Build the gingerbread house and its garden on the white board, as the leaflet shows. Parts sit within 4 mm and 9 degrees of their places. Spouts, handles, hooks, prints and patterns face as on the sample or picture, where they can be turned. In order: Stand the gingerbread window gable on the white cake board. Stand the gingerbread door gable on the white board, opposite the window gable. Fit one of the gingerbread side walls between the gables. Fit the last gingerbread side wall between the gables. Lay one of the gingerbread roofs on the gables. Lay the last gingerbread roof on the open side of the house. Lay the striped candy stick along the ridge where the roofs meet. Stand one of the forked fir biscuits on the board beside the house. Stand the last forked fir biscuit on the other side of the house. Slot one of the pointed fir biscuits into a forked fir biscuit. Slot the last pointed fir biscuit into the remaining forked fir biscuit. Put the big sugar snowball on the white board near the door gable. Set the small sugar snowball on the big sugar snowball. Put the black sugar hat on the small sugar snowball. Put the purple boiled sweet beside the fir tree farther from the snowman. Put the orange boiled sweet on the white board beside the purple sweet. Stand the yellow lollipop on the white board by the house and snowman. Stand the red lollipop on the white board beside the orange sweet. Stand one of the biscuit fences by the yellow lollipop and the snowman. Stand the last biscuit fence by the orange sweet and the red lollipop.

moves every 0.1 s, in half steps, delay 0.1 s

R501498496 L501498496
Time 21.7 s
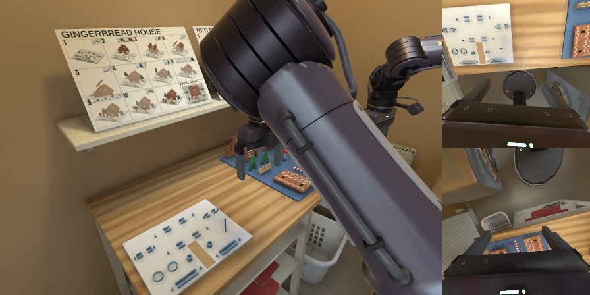C527 R607590408500600500415500448110e672508370 L517585376500600500585500552110e505507301

R501496496 L501496496
R498488498e493488503 L498488498e501492504
R498476498e493476505 L498478498e501480504
R499468496e495468505 L501468496e501470506
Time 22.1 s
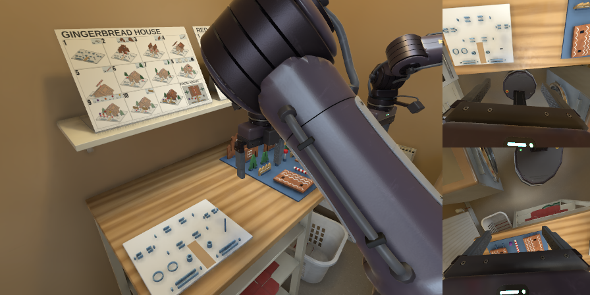C527 R607588409500600500415500448110e672507370 L517583376500600500585500552110e505506300

R501460496e495462503 L501460496e501464504
R501450496e494456501 L501452496e503458505
R501446496e492454499 L499448496e506456503
R498452498e492456501 L498452498e505460505
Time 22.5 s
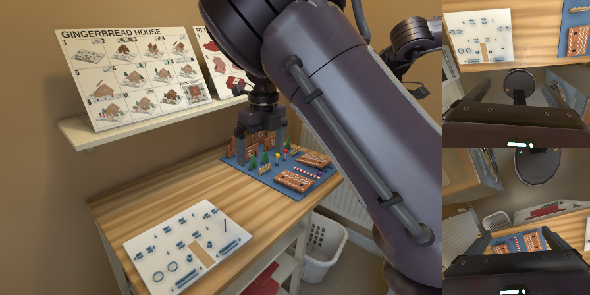C527 R607580408500600500415500448110e672498370 L518575376500600500585500552110e505497300

R498460498e493460503 L500460498e503464507
R498460498e493460503 L501462496e501464504
R500460498e495460503 L499462496e501464504
R501460496e495460503 L499460496e501462504
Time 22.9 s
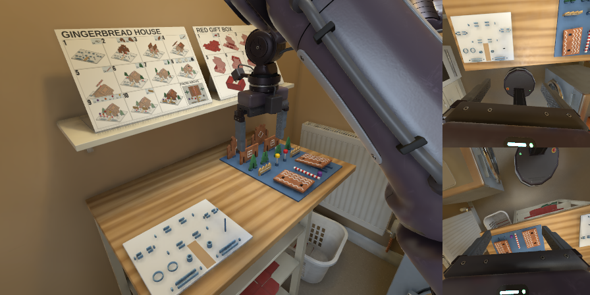C527 R607569409500600500415500448110e672489369 L517564376500600500585500552110e506488300

R501460496e495460505 L501460496e501462506
R499458496e493458505 L501460496e501462506
R499458496e493458503 L501458496e501462504
R500460498e493460503 L498460498e501462504
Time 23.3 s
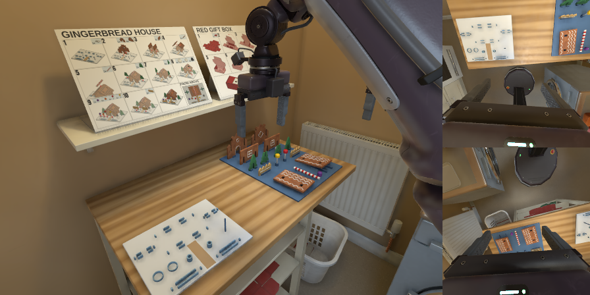C527 R607560408500600500415500448110e672480370 L518555376500600500585500552110e505479300

R500460498e493460503 L498460498e501462504
R499458496e493460503 L501460496e501462504
R499458496e493460503 L501460496e501462504
R501458496e493460503 L499458496e501462504
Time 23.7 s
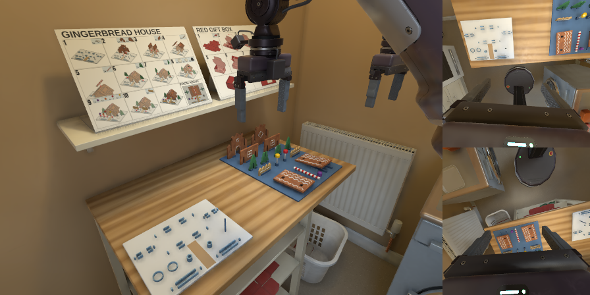C527 R607551408500600500415500448110e672471369 L518546376500600500585500552110e505470300

R501458496e493460503 L499458496e501462504
R499460496e493460505 L501462496e501462506
R499460496e493460505 L501460496e501462506
R500460498e493460505 L499460496e501462506
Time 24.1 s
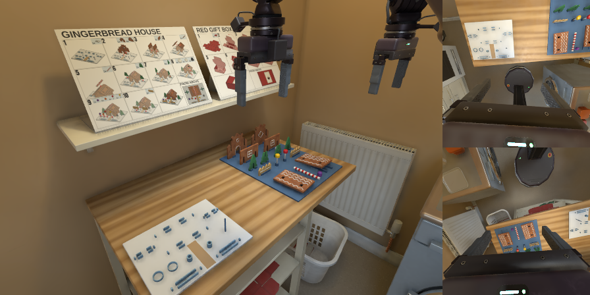C527 R607542408500600500415500448110e672462370 L518537376500600500585500552110e505461300

R500466498e495462507 L499468496e499464506
R499478496e495470507 L499478496e499474508
R499490496e493484505 Le501488506
R501496496 L500496498
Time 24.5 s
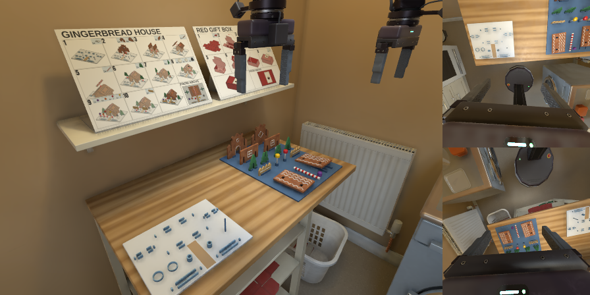C527 R607536408500600500415500448110e672454370 L517531376500600500585500552110e505453300

hold
hold
hold
hold
B501500503
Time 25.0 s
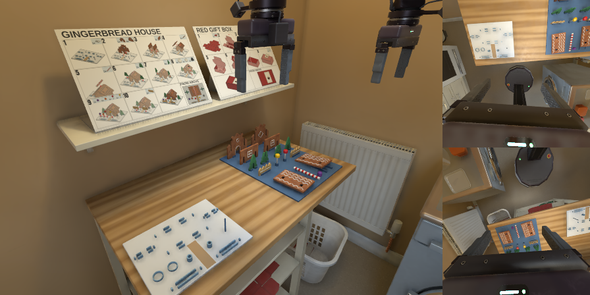C527 R607536409500600500415500448110e672454370 L518531376500600500585500552110e505453301

B503498511
B506497522
B509496533
B512494543
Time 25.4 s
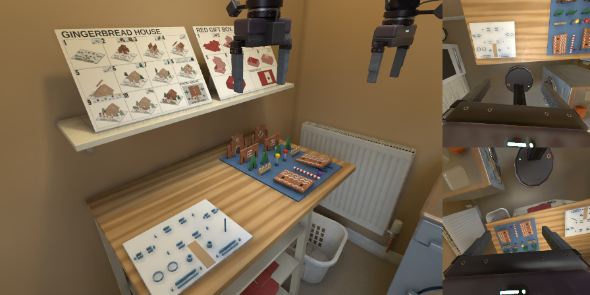C527 R603536410500600500416500445110e669454374 L515531374500600500584500555110e504453299

B514493552
B516492560
B518492566
B520491571
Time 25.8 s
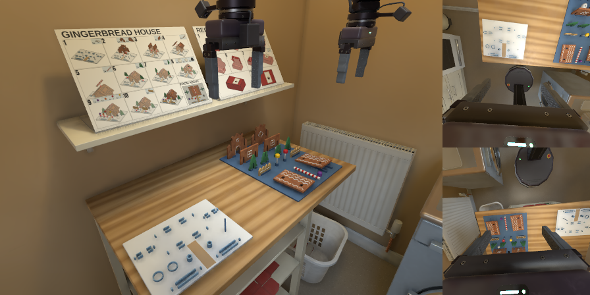C527 R582536415500600500426500433110e652454390 L500531366500600500574500567110e502453290

B520491574
B521491576
B521491577
B521491576
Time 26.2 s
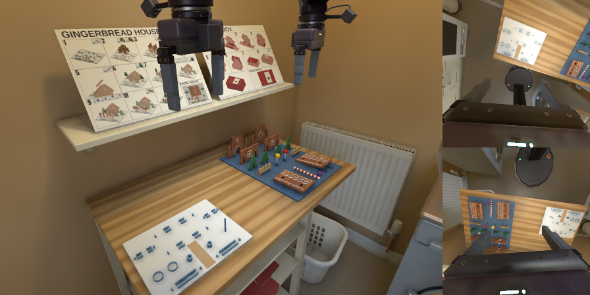C527 R550536417500600500443500418110e625454408 L481531350500600500557500582110e501453276

B520491573
L503498494 B518491568
B517492562
B515493555
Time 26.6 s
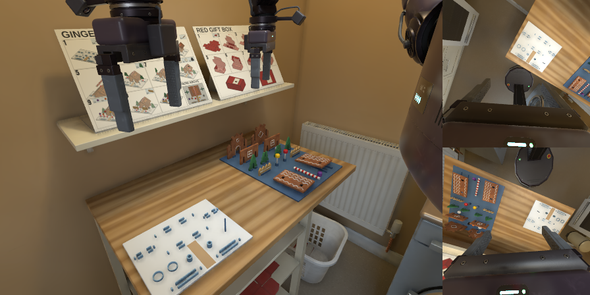C527 R518536411500600500463500407110e594454419 L467531330500600500537500593110e503453262

B512494546
B510495537
B507496527
B504498517
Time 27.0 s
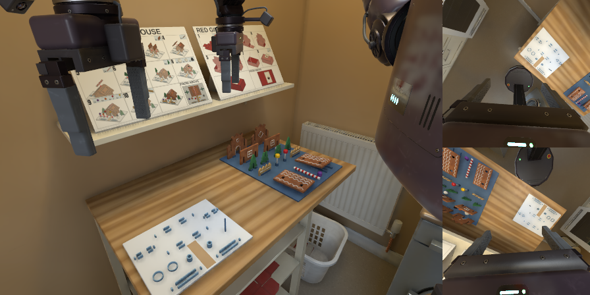C527 R500536403500600500478500403110e573454423 L460531316500600500522500597110e506453254

hold
hold
hold
hold
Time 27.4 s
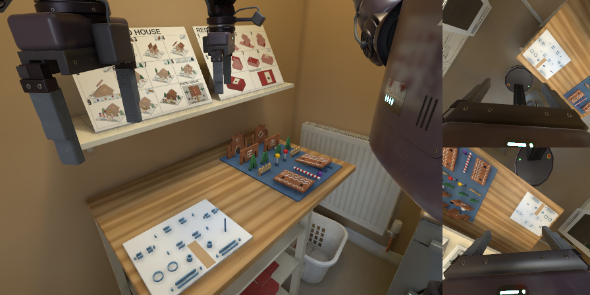C527 R496536401500600500481500402110e569454423 L460531313500600500520500598110e507453252

hold
R500500500
R505500505
R513504517502502502481
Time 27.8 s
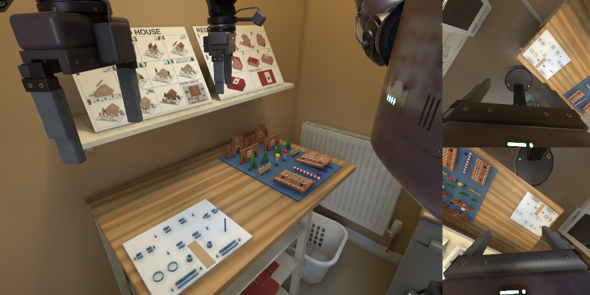C527 R496536401500600500481500402110e568454423 L460531313500600500520500598110e506453253

R525518539505506505500
R534534561510510510500e538520523
R537546574514514513500e551520523
R538550580516516515500e553522520
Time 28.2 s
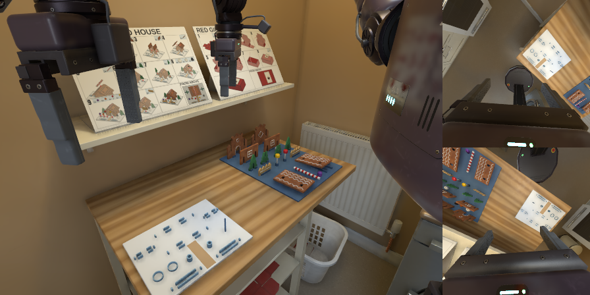C527 R500540410496600504476503403095e575457427 L459531313500600500520500598110e507453253

R538550582515516517500e556526518
R536550580515516517500e555538524
R539550578515516517500e554550526
R539552578516516515500e554546518
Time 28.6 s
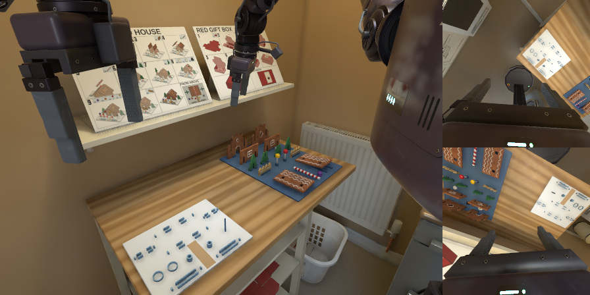C527 R508552428485598515464509407091e589465432 L460531313500600500520500598110e506453253

R538552580514514515500e550530505
R540550581514514515500e546512494
R540548581513514517500e539498487
R540548581513514517500e529494487
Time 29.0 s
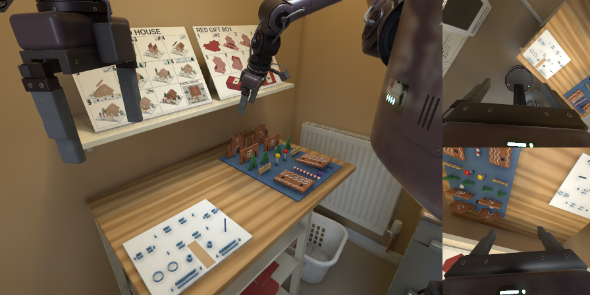C527 R516564446476593527452513413091e601471434 L460531313500600500520500598110e506453253

R540548582513512517500
R540550582513510517500
R538550582511510516500
R540548582511510516500
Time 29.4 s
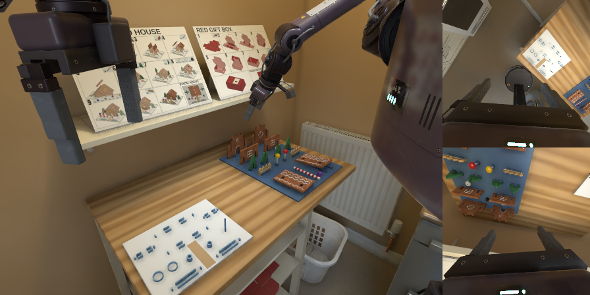C527 R524576465468587538443514419091e607471431 L460531313500600500520500598110e506453253

R540546582513510519500
R538546582513510519500
R538546582513510519500
R538546582513508521500
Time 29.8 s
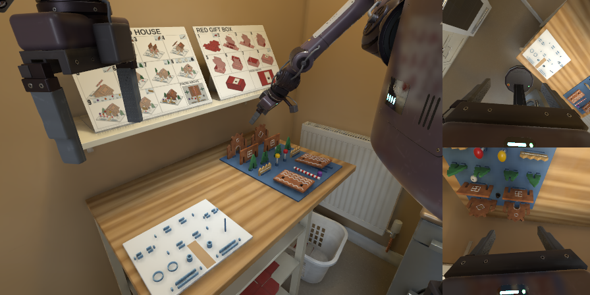C527 R532587484460578548435512425091e608475433 L460531313500600500520500598110e506453253

R536544584514508521500
R536544584514508523500
R534546583512508523500
R532546583512506523500
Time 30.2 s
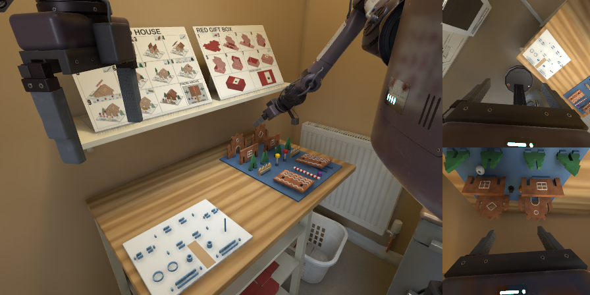C527 R540598503452566558428508431091e604486439 L460531313500600500520500598110e506453253

R530544581510506522500
R527542576509504520500
R515536564506502513500
R507528548504502509500
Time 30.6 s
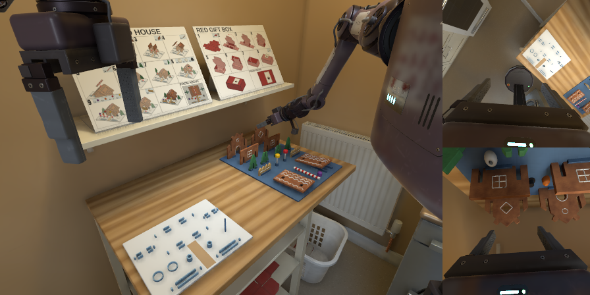C527 R546607519446555564425502434091e598504443 L460531313500600500520500598110e506453252

R502518531
R499510514
R499502504
hold
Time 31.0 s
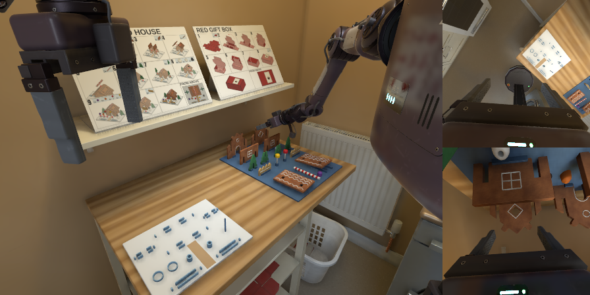C527 R547613529443550566424500435091e594514444 L460531313500600500520500598110e506453252

hold
hold
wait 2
R503496496
R503494494
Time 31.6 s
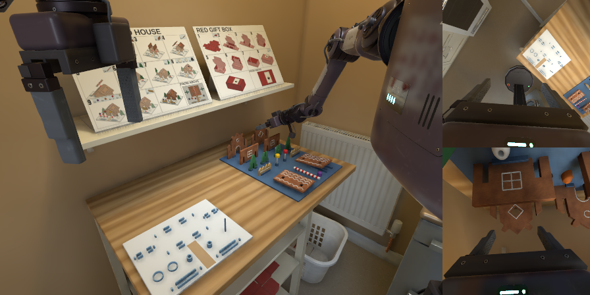C527 R546614529444550566424500435091e593515444 L460531313500600500520500598110e506453252

hold
hold
hold
R498500502
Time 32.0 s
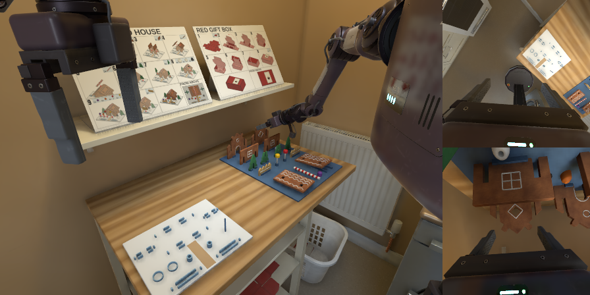C527 R547613529444550566424500435091e594514444 L460531313500600500520500598110e506453252

R493504507500500500497
R487508514
R485512518
R487510514
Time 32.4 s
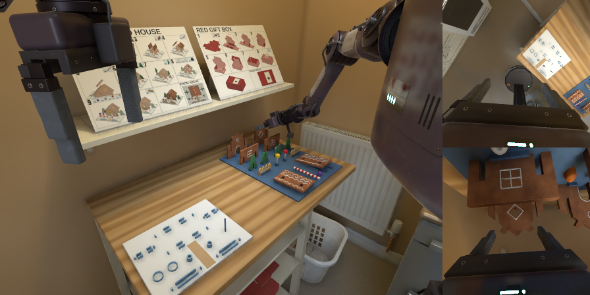C527 R545615531443550566424500435091e592517443 L460531313500600500520500598110e506453252

R490506508500500500497
R495502505
R500500502502500500497
R500500500
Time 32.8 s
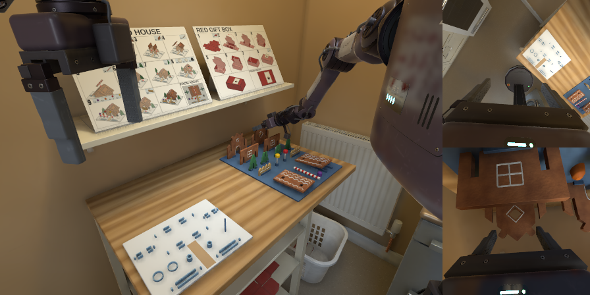C527 R542617534443550565424500435082e590522443 L460531313500600500520500598110e506453252

R500498498500500500497
hold
R503496496500500500497
hold
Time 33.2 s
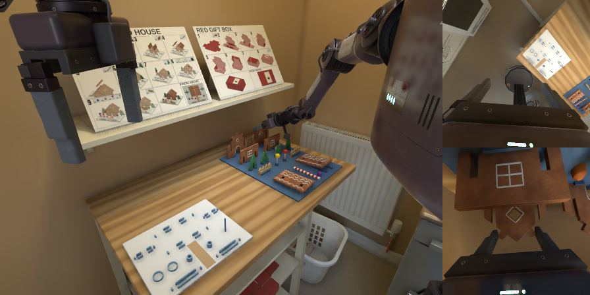C527 R542617535443550565424500435076e590523443 L460531313500600500520500598110e506453252

R502496498500500500497
hold
hold
hold
R501496496500500500497
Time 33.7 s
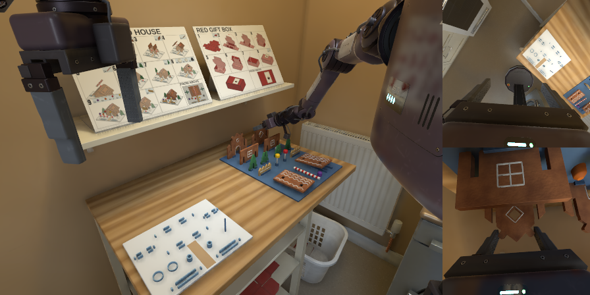C527 R542617535443550565424500435075e590523443 L460531313500600500520500598110e506453252

hold
hold
hold
R503488496
R503476496
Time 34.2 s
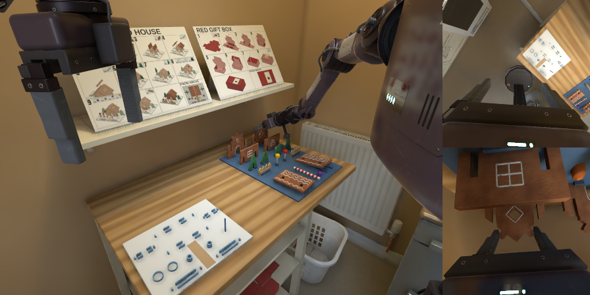C527 R542617535443550565424500435073e590523443 L460531313500600500520500598110e506453252

R501462492502500500497
R500450480
R492440454500498502500
R485436428498496502500
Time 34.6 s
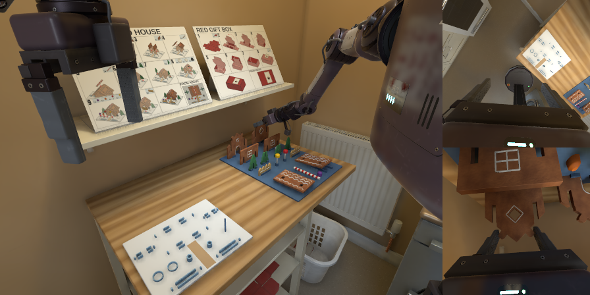C527 R542612534444550566424500435073e593514444 L460531313500600500520500598110e506453252

R478442411
R469448405500494502500
R461458403500494502500
R454466404498494502500
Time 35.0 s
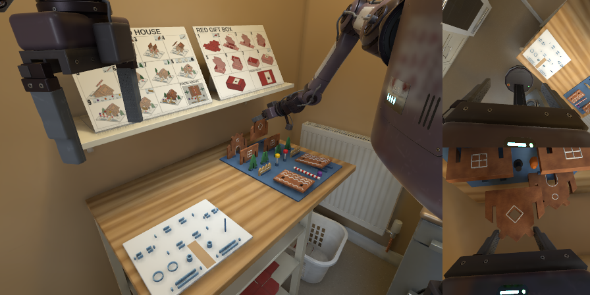C527 R537598515441550564426499433073e601496442 L460531313500600500520500598110e506453252

R450476404498494502500
R448480405
R444484406500496502500
R442490406500496502500
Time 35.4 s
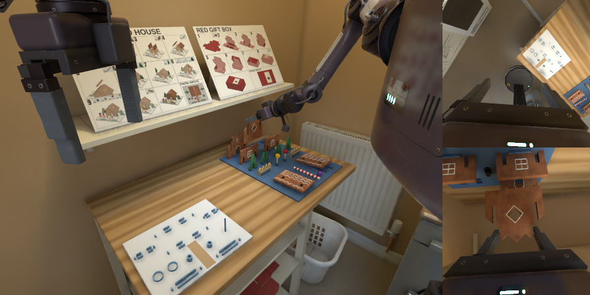C527 R526592494439550561428498430073e603489440 L460531313500600500520500598110e506453253

R438494407498496502500
R437498409
R435502411500498502500
R433504412
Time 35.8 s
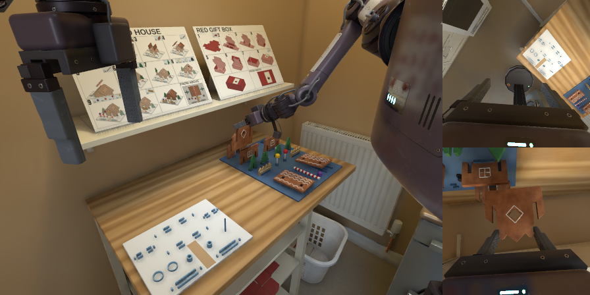C527 R512591474437551559430497429073e602493441 L460531313500600500520500598110e506453253

R432506414500498500500
R434510415
R434512417
R432516414
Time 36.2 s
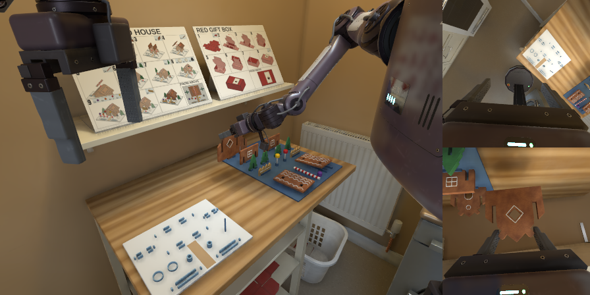C527 R497593455436551558431496428073e595505444 L460531313500600500520500598110e506453253

R434516417500502500500
R436518417500504500500
R436520415e418584479
R437522413502502500500
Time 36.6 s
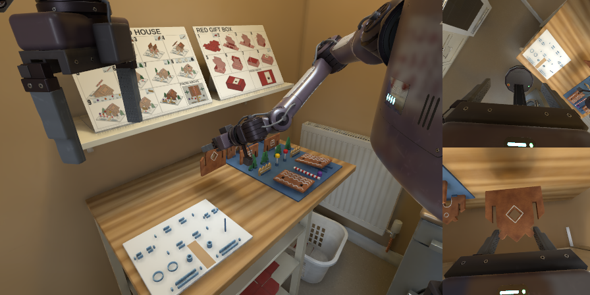C527 R481597437438551559430496429073e583524443 L460531313500600500520500598110e506453253

R436522415502504500500
R440526414502504498500
R443524412502504498500
R447524409500506500500
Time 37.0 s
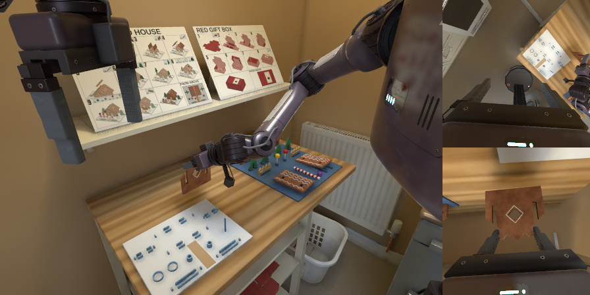C527 R467603419440550562428498431073e562539434 L459531313500600500520500598110e506453253

R454526408500506500500
R460524409502506498500
R470520421
R479514435500504500500
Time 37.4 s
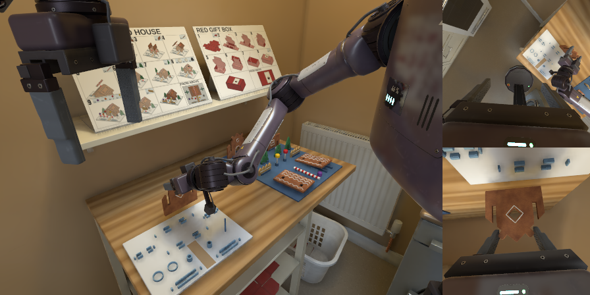C527 R455609399443550565425499434073e542547419 L459531313500600500520500598110e506453253

R491510458
R498506477
hold
R502500498500500500500
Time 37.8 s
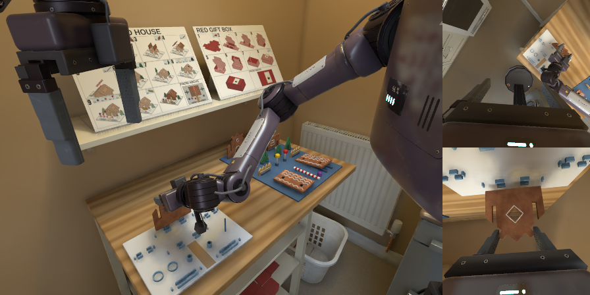C527 R452612389444550566423500436073e536550411 L459531312500600500520500598110e507453252

hold
hold
hold
hold
R504496499
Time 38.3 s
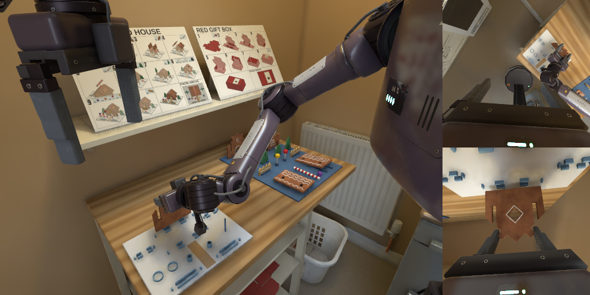C527 R452612389444550566423500436073e536550410 L459531313500600500520500598110e507453253

hold
R504498501
hold
hold
hold
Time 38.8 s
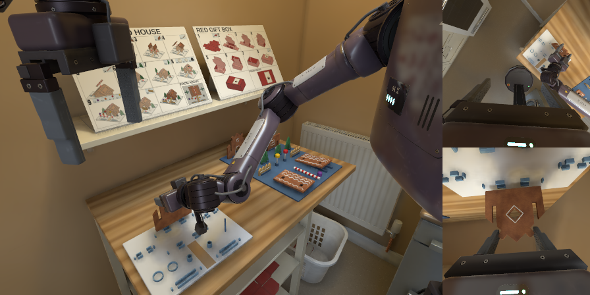C527 R452612389444550566423500436073e536550411 L460531313500600500520500598110e507453253

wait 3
R502500498
R503506496
R503510496
R502512498500500498500e505508497
R502510498
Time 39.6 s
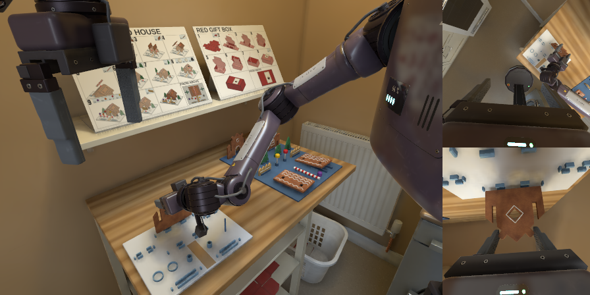C527 R452614389445550566423500436073e536551410 L459531313500600500520500598110e507453253

R504510499
R502508498
R502504498
R502502498
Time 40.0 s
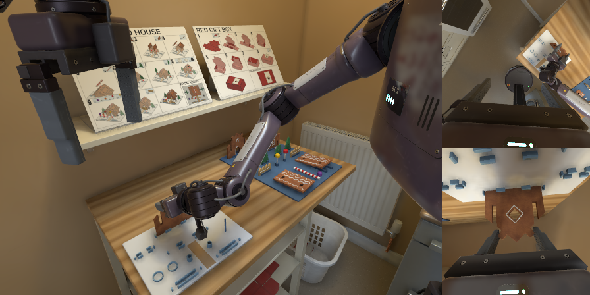C527 R452616389445551566423500436073e537552409 L459531313500600500520500598110e507453253

hold
hold
R502500498500500500500
R502500498500500500514
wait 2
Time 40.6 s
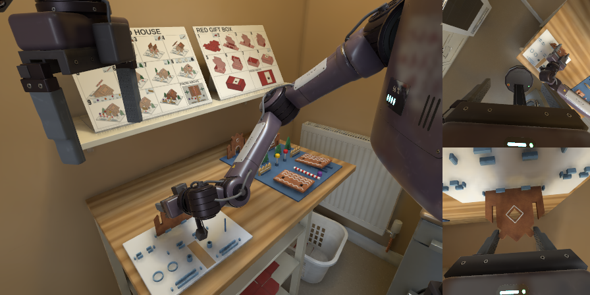C527 R452617389445550566423500436073e537552409 L460531313500600500520500598110e506453253

hold
hold
hold
hold
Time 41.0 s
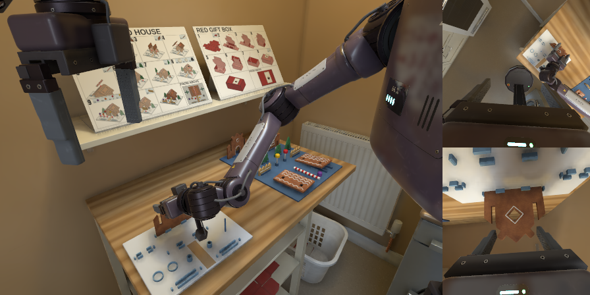C527 R452617389445551566423500436087e537552409 L459531313500600500520500598110e506453253

hold
R508492491
R515484482
R528474470
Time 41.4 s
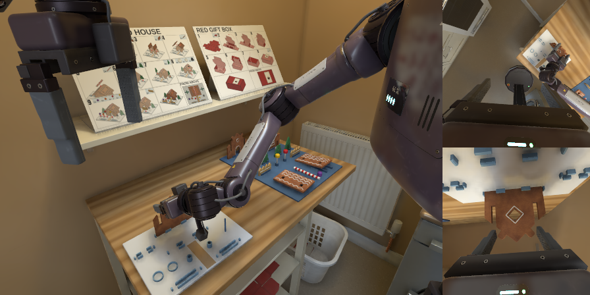C527 R453616388445551566423500436087e536551409 L460531313500600500520500598110e507453253

R537464466503498496500
R542462481508492487500
R542464504514486480504
R535472521516482477500
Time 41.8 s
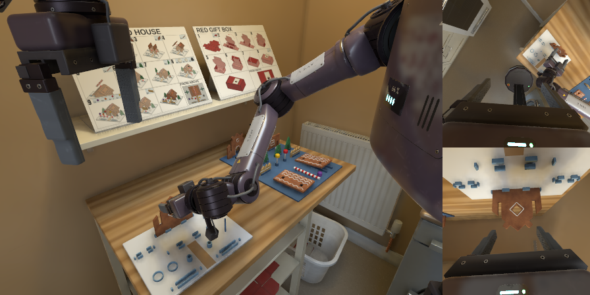C527 R460610383445551566425505434087e533545412 L459531313500600500520500598110e507453253

R529480530519480475500
R525486531519480475500
R523488531518480477500
R521492530518480477500
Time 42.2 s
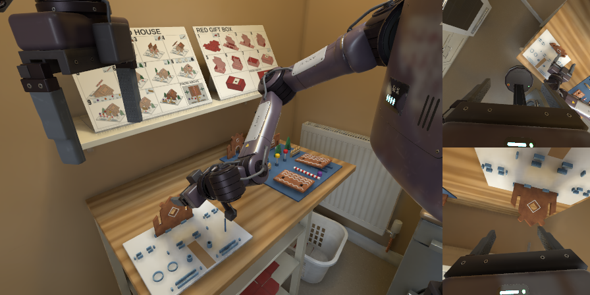C527 R466606388445552565437525426091e538540421 L460531313500600500520500598110e507453253

R521492530519480475500
R523494531519482475500
R523494533516482477500
R522496535516480477500
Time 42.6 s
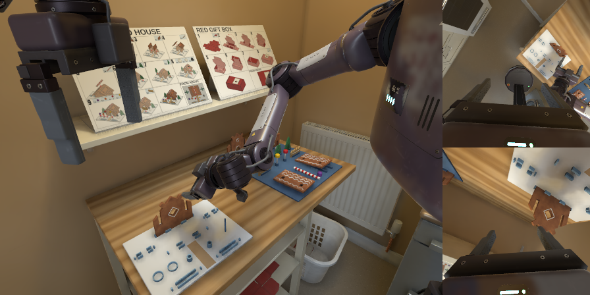C527 R470604396445554564458549423091e545537428 L460531313500600500520500598110e506453253

R524498537518480477500
R523498539518480477500
R523498539518478477500
R523500539518478477500
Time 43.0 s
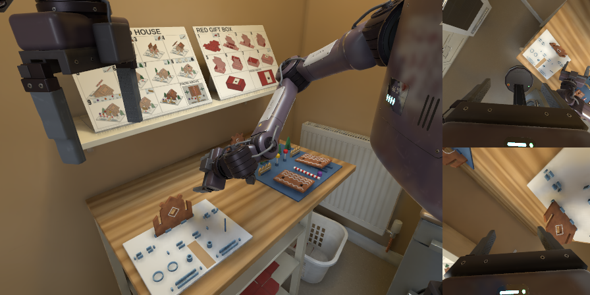C527 R474603403445555563478563425091e554534434 L460531313500600500520500598110e506453253

R523500541518480477500
R525500541518480477500
R527502542518480477500
R527504542518480477500
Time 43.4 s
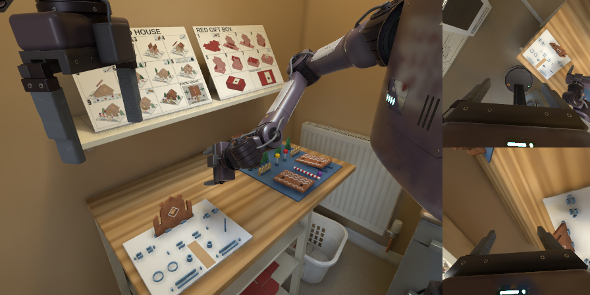C527 R480604414445557562505576435091e563530439 L460531313500600500520500598110e506453253

R527504543518478477500
R528504546518478477500
R529504544520480479500
R529506544520480479500
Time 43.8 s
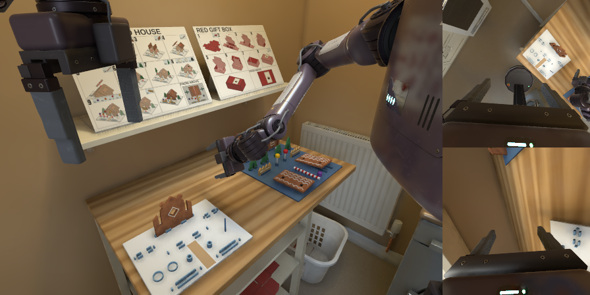C527 R485605425446558561530581449091e572524442 L460531313500600500520500598110e506453253

R528506546518478477500
R530506548518478477500
R530506548520480479500
R528506548520480479500
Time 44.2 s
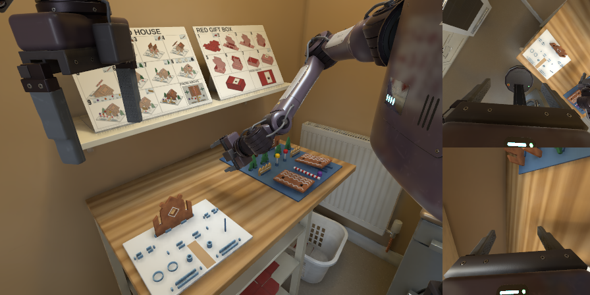C527 R491607435446558560551580468091e578518444 L459531313500600500520500598110e506453253

R526506547520478479500
R528508548520478479500
R528506548522480480500
R528506550522480480500
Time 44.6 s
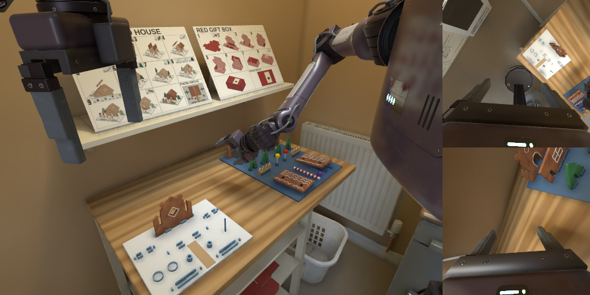C527 R496608445445558560565575487091e584515445 L460531313500600500520500598110e506453253

R526506549522480480500
R528504550522480478500
R526504547522480480500
R524504547522480480500
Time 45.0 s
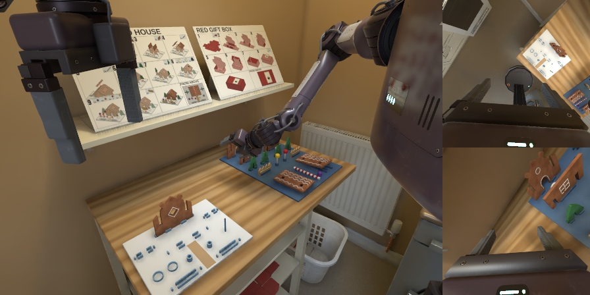C527 R502610458445557561578561513091e589512444 L460531313500600500520500598110e506453253

R524504547522480480500
R522502547522480480500
R522502547522480480500
R522500547522482480500
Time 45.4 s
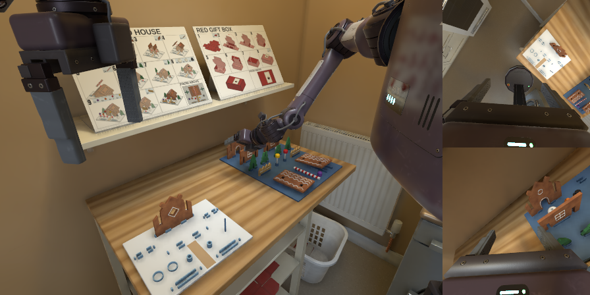C527 R507612470444555562583544535091e592511444 L460531313500600500520500598110e506453253

R520500546522482478500
R518500548522482478500
R519500552524482480500
R519498560524482480500
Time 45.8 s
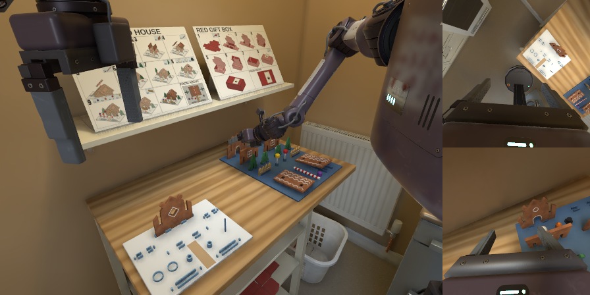C527 R511612481444554563582523553091e594510444 L460531313500600500520500598110e506453253

R518498566522484482500
R512498565517488487500
R506498556512494492500
R501500537
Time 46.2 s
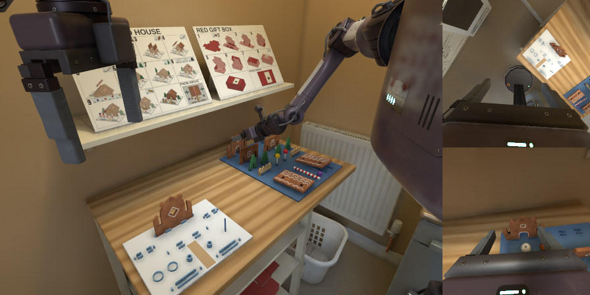C527 R515613496443551565576502565091e593510444 L460531313500600500520500598110e506453253

R499502518
R501498506
hold
hold
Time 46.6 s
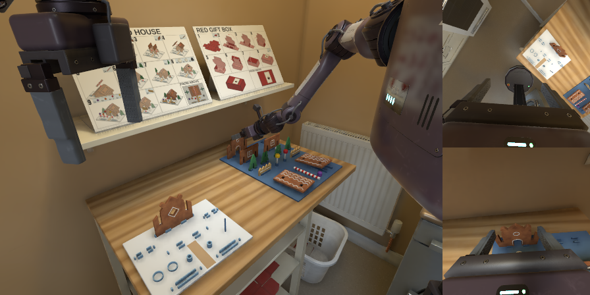C527 R514613502444550566576500565091e592511444 L459531313500600500520500598110e506453252

hold
R498502502
R493506507500498500497
R488510512
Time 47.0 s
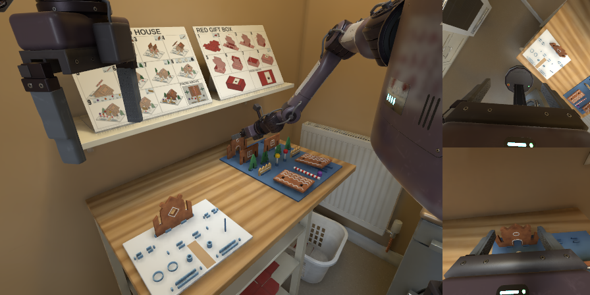C527 R514613502444550566576500565091e591512444 L460531313500600500520500598110e506453252

R485512516
R485510514
R490506510500502502497
R495502505e480506500
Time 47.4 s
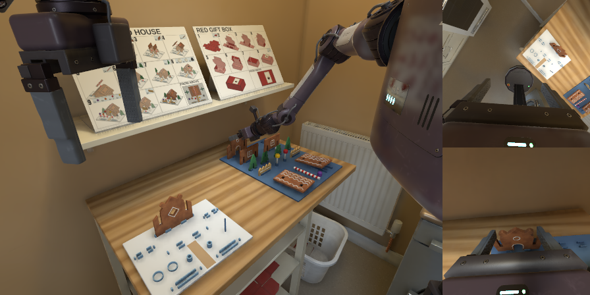C527 R511616505443550565575500566088e587515444 L459531313500600500520500598110e506453252

R500500502502500500497
hold
R502498498500500500497
hold
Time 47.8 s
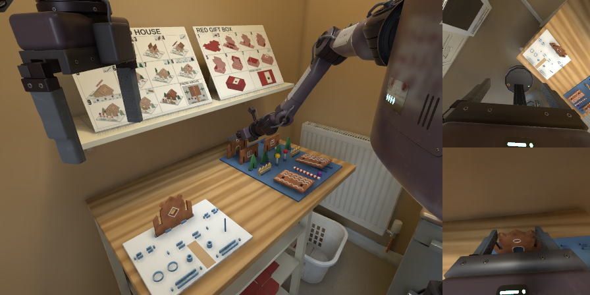C527 R510617507443550566576500565082e585516444 L460531313500600500520500598110e506453252

R502498498500500500497
hold
R503498496500500500497
hold
hold
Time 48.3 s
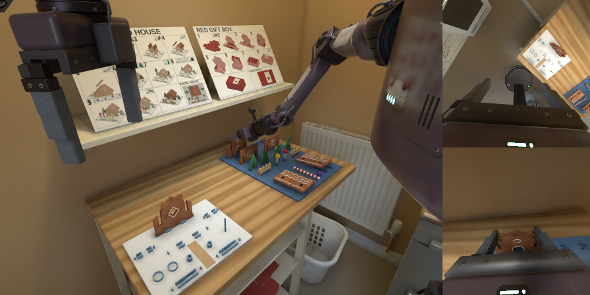C527 R510617507443550565576500565075e585516444 L460531313500600500520500598110e506453252

hold
R500498498500500500497
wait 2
R502488498
R501480496
R495474485502496500500
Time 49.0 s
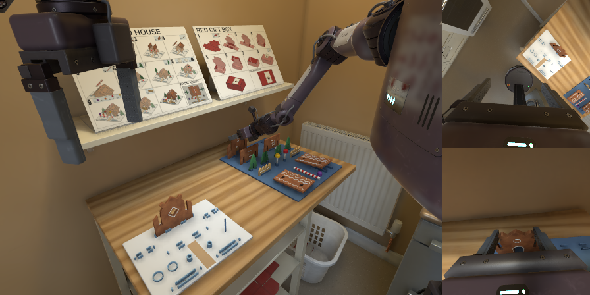C527 R510616507443550565576500565073e585515444 L459531313500600500520500598110e506453252

R486474465502490500500
R475480436502480500500
R464490410504470503500
R460496397504468503500
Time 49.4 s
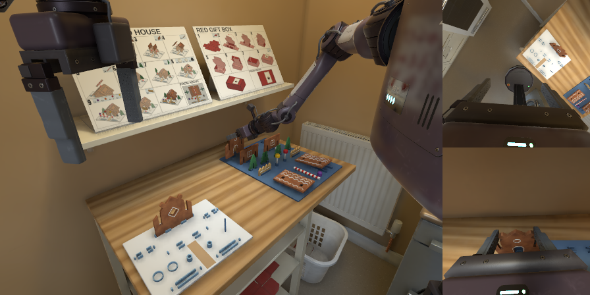C527 R505612497436549559568500574073e589512444 L460531313500600500520500598110e506453252

R463498392504468503500
R465498392504470503500
R467496390504472503500
R469494391502476502500
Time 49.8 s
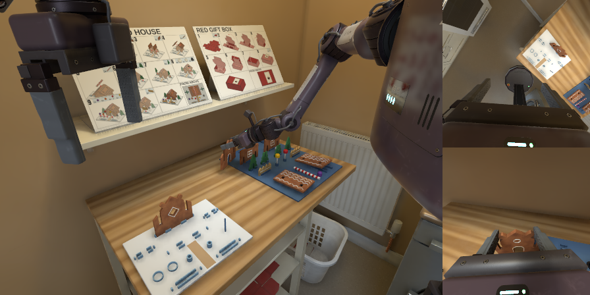C527 R496612473423546544549498587073e589513444 L459531313500600500520500598110e506453252

R471494393502482502500
R471494393502486502500
R473494391502488502500
R473492393
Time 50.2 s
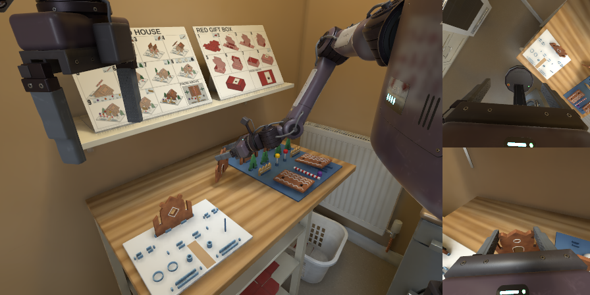C527 R490611450417545534537498593073e586516444 L460531313500600500520500598110e506453252

R474492396
R474490396500502500500e452530493
R474490398498506500500e439534489
R474490400498510500500
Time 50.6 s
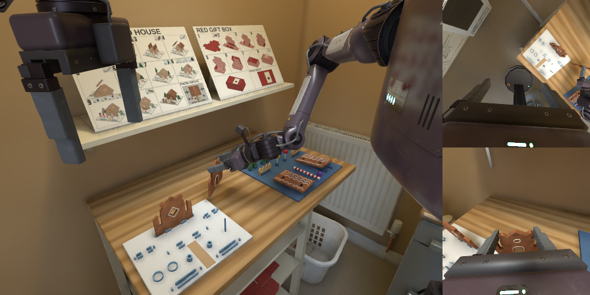C527 R484610429417545533536498593073e578522443 L460531313500600500520500598110e506453253

R472492399500514500500
R472492399498520500500
R472492406498524500500e395564438
R479494425498520500500e400544437
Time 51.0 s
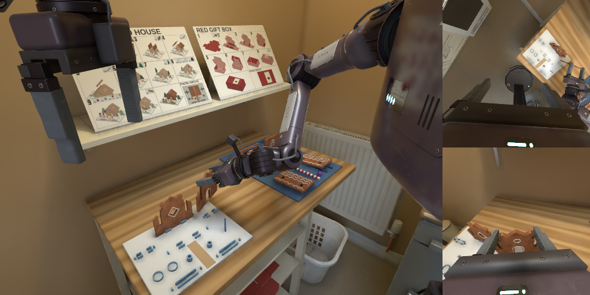C527 R477608405422546543548499588073e561534437 L460531313500600500520500598110e506453253

R484496444498516500500e415524442
R489500451496514499500e403486442
R490498455498514500500e397460441
R483494450500518500500e420472439
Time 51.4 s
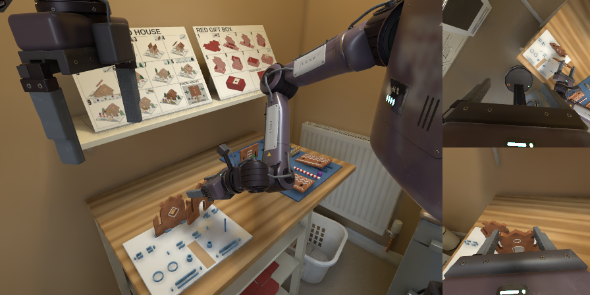C527 R473608392428548551558501581073e539538423 L460531313500600500520500598110e507453253

R474498428498526498500e449510434
R474504422498530498500e477542439
R480510433496526497500e492552444
R486512457496518497500e500546455
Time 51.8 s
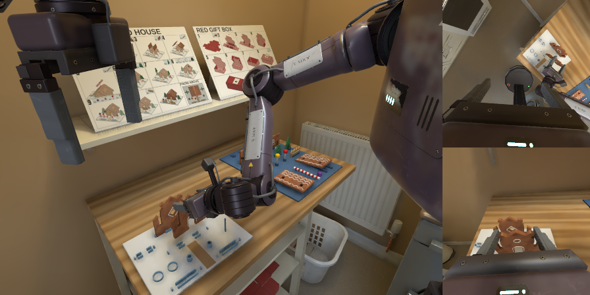C527 R466609378440549563573500569073e525537408 L459531313500600500520500598110e507453253

R494514479
R499510494500502500500
hold
hold
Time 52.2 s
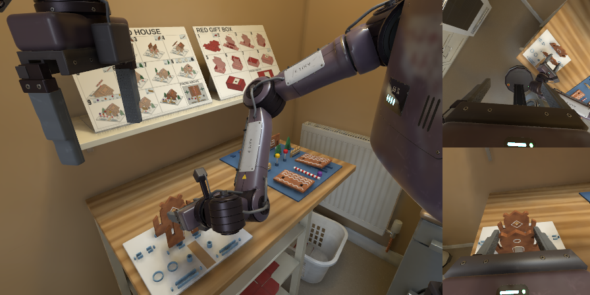C527 R465612374445550567577500564073e524543401 L460531313500600500520500598110e507453253

hold
hold
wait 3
R504502499
R502506498
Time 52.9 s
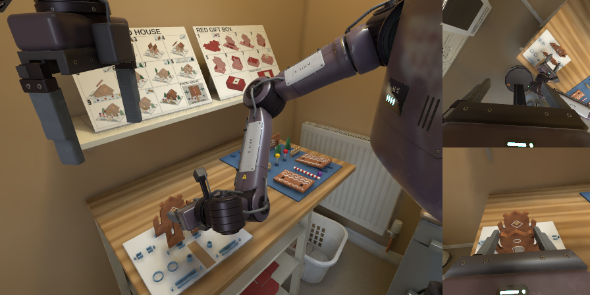C527 R465612374444550566577500564073e524543401 L459531313500600500520500598110e507453253

R503510496
R505512497
R504512499
R502510498
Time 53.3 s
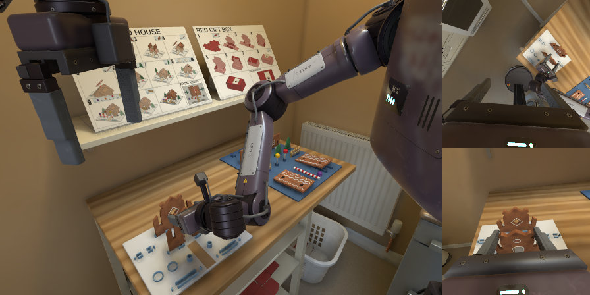C527 R465615373444550567577500564073e525545400 L459531313500600500520500598110e507453253

R502508498
R502506500
hold
hold
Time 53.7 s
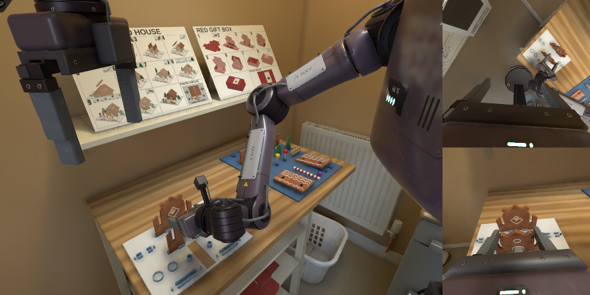C527 R465617373444550567577500564073e526547400 L459531313500600500520500598110e507453253

R504498499
hold
R502498498500500500514
hold
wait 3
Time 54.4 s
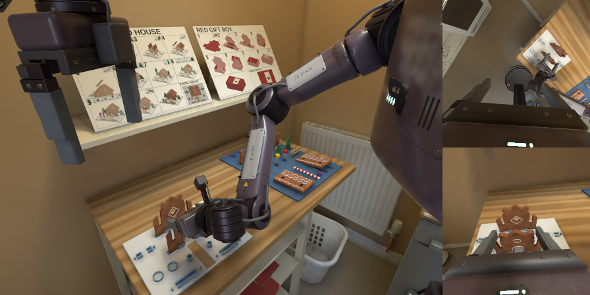C527 R465617373444550567577500564087e526548400 L460531313500600500520500598110e506453253

hold
R510492492
R520484481
R534476472500498500500
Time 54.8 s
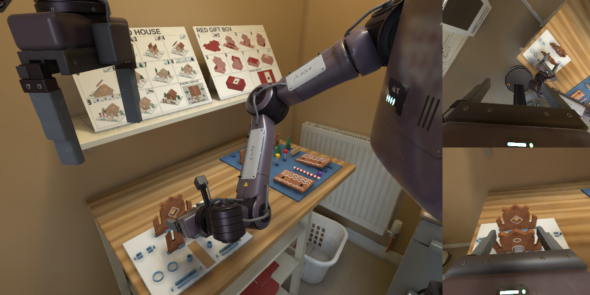C527 R465616373444550567577500564087e526547399 L459531313500600500520500598110e506453253

R550472472500496500460e484468509
R569480500496494499460e502466543
R583496537492492499460e525468574
R581510568485500495460e554482593
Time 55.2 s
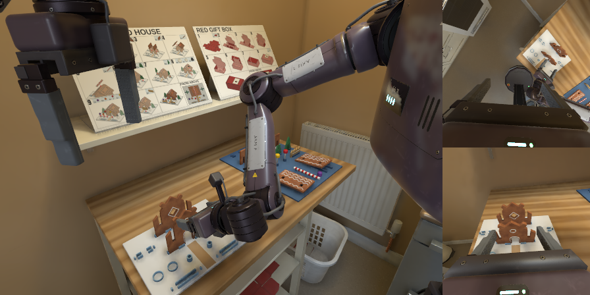C527 R475612369442551564575501567085e522539403 L459531312500600500520500598110e507453253

R570520584479512494460e584502599
R560526592479522492467
R550528594479528492500
R540524591483530493500
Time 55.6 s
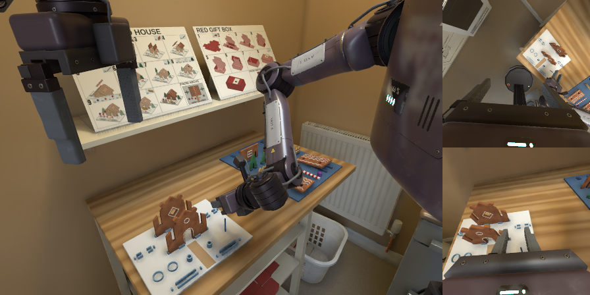C527 R491616386449562560579506560027e538537423 L460531313500600500520500598110e507453253

R533522589489530494500
R527520586491532496500
R522516581492532497500
R518514579494532497500
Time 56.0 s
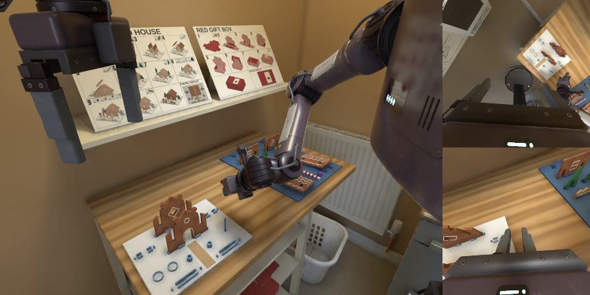C527 R498621406467571562592508539023e564546431 L460531313500600500520500598110e507453253

R518516581496534497500
R516514580496536497500
R515512576496538497500e522544459
R513510574498538498500
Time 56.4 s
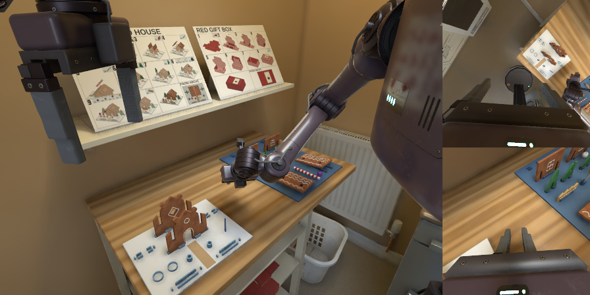C527 R502625425486574566599506514023e579557425 L460531313500600500520500598110e506453253

R511508571498538498500
R510508567498538498500
R511508565500536498500
R509504563500536498500
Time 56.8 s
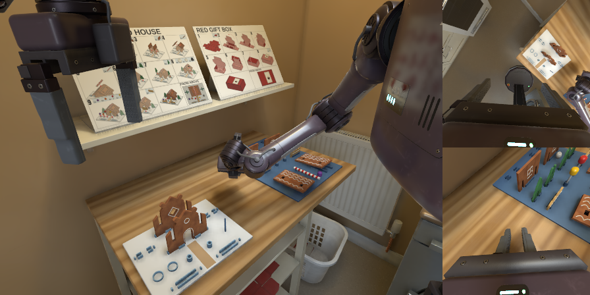C527 R504628442507576565599504484023e579563418 L459531313500600500520500598110e506453253

R509502561500538498500
R510502559503536496500
R510502557503536496500
R508500556503536496500
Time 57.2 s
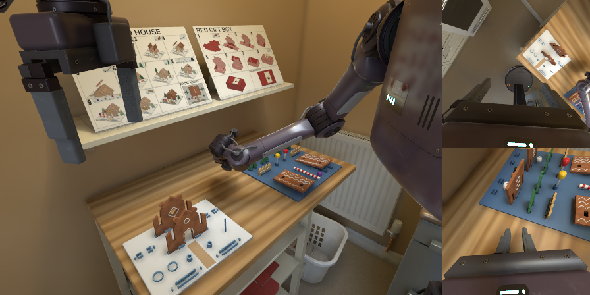C527 R506629456527575561590502457023e572565415 L460531313500600500520500598110e506453253

R510500557503536496500e427494479
R510500557505536497500e420488479
R510498555505532497500e422480482
R511498543503524496500e435476488
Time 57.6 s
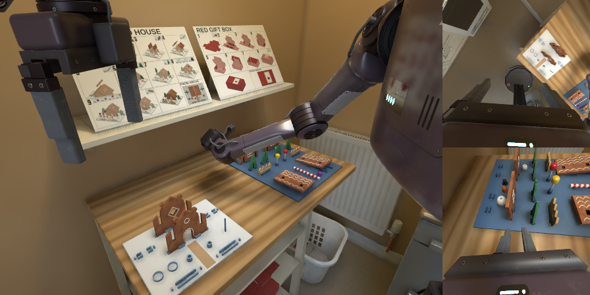C527 R508630470546572552575500433023e557564411 L460531313500600500520500598110e507453253

R508498526502514498500
R506498511502506500500
hold
R502496498
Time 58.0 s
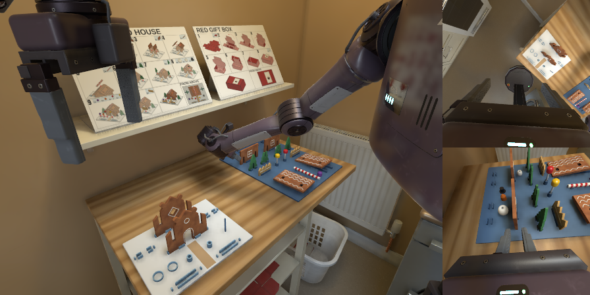C527 R509630477553571546565500424023e549561410 L459531313500600500520500598110e506453252

R502496498
hold
hold
hold
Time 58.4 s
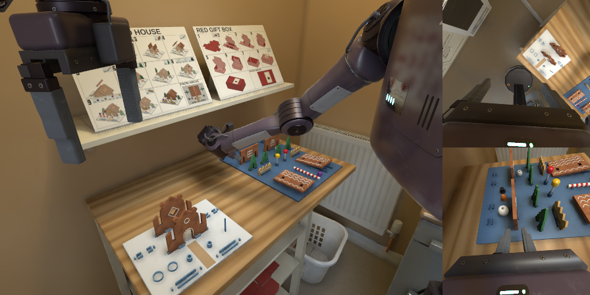C527 R509630477553571546566500424023e549561410 L460531313500600500520500598110e506453252

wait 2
R507500497
R512506502500500500497
R517514507
R521518510
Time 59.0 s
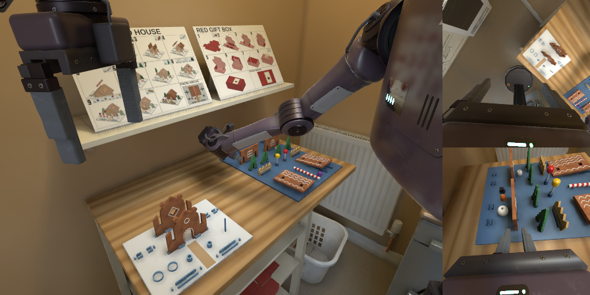C527 R510631478553571546566500425023e549561409 L460531313500600500520500598110e506453252

R519516509
R513512506
R509506504
R506500501
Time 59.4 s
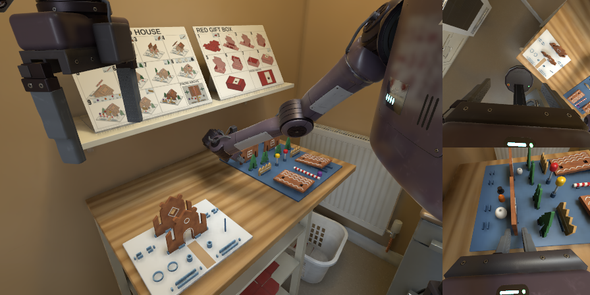C527 R513636480553571546566500424023e549561409 L460531313500600500520500598110e506453252

R506498499
R505498497500502500497
hold
R502496498500500500497
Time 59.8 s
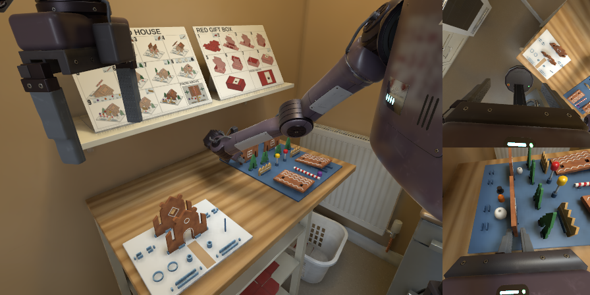C527 R514636481553571546565500424017e549561409 L460531313500600500520500598110e506453252

hold
R503494496502500500497
hold
R503496496500500500497
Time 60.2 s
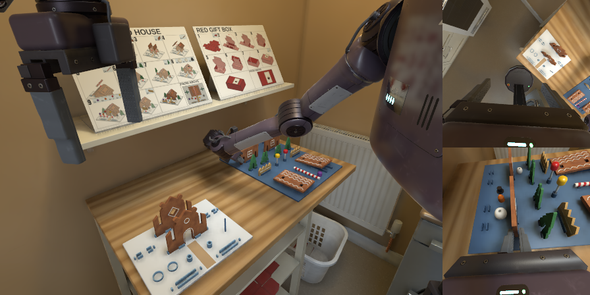C527 R514636481554571546565500424011e548561409 L460531313500600500520500598110e506453252

hold
R503496496500500500497
hold
hold
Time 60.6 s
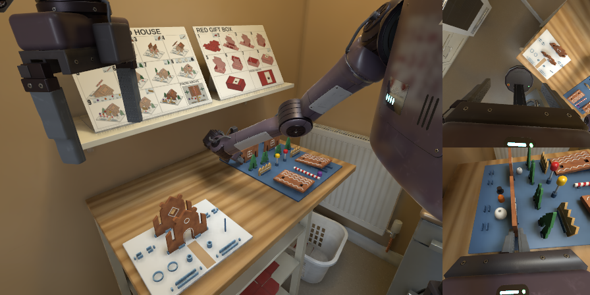C527 R514636481554571546565500424007e548561409 L460531313500600500520500598110e506453252

R502488498
R503478496
R501470486502494500500
R493466472502488500500
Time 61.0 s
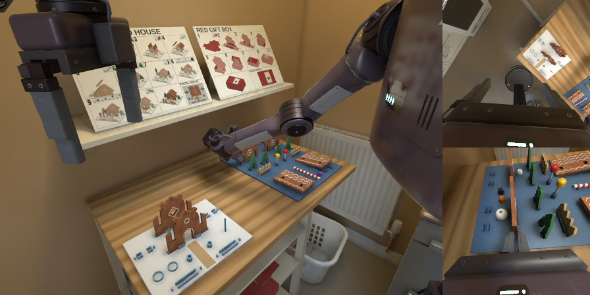C527 R514634481554571546565500424007e550561410 L459531313500600500520500598110e506453252

R484470454502480502500
R475476436502470502500
R474482428502464500500
R474486430502464498500
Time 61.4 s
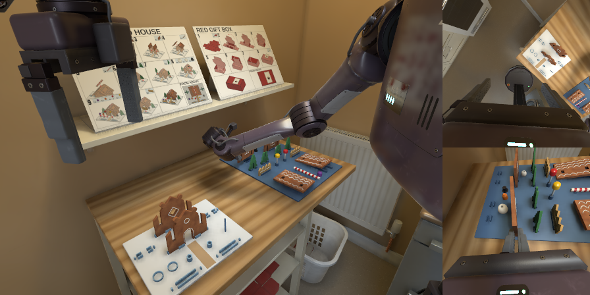C527 R510628471544571555576502436007e561564413 L460531313500600500520500598110e506453252

R472486432502464498500
R472484430504464499500
R471484426504464499500e496482520
R470484421503464496500
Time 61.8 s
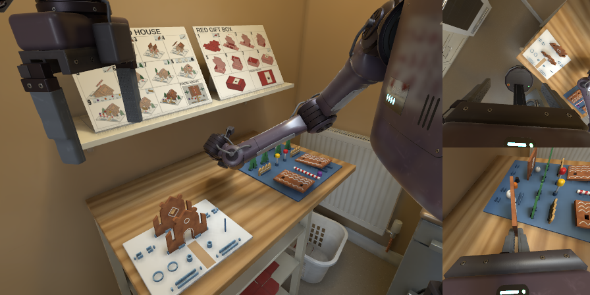C527 R503626456527569567592502460007e568562418 L460531313500600500520500598110e506453253

R468482417503464494500
R471482415503466496500
R471480413501466496500
R470480409499464496500
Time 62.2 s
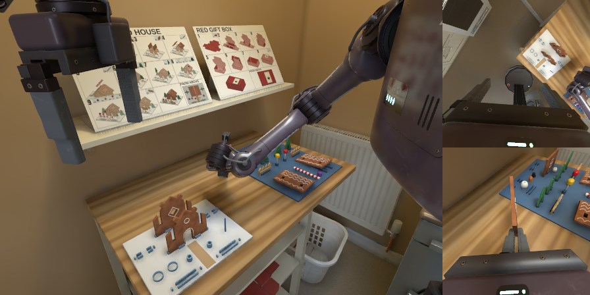C527 R496622438510567573599500487007e565556423 L459531313500600500520500598110e506453253

R469480405499464496500
R469480403499464496500e461490493
R469480401496464497500e461494489
R469482403494464497500e468500486
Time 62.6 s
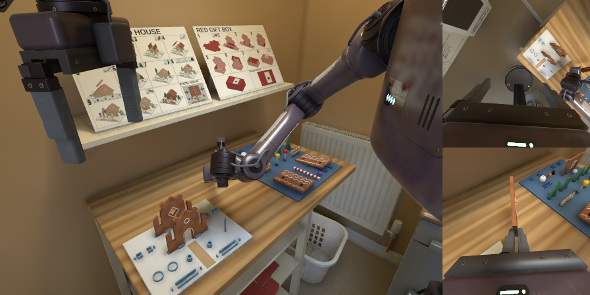C527 R489618418491568573599497515007e558552424 L460531313500600500520500598110e506453253

R473482404494464499500
R475482404496464501500
R476482408498464502500
R477484413498466502500
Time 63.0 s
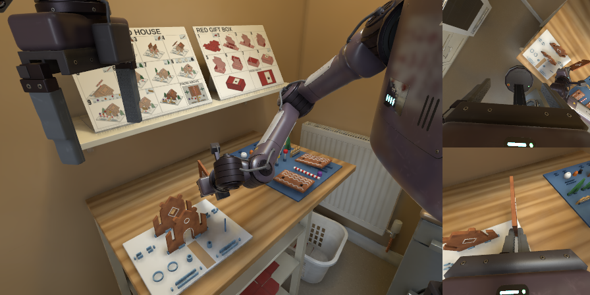C527 R483615399475570567592497538007e552551422 L459531313500600500520500598110e506453253

R480486421497472504500
R486490434497478504500
R492496456498486502500
R496498477500492502500
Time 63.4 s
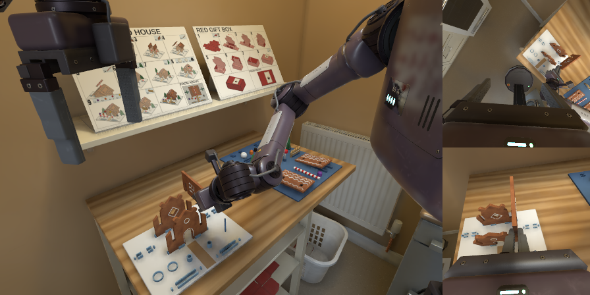C527 R478612379458571557579499561007e546551419 L459531313500600500520500598110e506453253

R500498490
hold
hold
hold
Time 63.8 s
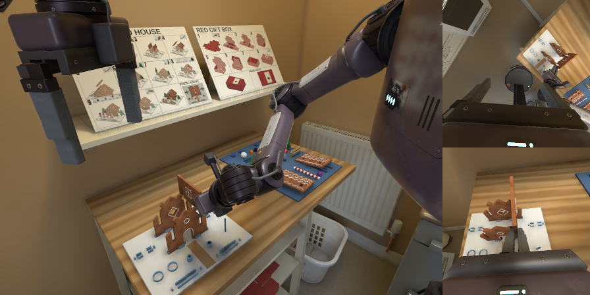C527 R477612376455571555577500564007e545551418 L460531313500600500520500598110e506453253

hold
hold
R504500501
hold
R502500500
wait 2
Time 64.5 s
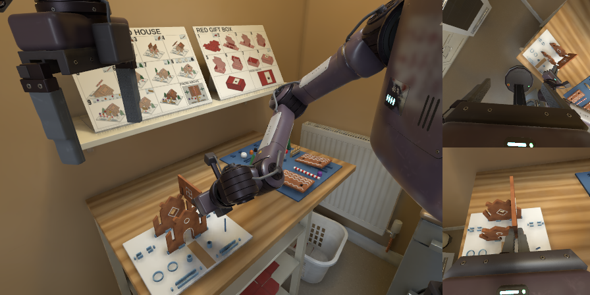C527 R477612376455571555577500563007e545551418 L460531313500600500520500598110e506453253

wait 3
R503502496
R503508496
R505514497
R504518499
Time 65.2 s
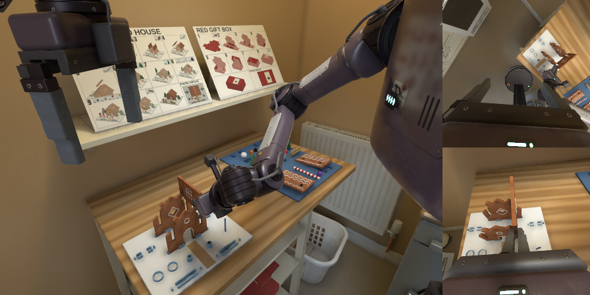C527 R477614376455571555577500563007e545552417 L460531313500600500520500598110e506453253

R502526498
R502534498
R502536498
R502534498
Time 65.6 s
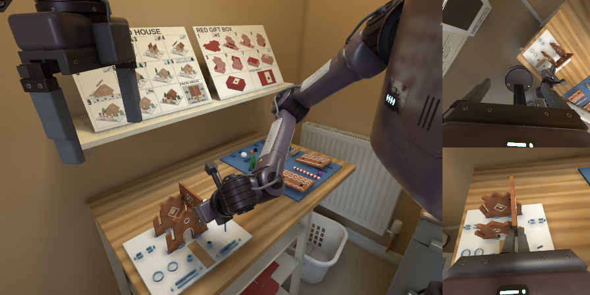C527 R477620376455571555577500563007e546554415 L460531313500600500520500598110e506453253

R502526498
R502518498
R502510498
R502506500
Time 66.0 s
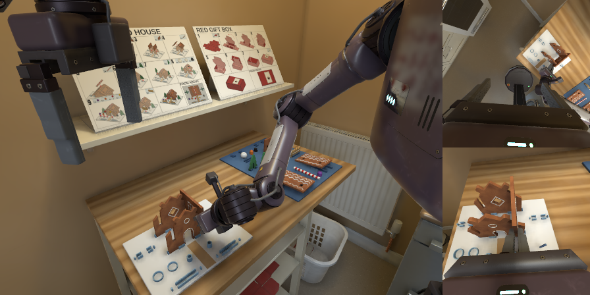C527 R477626376455571555577500563007e548557413 L459531313500600500520500598110e506453253

hold
hold
hold
R502506498
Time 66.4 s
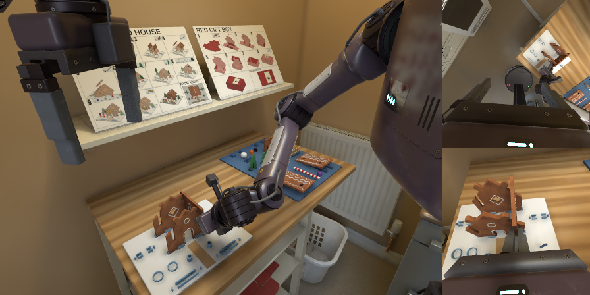C527 R477627376455571555577500563007e548558413 L459531313500600500520500598110e506453253

R502516498
R502524498
R502528498e510522479
R502524498
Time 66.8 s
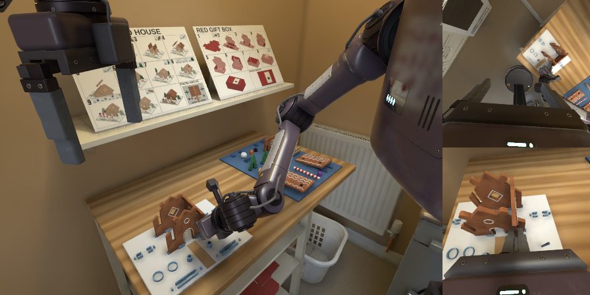C527 R477632376455571555577500563007e549559411 L460531313500600500520500598110e506453253

R504516499
R502510500
R502506498
R502502498
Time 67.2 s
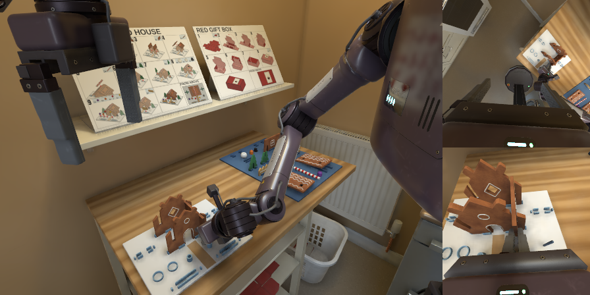C527 R477636376455571555577500563007e550562409 L459531313500600500520500598110e507453253

hold
hold
R502498498500500500513
hold
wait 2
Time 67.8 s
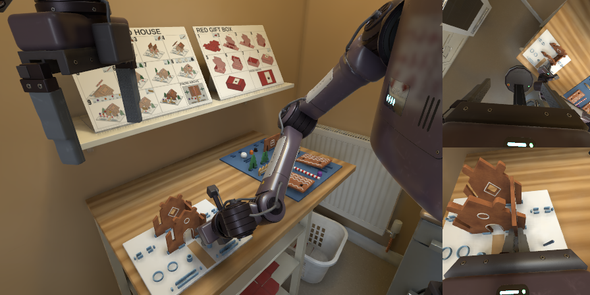C527 R477636376455571555577500563010e550562409 L459531313500600500520500598110e506453253

hold
hold
hold
hold
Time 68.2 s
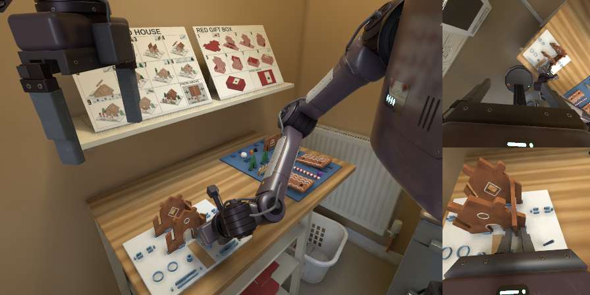C527 R477636376455571555577500563020e550562409 L460531313500600500520500598110e506453253

R507490493
R513480484
R523464476
R531450475502502500504
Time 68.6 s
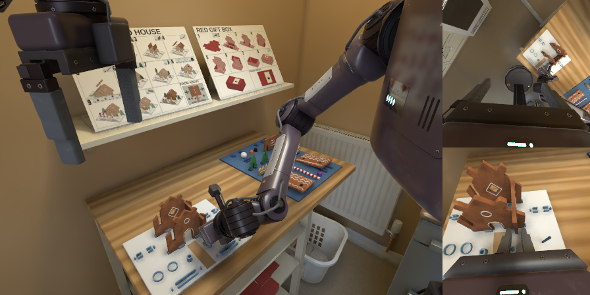C527 R479633374455571555577500563020e549561409 L460531313500600500520500598110e507453253

R540438505509506496500
R545430543516510493500
R544438573518512491500
R542450591520516491500e504452543 L504498501
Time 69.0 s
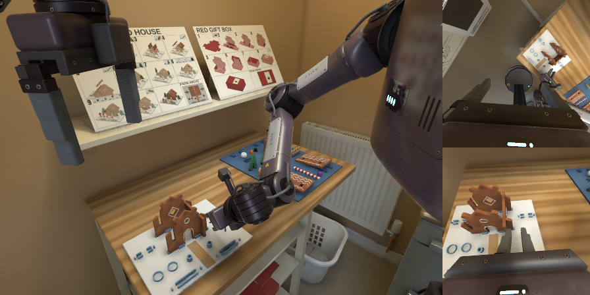C527 R487619378460568562580493560020e541551415 L459531312500600500520500598110e507453253

R541460601521520494500
R538468603523520496500
R538474603521518498500
R536478604520516500500e530466538
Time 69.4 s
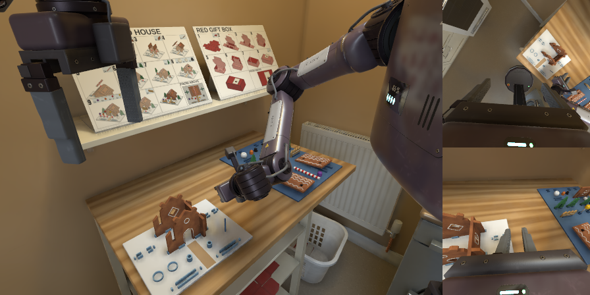C527 R496611400472558577587481546024e544540425 L460531313500600500520500598110e506453253

R536484604518518501500e527468531
R538490603515518505500
R539494601513518506500
R539498601511520506500
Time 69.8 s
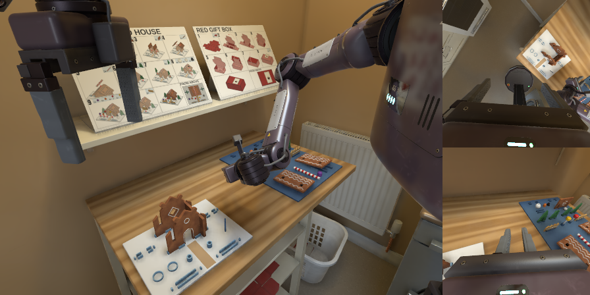C527 R504609424482547586592478531024e551532433 L460531313500600500520500598110e506453253

R539500601509522508500
R539504599506522511500e542500514
R539508597502524513500e543510508
R538510592500526512500
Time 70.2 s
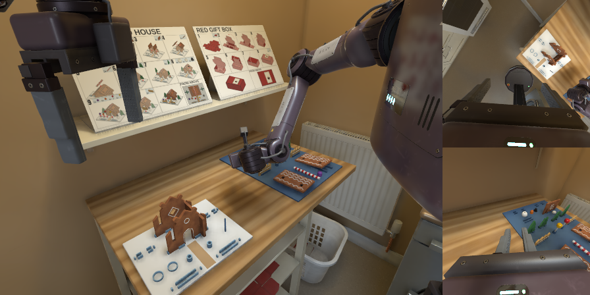C527 R512610447494542591598483514024e562530438 L460531313500600500520500598110e506453253

R538510582498526512500
R533512573498524512500
R531510565496522511500e534554480
R526510549494518509500e531558473
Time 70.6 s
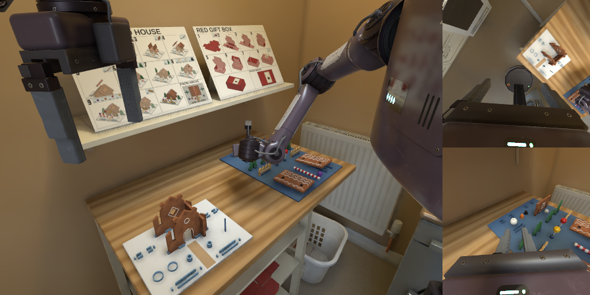C527 R519613466508544589600492495024e573537438 L460531313500600500520500598110e506453253

R521510538497516508500e534556470
R521508538497518508500e539554466
R523508543494520509500e542554461
R526512545492522509500e538552460
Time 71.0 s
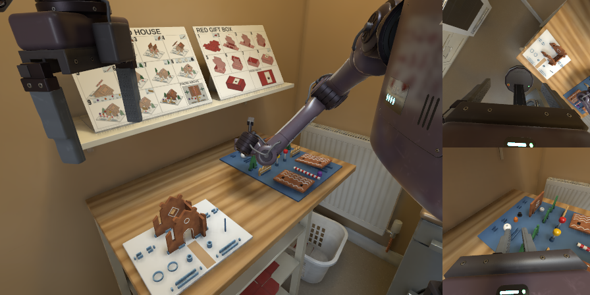C527 R524615476518549586598498481024e581548432 L460531313500600500520500598110e506453253

R528512550492526509500e524546460
R529514552492528511500
R529514552490532512500
R530516548490534510500
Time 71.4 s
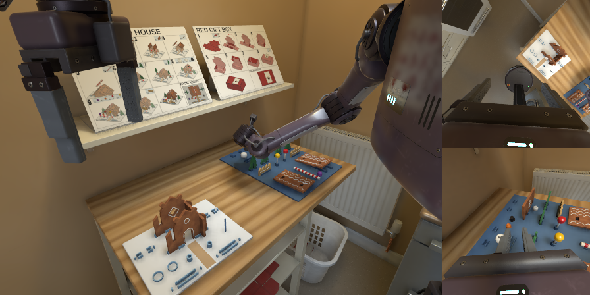C527 R531619488531556577592502461024e588559423 L460531313500600500520500598110e506453253

R526514545490532510500
R527514542488532510500
R530514538488534508500
R528514536489532506500
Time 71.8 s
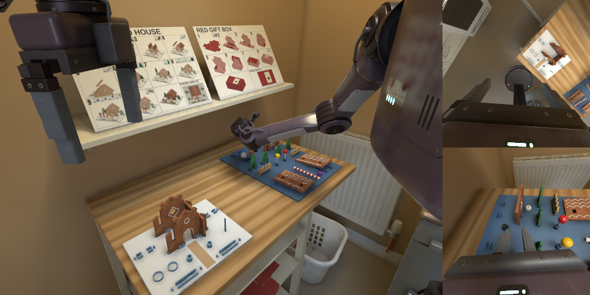C527 R537623498545565561579503438024e580564417 L460531313500600500520500598110e506453253

R525514531489528504500
R517510517491518503500
R511502508495510503500
hold
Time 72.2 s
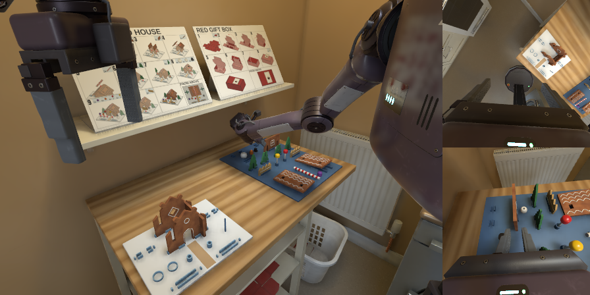C527 R541627504554570547566500425024e569562418 L459531313500600500520500598110e506453252

R504496499500500500500
hold
hold
hold
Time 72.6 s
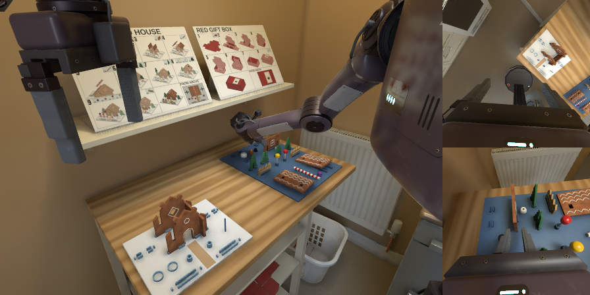C527 R542627505554571546565500424024e568562418 L460531313500600500520500598110e507453252

hold
R501496496
R501494494
hold
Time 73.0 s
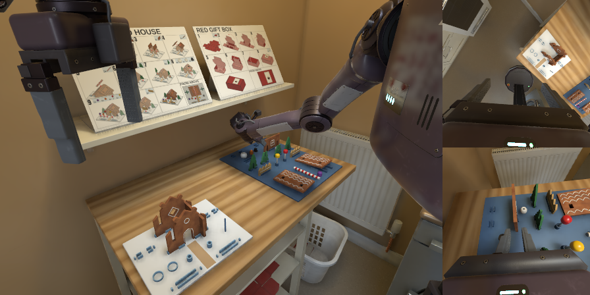C527 R542627505554571546565500424024e568562418 L460531313500600500520500598110e506453252

hold
hold
R506502501
R509508504500500500497
R515516507
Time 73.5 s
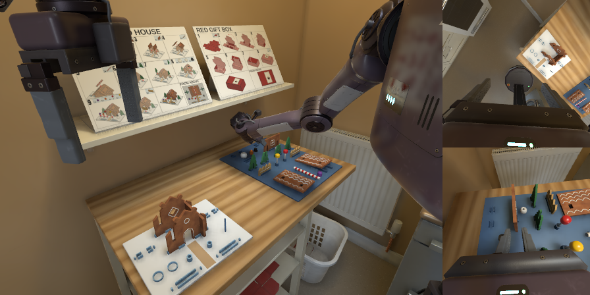C527 R542627505554571546565500424024e568562418 L460531313500600500520500598110e506453252

R519520509
R517516509
R513512506500500502497
R509506504
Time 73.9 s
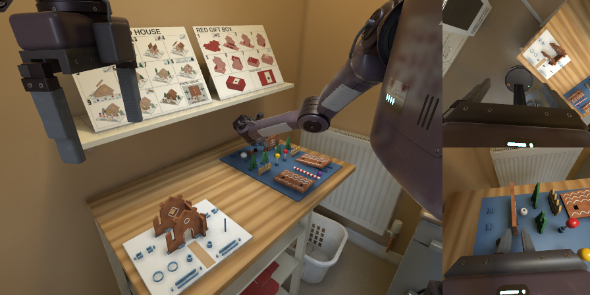C527 R545631508554571546565500424021e566562418 L460531313500600500520500598110e506453252

R506502501500500500497
hold
R503496496502500500497
hold
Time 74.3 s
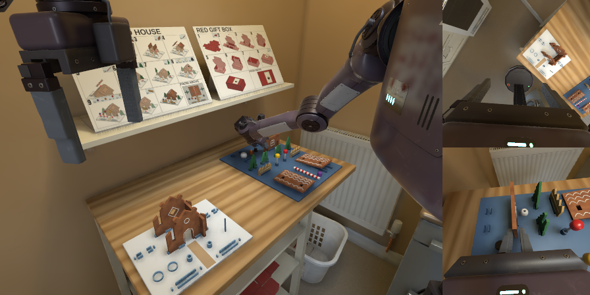C527 R546633509554571546565500424014e566561418 L460531313500600500520500598110e506453252

R503498496500500500497
hold
R503498496500500500497
hold
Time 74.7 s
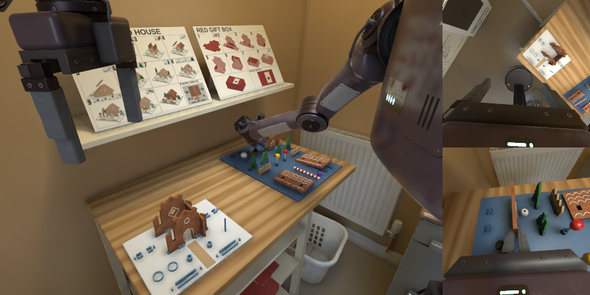C527 R546633509554571546565500424008e566561418 L460531313500600500520500598110e506453252

hold
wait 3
R503490496
R501480496500498500500
R496470489502494500500
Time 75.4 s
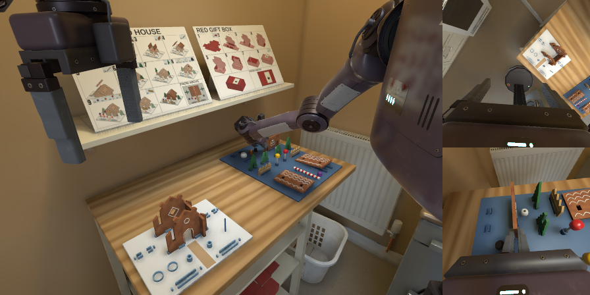C527 R546632508554571546565500424006e566562418 L460531313500600500520500598110e506453252

R488468477504488501500
R476472465506478499500
R464476453509470497500e545516486
R459480446509466497500
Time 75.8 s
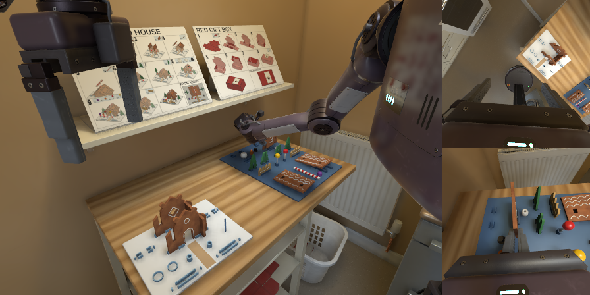C527 R543627504548570553573502431006e575564417 L460531313500600500520500598110e507453252

R459480448509464496500
R459478448511466494500
R457478445511468494500
R454476441509468494500
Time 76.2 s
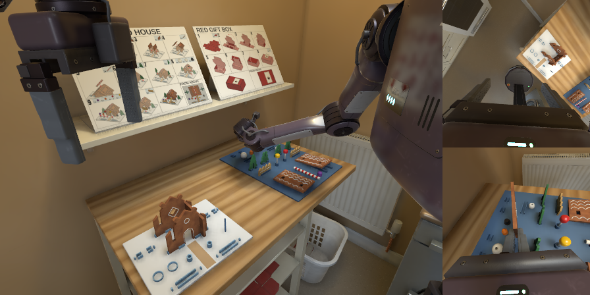C527 R533622493534564569588504453006e586565416 L460531313500600500520500598110e507453253

R453474436510466492500
R451472434512468492500e484462542
R449472432512470492500e465450548
R449470434510472490500e455436555
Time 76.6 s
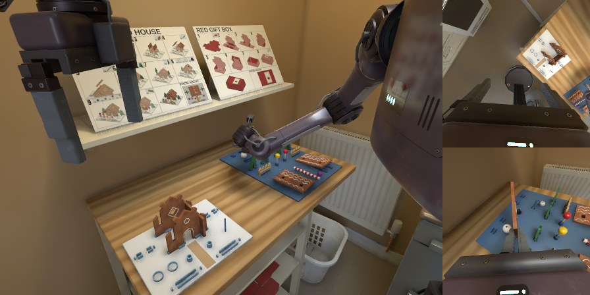C527 R522617479518556581597501477006e588557424 L460531313500600500520500598110e506453253

R451470436508474489500e454432551
R450468430508472489500e452436540
R447464421508472489500e446444529
R444462417508472489500e442456516
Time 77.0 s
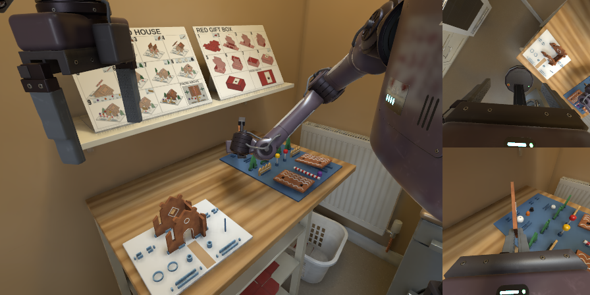C527 R511612464504550587600494499006e578542436 L459531313500600500520500598110e506453253

R442462414506472489500e444468508
R441462412506472491500
R443466410504472491500
R445466411502474490500
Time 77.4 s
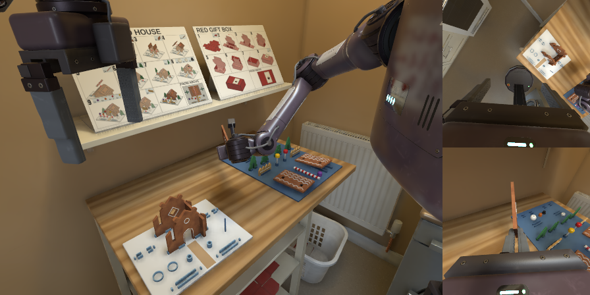C527 R499604445489546588597485520006e566533438 L460531313500600500520500598110e507453253

R447468409500476490500
R448470407497476491500
R448472407495476493500e455512478
R450474406495476493500
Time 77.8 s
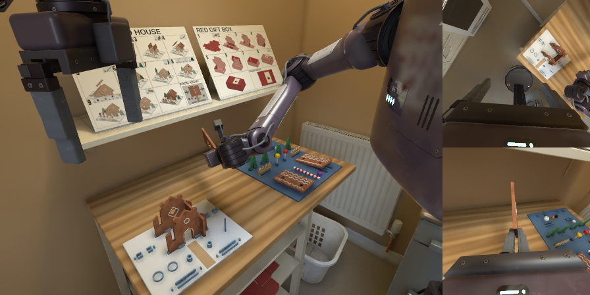C527 R486598425475547585590478539006e557534435 L460531313500600500520500598110e507453253

R452476406495476495500
R452478404492478497500
R455480402488478498500
R457486401486482499500
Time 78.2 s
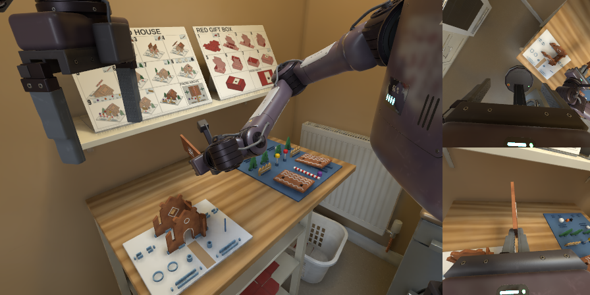C527 R475593404463552577580476555006e548537429 L460531313500600500520500598110e506453253

R459492399486486501500e456532449
R462500397483492503500
R466510398479498506500
R473528404475504506500
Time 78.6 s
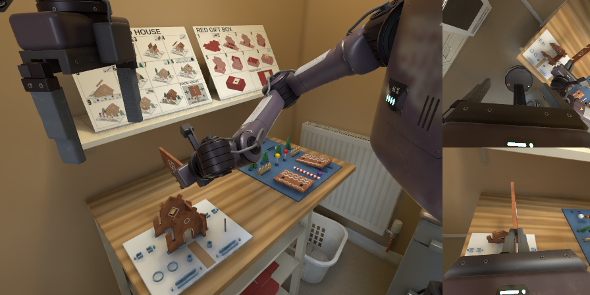C527 R465591382455561566574484566006e539544419 L460531313500600500520500598110e507453253

R479546415477506506500
R488556435481506505500
R497558461487504504500
R501548484
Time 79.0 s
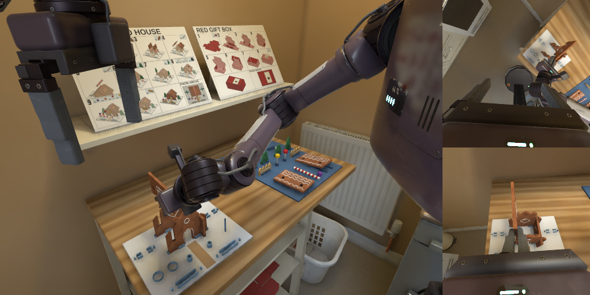C527 R460601364455570556577498564006e535554405 L459531312500600500520500598110e507453253

R503528496498500502500
R502512498
hold
hold
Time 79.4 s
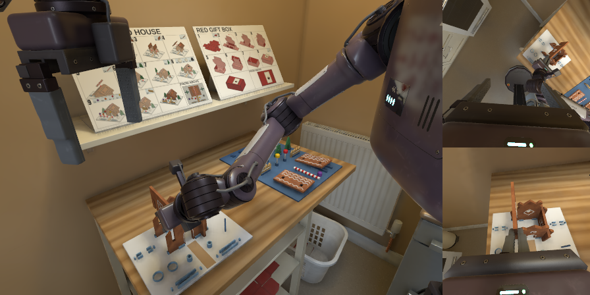C527 R459608361455571554577500564006e537557402 L460531313500600500520500598110e507453253

hold
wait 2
R504500503
hold
hold
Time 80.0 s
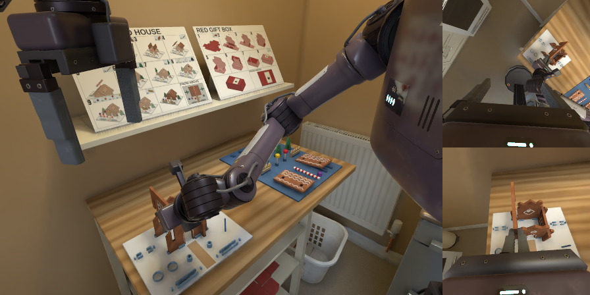C527 R460609361455571554577500564006e537558402 L459531313500600500520500598110e507453253

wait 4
R502504498
R502508498
R504514499
R504518501
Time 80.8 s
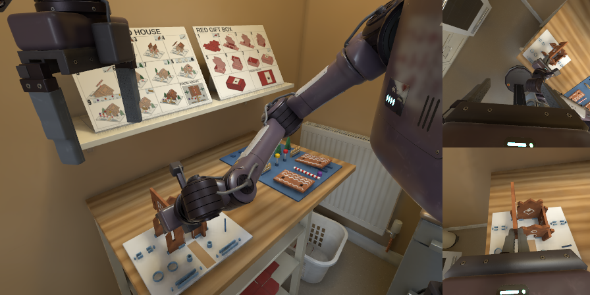C527 R460610361455571554577500564006e537558401 L460531313500600500520500598110e507453253

R502526500
R502534500
R502538498
R502534498
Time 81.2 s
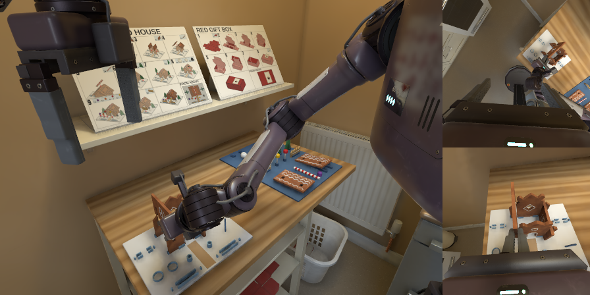C527 R460616362455571554577500564006e538560400 L460531313500600500520500598110e507453253

R502526498
R504518501
R504512501
R502506498
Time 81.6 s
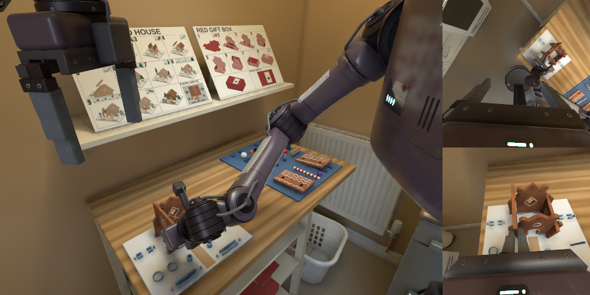C527 R460622361455571554577500564006e539562398 L459531313500600500520500598110e507453253

R502502498
hold
R502498500
hold
R502500500
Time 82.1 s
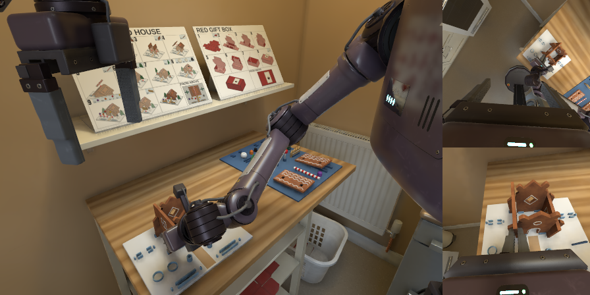C527 R460624361455571554577500564006e540562397 L459531313500600500520500598110e507453253

R502506500
R502514500
R502522498
R502528498
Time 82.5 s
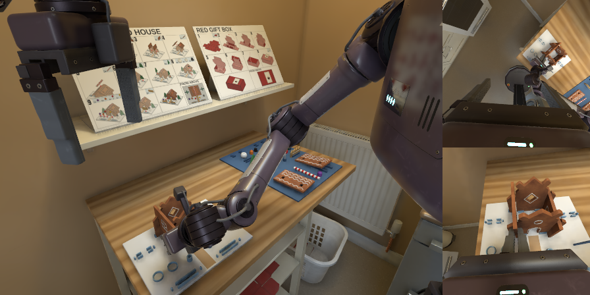C527 R460626361455571554577500564006e540563397 L460531313500600500520500598110e507453253

R502524500
R504516501
R502510498
R502508500e501508482
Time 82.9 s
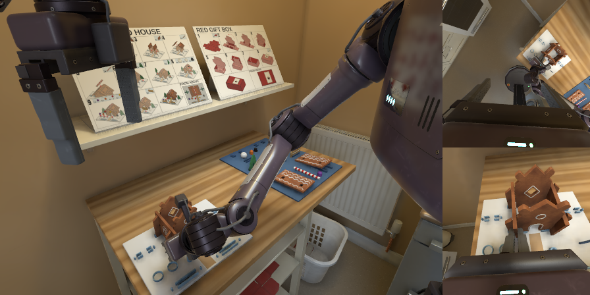C527 R460631361455571554577500564006e541564394 L459531313500600500520500598110e507453253

R502502500e501506486
hold
hold
R502498500500502500513
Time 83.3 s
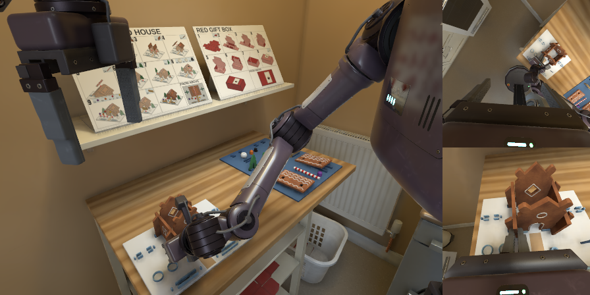C527 R460632361455571554577500564006e541565393 L460531313500600500520500598110e506453253

hold
hold
hold
hold
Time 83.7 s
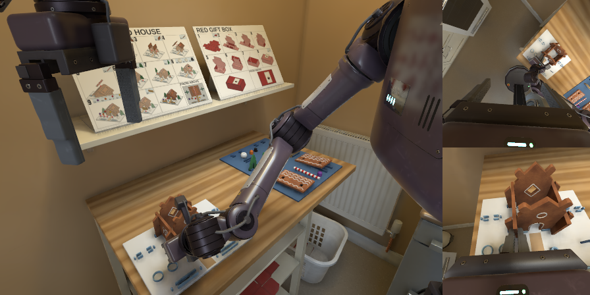C527 R460632361456571555578500563009e541565392 L459531313500600500520500598110e506453253

hold
hold
hold
R507490493
R515480484
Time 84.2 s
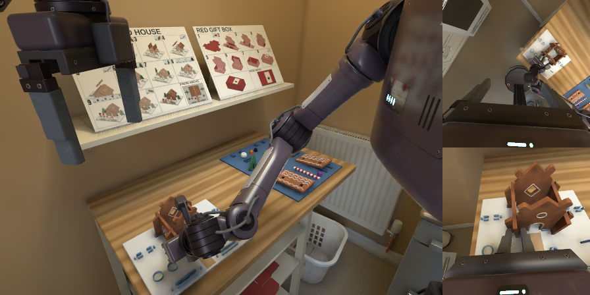C527 R460632361456571555578500563019e541565392 L459531313500600500520500598110e507453253

R527466476
R541454475498502502500
R563458499487508506500
R580470527478514508540
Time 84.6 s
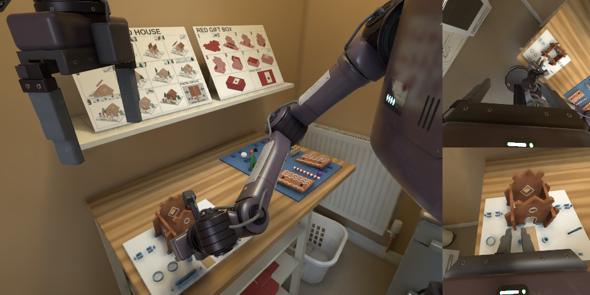C527 R467624356455572554578503562019e539562396 L459531312500600500520500598110e507453253

R583484548474520508540
R576494552472524507540
R570498553474526508540
R568500553475528506540
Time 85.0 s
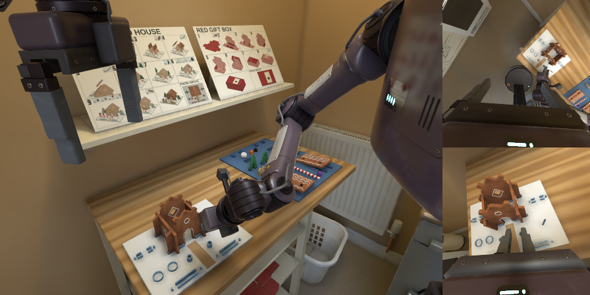C527 R482621365458578546585517549020e549559412 L460531313500600500520500598110e507453253

R565500555477528504540
R567500557477528502540
R563502554479528502540e603520503
R561504554484526501530e603524484
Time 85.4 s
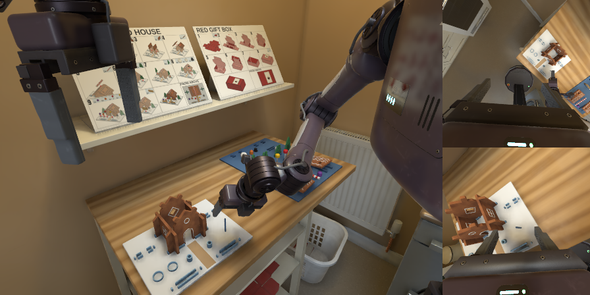C527 R498621379465586537593528523085e570560420 L459531313500600500520500598110e506453253

R557504553484526501500e613528460
R555504553486526499500
R557506555486528499500
R560506560486530499500
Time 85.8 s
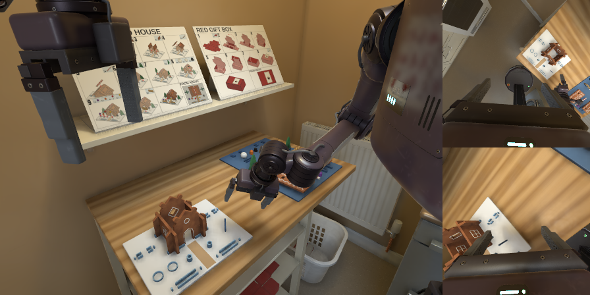C527 R510622392472590532596530500108e596566412 L460531313500600500520500598110e506453253

R567508567486534497500
R565508569486534497500
R563508566487534496500
R560508562487536496500
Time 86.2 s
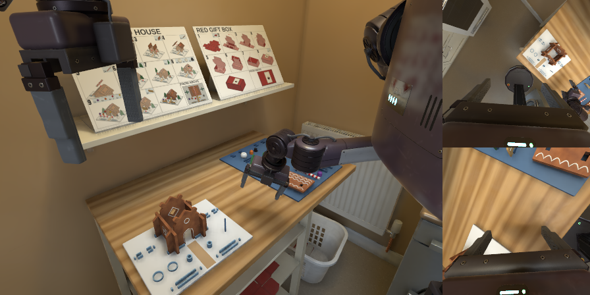C527 R525623407481594528593526473108e619570380 L460531313500600500520500598110e506453253

R556508561488536498500
R554508559489536496500
R555506557489536496500
R553506556491534496500
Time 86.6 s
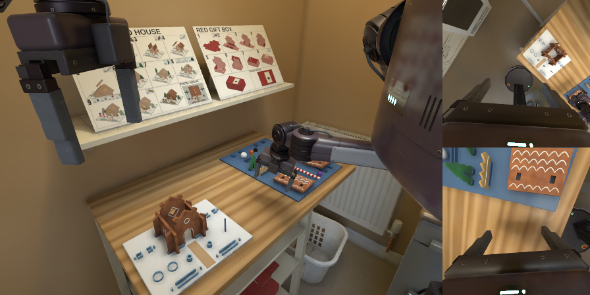C527 R537625421492597522582519446108e614573359 L459531313500600500520500598110e506453253

R551506554491534494500
R547504553491536494500e476516540
R547504553491536494500
R546504551491536492500
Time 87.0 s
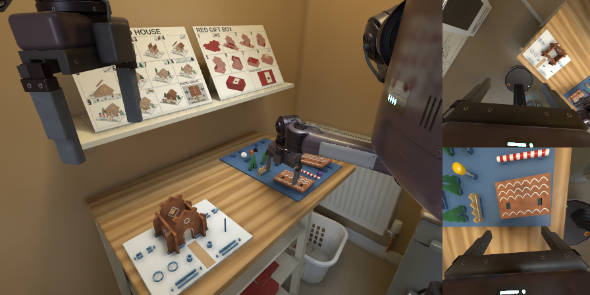C527 R548626433500599516565512425108e607576360 L460531313500600500520500598110e506453253

R546504549493536493500
R544502547493536493500
R543502544493536493500
R541502544493534493500
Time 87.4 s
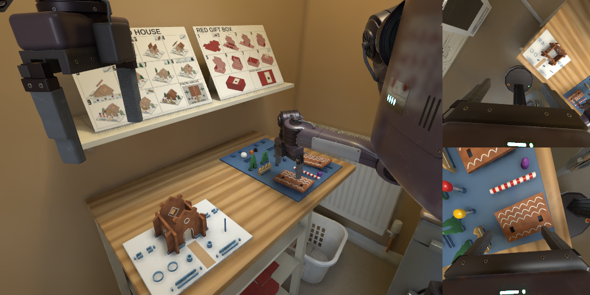C527 R557628443508599509545504411108e604578370 L460531313500600500520500598110e506453253

R541502542494534491500
R539502542494536491500
R537502541494536491500
R538502539494534491500
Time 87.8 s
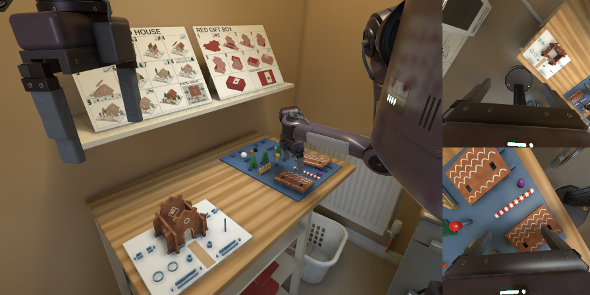C527 R566629455517599499515496401108e602578380 L460531313500600500520500598110e506453253

R536500537496534489500
R534500535496536489500e494484556
R533500532496534489500
R533500532496534487500
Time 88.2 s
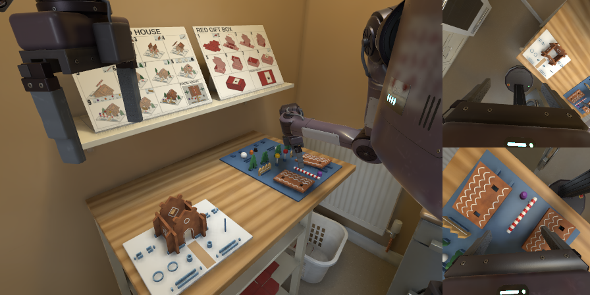C527 R573629462523597490491492401108e600575392 L460531313500600500520500598110e506453253

R533500532496534487500
R531500530496534487500
R529500530497534485500
R529498530497534485500
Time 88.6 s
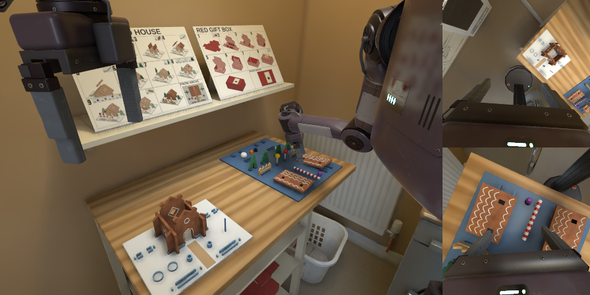C527 R581630471529593479461491408108e597572403 L460531313500600500520500598110e506453253

R531498530497534485500
R533500532497532485500
R531500532497532483500
R531498532497530483500
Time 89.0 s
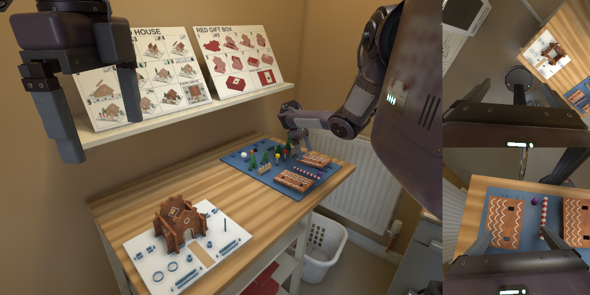C527 R587630477533589469440494420108e591566413 L460531313500600500520500598110e506453253

R528498525497526485500e449452558
R521500516497518491500
R513500506499510496500
hold
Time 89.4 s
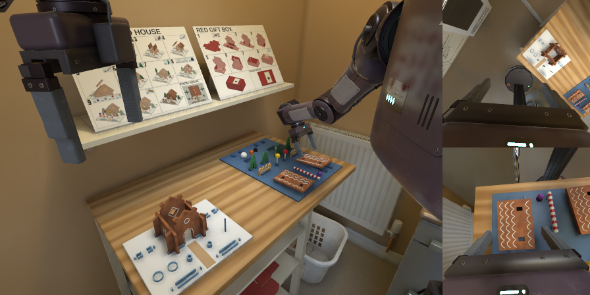C527 R592631484534584459425499434108e581557425 L459531313500600500520500598110e506453252

hold
hold
hold
hold
hold
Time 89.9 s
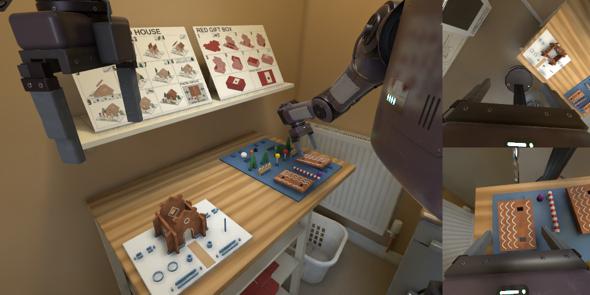C527 R593631484535584459424499435108e580557425 L460531313500600500520500598110e506453252

R501498494
R501496492
hold
hold
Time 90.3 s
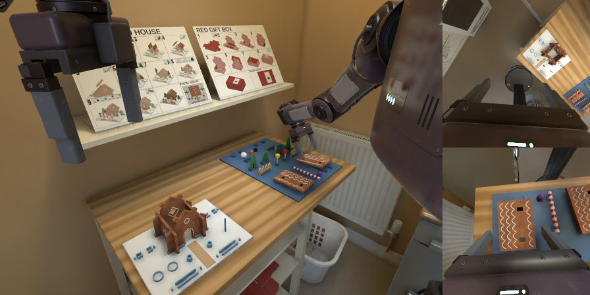C527 R593631484535584459424499435108e581557425 L460531313500600500520500598110e506453252

hold
R503506494
R508514489502500498497
R513524482
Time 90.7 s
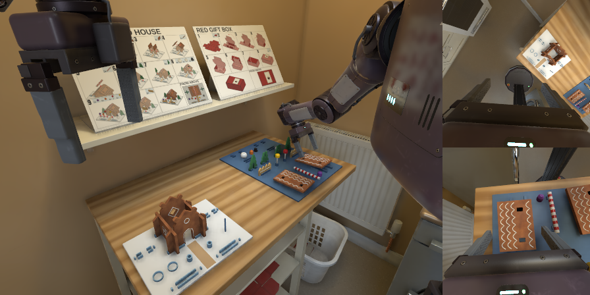C527 R593631483535584459424499435108e581557425 L460531313500600500520500598110e506453252

R516532479
R515528482
R511520486500500500497
R506512491
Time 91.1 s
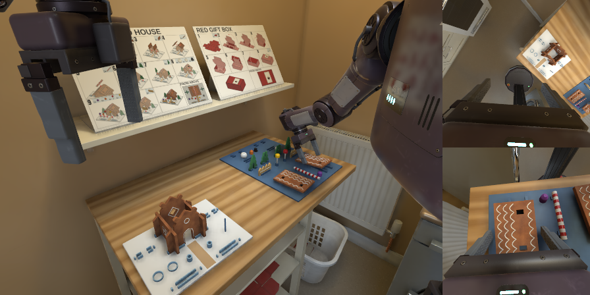C527 R596638480535584459424500435105e581559423 L460531313500600500520500598110e506453252

R505506493500500500497
hold
R503498496500500500497
hold
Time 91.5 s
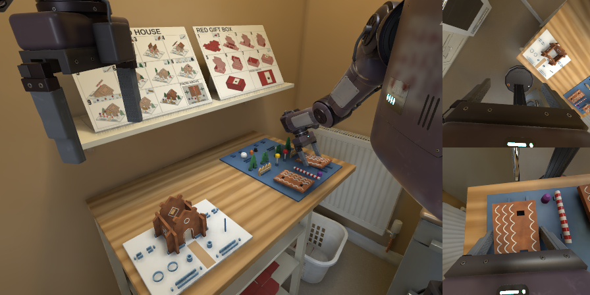C527 R596640479535584459424500435099e581560422 L460531313500600500520500598110e506453253

R501498496500500500497
hold
R501496496502500500497
hold
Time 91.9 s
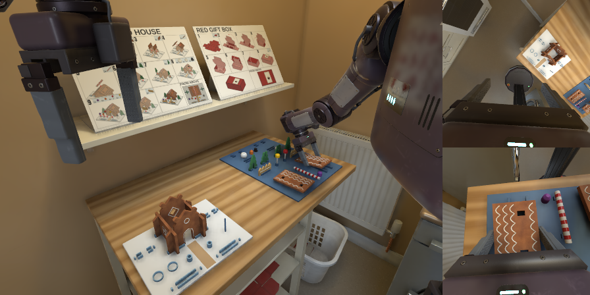C527 R596640479535584459424500435093e580560422 L460531313500600500520500598110e506453253

R503498496
R503498496500500500497
hold
hold
R502488498
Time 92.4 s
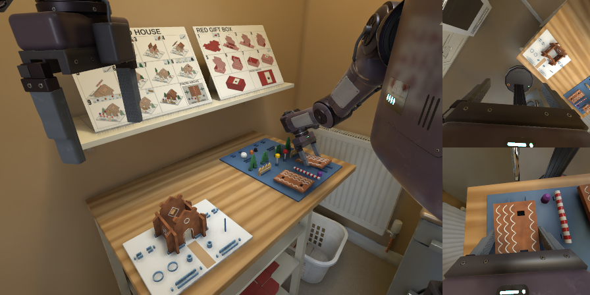C527 R596640479535584460424500435090e581560422 L460531313500600500520500598110e506453253

R503478496
R498468489502496502500
R489460480503492505500
R481464470506484509500
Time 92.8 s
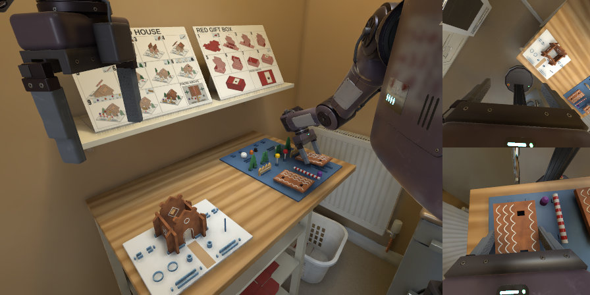C527 R596636479535585460425500434090e584562420 L460531313500600500520500598110e506453253

R472476462506476513500
R469482460505472515500e547530442
R468482462505470515500e538530438
R468482466505468515500
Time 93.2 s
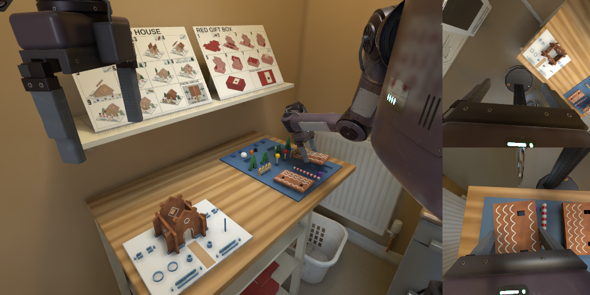C527 R590630471533590470437497422090e597568409 L460531313500600500520500598110e506453253

R465484467505468515500
R467486468505468515500
R467486468505466515500
R465486467506466513500
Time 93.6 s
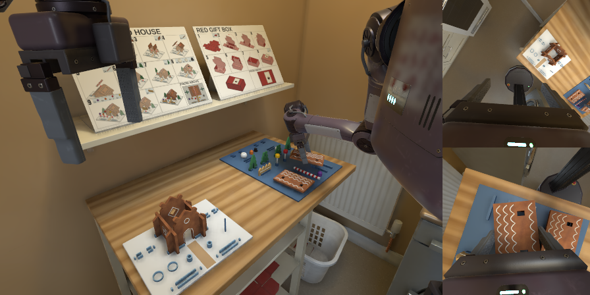C527 R582627464528594482459495409090e603572397 L460531313500600500520500598110e506453253

R465488469506466513500
R465488471504466513500
R463488471504466511500
R463488469506466509500
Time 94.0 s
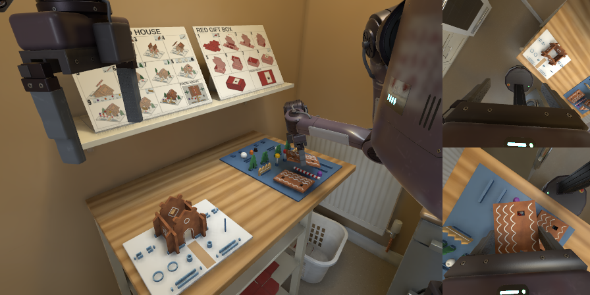C527 R574625458522597493485496401090e605575388 L460531313500600500520500598110e506453253

R463486469506466509500
R461486469506464511500
R457486468506464509500e501504472
R455486465506466509500e504502478
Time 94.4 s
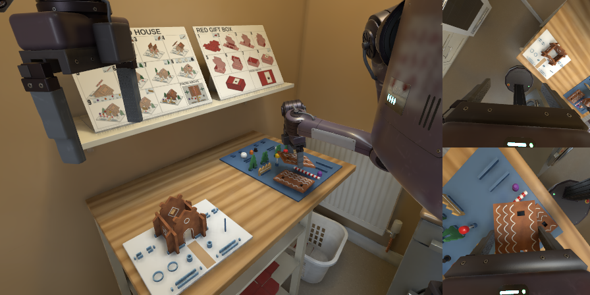C527 R565622451515599503513501401090e606576380 L460531313500600500520500598110e506453253

R455486465506466509500e502502476
R454486465509466508500
R450486464509464508500
R450486464509464506500
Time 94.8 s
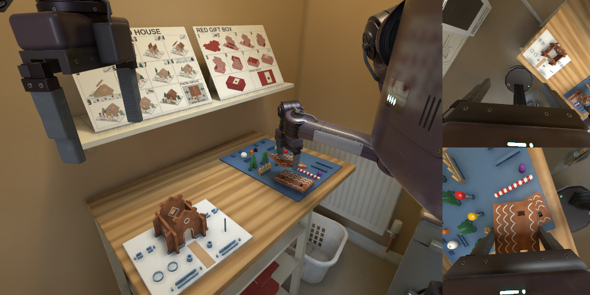C527 R555619444507599512538508408090e607576374 L460531313500600500520500598110e506453253

R448484464509466506500
R446484462509466506500
R444484461511466506500
R442484461511466504500
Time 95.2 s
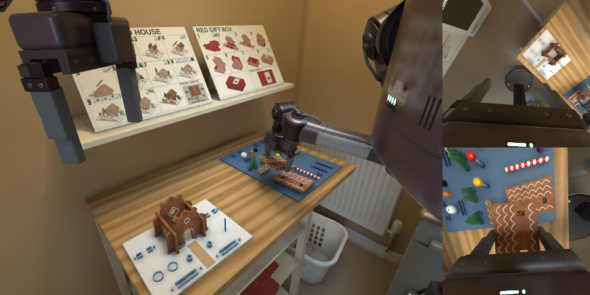C527 R543616436498598519561516423090e609576370 L460531313500600500520500598110e506453253

R438482460512466502500
R434482460514466503500
R435484458514466501500
R433482455512466500500
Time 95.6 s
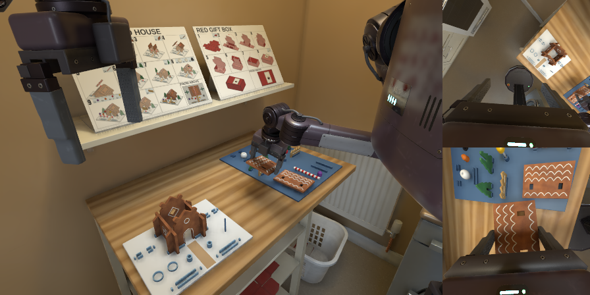C527 R528613428490596527579524444090e613574378 L460531313500600500520500598110e506453253

R429482455514466499500
R425482452515468497500
R423482451515468495500e431482599
R422482449516468493500e413484586
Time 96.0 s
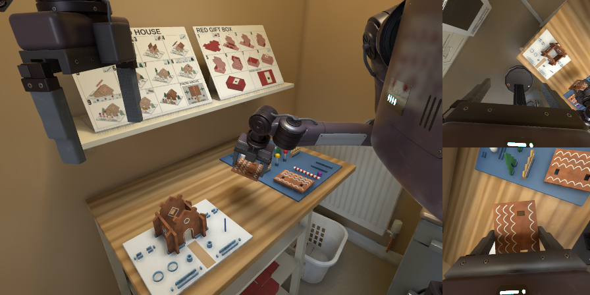C527 R512609417484593534591527469090e608570398 L460531313500600500520500598110e506453253

R421482451518470491500e402490559
R420482449518470489500e394496536
R420480447517472485500
R420482447517474483500
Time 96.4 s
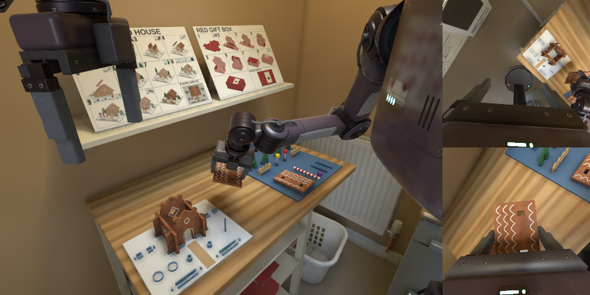C527 R495606407482589543597522495090e588567414 L459531313500600500520500598110e506453253

R422484447515474482500
R426486448516476481500
R430488449516478477500
R436490452514478476500
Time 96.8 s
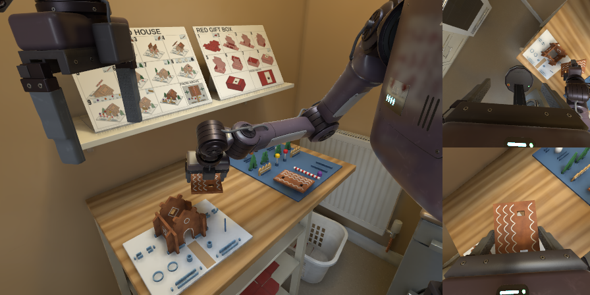C527 R477604395486585551598507516090e564567411 L459531313500600500520500598110e507453253

R441494455513478476500
R447496458513480474500
R451496458511482472500
R454500461511482472500
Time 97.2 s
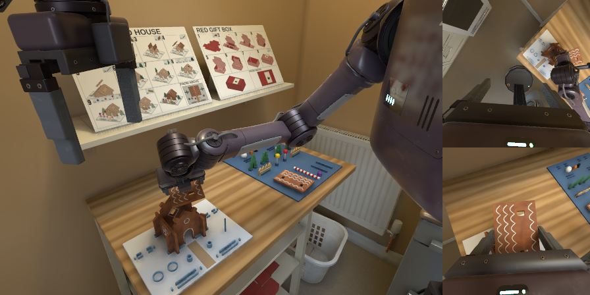C527 R463603386494580559594484531090e545565399 L459531313500600500520500598110e507453253

R460502464509482471500
R466504465508482469500
R468508466508482469500
R471514468506484469500
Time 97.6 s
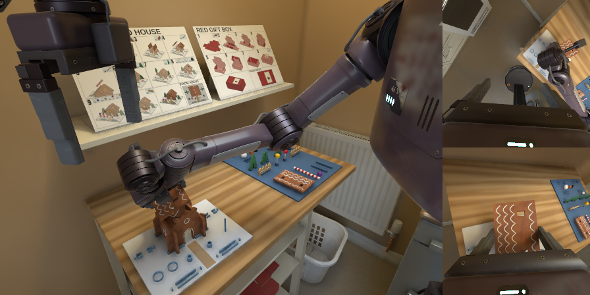C527 R454603377504576565582460541090e531560385 L459531313500600500520500598110e507453253

R477522469504486468500
R490532478503488472500
R504542491502492476500
R514538501501496486500
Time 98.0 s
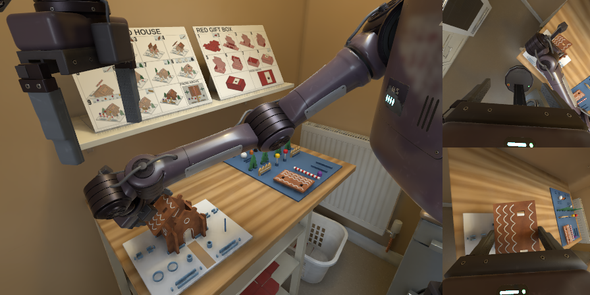C527 R448609371515571569565440548090e521551370 L459531312500600500520500598110e507453252

R515524507499498496500
R513510508
R509500506500500500500
R506498503
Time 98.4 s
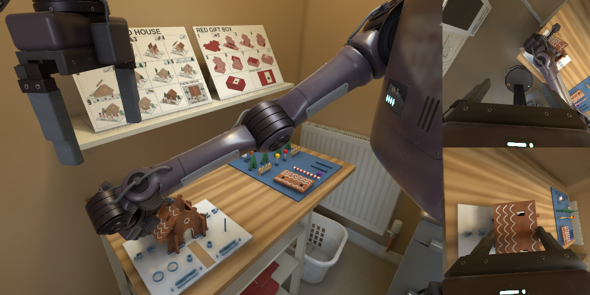C527 R449615371518569570559436549090e520550366 L459531312500600500520500598110e507453252

R504498501
hold
hold
hold
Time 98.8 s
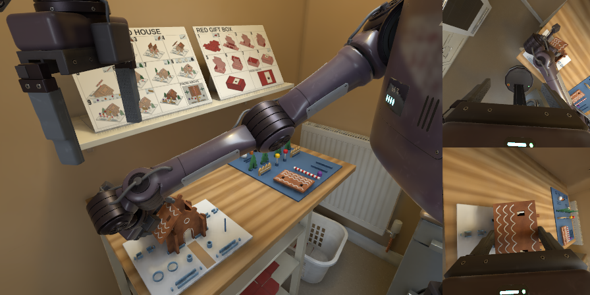C527 R450615371518569570559436548090e520549365 L459531312500600500520500598110e507453252

hold
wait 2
R506496503
R509496506
hold
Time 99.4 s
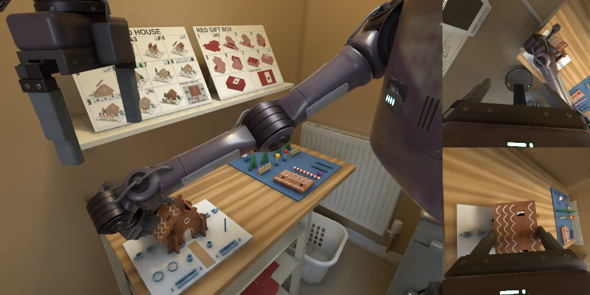C527 R450615371518569570559436549090e520550366 L459531312500600500520500598110e507453252

hold
hold
hold
R508500503
R509502504
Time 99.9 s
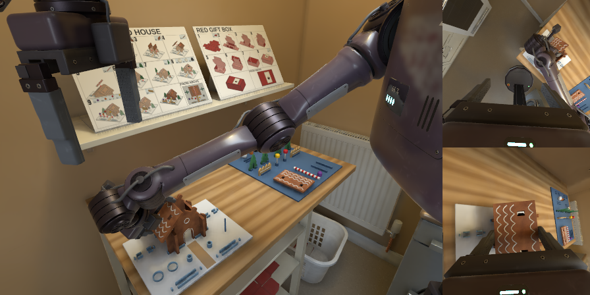C527 R450615372518569570559436549090e521551367 L459531313500600500520500598110e507453252

R511504506
R511504506
R509504506
R508504503
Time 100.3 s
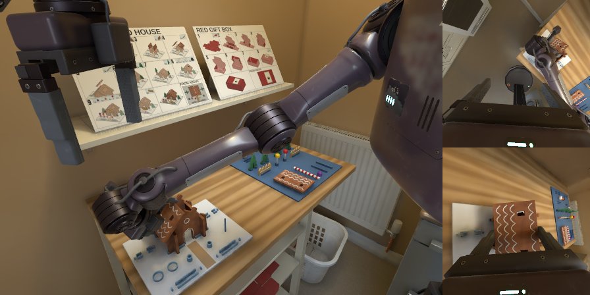C527 R451617373518569570559436548090e522552368 L459531312500600500520500598110e507453252

hold
hold
hold
R508500503
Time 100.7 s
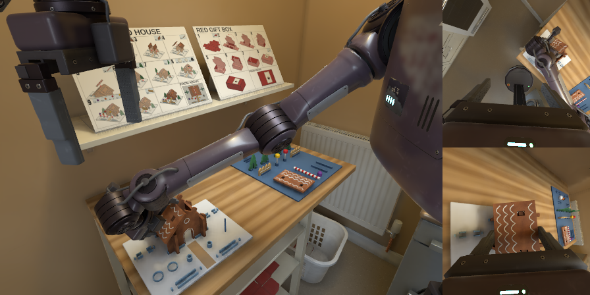C527 R452617373518569570559436548090e522552368 L459531312500600500520500598110e507453252

R509504504
R509506506
R509504506
R509504506
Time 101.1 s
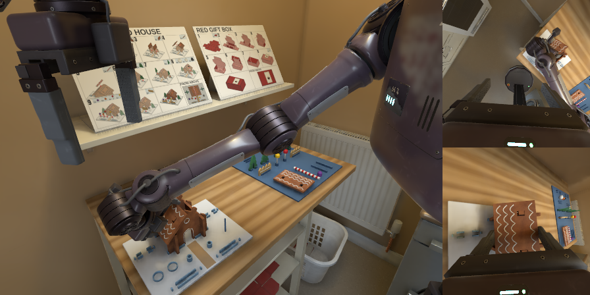C527 R453619374518569570559436549090e523553369 L460531313500600500520500598110e507453252

R508502503
hold
hold
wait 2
R506498503500500500512
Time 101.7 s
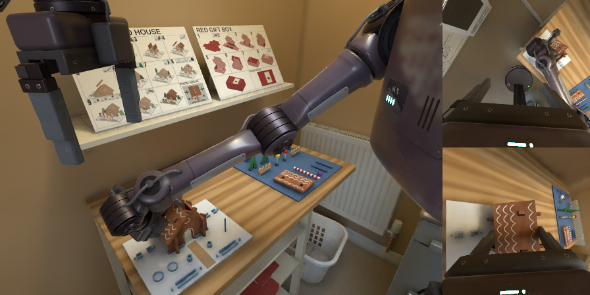C527 R453620374518569570559436549090e524554370 L459531312500600500520500598110e507453252

hold
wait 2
R504498501
hold
hold
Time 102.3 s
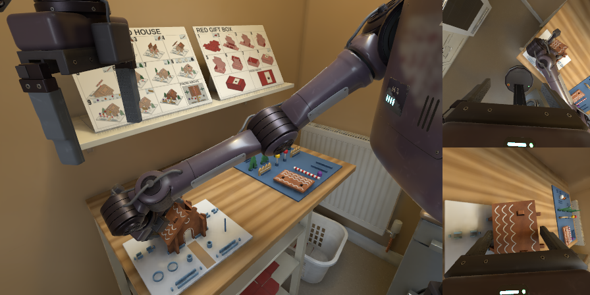C527 R453620374518569570559436548102e524554370 L460531313500600500520500598110e507453252

hold
hold
R501490494
R501480484
R499466469498498502500
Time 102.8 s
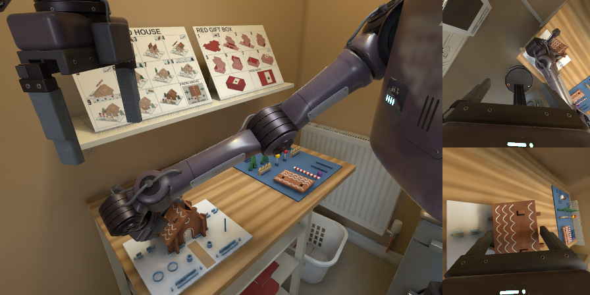C527 R453619374518569570559436548102e523554369 L459531313500600500520500598110e507453252

R497458461495494503506
R506462465490488510500
R521472475483482515500
R530480489480480519500
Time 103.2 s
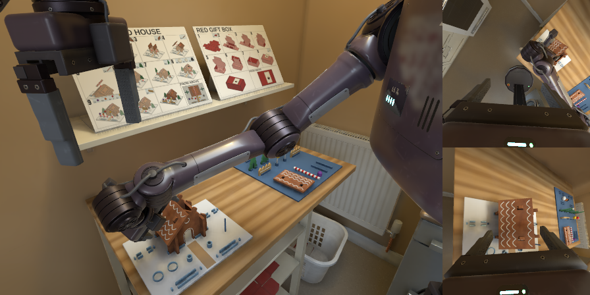C527 R453611365509574566559442556104e525556371 L459531312500600500520500598110e507453252

R535484496478480520500
R540490501478480518500
R544494504479480516500e573534556
R553496510476480518500
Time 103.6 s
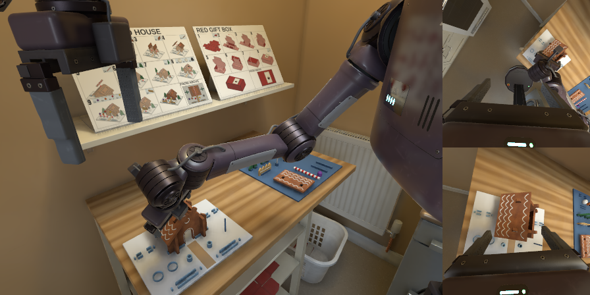C527 R461608364488584553556462574108e540567384 L460531313500600500520500598110e507453252

R562498515476480518500
R575502526477482516500
R583504533477484514500
R588506540479488513500
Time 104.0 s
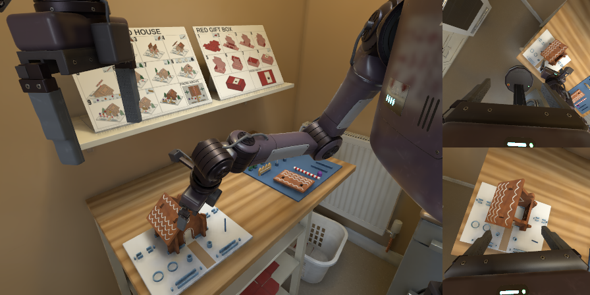C527 R473608368472589536548481585108e564574397 L459531313500600500520500598110e507453253

R587508544484492511500
R587512546486496508500
R589514549489498506500
R588516551491502504500
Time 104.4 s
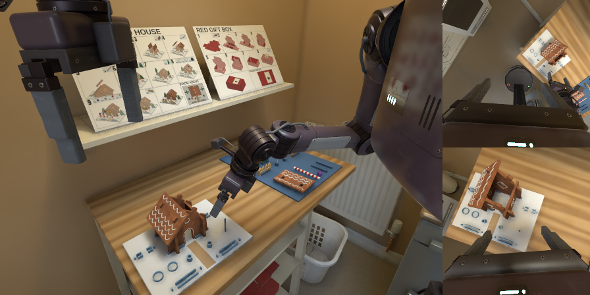C527 R495610379461590520543499590108e596573400 L460531313500600500520500598110e506453253

R586516552491504503500
R585516556494506501500e603472403
R587516559496508501500e581470389
R584516562498510502500e555472388
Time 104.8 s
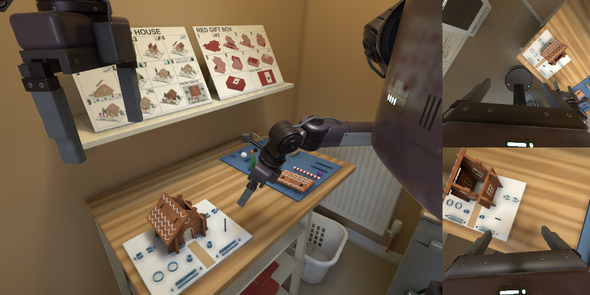C527 R514614392459590515545506589108e624566385 L460531313500600500520500598110e506453253

R584518564498512500500
R584518564498512500500
R584518566498512500500
R582518566500514498500e516478481
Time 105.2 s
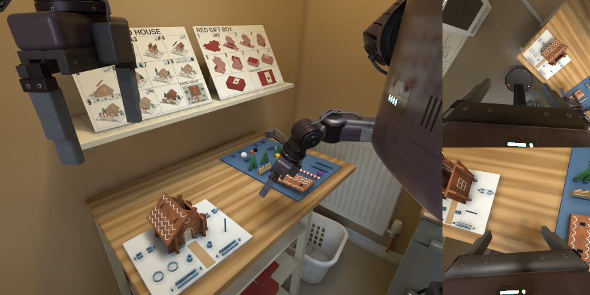C527 R532618406460590516552508585108e633560364 L460531313500600500520500598110e506453253

R581520568500514498500e516480489
R579520567502514498500e517480497
R579518567503516496500e516482503
R577518569505516497500e510488502
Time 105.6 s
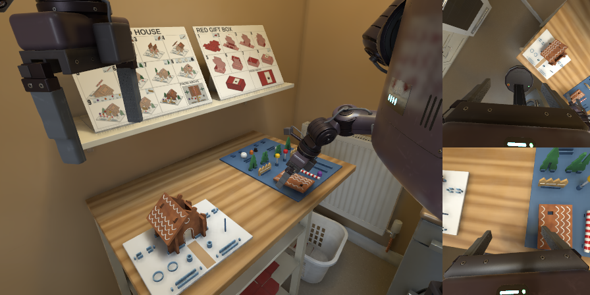C527 R550622421463591521561507579108e638555361 L460531313500600500520500598110e506453253

R569520567507514495500e492506486
R559520557507512495500e485514483
R545520545505510497500e491510496
R527516529505506497500
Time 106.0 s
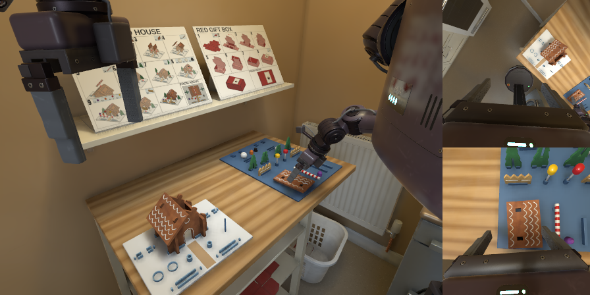C527 R564627435469591528569502572108e637554359 L460531313500600500520500598110e506453253

R512510514
R504504503
R502500500
hold
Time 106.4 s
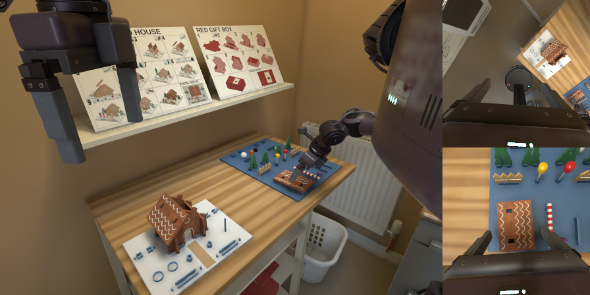C527 R566629438470591530571500571108e637555359 L460531313500600500520500598110e506453253

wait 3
R501498496
R499500494
R499500496
hold
R500498498
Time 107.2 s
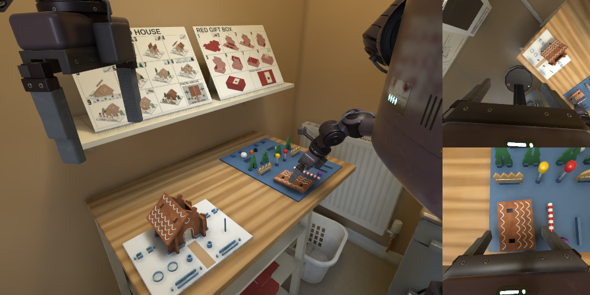C527 R566629438470591530571500571108e637555359 L460531313500600500520500598110e506453253

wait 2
R500504500
R498512502502500500497
R493522505
R490528508
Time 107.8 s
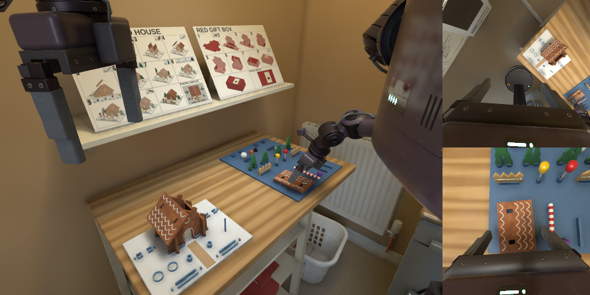C527 R565631438470591530571500571108e637556359 L460531313500600500520500598110e506453253

R492526509
R495518505
R498510502500500500497
R500506500
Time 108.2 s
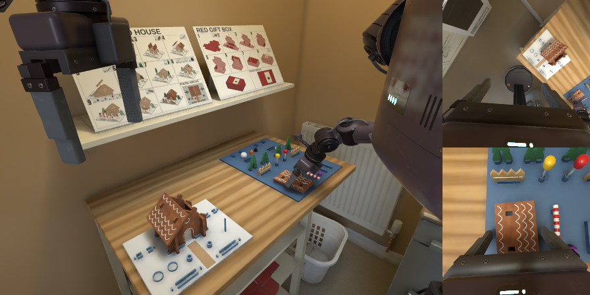C527 R563636440470590530571500571105e635558362 L460531313500600500520500598110e506453253

R500502500500500500497
hold
R502498498500500500497
hold
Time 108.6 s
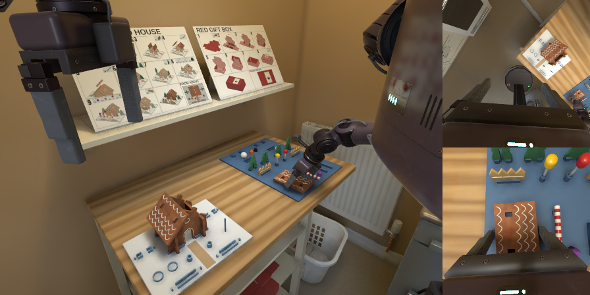C527 R563638441470591530571500571099e634558363 L460531313500600500520500598110e506453253

R502498498500500500497
hold
R503498496500500500497
hold
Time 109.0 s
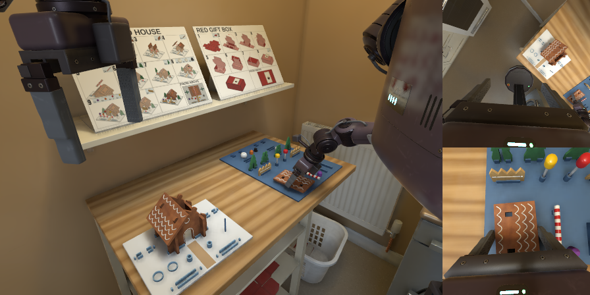C527 R563638441470591530571500571093e634558363 L460531313500600500520500598110e506453253

R500498498
R500498498500500500497
hold
hold
R502490498
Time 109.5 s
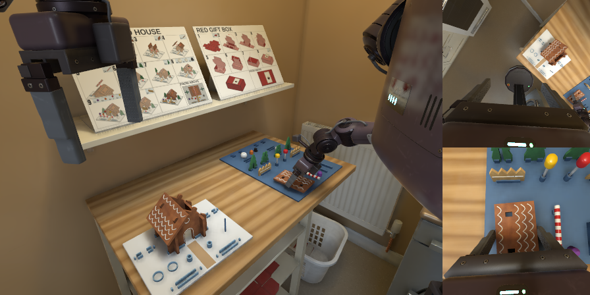C527 R563637441470591530571500571090e634558363 L460531313500600500520500598110e506453253

R500480498e497502493
R491472492500500500497e497504493
R477466484500502502500
R448464470495502507500
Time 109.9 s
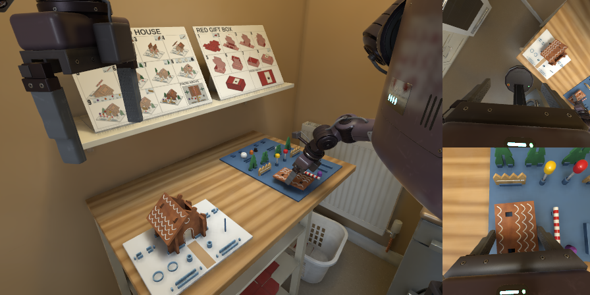C527 R561633440470591530571500571090e634559362 L460531313500600500520500598110e506453253

R425468456488502510500
R412472449485502514500e462534507
R408476447485502516500e457536502
R406478444485504518500e455534504
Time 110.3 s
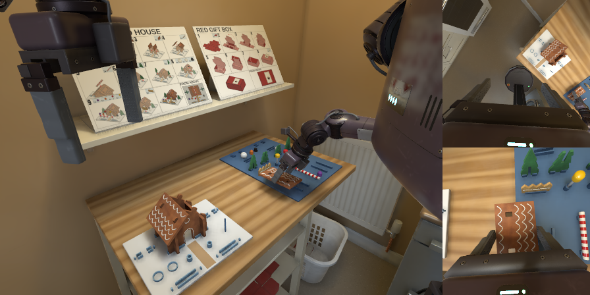C527 R544627430463590522572512569089e629563362 L460531313500600500520500598110e506453253

R408478447485504516500e453534504
R408476445485502516500e449532501
R408478445485502516500e447528499
R408478447485504516500e448526495
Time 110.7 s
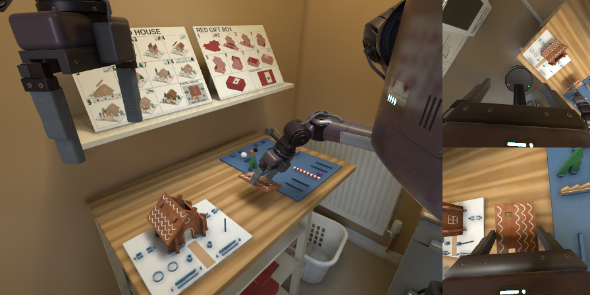C527 R523622418453587513571529565089e619570362 L460531313500600500520500598110e506453253

R408478447487504516500e448524493
R410478445487502516500e451520489
R410476445487502518500e453516489
R410478447487504518500e455514492
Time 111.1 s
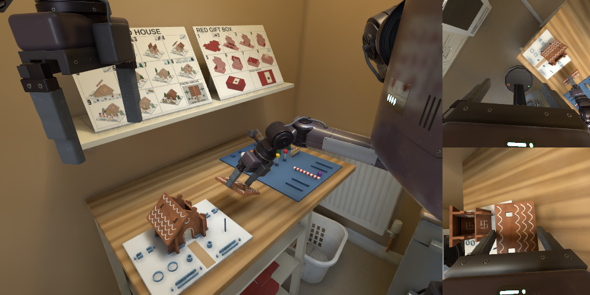C527 R502617407443582505568544559089e608575360 L459531313500600500520500598110e506453253

R408478445487504518500e455514492
R410480445487502518500e457510492
R416484448487502518500e458508494
R431490457489502514500e464506497
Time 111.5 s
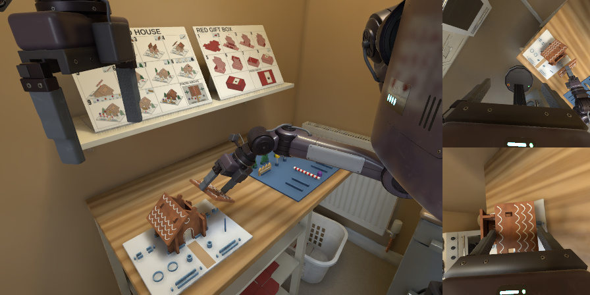C527 R482613395433574498562558552089e599578358 L460531313500600500520500598110e506453253

R447496466494500509500e471506501
R467500478497500506500
R486502487
R497502493
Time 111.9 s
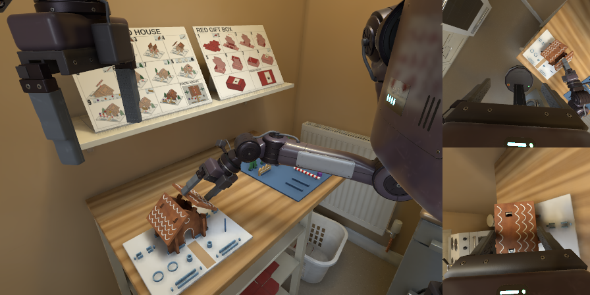C527 R471613388428570495559564549089e593579358 L459531313500600500520500598110e506453253

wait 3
R502498500
hold
R502498502
hold
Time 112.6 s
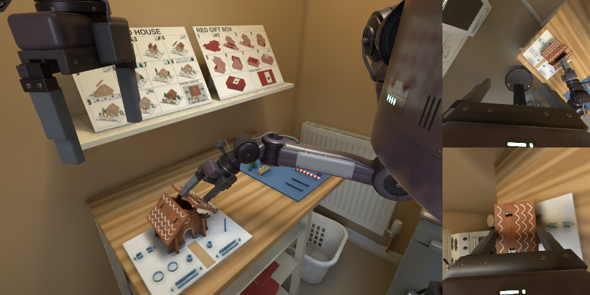C527 R471613388428570495559564549089e593579358 L459531313500600500520500598110e506453253

hold
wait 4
R500500498
R499504496
R497506493
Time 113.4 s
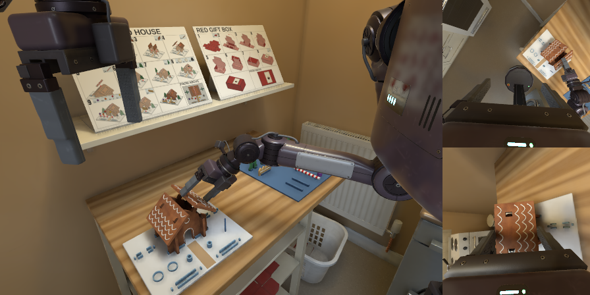C527 R470614388428570495559564549089e593579358 L460531313500600500520500598110e506453253

R497506493
R499504496
R498502498
hold
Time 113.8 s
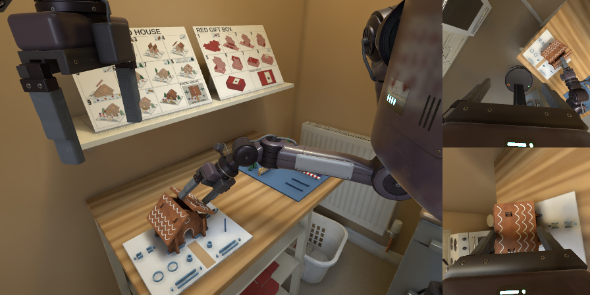C527 R469615387428570495559564549089e593579359 L460531313500600500520500598110e506453253

R502500498
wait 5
R502500498
hold
hold
R500502498
R499506496
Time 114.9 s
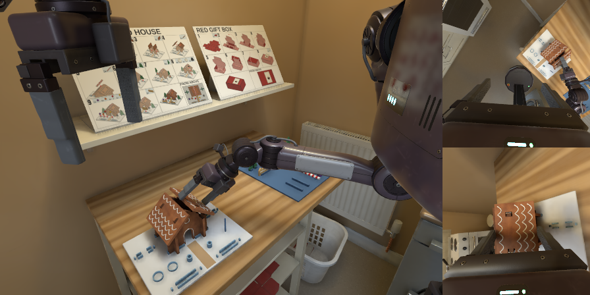C527 R469616387428569495559564549089e593579359 L460531313500600500520500598110e506453253

R497510493
R497510495
R498506498
R500504498
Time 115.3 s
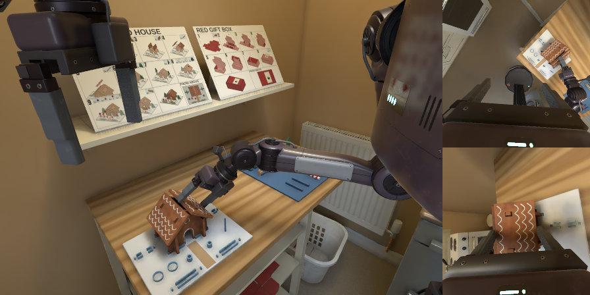C527 R468617386428569495559564549089e592579359 L459531313500600500520500598110e506453253

hold
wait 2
R502500500500500500513
hold
hold
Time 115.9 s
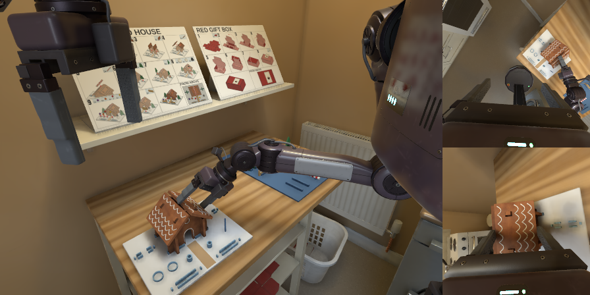C527 R468618385428569495559565549089e592579359 L460531313500600500520500598110e506453253

hold
R502500500
hold
hold
hold
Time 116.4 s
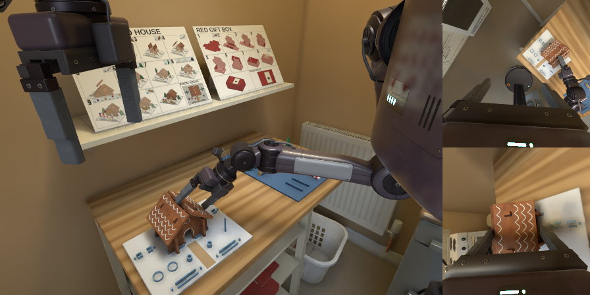C527 R468618385428569495559564549102e592579359 L460531313500600500520500598110e506453253

hold
hold
R500498500
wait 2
R504496499
R510490500
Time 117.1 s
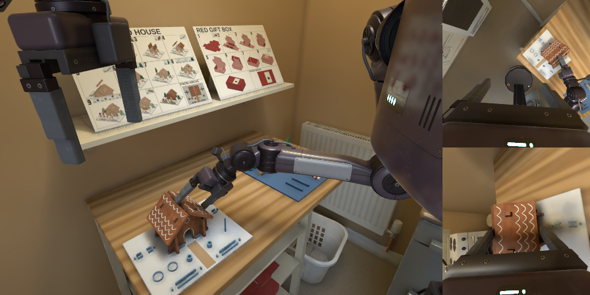C527 R468618386428569495559564549102e592580360 L460531313500600500520500598110e506453253

R520484502
R539478509502500498500e519494487
R560480519505500497460e531492485
R577490534508500491460e542490495
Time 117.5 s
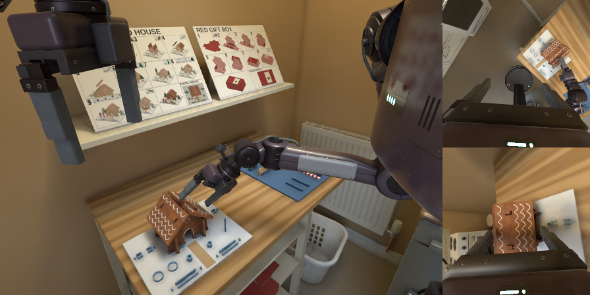C527 R472615387429570496559564549102e595579358 L459531313500600500520500598110e506453253

R587504546512500488460e546488504
R590512553514500488460e548488507
R592514555515500486460e547486509
R592514555515500486460e545484510
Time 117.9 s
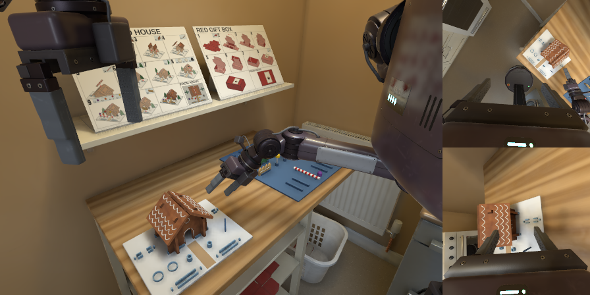C527 R490615396434575502564555554068e606576357 L460531313500600500520500598110e506453253

R592514555515500486465e543480512
R592514555513500486500e541480511
R590514555512500488500e541478511
R590514555512500488500e541478511
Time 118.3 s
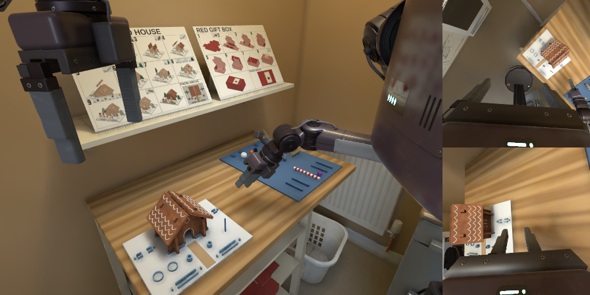C527 R511618409442581510569541560028e617571359 L460531313500600500520500598110e506453253

R592514553510500488500e539476511
R592514551510500488500e535474508
R592514553510500488500e535474508
R592512553510500488500e533474510
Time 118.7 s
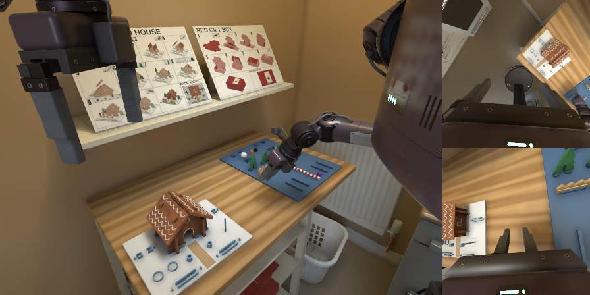C527 R531622421450585517572530563027e626565361 L460531313500600500520500598110e506453253

R590512553510500488500e531474510
R590512551508500487500e527476509
R592512551508500487500e525476509
R592512551508500487500e525476509
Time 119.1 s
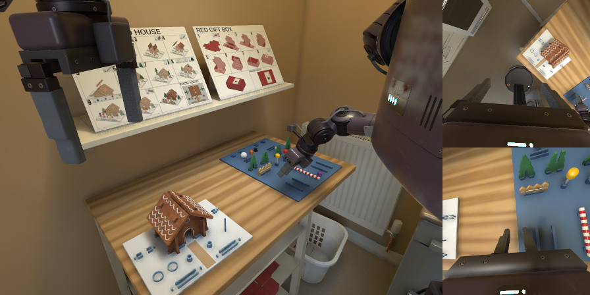C527 R551625433458588523574518565027e634559362 L460531313500600500520500598110e506453253

R592512551509500485500e523478510
R590512551509500485500
R585510548508500489500e506492501
R572510540506502491500e493508493
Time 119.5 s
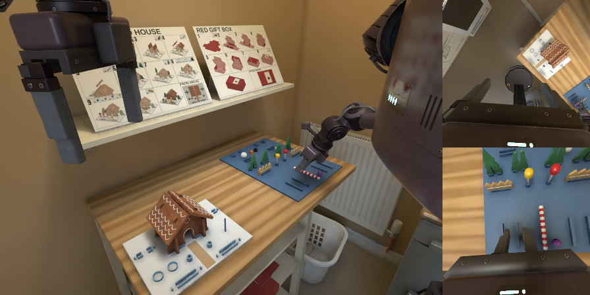C527 R569627444467590528575507566027e639554365 L460531313500600500520500598110e506453253

R554510528503502494500e494508499
R533508518503500496500
R517504509
R508502503
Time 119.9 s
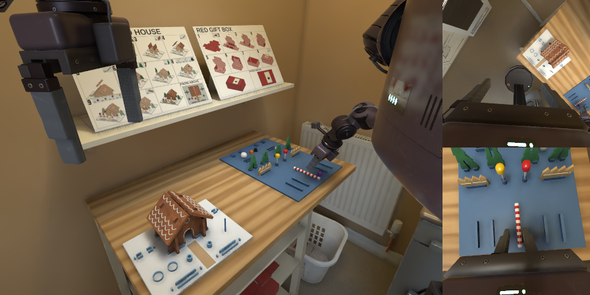C527 R583630452472591532576500565027e638555364 L460531313500600500520500598110e506453253

R504500499
hold
hold
hold
hold
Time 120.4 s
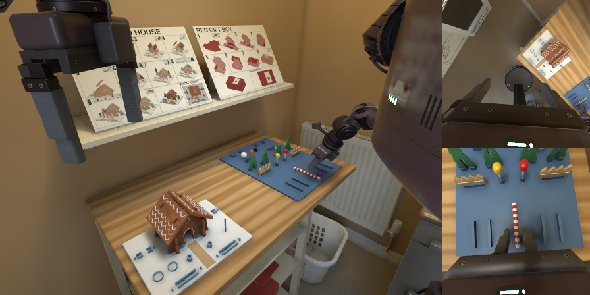C527 R584631453472591532576500565027e638554365 L460531313500600500520500598110e506453253

hold
R501498496
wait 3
R500506502
R497516504500500500497
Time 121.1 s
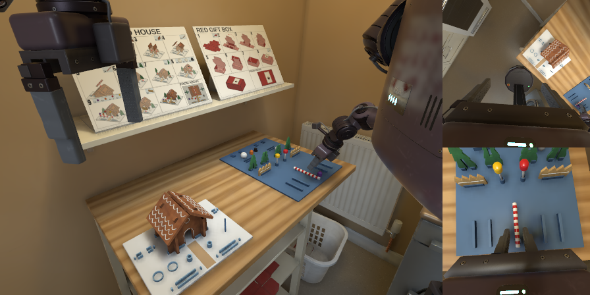C527 R584631453472591532576500565027e638554364 L460531313500600500520500598110e506453253

R493526507
R488532510
R490528508
R495520505
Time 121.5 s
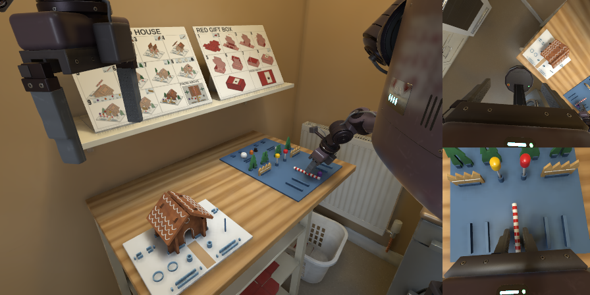C527 R583635454472591532576500565027e637557367 L460531313500600500520500598110e506453253

R497514504500500500497
R500508500
R500502498500500500497
hold
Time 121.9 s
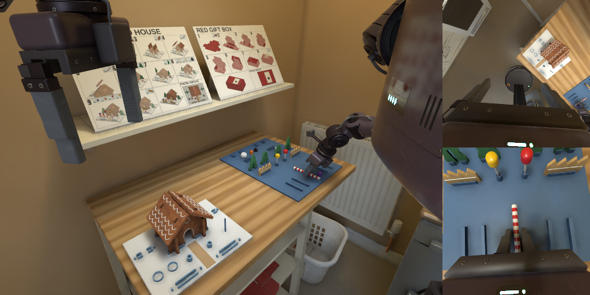C527 R581640456472591532576500565021e636558369 L460531313500600500520500598110e506453253

R500498498502500500497
hold
R502498498500500500497
hold
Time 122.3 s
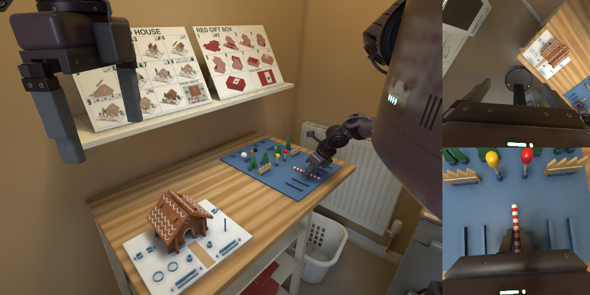C527 R581640456472590532576500565015e635558369 L460531313500600500520500598110e506453253

R502498498500500500497
hold
hold
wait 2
R500490498
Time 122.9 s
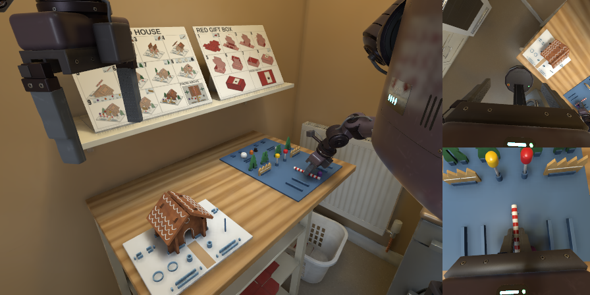C527 R581640456472591532576500565012e636558369 L460531313500600500520500598110e506453253

R500482498
R493472493e499500494
R481464484
R457464470
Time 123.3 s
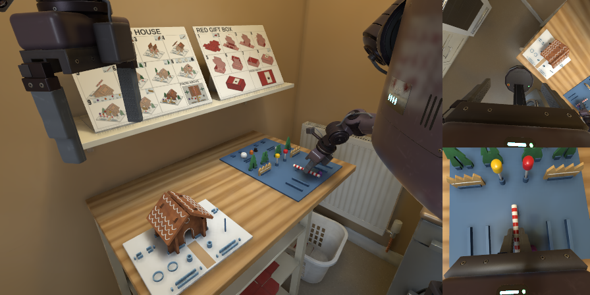C527 R580636455472591532576500565012e636557368 L460531313500600500520500598110e506453253

R435468456
R422472449e483518483
R416474446500502500500e477522484
R414474446e476522487
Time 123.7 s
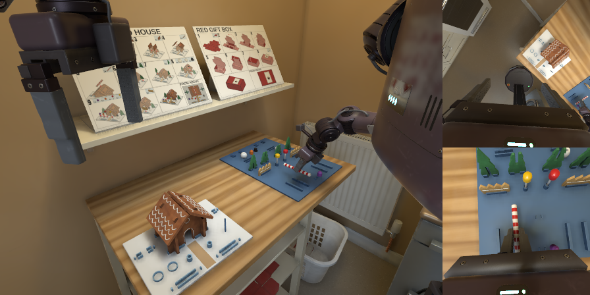C527 R565629446473591532576500565012e634559365 L460531313500600500520500598110e506453253

R416476446e475520491
R416478446e476520498
R416478446500500502500e479518506
R416480446e484514519
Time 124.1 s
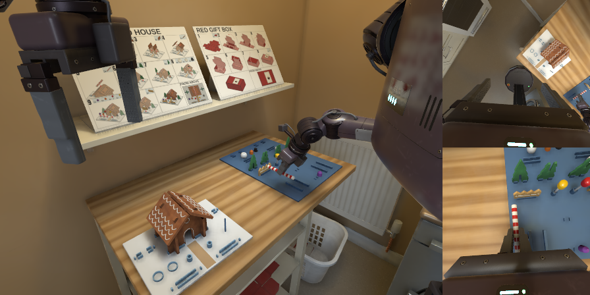C527 R545624434473591532576500565012e629564362 L460531313500600500520500598110e506453253

R416480446
R417480444
R416480446
R416480446
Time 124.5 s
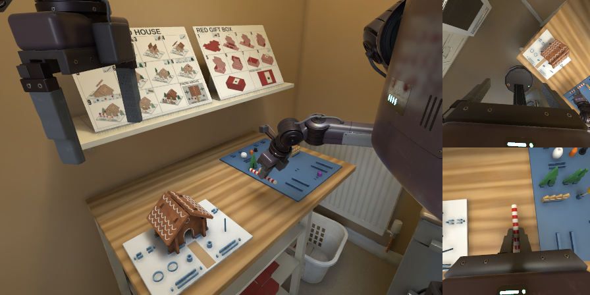C527 R526620422472591532576500565012e626566371 L460531313500600500520500598110e506453253

R417480444
R419478445
R417478444
R417478442
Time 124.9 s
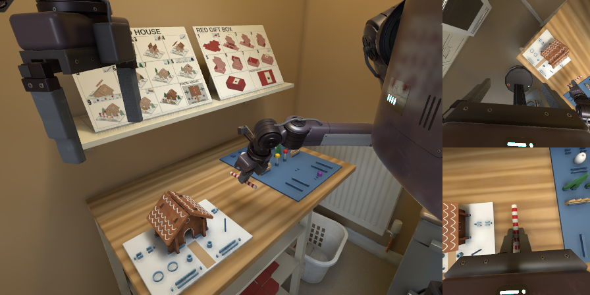C527 R507616410473591532576500565012e615569391 L460531313500600500520500598110e506453253

R417478442
R417478442
R417478444
R419478443
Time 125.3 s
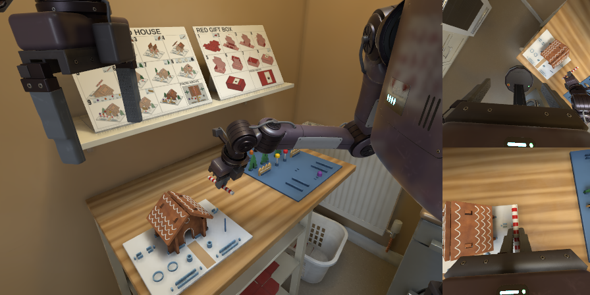C527 R488611398473590533576500564012e594574399 L460531313500600500520500598110e506453253

R419478443
R421480443
R425482446500500500500
R437484454
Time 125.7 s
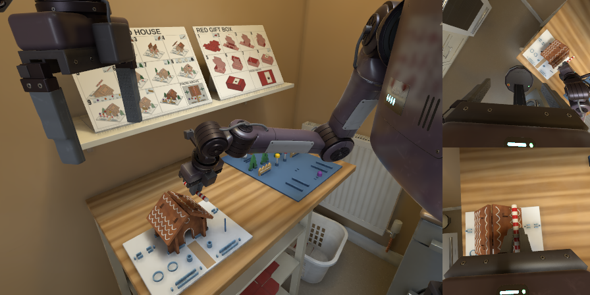C527 R470607386473591533576500564012e572576397 L459531313500600500520500598110e506453253

R452488465
R471496479
R488500490
R497500495
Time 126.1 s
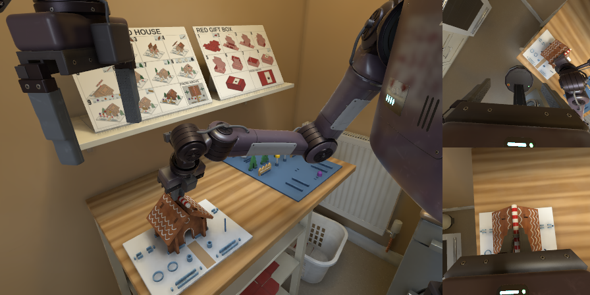C527 R460606379473591533577500564012e559574393 L459531313500600500520500598110e507453253

hold
hold
hold
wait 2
R504498501
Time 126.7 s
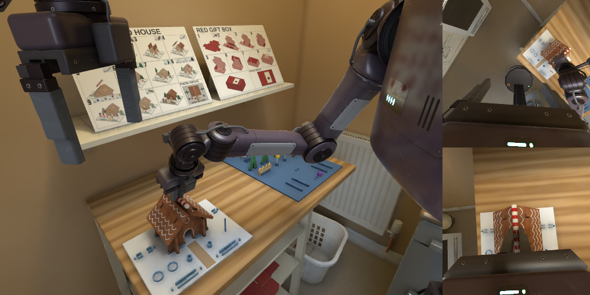C527 R460606379473591532576500564012e558574393 L459531313500600500520500598110e507453253

hold
hold
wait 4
R502502498
R502508498
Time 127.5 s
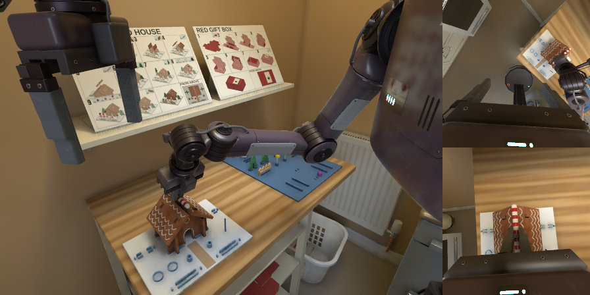C527 R460606379473591532576500564012e559574393 L459531313500600500520500598110e507453253

R502510498
R502510498
R502510500
R504508501
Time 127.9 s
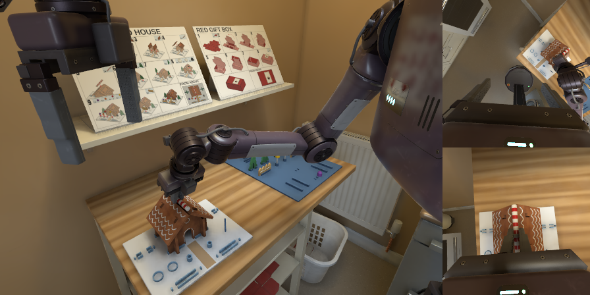C527 R460608379473591532576500564012e559574393 L460531313500600500520500598110e507453253

hold
R502500498
hold
hold
R502500498500500500512
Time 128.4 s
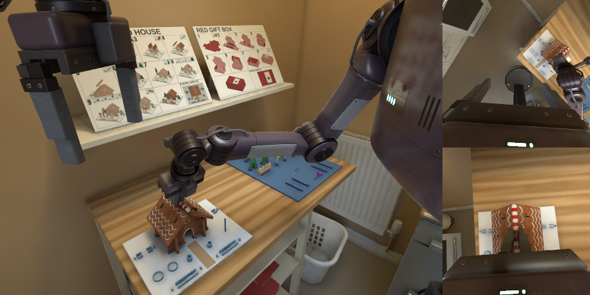C527 R460609379473591533577500564012e559574393 L460531313500600500520500598110e507453253

hold
hold
hold
hold
hold
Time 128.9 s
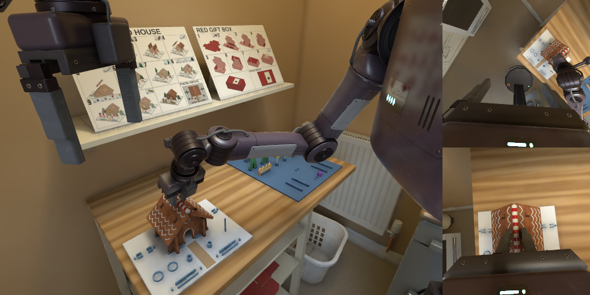C527 R460609379473591532577500564024e559574393 L459531313500600500520500598110e506453253

R505486497
R511474494
R524466500
R538462515500502500524
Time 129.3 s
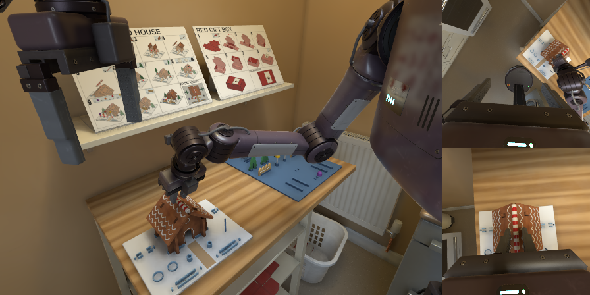C527 R462606378473591532576500565024e559574393 L459531313500600500520500598110e507453253

R555478547502502502500
R568496573505502505500
R572506584507502505500
R570510586507500505500
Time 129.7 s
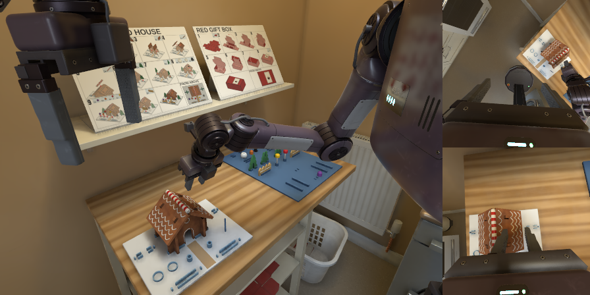C527 R474602390471589535577501563043e571575397 L460531313500600500520500598110e507453253

R568514584507500505500
R568514582507502505500
R568514582507502505500
R568516582509500506500
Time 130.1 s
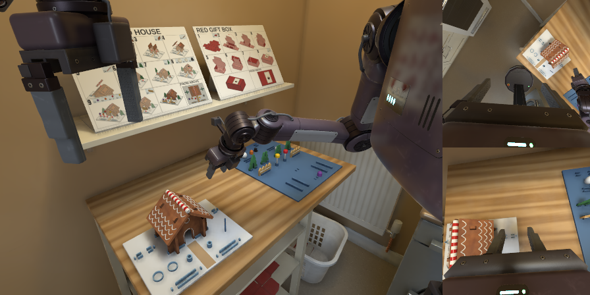C527 R489605409467586539578501563048e593572403 L460531313500600500520500598110e506453253

R570516582509500506500e586470499
R570516582507500505500e581476478
R569518580507500505500
R569518580507500505500
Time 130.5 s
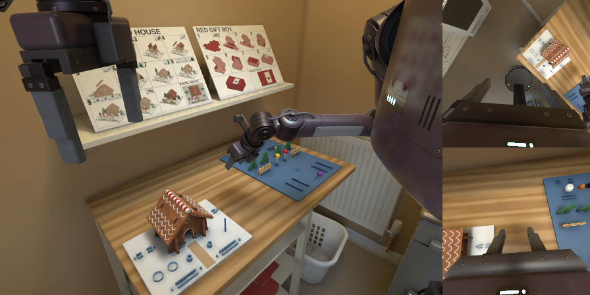C527 R502609426464583543577501563048e613566402 L460531313500600500520500598110e506453253

R568518582505500505500
R568518582507500505500e544482469
R569518580508500503500
R571518580508500503500
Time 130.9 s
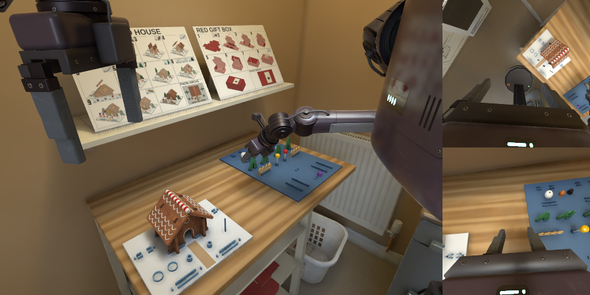C527 R519614446460578547577501564048e626561395 L460531313500600500520500598110e506453253

R568518582507498505500
R567520581507498505500e521480498
R565520581507500505500e513486498
R561522578507500505500e507488505
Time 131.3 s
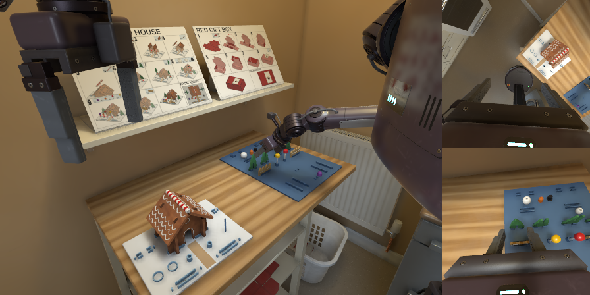C527 R534619465457574551576500565048e633555393 L460531313500600500520500598110e506453253

R547520565507498505500e502492513
R533518553e495498515
R518514534
R507508518502500500500
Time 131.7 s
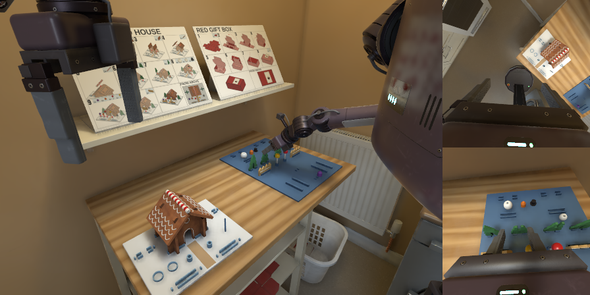C527 R543624480454571553576500565048e634553395 L460531313500600500520500598110e506453253

R501502504
hold
hold
hold
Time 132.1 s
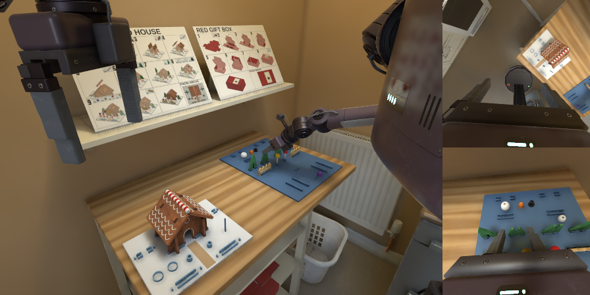C527 R543625481454571553576500566048e633554396 L460531313500600500520500598110e506453253

hold
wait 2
R501498496
hold
hold
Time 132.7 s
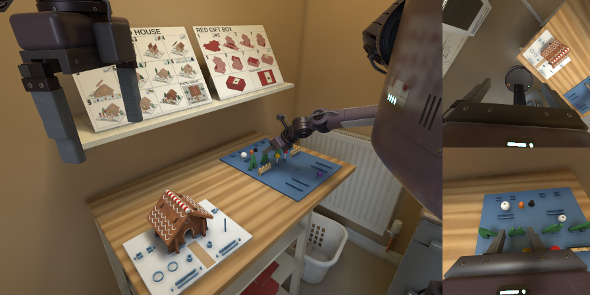C527 R543625481454571553576500565048e633554396 L460531313500600500520500598110e506453253

hold
R497504504500500500497
R494512509500500500496
R490516512
R488516510
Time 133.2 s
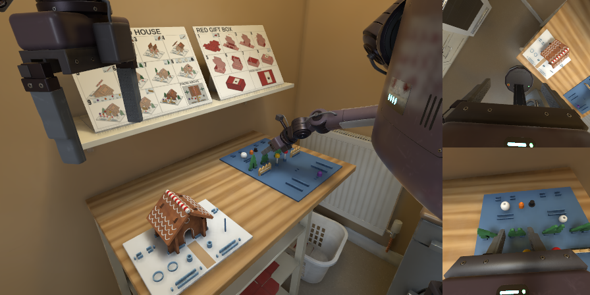C527 R543626482454571553576500565048e631554398 L460531313500600500520500598110e506453253

R493512507
R495506503500500502497
R500502500
R502498498500500500497
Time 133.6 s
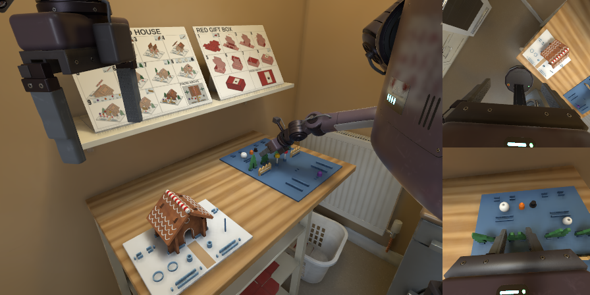C527 R540629484454571553576500565040e629556400 L460531313500600500520500598110e506453253

hold
R500498498502500500497
hold
R502498498500500500497
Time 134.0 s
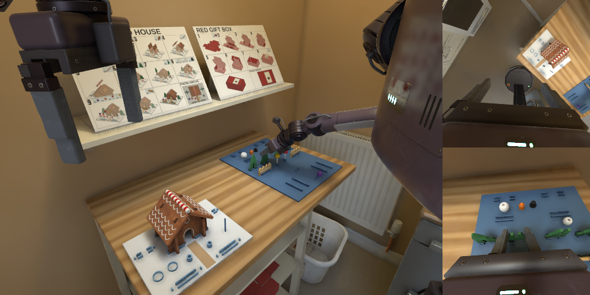C527 R540629484454571554576500565035e628556400 L460531313500600500520500598110e506453253

hold
R503498496500500500497
hold
hold
R500498498500500500496
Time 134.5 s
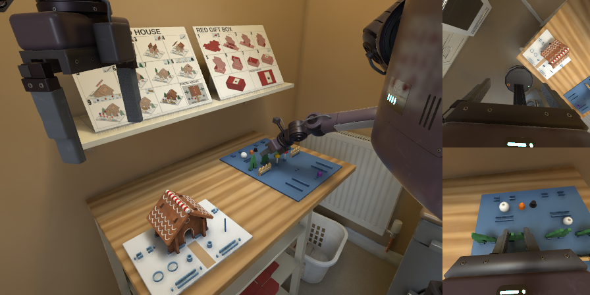C527 R540630484454571553576500565031e629556400 L460531313500600500520500598110e506453253

R500498498500500500508
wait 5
R502490498
R502480498
R501468494
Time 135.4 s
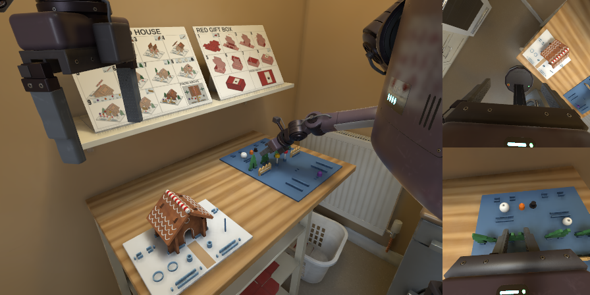C527 R540628485454571553576500565031e629556400 L460531313500600500520500598110e506453253

R500456488
R496450465e517494483
R489450439500500498500e521496471
R478458419e518498469
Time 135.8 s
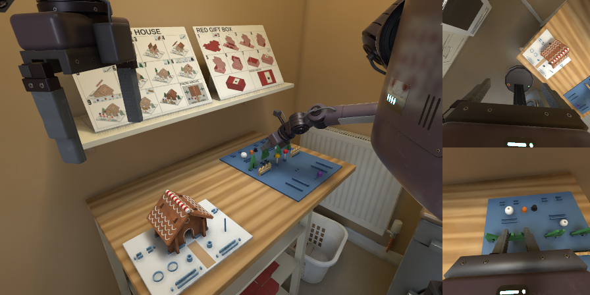C527 R540619479454571553576500565031e632554398 L460531313500600500520500598110e506453253

R468472409
R458486409500500498500
R451494412
R446498415e485518493
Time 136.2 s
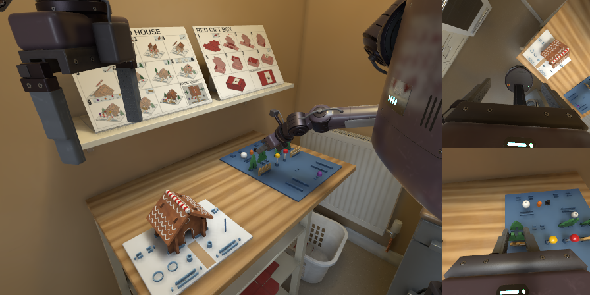C527 R531614460455571554576498565031e635554391 L460531313500600500520500598110e506453253

R444502419e475522502
R439504420e466526518
R435506419e456528531
R435508421e443532536
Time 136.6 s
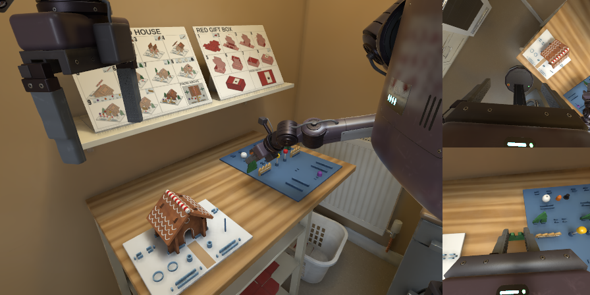C527 R518615442455572554576499565031e631558392 L460531313500600500520500598110e506453253

R434510425e428536536
R434510425e414532547
R433510423500502502500e397522565
R434512425e386520555
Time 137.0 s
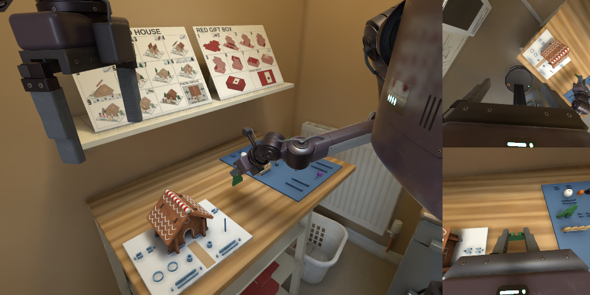C527 R503617425455571554576499565031e616565401 L460531313500600500520500598110e506453253

R436514425e385522530
R436516425e388522510
R440514428500500502500e398520494
R452512438e414512490
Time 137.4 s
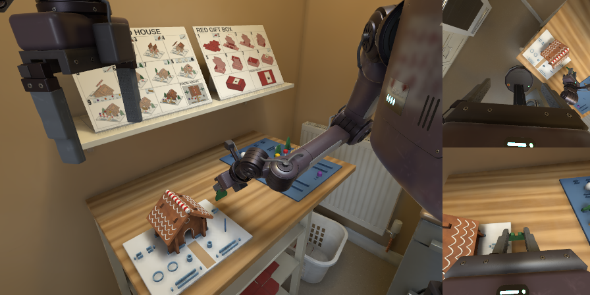C527 R488621410455571554576499564031e591569410 L459531313500600500520500598110e506453253

R464510451500500502500e437508489
R479508468e464508485
R491506482
R499504492
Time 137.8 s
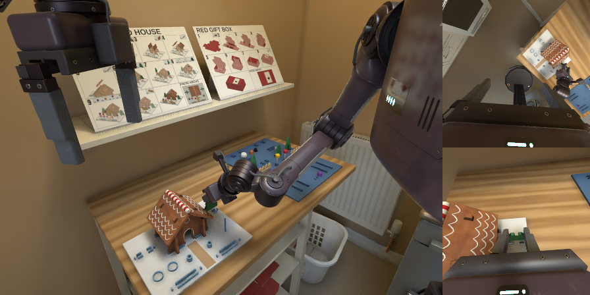C527 R481624401455571554577500564031e577571407 L459531313500600500520500598110e507453253

hold
hold
hold
hold
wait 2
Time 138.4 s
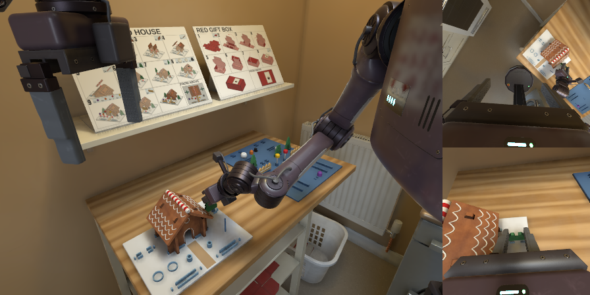C527 R481624400455571554576500564031e577572407 L459531313500600500520500598110e507453253

R502502498
R502506498
R500510498
R500512498498500500500
R502512498
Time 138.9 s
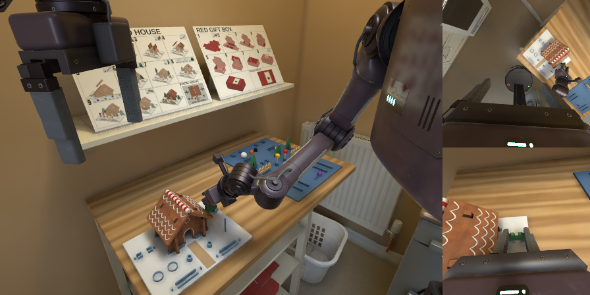C527 R481626400455571554577500564031e577572406 L460531313500600500520500598110e507453253

R502510498
R502506498
R502504498
hold
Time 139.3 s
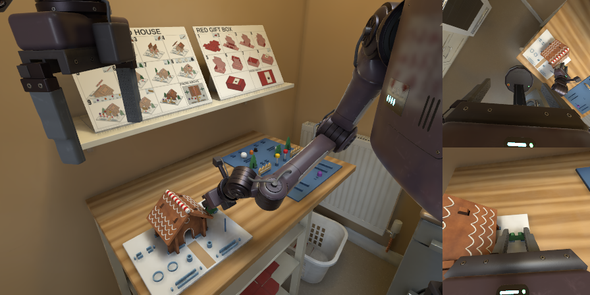C527 R481628400455571554577500564032e579572405 L460531313500600500520500598110e507453253

hold
hold
R502498500500500500512
hold
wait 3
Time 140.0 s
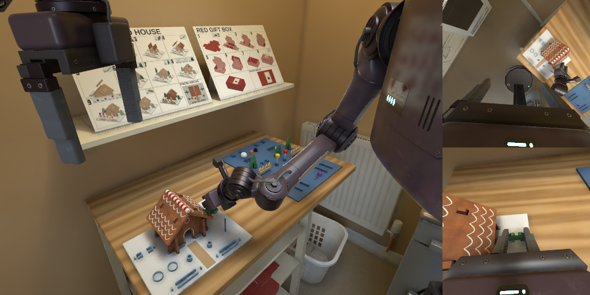C527 R481629401455571553576500564032e579573405 L460531313500600500520500598110e507453253

hold
hold
hold
R506490491
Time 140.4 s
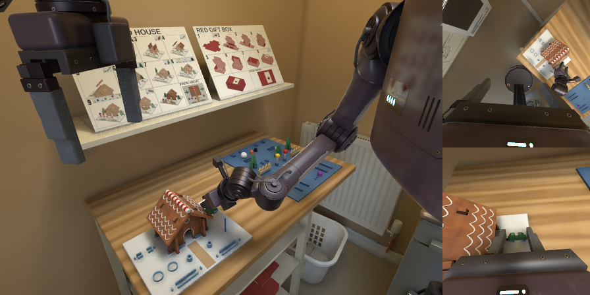C527 R481629401455571553577500564044e579573405 L460531313500600500520500598110e507453253

R513480486
R526470492
R540464505500500502504e498474542
R550470538e534462559
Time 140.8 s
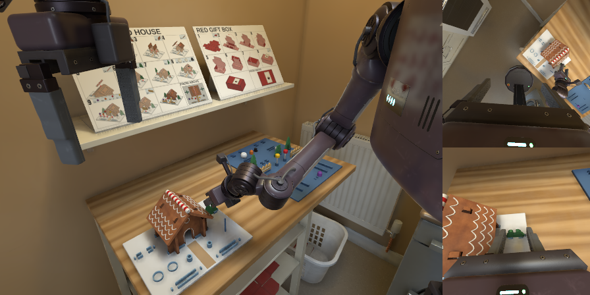C527 R485624399454571553576501565044e578571407 L459531313500600500520500598110e507453253

R557478569498502502500e584456554
R562482582496502501500e613450541
R564486585496500501500e621448526
R560488582496498501500e619450505
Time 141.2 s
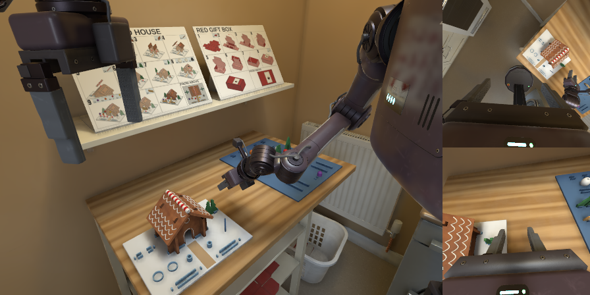C527 R497620415454572552577503564048e594561419 L460531313500600500520500598110e506453253

R561490580496498501500e610456486
R562492582496500499500e596462473
R564494583496500499500e581468466
R566496585496500499500e567470466
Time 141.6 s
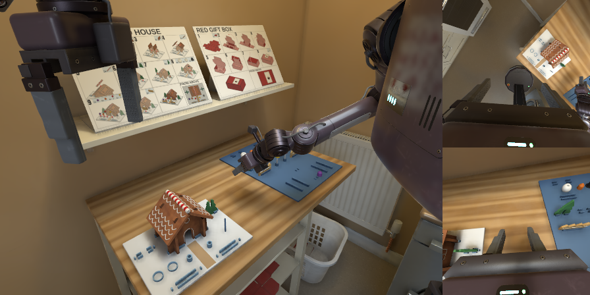C527 R510618433453574549576506564048e619551417 L460531313500600500520500598110e506453253

R566498583496500497500e552474471
R568498584497500495500e538476479
R567500581497500495500e528482483
R567500581497498493500e520504467
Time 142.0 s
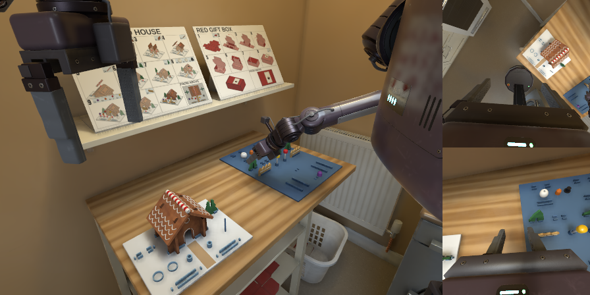C527 R525618452455576546576506564048e632544411 L460531313500600500520500598110e506453253

R567502579497498493500e510526457
R567502577495500493500e502520476
R569504578495500493500e494516491
R569504580496500491500e490506508
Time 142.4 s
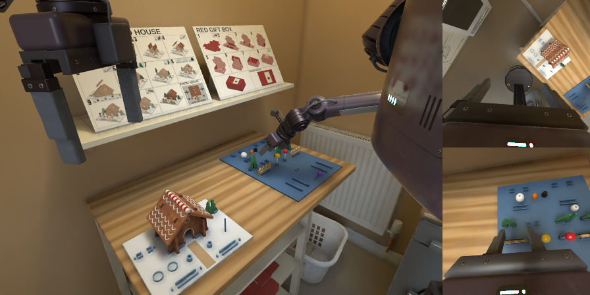C527 R540619470458580543576504565048e635546404 L460531313500600500520500598110e506453253

R569508578494500491500e489492526
R566508575496500491500e487482536
R562508572496500489500e485482540
R554508563497498491500
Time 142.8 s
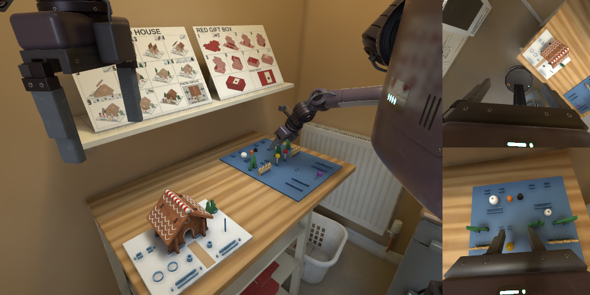C527 R555621488464584540576502565048e633545407 L460531313500600500520500598110e506453253

R540508548497500495500
R525506529499500496500
R510506514
R504504503
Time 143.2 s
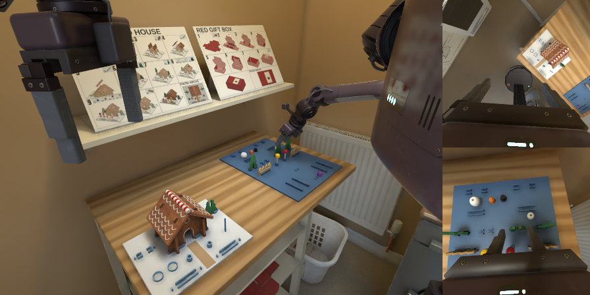C527 R562624497467587538576500566048e630542414 L460531313500600500520500598110e506453253

hold
hold
R498506502500500500497
R495514507500500500496
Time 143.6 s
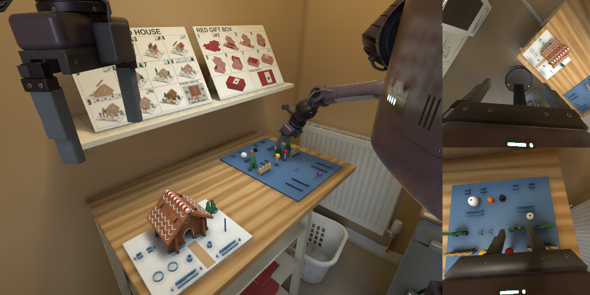C527 R562624498467587538576500565048e630542414 L460531313500600500520500598110e506453253

R492520509
R493522507
R495516505500500500497
R498506502
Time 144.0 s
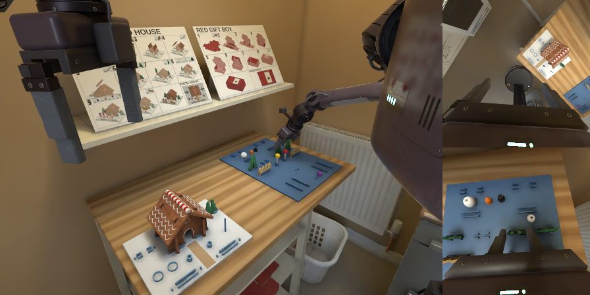C527 R560629500467587538576500565040e627544417 L460531313500600500520500598110e506453253

R500502498500500500497
hold
R500496498502500500497
hold
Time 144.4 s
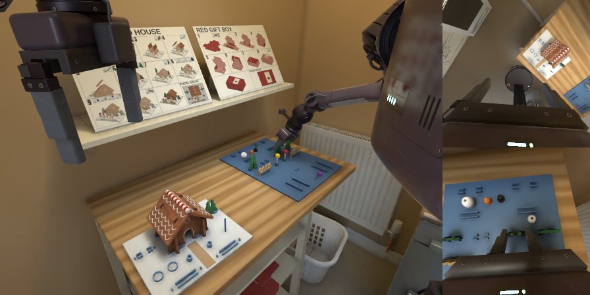C527 R560630500467587538576500565034e625544417 L460531313500600500520500598110e506453253

R502498498500500500497
hold
R503498496500500500497
hold
hold
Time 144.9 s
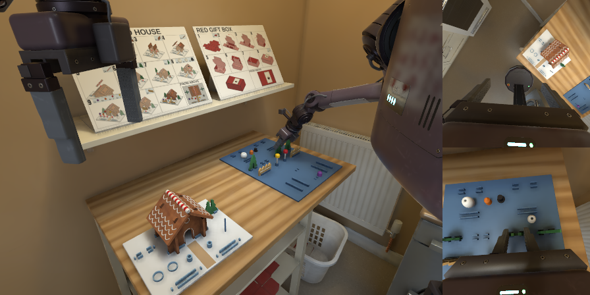C527 R560630500467587538576500566032e626544417 L460531313500600500520500598110e506453253

R500498498
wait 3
R502490498
R501478496
R497464493
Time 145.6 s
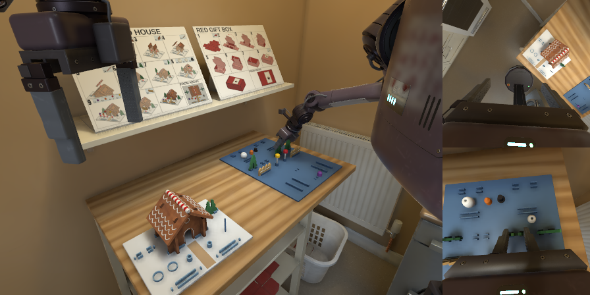C527 R560629500468587538576500566031e626544417 L460531313500600500520500598110e506453253

R491454484502500502500
R472448464503500507500
R452446442502500511500e517510473
R440450430502500511500e514518470
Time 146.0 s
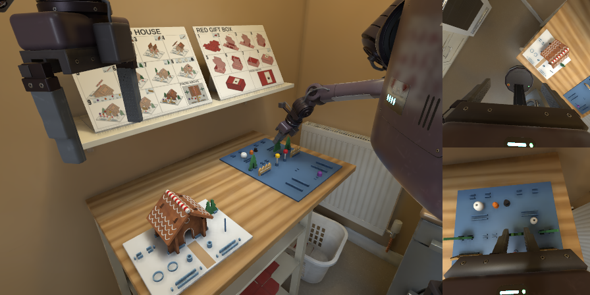C527 R556620497465586539575501566031e629542415 L460531313500600500520500598110e506453253

R434456425504500511500
R432460425504500511500
R433462423504500511500
R431464422504500513500
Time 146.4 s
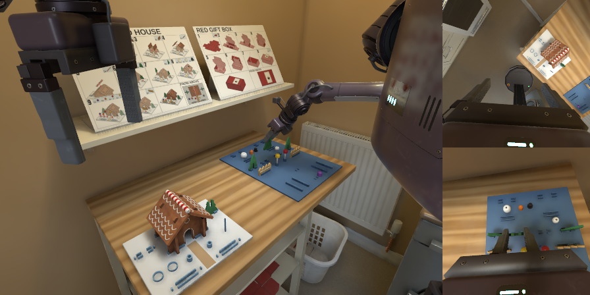C527 R544611483460582541576505565031e633546408 L460531313500600500520500598110e506453253

R433464423502500513500
R433466423502500511500
R431468420503500509500
R431468420503500509500e477522502
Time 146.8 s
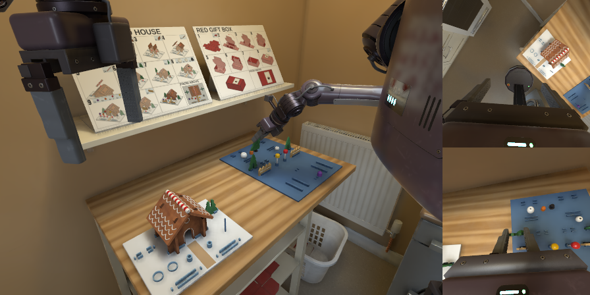C527 R526603464452577543575510565031e632549405 L460531313500600500520500598110e506453253

R431470422503498509500e473524505
R431472420503498507500e467522514
R431472420503500507500
R433474421501500506500
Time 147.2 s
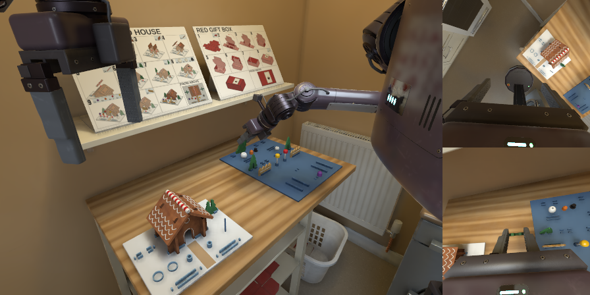C527 R510596447448573544574513566031e626554407 L460531313500600500520500598110e506453253

R433476421501500504500
R431476420
R429478420502498502500
R430480418500498502500
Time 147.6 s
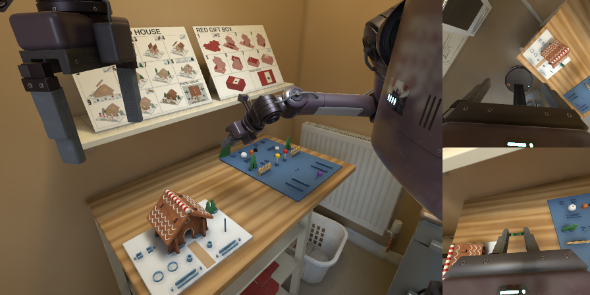C527 R495591429446571545574515566031e614557415 L460531313500600500520500598110e506453253

R433484419
R432486416
R432488416498500498500
R430492416499500496500
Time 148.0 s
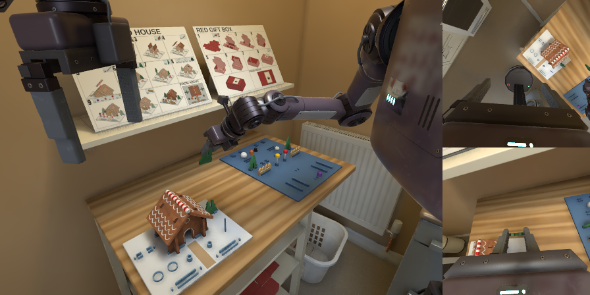C527 R479588412446571545574515566031e592560421 L460531313500600500520500598110e506453253

R430496416497498495500
R430500416497500493500
R432506416497500491500
R433514419496500489500
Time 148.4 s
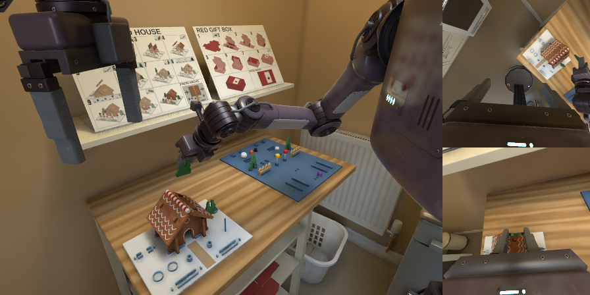C527 R463588394449574545575512565031e567565414 L460531313500600500520500598110e506453253

R435522419494500489500
R439532422494500487500
R442546428494500487500
R448562438494500487500
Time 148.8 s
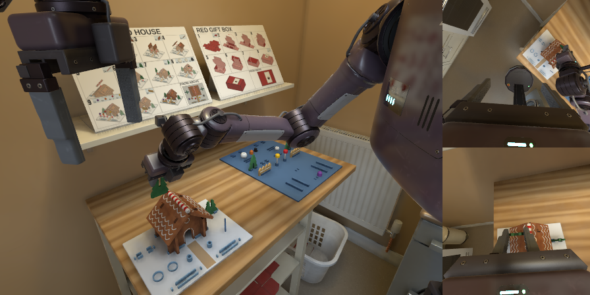C527 R448593377457580542576507564031e547566400 L459531313500600500520500598110e507453253

R457574447494500487500
R469586460494500489500
R479590472496500491500
R490580486
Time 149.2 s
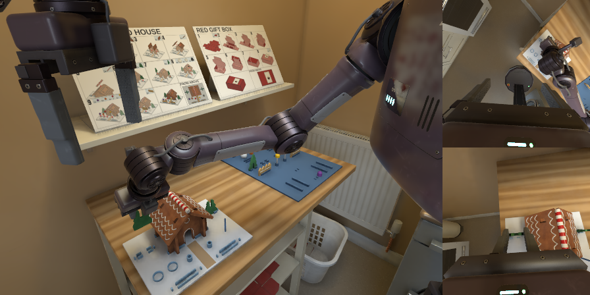C527 R437609364466585540577501564031e535563387 L459531312500600500520500598110e507453253

R499564496498498498500
R502542500
R504522501
hold
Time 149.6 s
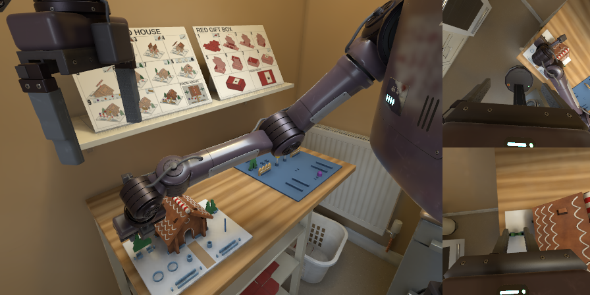C527 R435623362468587539577499564031e532561382 L459531313500600500520500598110e507453252

R504502501
hold
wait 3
R504498503
hold
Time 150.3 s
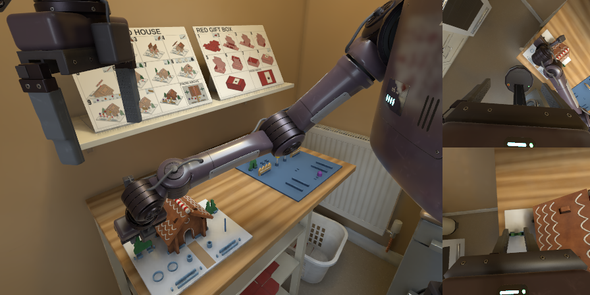C527 R436625362468587539577499564031e532562382 L459531313500600500520500598110e507453252

R504498503
hold
hold
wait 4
R502502500
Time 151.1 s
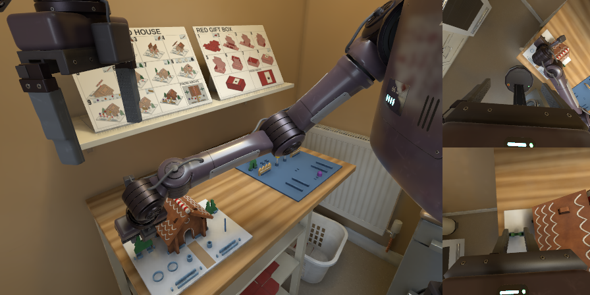C527 R436625363468587539577499564031e533562383 L459531313500600500520500598110e507453252

R502506500
R502508498
R504512501e498502487
R504512501
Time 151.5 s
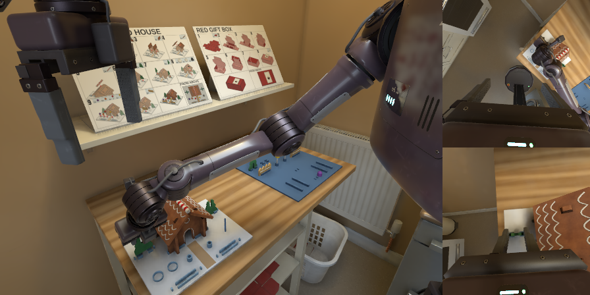C527 R436626362468587539576499564031e532562382 L459531313500600500520500598110e507453252

R504510501
R502506500
R502506500
hold
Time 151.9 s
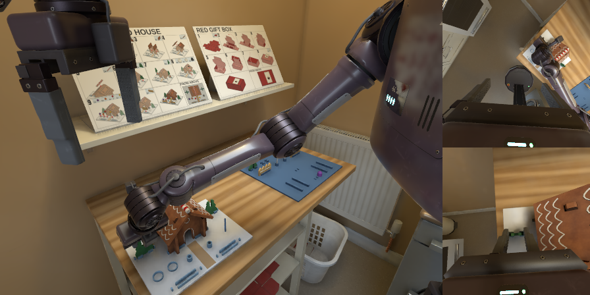C527 R436629362468587539577499564031e533562381 L460531313500600500520500598110e507453252

hold
hold
R502498500500500500512
hold
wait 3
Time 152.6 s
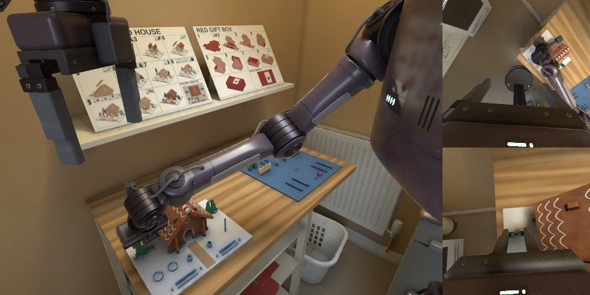C527 R436629362468587539577499564031e533562381 L460531313500600500520500598110e507453252

hold
hold
hold
R507488497
R512476492
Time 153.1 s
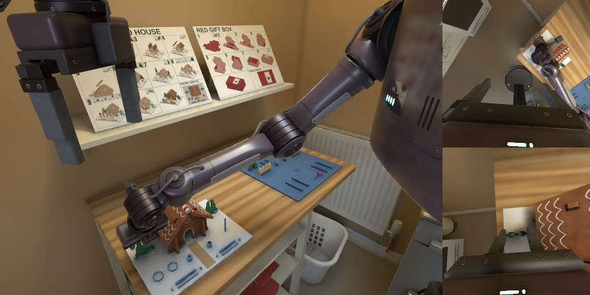C527 R436629362468587539577499564043e533562381 L459531313500600500520500598110e507453252

R519460485
R525442484
R533426496
R542416516504500499515
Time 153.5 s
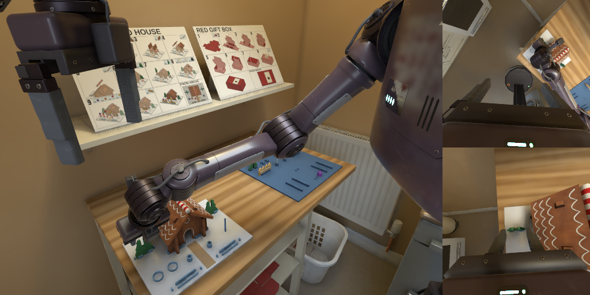C527 R439621359468587538576500564043e535564383 L459531313500600500520500598110e507453252

R550422540508500499500
R554434559510500500500
R558448572512500500500
R561462576512500502500
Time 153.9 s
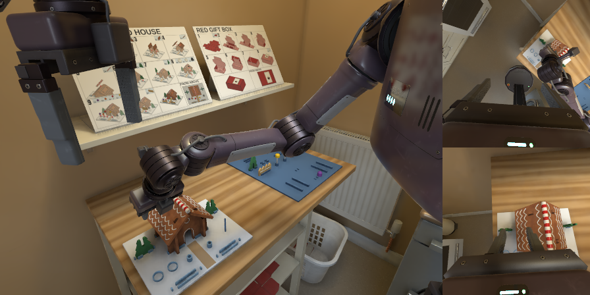C527 R449604367468585542576497565043e543567391 L460531312500600500520500598110e507453252

R565476579512500502500
R567484581512500502500
R567494581511498504500
R568502582511498504500
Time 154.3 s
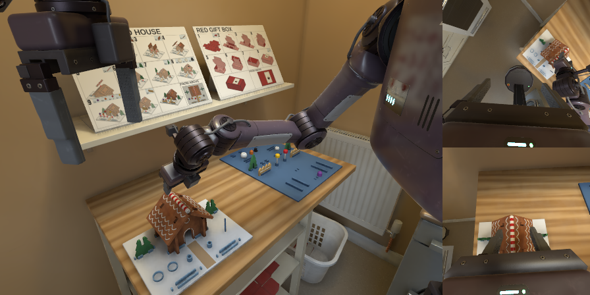C527 R463598384466580549576493565058e557568404 L460531313500600500520500598110e507453253

R569508580509500504500
R568514575508500503500
R566518573507500505500
R566522575509500508500
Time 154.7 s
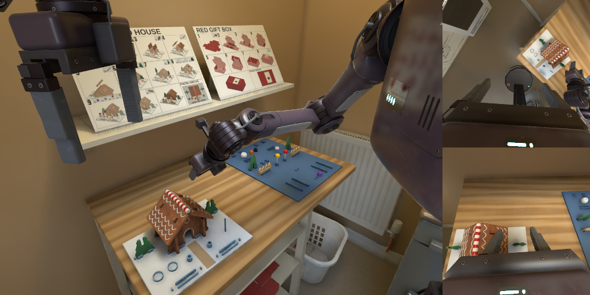C527 R478600402463575554575491565058e575562419 L460531313500600500520500598110e506453253

R568526573509498508500
R566528571507498507500
R561526566505500507500e518394556
R556526561505500507500e507406540
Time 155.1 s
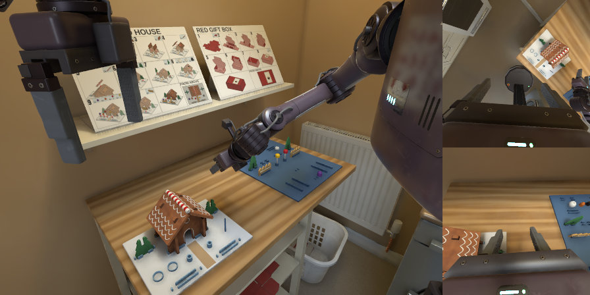C527 R492606419458570558575491565058e586541436 L460531313500600500520500598110e506453253

R558530559507500507500e502428525
R562530564507500507500e510456512
R563532564506500509500e515474505
R567536567506500509500
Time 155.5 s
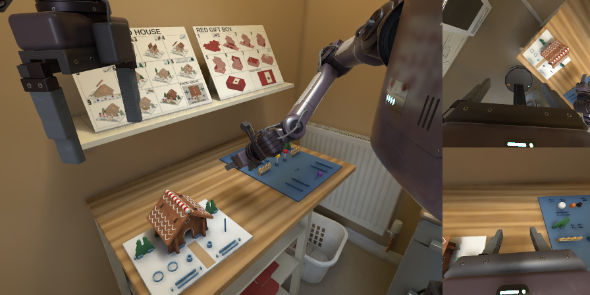C527 R504612433454565560576493565058e588524443 L459531313500600500520500598110e506453253

R565534569508500512500
R563536568508500514500
R559536568506500511500
R557536567506500511500
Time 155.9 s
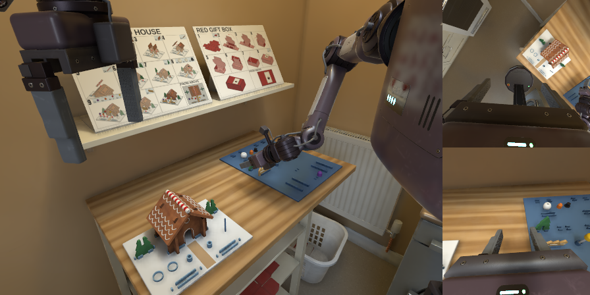C527 R519621449448557563576496565058e592522443 L460531313500600500520500598110e506453253

R548532562506500511500
R536526549505500507500
R524518537503500505500
R511510520
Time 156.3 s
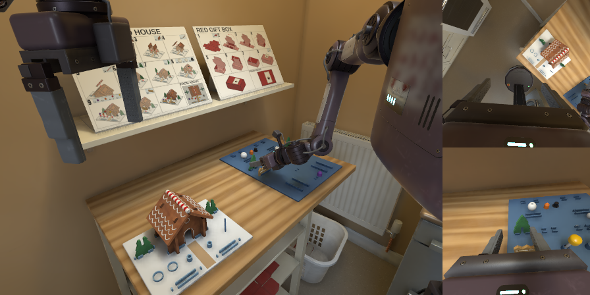C527 R529628463444551565576499566058e593524442 L460531313500600500520500598110e506453253

R503506509
hold
hold
hold
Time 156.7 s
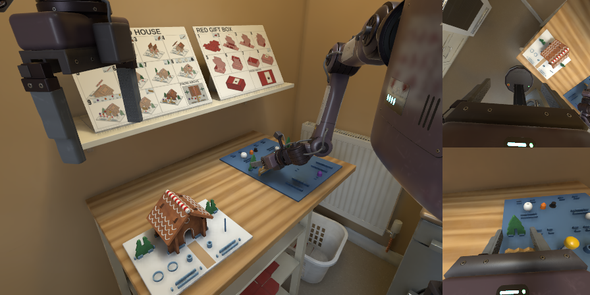C527 R530630466443550565575500566058e593525442 L460531313500600500520500598110e506453253

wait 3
R501496496
R501496494
R501498496
hold
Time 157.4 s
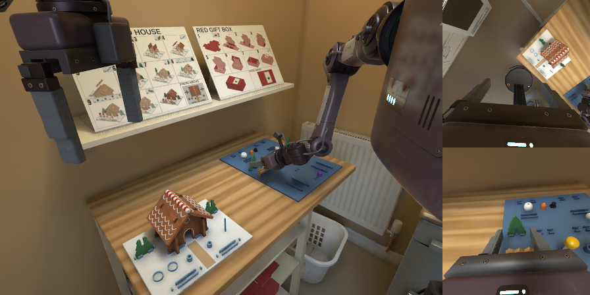C527 R530630466443550565576500566058e593525442 L460531313500600500520500598110e506453253

hold
R498500502
R493504507500500500497
R487510514
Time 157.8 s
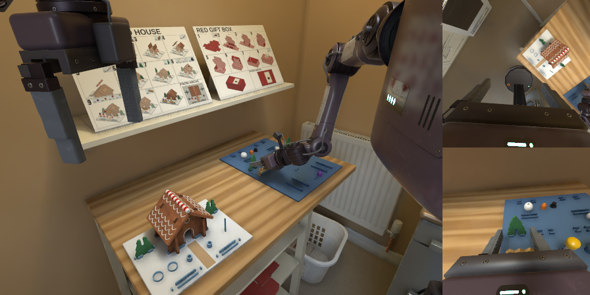C527 R529630467443550566576500565058e593525442 L460531313500600500520500598110e506453253

R485514518
R487512516
R490508510500500500497
R493504505
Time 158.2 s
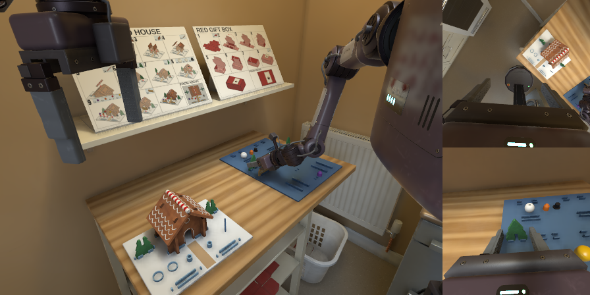C527 R526633470443550565576500566055e592528441 L460531313500600500520500598110e506453253

R498500502500500500497
R500500500
R500498498500500500497
hold
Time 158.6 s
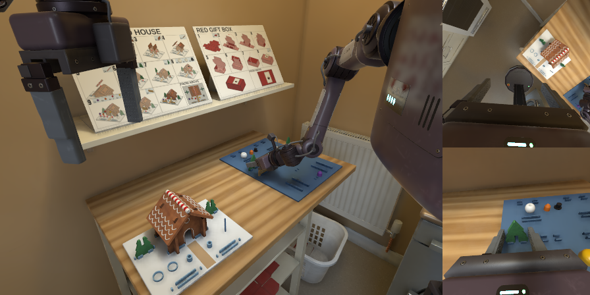C527 R525634472443550565576500566046e591528441 L460531313500600500520500598110e506453253

R502498498500500500497
hold
R502498498500500500497
hold
hold
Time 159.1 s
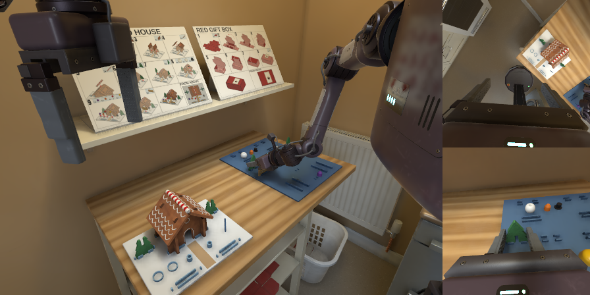C527 R525634472443550565576500566043e591528441 L460531313500600500520500598110e506453253

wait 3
R503490496
R501480496
R494472491500496500500
R485468481500490500500
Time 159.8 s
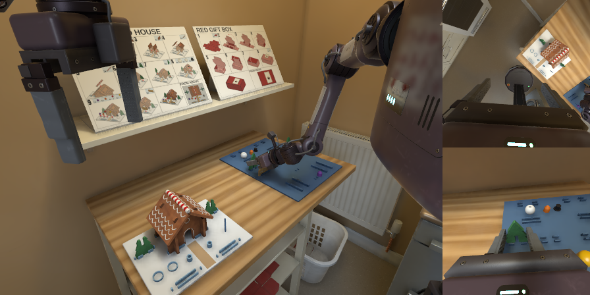C527 R525632471443550565576500566043e592527441 L460531313500600500520500598110e506453253

R474476463498480500500
R463488446498470500500
R459492444498466500500
R459494444498464500500
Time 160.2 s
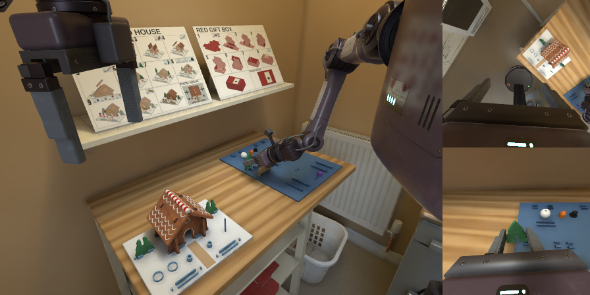C527 R518628463433552553563500578043e592523442 L460531313500600500520500598110e506453253

R460492442500464500500
R460492440502464500500
R460492440502464500500
R462492438502464500500
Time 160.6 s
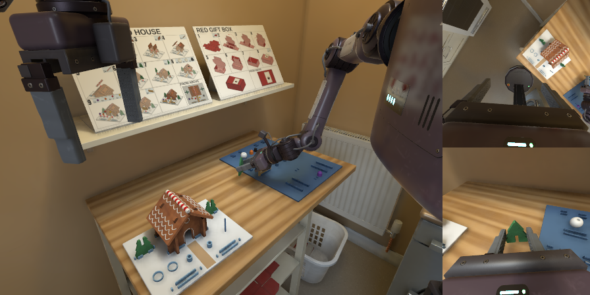C527 R509627450421552533539500592043e592522443 L460531313500600500520500598110e506453253

R463488436502464500500
R463488434502464500500
R465488437502464500500
R465488437502464498500
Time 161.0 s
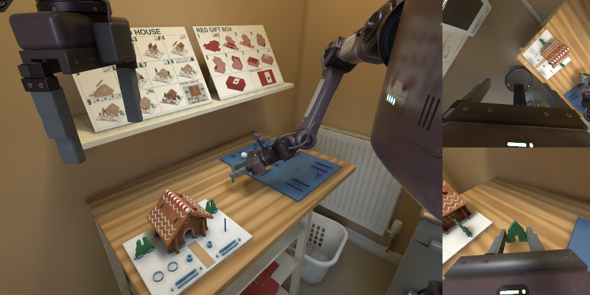C527 R500625436415551511512498599043e591522443 L460531313500600500520500598110e506453253

R467486437502464498500
R469486437500464498500
R471486438500464498500
R472486440500464500500
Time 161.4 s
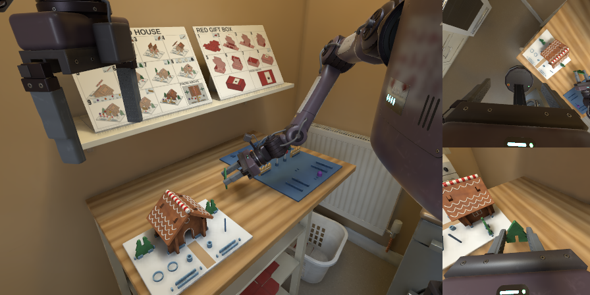C527 R492622423416552488485497599043e590522443 L460531313500600500520500598110e506453253

R474486442500464500500
R476486443498464498500
R476486445498466500500
R477486447498466502500
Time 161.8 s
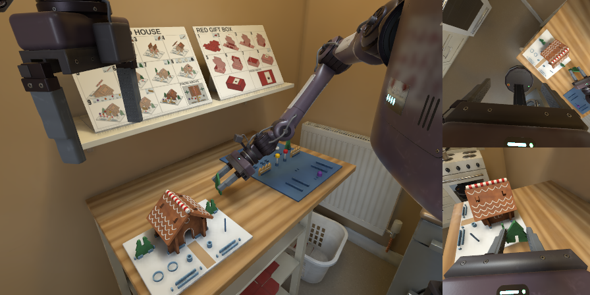C527 R486619410422553465458498591043e587522443 L460531313500600500520500598110e506453253

R479486447496466501500e470512499
R478486451496470501500
R484490463498480502500
R494496477500490500500
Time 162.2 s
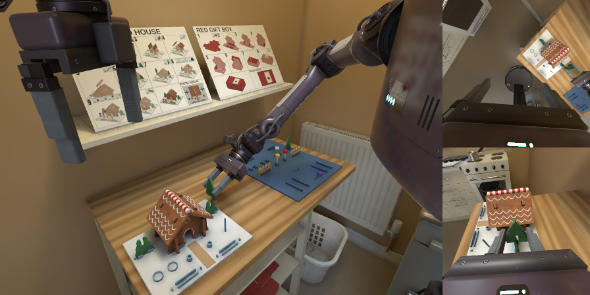C527 R481617400432550447438500579043e582525443 L460531313500600500520500598110e507453253

R500498488500496500500
hold
hold
R500498500500500500500
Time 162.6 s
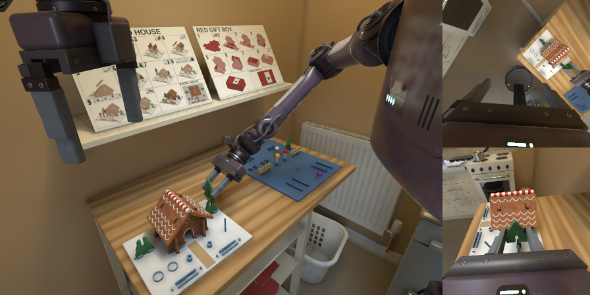C527 R480617397434550445436500577043e581526442 L460531313500600500520500598110e507453253

hold
R500498498
hold
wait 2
R502504498
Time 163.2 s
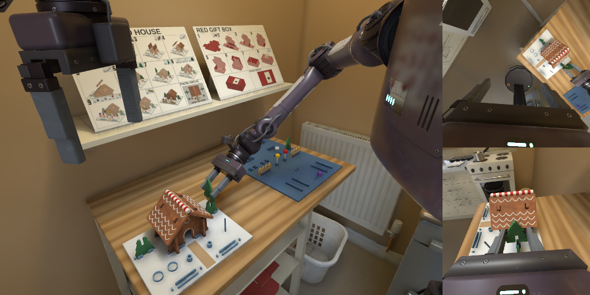C527 R480617398434550444436500577043e581526442 L460531313500600500520500598110e506453253

R502508498
R503512496
R503516496
R502522498
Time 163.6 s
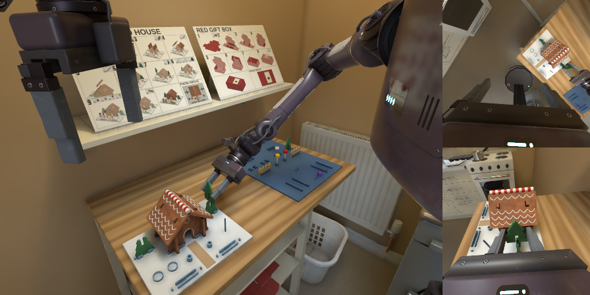C527 R480619398434550444436500577043e580527442 L460531313500600500520500598110e507453253

R502524498
R501520496
R500516498
R502510498
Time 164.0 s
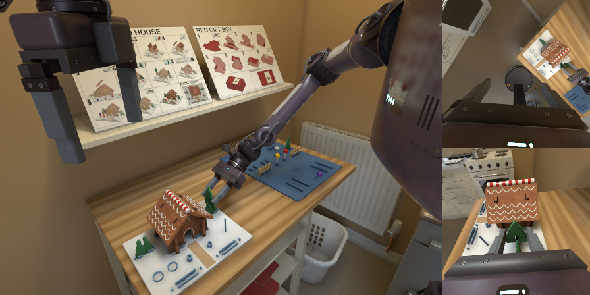C527 R480624398434550444436500577043e578531441 L460531313500600500520500598110e507453253

R502506498
hold
hold
hold
R502502498
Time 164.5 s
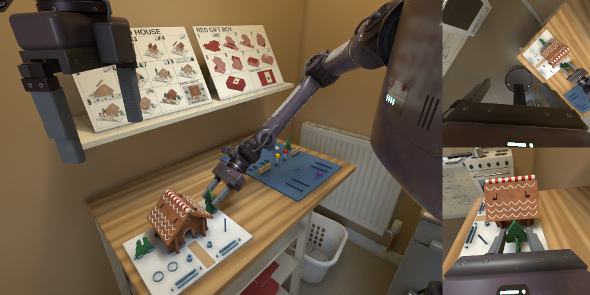C527 R480626398434550444436500577043e578532440 L460531313500600500520500598110e507453253

R503504496
R501506496
R500504498
hold
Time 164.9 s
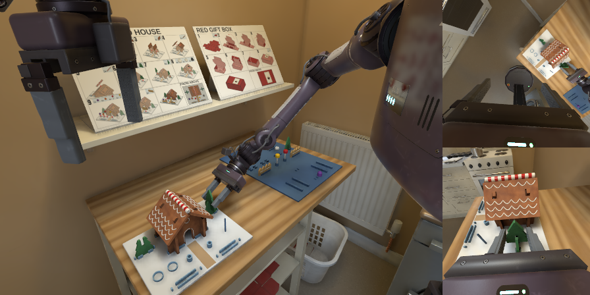C527 R480627398434550445436500577043e577533440 L460531313500600500520500598110e507453253

hold
R503508496
R503518496
R502522498
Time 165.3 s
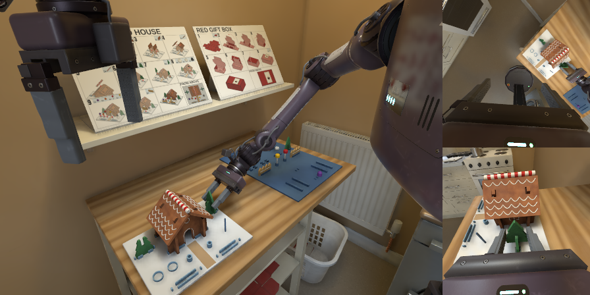C527 R480629398434550444436500577043e577533440 L460531313500600500520500598110e507453253

R500520500
R501514496
R502508498
hold
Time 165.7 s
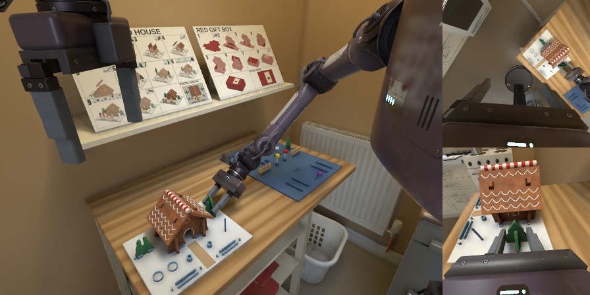C527 R480633398434550444436500577043e575537438 L460531313500600500520500598110e507453253

hold
hold
R500498498500500500511
hold
hold
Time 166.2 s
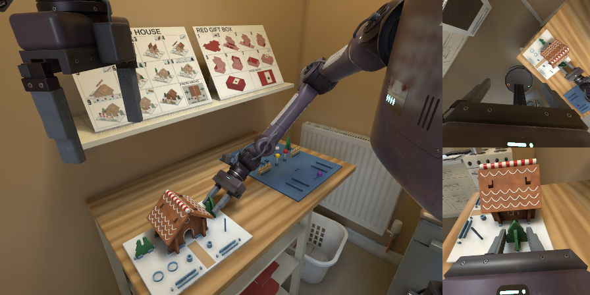C527 R480634398434550444436500577043e575537438 L460531313500600500520500598110e507453253

R503498496
hold
hold
hold
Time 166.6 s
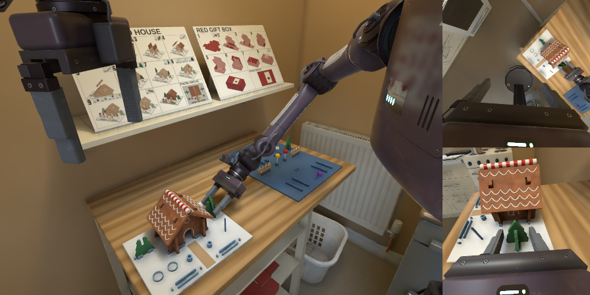C527 R480634398434550444436500577054e575537438 L460531313500600500520500598110e507453253

hold
R508492503
R518486511
R532476524502500498500
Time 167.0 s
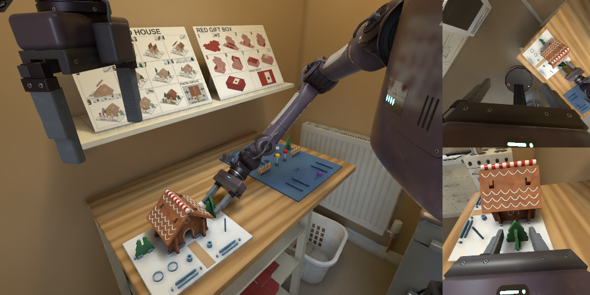C527 R481633399434550444436500577054e576536438 L459531313500600500520500598110e507453253

R544468537501502496504
R553470552502510490500
R560474564501516482500
R559478566502522478500
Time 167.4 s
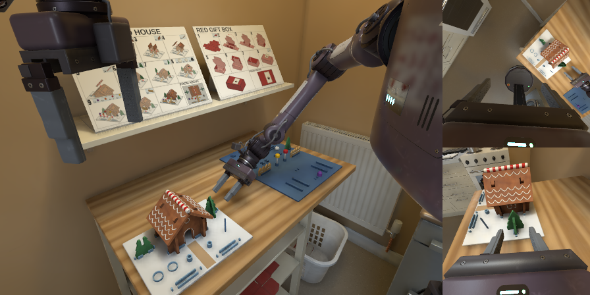C527 R490628407434554447439502579054e583527442 L460531313500600500520500598110e507453253

R558484563502524476500
R556486561502526476500
R554486563502526476500
R558488563502528476500
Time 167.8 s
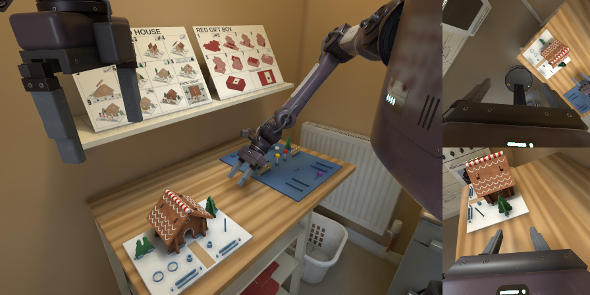C527 R504623424437568462458511590058e591514444 L460531313500600500520500598110e506453253

R559488566502528478500
R563486568502528480500
R564486571501530482500
R566488571501530482500
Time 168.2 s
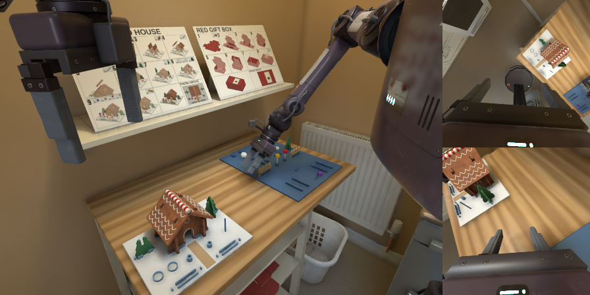C527 R517621439442578476481515597058e597503443 L460531313500600500520500598110e506453253

R568488573501530482500
R569488578501530482500
R571488578501532482500e518476491
R573490578501532484500
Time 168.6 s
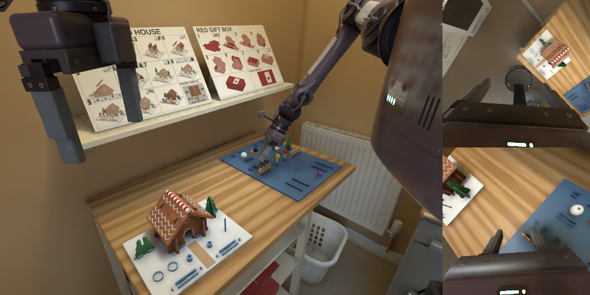C527 R532619456450586490507516599058e601494442 L460531313500600500520500598110e506453253

R573490578501532486500
R573492576501532484500
R573492578501532484500
R571494578501532486500
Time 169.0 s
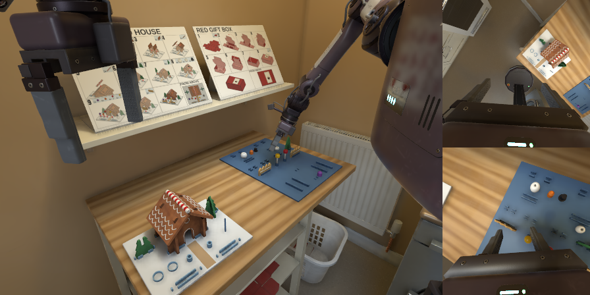C527 R548617475460592501533513594058e604489440 L460531313500600500520500598110e506453253

R570496576500532488500
R568498573503532486500
R566500571503532486500
R565502569504532489500
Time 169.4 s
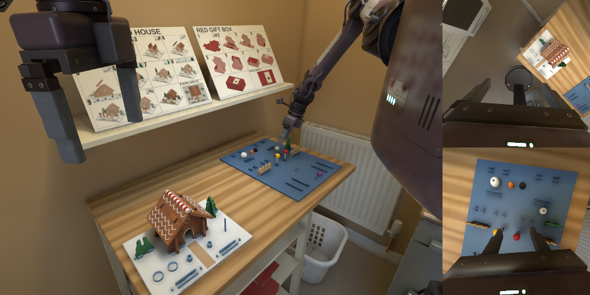C527 R563617492471595511556508582058e603489440 L460531313500600500520500598110e506453253

R559504566504532491500
R552506558504526491500
R540508546503520492500
R525508529503512496500
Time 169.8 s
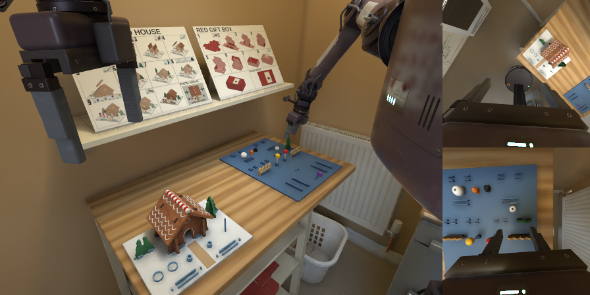C527 R576618506481597518573502568058e602494441 L460531313500600500520500598110e506453253

R512506514502504498500
R506502503
R502498498
hold
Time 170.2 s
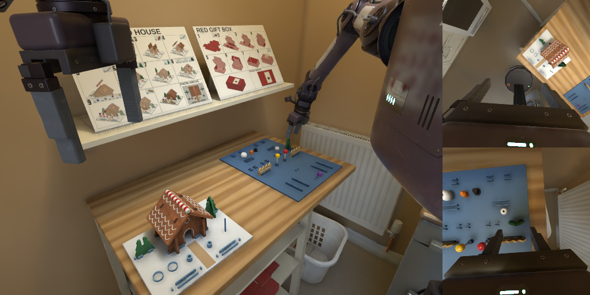C527 R578620510483597519575500566058e600497442 L460531313500600500520500598110e506453252

hold
R500506498
R498516500
R495530503500502500500
R495542507500502500497
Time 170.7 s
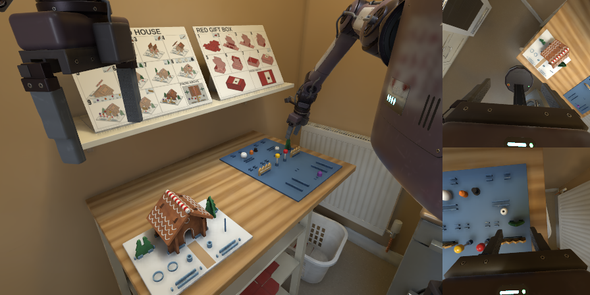C527 R577622510483597519575500566058e599499443 L460531313500600500520500598110e506453253

R493546507
R493544507
R497534506502500500496
R498522502
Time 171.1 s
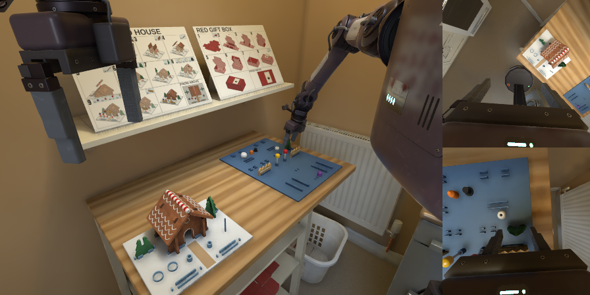C527 R576632512483597519576500565058e595509444 L460531313500600500520500598110e506453253

R500512500500500500497
R500506500
R500502498500500500497
hold
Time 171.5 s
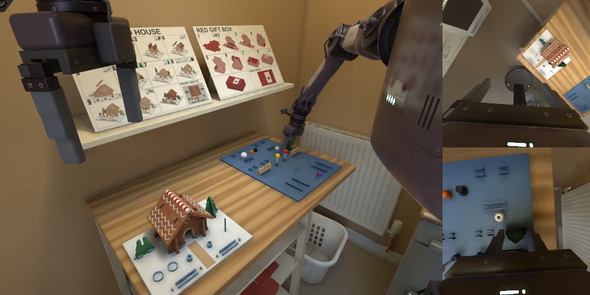C527 R575636513483597519576500565051e593514444 L460531313500600500520500598110e506453252

R502496498502500500497
hold
R503498496500500500497
R501498496
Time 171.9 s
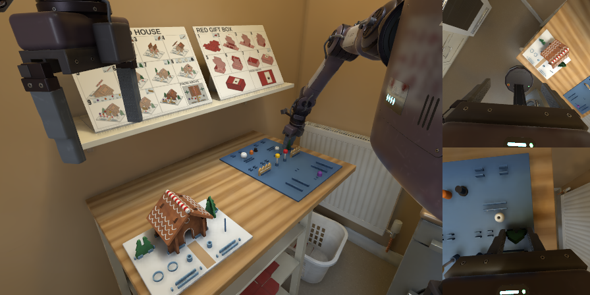C527 R575636513483597520576500565045e593513444 L460531313500600500520500598110e506453252

hold
hold
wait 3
R502490498
R501480496
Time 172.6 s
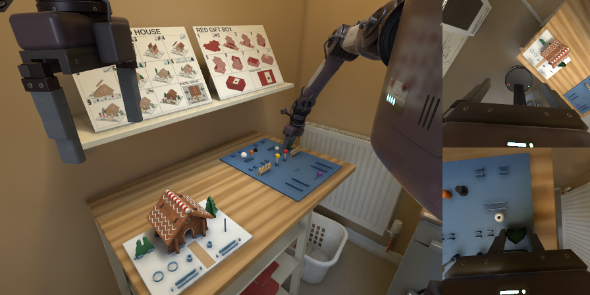C527 R575636513483597519576500565044e593513444 L460531313500600500520500598110e506453253

R494470487
R483466472500500502500
R462466450499498504500
R443470431499496506500
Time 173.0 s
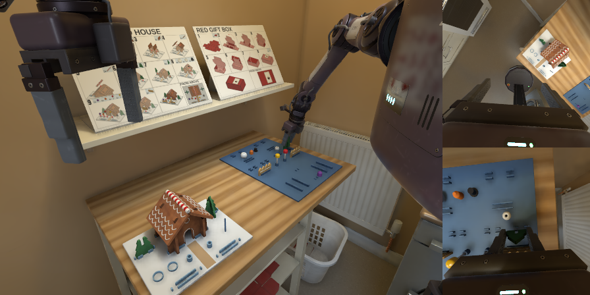C527 R572630509482597519576501565044e596507444 L460531313500600500520500598110e506453252

R433470421499492506500
R432472416499488506500e522470492
R430472416497486506500
R430472418497484506500
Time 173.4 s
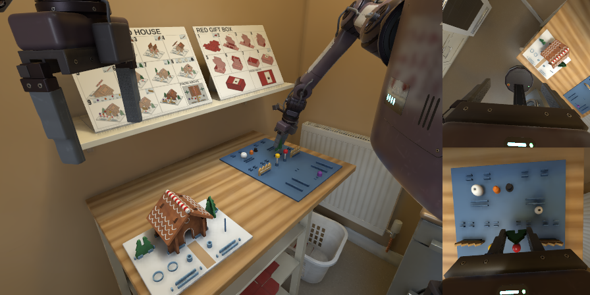C527 R559624494478596518572504569044e601497442 L459531313500600500520500598110e506453252

R432472418499480504500
R432472418499476504500
R430472416499476504500
R430470418499476504500
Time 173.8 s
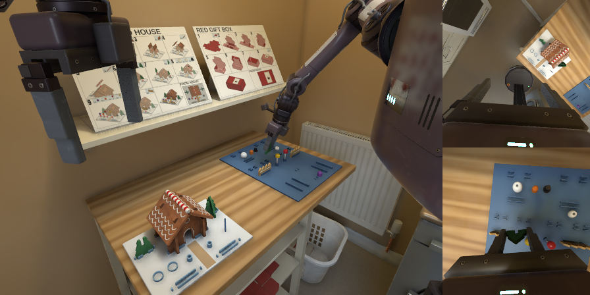C527 R543619476472595513560507580044e603493441 L460531313500600500520500598110e506453253

R430470418501476504500
R430470418502476502500
R432470418502476502500
R430472418502476502500
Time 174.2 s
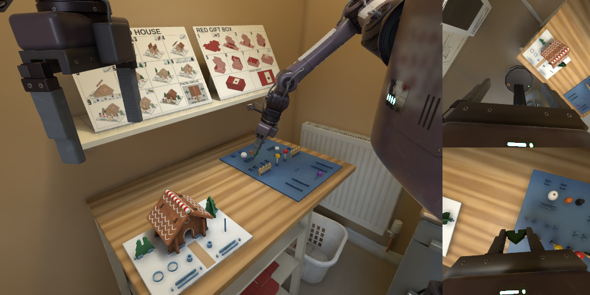C527 R525611456468594508542507590044e602493441 L460531313500600500520500598110e506453253

R429472420502476502500
R427472420502476502500
R428474418502478500500
R429474420502478500500
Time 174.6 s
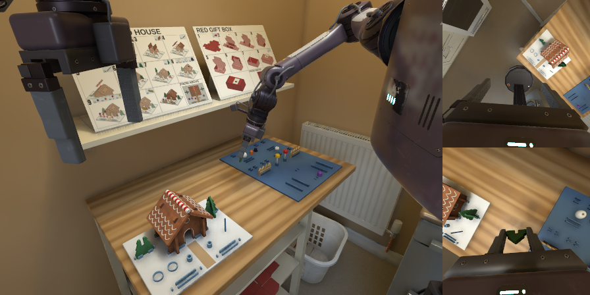C527 R511606440465594503527506596044e598500443 L460531313500600500520500598110e506453253

R429474420502476500500
R429476420504476501500
R429480420504476499500e419564497
R428480418502476498500
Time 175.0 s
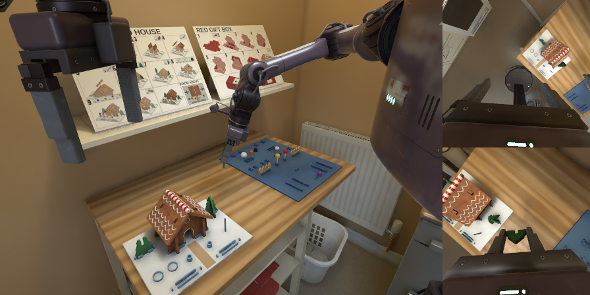C527 R492601421465594499507504600044e587513445 L460531313500600500520500598110e506453253

R425480419502476498500
R428486418504476499500
R428488418505474497500
R430492418503474496500
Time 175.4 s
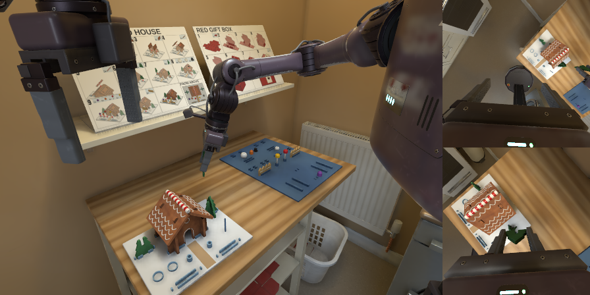C527 R475597403467594495488501599044e567525441 L459531313500600500520500598110e507453253

R430496418503472496500
R429500420505472497500e398508445
R427506420503470496500e401492441
R429512420503468496500e407492432
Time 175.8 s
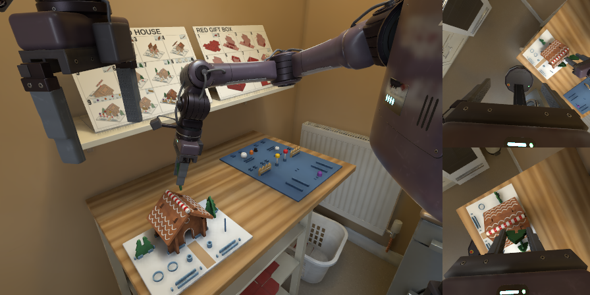C527 R459597385472596490466500594044e544530431 L460531313500600500520500598110e507453253

R431522422502468498500
R432534425502468498500
R441548432502472498500
R450558442500478498500
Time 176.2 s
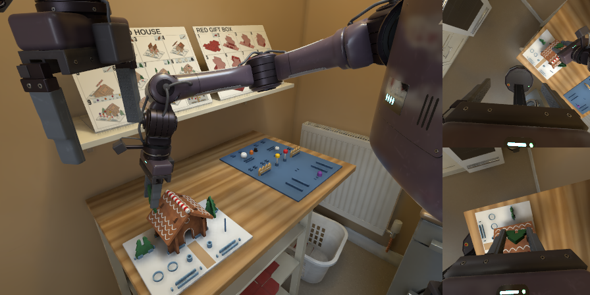C527 R443604369478596486444500583044e526529415 L459531313500600500520500598110e507453252

R467560459500486500500
R482554478500492502500
R495540493
R502524498
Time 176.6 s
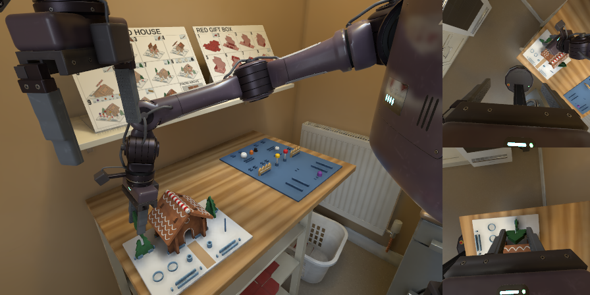C527 R436615361481597484436500577044e517531399 L459531312500600500520500598110e507453252

hold
hold
R502498500
hold
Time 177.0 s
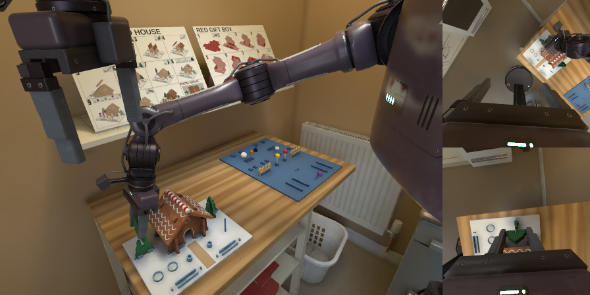C527 R436619361480597483436500577044e517533398 L460531313500600500520500598110e507453252

hold
hold
hold
R506498501
R506498501
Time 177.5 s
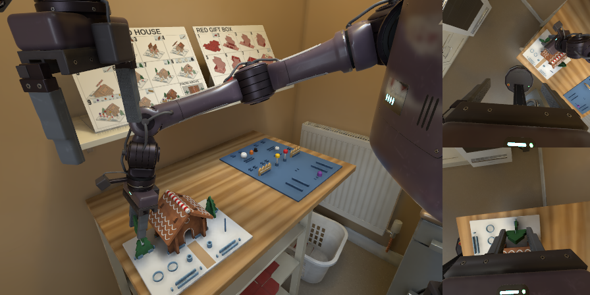C527 R435619361480597483436500577044e517533398 L460531313500600500520500598110e507453252

R506498501
hold
hold
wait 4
R504502499
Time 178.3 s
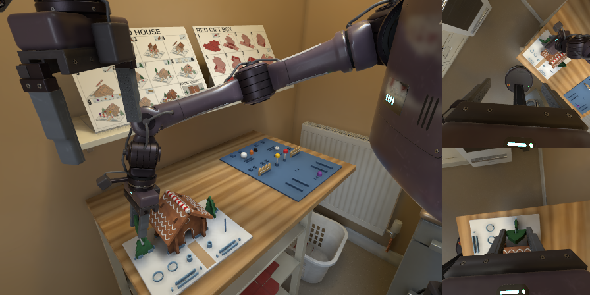C527 R436619361480597483436500577044e517533399 L459531313500600500520500598110e507453252

R504506499
R504512499
R504516499
R504522501
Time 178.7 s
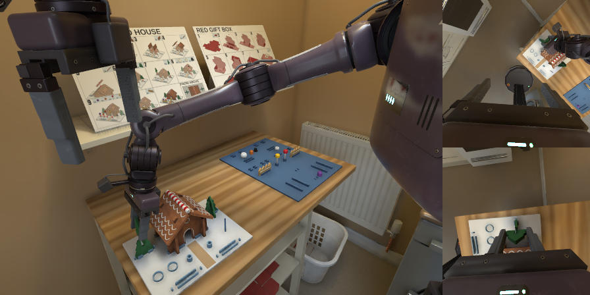C527 R436621361480597483436500577044e517533398 L460531313500600500520500598110e507453252

R504524501
R504520499
R504514499
R504510501
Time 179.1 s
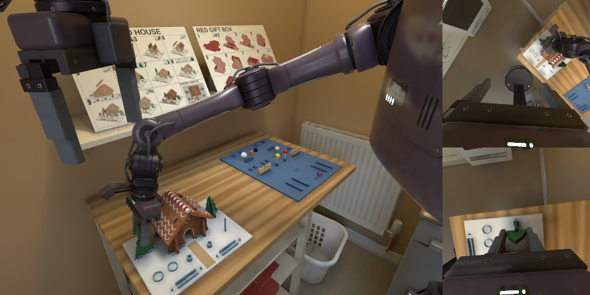C527 R436626361480597483436500577044e517535396 L459531313500600500520500598110e507453252

R504506501
R504502499
hold
hold
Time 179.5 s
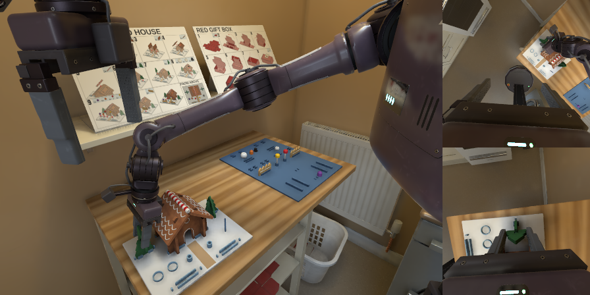C527 R436628361480597484436500577044e517536395 L459531313500600500520500598110e507453252

hold
R504500499
R504504499
R504506499
R504504501
hold
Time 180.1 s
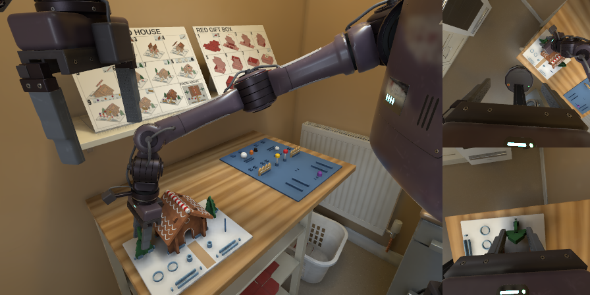C527 R436629361480597484436500577044e517536394 L460531313500600500520500598110e507453252

R504498499
hold
hold
hold
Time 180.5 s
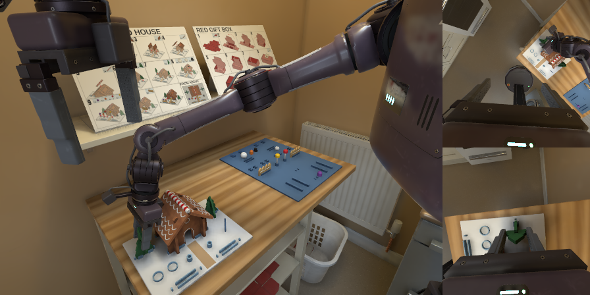C527 R436630361480597483436500577044e517537394 L459531313500600500520500598110e507453252

R504506499
R504516499
R504520501
R504518501
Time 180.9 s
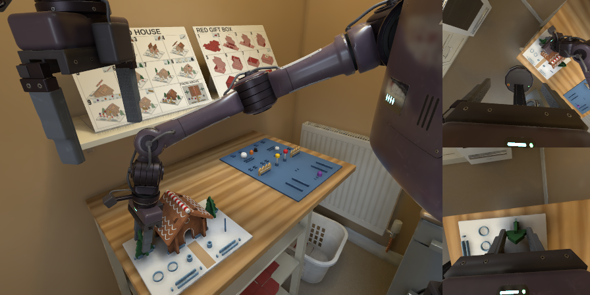C527 R436632361480597483436500577044e517537393 L460531313500600500520500598110e507453252

R504514499
R504510501
hold
hold
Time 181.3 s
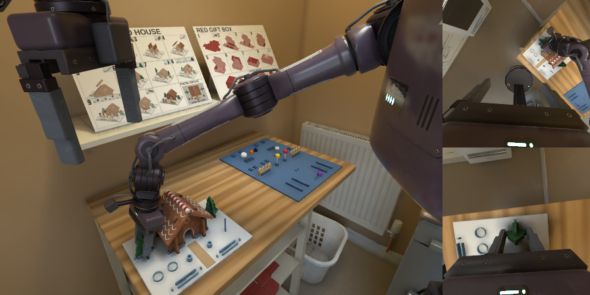C527 R436635361480597483436500577044e517538390 L459531313500600500520500598110e507453252

R506498499500500500511
hold
hold
hold
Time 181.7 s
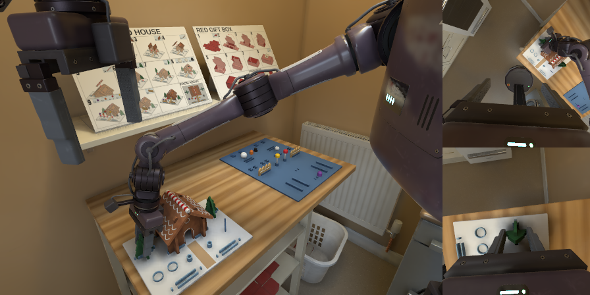C527 R436636361480597483436500577052e517538390 L459531313500600500520500598110e507453252

hold
hold
hold
R506486501
R509472504
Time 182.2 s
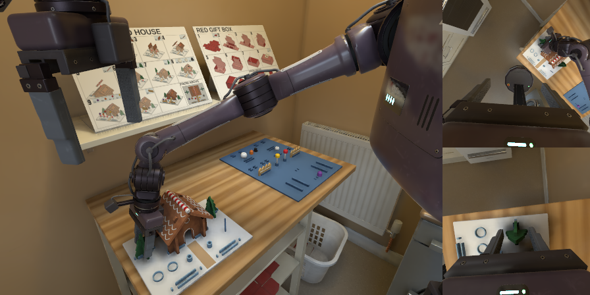C527 R436635361480597483436500577055e517539390 L459531313500600500520500598110e507453252

R513456508
R516442511
R518426513
R521420516
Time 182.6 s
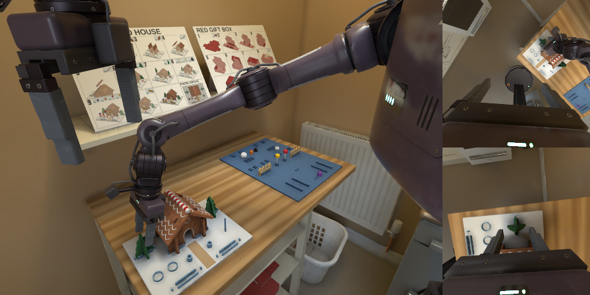C527 R438625363480597483436500577055e519536399 L459531313500600500520500598110e507453252

R531418528502504500500
R541420544502510502492
R550432560502520502500
R556448573503528505500
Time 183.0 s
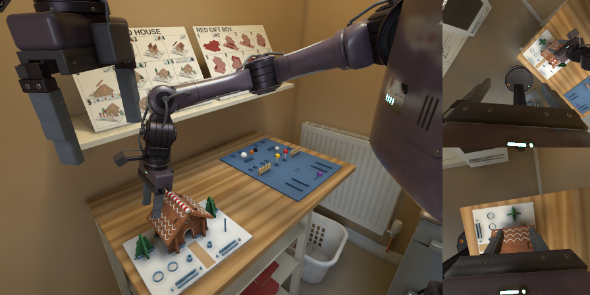C527 R445607371477596486441498581055e525530413 L459531313500600500520500598110e507453252

R557466576505532507500
R557480576505534507500
R557490576503534507500
R557496576503534509500
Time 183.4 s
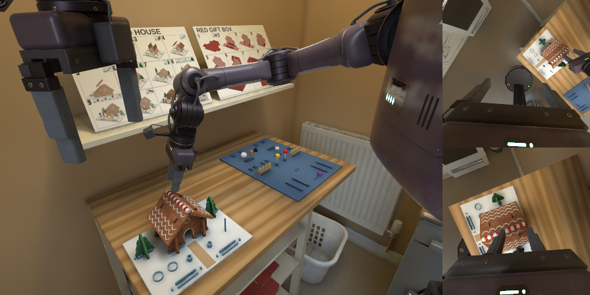C527 R458600388470595495463493593047e540528428 L460531313500600500520500598110e507453252

R561504578504534509500
R562510582504534509500
R564514585502534511500
R564518583500534510500
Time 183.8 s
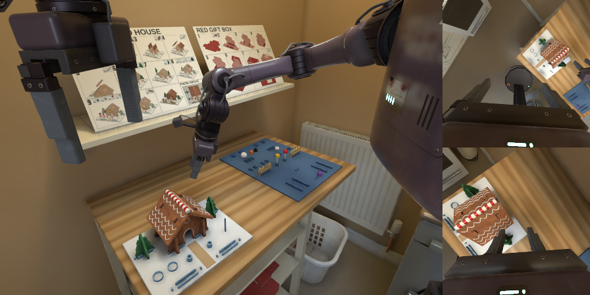C527 R471602407463593507489489599047e558526438 L460531313500600500520500598110e506453252

R564522583501532508500
R562524582501530508500
R560526582500530510500
R560528582500530510500
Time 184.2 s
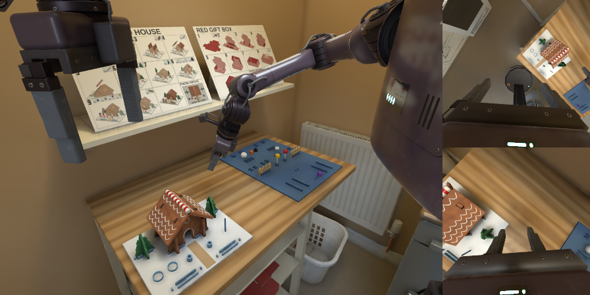C527 R485607426460590516515489598047e576520444 L460531313500600500520500598110e506453252

R560528584501530508500
R560528584501530508500
R558528584498530510500
R558528584498530510500
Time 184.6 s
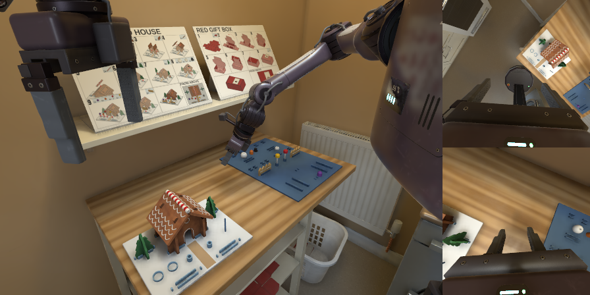C527 R498614445459587526538491592047e588512444 L460531313500600500520500598110e506453252

R558528586501530508500
R558528586499532508500
R555526587498532510500
R553526589500532510500
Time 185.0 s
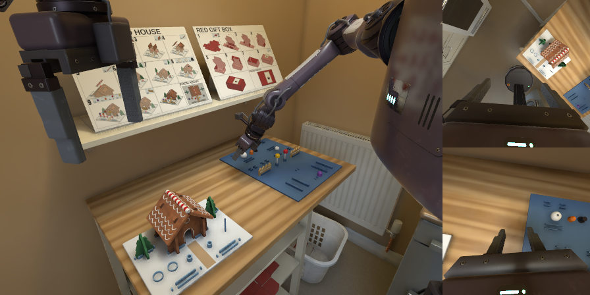C527 R510621465460585534560496580047e593508444 L460531313500600500520500598110e506453252

R549524588500528510500
R545522586501524508500
R535518574503518505500
R526514558502510502500
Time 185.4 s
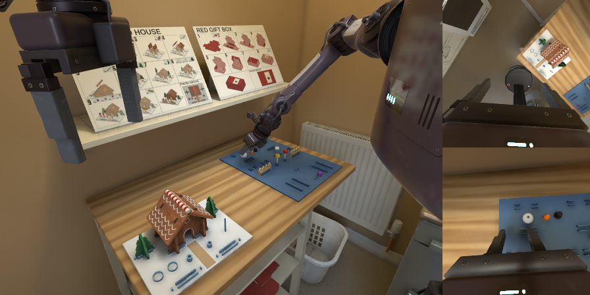C527 R519626483462583541574500567047e593509444 L460531313500600500520500598110e506453252

R514510535502504500500
R505506515
R503502505
hold
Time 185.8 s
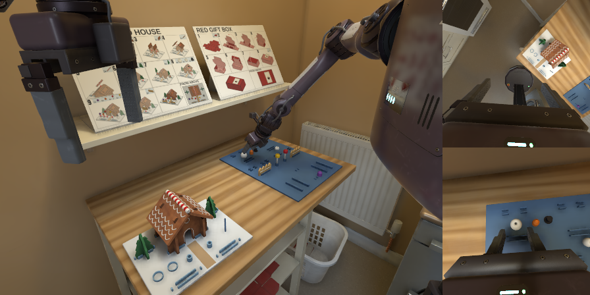C527 R523629492463582544577500564047e592511444 L460531313500600500520500598110e506453252

hold
R501498496
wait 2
R499496496
R499496494
hold
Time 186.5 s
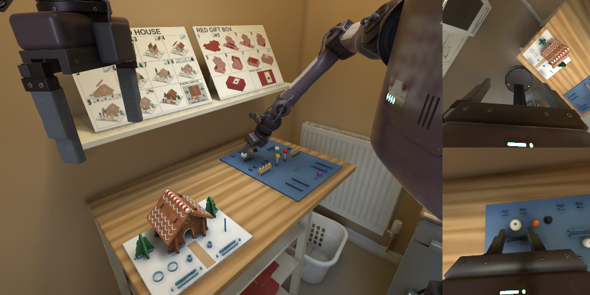C527 R522629492463582544577500564047e592511444 L460531313500600500520500598110e506453252

hold
hold
R498506502
R495516507500500500497
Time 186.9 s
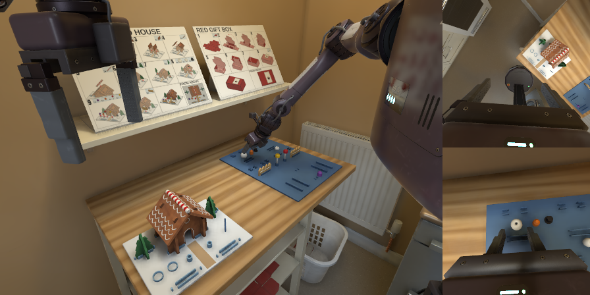C527 R522629492463582544577500564047e592511444 L460531313500600500520500598110e506453252

R490528512
R485536518
R485532516
R490522512500500500497
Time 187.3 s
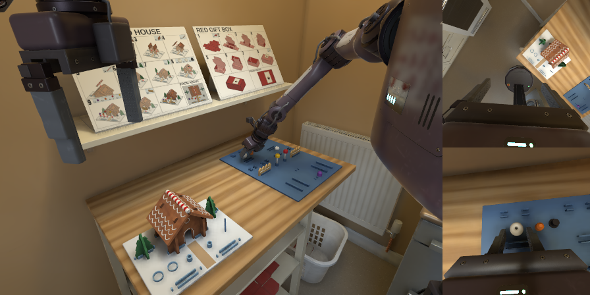C527 R519637495463582544577500564044e588518444 L460531313500600500520500598110e506453252

R497512508
R500506502500500500497
hold
R500498498502500500497
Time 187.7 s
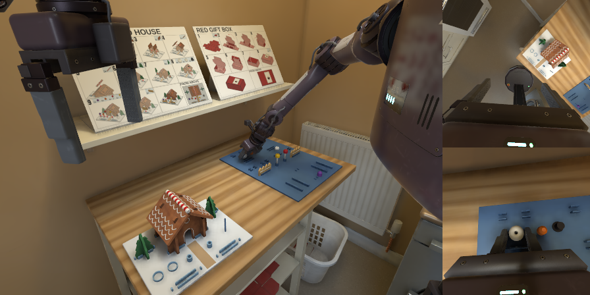C527 R518640497463582544577500564038e585523443 L460531313500600500520500598110e506453252

hold
R502498498500500500497
hold
R502496498500500500497
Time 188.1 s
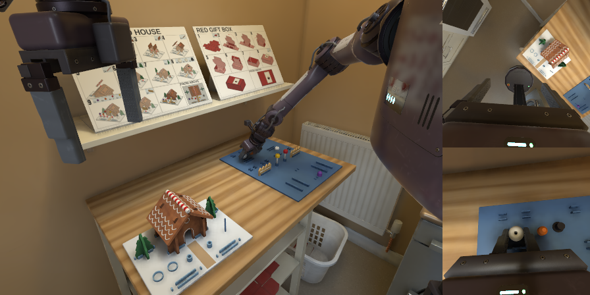C527 R518640497463582544577500564032e585523443 L460531313500600500520500598110e506453252

hold
hold
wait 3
R503488496
R501478494
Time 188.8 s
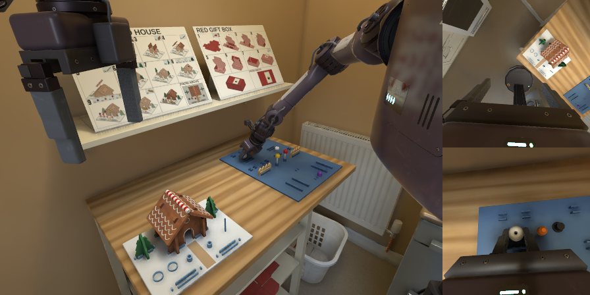C527 R518640497463582544577500564031e585523443 L460531313500600500520500598110e506453252

R497470485500496500500
R492466468498490500500
R486468445498480500500
R479478423496468497500
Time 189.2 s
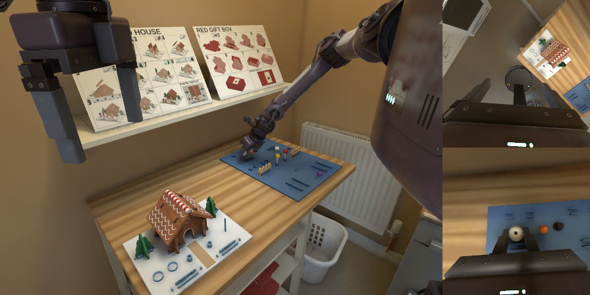C527 R516633493461583541573500568031e588518444 L460531313500600500520500598110e506453252

R479484415496464497500
R479486415496464499500
R479490413498464500500
R478492409500464500500
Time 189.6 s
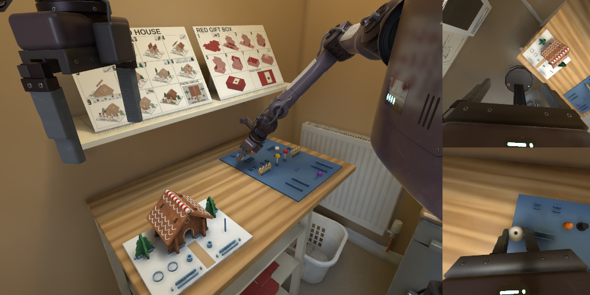C527 R511630474453584527552501585031e591513444 L460531313500600500520500598110e506453252

R479490403500462500500
R477490400498462500500
R478492396500464500500
R479492394500464502500
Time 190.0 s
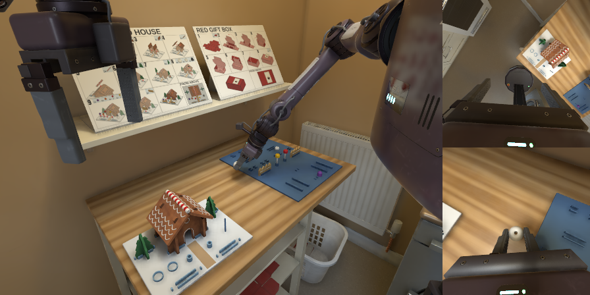C527 R506629453448584513526501597031e592511444 L460531313500600500520500598110e506453252

R479490392500464502500
R479490392500464500500
R481490395502464500500
R483490395502462500500
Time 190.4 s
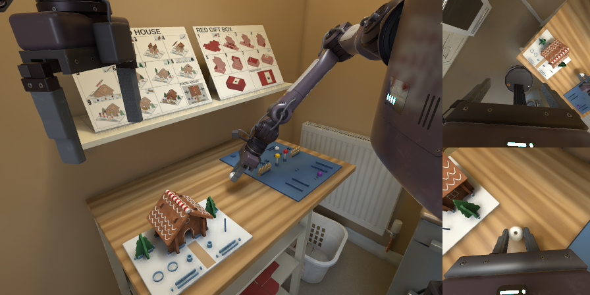C527 R501627430446584498498501600031e591513444 L460531313500600500520500598110e506453253

R483492393500462500500e478522500
R484492397500464500500e472524499
R483490403500464500500e470524499
R489492406500464500500
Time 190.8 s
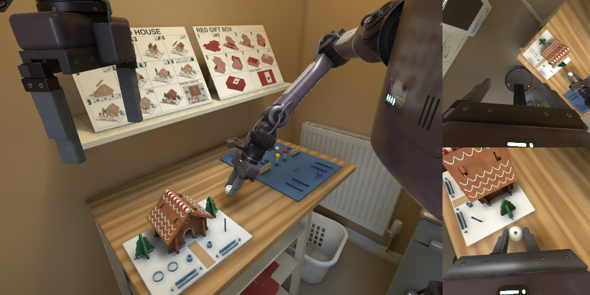C527 R497625407448584484469500595031e587517444 L460531313500600500520500598110e506453253

R488492410498464502500
R489492413497464504500
R490492423497470504500
R492494433497474504500
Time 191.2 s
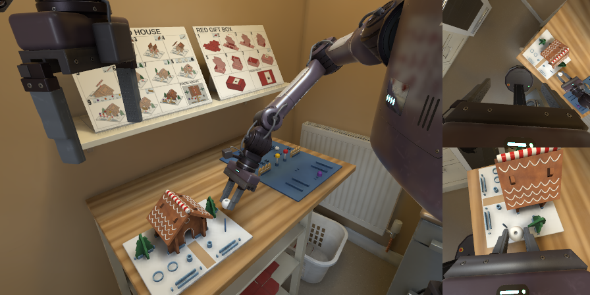C527 R494624387453583469445500583031e580523443 L460531313500600500520500598110e506453253

R494498454500484502500
R496500475500492500500
R500498490
R503498496
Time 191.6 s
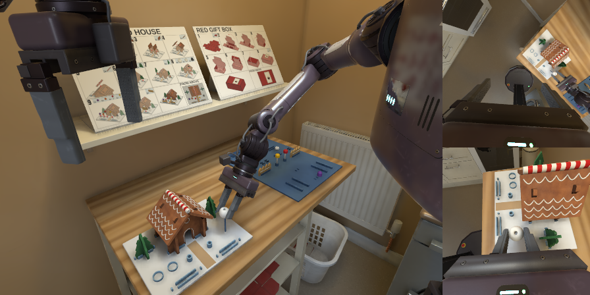C527 R493624379456582464436500577031e576527442 L460531313500600500520500598110e506453253

hold
hold
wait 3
R503500496
hold
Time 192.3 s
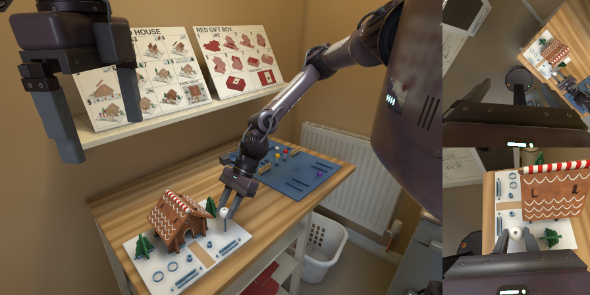C527 R493624379456582463436500577031e576527442 L460531313500600500520500598110e506453253

hold
R502498498
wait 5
R502502498
R502508498
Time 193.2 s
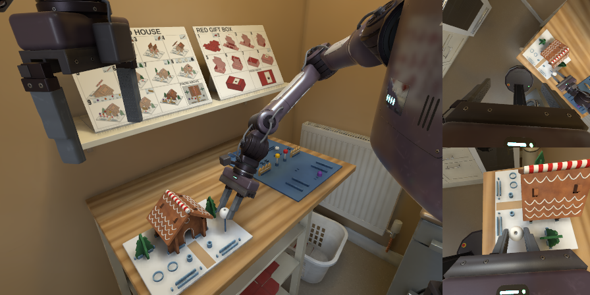C527 R493624379456582463436500577031e576527442 L460531313500600500520500598110e506453253

R502514498
R502520498
R500528498
R501534496
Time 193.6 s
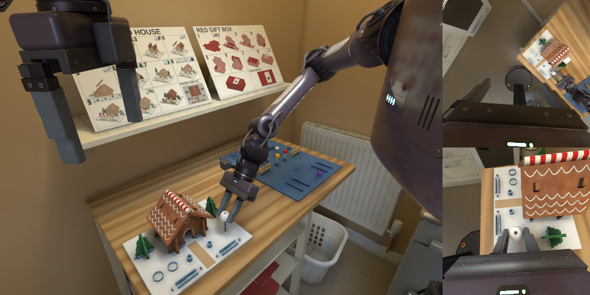C527 R493628379456582463436500577031e575528441 L460531313500600500520500598110e506453253

R502538498
R502536498
R502528498
R502518498
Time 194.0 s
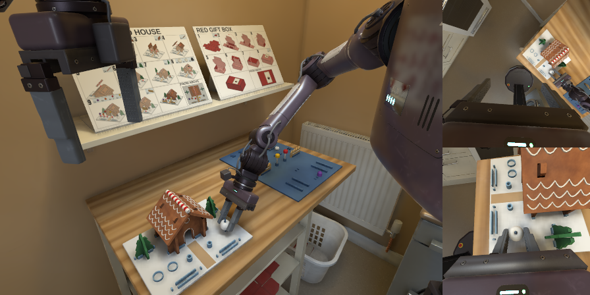C527 R493637379456582463436500577031e573533440 L460531313500600500520500598110e506453253

R502512498
R500506498
R500502498
hold
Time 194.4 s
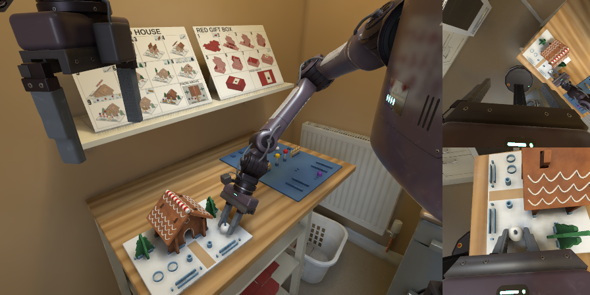C527 R493639379456582463436500577031e572535439 L460531313500600500520500598110e506453253

hold
R502500498500500500512
hold
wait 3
R501498496
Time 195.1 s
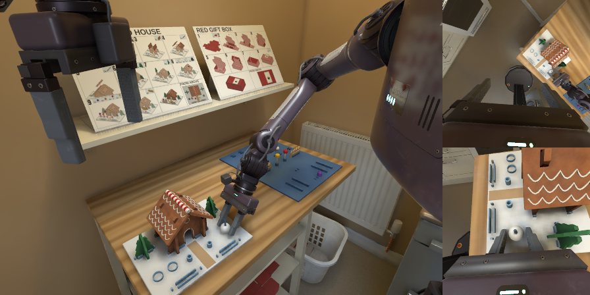C527 R493639379456582463436500577043e572535439 L460531313500600500520500598110e506453253

hold
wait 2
R506488503
R513476508
R523460518
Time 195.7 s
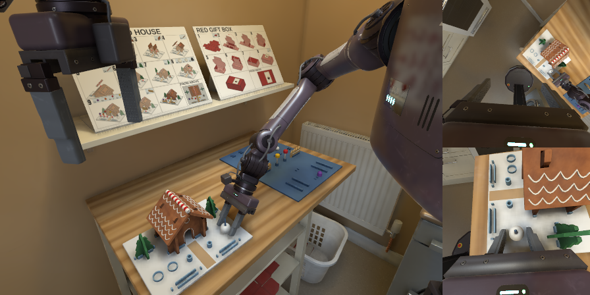C527 R493639379456582463436500577043e573534439 L460531313500600500520500598110e506453253

R531450532502504500495
R538458562503512496500
R541474585503522492500
R539484597505530493500
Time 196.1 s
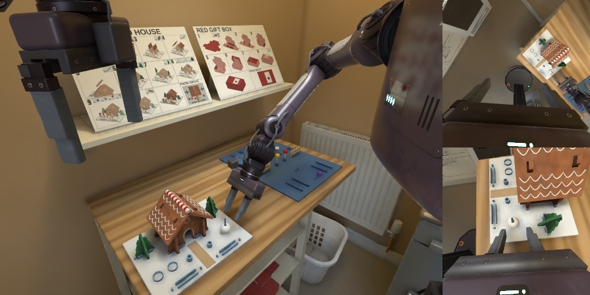C527 R500630388456583466440500580043e581524443 L460531313500600500520500598110e507453253

R539490601505534493500
R539492601503534492500
R541492601505536493500
R543492601505536493500
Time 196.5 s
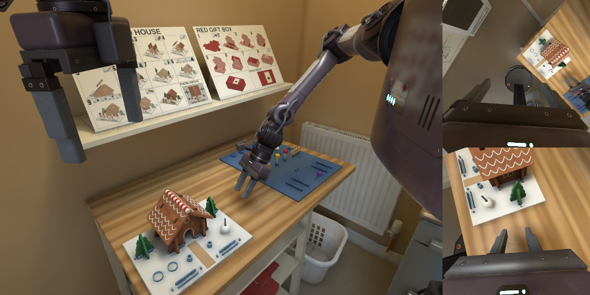C527 R508627411454587480461501592038e590513444 L460531313500600500520500598110e506453253

R543494601503536494500
R545494602503534496500
R547496600503534496500
R549496600501534496500
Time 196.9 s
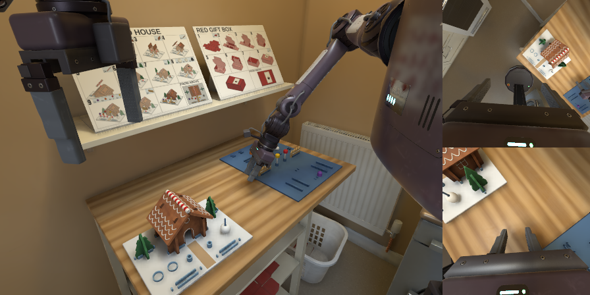C527 R516626431455589494485499599038e596504444 L460531313500600500520500598110e506453253

R551496599500534498500
R553498597500534498500e513488496
R554498595499534496500e513494496
R556498596497534495500
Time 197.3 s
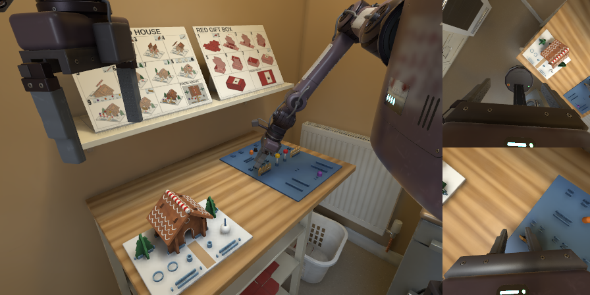C527 R527626454457590506511499599038e600499443 L460531313500600500520500598110e506453253

R560500596497534495500
R560502592497536495500
R561502590497536495500
R562504586499536496500
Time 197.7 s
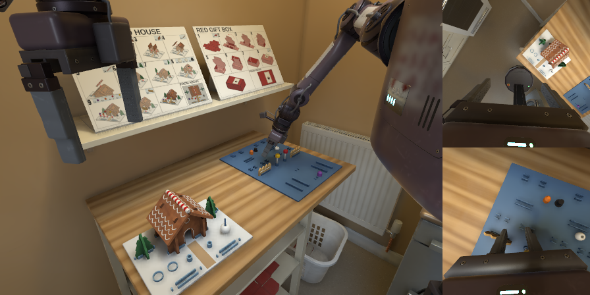C527 R541626479463592515540501591038e601499442 L460531313500600500520500598110e506453253

R562504584499536496500
R563506581499536496500
R559506576499534496500
R553508565499528496500
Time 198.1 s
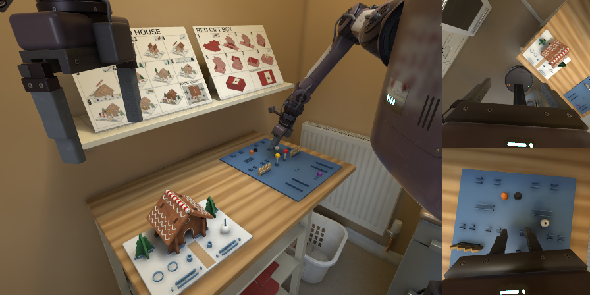C527 R555628498472593522564501577038e599502443 L460531313500600500520500598110e506453253

R543508553500522498500
R528506534500514498500
R515504517
R506500503502502500500
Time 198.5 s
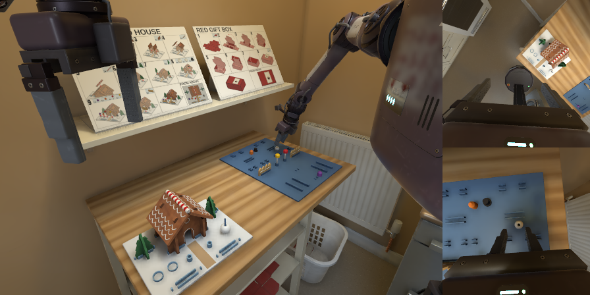C527 R564630511478594526576500564038e596507444 L460531313500600500520500598110e506453252

R502498498
hold
hold
R500506500
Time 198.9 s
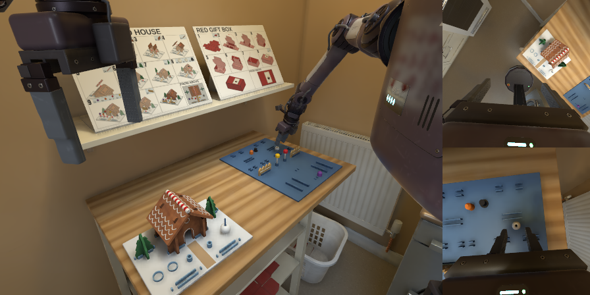C527 R564630511478594526577500564038e596507444 L460531313500600500520500598110e506453252

R498514502500500500497
R495526505
R493534507
R493530505
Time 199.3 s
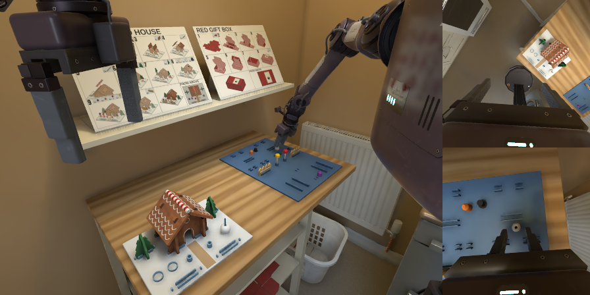C527 R564634513478594526577500564038e594511444 L460531313500600500520500598110e506453253

R495522503500500500497
R500512502
R500506500502500500497
hold
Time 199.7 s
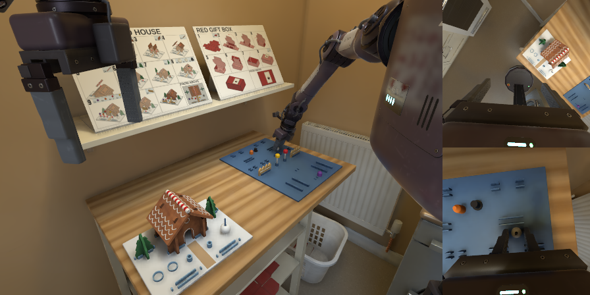C527 R562640514478594526577500564032e590518444 L460531313500600500520500598110e506453252

R502498498500500500497
hold
R500498498500500500497
hold
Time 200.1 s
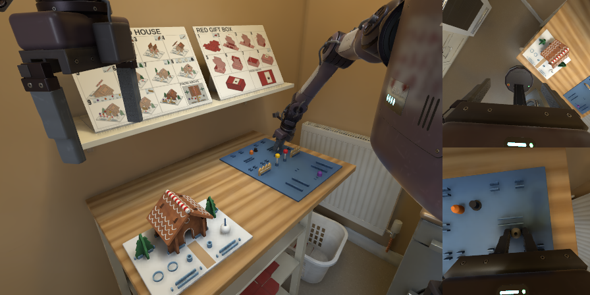C527 R562640514478594526577500564026e590519444 L460531313500600500520500598110e507453252

R501498496500500500497
hold
hold
hold
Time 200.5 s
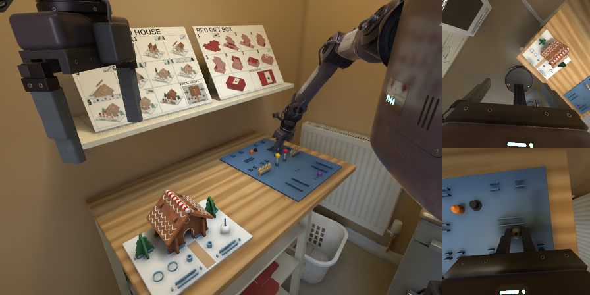C527 R562640514478594526577500564022e590519444 L460531313500600500520500598110e506453252

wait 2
R502488498
R501480496
R494472489500496500500
R482468474498492498500
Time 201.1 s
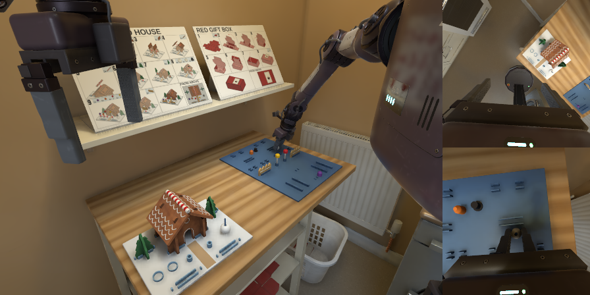C527 R562639514478594526577500564022e591517444 L460531313500600500520500598110e506453252

R466466451496484497500
R450472426494476497500
R444478415495470495500
R443480412494466497500
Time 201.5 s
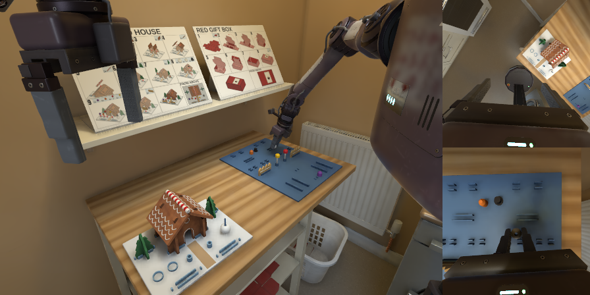C527 R555632504477595521569500572022e595508444 L460531313500600500520500598110e506453252

R445482411494466497500
R445484409494466497500
R446484407494466499500
R448486407494468499500
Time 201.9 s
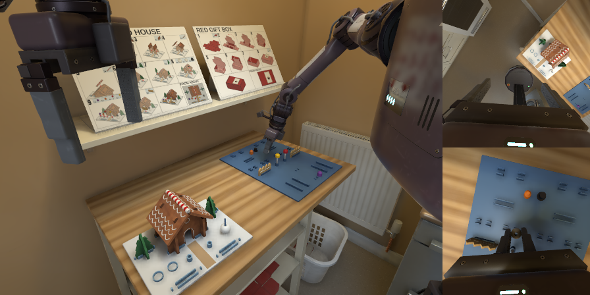C527 R542629485476596511548502588022e597504443 L460531313500600500520500598110e506453253

R450488406496470499500
R450488404496470501500
R452488404498470502500
R452490404498470502500
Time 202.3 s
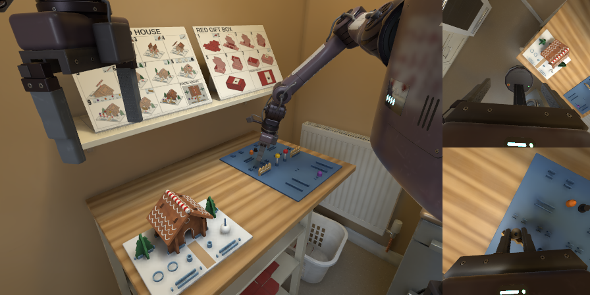C527 R530626464474597502525505597022e597503443 L460531313500600500520500598110e506453253

R455492402498470502500
R457492403498470502500
R457492403499472504500
R457494401499472504500
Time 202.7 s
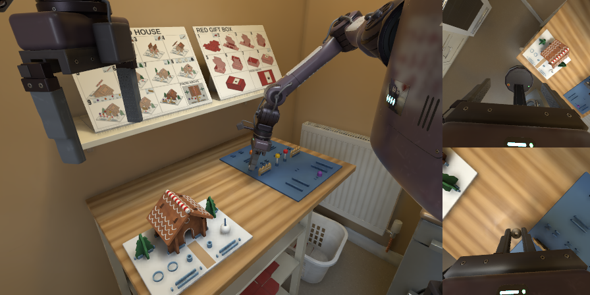C527 R520624443474596495502506600022e594507444 L460531313500600500520500598110e507453253

R459494401500470502500
R459494401499468504500e461532503
R459496401501468504500
R459496399501468504500
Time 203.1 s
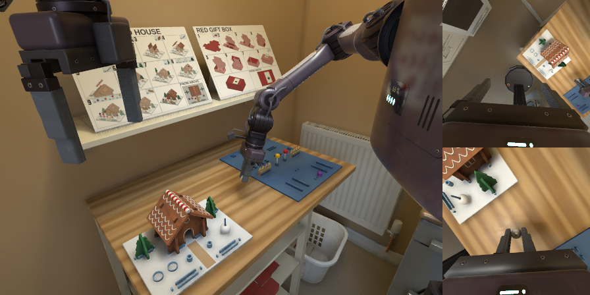C527 R510624421473596488479506597022e588513444 L460531313500600500520500598110e507453253

R465500400501466504500
R463498402501466506500
R465498404501468506500
R466500408503470507500
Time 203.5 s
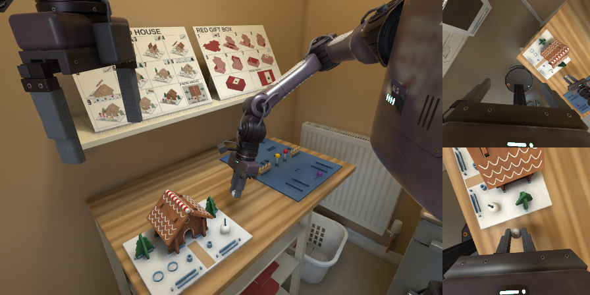C527 R502623402474595483457504590022e578521443 L460531313500600500520500598110e506453253

R472502420501476504500
R479502437502482502500
R487504461502488502500
R494504479
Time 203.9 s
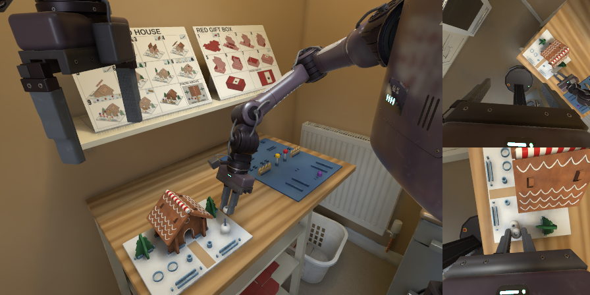C527 R494624382474594479438501578022e567529440 L459531313500600500520500598110e506453253

hold
hold
R502498498
hold
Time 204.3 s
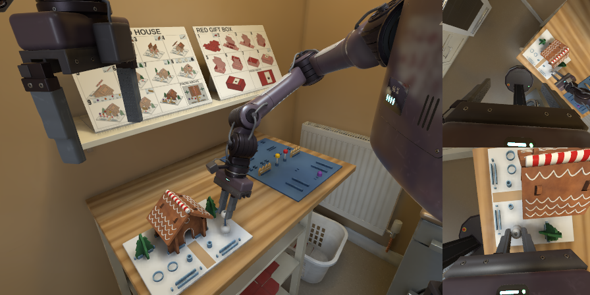C527 R493625379474594478436500577022e565530439 L460531313500600500520500598110e506453253

hold
hold
hold
hold
R502502498
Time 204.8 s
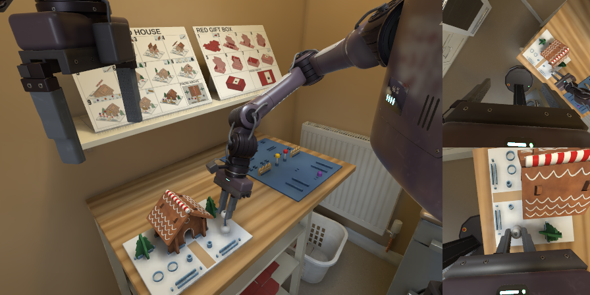C527 R493625379474594478436500577022e565530439 L460531313500600500520500598110e506453253

R502508498
R501512496
R501516496
R502522498
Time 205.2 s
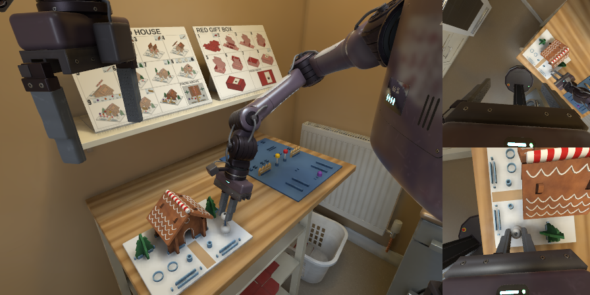C527 R493627379474594478436500577022e565531439 L460531313500600500520500598110e506453253

R502524498
R502520498
R502514498
R502510498
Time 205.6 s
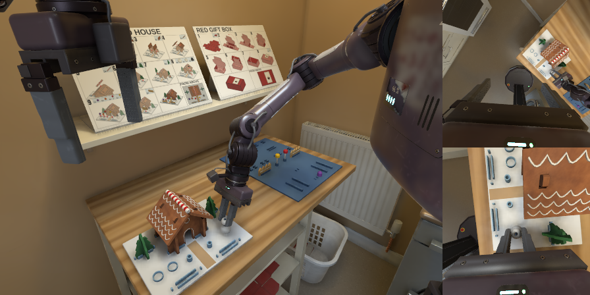C527 R493632379474594478436500577022e564533438 L460531313500600500520500598110e506453253

R502506498500498500497
R500502498
R500500498
hold
hold
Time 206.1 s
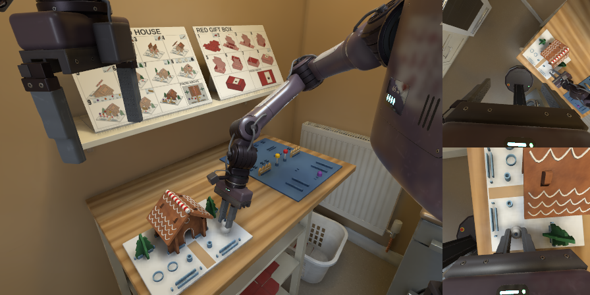C527 R493633379474594478436501577022e564534437 L460531313500600500520500598110e506453253

hold
hold
R502500498500500500512
hold
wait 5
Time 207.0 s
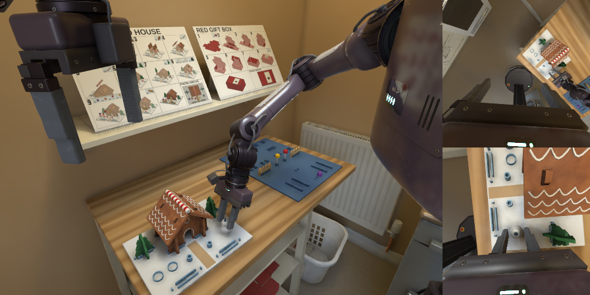C527 R493634379474594478436501576034e564534437 L460531313500600500520500598110e506453253

hold
R504488499
R508476503502502500500
R515462517502504500500
R523458533500508500497
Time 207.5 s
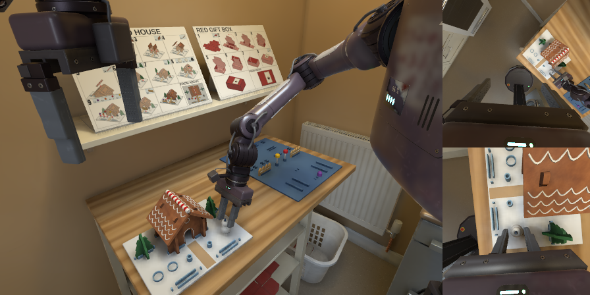C527 R494631380474594478436500577034e565533438 L460531313500600500520500598110e506453253

R528470560502518500500
R532488583502528500500
R531498589502532502500
R529500587504534503500
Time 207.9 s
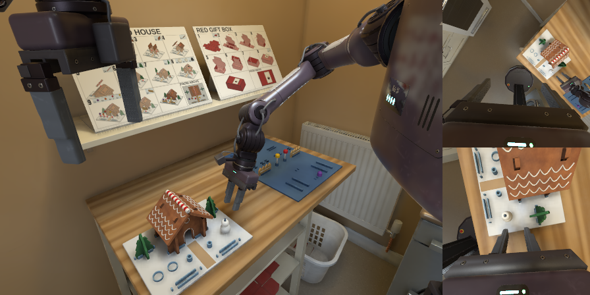C527 R499625393471594483447499585031e575525442 L460531313500600500520500598110e506453253

R529502587504536503500
R530502591503536505500
R532502593501534504500
R533504596501534504500
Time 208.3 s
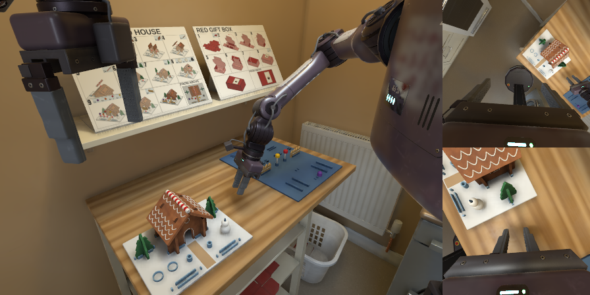C527 R505626411466594492469497595031e586516444 L460531313500600500520500598110e506453253

R533504598501536504500
R533504599501536506500
R533504599503534507500
R535502598503534507500
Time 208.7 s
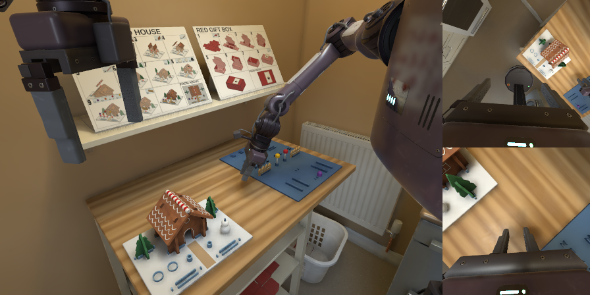C527 R513627436462592503499496600031e593509444 L460531313500600500520500598110e506453253

R535500598501534506500
R535502598501534506500
R535502598503534507500
R537502598503534507500
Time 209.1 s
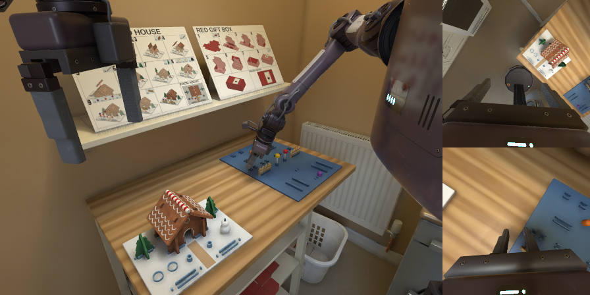C527 R520628458460591515526496597031e596505444 L460531313500600500520500598110e506453253

R537500598505534507500
R536500594505534507500
R534502590504534509500
R533500585504534511500
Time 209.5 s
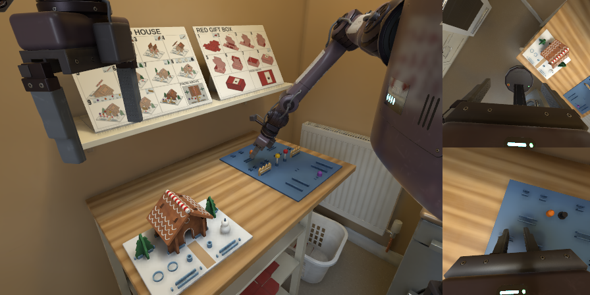C527 R528629481461588527550495586031e596505444 L460531313500600500520500598110e506453252

R533500585504532511500
R534502583504530511500
R529504572504526509500
R522504557503518507500
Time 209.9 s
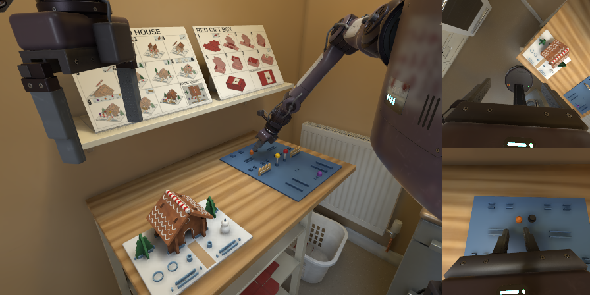C527 R535630500462584539570498571031e594508444 L460531313500600500520500598110e506453252

R514502535501510504500
R507502518502506502500
hold
R502498498
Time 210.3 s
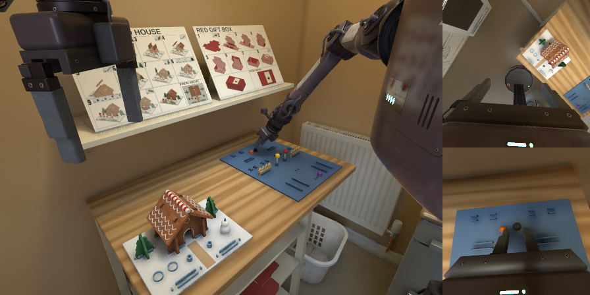C527 R538631510463582544577500564031e592512444 L460531313500600500520500598110e506453252

hold
hold
R498504502
R493512505500500500497
R488520508
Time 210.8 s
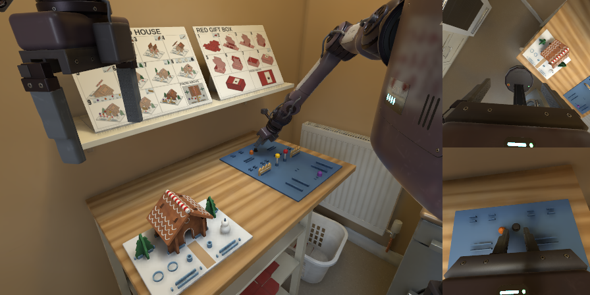C527 R538632510463582544577500564031e592513444 L460531313500600500520500598110e506453252

R489526514
R492524513
R493516507
R497508504502500500497
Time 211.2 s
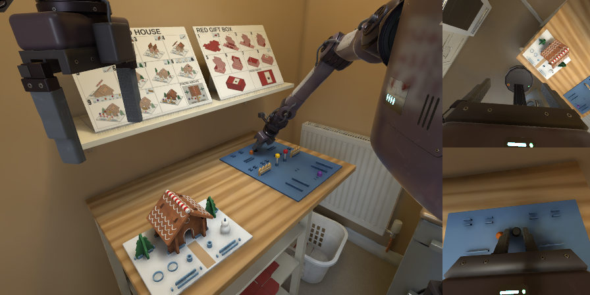C527 R535637513463582544577500564028e588520443 L460531313500600500520500598110e506453252

R500504502
R500500500500500500497
R500498498
R501498496500500500497
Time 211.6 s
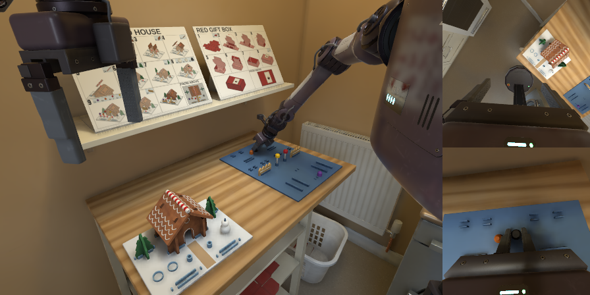C527 R534639514463582544577500564022e587523443 L460531313500600500520500598110e506453252

hold
R503498496500500500497
hold
R502496498500500500497
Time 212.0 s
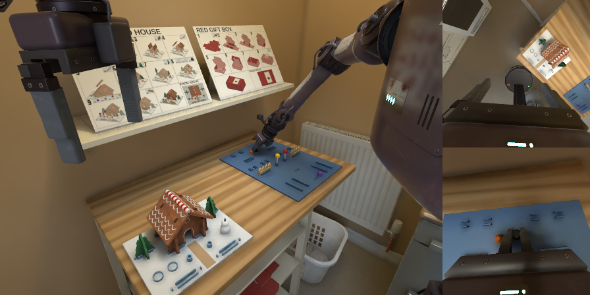C527 R534639514463582544577500564016e587523443 L460531313500600500520500598110e506453252

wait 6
R501496496
hold
hold
hold
R503488496
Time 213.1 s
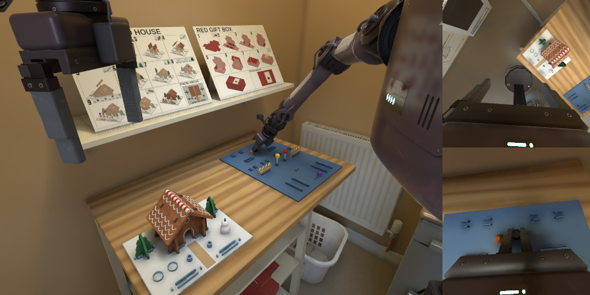C527 R534639514463582544577500564015e587523443 L460531313500600500520500598110e506453252

R503478496
R499466492502498500500
R496458479502496500500
R487458449500490498500
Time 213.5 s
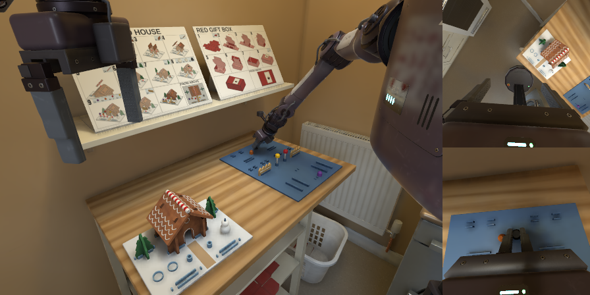C527 R534635514463582544577500564015e589519444 L460531313500600500520500598110e506453252

R476464418498482498500
R471474403498478498500
R468482399498476498500
R468488397500474498500
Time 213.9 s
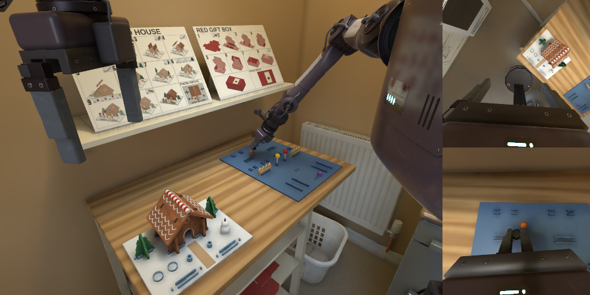C527 R528627495459583538567499574015e594508444 L460531313500600500520500598110e506453252

R466490396500476498500
R466494396498476498500
R468494397498476498500
R468494397500478500500
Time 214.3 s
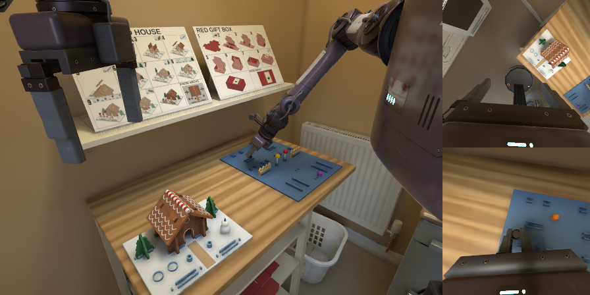C527 R521626473454584530551498586015e596505444 L460531313500600500520500598110e506453253

R466494396500480500500
R466494396500478500500
R468494397500478500500
R468496397498478500500
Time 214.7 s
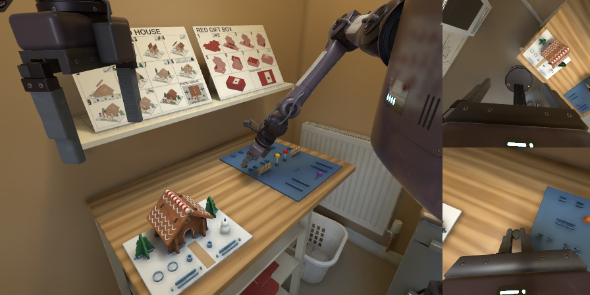C527 R514625453450584523538497592015e595506444 L460531313500600500520500598110e506453253

R468496397498478500500
R468494397500478500500
R468494395500478500500
R470494395498478500500
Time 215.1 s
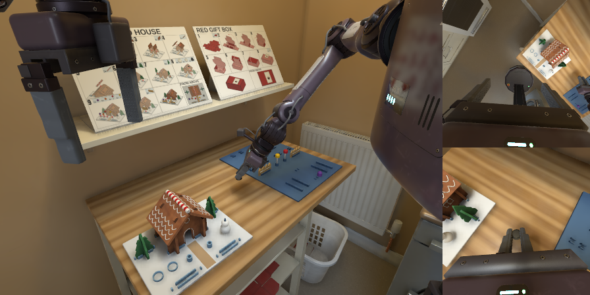C527 R505624427447584513520498598015e592511444 L460531313500600500520500598110e506453253

R470494395498478502500
R471494393498476502500e468542496
R473496393498474502500e462540495
R474496396499474504500
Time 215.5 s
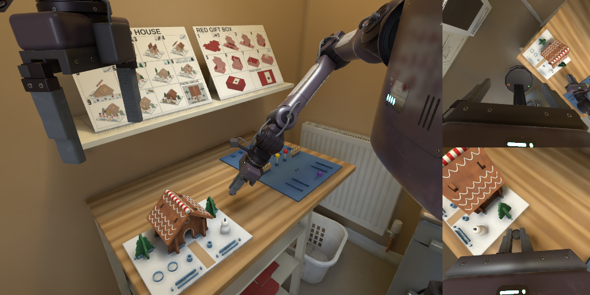C527 R499623404446584502502499600015e587519444 L460531313500600500520500598110e506453253

R476496400499476504500
R481498415499482504500
R486498434500486502500
R494500456498492502500
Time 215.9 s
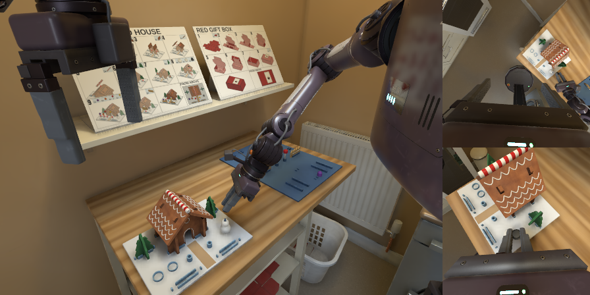C527 R494623386444583493487500599015e579528442 L460531313500600500520500598110e506453253

R498500477500496502500
R502500490500498500500
hold
hold
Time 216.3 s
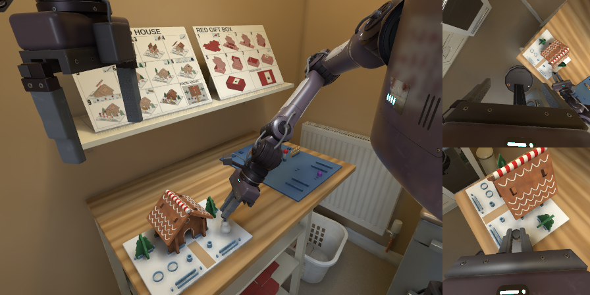C527 R492623379444582490483500598015e577531441 L460531313500600500520500598110e506453253

hold
hold
hold
R502500498
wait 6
R502504498
R502510498
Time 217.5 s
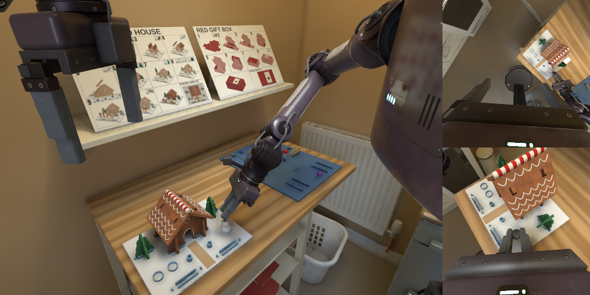C527 R492623380444582490483500599015e577531441 L460531313500600500520500598110e506453253

R503514496
R502514498
R502512498
R501508496
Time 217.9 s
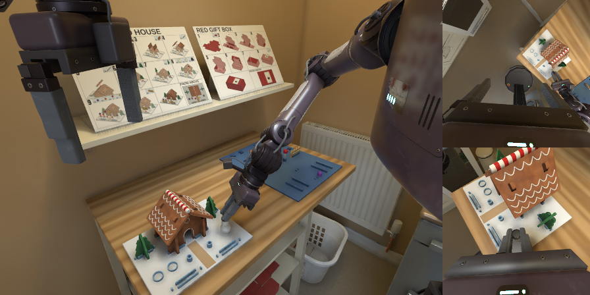C527 R493627380444582490483500599015e577533440 L460531313500600500520500598110e506453253

R501504496
hold
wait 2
R502498498500500500512
hold
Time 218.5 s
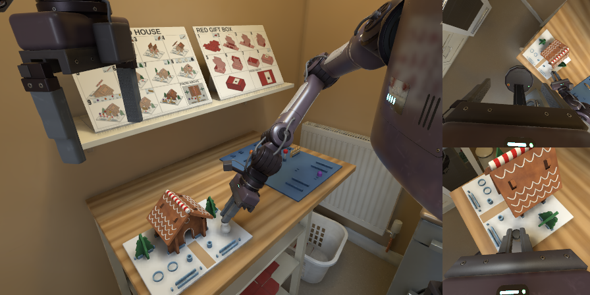C527 R493628379444582490483500599015e576534440 L460531313500600500520500598110e506453253

hold
hold
hold
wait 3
R506490499
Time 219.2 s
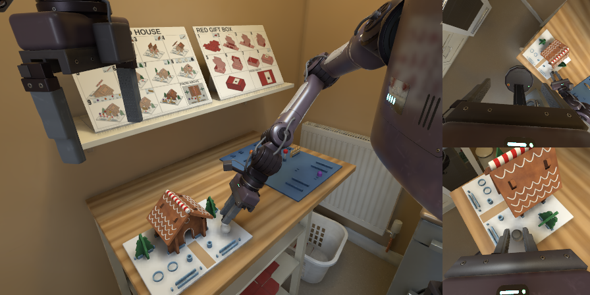C527 R493628379444582490483500599027e576533440 L460531313500600500520500598110e506453253

R516478503
R531466508500504498500
R546460516499508496507
R561466533497516493500
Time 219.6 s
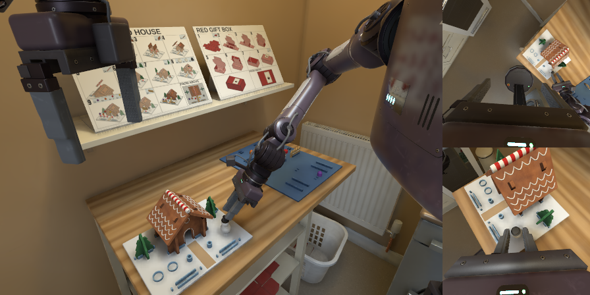C527 R496623381445583491484501599027e579530441 L459531313500600500520500598110e506453253

R573476546496524489500
R574484550494530487500
R570490549494532487500
R570494551494532487500
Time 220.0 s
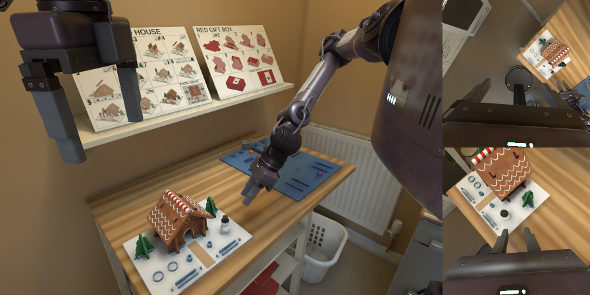C527 R511617390450586497501504600034e589516444 L460531313500600500520500598110e506453253

R572496552496532487500
R575496554498534489500
R579496555497534491500
R581498557497534491500
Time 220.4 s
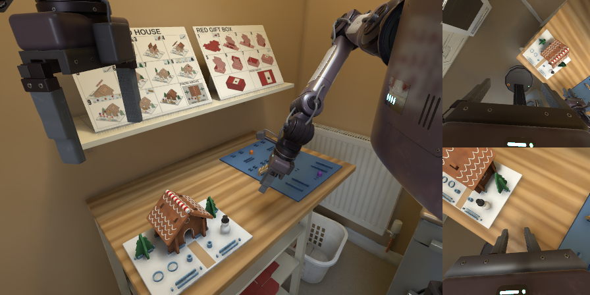C527 R526616402458591505527507596034e596503444 L459531313500600500520500598110e506453253

R581500555497534491500e529448487
R581500555499534492500e527456485
R579502555499534494500
R581506555499534494500
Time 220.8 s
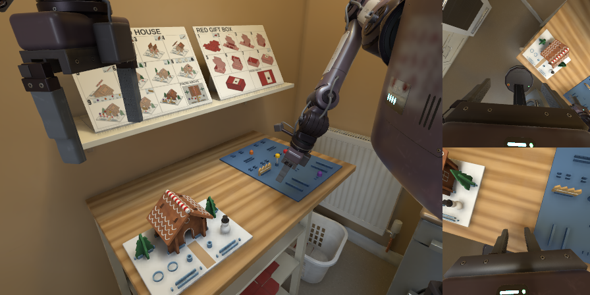C527 R542616414466593513549506587034e603491440 L460531313500600500520500598110e506453253

R582506554499534494500
R578508551501534496500
R578510551501534496500
R575510548501534496500
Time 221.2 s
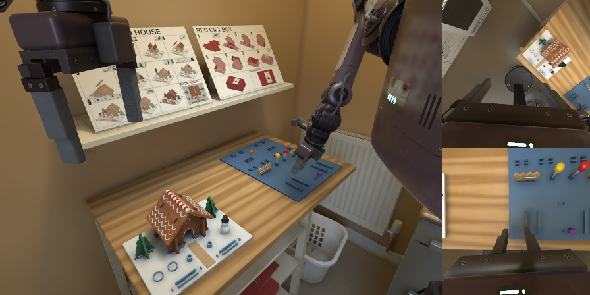C527 R562618428475595521573504569034e605483438 L460531313500600500520500598110e506453253

R573512544503536496500
R570514541503536496500
R564516540502534498500
R562518540504534499500
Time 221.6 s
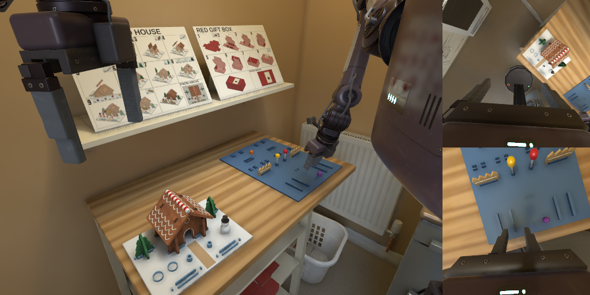C527 R578621439484595527589501546034e605482437 L460531313500600500520500598110e506453253

R563520536504532499500
R555522532504528501500
R546522529504522501500e503522505
R527518517502514500500
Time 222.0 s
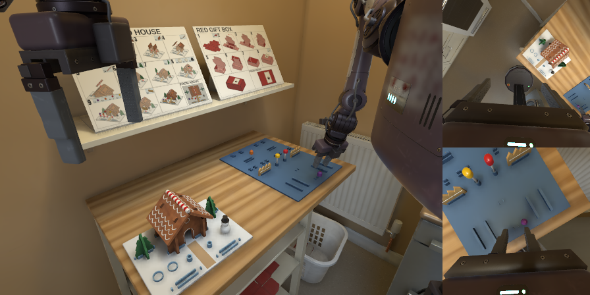C527 R590626448492594533597500523034e604485438 L460531313500600500520500598110e506453253

R513510508
R506504501500502498500
hold
hold
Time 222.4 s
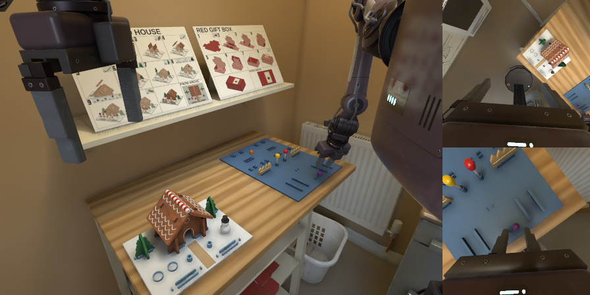C527 R595629451494594534599500517034e605488439 L460531313500600500520500598110e506453253

R500498498
R502500498
R502506502
R499514504500500500497
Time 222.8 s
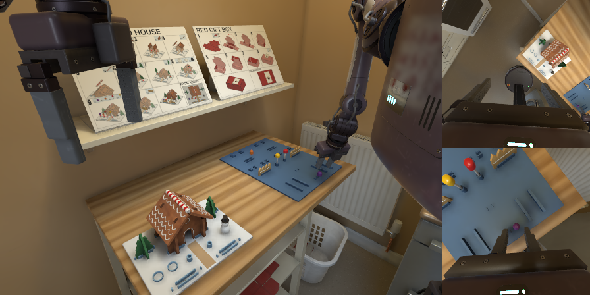C527 R594629451495594534599500517034e605488439 L460531313500600500520500598110e506453253

R499526508
R498534510
R500530510
R501522506502500500497
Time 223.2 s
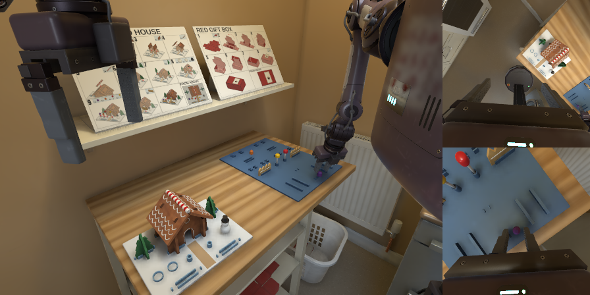C527 R594636453495594533599500517031e603493441 L460531313500600500520500598110e506453253

R502514502
R502508500500500500497
hold
R500498498500500500497
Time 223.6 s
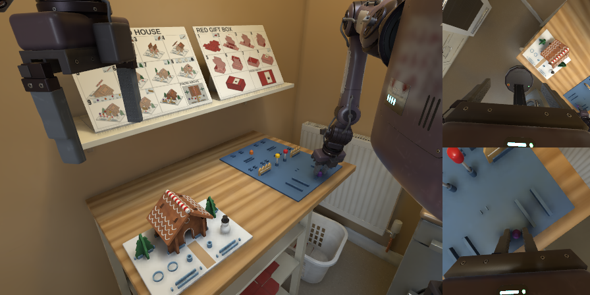C527 R594639454495594534599500517026e601497442 L460531313500600500520500598110e506453253

hold
R500498498500500500497
hold
R502498498500500502497
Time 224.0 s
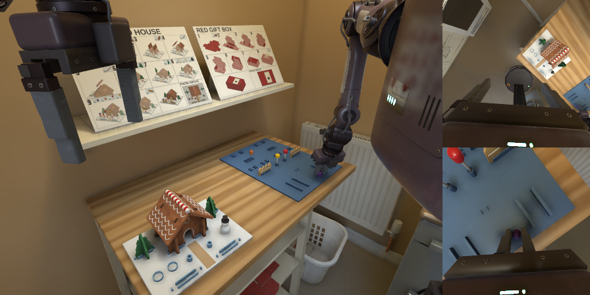C527 R593639454495594534599500517020e601497442 L460531313500600500520500598110e506453253

hold
R502498498500500500497
hold
hold
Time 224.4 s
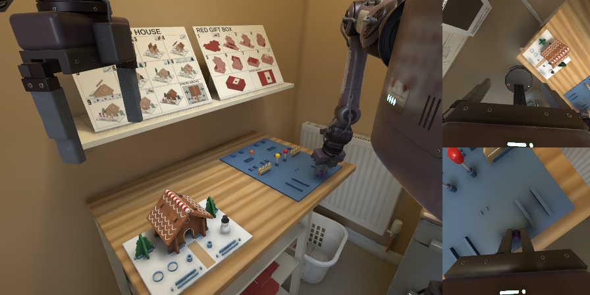C527 R594639454494594533599500517018e601497442 L460531313500600500520500598110e506453253

hold
R503490496
R501482496
R494472491500498500500
R480468478498496500500
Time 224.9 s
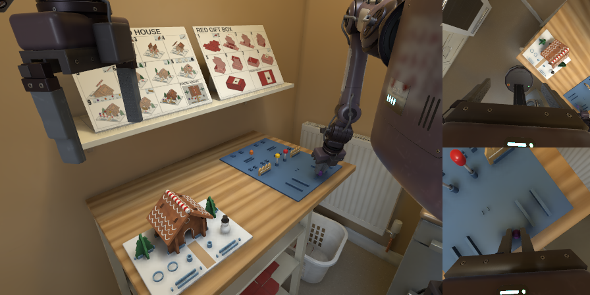C527 R594638454494594533599500517018e602495441 L460531313500600500520500598110e506453253

R459472458496492501500
R438478440494486501500
R428484428492484501500
R426488426490482500500
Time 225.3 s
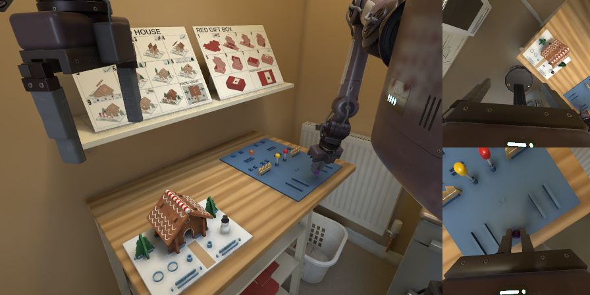C527 R584631445492595530597501523018e604490440 L460531313500600500520500598110e506453253

R427490422490482500500
R429490422491482503500
R429492422493484503500
R427494422493484503500
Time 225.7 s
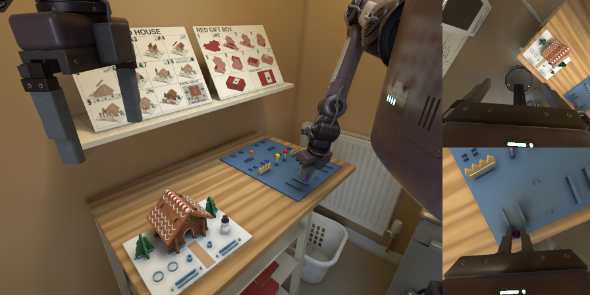C527 R568629429488597522593504536018e603493441 L460531313500600500520500598110e506453253

R427494420493484503500
R427494422493484503500
R427494424496484501500
R427494424496486501500
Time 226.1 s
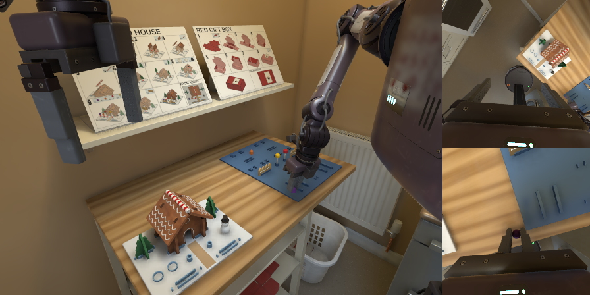C527 R551628412484598515588507547018e598503443 L460531313500600500520500598110e506453253

R427494424495486503500
R427496424497486504500e431572498
R426496426500486502500
R424496427500484502500
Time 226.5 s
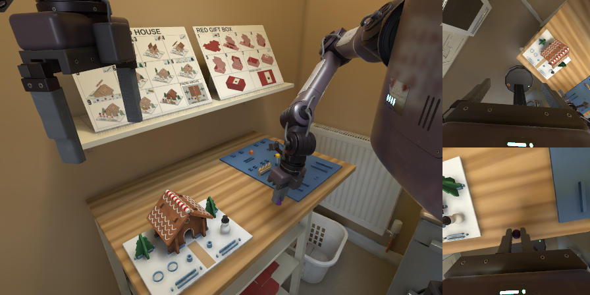C527 R534627395481598510582510556018e586519444 L460531313500600500520500598110e506453253

R426498428500484502500
R423496429501484504500
R421496431501486504500
R421498431502486502500
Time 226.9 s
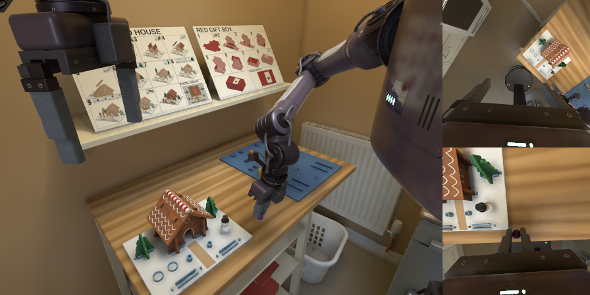C527 R517626379477597508574512566018e567534438 L459531313500600500520500598110e506453253

R420498435504484503500
R420500437506482503500
R415500440506482503500e419518441
R413500441506482503500
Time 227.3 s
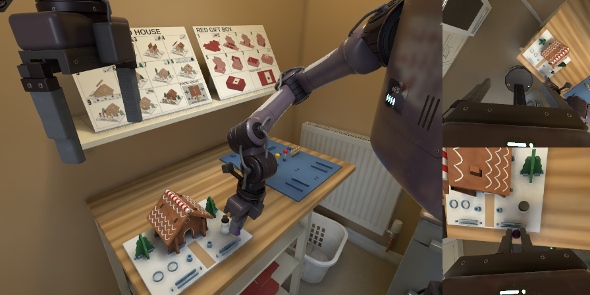C527 R498627365475596507565512575018e549543426 L460531313500600500520500598110e506453253

R412500445506482503500
R412502449508480503500
R409506455509480504500
R408508459509480504500
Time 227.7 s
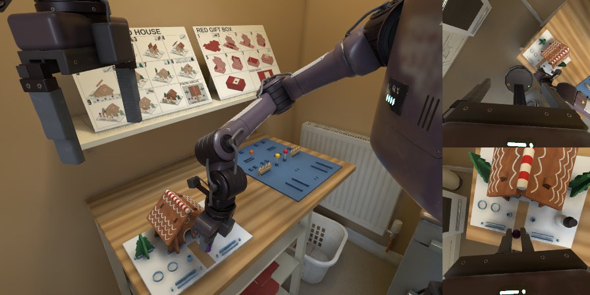C527 R478627353472596508553509584018e533545412 L459531313500600500520500598110e507453253

R409510465508480503500
R413512474508480501500
R426516484508484501500
R443518490506490503500
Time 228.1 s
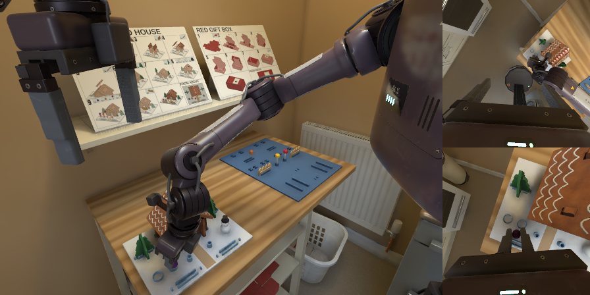C527 R457630345470595510540503592018e522543397 L459531313500600500520500598110e507453253

R470516497504494503500
R489512502
R499506504
R502500500500500500500
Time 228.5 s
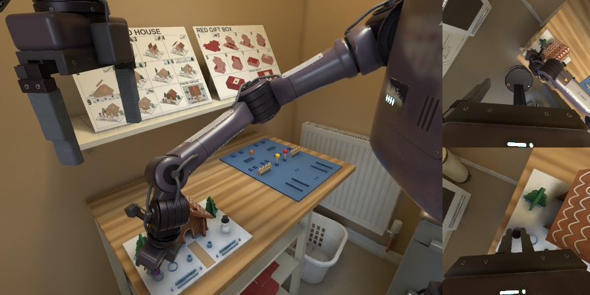C527 R448634344468594512534500594018e519542390 L459531312500600500520500598110e507453252

hold
hold
hold
hold
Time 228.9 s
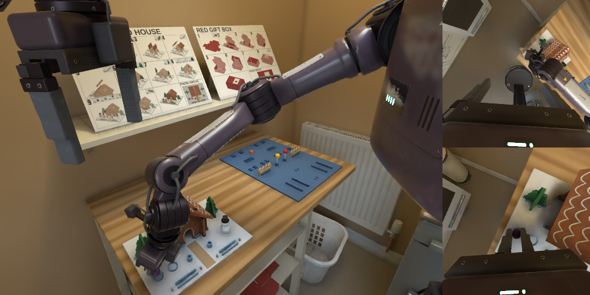C527 R448634344468594512534500594018e519542389 L460531313500600500520500598110e507453252

R504498503
R506498503
hold
hold
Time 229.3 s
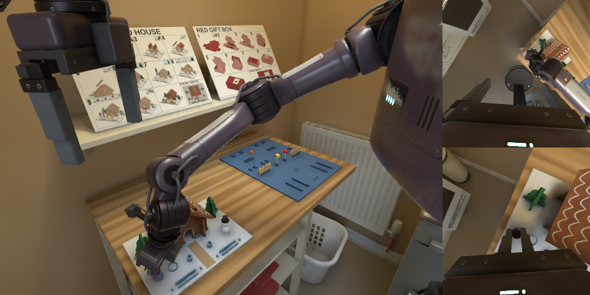C527 R449634344468594512534500594018e519542390 L460531313500600500520500598110e507453252

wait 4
R502500500499500496500
R502502500496500491500
R504504501494500487500
R504506501495500485500
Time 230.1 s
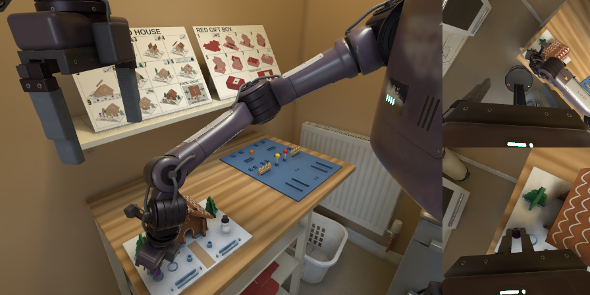C527 R449635344471595510534500594018e518542388 L460531313500600500520500598110e507453252

R502508498496500489500
R504510499
R504510501500500498500
R504508501
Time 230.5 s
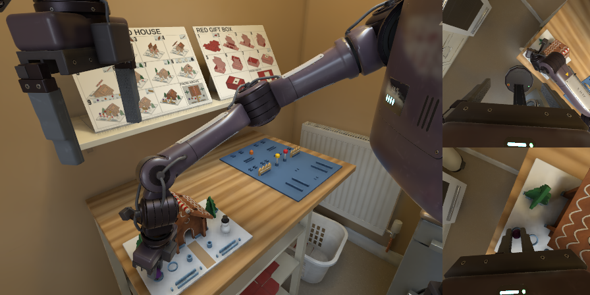C527 R449637344479598507534500594018e517542385 L459531312500600500520500598110e507453252

R504504501
hold
hold
R504498501500500500513
hold
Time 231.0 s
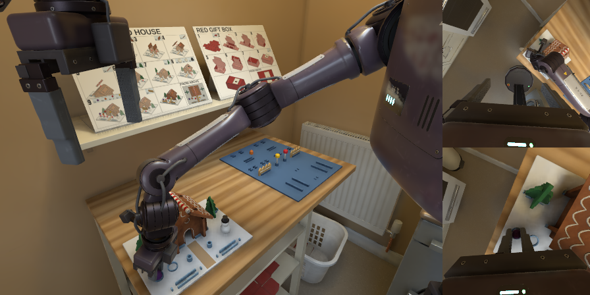C527 R449638344480598508534500594018e517543383 L459531313500600500520500598110e507453252

hold
hold
hold
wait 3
R504488501
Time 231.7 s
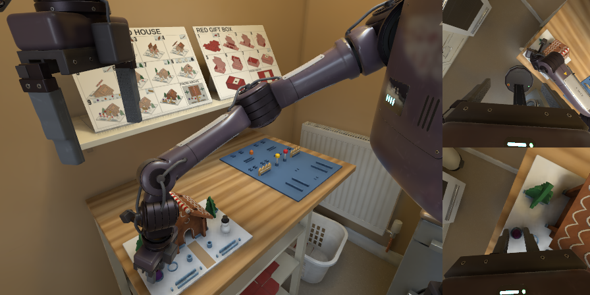C527 R449638344480598508534500594031e517543383 L460531313500600500520500598110e507453252

R508472499
R513452496
R523436494498500502500
R541426497498498502500
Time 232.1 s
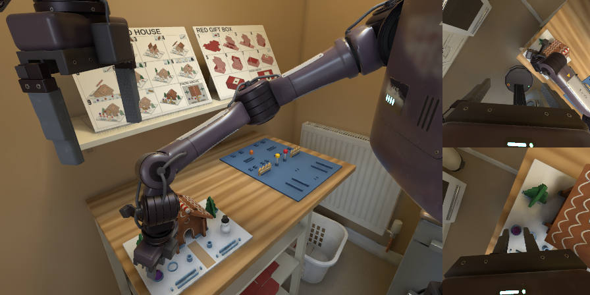C527 R450633343480598508534500594031e517541387 L459531313500600500520500598110e507453252

R560426505497496504504
R574438520497498506500e527488576
R583454537497500508500e538486584
R582470554497502508500e549490586
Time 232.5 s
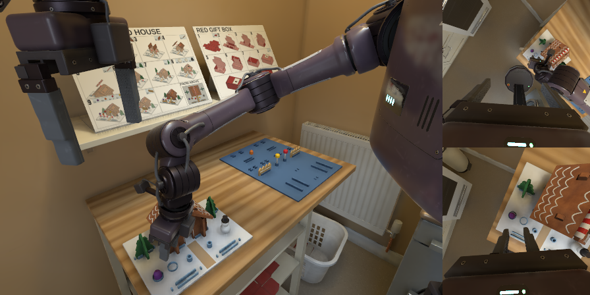C527 R462617345476597505533503594031e521538401 L459531312500600500520500598110e507453252

R580482563497504508500e562494584
R576490573499506508500e570492582
R569494578501508508500
R565500581501508508500
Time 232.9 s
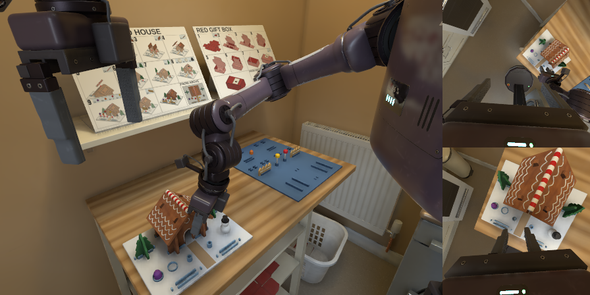C527 R479612359469595504535508593035e535536421 L460531313500600500520500598110e507453253

R562502582501506506500
R558504586501506506500
R553506587501508506500
R551506591501508504500
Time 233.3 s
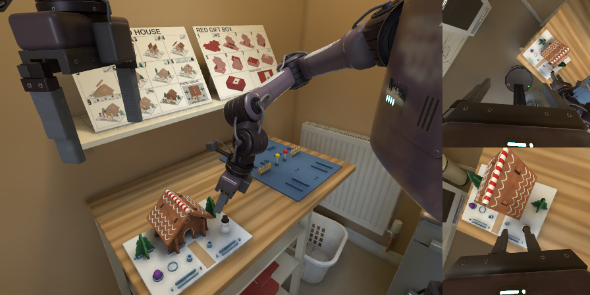C527 R492613377464593506540509591035e556531436 L460531313500600500520500598110e507453253

R548506592501508504500
R546508592501508504500
R544510591503508505500
R544510593503510505500
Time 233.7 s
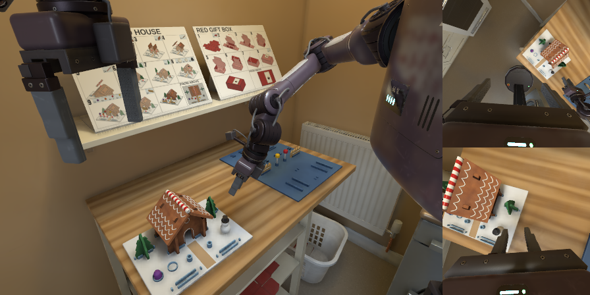C527 R503615398462592509545510589035e578520444 L460531313500600500520500598110e507453253

R540510595503510505500
R537510596504510503500
R538512594504510503500
R537512596506510503500
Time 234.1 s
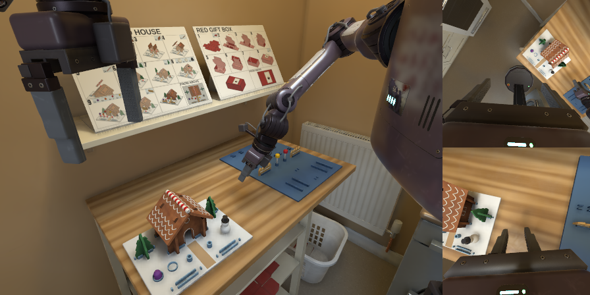C527 R512617420460590514551509585035e593509444 L460531313500600500520500598110e506453253

R535510596506510503500
R533512598506510503500
R533512598506512503500
R531512599508512503500
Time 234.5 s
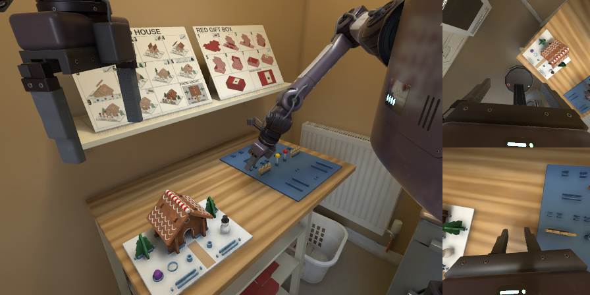C527 R519620442459589521558507581035e599503443 L460531313500600500520500598110e506453253

R529512599508512501500
R527512598508514501500
R527512598508514503500
R526512600508514503500
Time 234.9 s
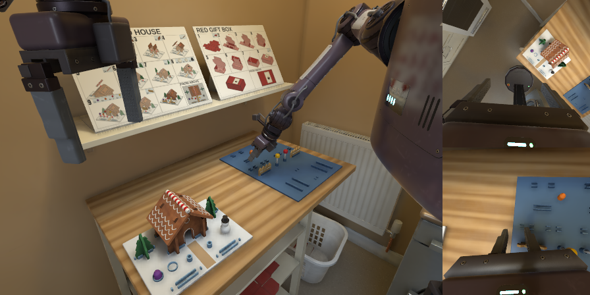C527 R525623465460587530565504576035e599502443 L460531313500600500520500598110e506453253

R523510600509514504500
R519512597509514504500
R518512593508512503500
R512512577506510503500
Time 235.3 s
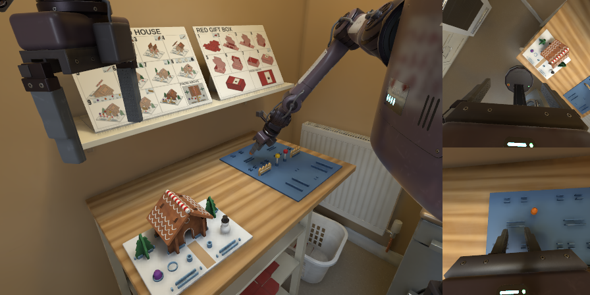C527 R530627488462584539573501568035e597505444 L460531313500600500520500598110e506453253

R510510559506508501500
R505506538
R501502516502502500500
R499500504
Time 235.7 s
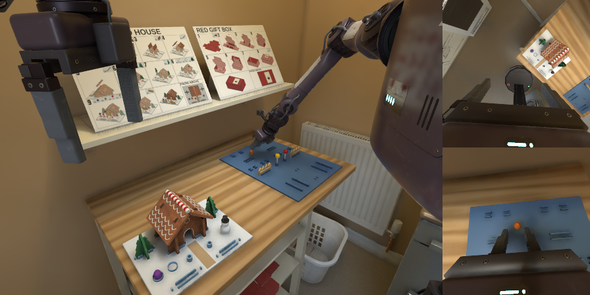C527 R532630502463582544577500564035e593510444 L460531313500600500520500598110e506453252

hold
hold
R502498498
hold
R500500500
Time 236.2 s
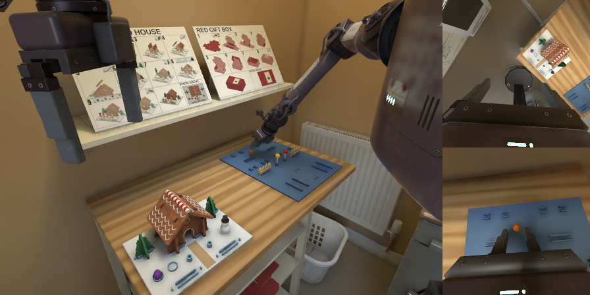C527 R532630503463582544577500564035e593511444 L460531313500600500520500598110e507453252

R498506502
R493516507500500500497
R490526512
R490528512
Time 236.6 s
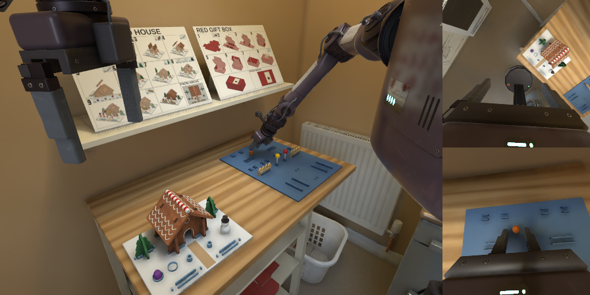C527 R530633505463582544577500564035e591514444 L460531313500600500520500598110e506453252

R490522510
R495512505
R498506502500500500497
R500502500
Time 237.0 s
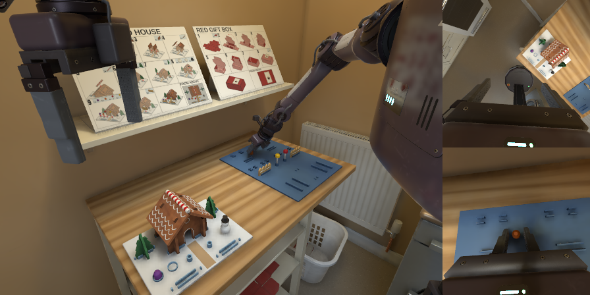C527 R528638507463582544577500564029e587520444 L459531313500600500520500598110e506453252

R500500498502500500497
hold
R502498498500500500497
hold
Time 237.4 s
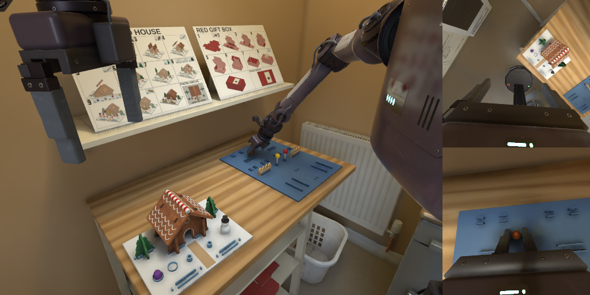C527 R528639507463582544577500564023e586521443 L460531313500600500520500598110e507453252

R502496498500500500497
hold
R501496496500500500497
hold
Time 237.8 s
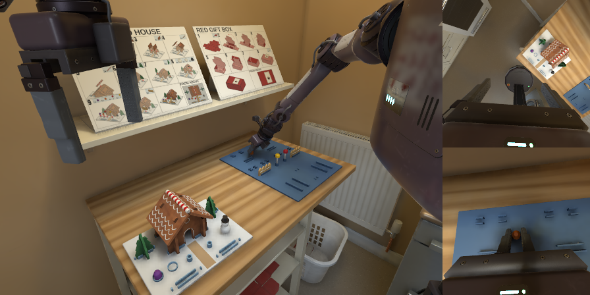C527 R528638508463582544577500564020e586521444 L460531313500600500520500598110e507453252

R502498498500500500497
R502498498
hold
hold
hold
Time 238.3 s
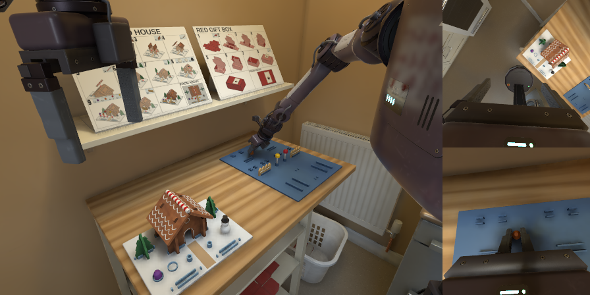C527 R528638507463582544577500564018e586521444 L460531313500600500520500598110e506453252

hold
R501496494
hold
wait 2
R500488498
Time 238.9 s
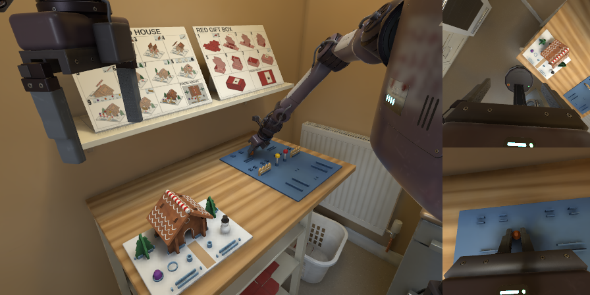C527 R528638507463582544577500564018e587520444 L460531313500600500520500598110e507453252

R501480496
R501470486
R498462469
R495460440498498500500
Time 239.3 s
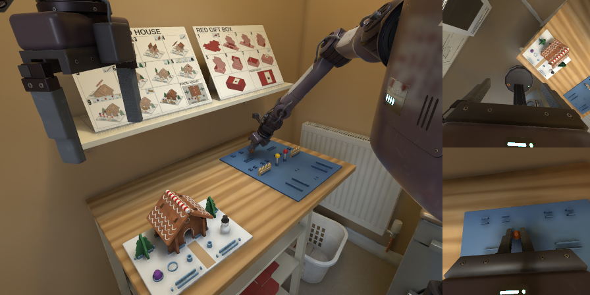C527 R528634505463582544577500564018e588517444 L460531313500600500520500598110e507453252

R491464413496494499500
R490468401494492499500
R490472397494492499500
R491474395496492499500
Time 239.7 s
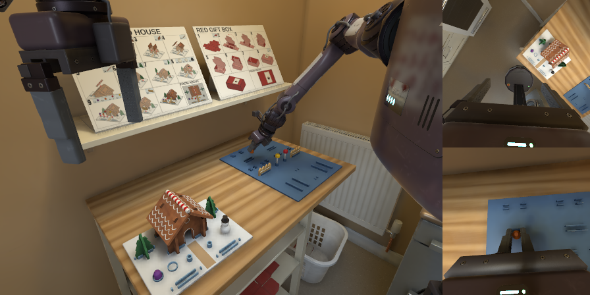C527 R526626486462584540574501567018e595507444 L460531313500600500520500598110e507453252

R489476394496490499500
R489480394494488499500
R491482393494488499500
R489482392496488499500
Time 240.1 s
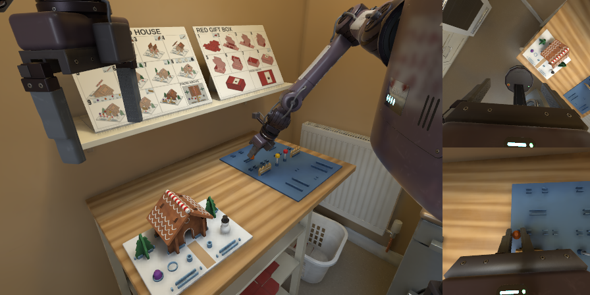C527 R523622463460585534568503573018e598502443 L460531313500600500520500598110e506453253

R487482394496488499500
R485484392496488499500
R485486392496488501500
R483488393496488501500
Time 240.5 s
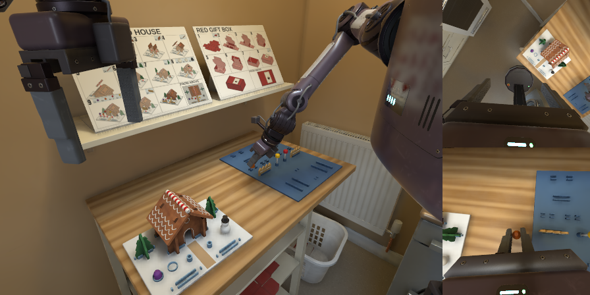C527 R520618439458586527561505579018e598501443 L460531313500600500520500598110e506453253

R481488395498488500500
R479490394498490500500
R475494394498490500500
R470494395498490502500
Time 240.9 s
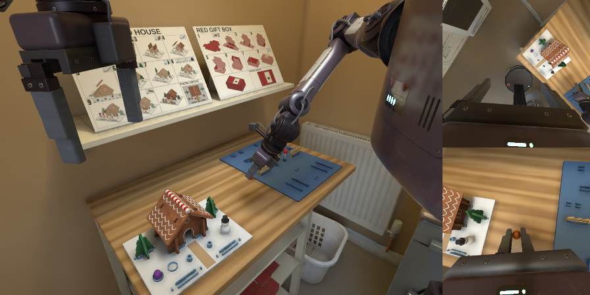C527 R516616419456587523555507583018e594507444 L460531313500600500520500598110e506453253

R468496399500490502500e445564498
R463500400502490500500e428572493
R457502401502492500500
R452504404502492502500
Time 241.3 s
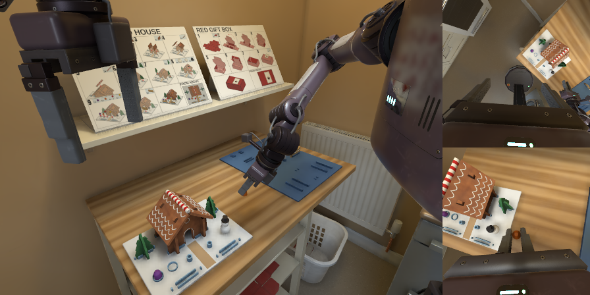C527 R507616393453586519548507587018e582521444 L460531313500600500520500598110e507453253

R445506409502492502500
R440510414504494503500
R438514418504494503500
R433518423504494501500
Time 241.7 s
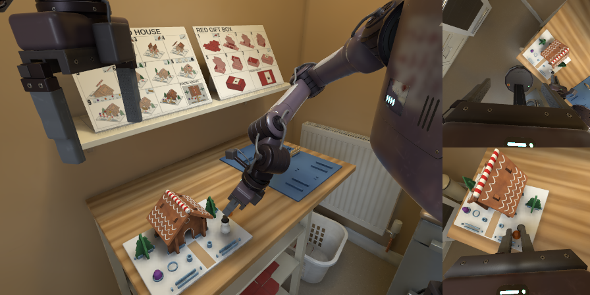C527 R494618374451585518543506590018e564540435 L459531313500600500520500598110e507453253

R426520428506494501500
R420522435506492503500
R417526442506492503500
R417530452506494503500
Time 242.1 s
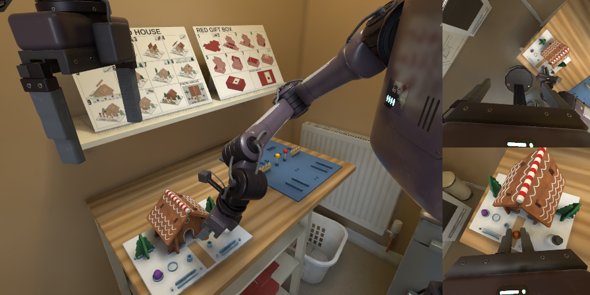C527 R476623359449584519538503592018e548551420 L460531313500600500520500598110e507453253

R420532461506494503500
R432532473
R448530482502496502500
R471522493
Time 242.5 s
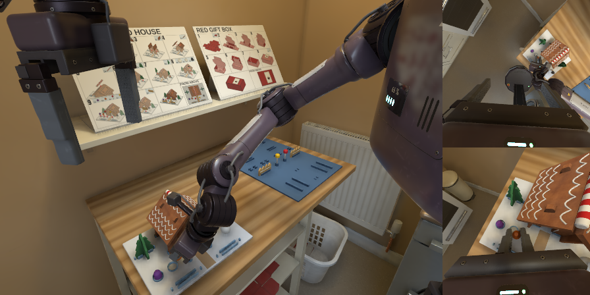C527 R460631351447583520535500594018e535552407 L459531313500600500520500598110e507453253

R490514498
R500506500
hold
hold
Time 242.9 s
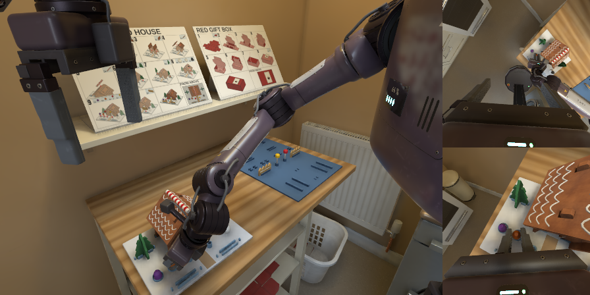C527 R457634350447582520534500594018e532551404 L460531313500600500520500598110e507453253

hold
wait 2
R502500500
R504500503
hold
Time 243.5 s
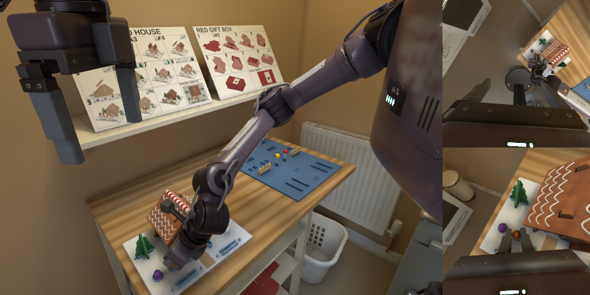C527 R457634350447582520534500594018e532551404 L459531313500600500520500598110e507453253

hold
hold
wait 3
R502504500
R502508500
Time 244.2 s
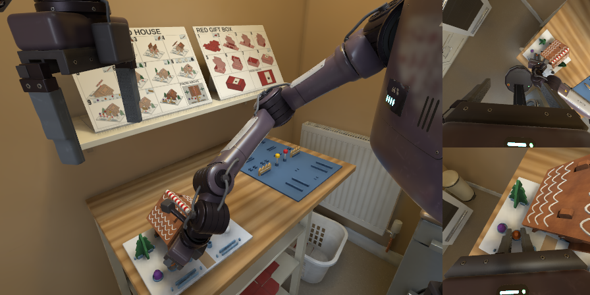C527 R457634351447582520534500594018e532551405 L459531313500600500520500598110e507453253

R502512500
R502512500
R502510498
R502508498
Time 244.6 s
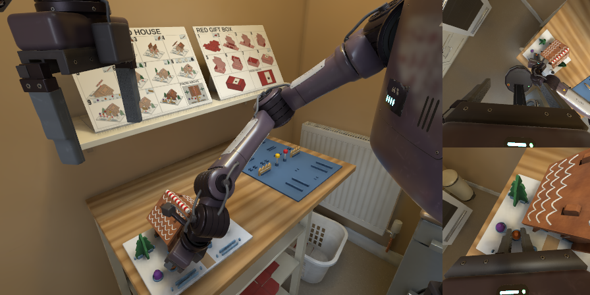C527 R457637351447582520534500594018e532551404 L459531313500600500520500598110e507453253

hold
hold
R502500500500500500512
hold
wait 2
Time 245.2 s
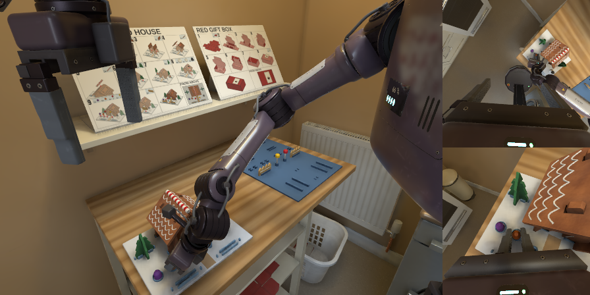C527 R457638351447582520534500594018e532551403 L460531313500600500520500598110e507453253

hold
hold
hold
hold
R509488497
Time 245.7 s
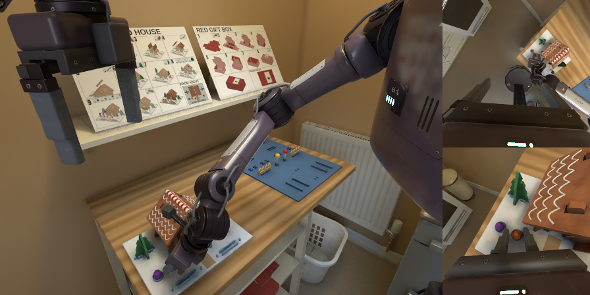C527 R457638351447582520534500594030e532551403 L460531313500600500520500598110e507453253

R515476495
R530462493500500502500
R547452498500500502506
R565450512500498502500
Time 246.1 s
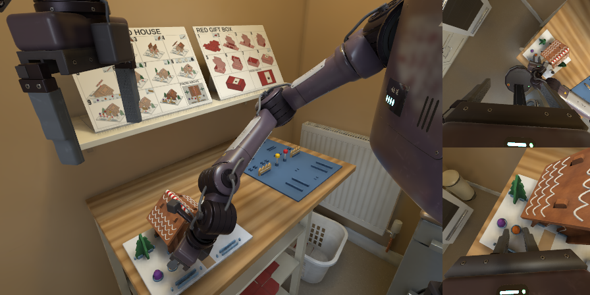C527 R462632349446582519534500594030e533551406 L459531313500600500520500598110e507453253

R580456531500496502500
R585464546500494502500
R583472558498492500500
R580480565499490496500
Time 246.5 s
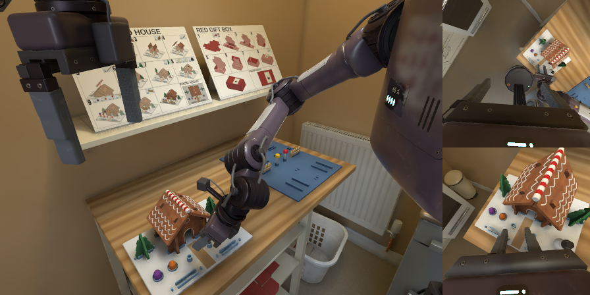C527 R479623357444581517530501595036e543548419 L460531313500600500520500598110e507453253

R577486569499488494500
R572488572499488492500
R570488576499488492500
R567492579502488490500
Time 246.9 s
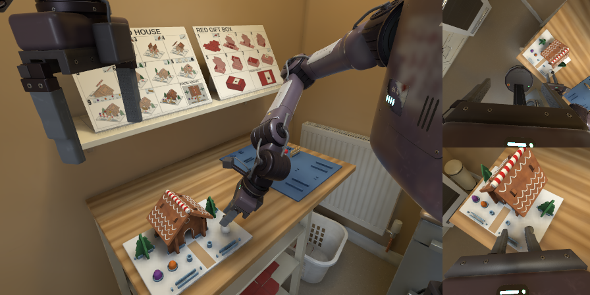C527 R493620371447584512523501597036e557533436 L460531313500600500520500598110e507453253

R564494583502488490500
R562494584500488490500
R558494586500488490500
R555496587502488488500
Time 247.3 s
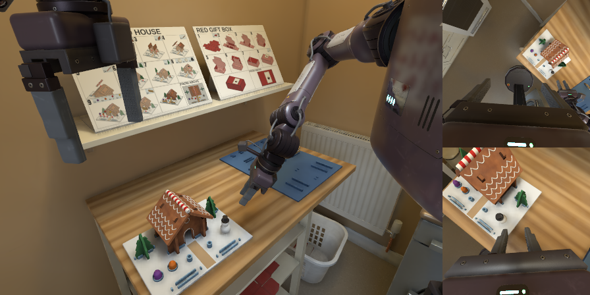C527 R509618392453588507513499599036e578519444 L460531313500600500520500598110e507453253

R555496589502490488500
R553496589500490488500
R551498591501490486500
R550498593503492486500
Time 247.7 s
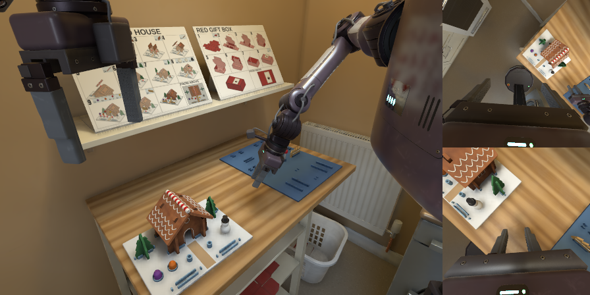C527 R521617412461592503504498600036e597507443 L460531313500600500520500598110e506453253

R548498592503492486500e543482487
R548498592501492486500
R548498592501492484500
R550500593503492482500
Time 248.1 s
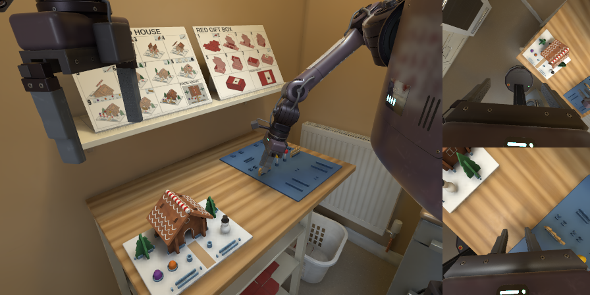C527 R530617431469595502498497600036e608501440 L460531313500600500520500598110e506453253

R548500592503492482500
R551500591501492482500
R551500591499492482500
R551500589500490480500
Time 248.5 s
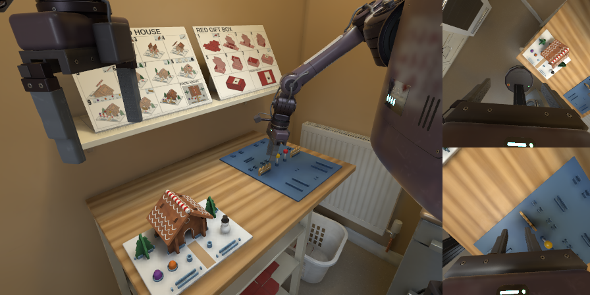C527 R542618455484599501490497599036e609499440 L460531313500600500520500598110e506453253

R550500584500492480500
R542502569501494484500
R535504551500494488500
R523502533
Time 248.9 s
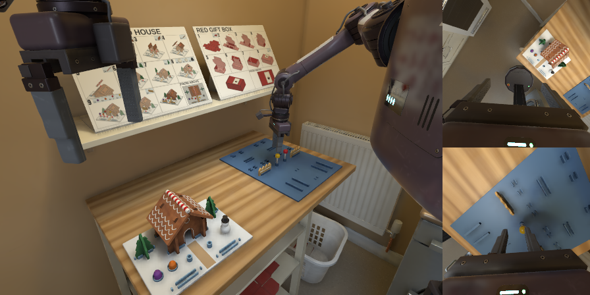C527 R552619472498600500484500599036e604501441 L460531313500600500520500598110e506453253

R514502515501500496500
R508500503
hold
hold
hold
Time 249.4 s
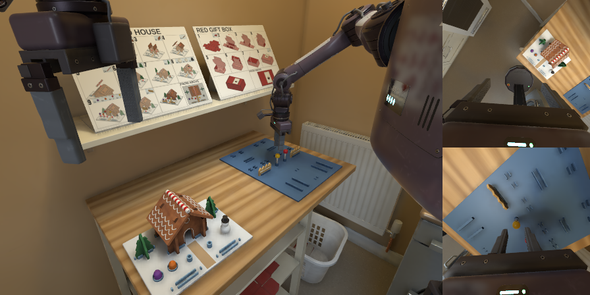C527 R554619476500600500483500599036e602502442 L460531313500600500520500598110e506453252

hold
hold
R501498496
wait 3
R503508496
R503520496500500500497
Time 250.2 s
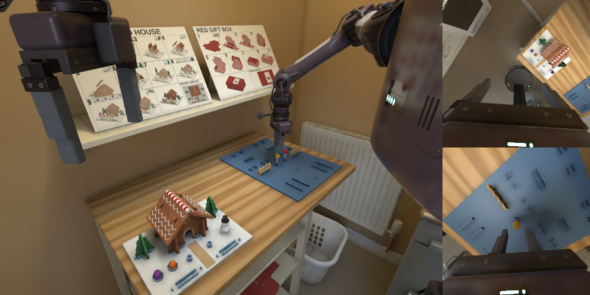C527 R554619476500600500484500599036e602502442 L460531313500600500520500598110e506453253

R502534498
R500544498
R502542498
R500530498
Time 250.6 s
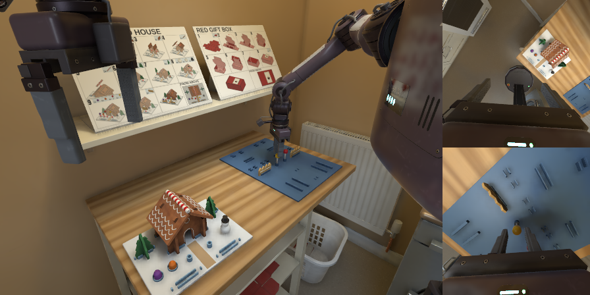C527 R554628476501600500484501599033e598505443 L460531313500600500520500598110e506453253

R503518496502500500497
R503510496
R503502496500500502497
R500498498
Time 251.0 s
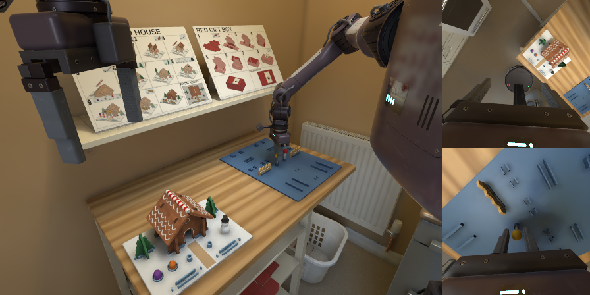C527 R554632476500600500483500599027e596507444 L460531313500600500520500598110e507453252

R502498498500500500497
R500498498
R500498498500500500497
hold
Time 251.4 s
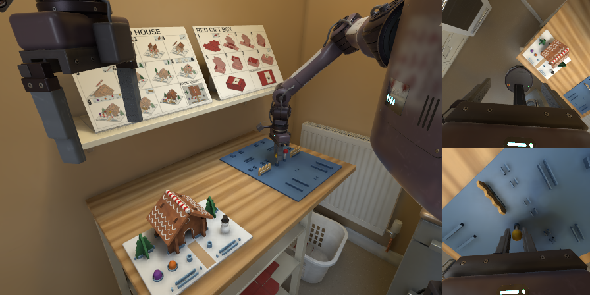C527 R554632476500600500483500599021e595507444 L460531313500600500520500598110e507453253

R502498498502500500497
hold
R503498496500500500500
hold
hold
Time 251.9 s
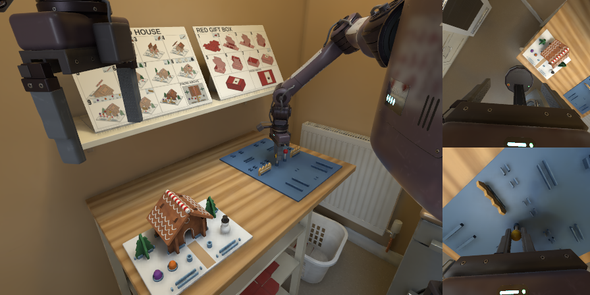C527 R554632476500600500483500599020e596507444 L460531313500600500520500598110e506453252

R502488498
R500478498
R499466496
R496456487
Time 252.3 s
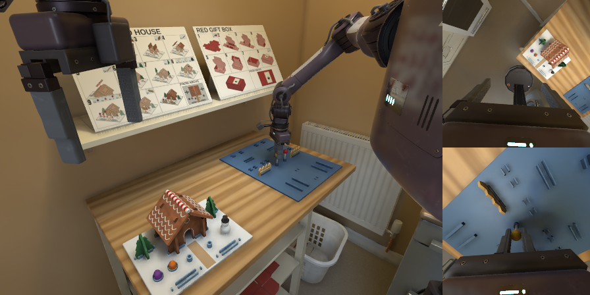C527 R554630476500600500483500599020e597506444 L460531313500600500520500598110e506453253

R481456460498506500500
R464460430496512499500
R453466414494514499500e504504501
R450470407494516499500e497512504
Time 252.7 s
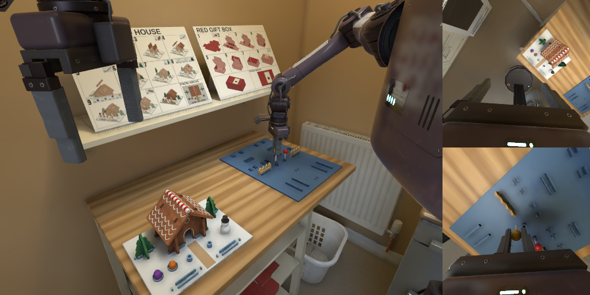C527 R550621467500600499488501599020e601503442 L460531313500600500520500598110e507453252

R448474405494518499500
R450476406494518499500
R450480406494516499500
R448480405494516499500
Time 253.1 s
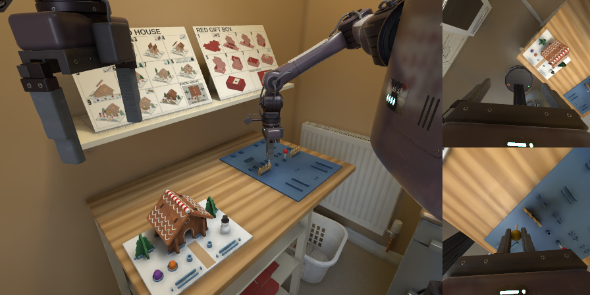C527 R538616447500600494501506600020e599505443 L460531313500600500520500598110e506453253

R448482405496516497500
R446482405498514498500
R444484406498514500500
R445486409498512500500
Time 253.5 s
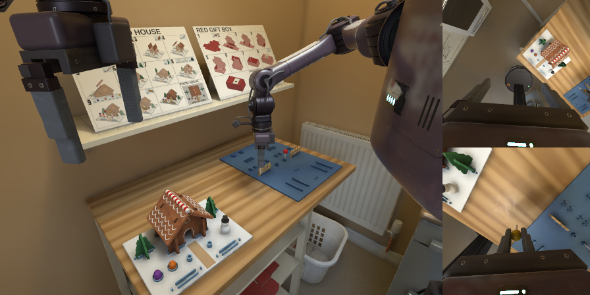C527 R526612426501600492513508599020e590509445 L460531313500600500520500598110e506453253

R445488409500510500500
R444492408502510500500e412530492
R442494408502510498500e403526486
R441496410502510498500
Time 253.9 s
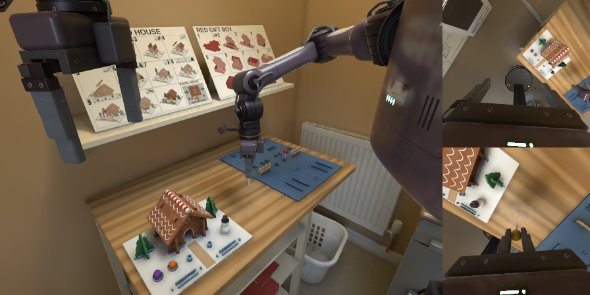C527 R513609406500600492521508597020e574515444 L460531313500600500520500598110e507453253

R441502412504510501500
R439506412506508501500e390514458
R438512414506508501500e384496446
R438518418506508501500e393502438
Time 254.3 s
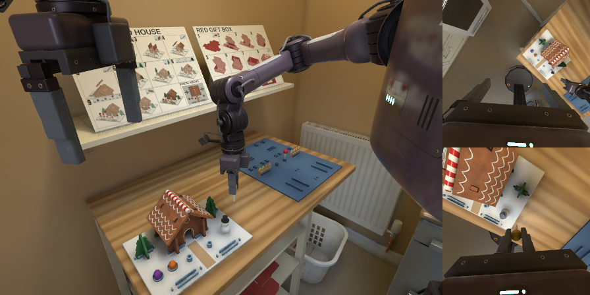C527 R499610387501600495528505596020e551520437 L460531313500600500520500598110e507453253

R441530424506508501500e407518430
R445540431506506501500
R461548448504504501500
R477548469
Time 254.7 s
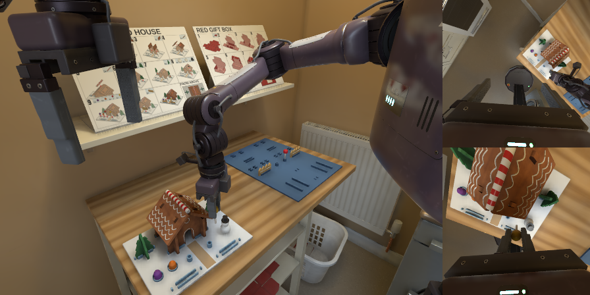C527 R485617370500600499534501594020e531523423 L459531313500600500520500598110e507453253

R490536486
R499520496
R504508501
hold
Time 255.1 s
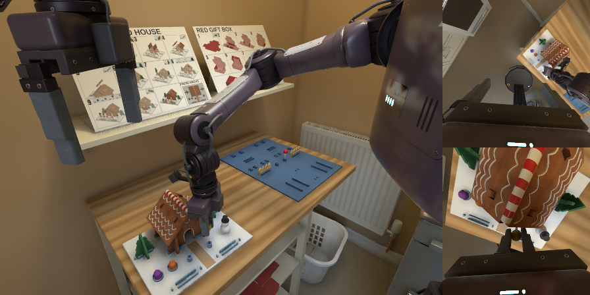C527 R482625366500600500534500594020e527527417 L460531313500600500520500598110e507453252

hold
R500498498
hold
hold
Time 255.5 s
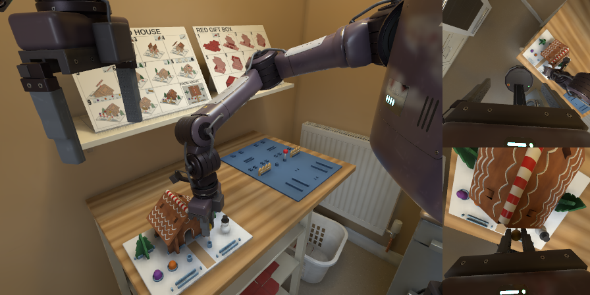C527 R482626366500600500534500594020e527527417 L460531313500600500520500598110e507453253

hold
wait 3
R504498501
hold
hold
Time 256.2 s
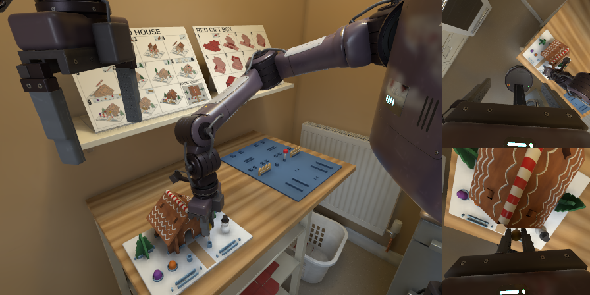C527 R482626366500600500534500594020e527527417 L460531313500600500520500598110e507453253

hold
R502502498
R502506498
R504510501
R504510501502500500500
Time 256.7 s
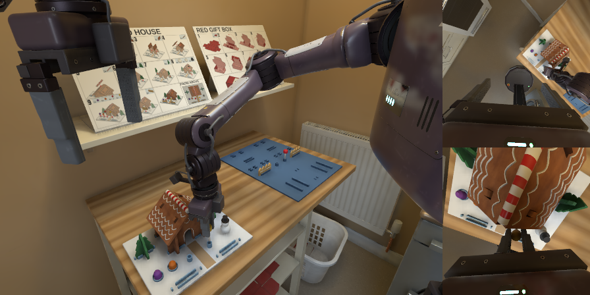C527 R482627366500600500534500594020e527528417 L460531313500600500520500598110e507453253

R502508500
R502504498
hold
hold
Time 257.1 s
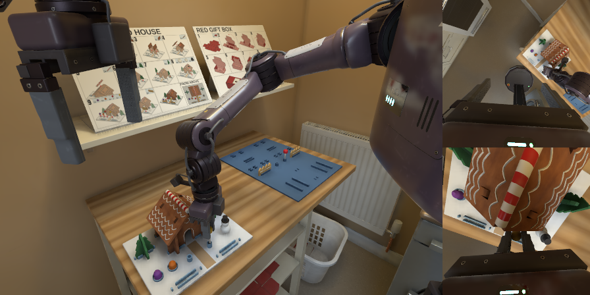C527 R482629366500600501534499594020e527529416 L459531313500600500520500598110e507453253

hold
R502504500
R502508500
R502510498
R502510498
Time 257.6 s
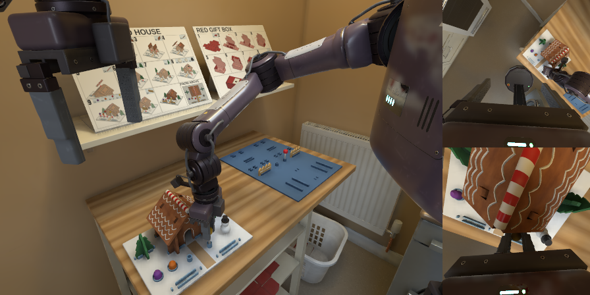C527 R482630366500600501534500594020e527529416 L460531313500600500520500598110e507453253

R502506498
R502504498
hold
hold
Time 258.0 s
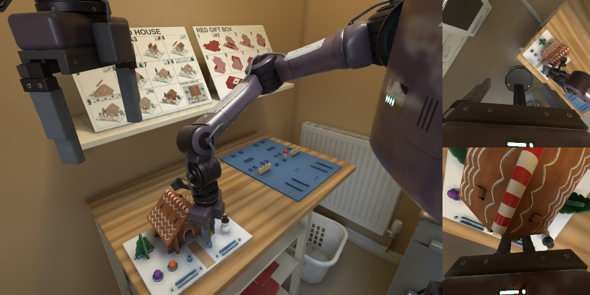C527 R482632366500600501534499594020e527530416 L460531313500600500520500598110e507453253

hold
R502498500500500500512
hold
hold
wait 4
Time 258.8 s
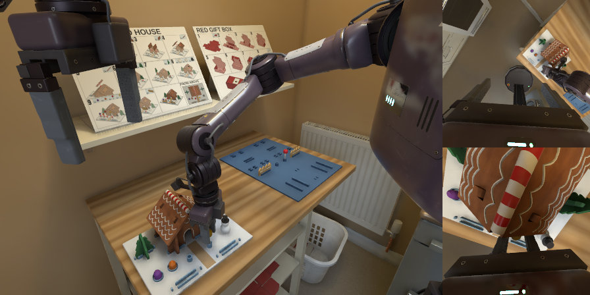C527 R482632366500600500534500594032e527530416 L460531313500600500520500598110e507453253

hold
R502488498
R502472498
R504454501500502500500
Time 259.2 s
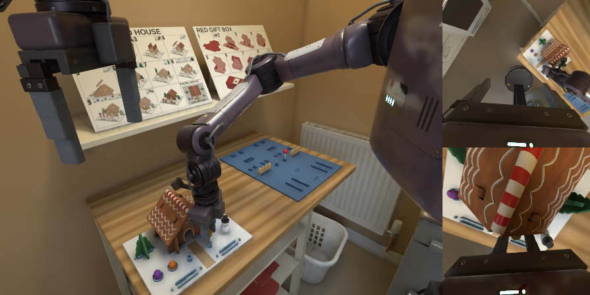C527 R482631366500600501534499594032e527530416 L459531313500600500520500598110e507453253

R511442508500506500504
R529454532498516500500
R547474553498528500500
R554486561498536500500
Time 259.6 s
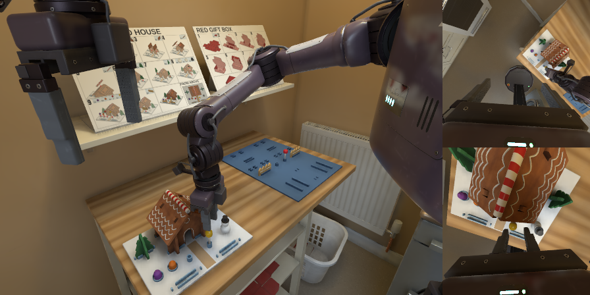C527 R485620369500600500540500592036e530525422 L459531312500600500520500598110e507453253

R552492560496538499500
R548494558496536499500
R546494557498536500500
R548496560498536500500e563484534
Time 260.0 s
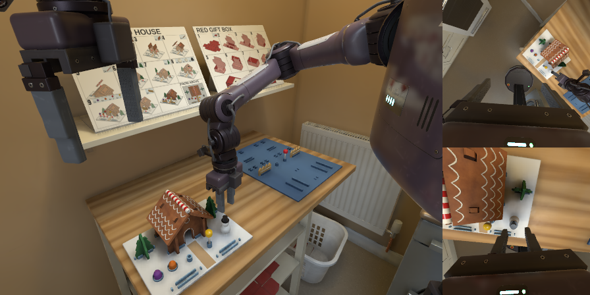C527 R496618383500600497564502577036e545523433 L460531313500600500520500598110e507453253

R550496562498536500500e565476532
R551494566498536500500e572478529
R555496569498536498500
R554496571498536498500
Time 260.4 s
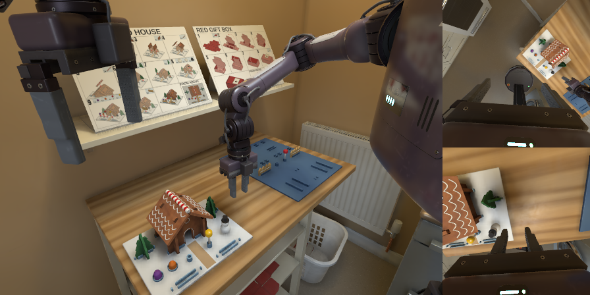C527 R507617398499600496583503556036e561519441 L460531313500600500520500598110e507453253

R554496573498536498500
R553496575498536498500
R553494575500536498500
R555494577500536498500
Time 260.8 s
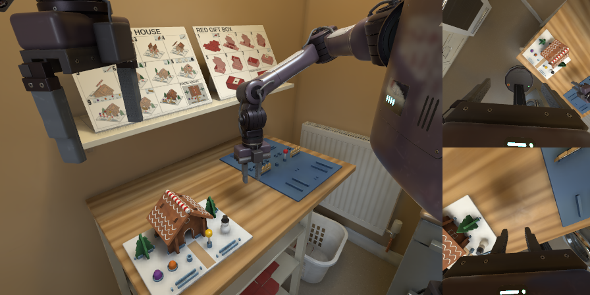C527 R518617414500600495595502531036e579514445 L460531313500600500520500598110e507453253

R557496577500536498500
R555496579500536498500
R555496579500536498500
R553496579502536498500
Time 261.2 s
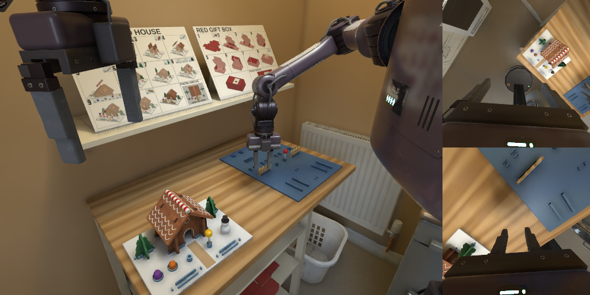C527 R531616432500600495600500503036e594508444 L460531313500600500520500598110e507453253

R553496577502536498500
R553496575502536498500
R551498574502536498500
R550498572502536498500e519500495
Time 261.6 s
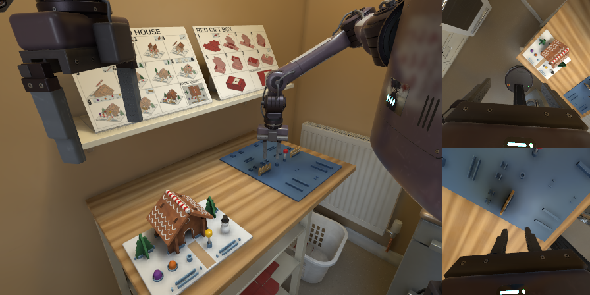C527 R541616448500600496598499478036e602503442 L460531313500600500520500598110e507453253

R548498570502536498500e515500495
R547498567502536498500e509498497
R547500564502536498500
R545500563504536501500
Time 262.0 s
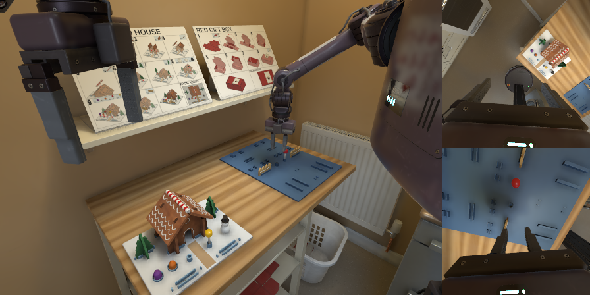C527 R553616467500600497586498449036e607502441 L460531313500600500520500598110e507453253

R547502564504536499500
R542506559502530498500
R536510549502524500500
R525510531502514500500
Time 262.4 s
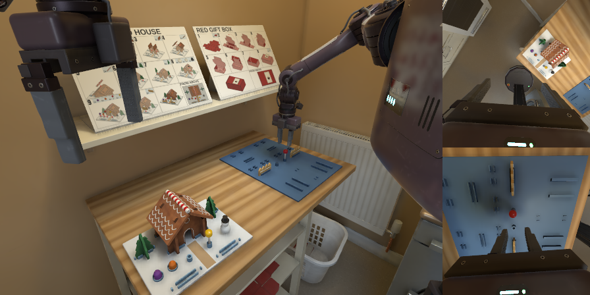C527 R562617481500600499569499428036e606502441 L460531313500600500520500598110e507453253

R512508512502506500500
R506504501
hold
hold
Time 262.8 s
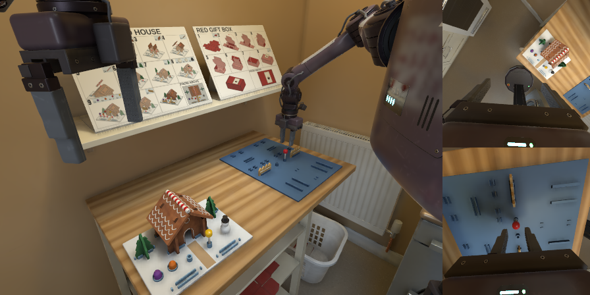C527 R566619486500600500564500423036e605503441 L460531313500600500520500598110e507453253

hold
hold
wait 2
R499496496
hold
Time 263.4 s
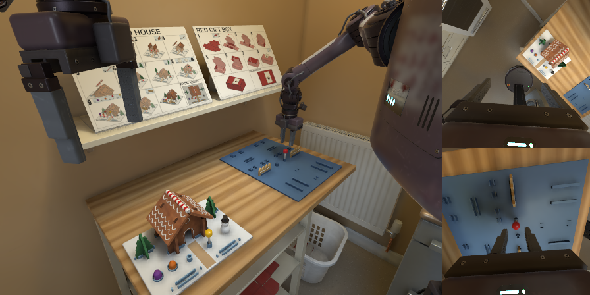C527 R566619486500600500564500423036e605503441 L460531313500600500520500598110e507453253

hold
hold
R502508498
R502520498500500500497
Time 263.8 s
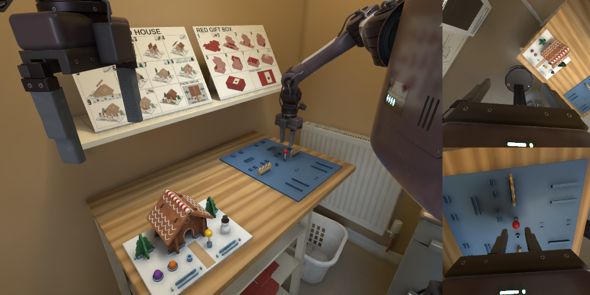C527 R565619485500600500564500423036e605503441 L460531313500600500520500598110e507453253

R503536496
R503546496
R500540498
R500530498502500500497
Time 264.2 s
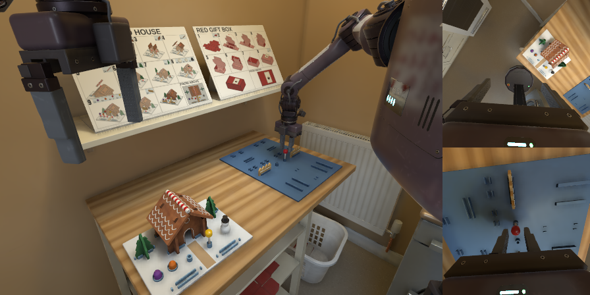C527 R566627485500600500564500423033e601505443 L460531313500600500520500598110e507453253

R503518496
R503510496500500500497
hold
R502498498500500500497
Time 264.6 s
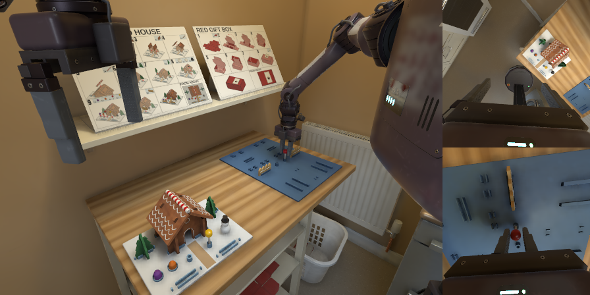C527 R566632485500600500564500423027e598507443 L460531313500600500520500598110e507453252

hold
R500498498502502500497
hold
R502498498500500500497
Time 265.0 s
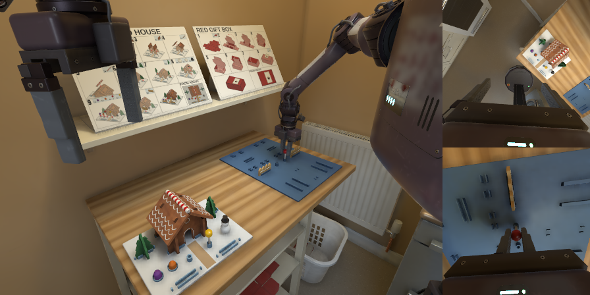C527 R566632485500600500563500423021e598507443 L460531313500600500520500598110e507453253

hold
hold
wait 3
R501488496
R501478496
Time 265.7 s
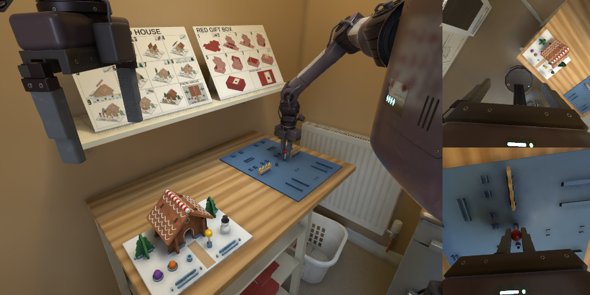C527 R566632486500600500564500423020e597507443 L460531313500600500520500598110e507453253

R499468494
R493462484
R477466459498496502500
R460472432495494503500
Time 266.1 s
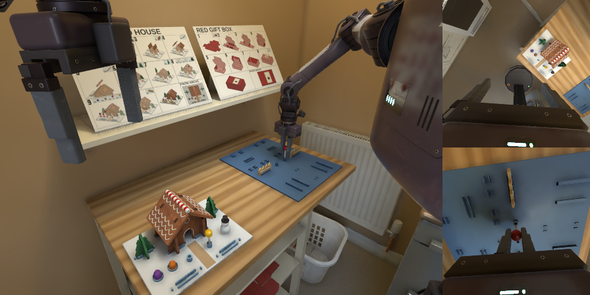C527 R565626484500600500564500423020e602505442 L460531313500600500520500598110e507453252

R450476416493490503500
R447476409493486503500e511502498
R448478405495484503500
R450480406495484503500
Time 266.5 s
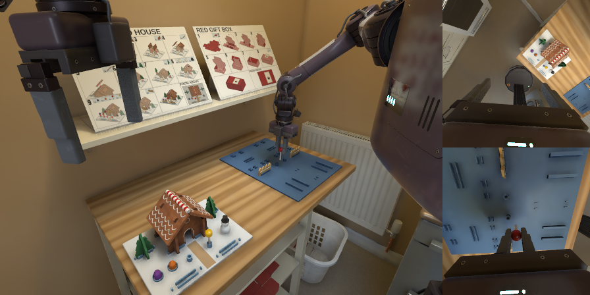C527 R554621467498600496570498428020e605503441 L460531313500600500520500598110e507453253

R452480406495482503500
R452480404495480505500
R452482404495482505500
R452482406495482503500
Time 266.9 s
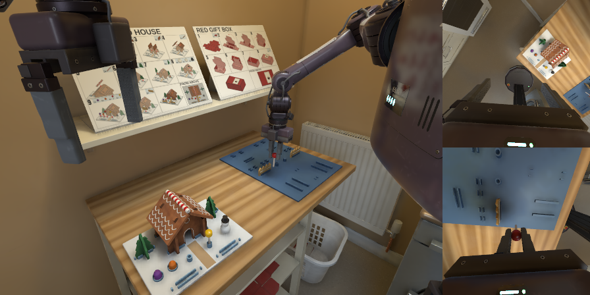C527 R543617446496600492579499439020e605503441 L460531313500600500520500598110e507453253

R452482406495482503500
R450482406497482504500
R452482404499482504500
R452484406499482504500
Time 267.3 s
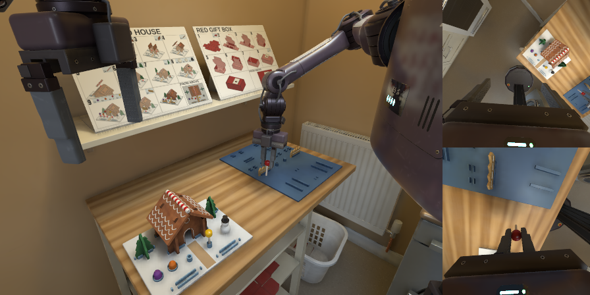C527 R532613426495599489587499450020e599505443 L460531313500600500520500598110e507453253

R450484406500482502500
R448486407500482502500e415526507
R445488409500482502500e408522502
R445488411502482502500
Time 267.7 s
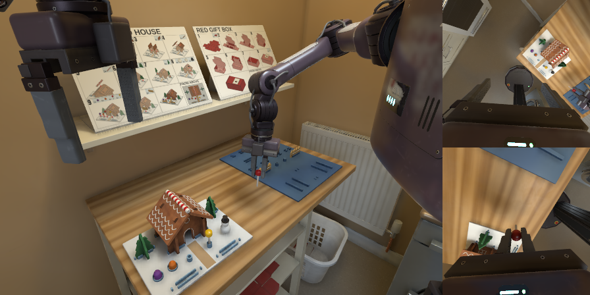C527 R521610405494599488593501463020e584511445 L460531313500600500520500598110e507453253

R445492411502482500500
R441494412504482501500
R438498414506480501500
R436500417506478501500
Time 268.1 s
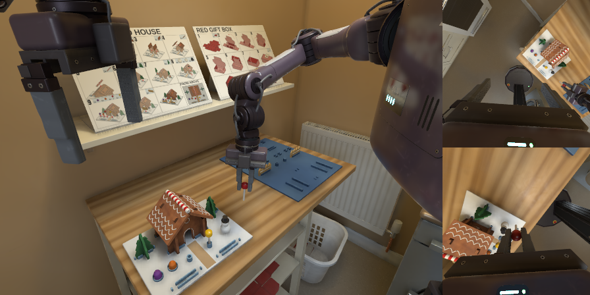C527 R507608386495599489597502476020e561517442 L460531313500600500520500598110e506453253

R431504420506478501500e389514441
R428510424506476499500e393512430
R425518431506474499500e399502421
R424526437508474499500e406490414
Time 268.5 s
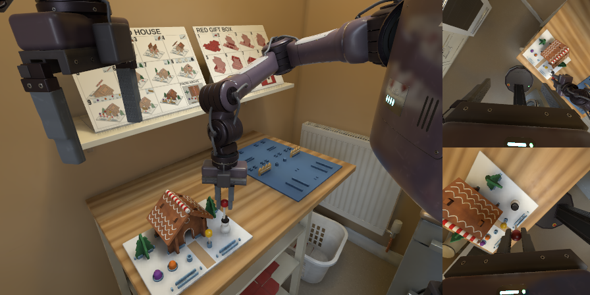C527 R492610369497600493600503494020e537520429 L460531313500600500520500598110e507453253

R424532450508476499500e419496410
R428542458506478499500
R446546474504484499500
R466544486502492498500
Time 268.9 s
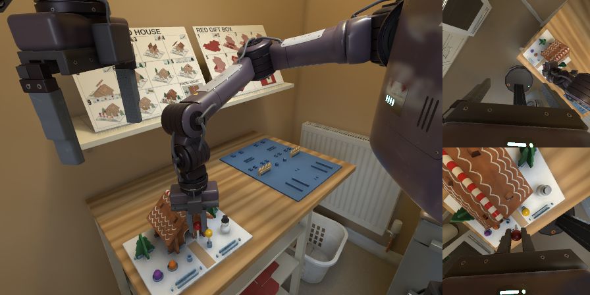C527 R474618357500600499599501513020e519520410 L459531313500600500520500598110e507453253

R483532495502496500500
R496520499
R502508502
hold
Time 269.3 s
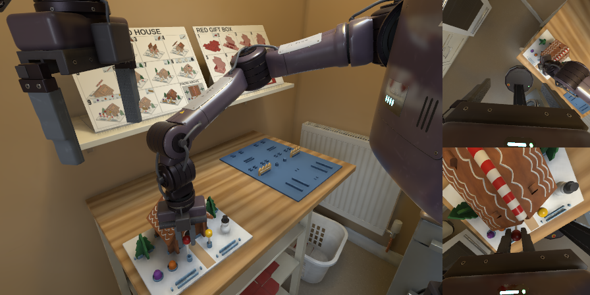C527 R469625355501600500598499517020e516524402 L459531313500600500520500598110e507453252

hold
hold
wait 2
R504498501
hold
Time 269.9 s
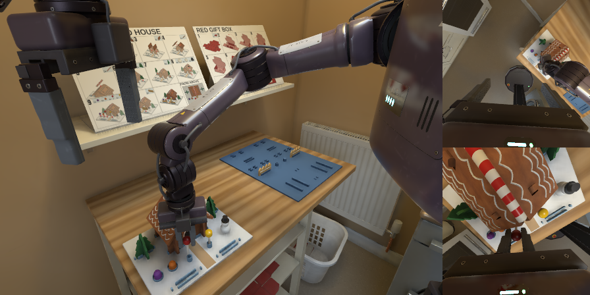C527 R469626355500600500599500517020e516524402 L459531313500600500520500598110e507453253

hold
hold
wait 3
R504502501
R504506499
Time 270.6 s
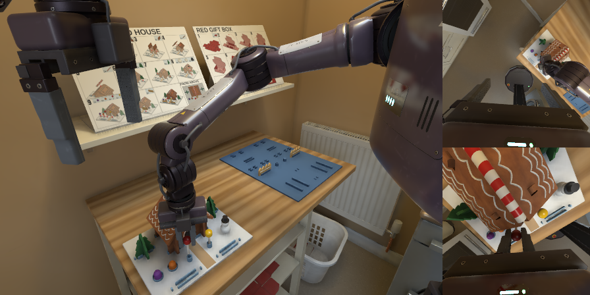C527 R469626355500600500599500517020e516524402 L459531313500600500520500598110e507453253

R502510500
R502510500
R502508498
R502506498
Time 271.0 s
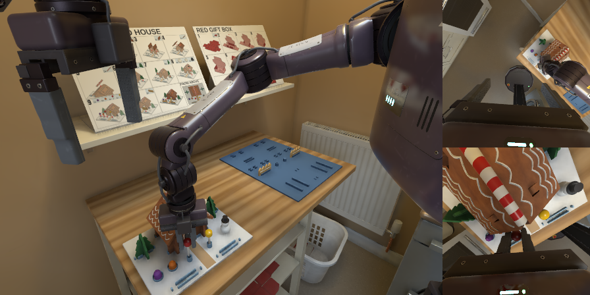C527 R469628355500600500599500517020e516525402 L459531313500600500520500598110e507453253

hold
hold
hold
R502502500
R502506500
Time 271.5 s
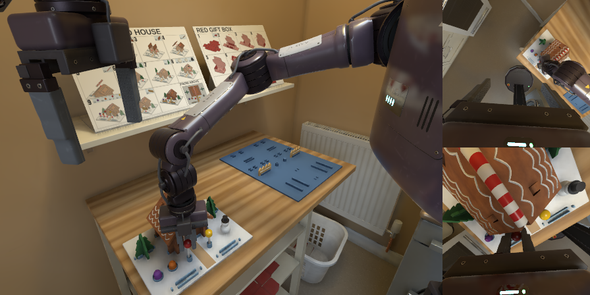C527 R469629355500600500599500517020e516526401 L460531313500600500520500598110e507453253

R502510498
R502510498
R504506501
R504504501
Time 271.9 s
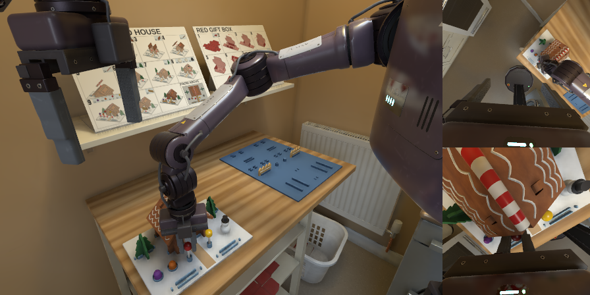C527 R469631355500600500599500517020e516527401 L459531313500600500520500598110e507453253

hold
R502500500
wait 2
R504498501500500500512
hold
R502498500
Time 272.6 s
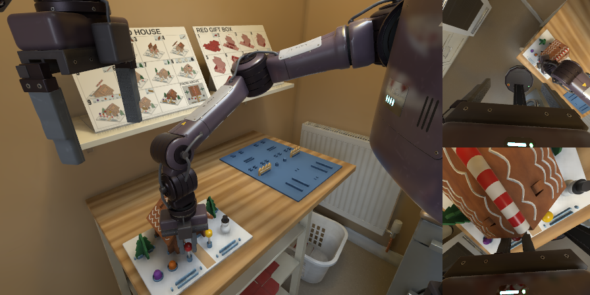C527 R469632355500600500599500517020e516527401 L459531313500600500520500598110e507453253

hold
hold
hold
hold
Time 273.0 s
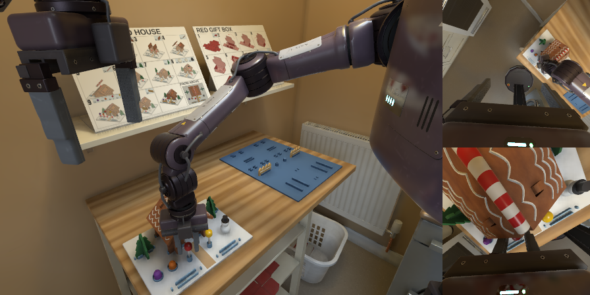C527 R469632355500600500599500517032e516527401 L459531313500600500520500598110e507453253

hold
R502486498
R504472499
R504450501
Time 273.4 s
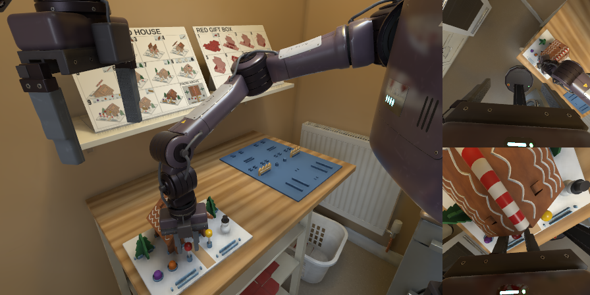C527 R469630355500600500599500517032e516527401 L459531313500600500520500598110e507453253

R510434500498498502540
R542436506496494501540
R575444514495488503540
R592462529493484505540e553478579
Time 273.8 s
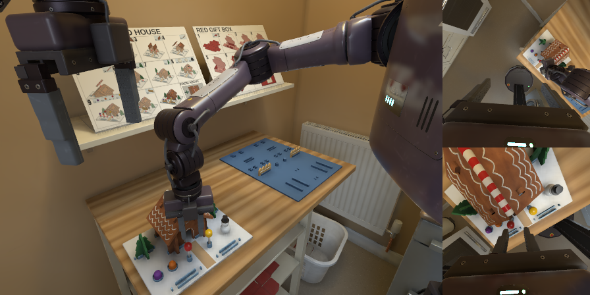C527 R475617356499600498598501520039e518521408 L459531312500600500520500598110e507453252

R596478544491482504540e566478583
R594490556491482503535e581490582
R588494563493484503500e590492575
R581498570495486503500
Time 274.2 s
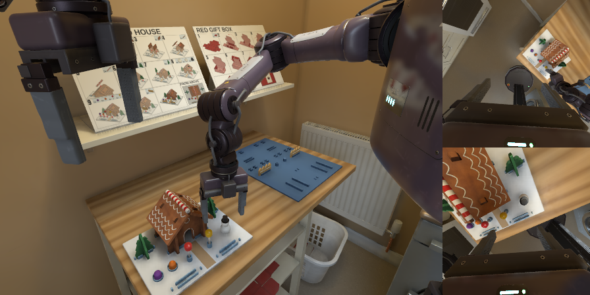C527 R493613365496600493595506532089e534517427 L460531313500600500520500598110e507453253

R576502575495486503500
R573504578495486503500
R570506582497488504500
R568506586498490502500
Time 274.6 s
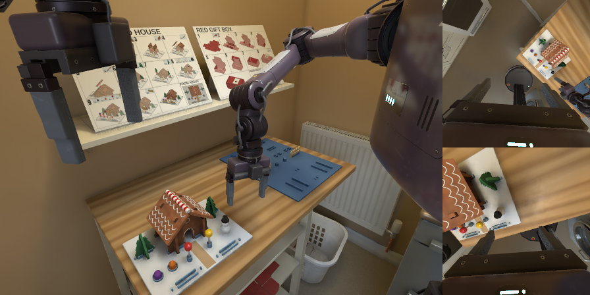C527 R512613384494599488590511543095e558514441 L460531313500600500520500598110e507453253

R563506587500490502500
R561508588500490502500
R559510590500492500500
R557510590502492500500
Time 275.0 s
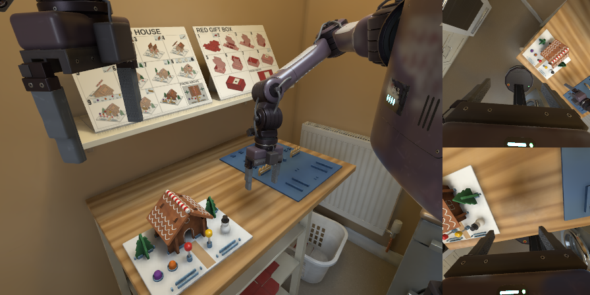C527 R526615404493599486586512549095e584510445 L460531313500600500520500598110e507453253

R557508590502492500500
R556510594502492500500
R554510593502492500500e549490487
R555510591504494501500e543494487
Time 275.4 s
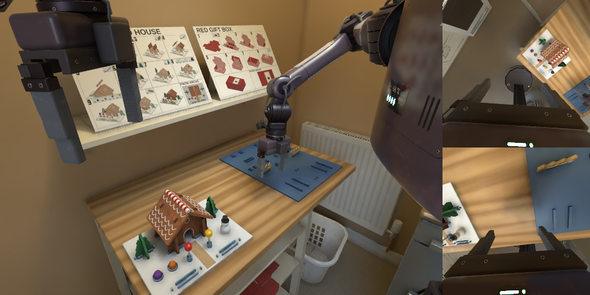C527 R538618425494599487583512554095e601506442 L460531313500600500520500598110e506453253

R554510593504494499500e530496491
R552510593504494499500e518496493
R552510593504494499500e511496496
R554510593504494499500
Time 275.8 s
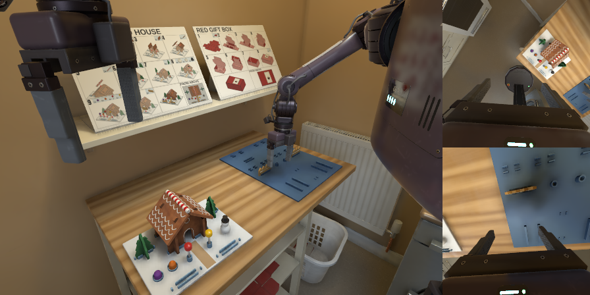C527 R549620446495599489581511558095e609505440 L460531313500600500520500598110e506453253

R554510593506494499500
R554510593506494499500
R555512591507494497500
R556512592507496497500
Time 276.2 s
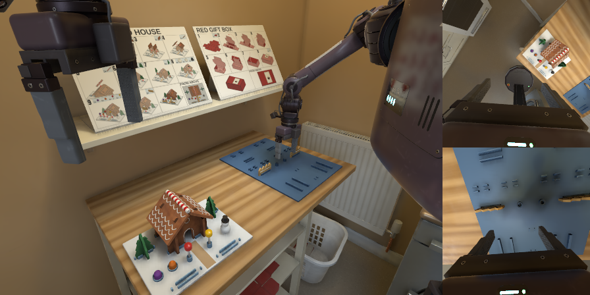C527 R561623468496600492578508562095e610503439 L460531313500600500520500598110e506453253

R556512592507496497500
R559510588507496497500
R558510584507496497500
R550510570507498497500
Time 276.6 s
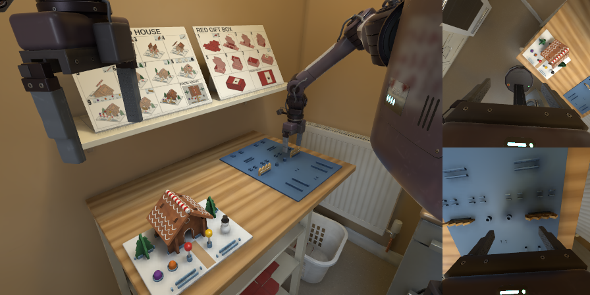C527 R574626488499600496576503565095e604505441 L460531313500600500520500598110e506453253

R541510552506500499500
R527506531
R516502515
R507500505502500498500
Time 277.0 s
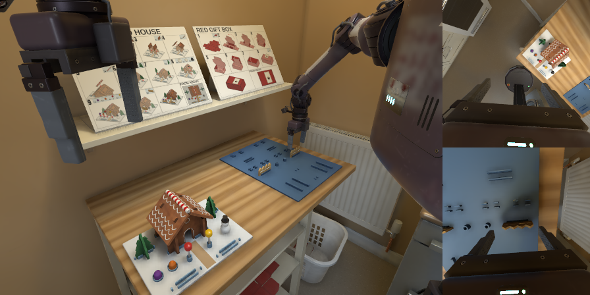C527 R581628499499600499576501566095e599507443 L460531313500600500520500598110e506453252

hold
R501498496
hold
hold
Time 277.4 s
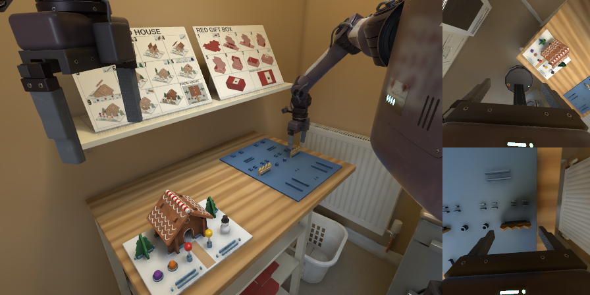C527 R582629500500600500576500566095e598508443 L460531313500600500520500598110e506453252

hold
R501498496
R501498494
hold
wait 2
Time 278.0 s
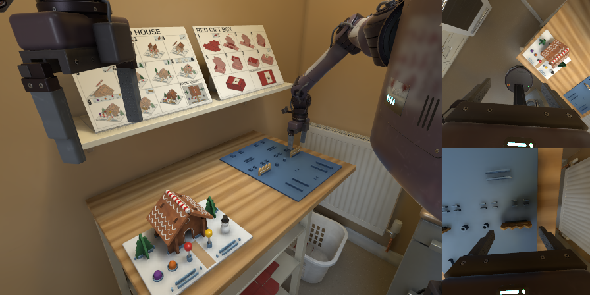C527 R582629499500600500576500566095e598508443 L460531313500600500520500598110e506453252

R500504498
R500514498500500500497
R500524498
R501532496
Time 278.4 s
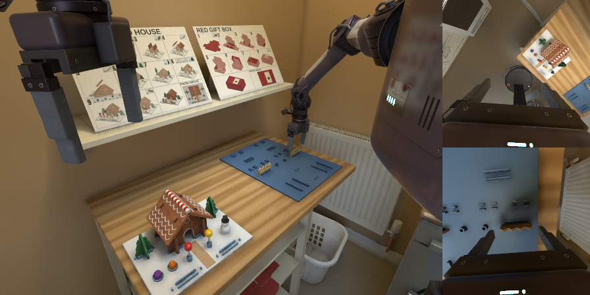C527 R582631499500600500576500565095e597509443 L460531313500600500520500598110e506453253

R500528498
R503522496500500500497
R503512496
R503506496502500500497
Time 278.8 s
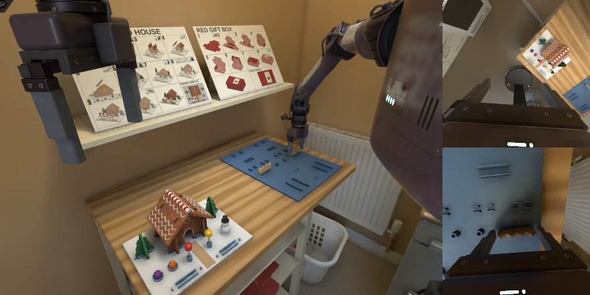C527 R582638499501600499576500565089e592512444 L460531313500600500520500598110e506453252

hold
R502498498500500500497
R500498498
R500498498500500502497
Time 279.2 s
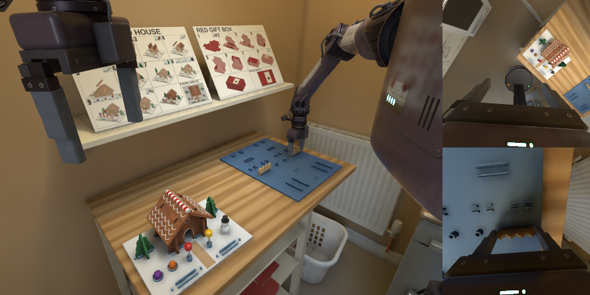C527 R582638499500600500576500565083e591513444 L460531313500600500520500598110e507453252

hold
R502496498500500500497
R501496496
hold
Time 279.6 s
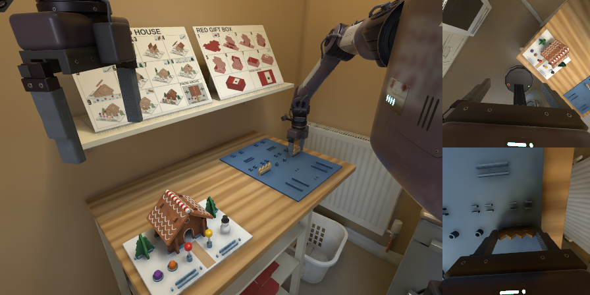C527 R582638500500600500576500565080e591513444 L460531313500600500520500598110e506453252

R500498498502500500496
R502498498502500500508
hold
hold
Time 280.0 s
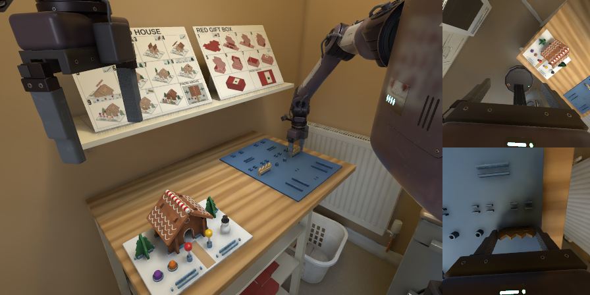C527 R582638499500600500576500565080e591513444 L460531313500600500520500598110e506453252

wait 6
R501488496
R501478496
R496470489
R488466475
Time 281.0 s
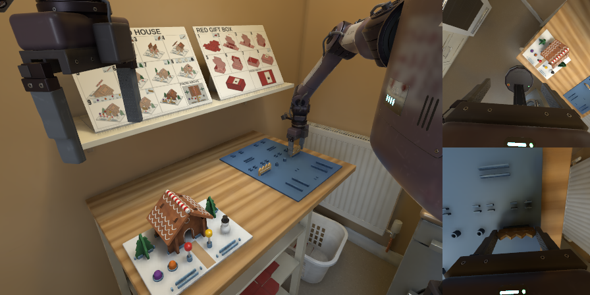C527 R582636499500600500576500565080e593511444 L460531313500600500520500598110e506453252

R473472448
R459482425498500500500
R451488412
R450490407
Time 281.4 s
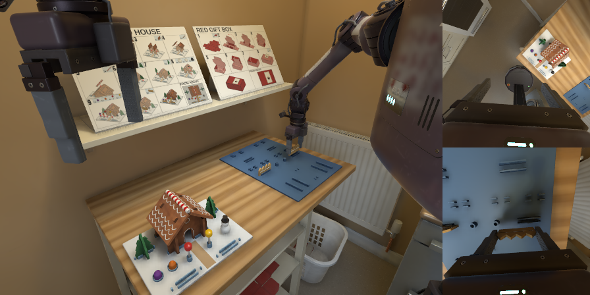C527 R576631489500600500576500565080e601506442 L460531313500600500520500598110e506453252

R450492406500502502500
R450494406
R452494406498500502500
R452492406
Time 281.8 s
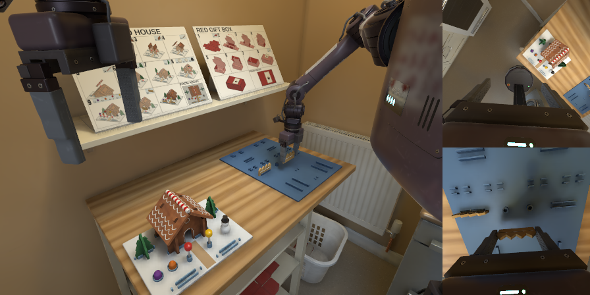C527 R566630471499600500576500565080e606503441 L459531313500600500520500598110e506453253

R452494406
R450494406
R450494406
R450494406
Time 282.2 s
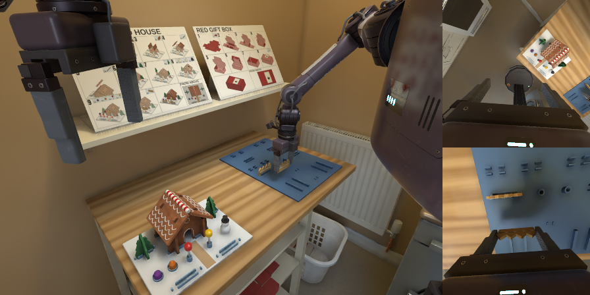C527 R553628448499600499576501565080e604503441 L460531313500600500520500598110e506453253

R450494407
R450494407
R450494407
R450496406
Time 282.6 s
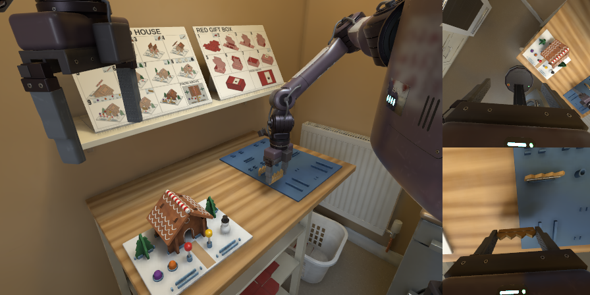C527 R543627430499600499576501565080e596508444 L460531313500600500520500598110e506453253

R448496407
R445498409e411532500
R443498410
R443498412
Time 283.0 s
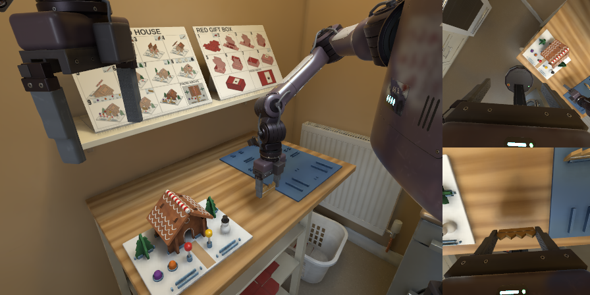C527 R529627407499600499576501565080e580515445 L460531313500600500520500598110e506453253

R445500411500502500500
R443500412
R441502412e394530454
R440506414502500500500
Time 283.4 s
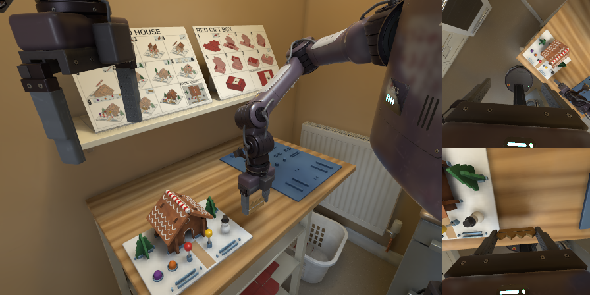C527 R516627388499600499577501564080e559523440 L459531313500600500520500598110e506453253

R438508418
R439512422
R451516436500500500500
R462516454
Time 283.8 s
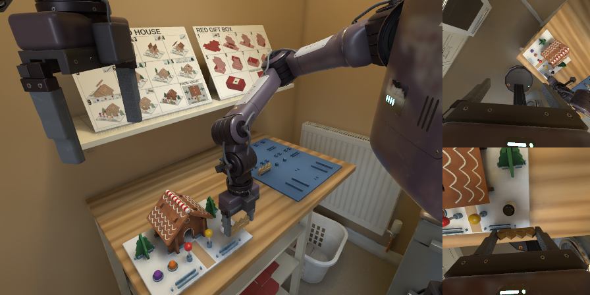C527 R502629370499600500577500564080e538529427 L459531313500600500520500598110e507453253

R478514474
R492510488500500500500
R499506496
hold
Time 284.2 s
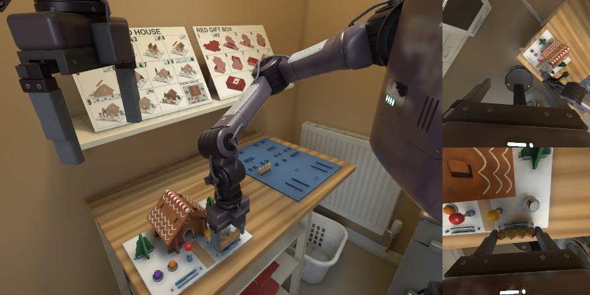C527 R496633363500600500577500564080e532532420 L459531313500600500520500598110e507453253

hold
R502498500
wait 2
R502498500
R502498502
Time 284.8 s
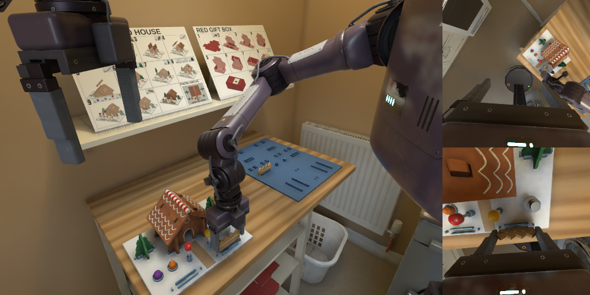C527 R496633363500600500577500564080e532532420 L460531313500600500520500598110e507453253

hold
hold
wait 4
R502504498
R502508498
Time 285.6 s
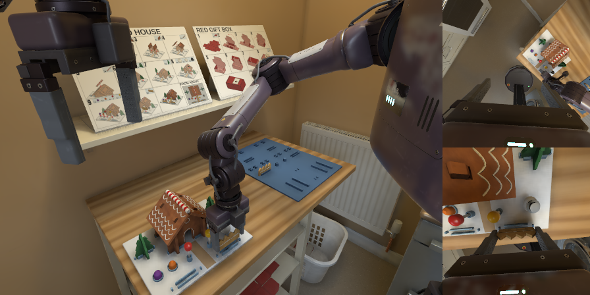C527 R496633364500600500577500564080e532532420 L460531313500600500520500598110e507453253

R502510498
R500512498502500502500
R500512498
R502510500
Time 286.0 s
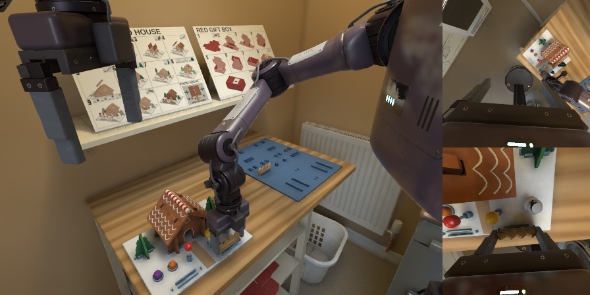C527 R496636363499600501577500564080e532534419 L460531313500600500520500598110e507453253

R502508500
R502506498
hold
R502500498
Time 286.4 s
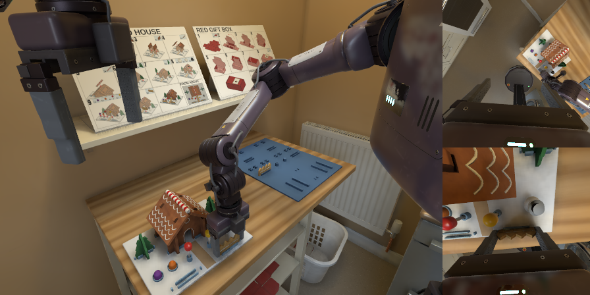C527 R496638364499600501577500564080e532535419 L460531313500600500520500598110e507453253

hold
hold
R502500500500500500511
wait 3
R502498498
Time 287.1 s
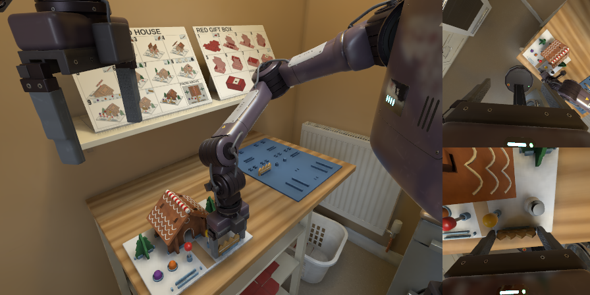C527 R496638364499600501577500564091e532535419 L459531313500600500520500598110e507453253

hold
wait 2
R502488498
R502474498
R502454498
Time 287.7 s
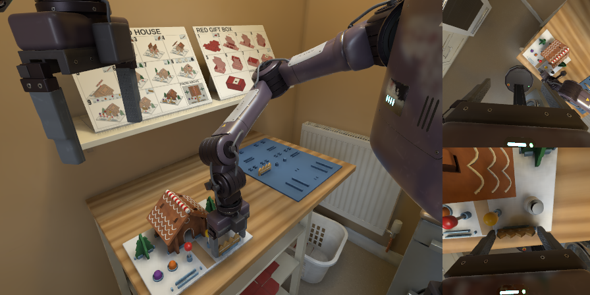C527 R496636363499600501577500564091e532534419 L460531313500600500520500598110e507453253

R506442503500500500504
R521444528
R541452554
R551468574500500498500e561466558
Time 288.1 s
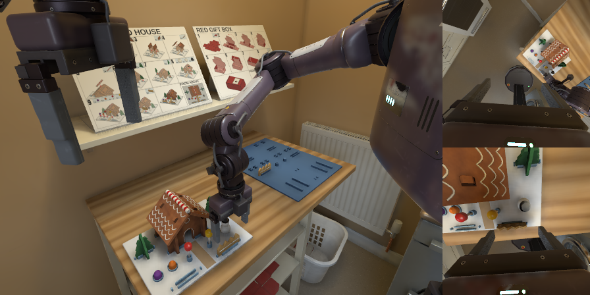C527 R499625368499600501577500564095e535529424 L459531312500600500520500598110e507453253

R556482585e571468556
R551490589498498498500e580470551
R547494590e584472544
R544496591
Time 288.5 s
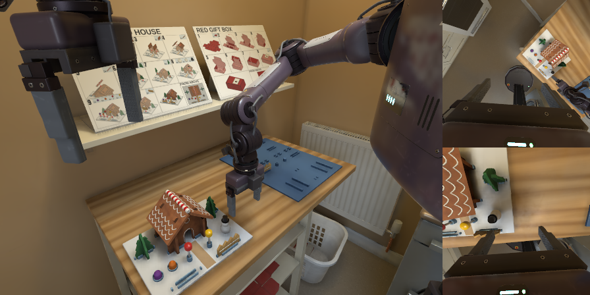C527 R509621384500600500576500565095e551522437 L460531313500600500520500598110e507453253

R542498593
R540500593
R538500592
R538502594
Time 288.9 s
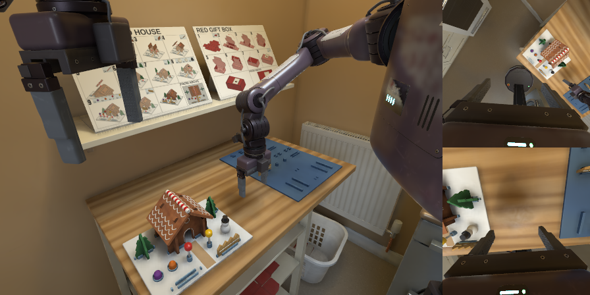C527 R519621408500600500576500565095e571516444 L460531313500600500520500598110e506453253

R535504596
R533504596
R534506594
R534508594
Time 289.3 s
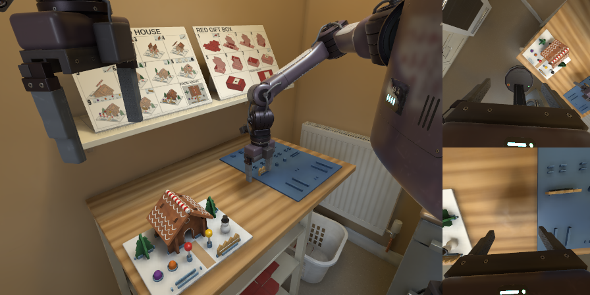C527 R526622427500600500576500565095e585511445 L460531313500600500520500598110e506453253

R536508594
R536510592
R533514585
R528514570
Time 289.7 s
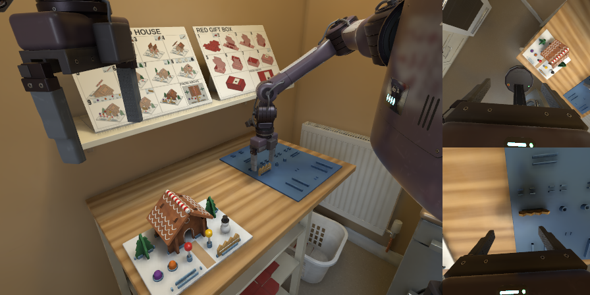C527 R534625451500600500576500565095e592509444 L460531313500600500520500598110e506453253

R521514553
R515512531
R508508514
R504502503
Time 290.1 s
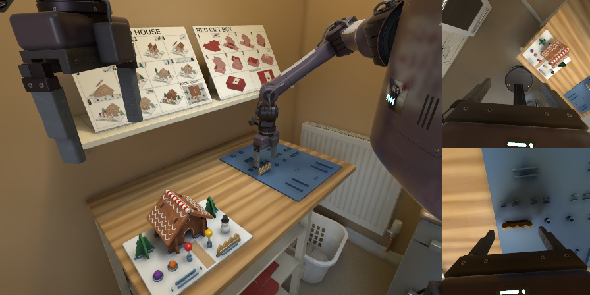C527 R538628462500600500576500565095e592509444 L460531313500600500520500598110e506453252

hold
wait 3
R501498496
hold
hold
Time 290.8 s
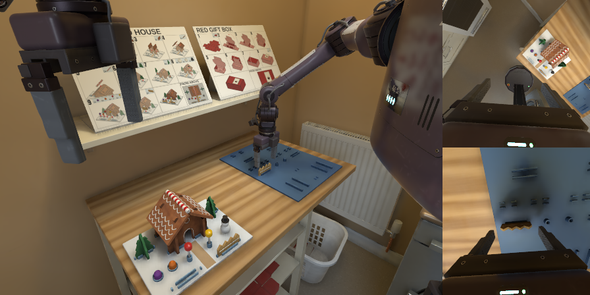C527 R538629462500600500576500565095e592509444 L460531313500600500520500598110e506453252

hold
R503506496
R503514496500500500497
R502524498
R502532498
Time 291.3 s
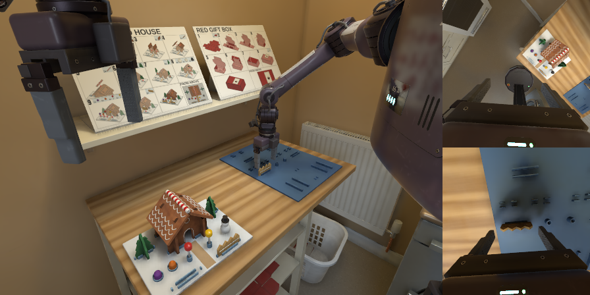C527 R538630462500600500576500565095e591510444 L460531313500600500520500598110e506453252

R500530498500498500497
R502522498
R503514496502500502497
R503506496
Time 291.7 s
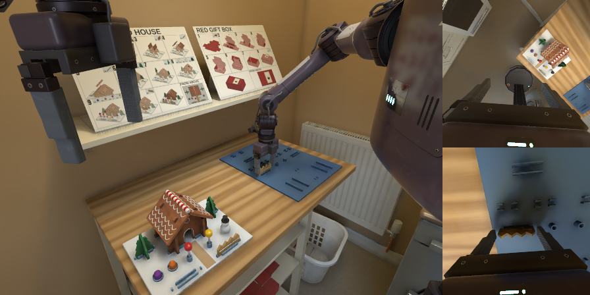C527 R538637462500600500575500566089e587513445 L460531313500600500520500598110e506453252

R500500498500500500497
R500498498
R500498498500500500497
hold
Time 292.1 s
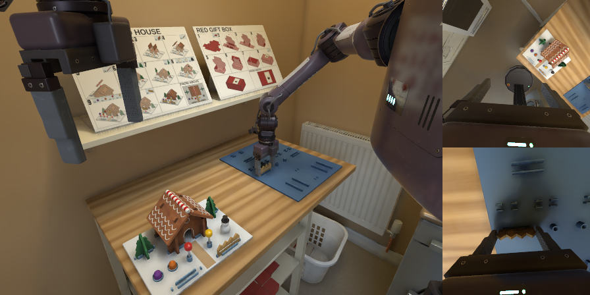C527 R538638462500600500576500565083e586513445 L460531313500600500520500598110e506453252

R503498496500500500497
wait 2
R502498498500500500496
R500498498500500500508
R500498498
hold
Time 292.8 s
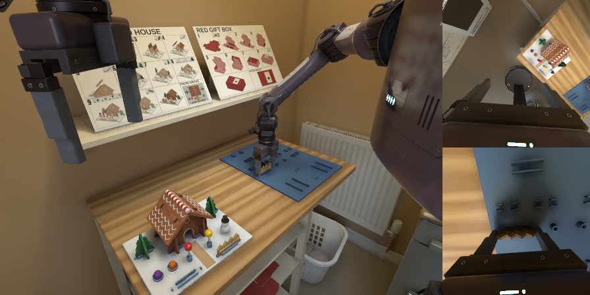C527 R538638462500600500576500565080e586513445 L460531313500600500520500598110e506453252

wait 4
R503490496
R501480496
R497470491
R493462482
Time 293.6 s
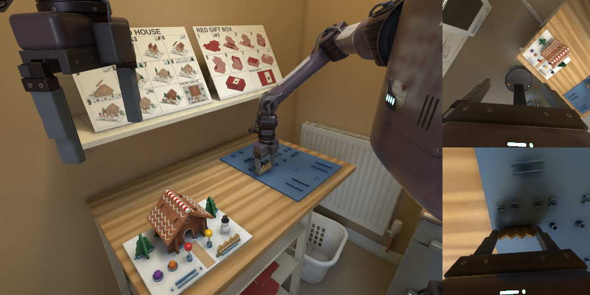C527 R538636462500600500576500566080e587512445 L460531313500600500520500598110e506453252

R479460458
R466464431
R457468415
R456472409
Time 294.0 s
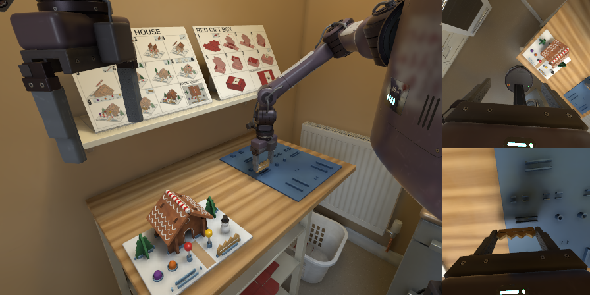C527 R533629453500600500576500565080e590510444 L460531313500600500520500598110e506453252

R456476407498500500500
R458478407e457506504
R458478407
R458476409
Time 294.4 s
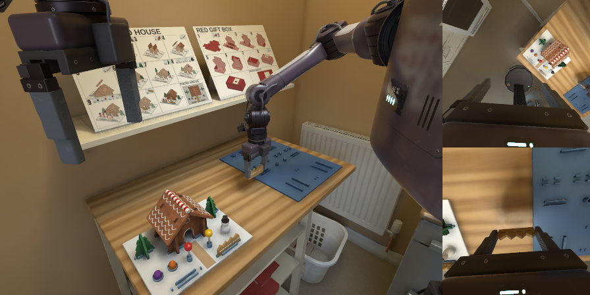C527 R523623432500600499576500565080e584512445 L459531313500600500520500598110e506453253

R460482405498498500500
R458482405
R458484405
R458484405
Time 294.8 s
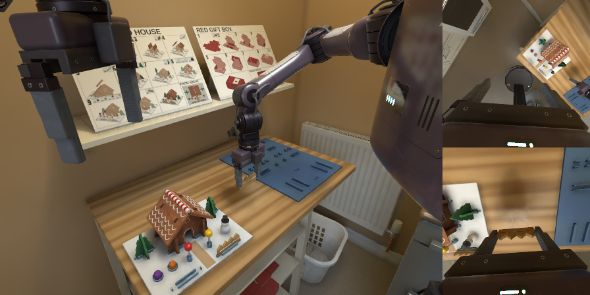C527 R513619412500600499575501566080e571515444 L460531313500600500520500598110e507453253

R458488405
R456490405
R454492406e410516459
R454494408500502500500e409512451
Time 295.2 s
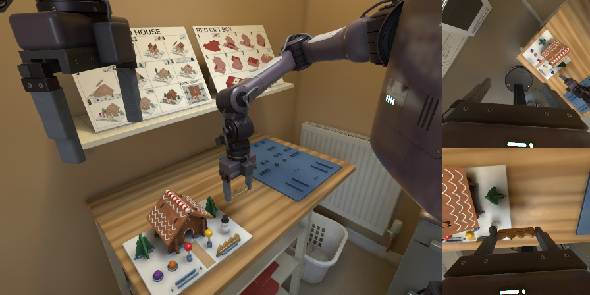C527 R504617391500600499575501566080e554519439 L460531313500600500520500598110e507453253

R452498408
R452502408
R451508410e418504428
R447512411e419496420
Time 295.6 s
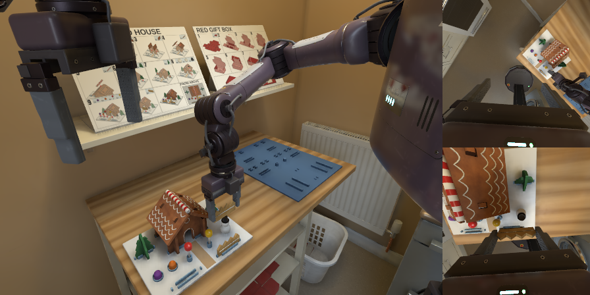C527 R492616371501600499576500565080e535523427 L459531313500600500520500598110e507453253

R444516417502502502500
R443524421
R444534427
R449540436
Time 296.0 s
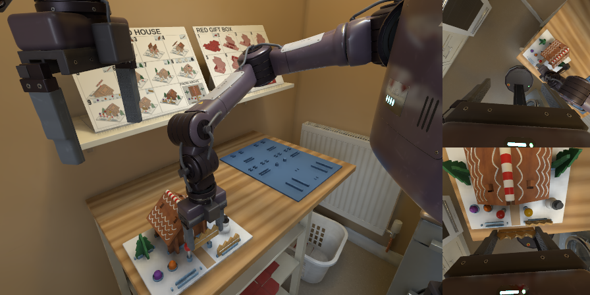C527 R480621352500600499576500565080e519524408 L459531313500600500520500598110e507453253

R460542454502500500500
R471540470
R486530485500502502500
R496518497
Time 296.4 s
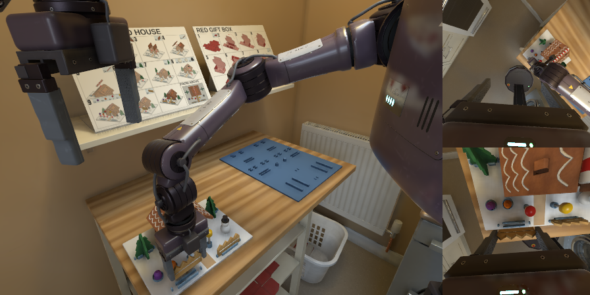C527 R470630341501600500576499564080e513530392 L459531312500600500520500598110e507453253

hold
hold
R502498500
hold
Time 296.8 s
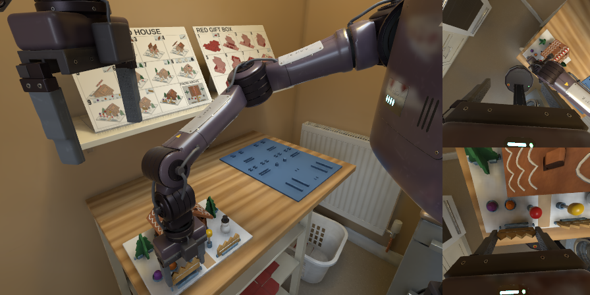C527 R469633341500600500577500564080e513531390 L460531313500600500520500598110e507453252

hold
R504498501
R504498501
hold
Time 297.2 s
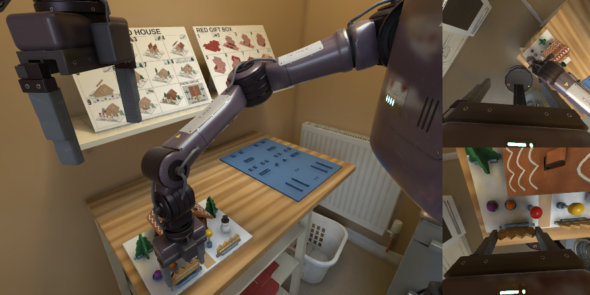C527 R469633341500600500577500564080e513531390 L459531312500600500520500598110e507453253

hold
hold
hold
R504498503
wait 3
R504502501
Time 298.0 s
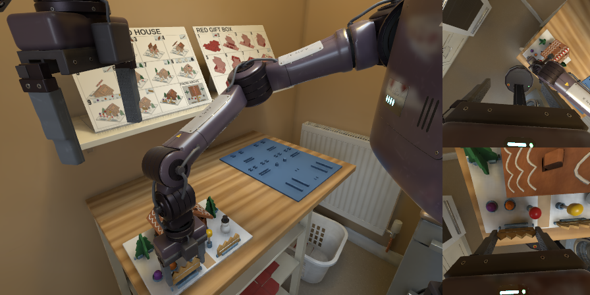C527 R469633341500600500577500564080e514531391 L459531313500600500520500598110e507453252

R504508503
R504512503
R502512500
R502512498
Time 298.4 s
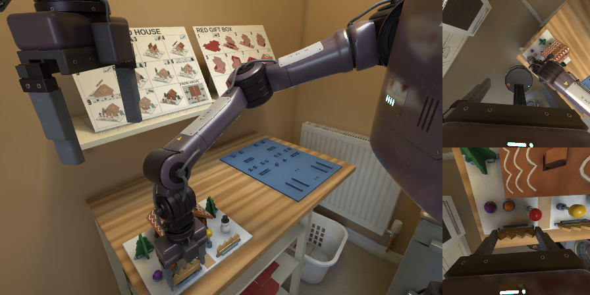C527 R469635342500600500577500564080e514532390 L459531313500600500520500598110e507453252

R504512501
R504508501
R504506501
hold
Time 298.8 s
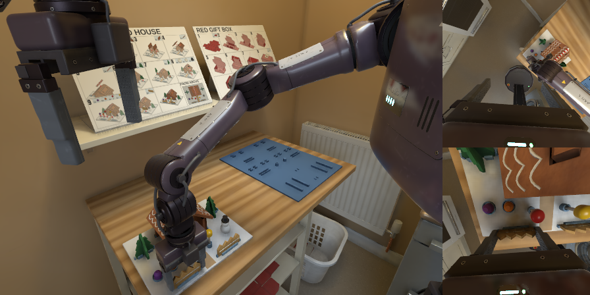C527 R469637341500600500577500564080e514533389 L459531313500600500520500598110e507453252

hold
R502500502502500500511
hold
R502500502500500500500
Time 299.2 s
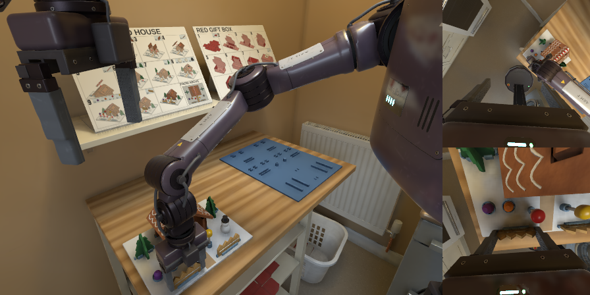C527 R469638341500600501577500564080e514534389 L460531313500600500520500598110e507453252

R502498500
hold
hold
R504498501
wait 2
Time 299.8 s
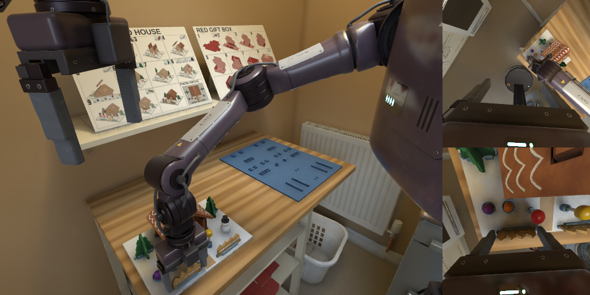C527 R469638341500600500577500564091e514534389 L459531313500600500520500598110e507453253

R502488500
R502474500
R502454500
R506440501498500502519
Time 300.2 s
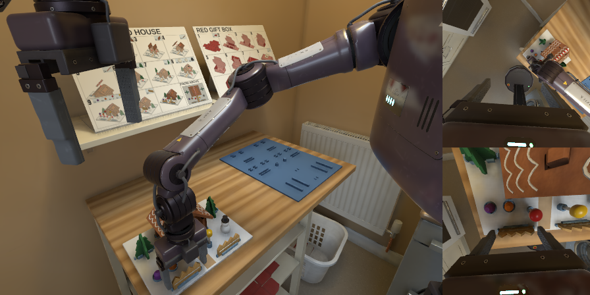C527 R469635341500600500577500564091e514532390 L459531313500600500520500598110e507453253

R514434515487500504500
R524434533475500504500
R529440552471502505500
R528448560477502504500
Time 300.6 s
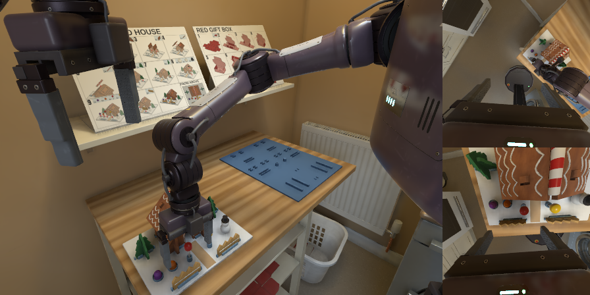C527 R472620346497599488577510563110e518527405 L459531312500600500520500598110e507453252

R512446533498500500500
R491440492519498495500
R478436455525498494500e433446421
R475436438523498494500e430424404
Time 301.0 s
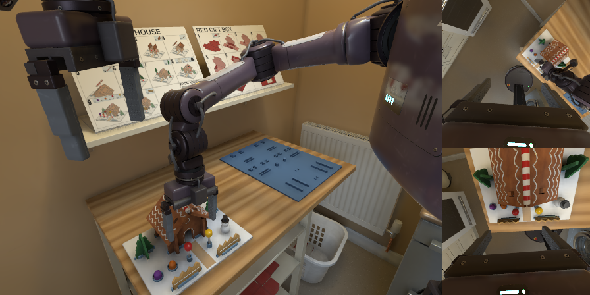C527 R473607351497599490577509563110e522521414 L460531314500600499520501598110e507453253

R483438450517500497500e451420422
R493446470508500499500e475432449 Le495500507
R500462490e491454472
R504478501500500500500e495476485 Le501508508
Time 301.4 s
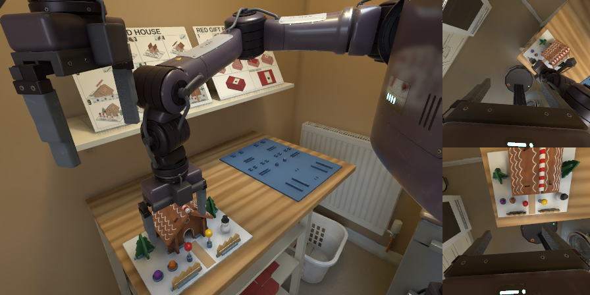C527 R469595341500600500577500564110e512505398 L459531312500600500520500598110e506452252

R503488505
hold
R502502498
hold
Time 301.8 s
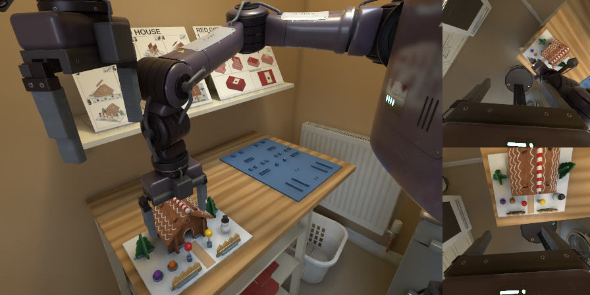C527 R469593342500600500577500564110e512501398 L460531313500600500520500598110e507453253

R502498498
hold
hold
hold
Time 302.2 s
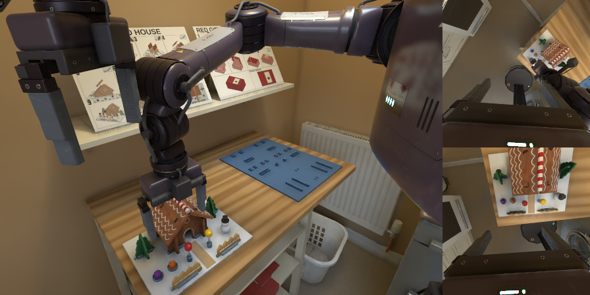C527 R469593341500600500577500564110e512501397 L460531312500600500520500598110e507453253

hold
hold
hold
hold
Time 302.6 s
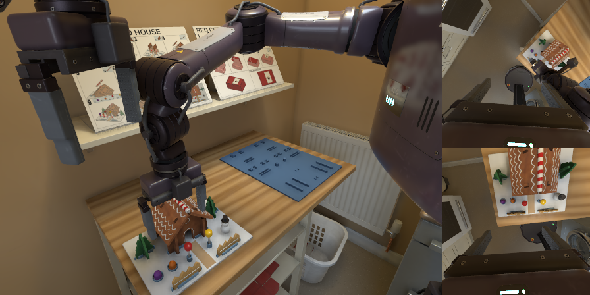C527 R469593341500600500577500564110e512501397 L459531313500600500520500598110e507453253

hold
hold
hold
hold
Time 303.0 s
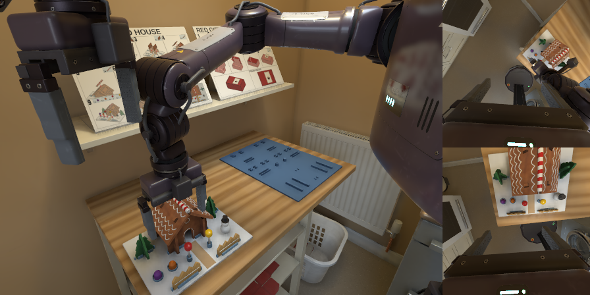C527 R469593341500600500577500564110e512501397 L460531313500600500520500598110e507453253

done
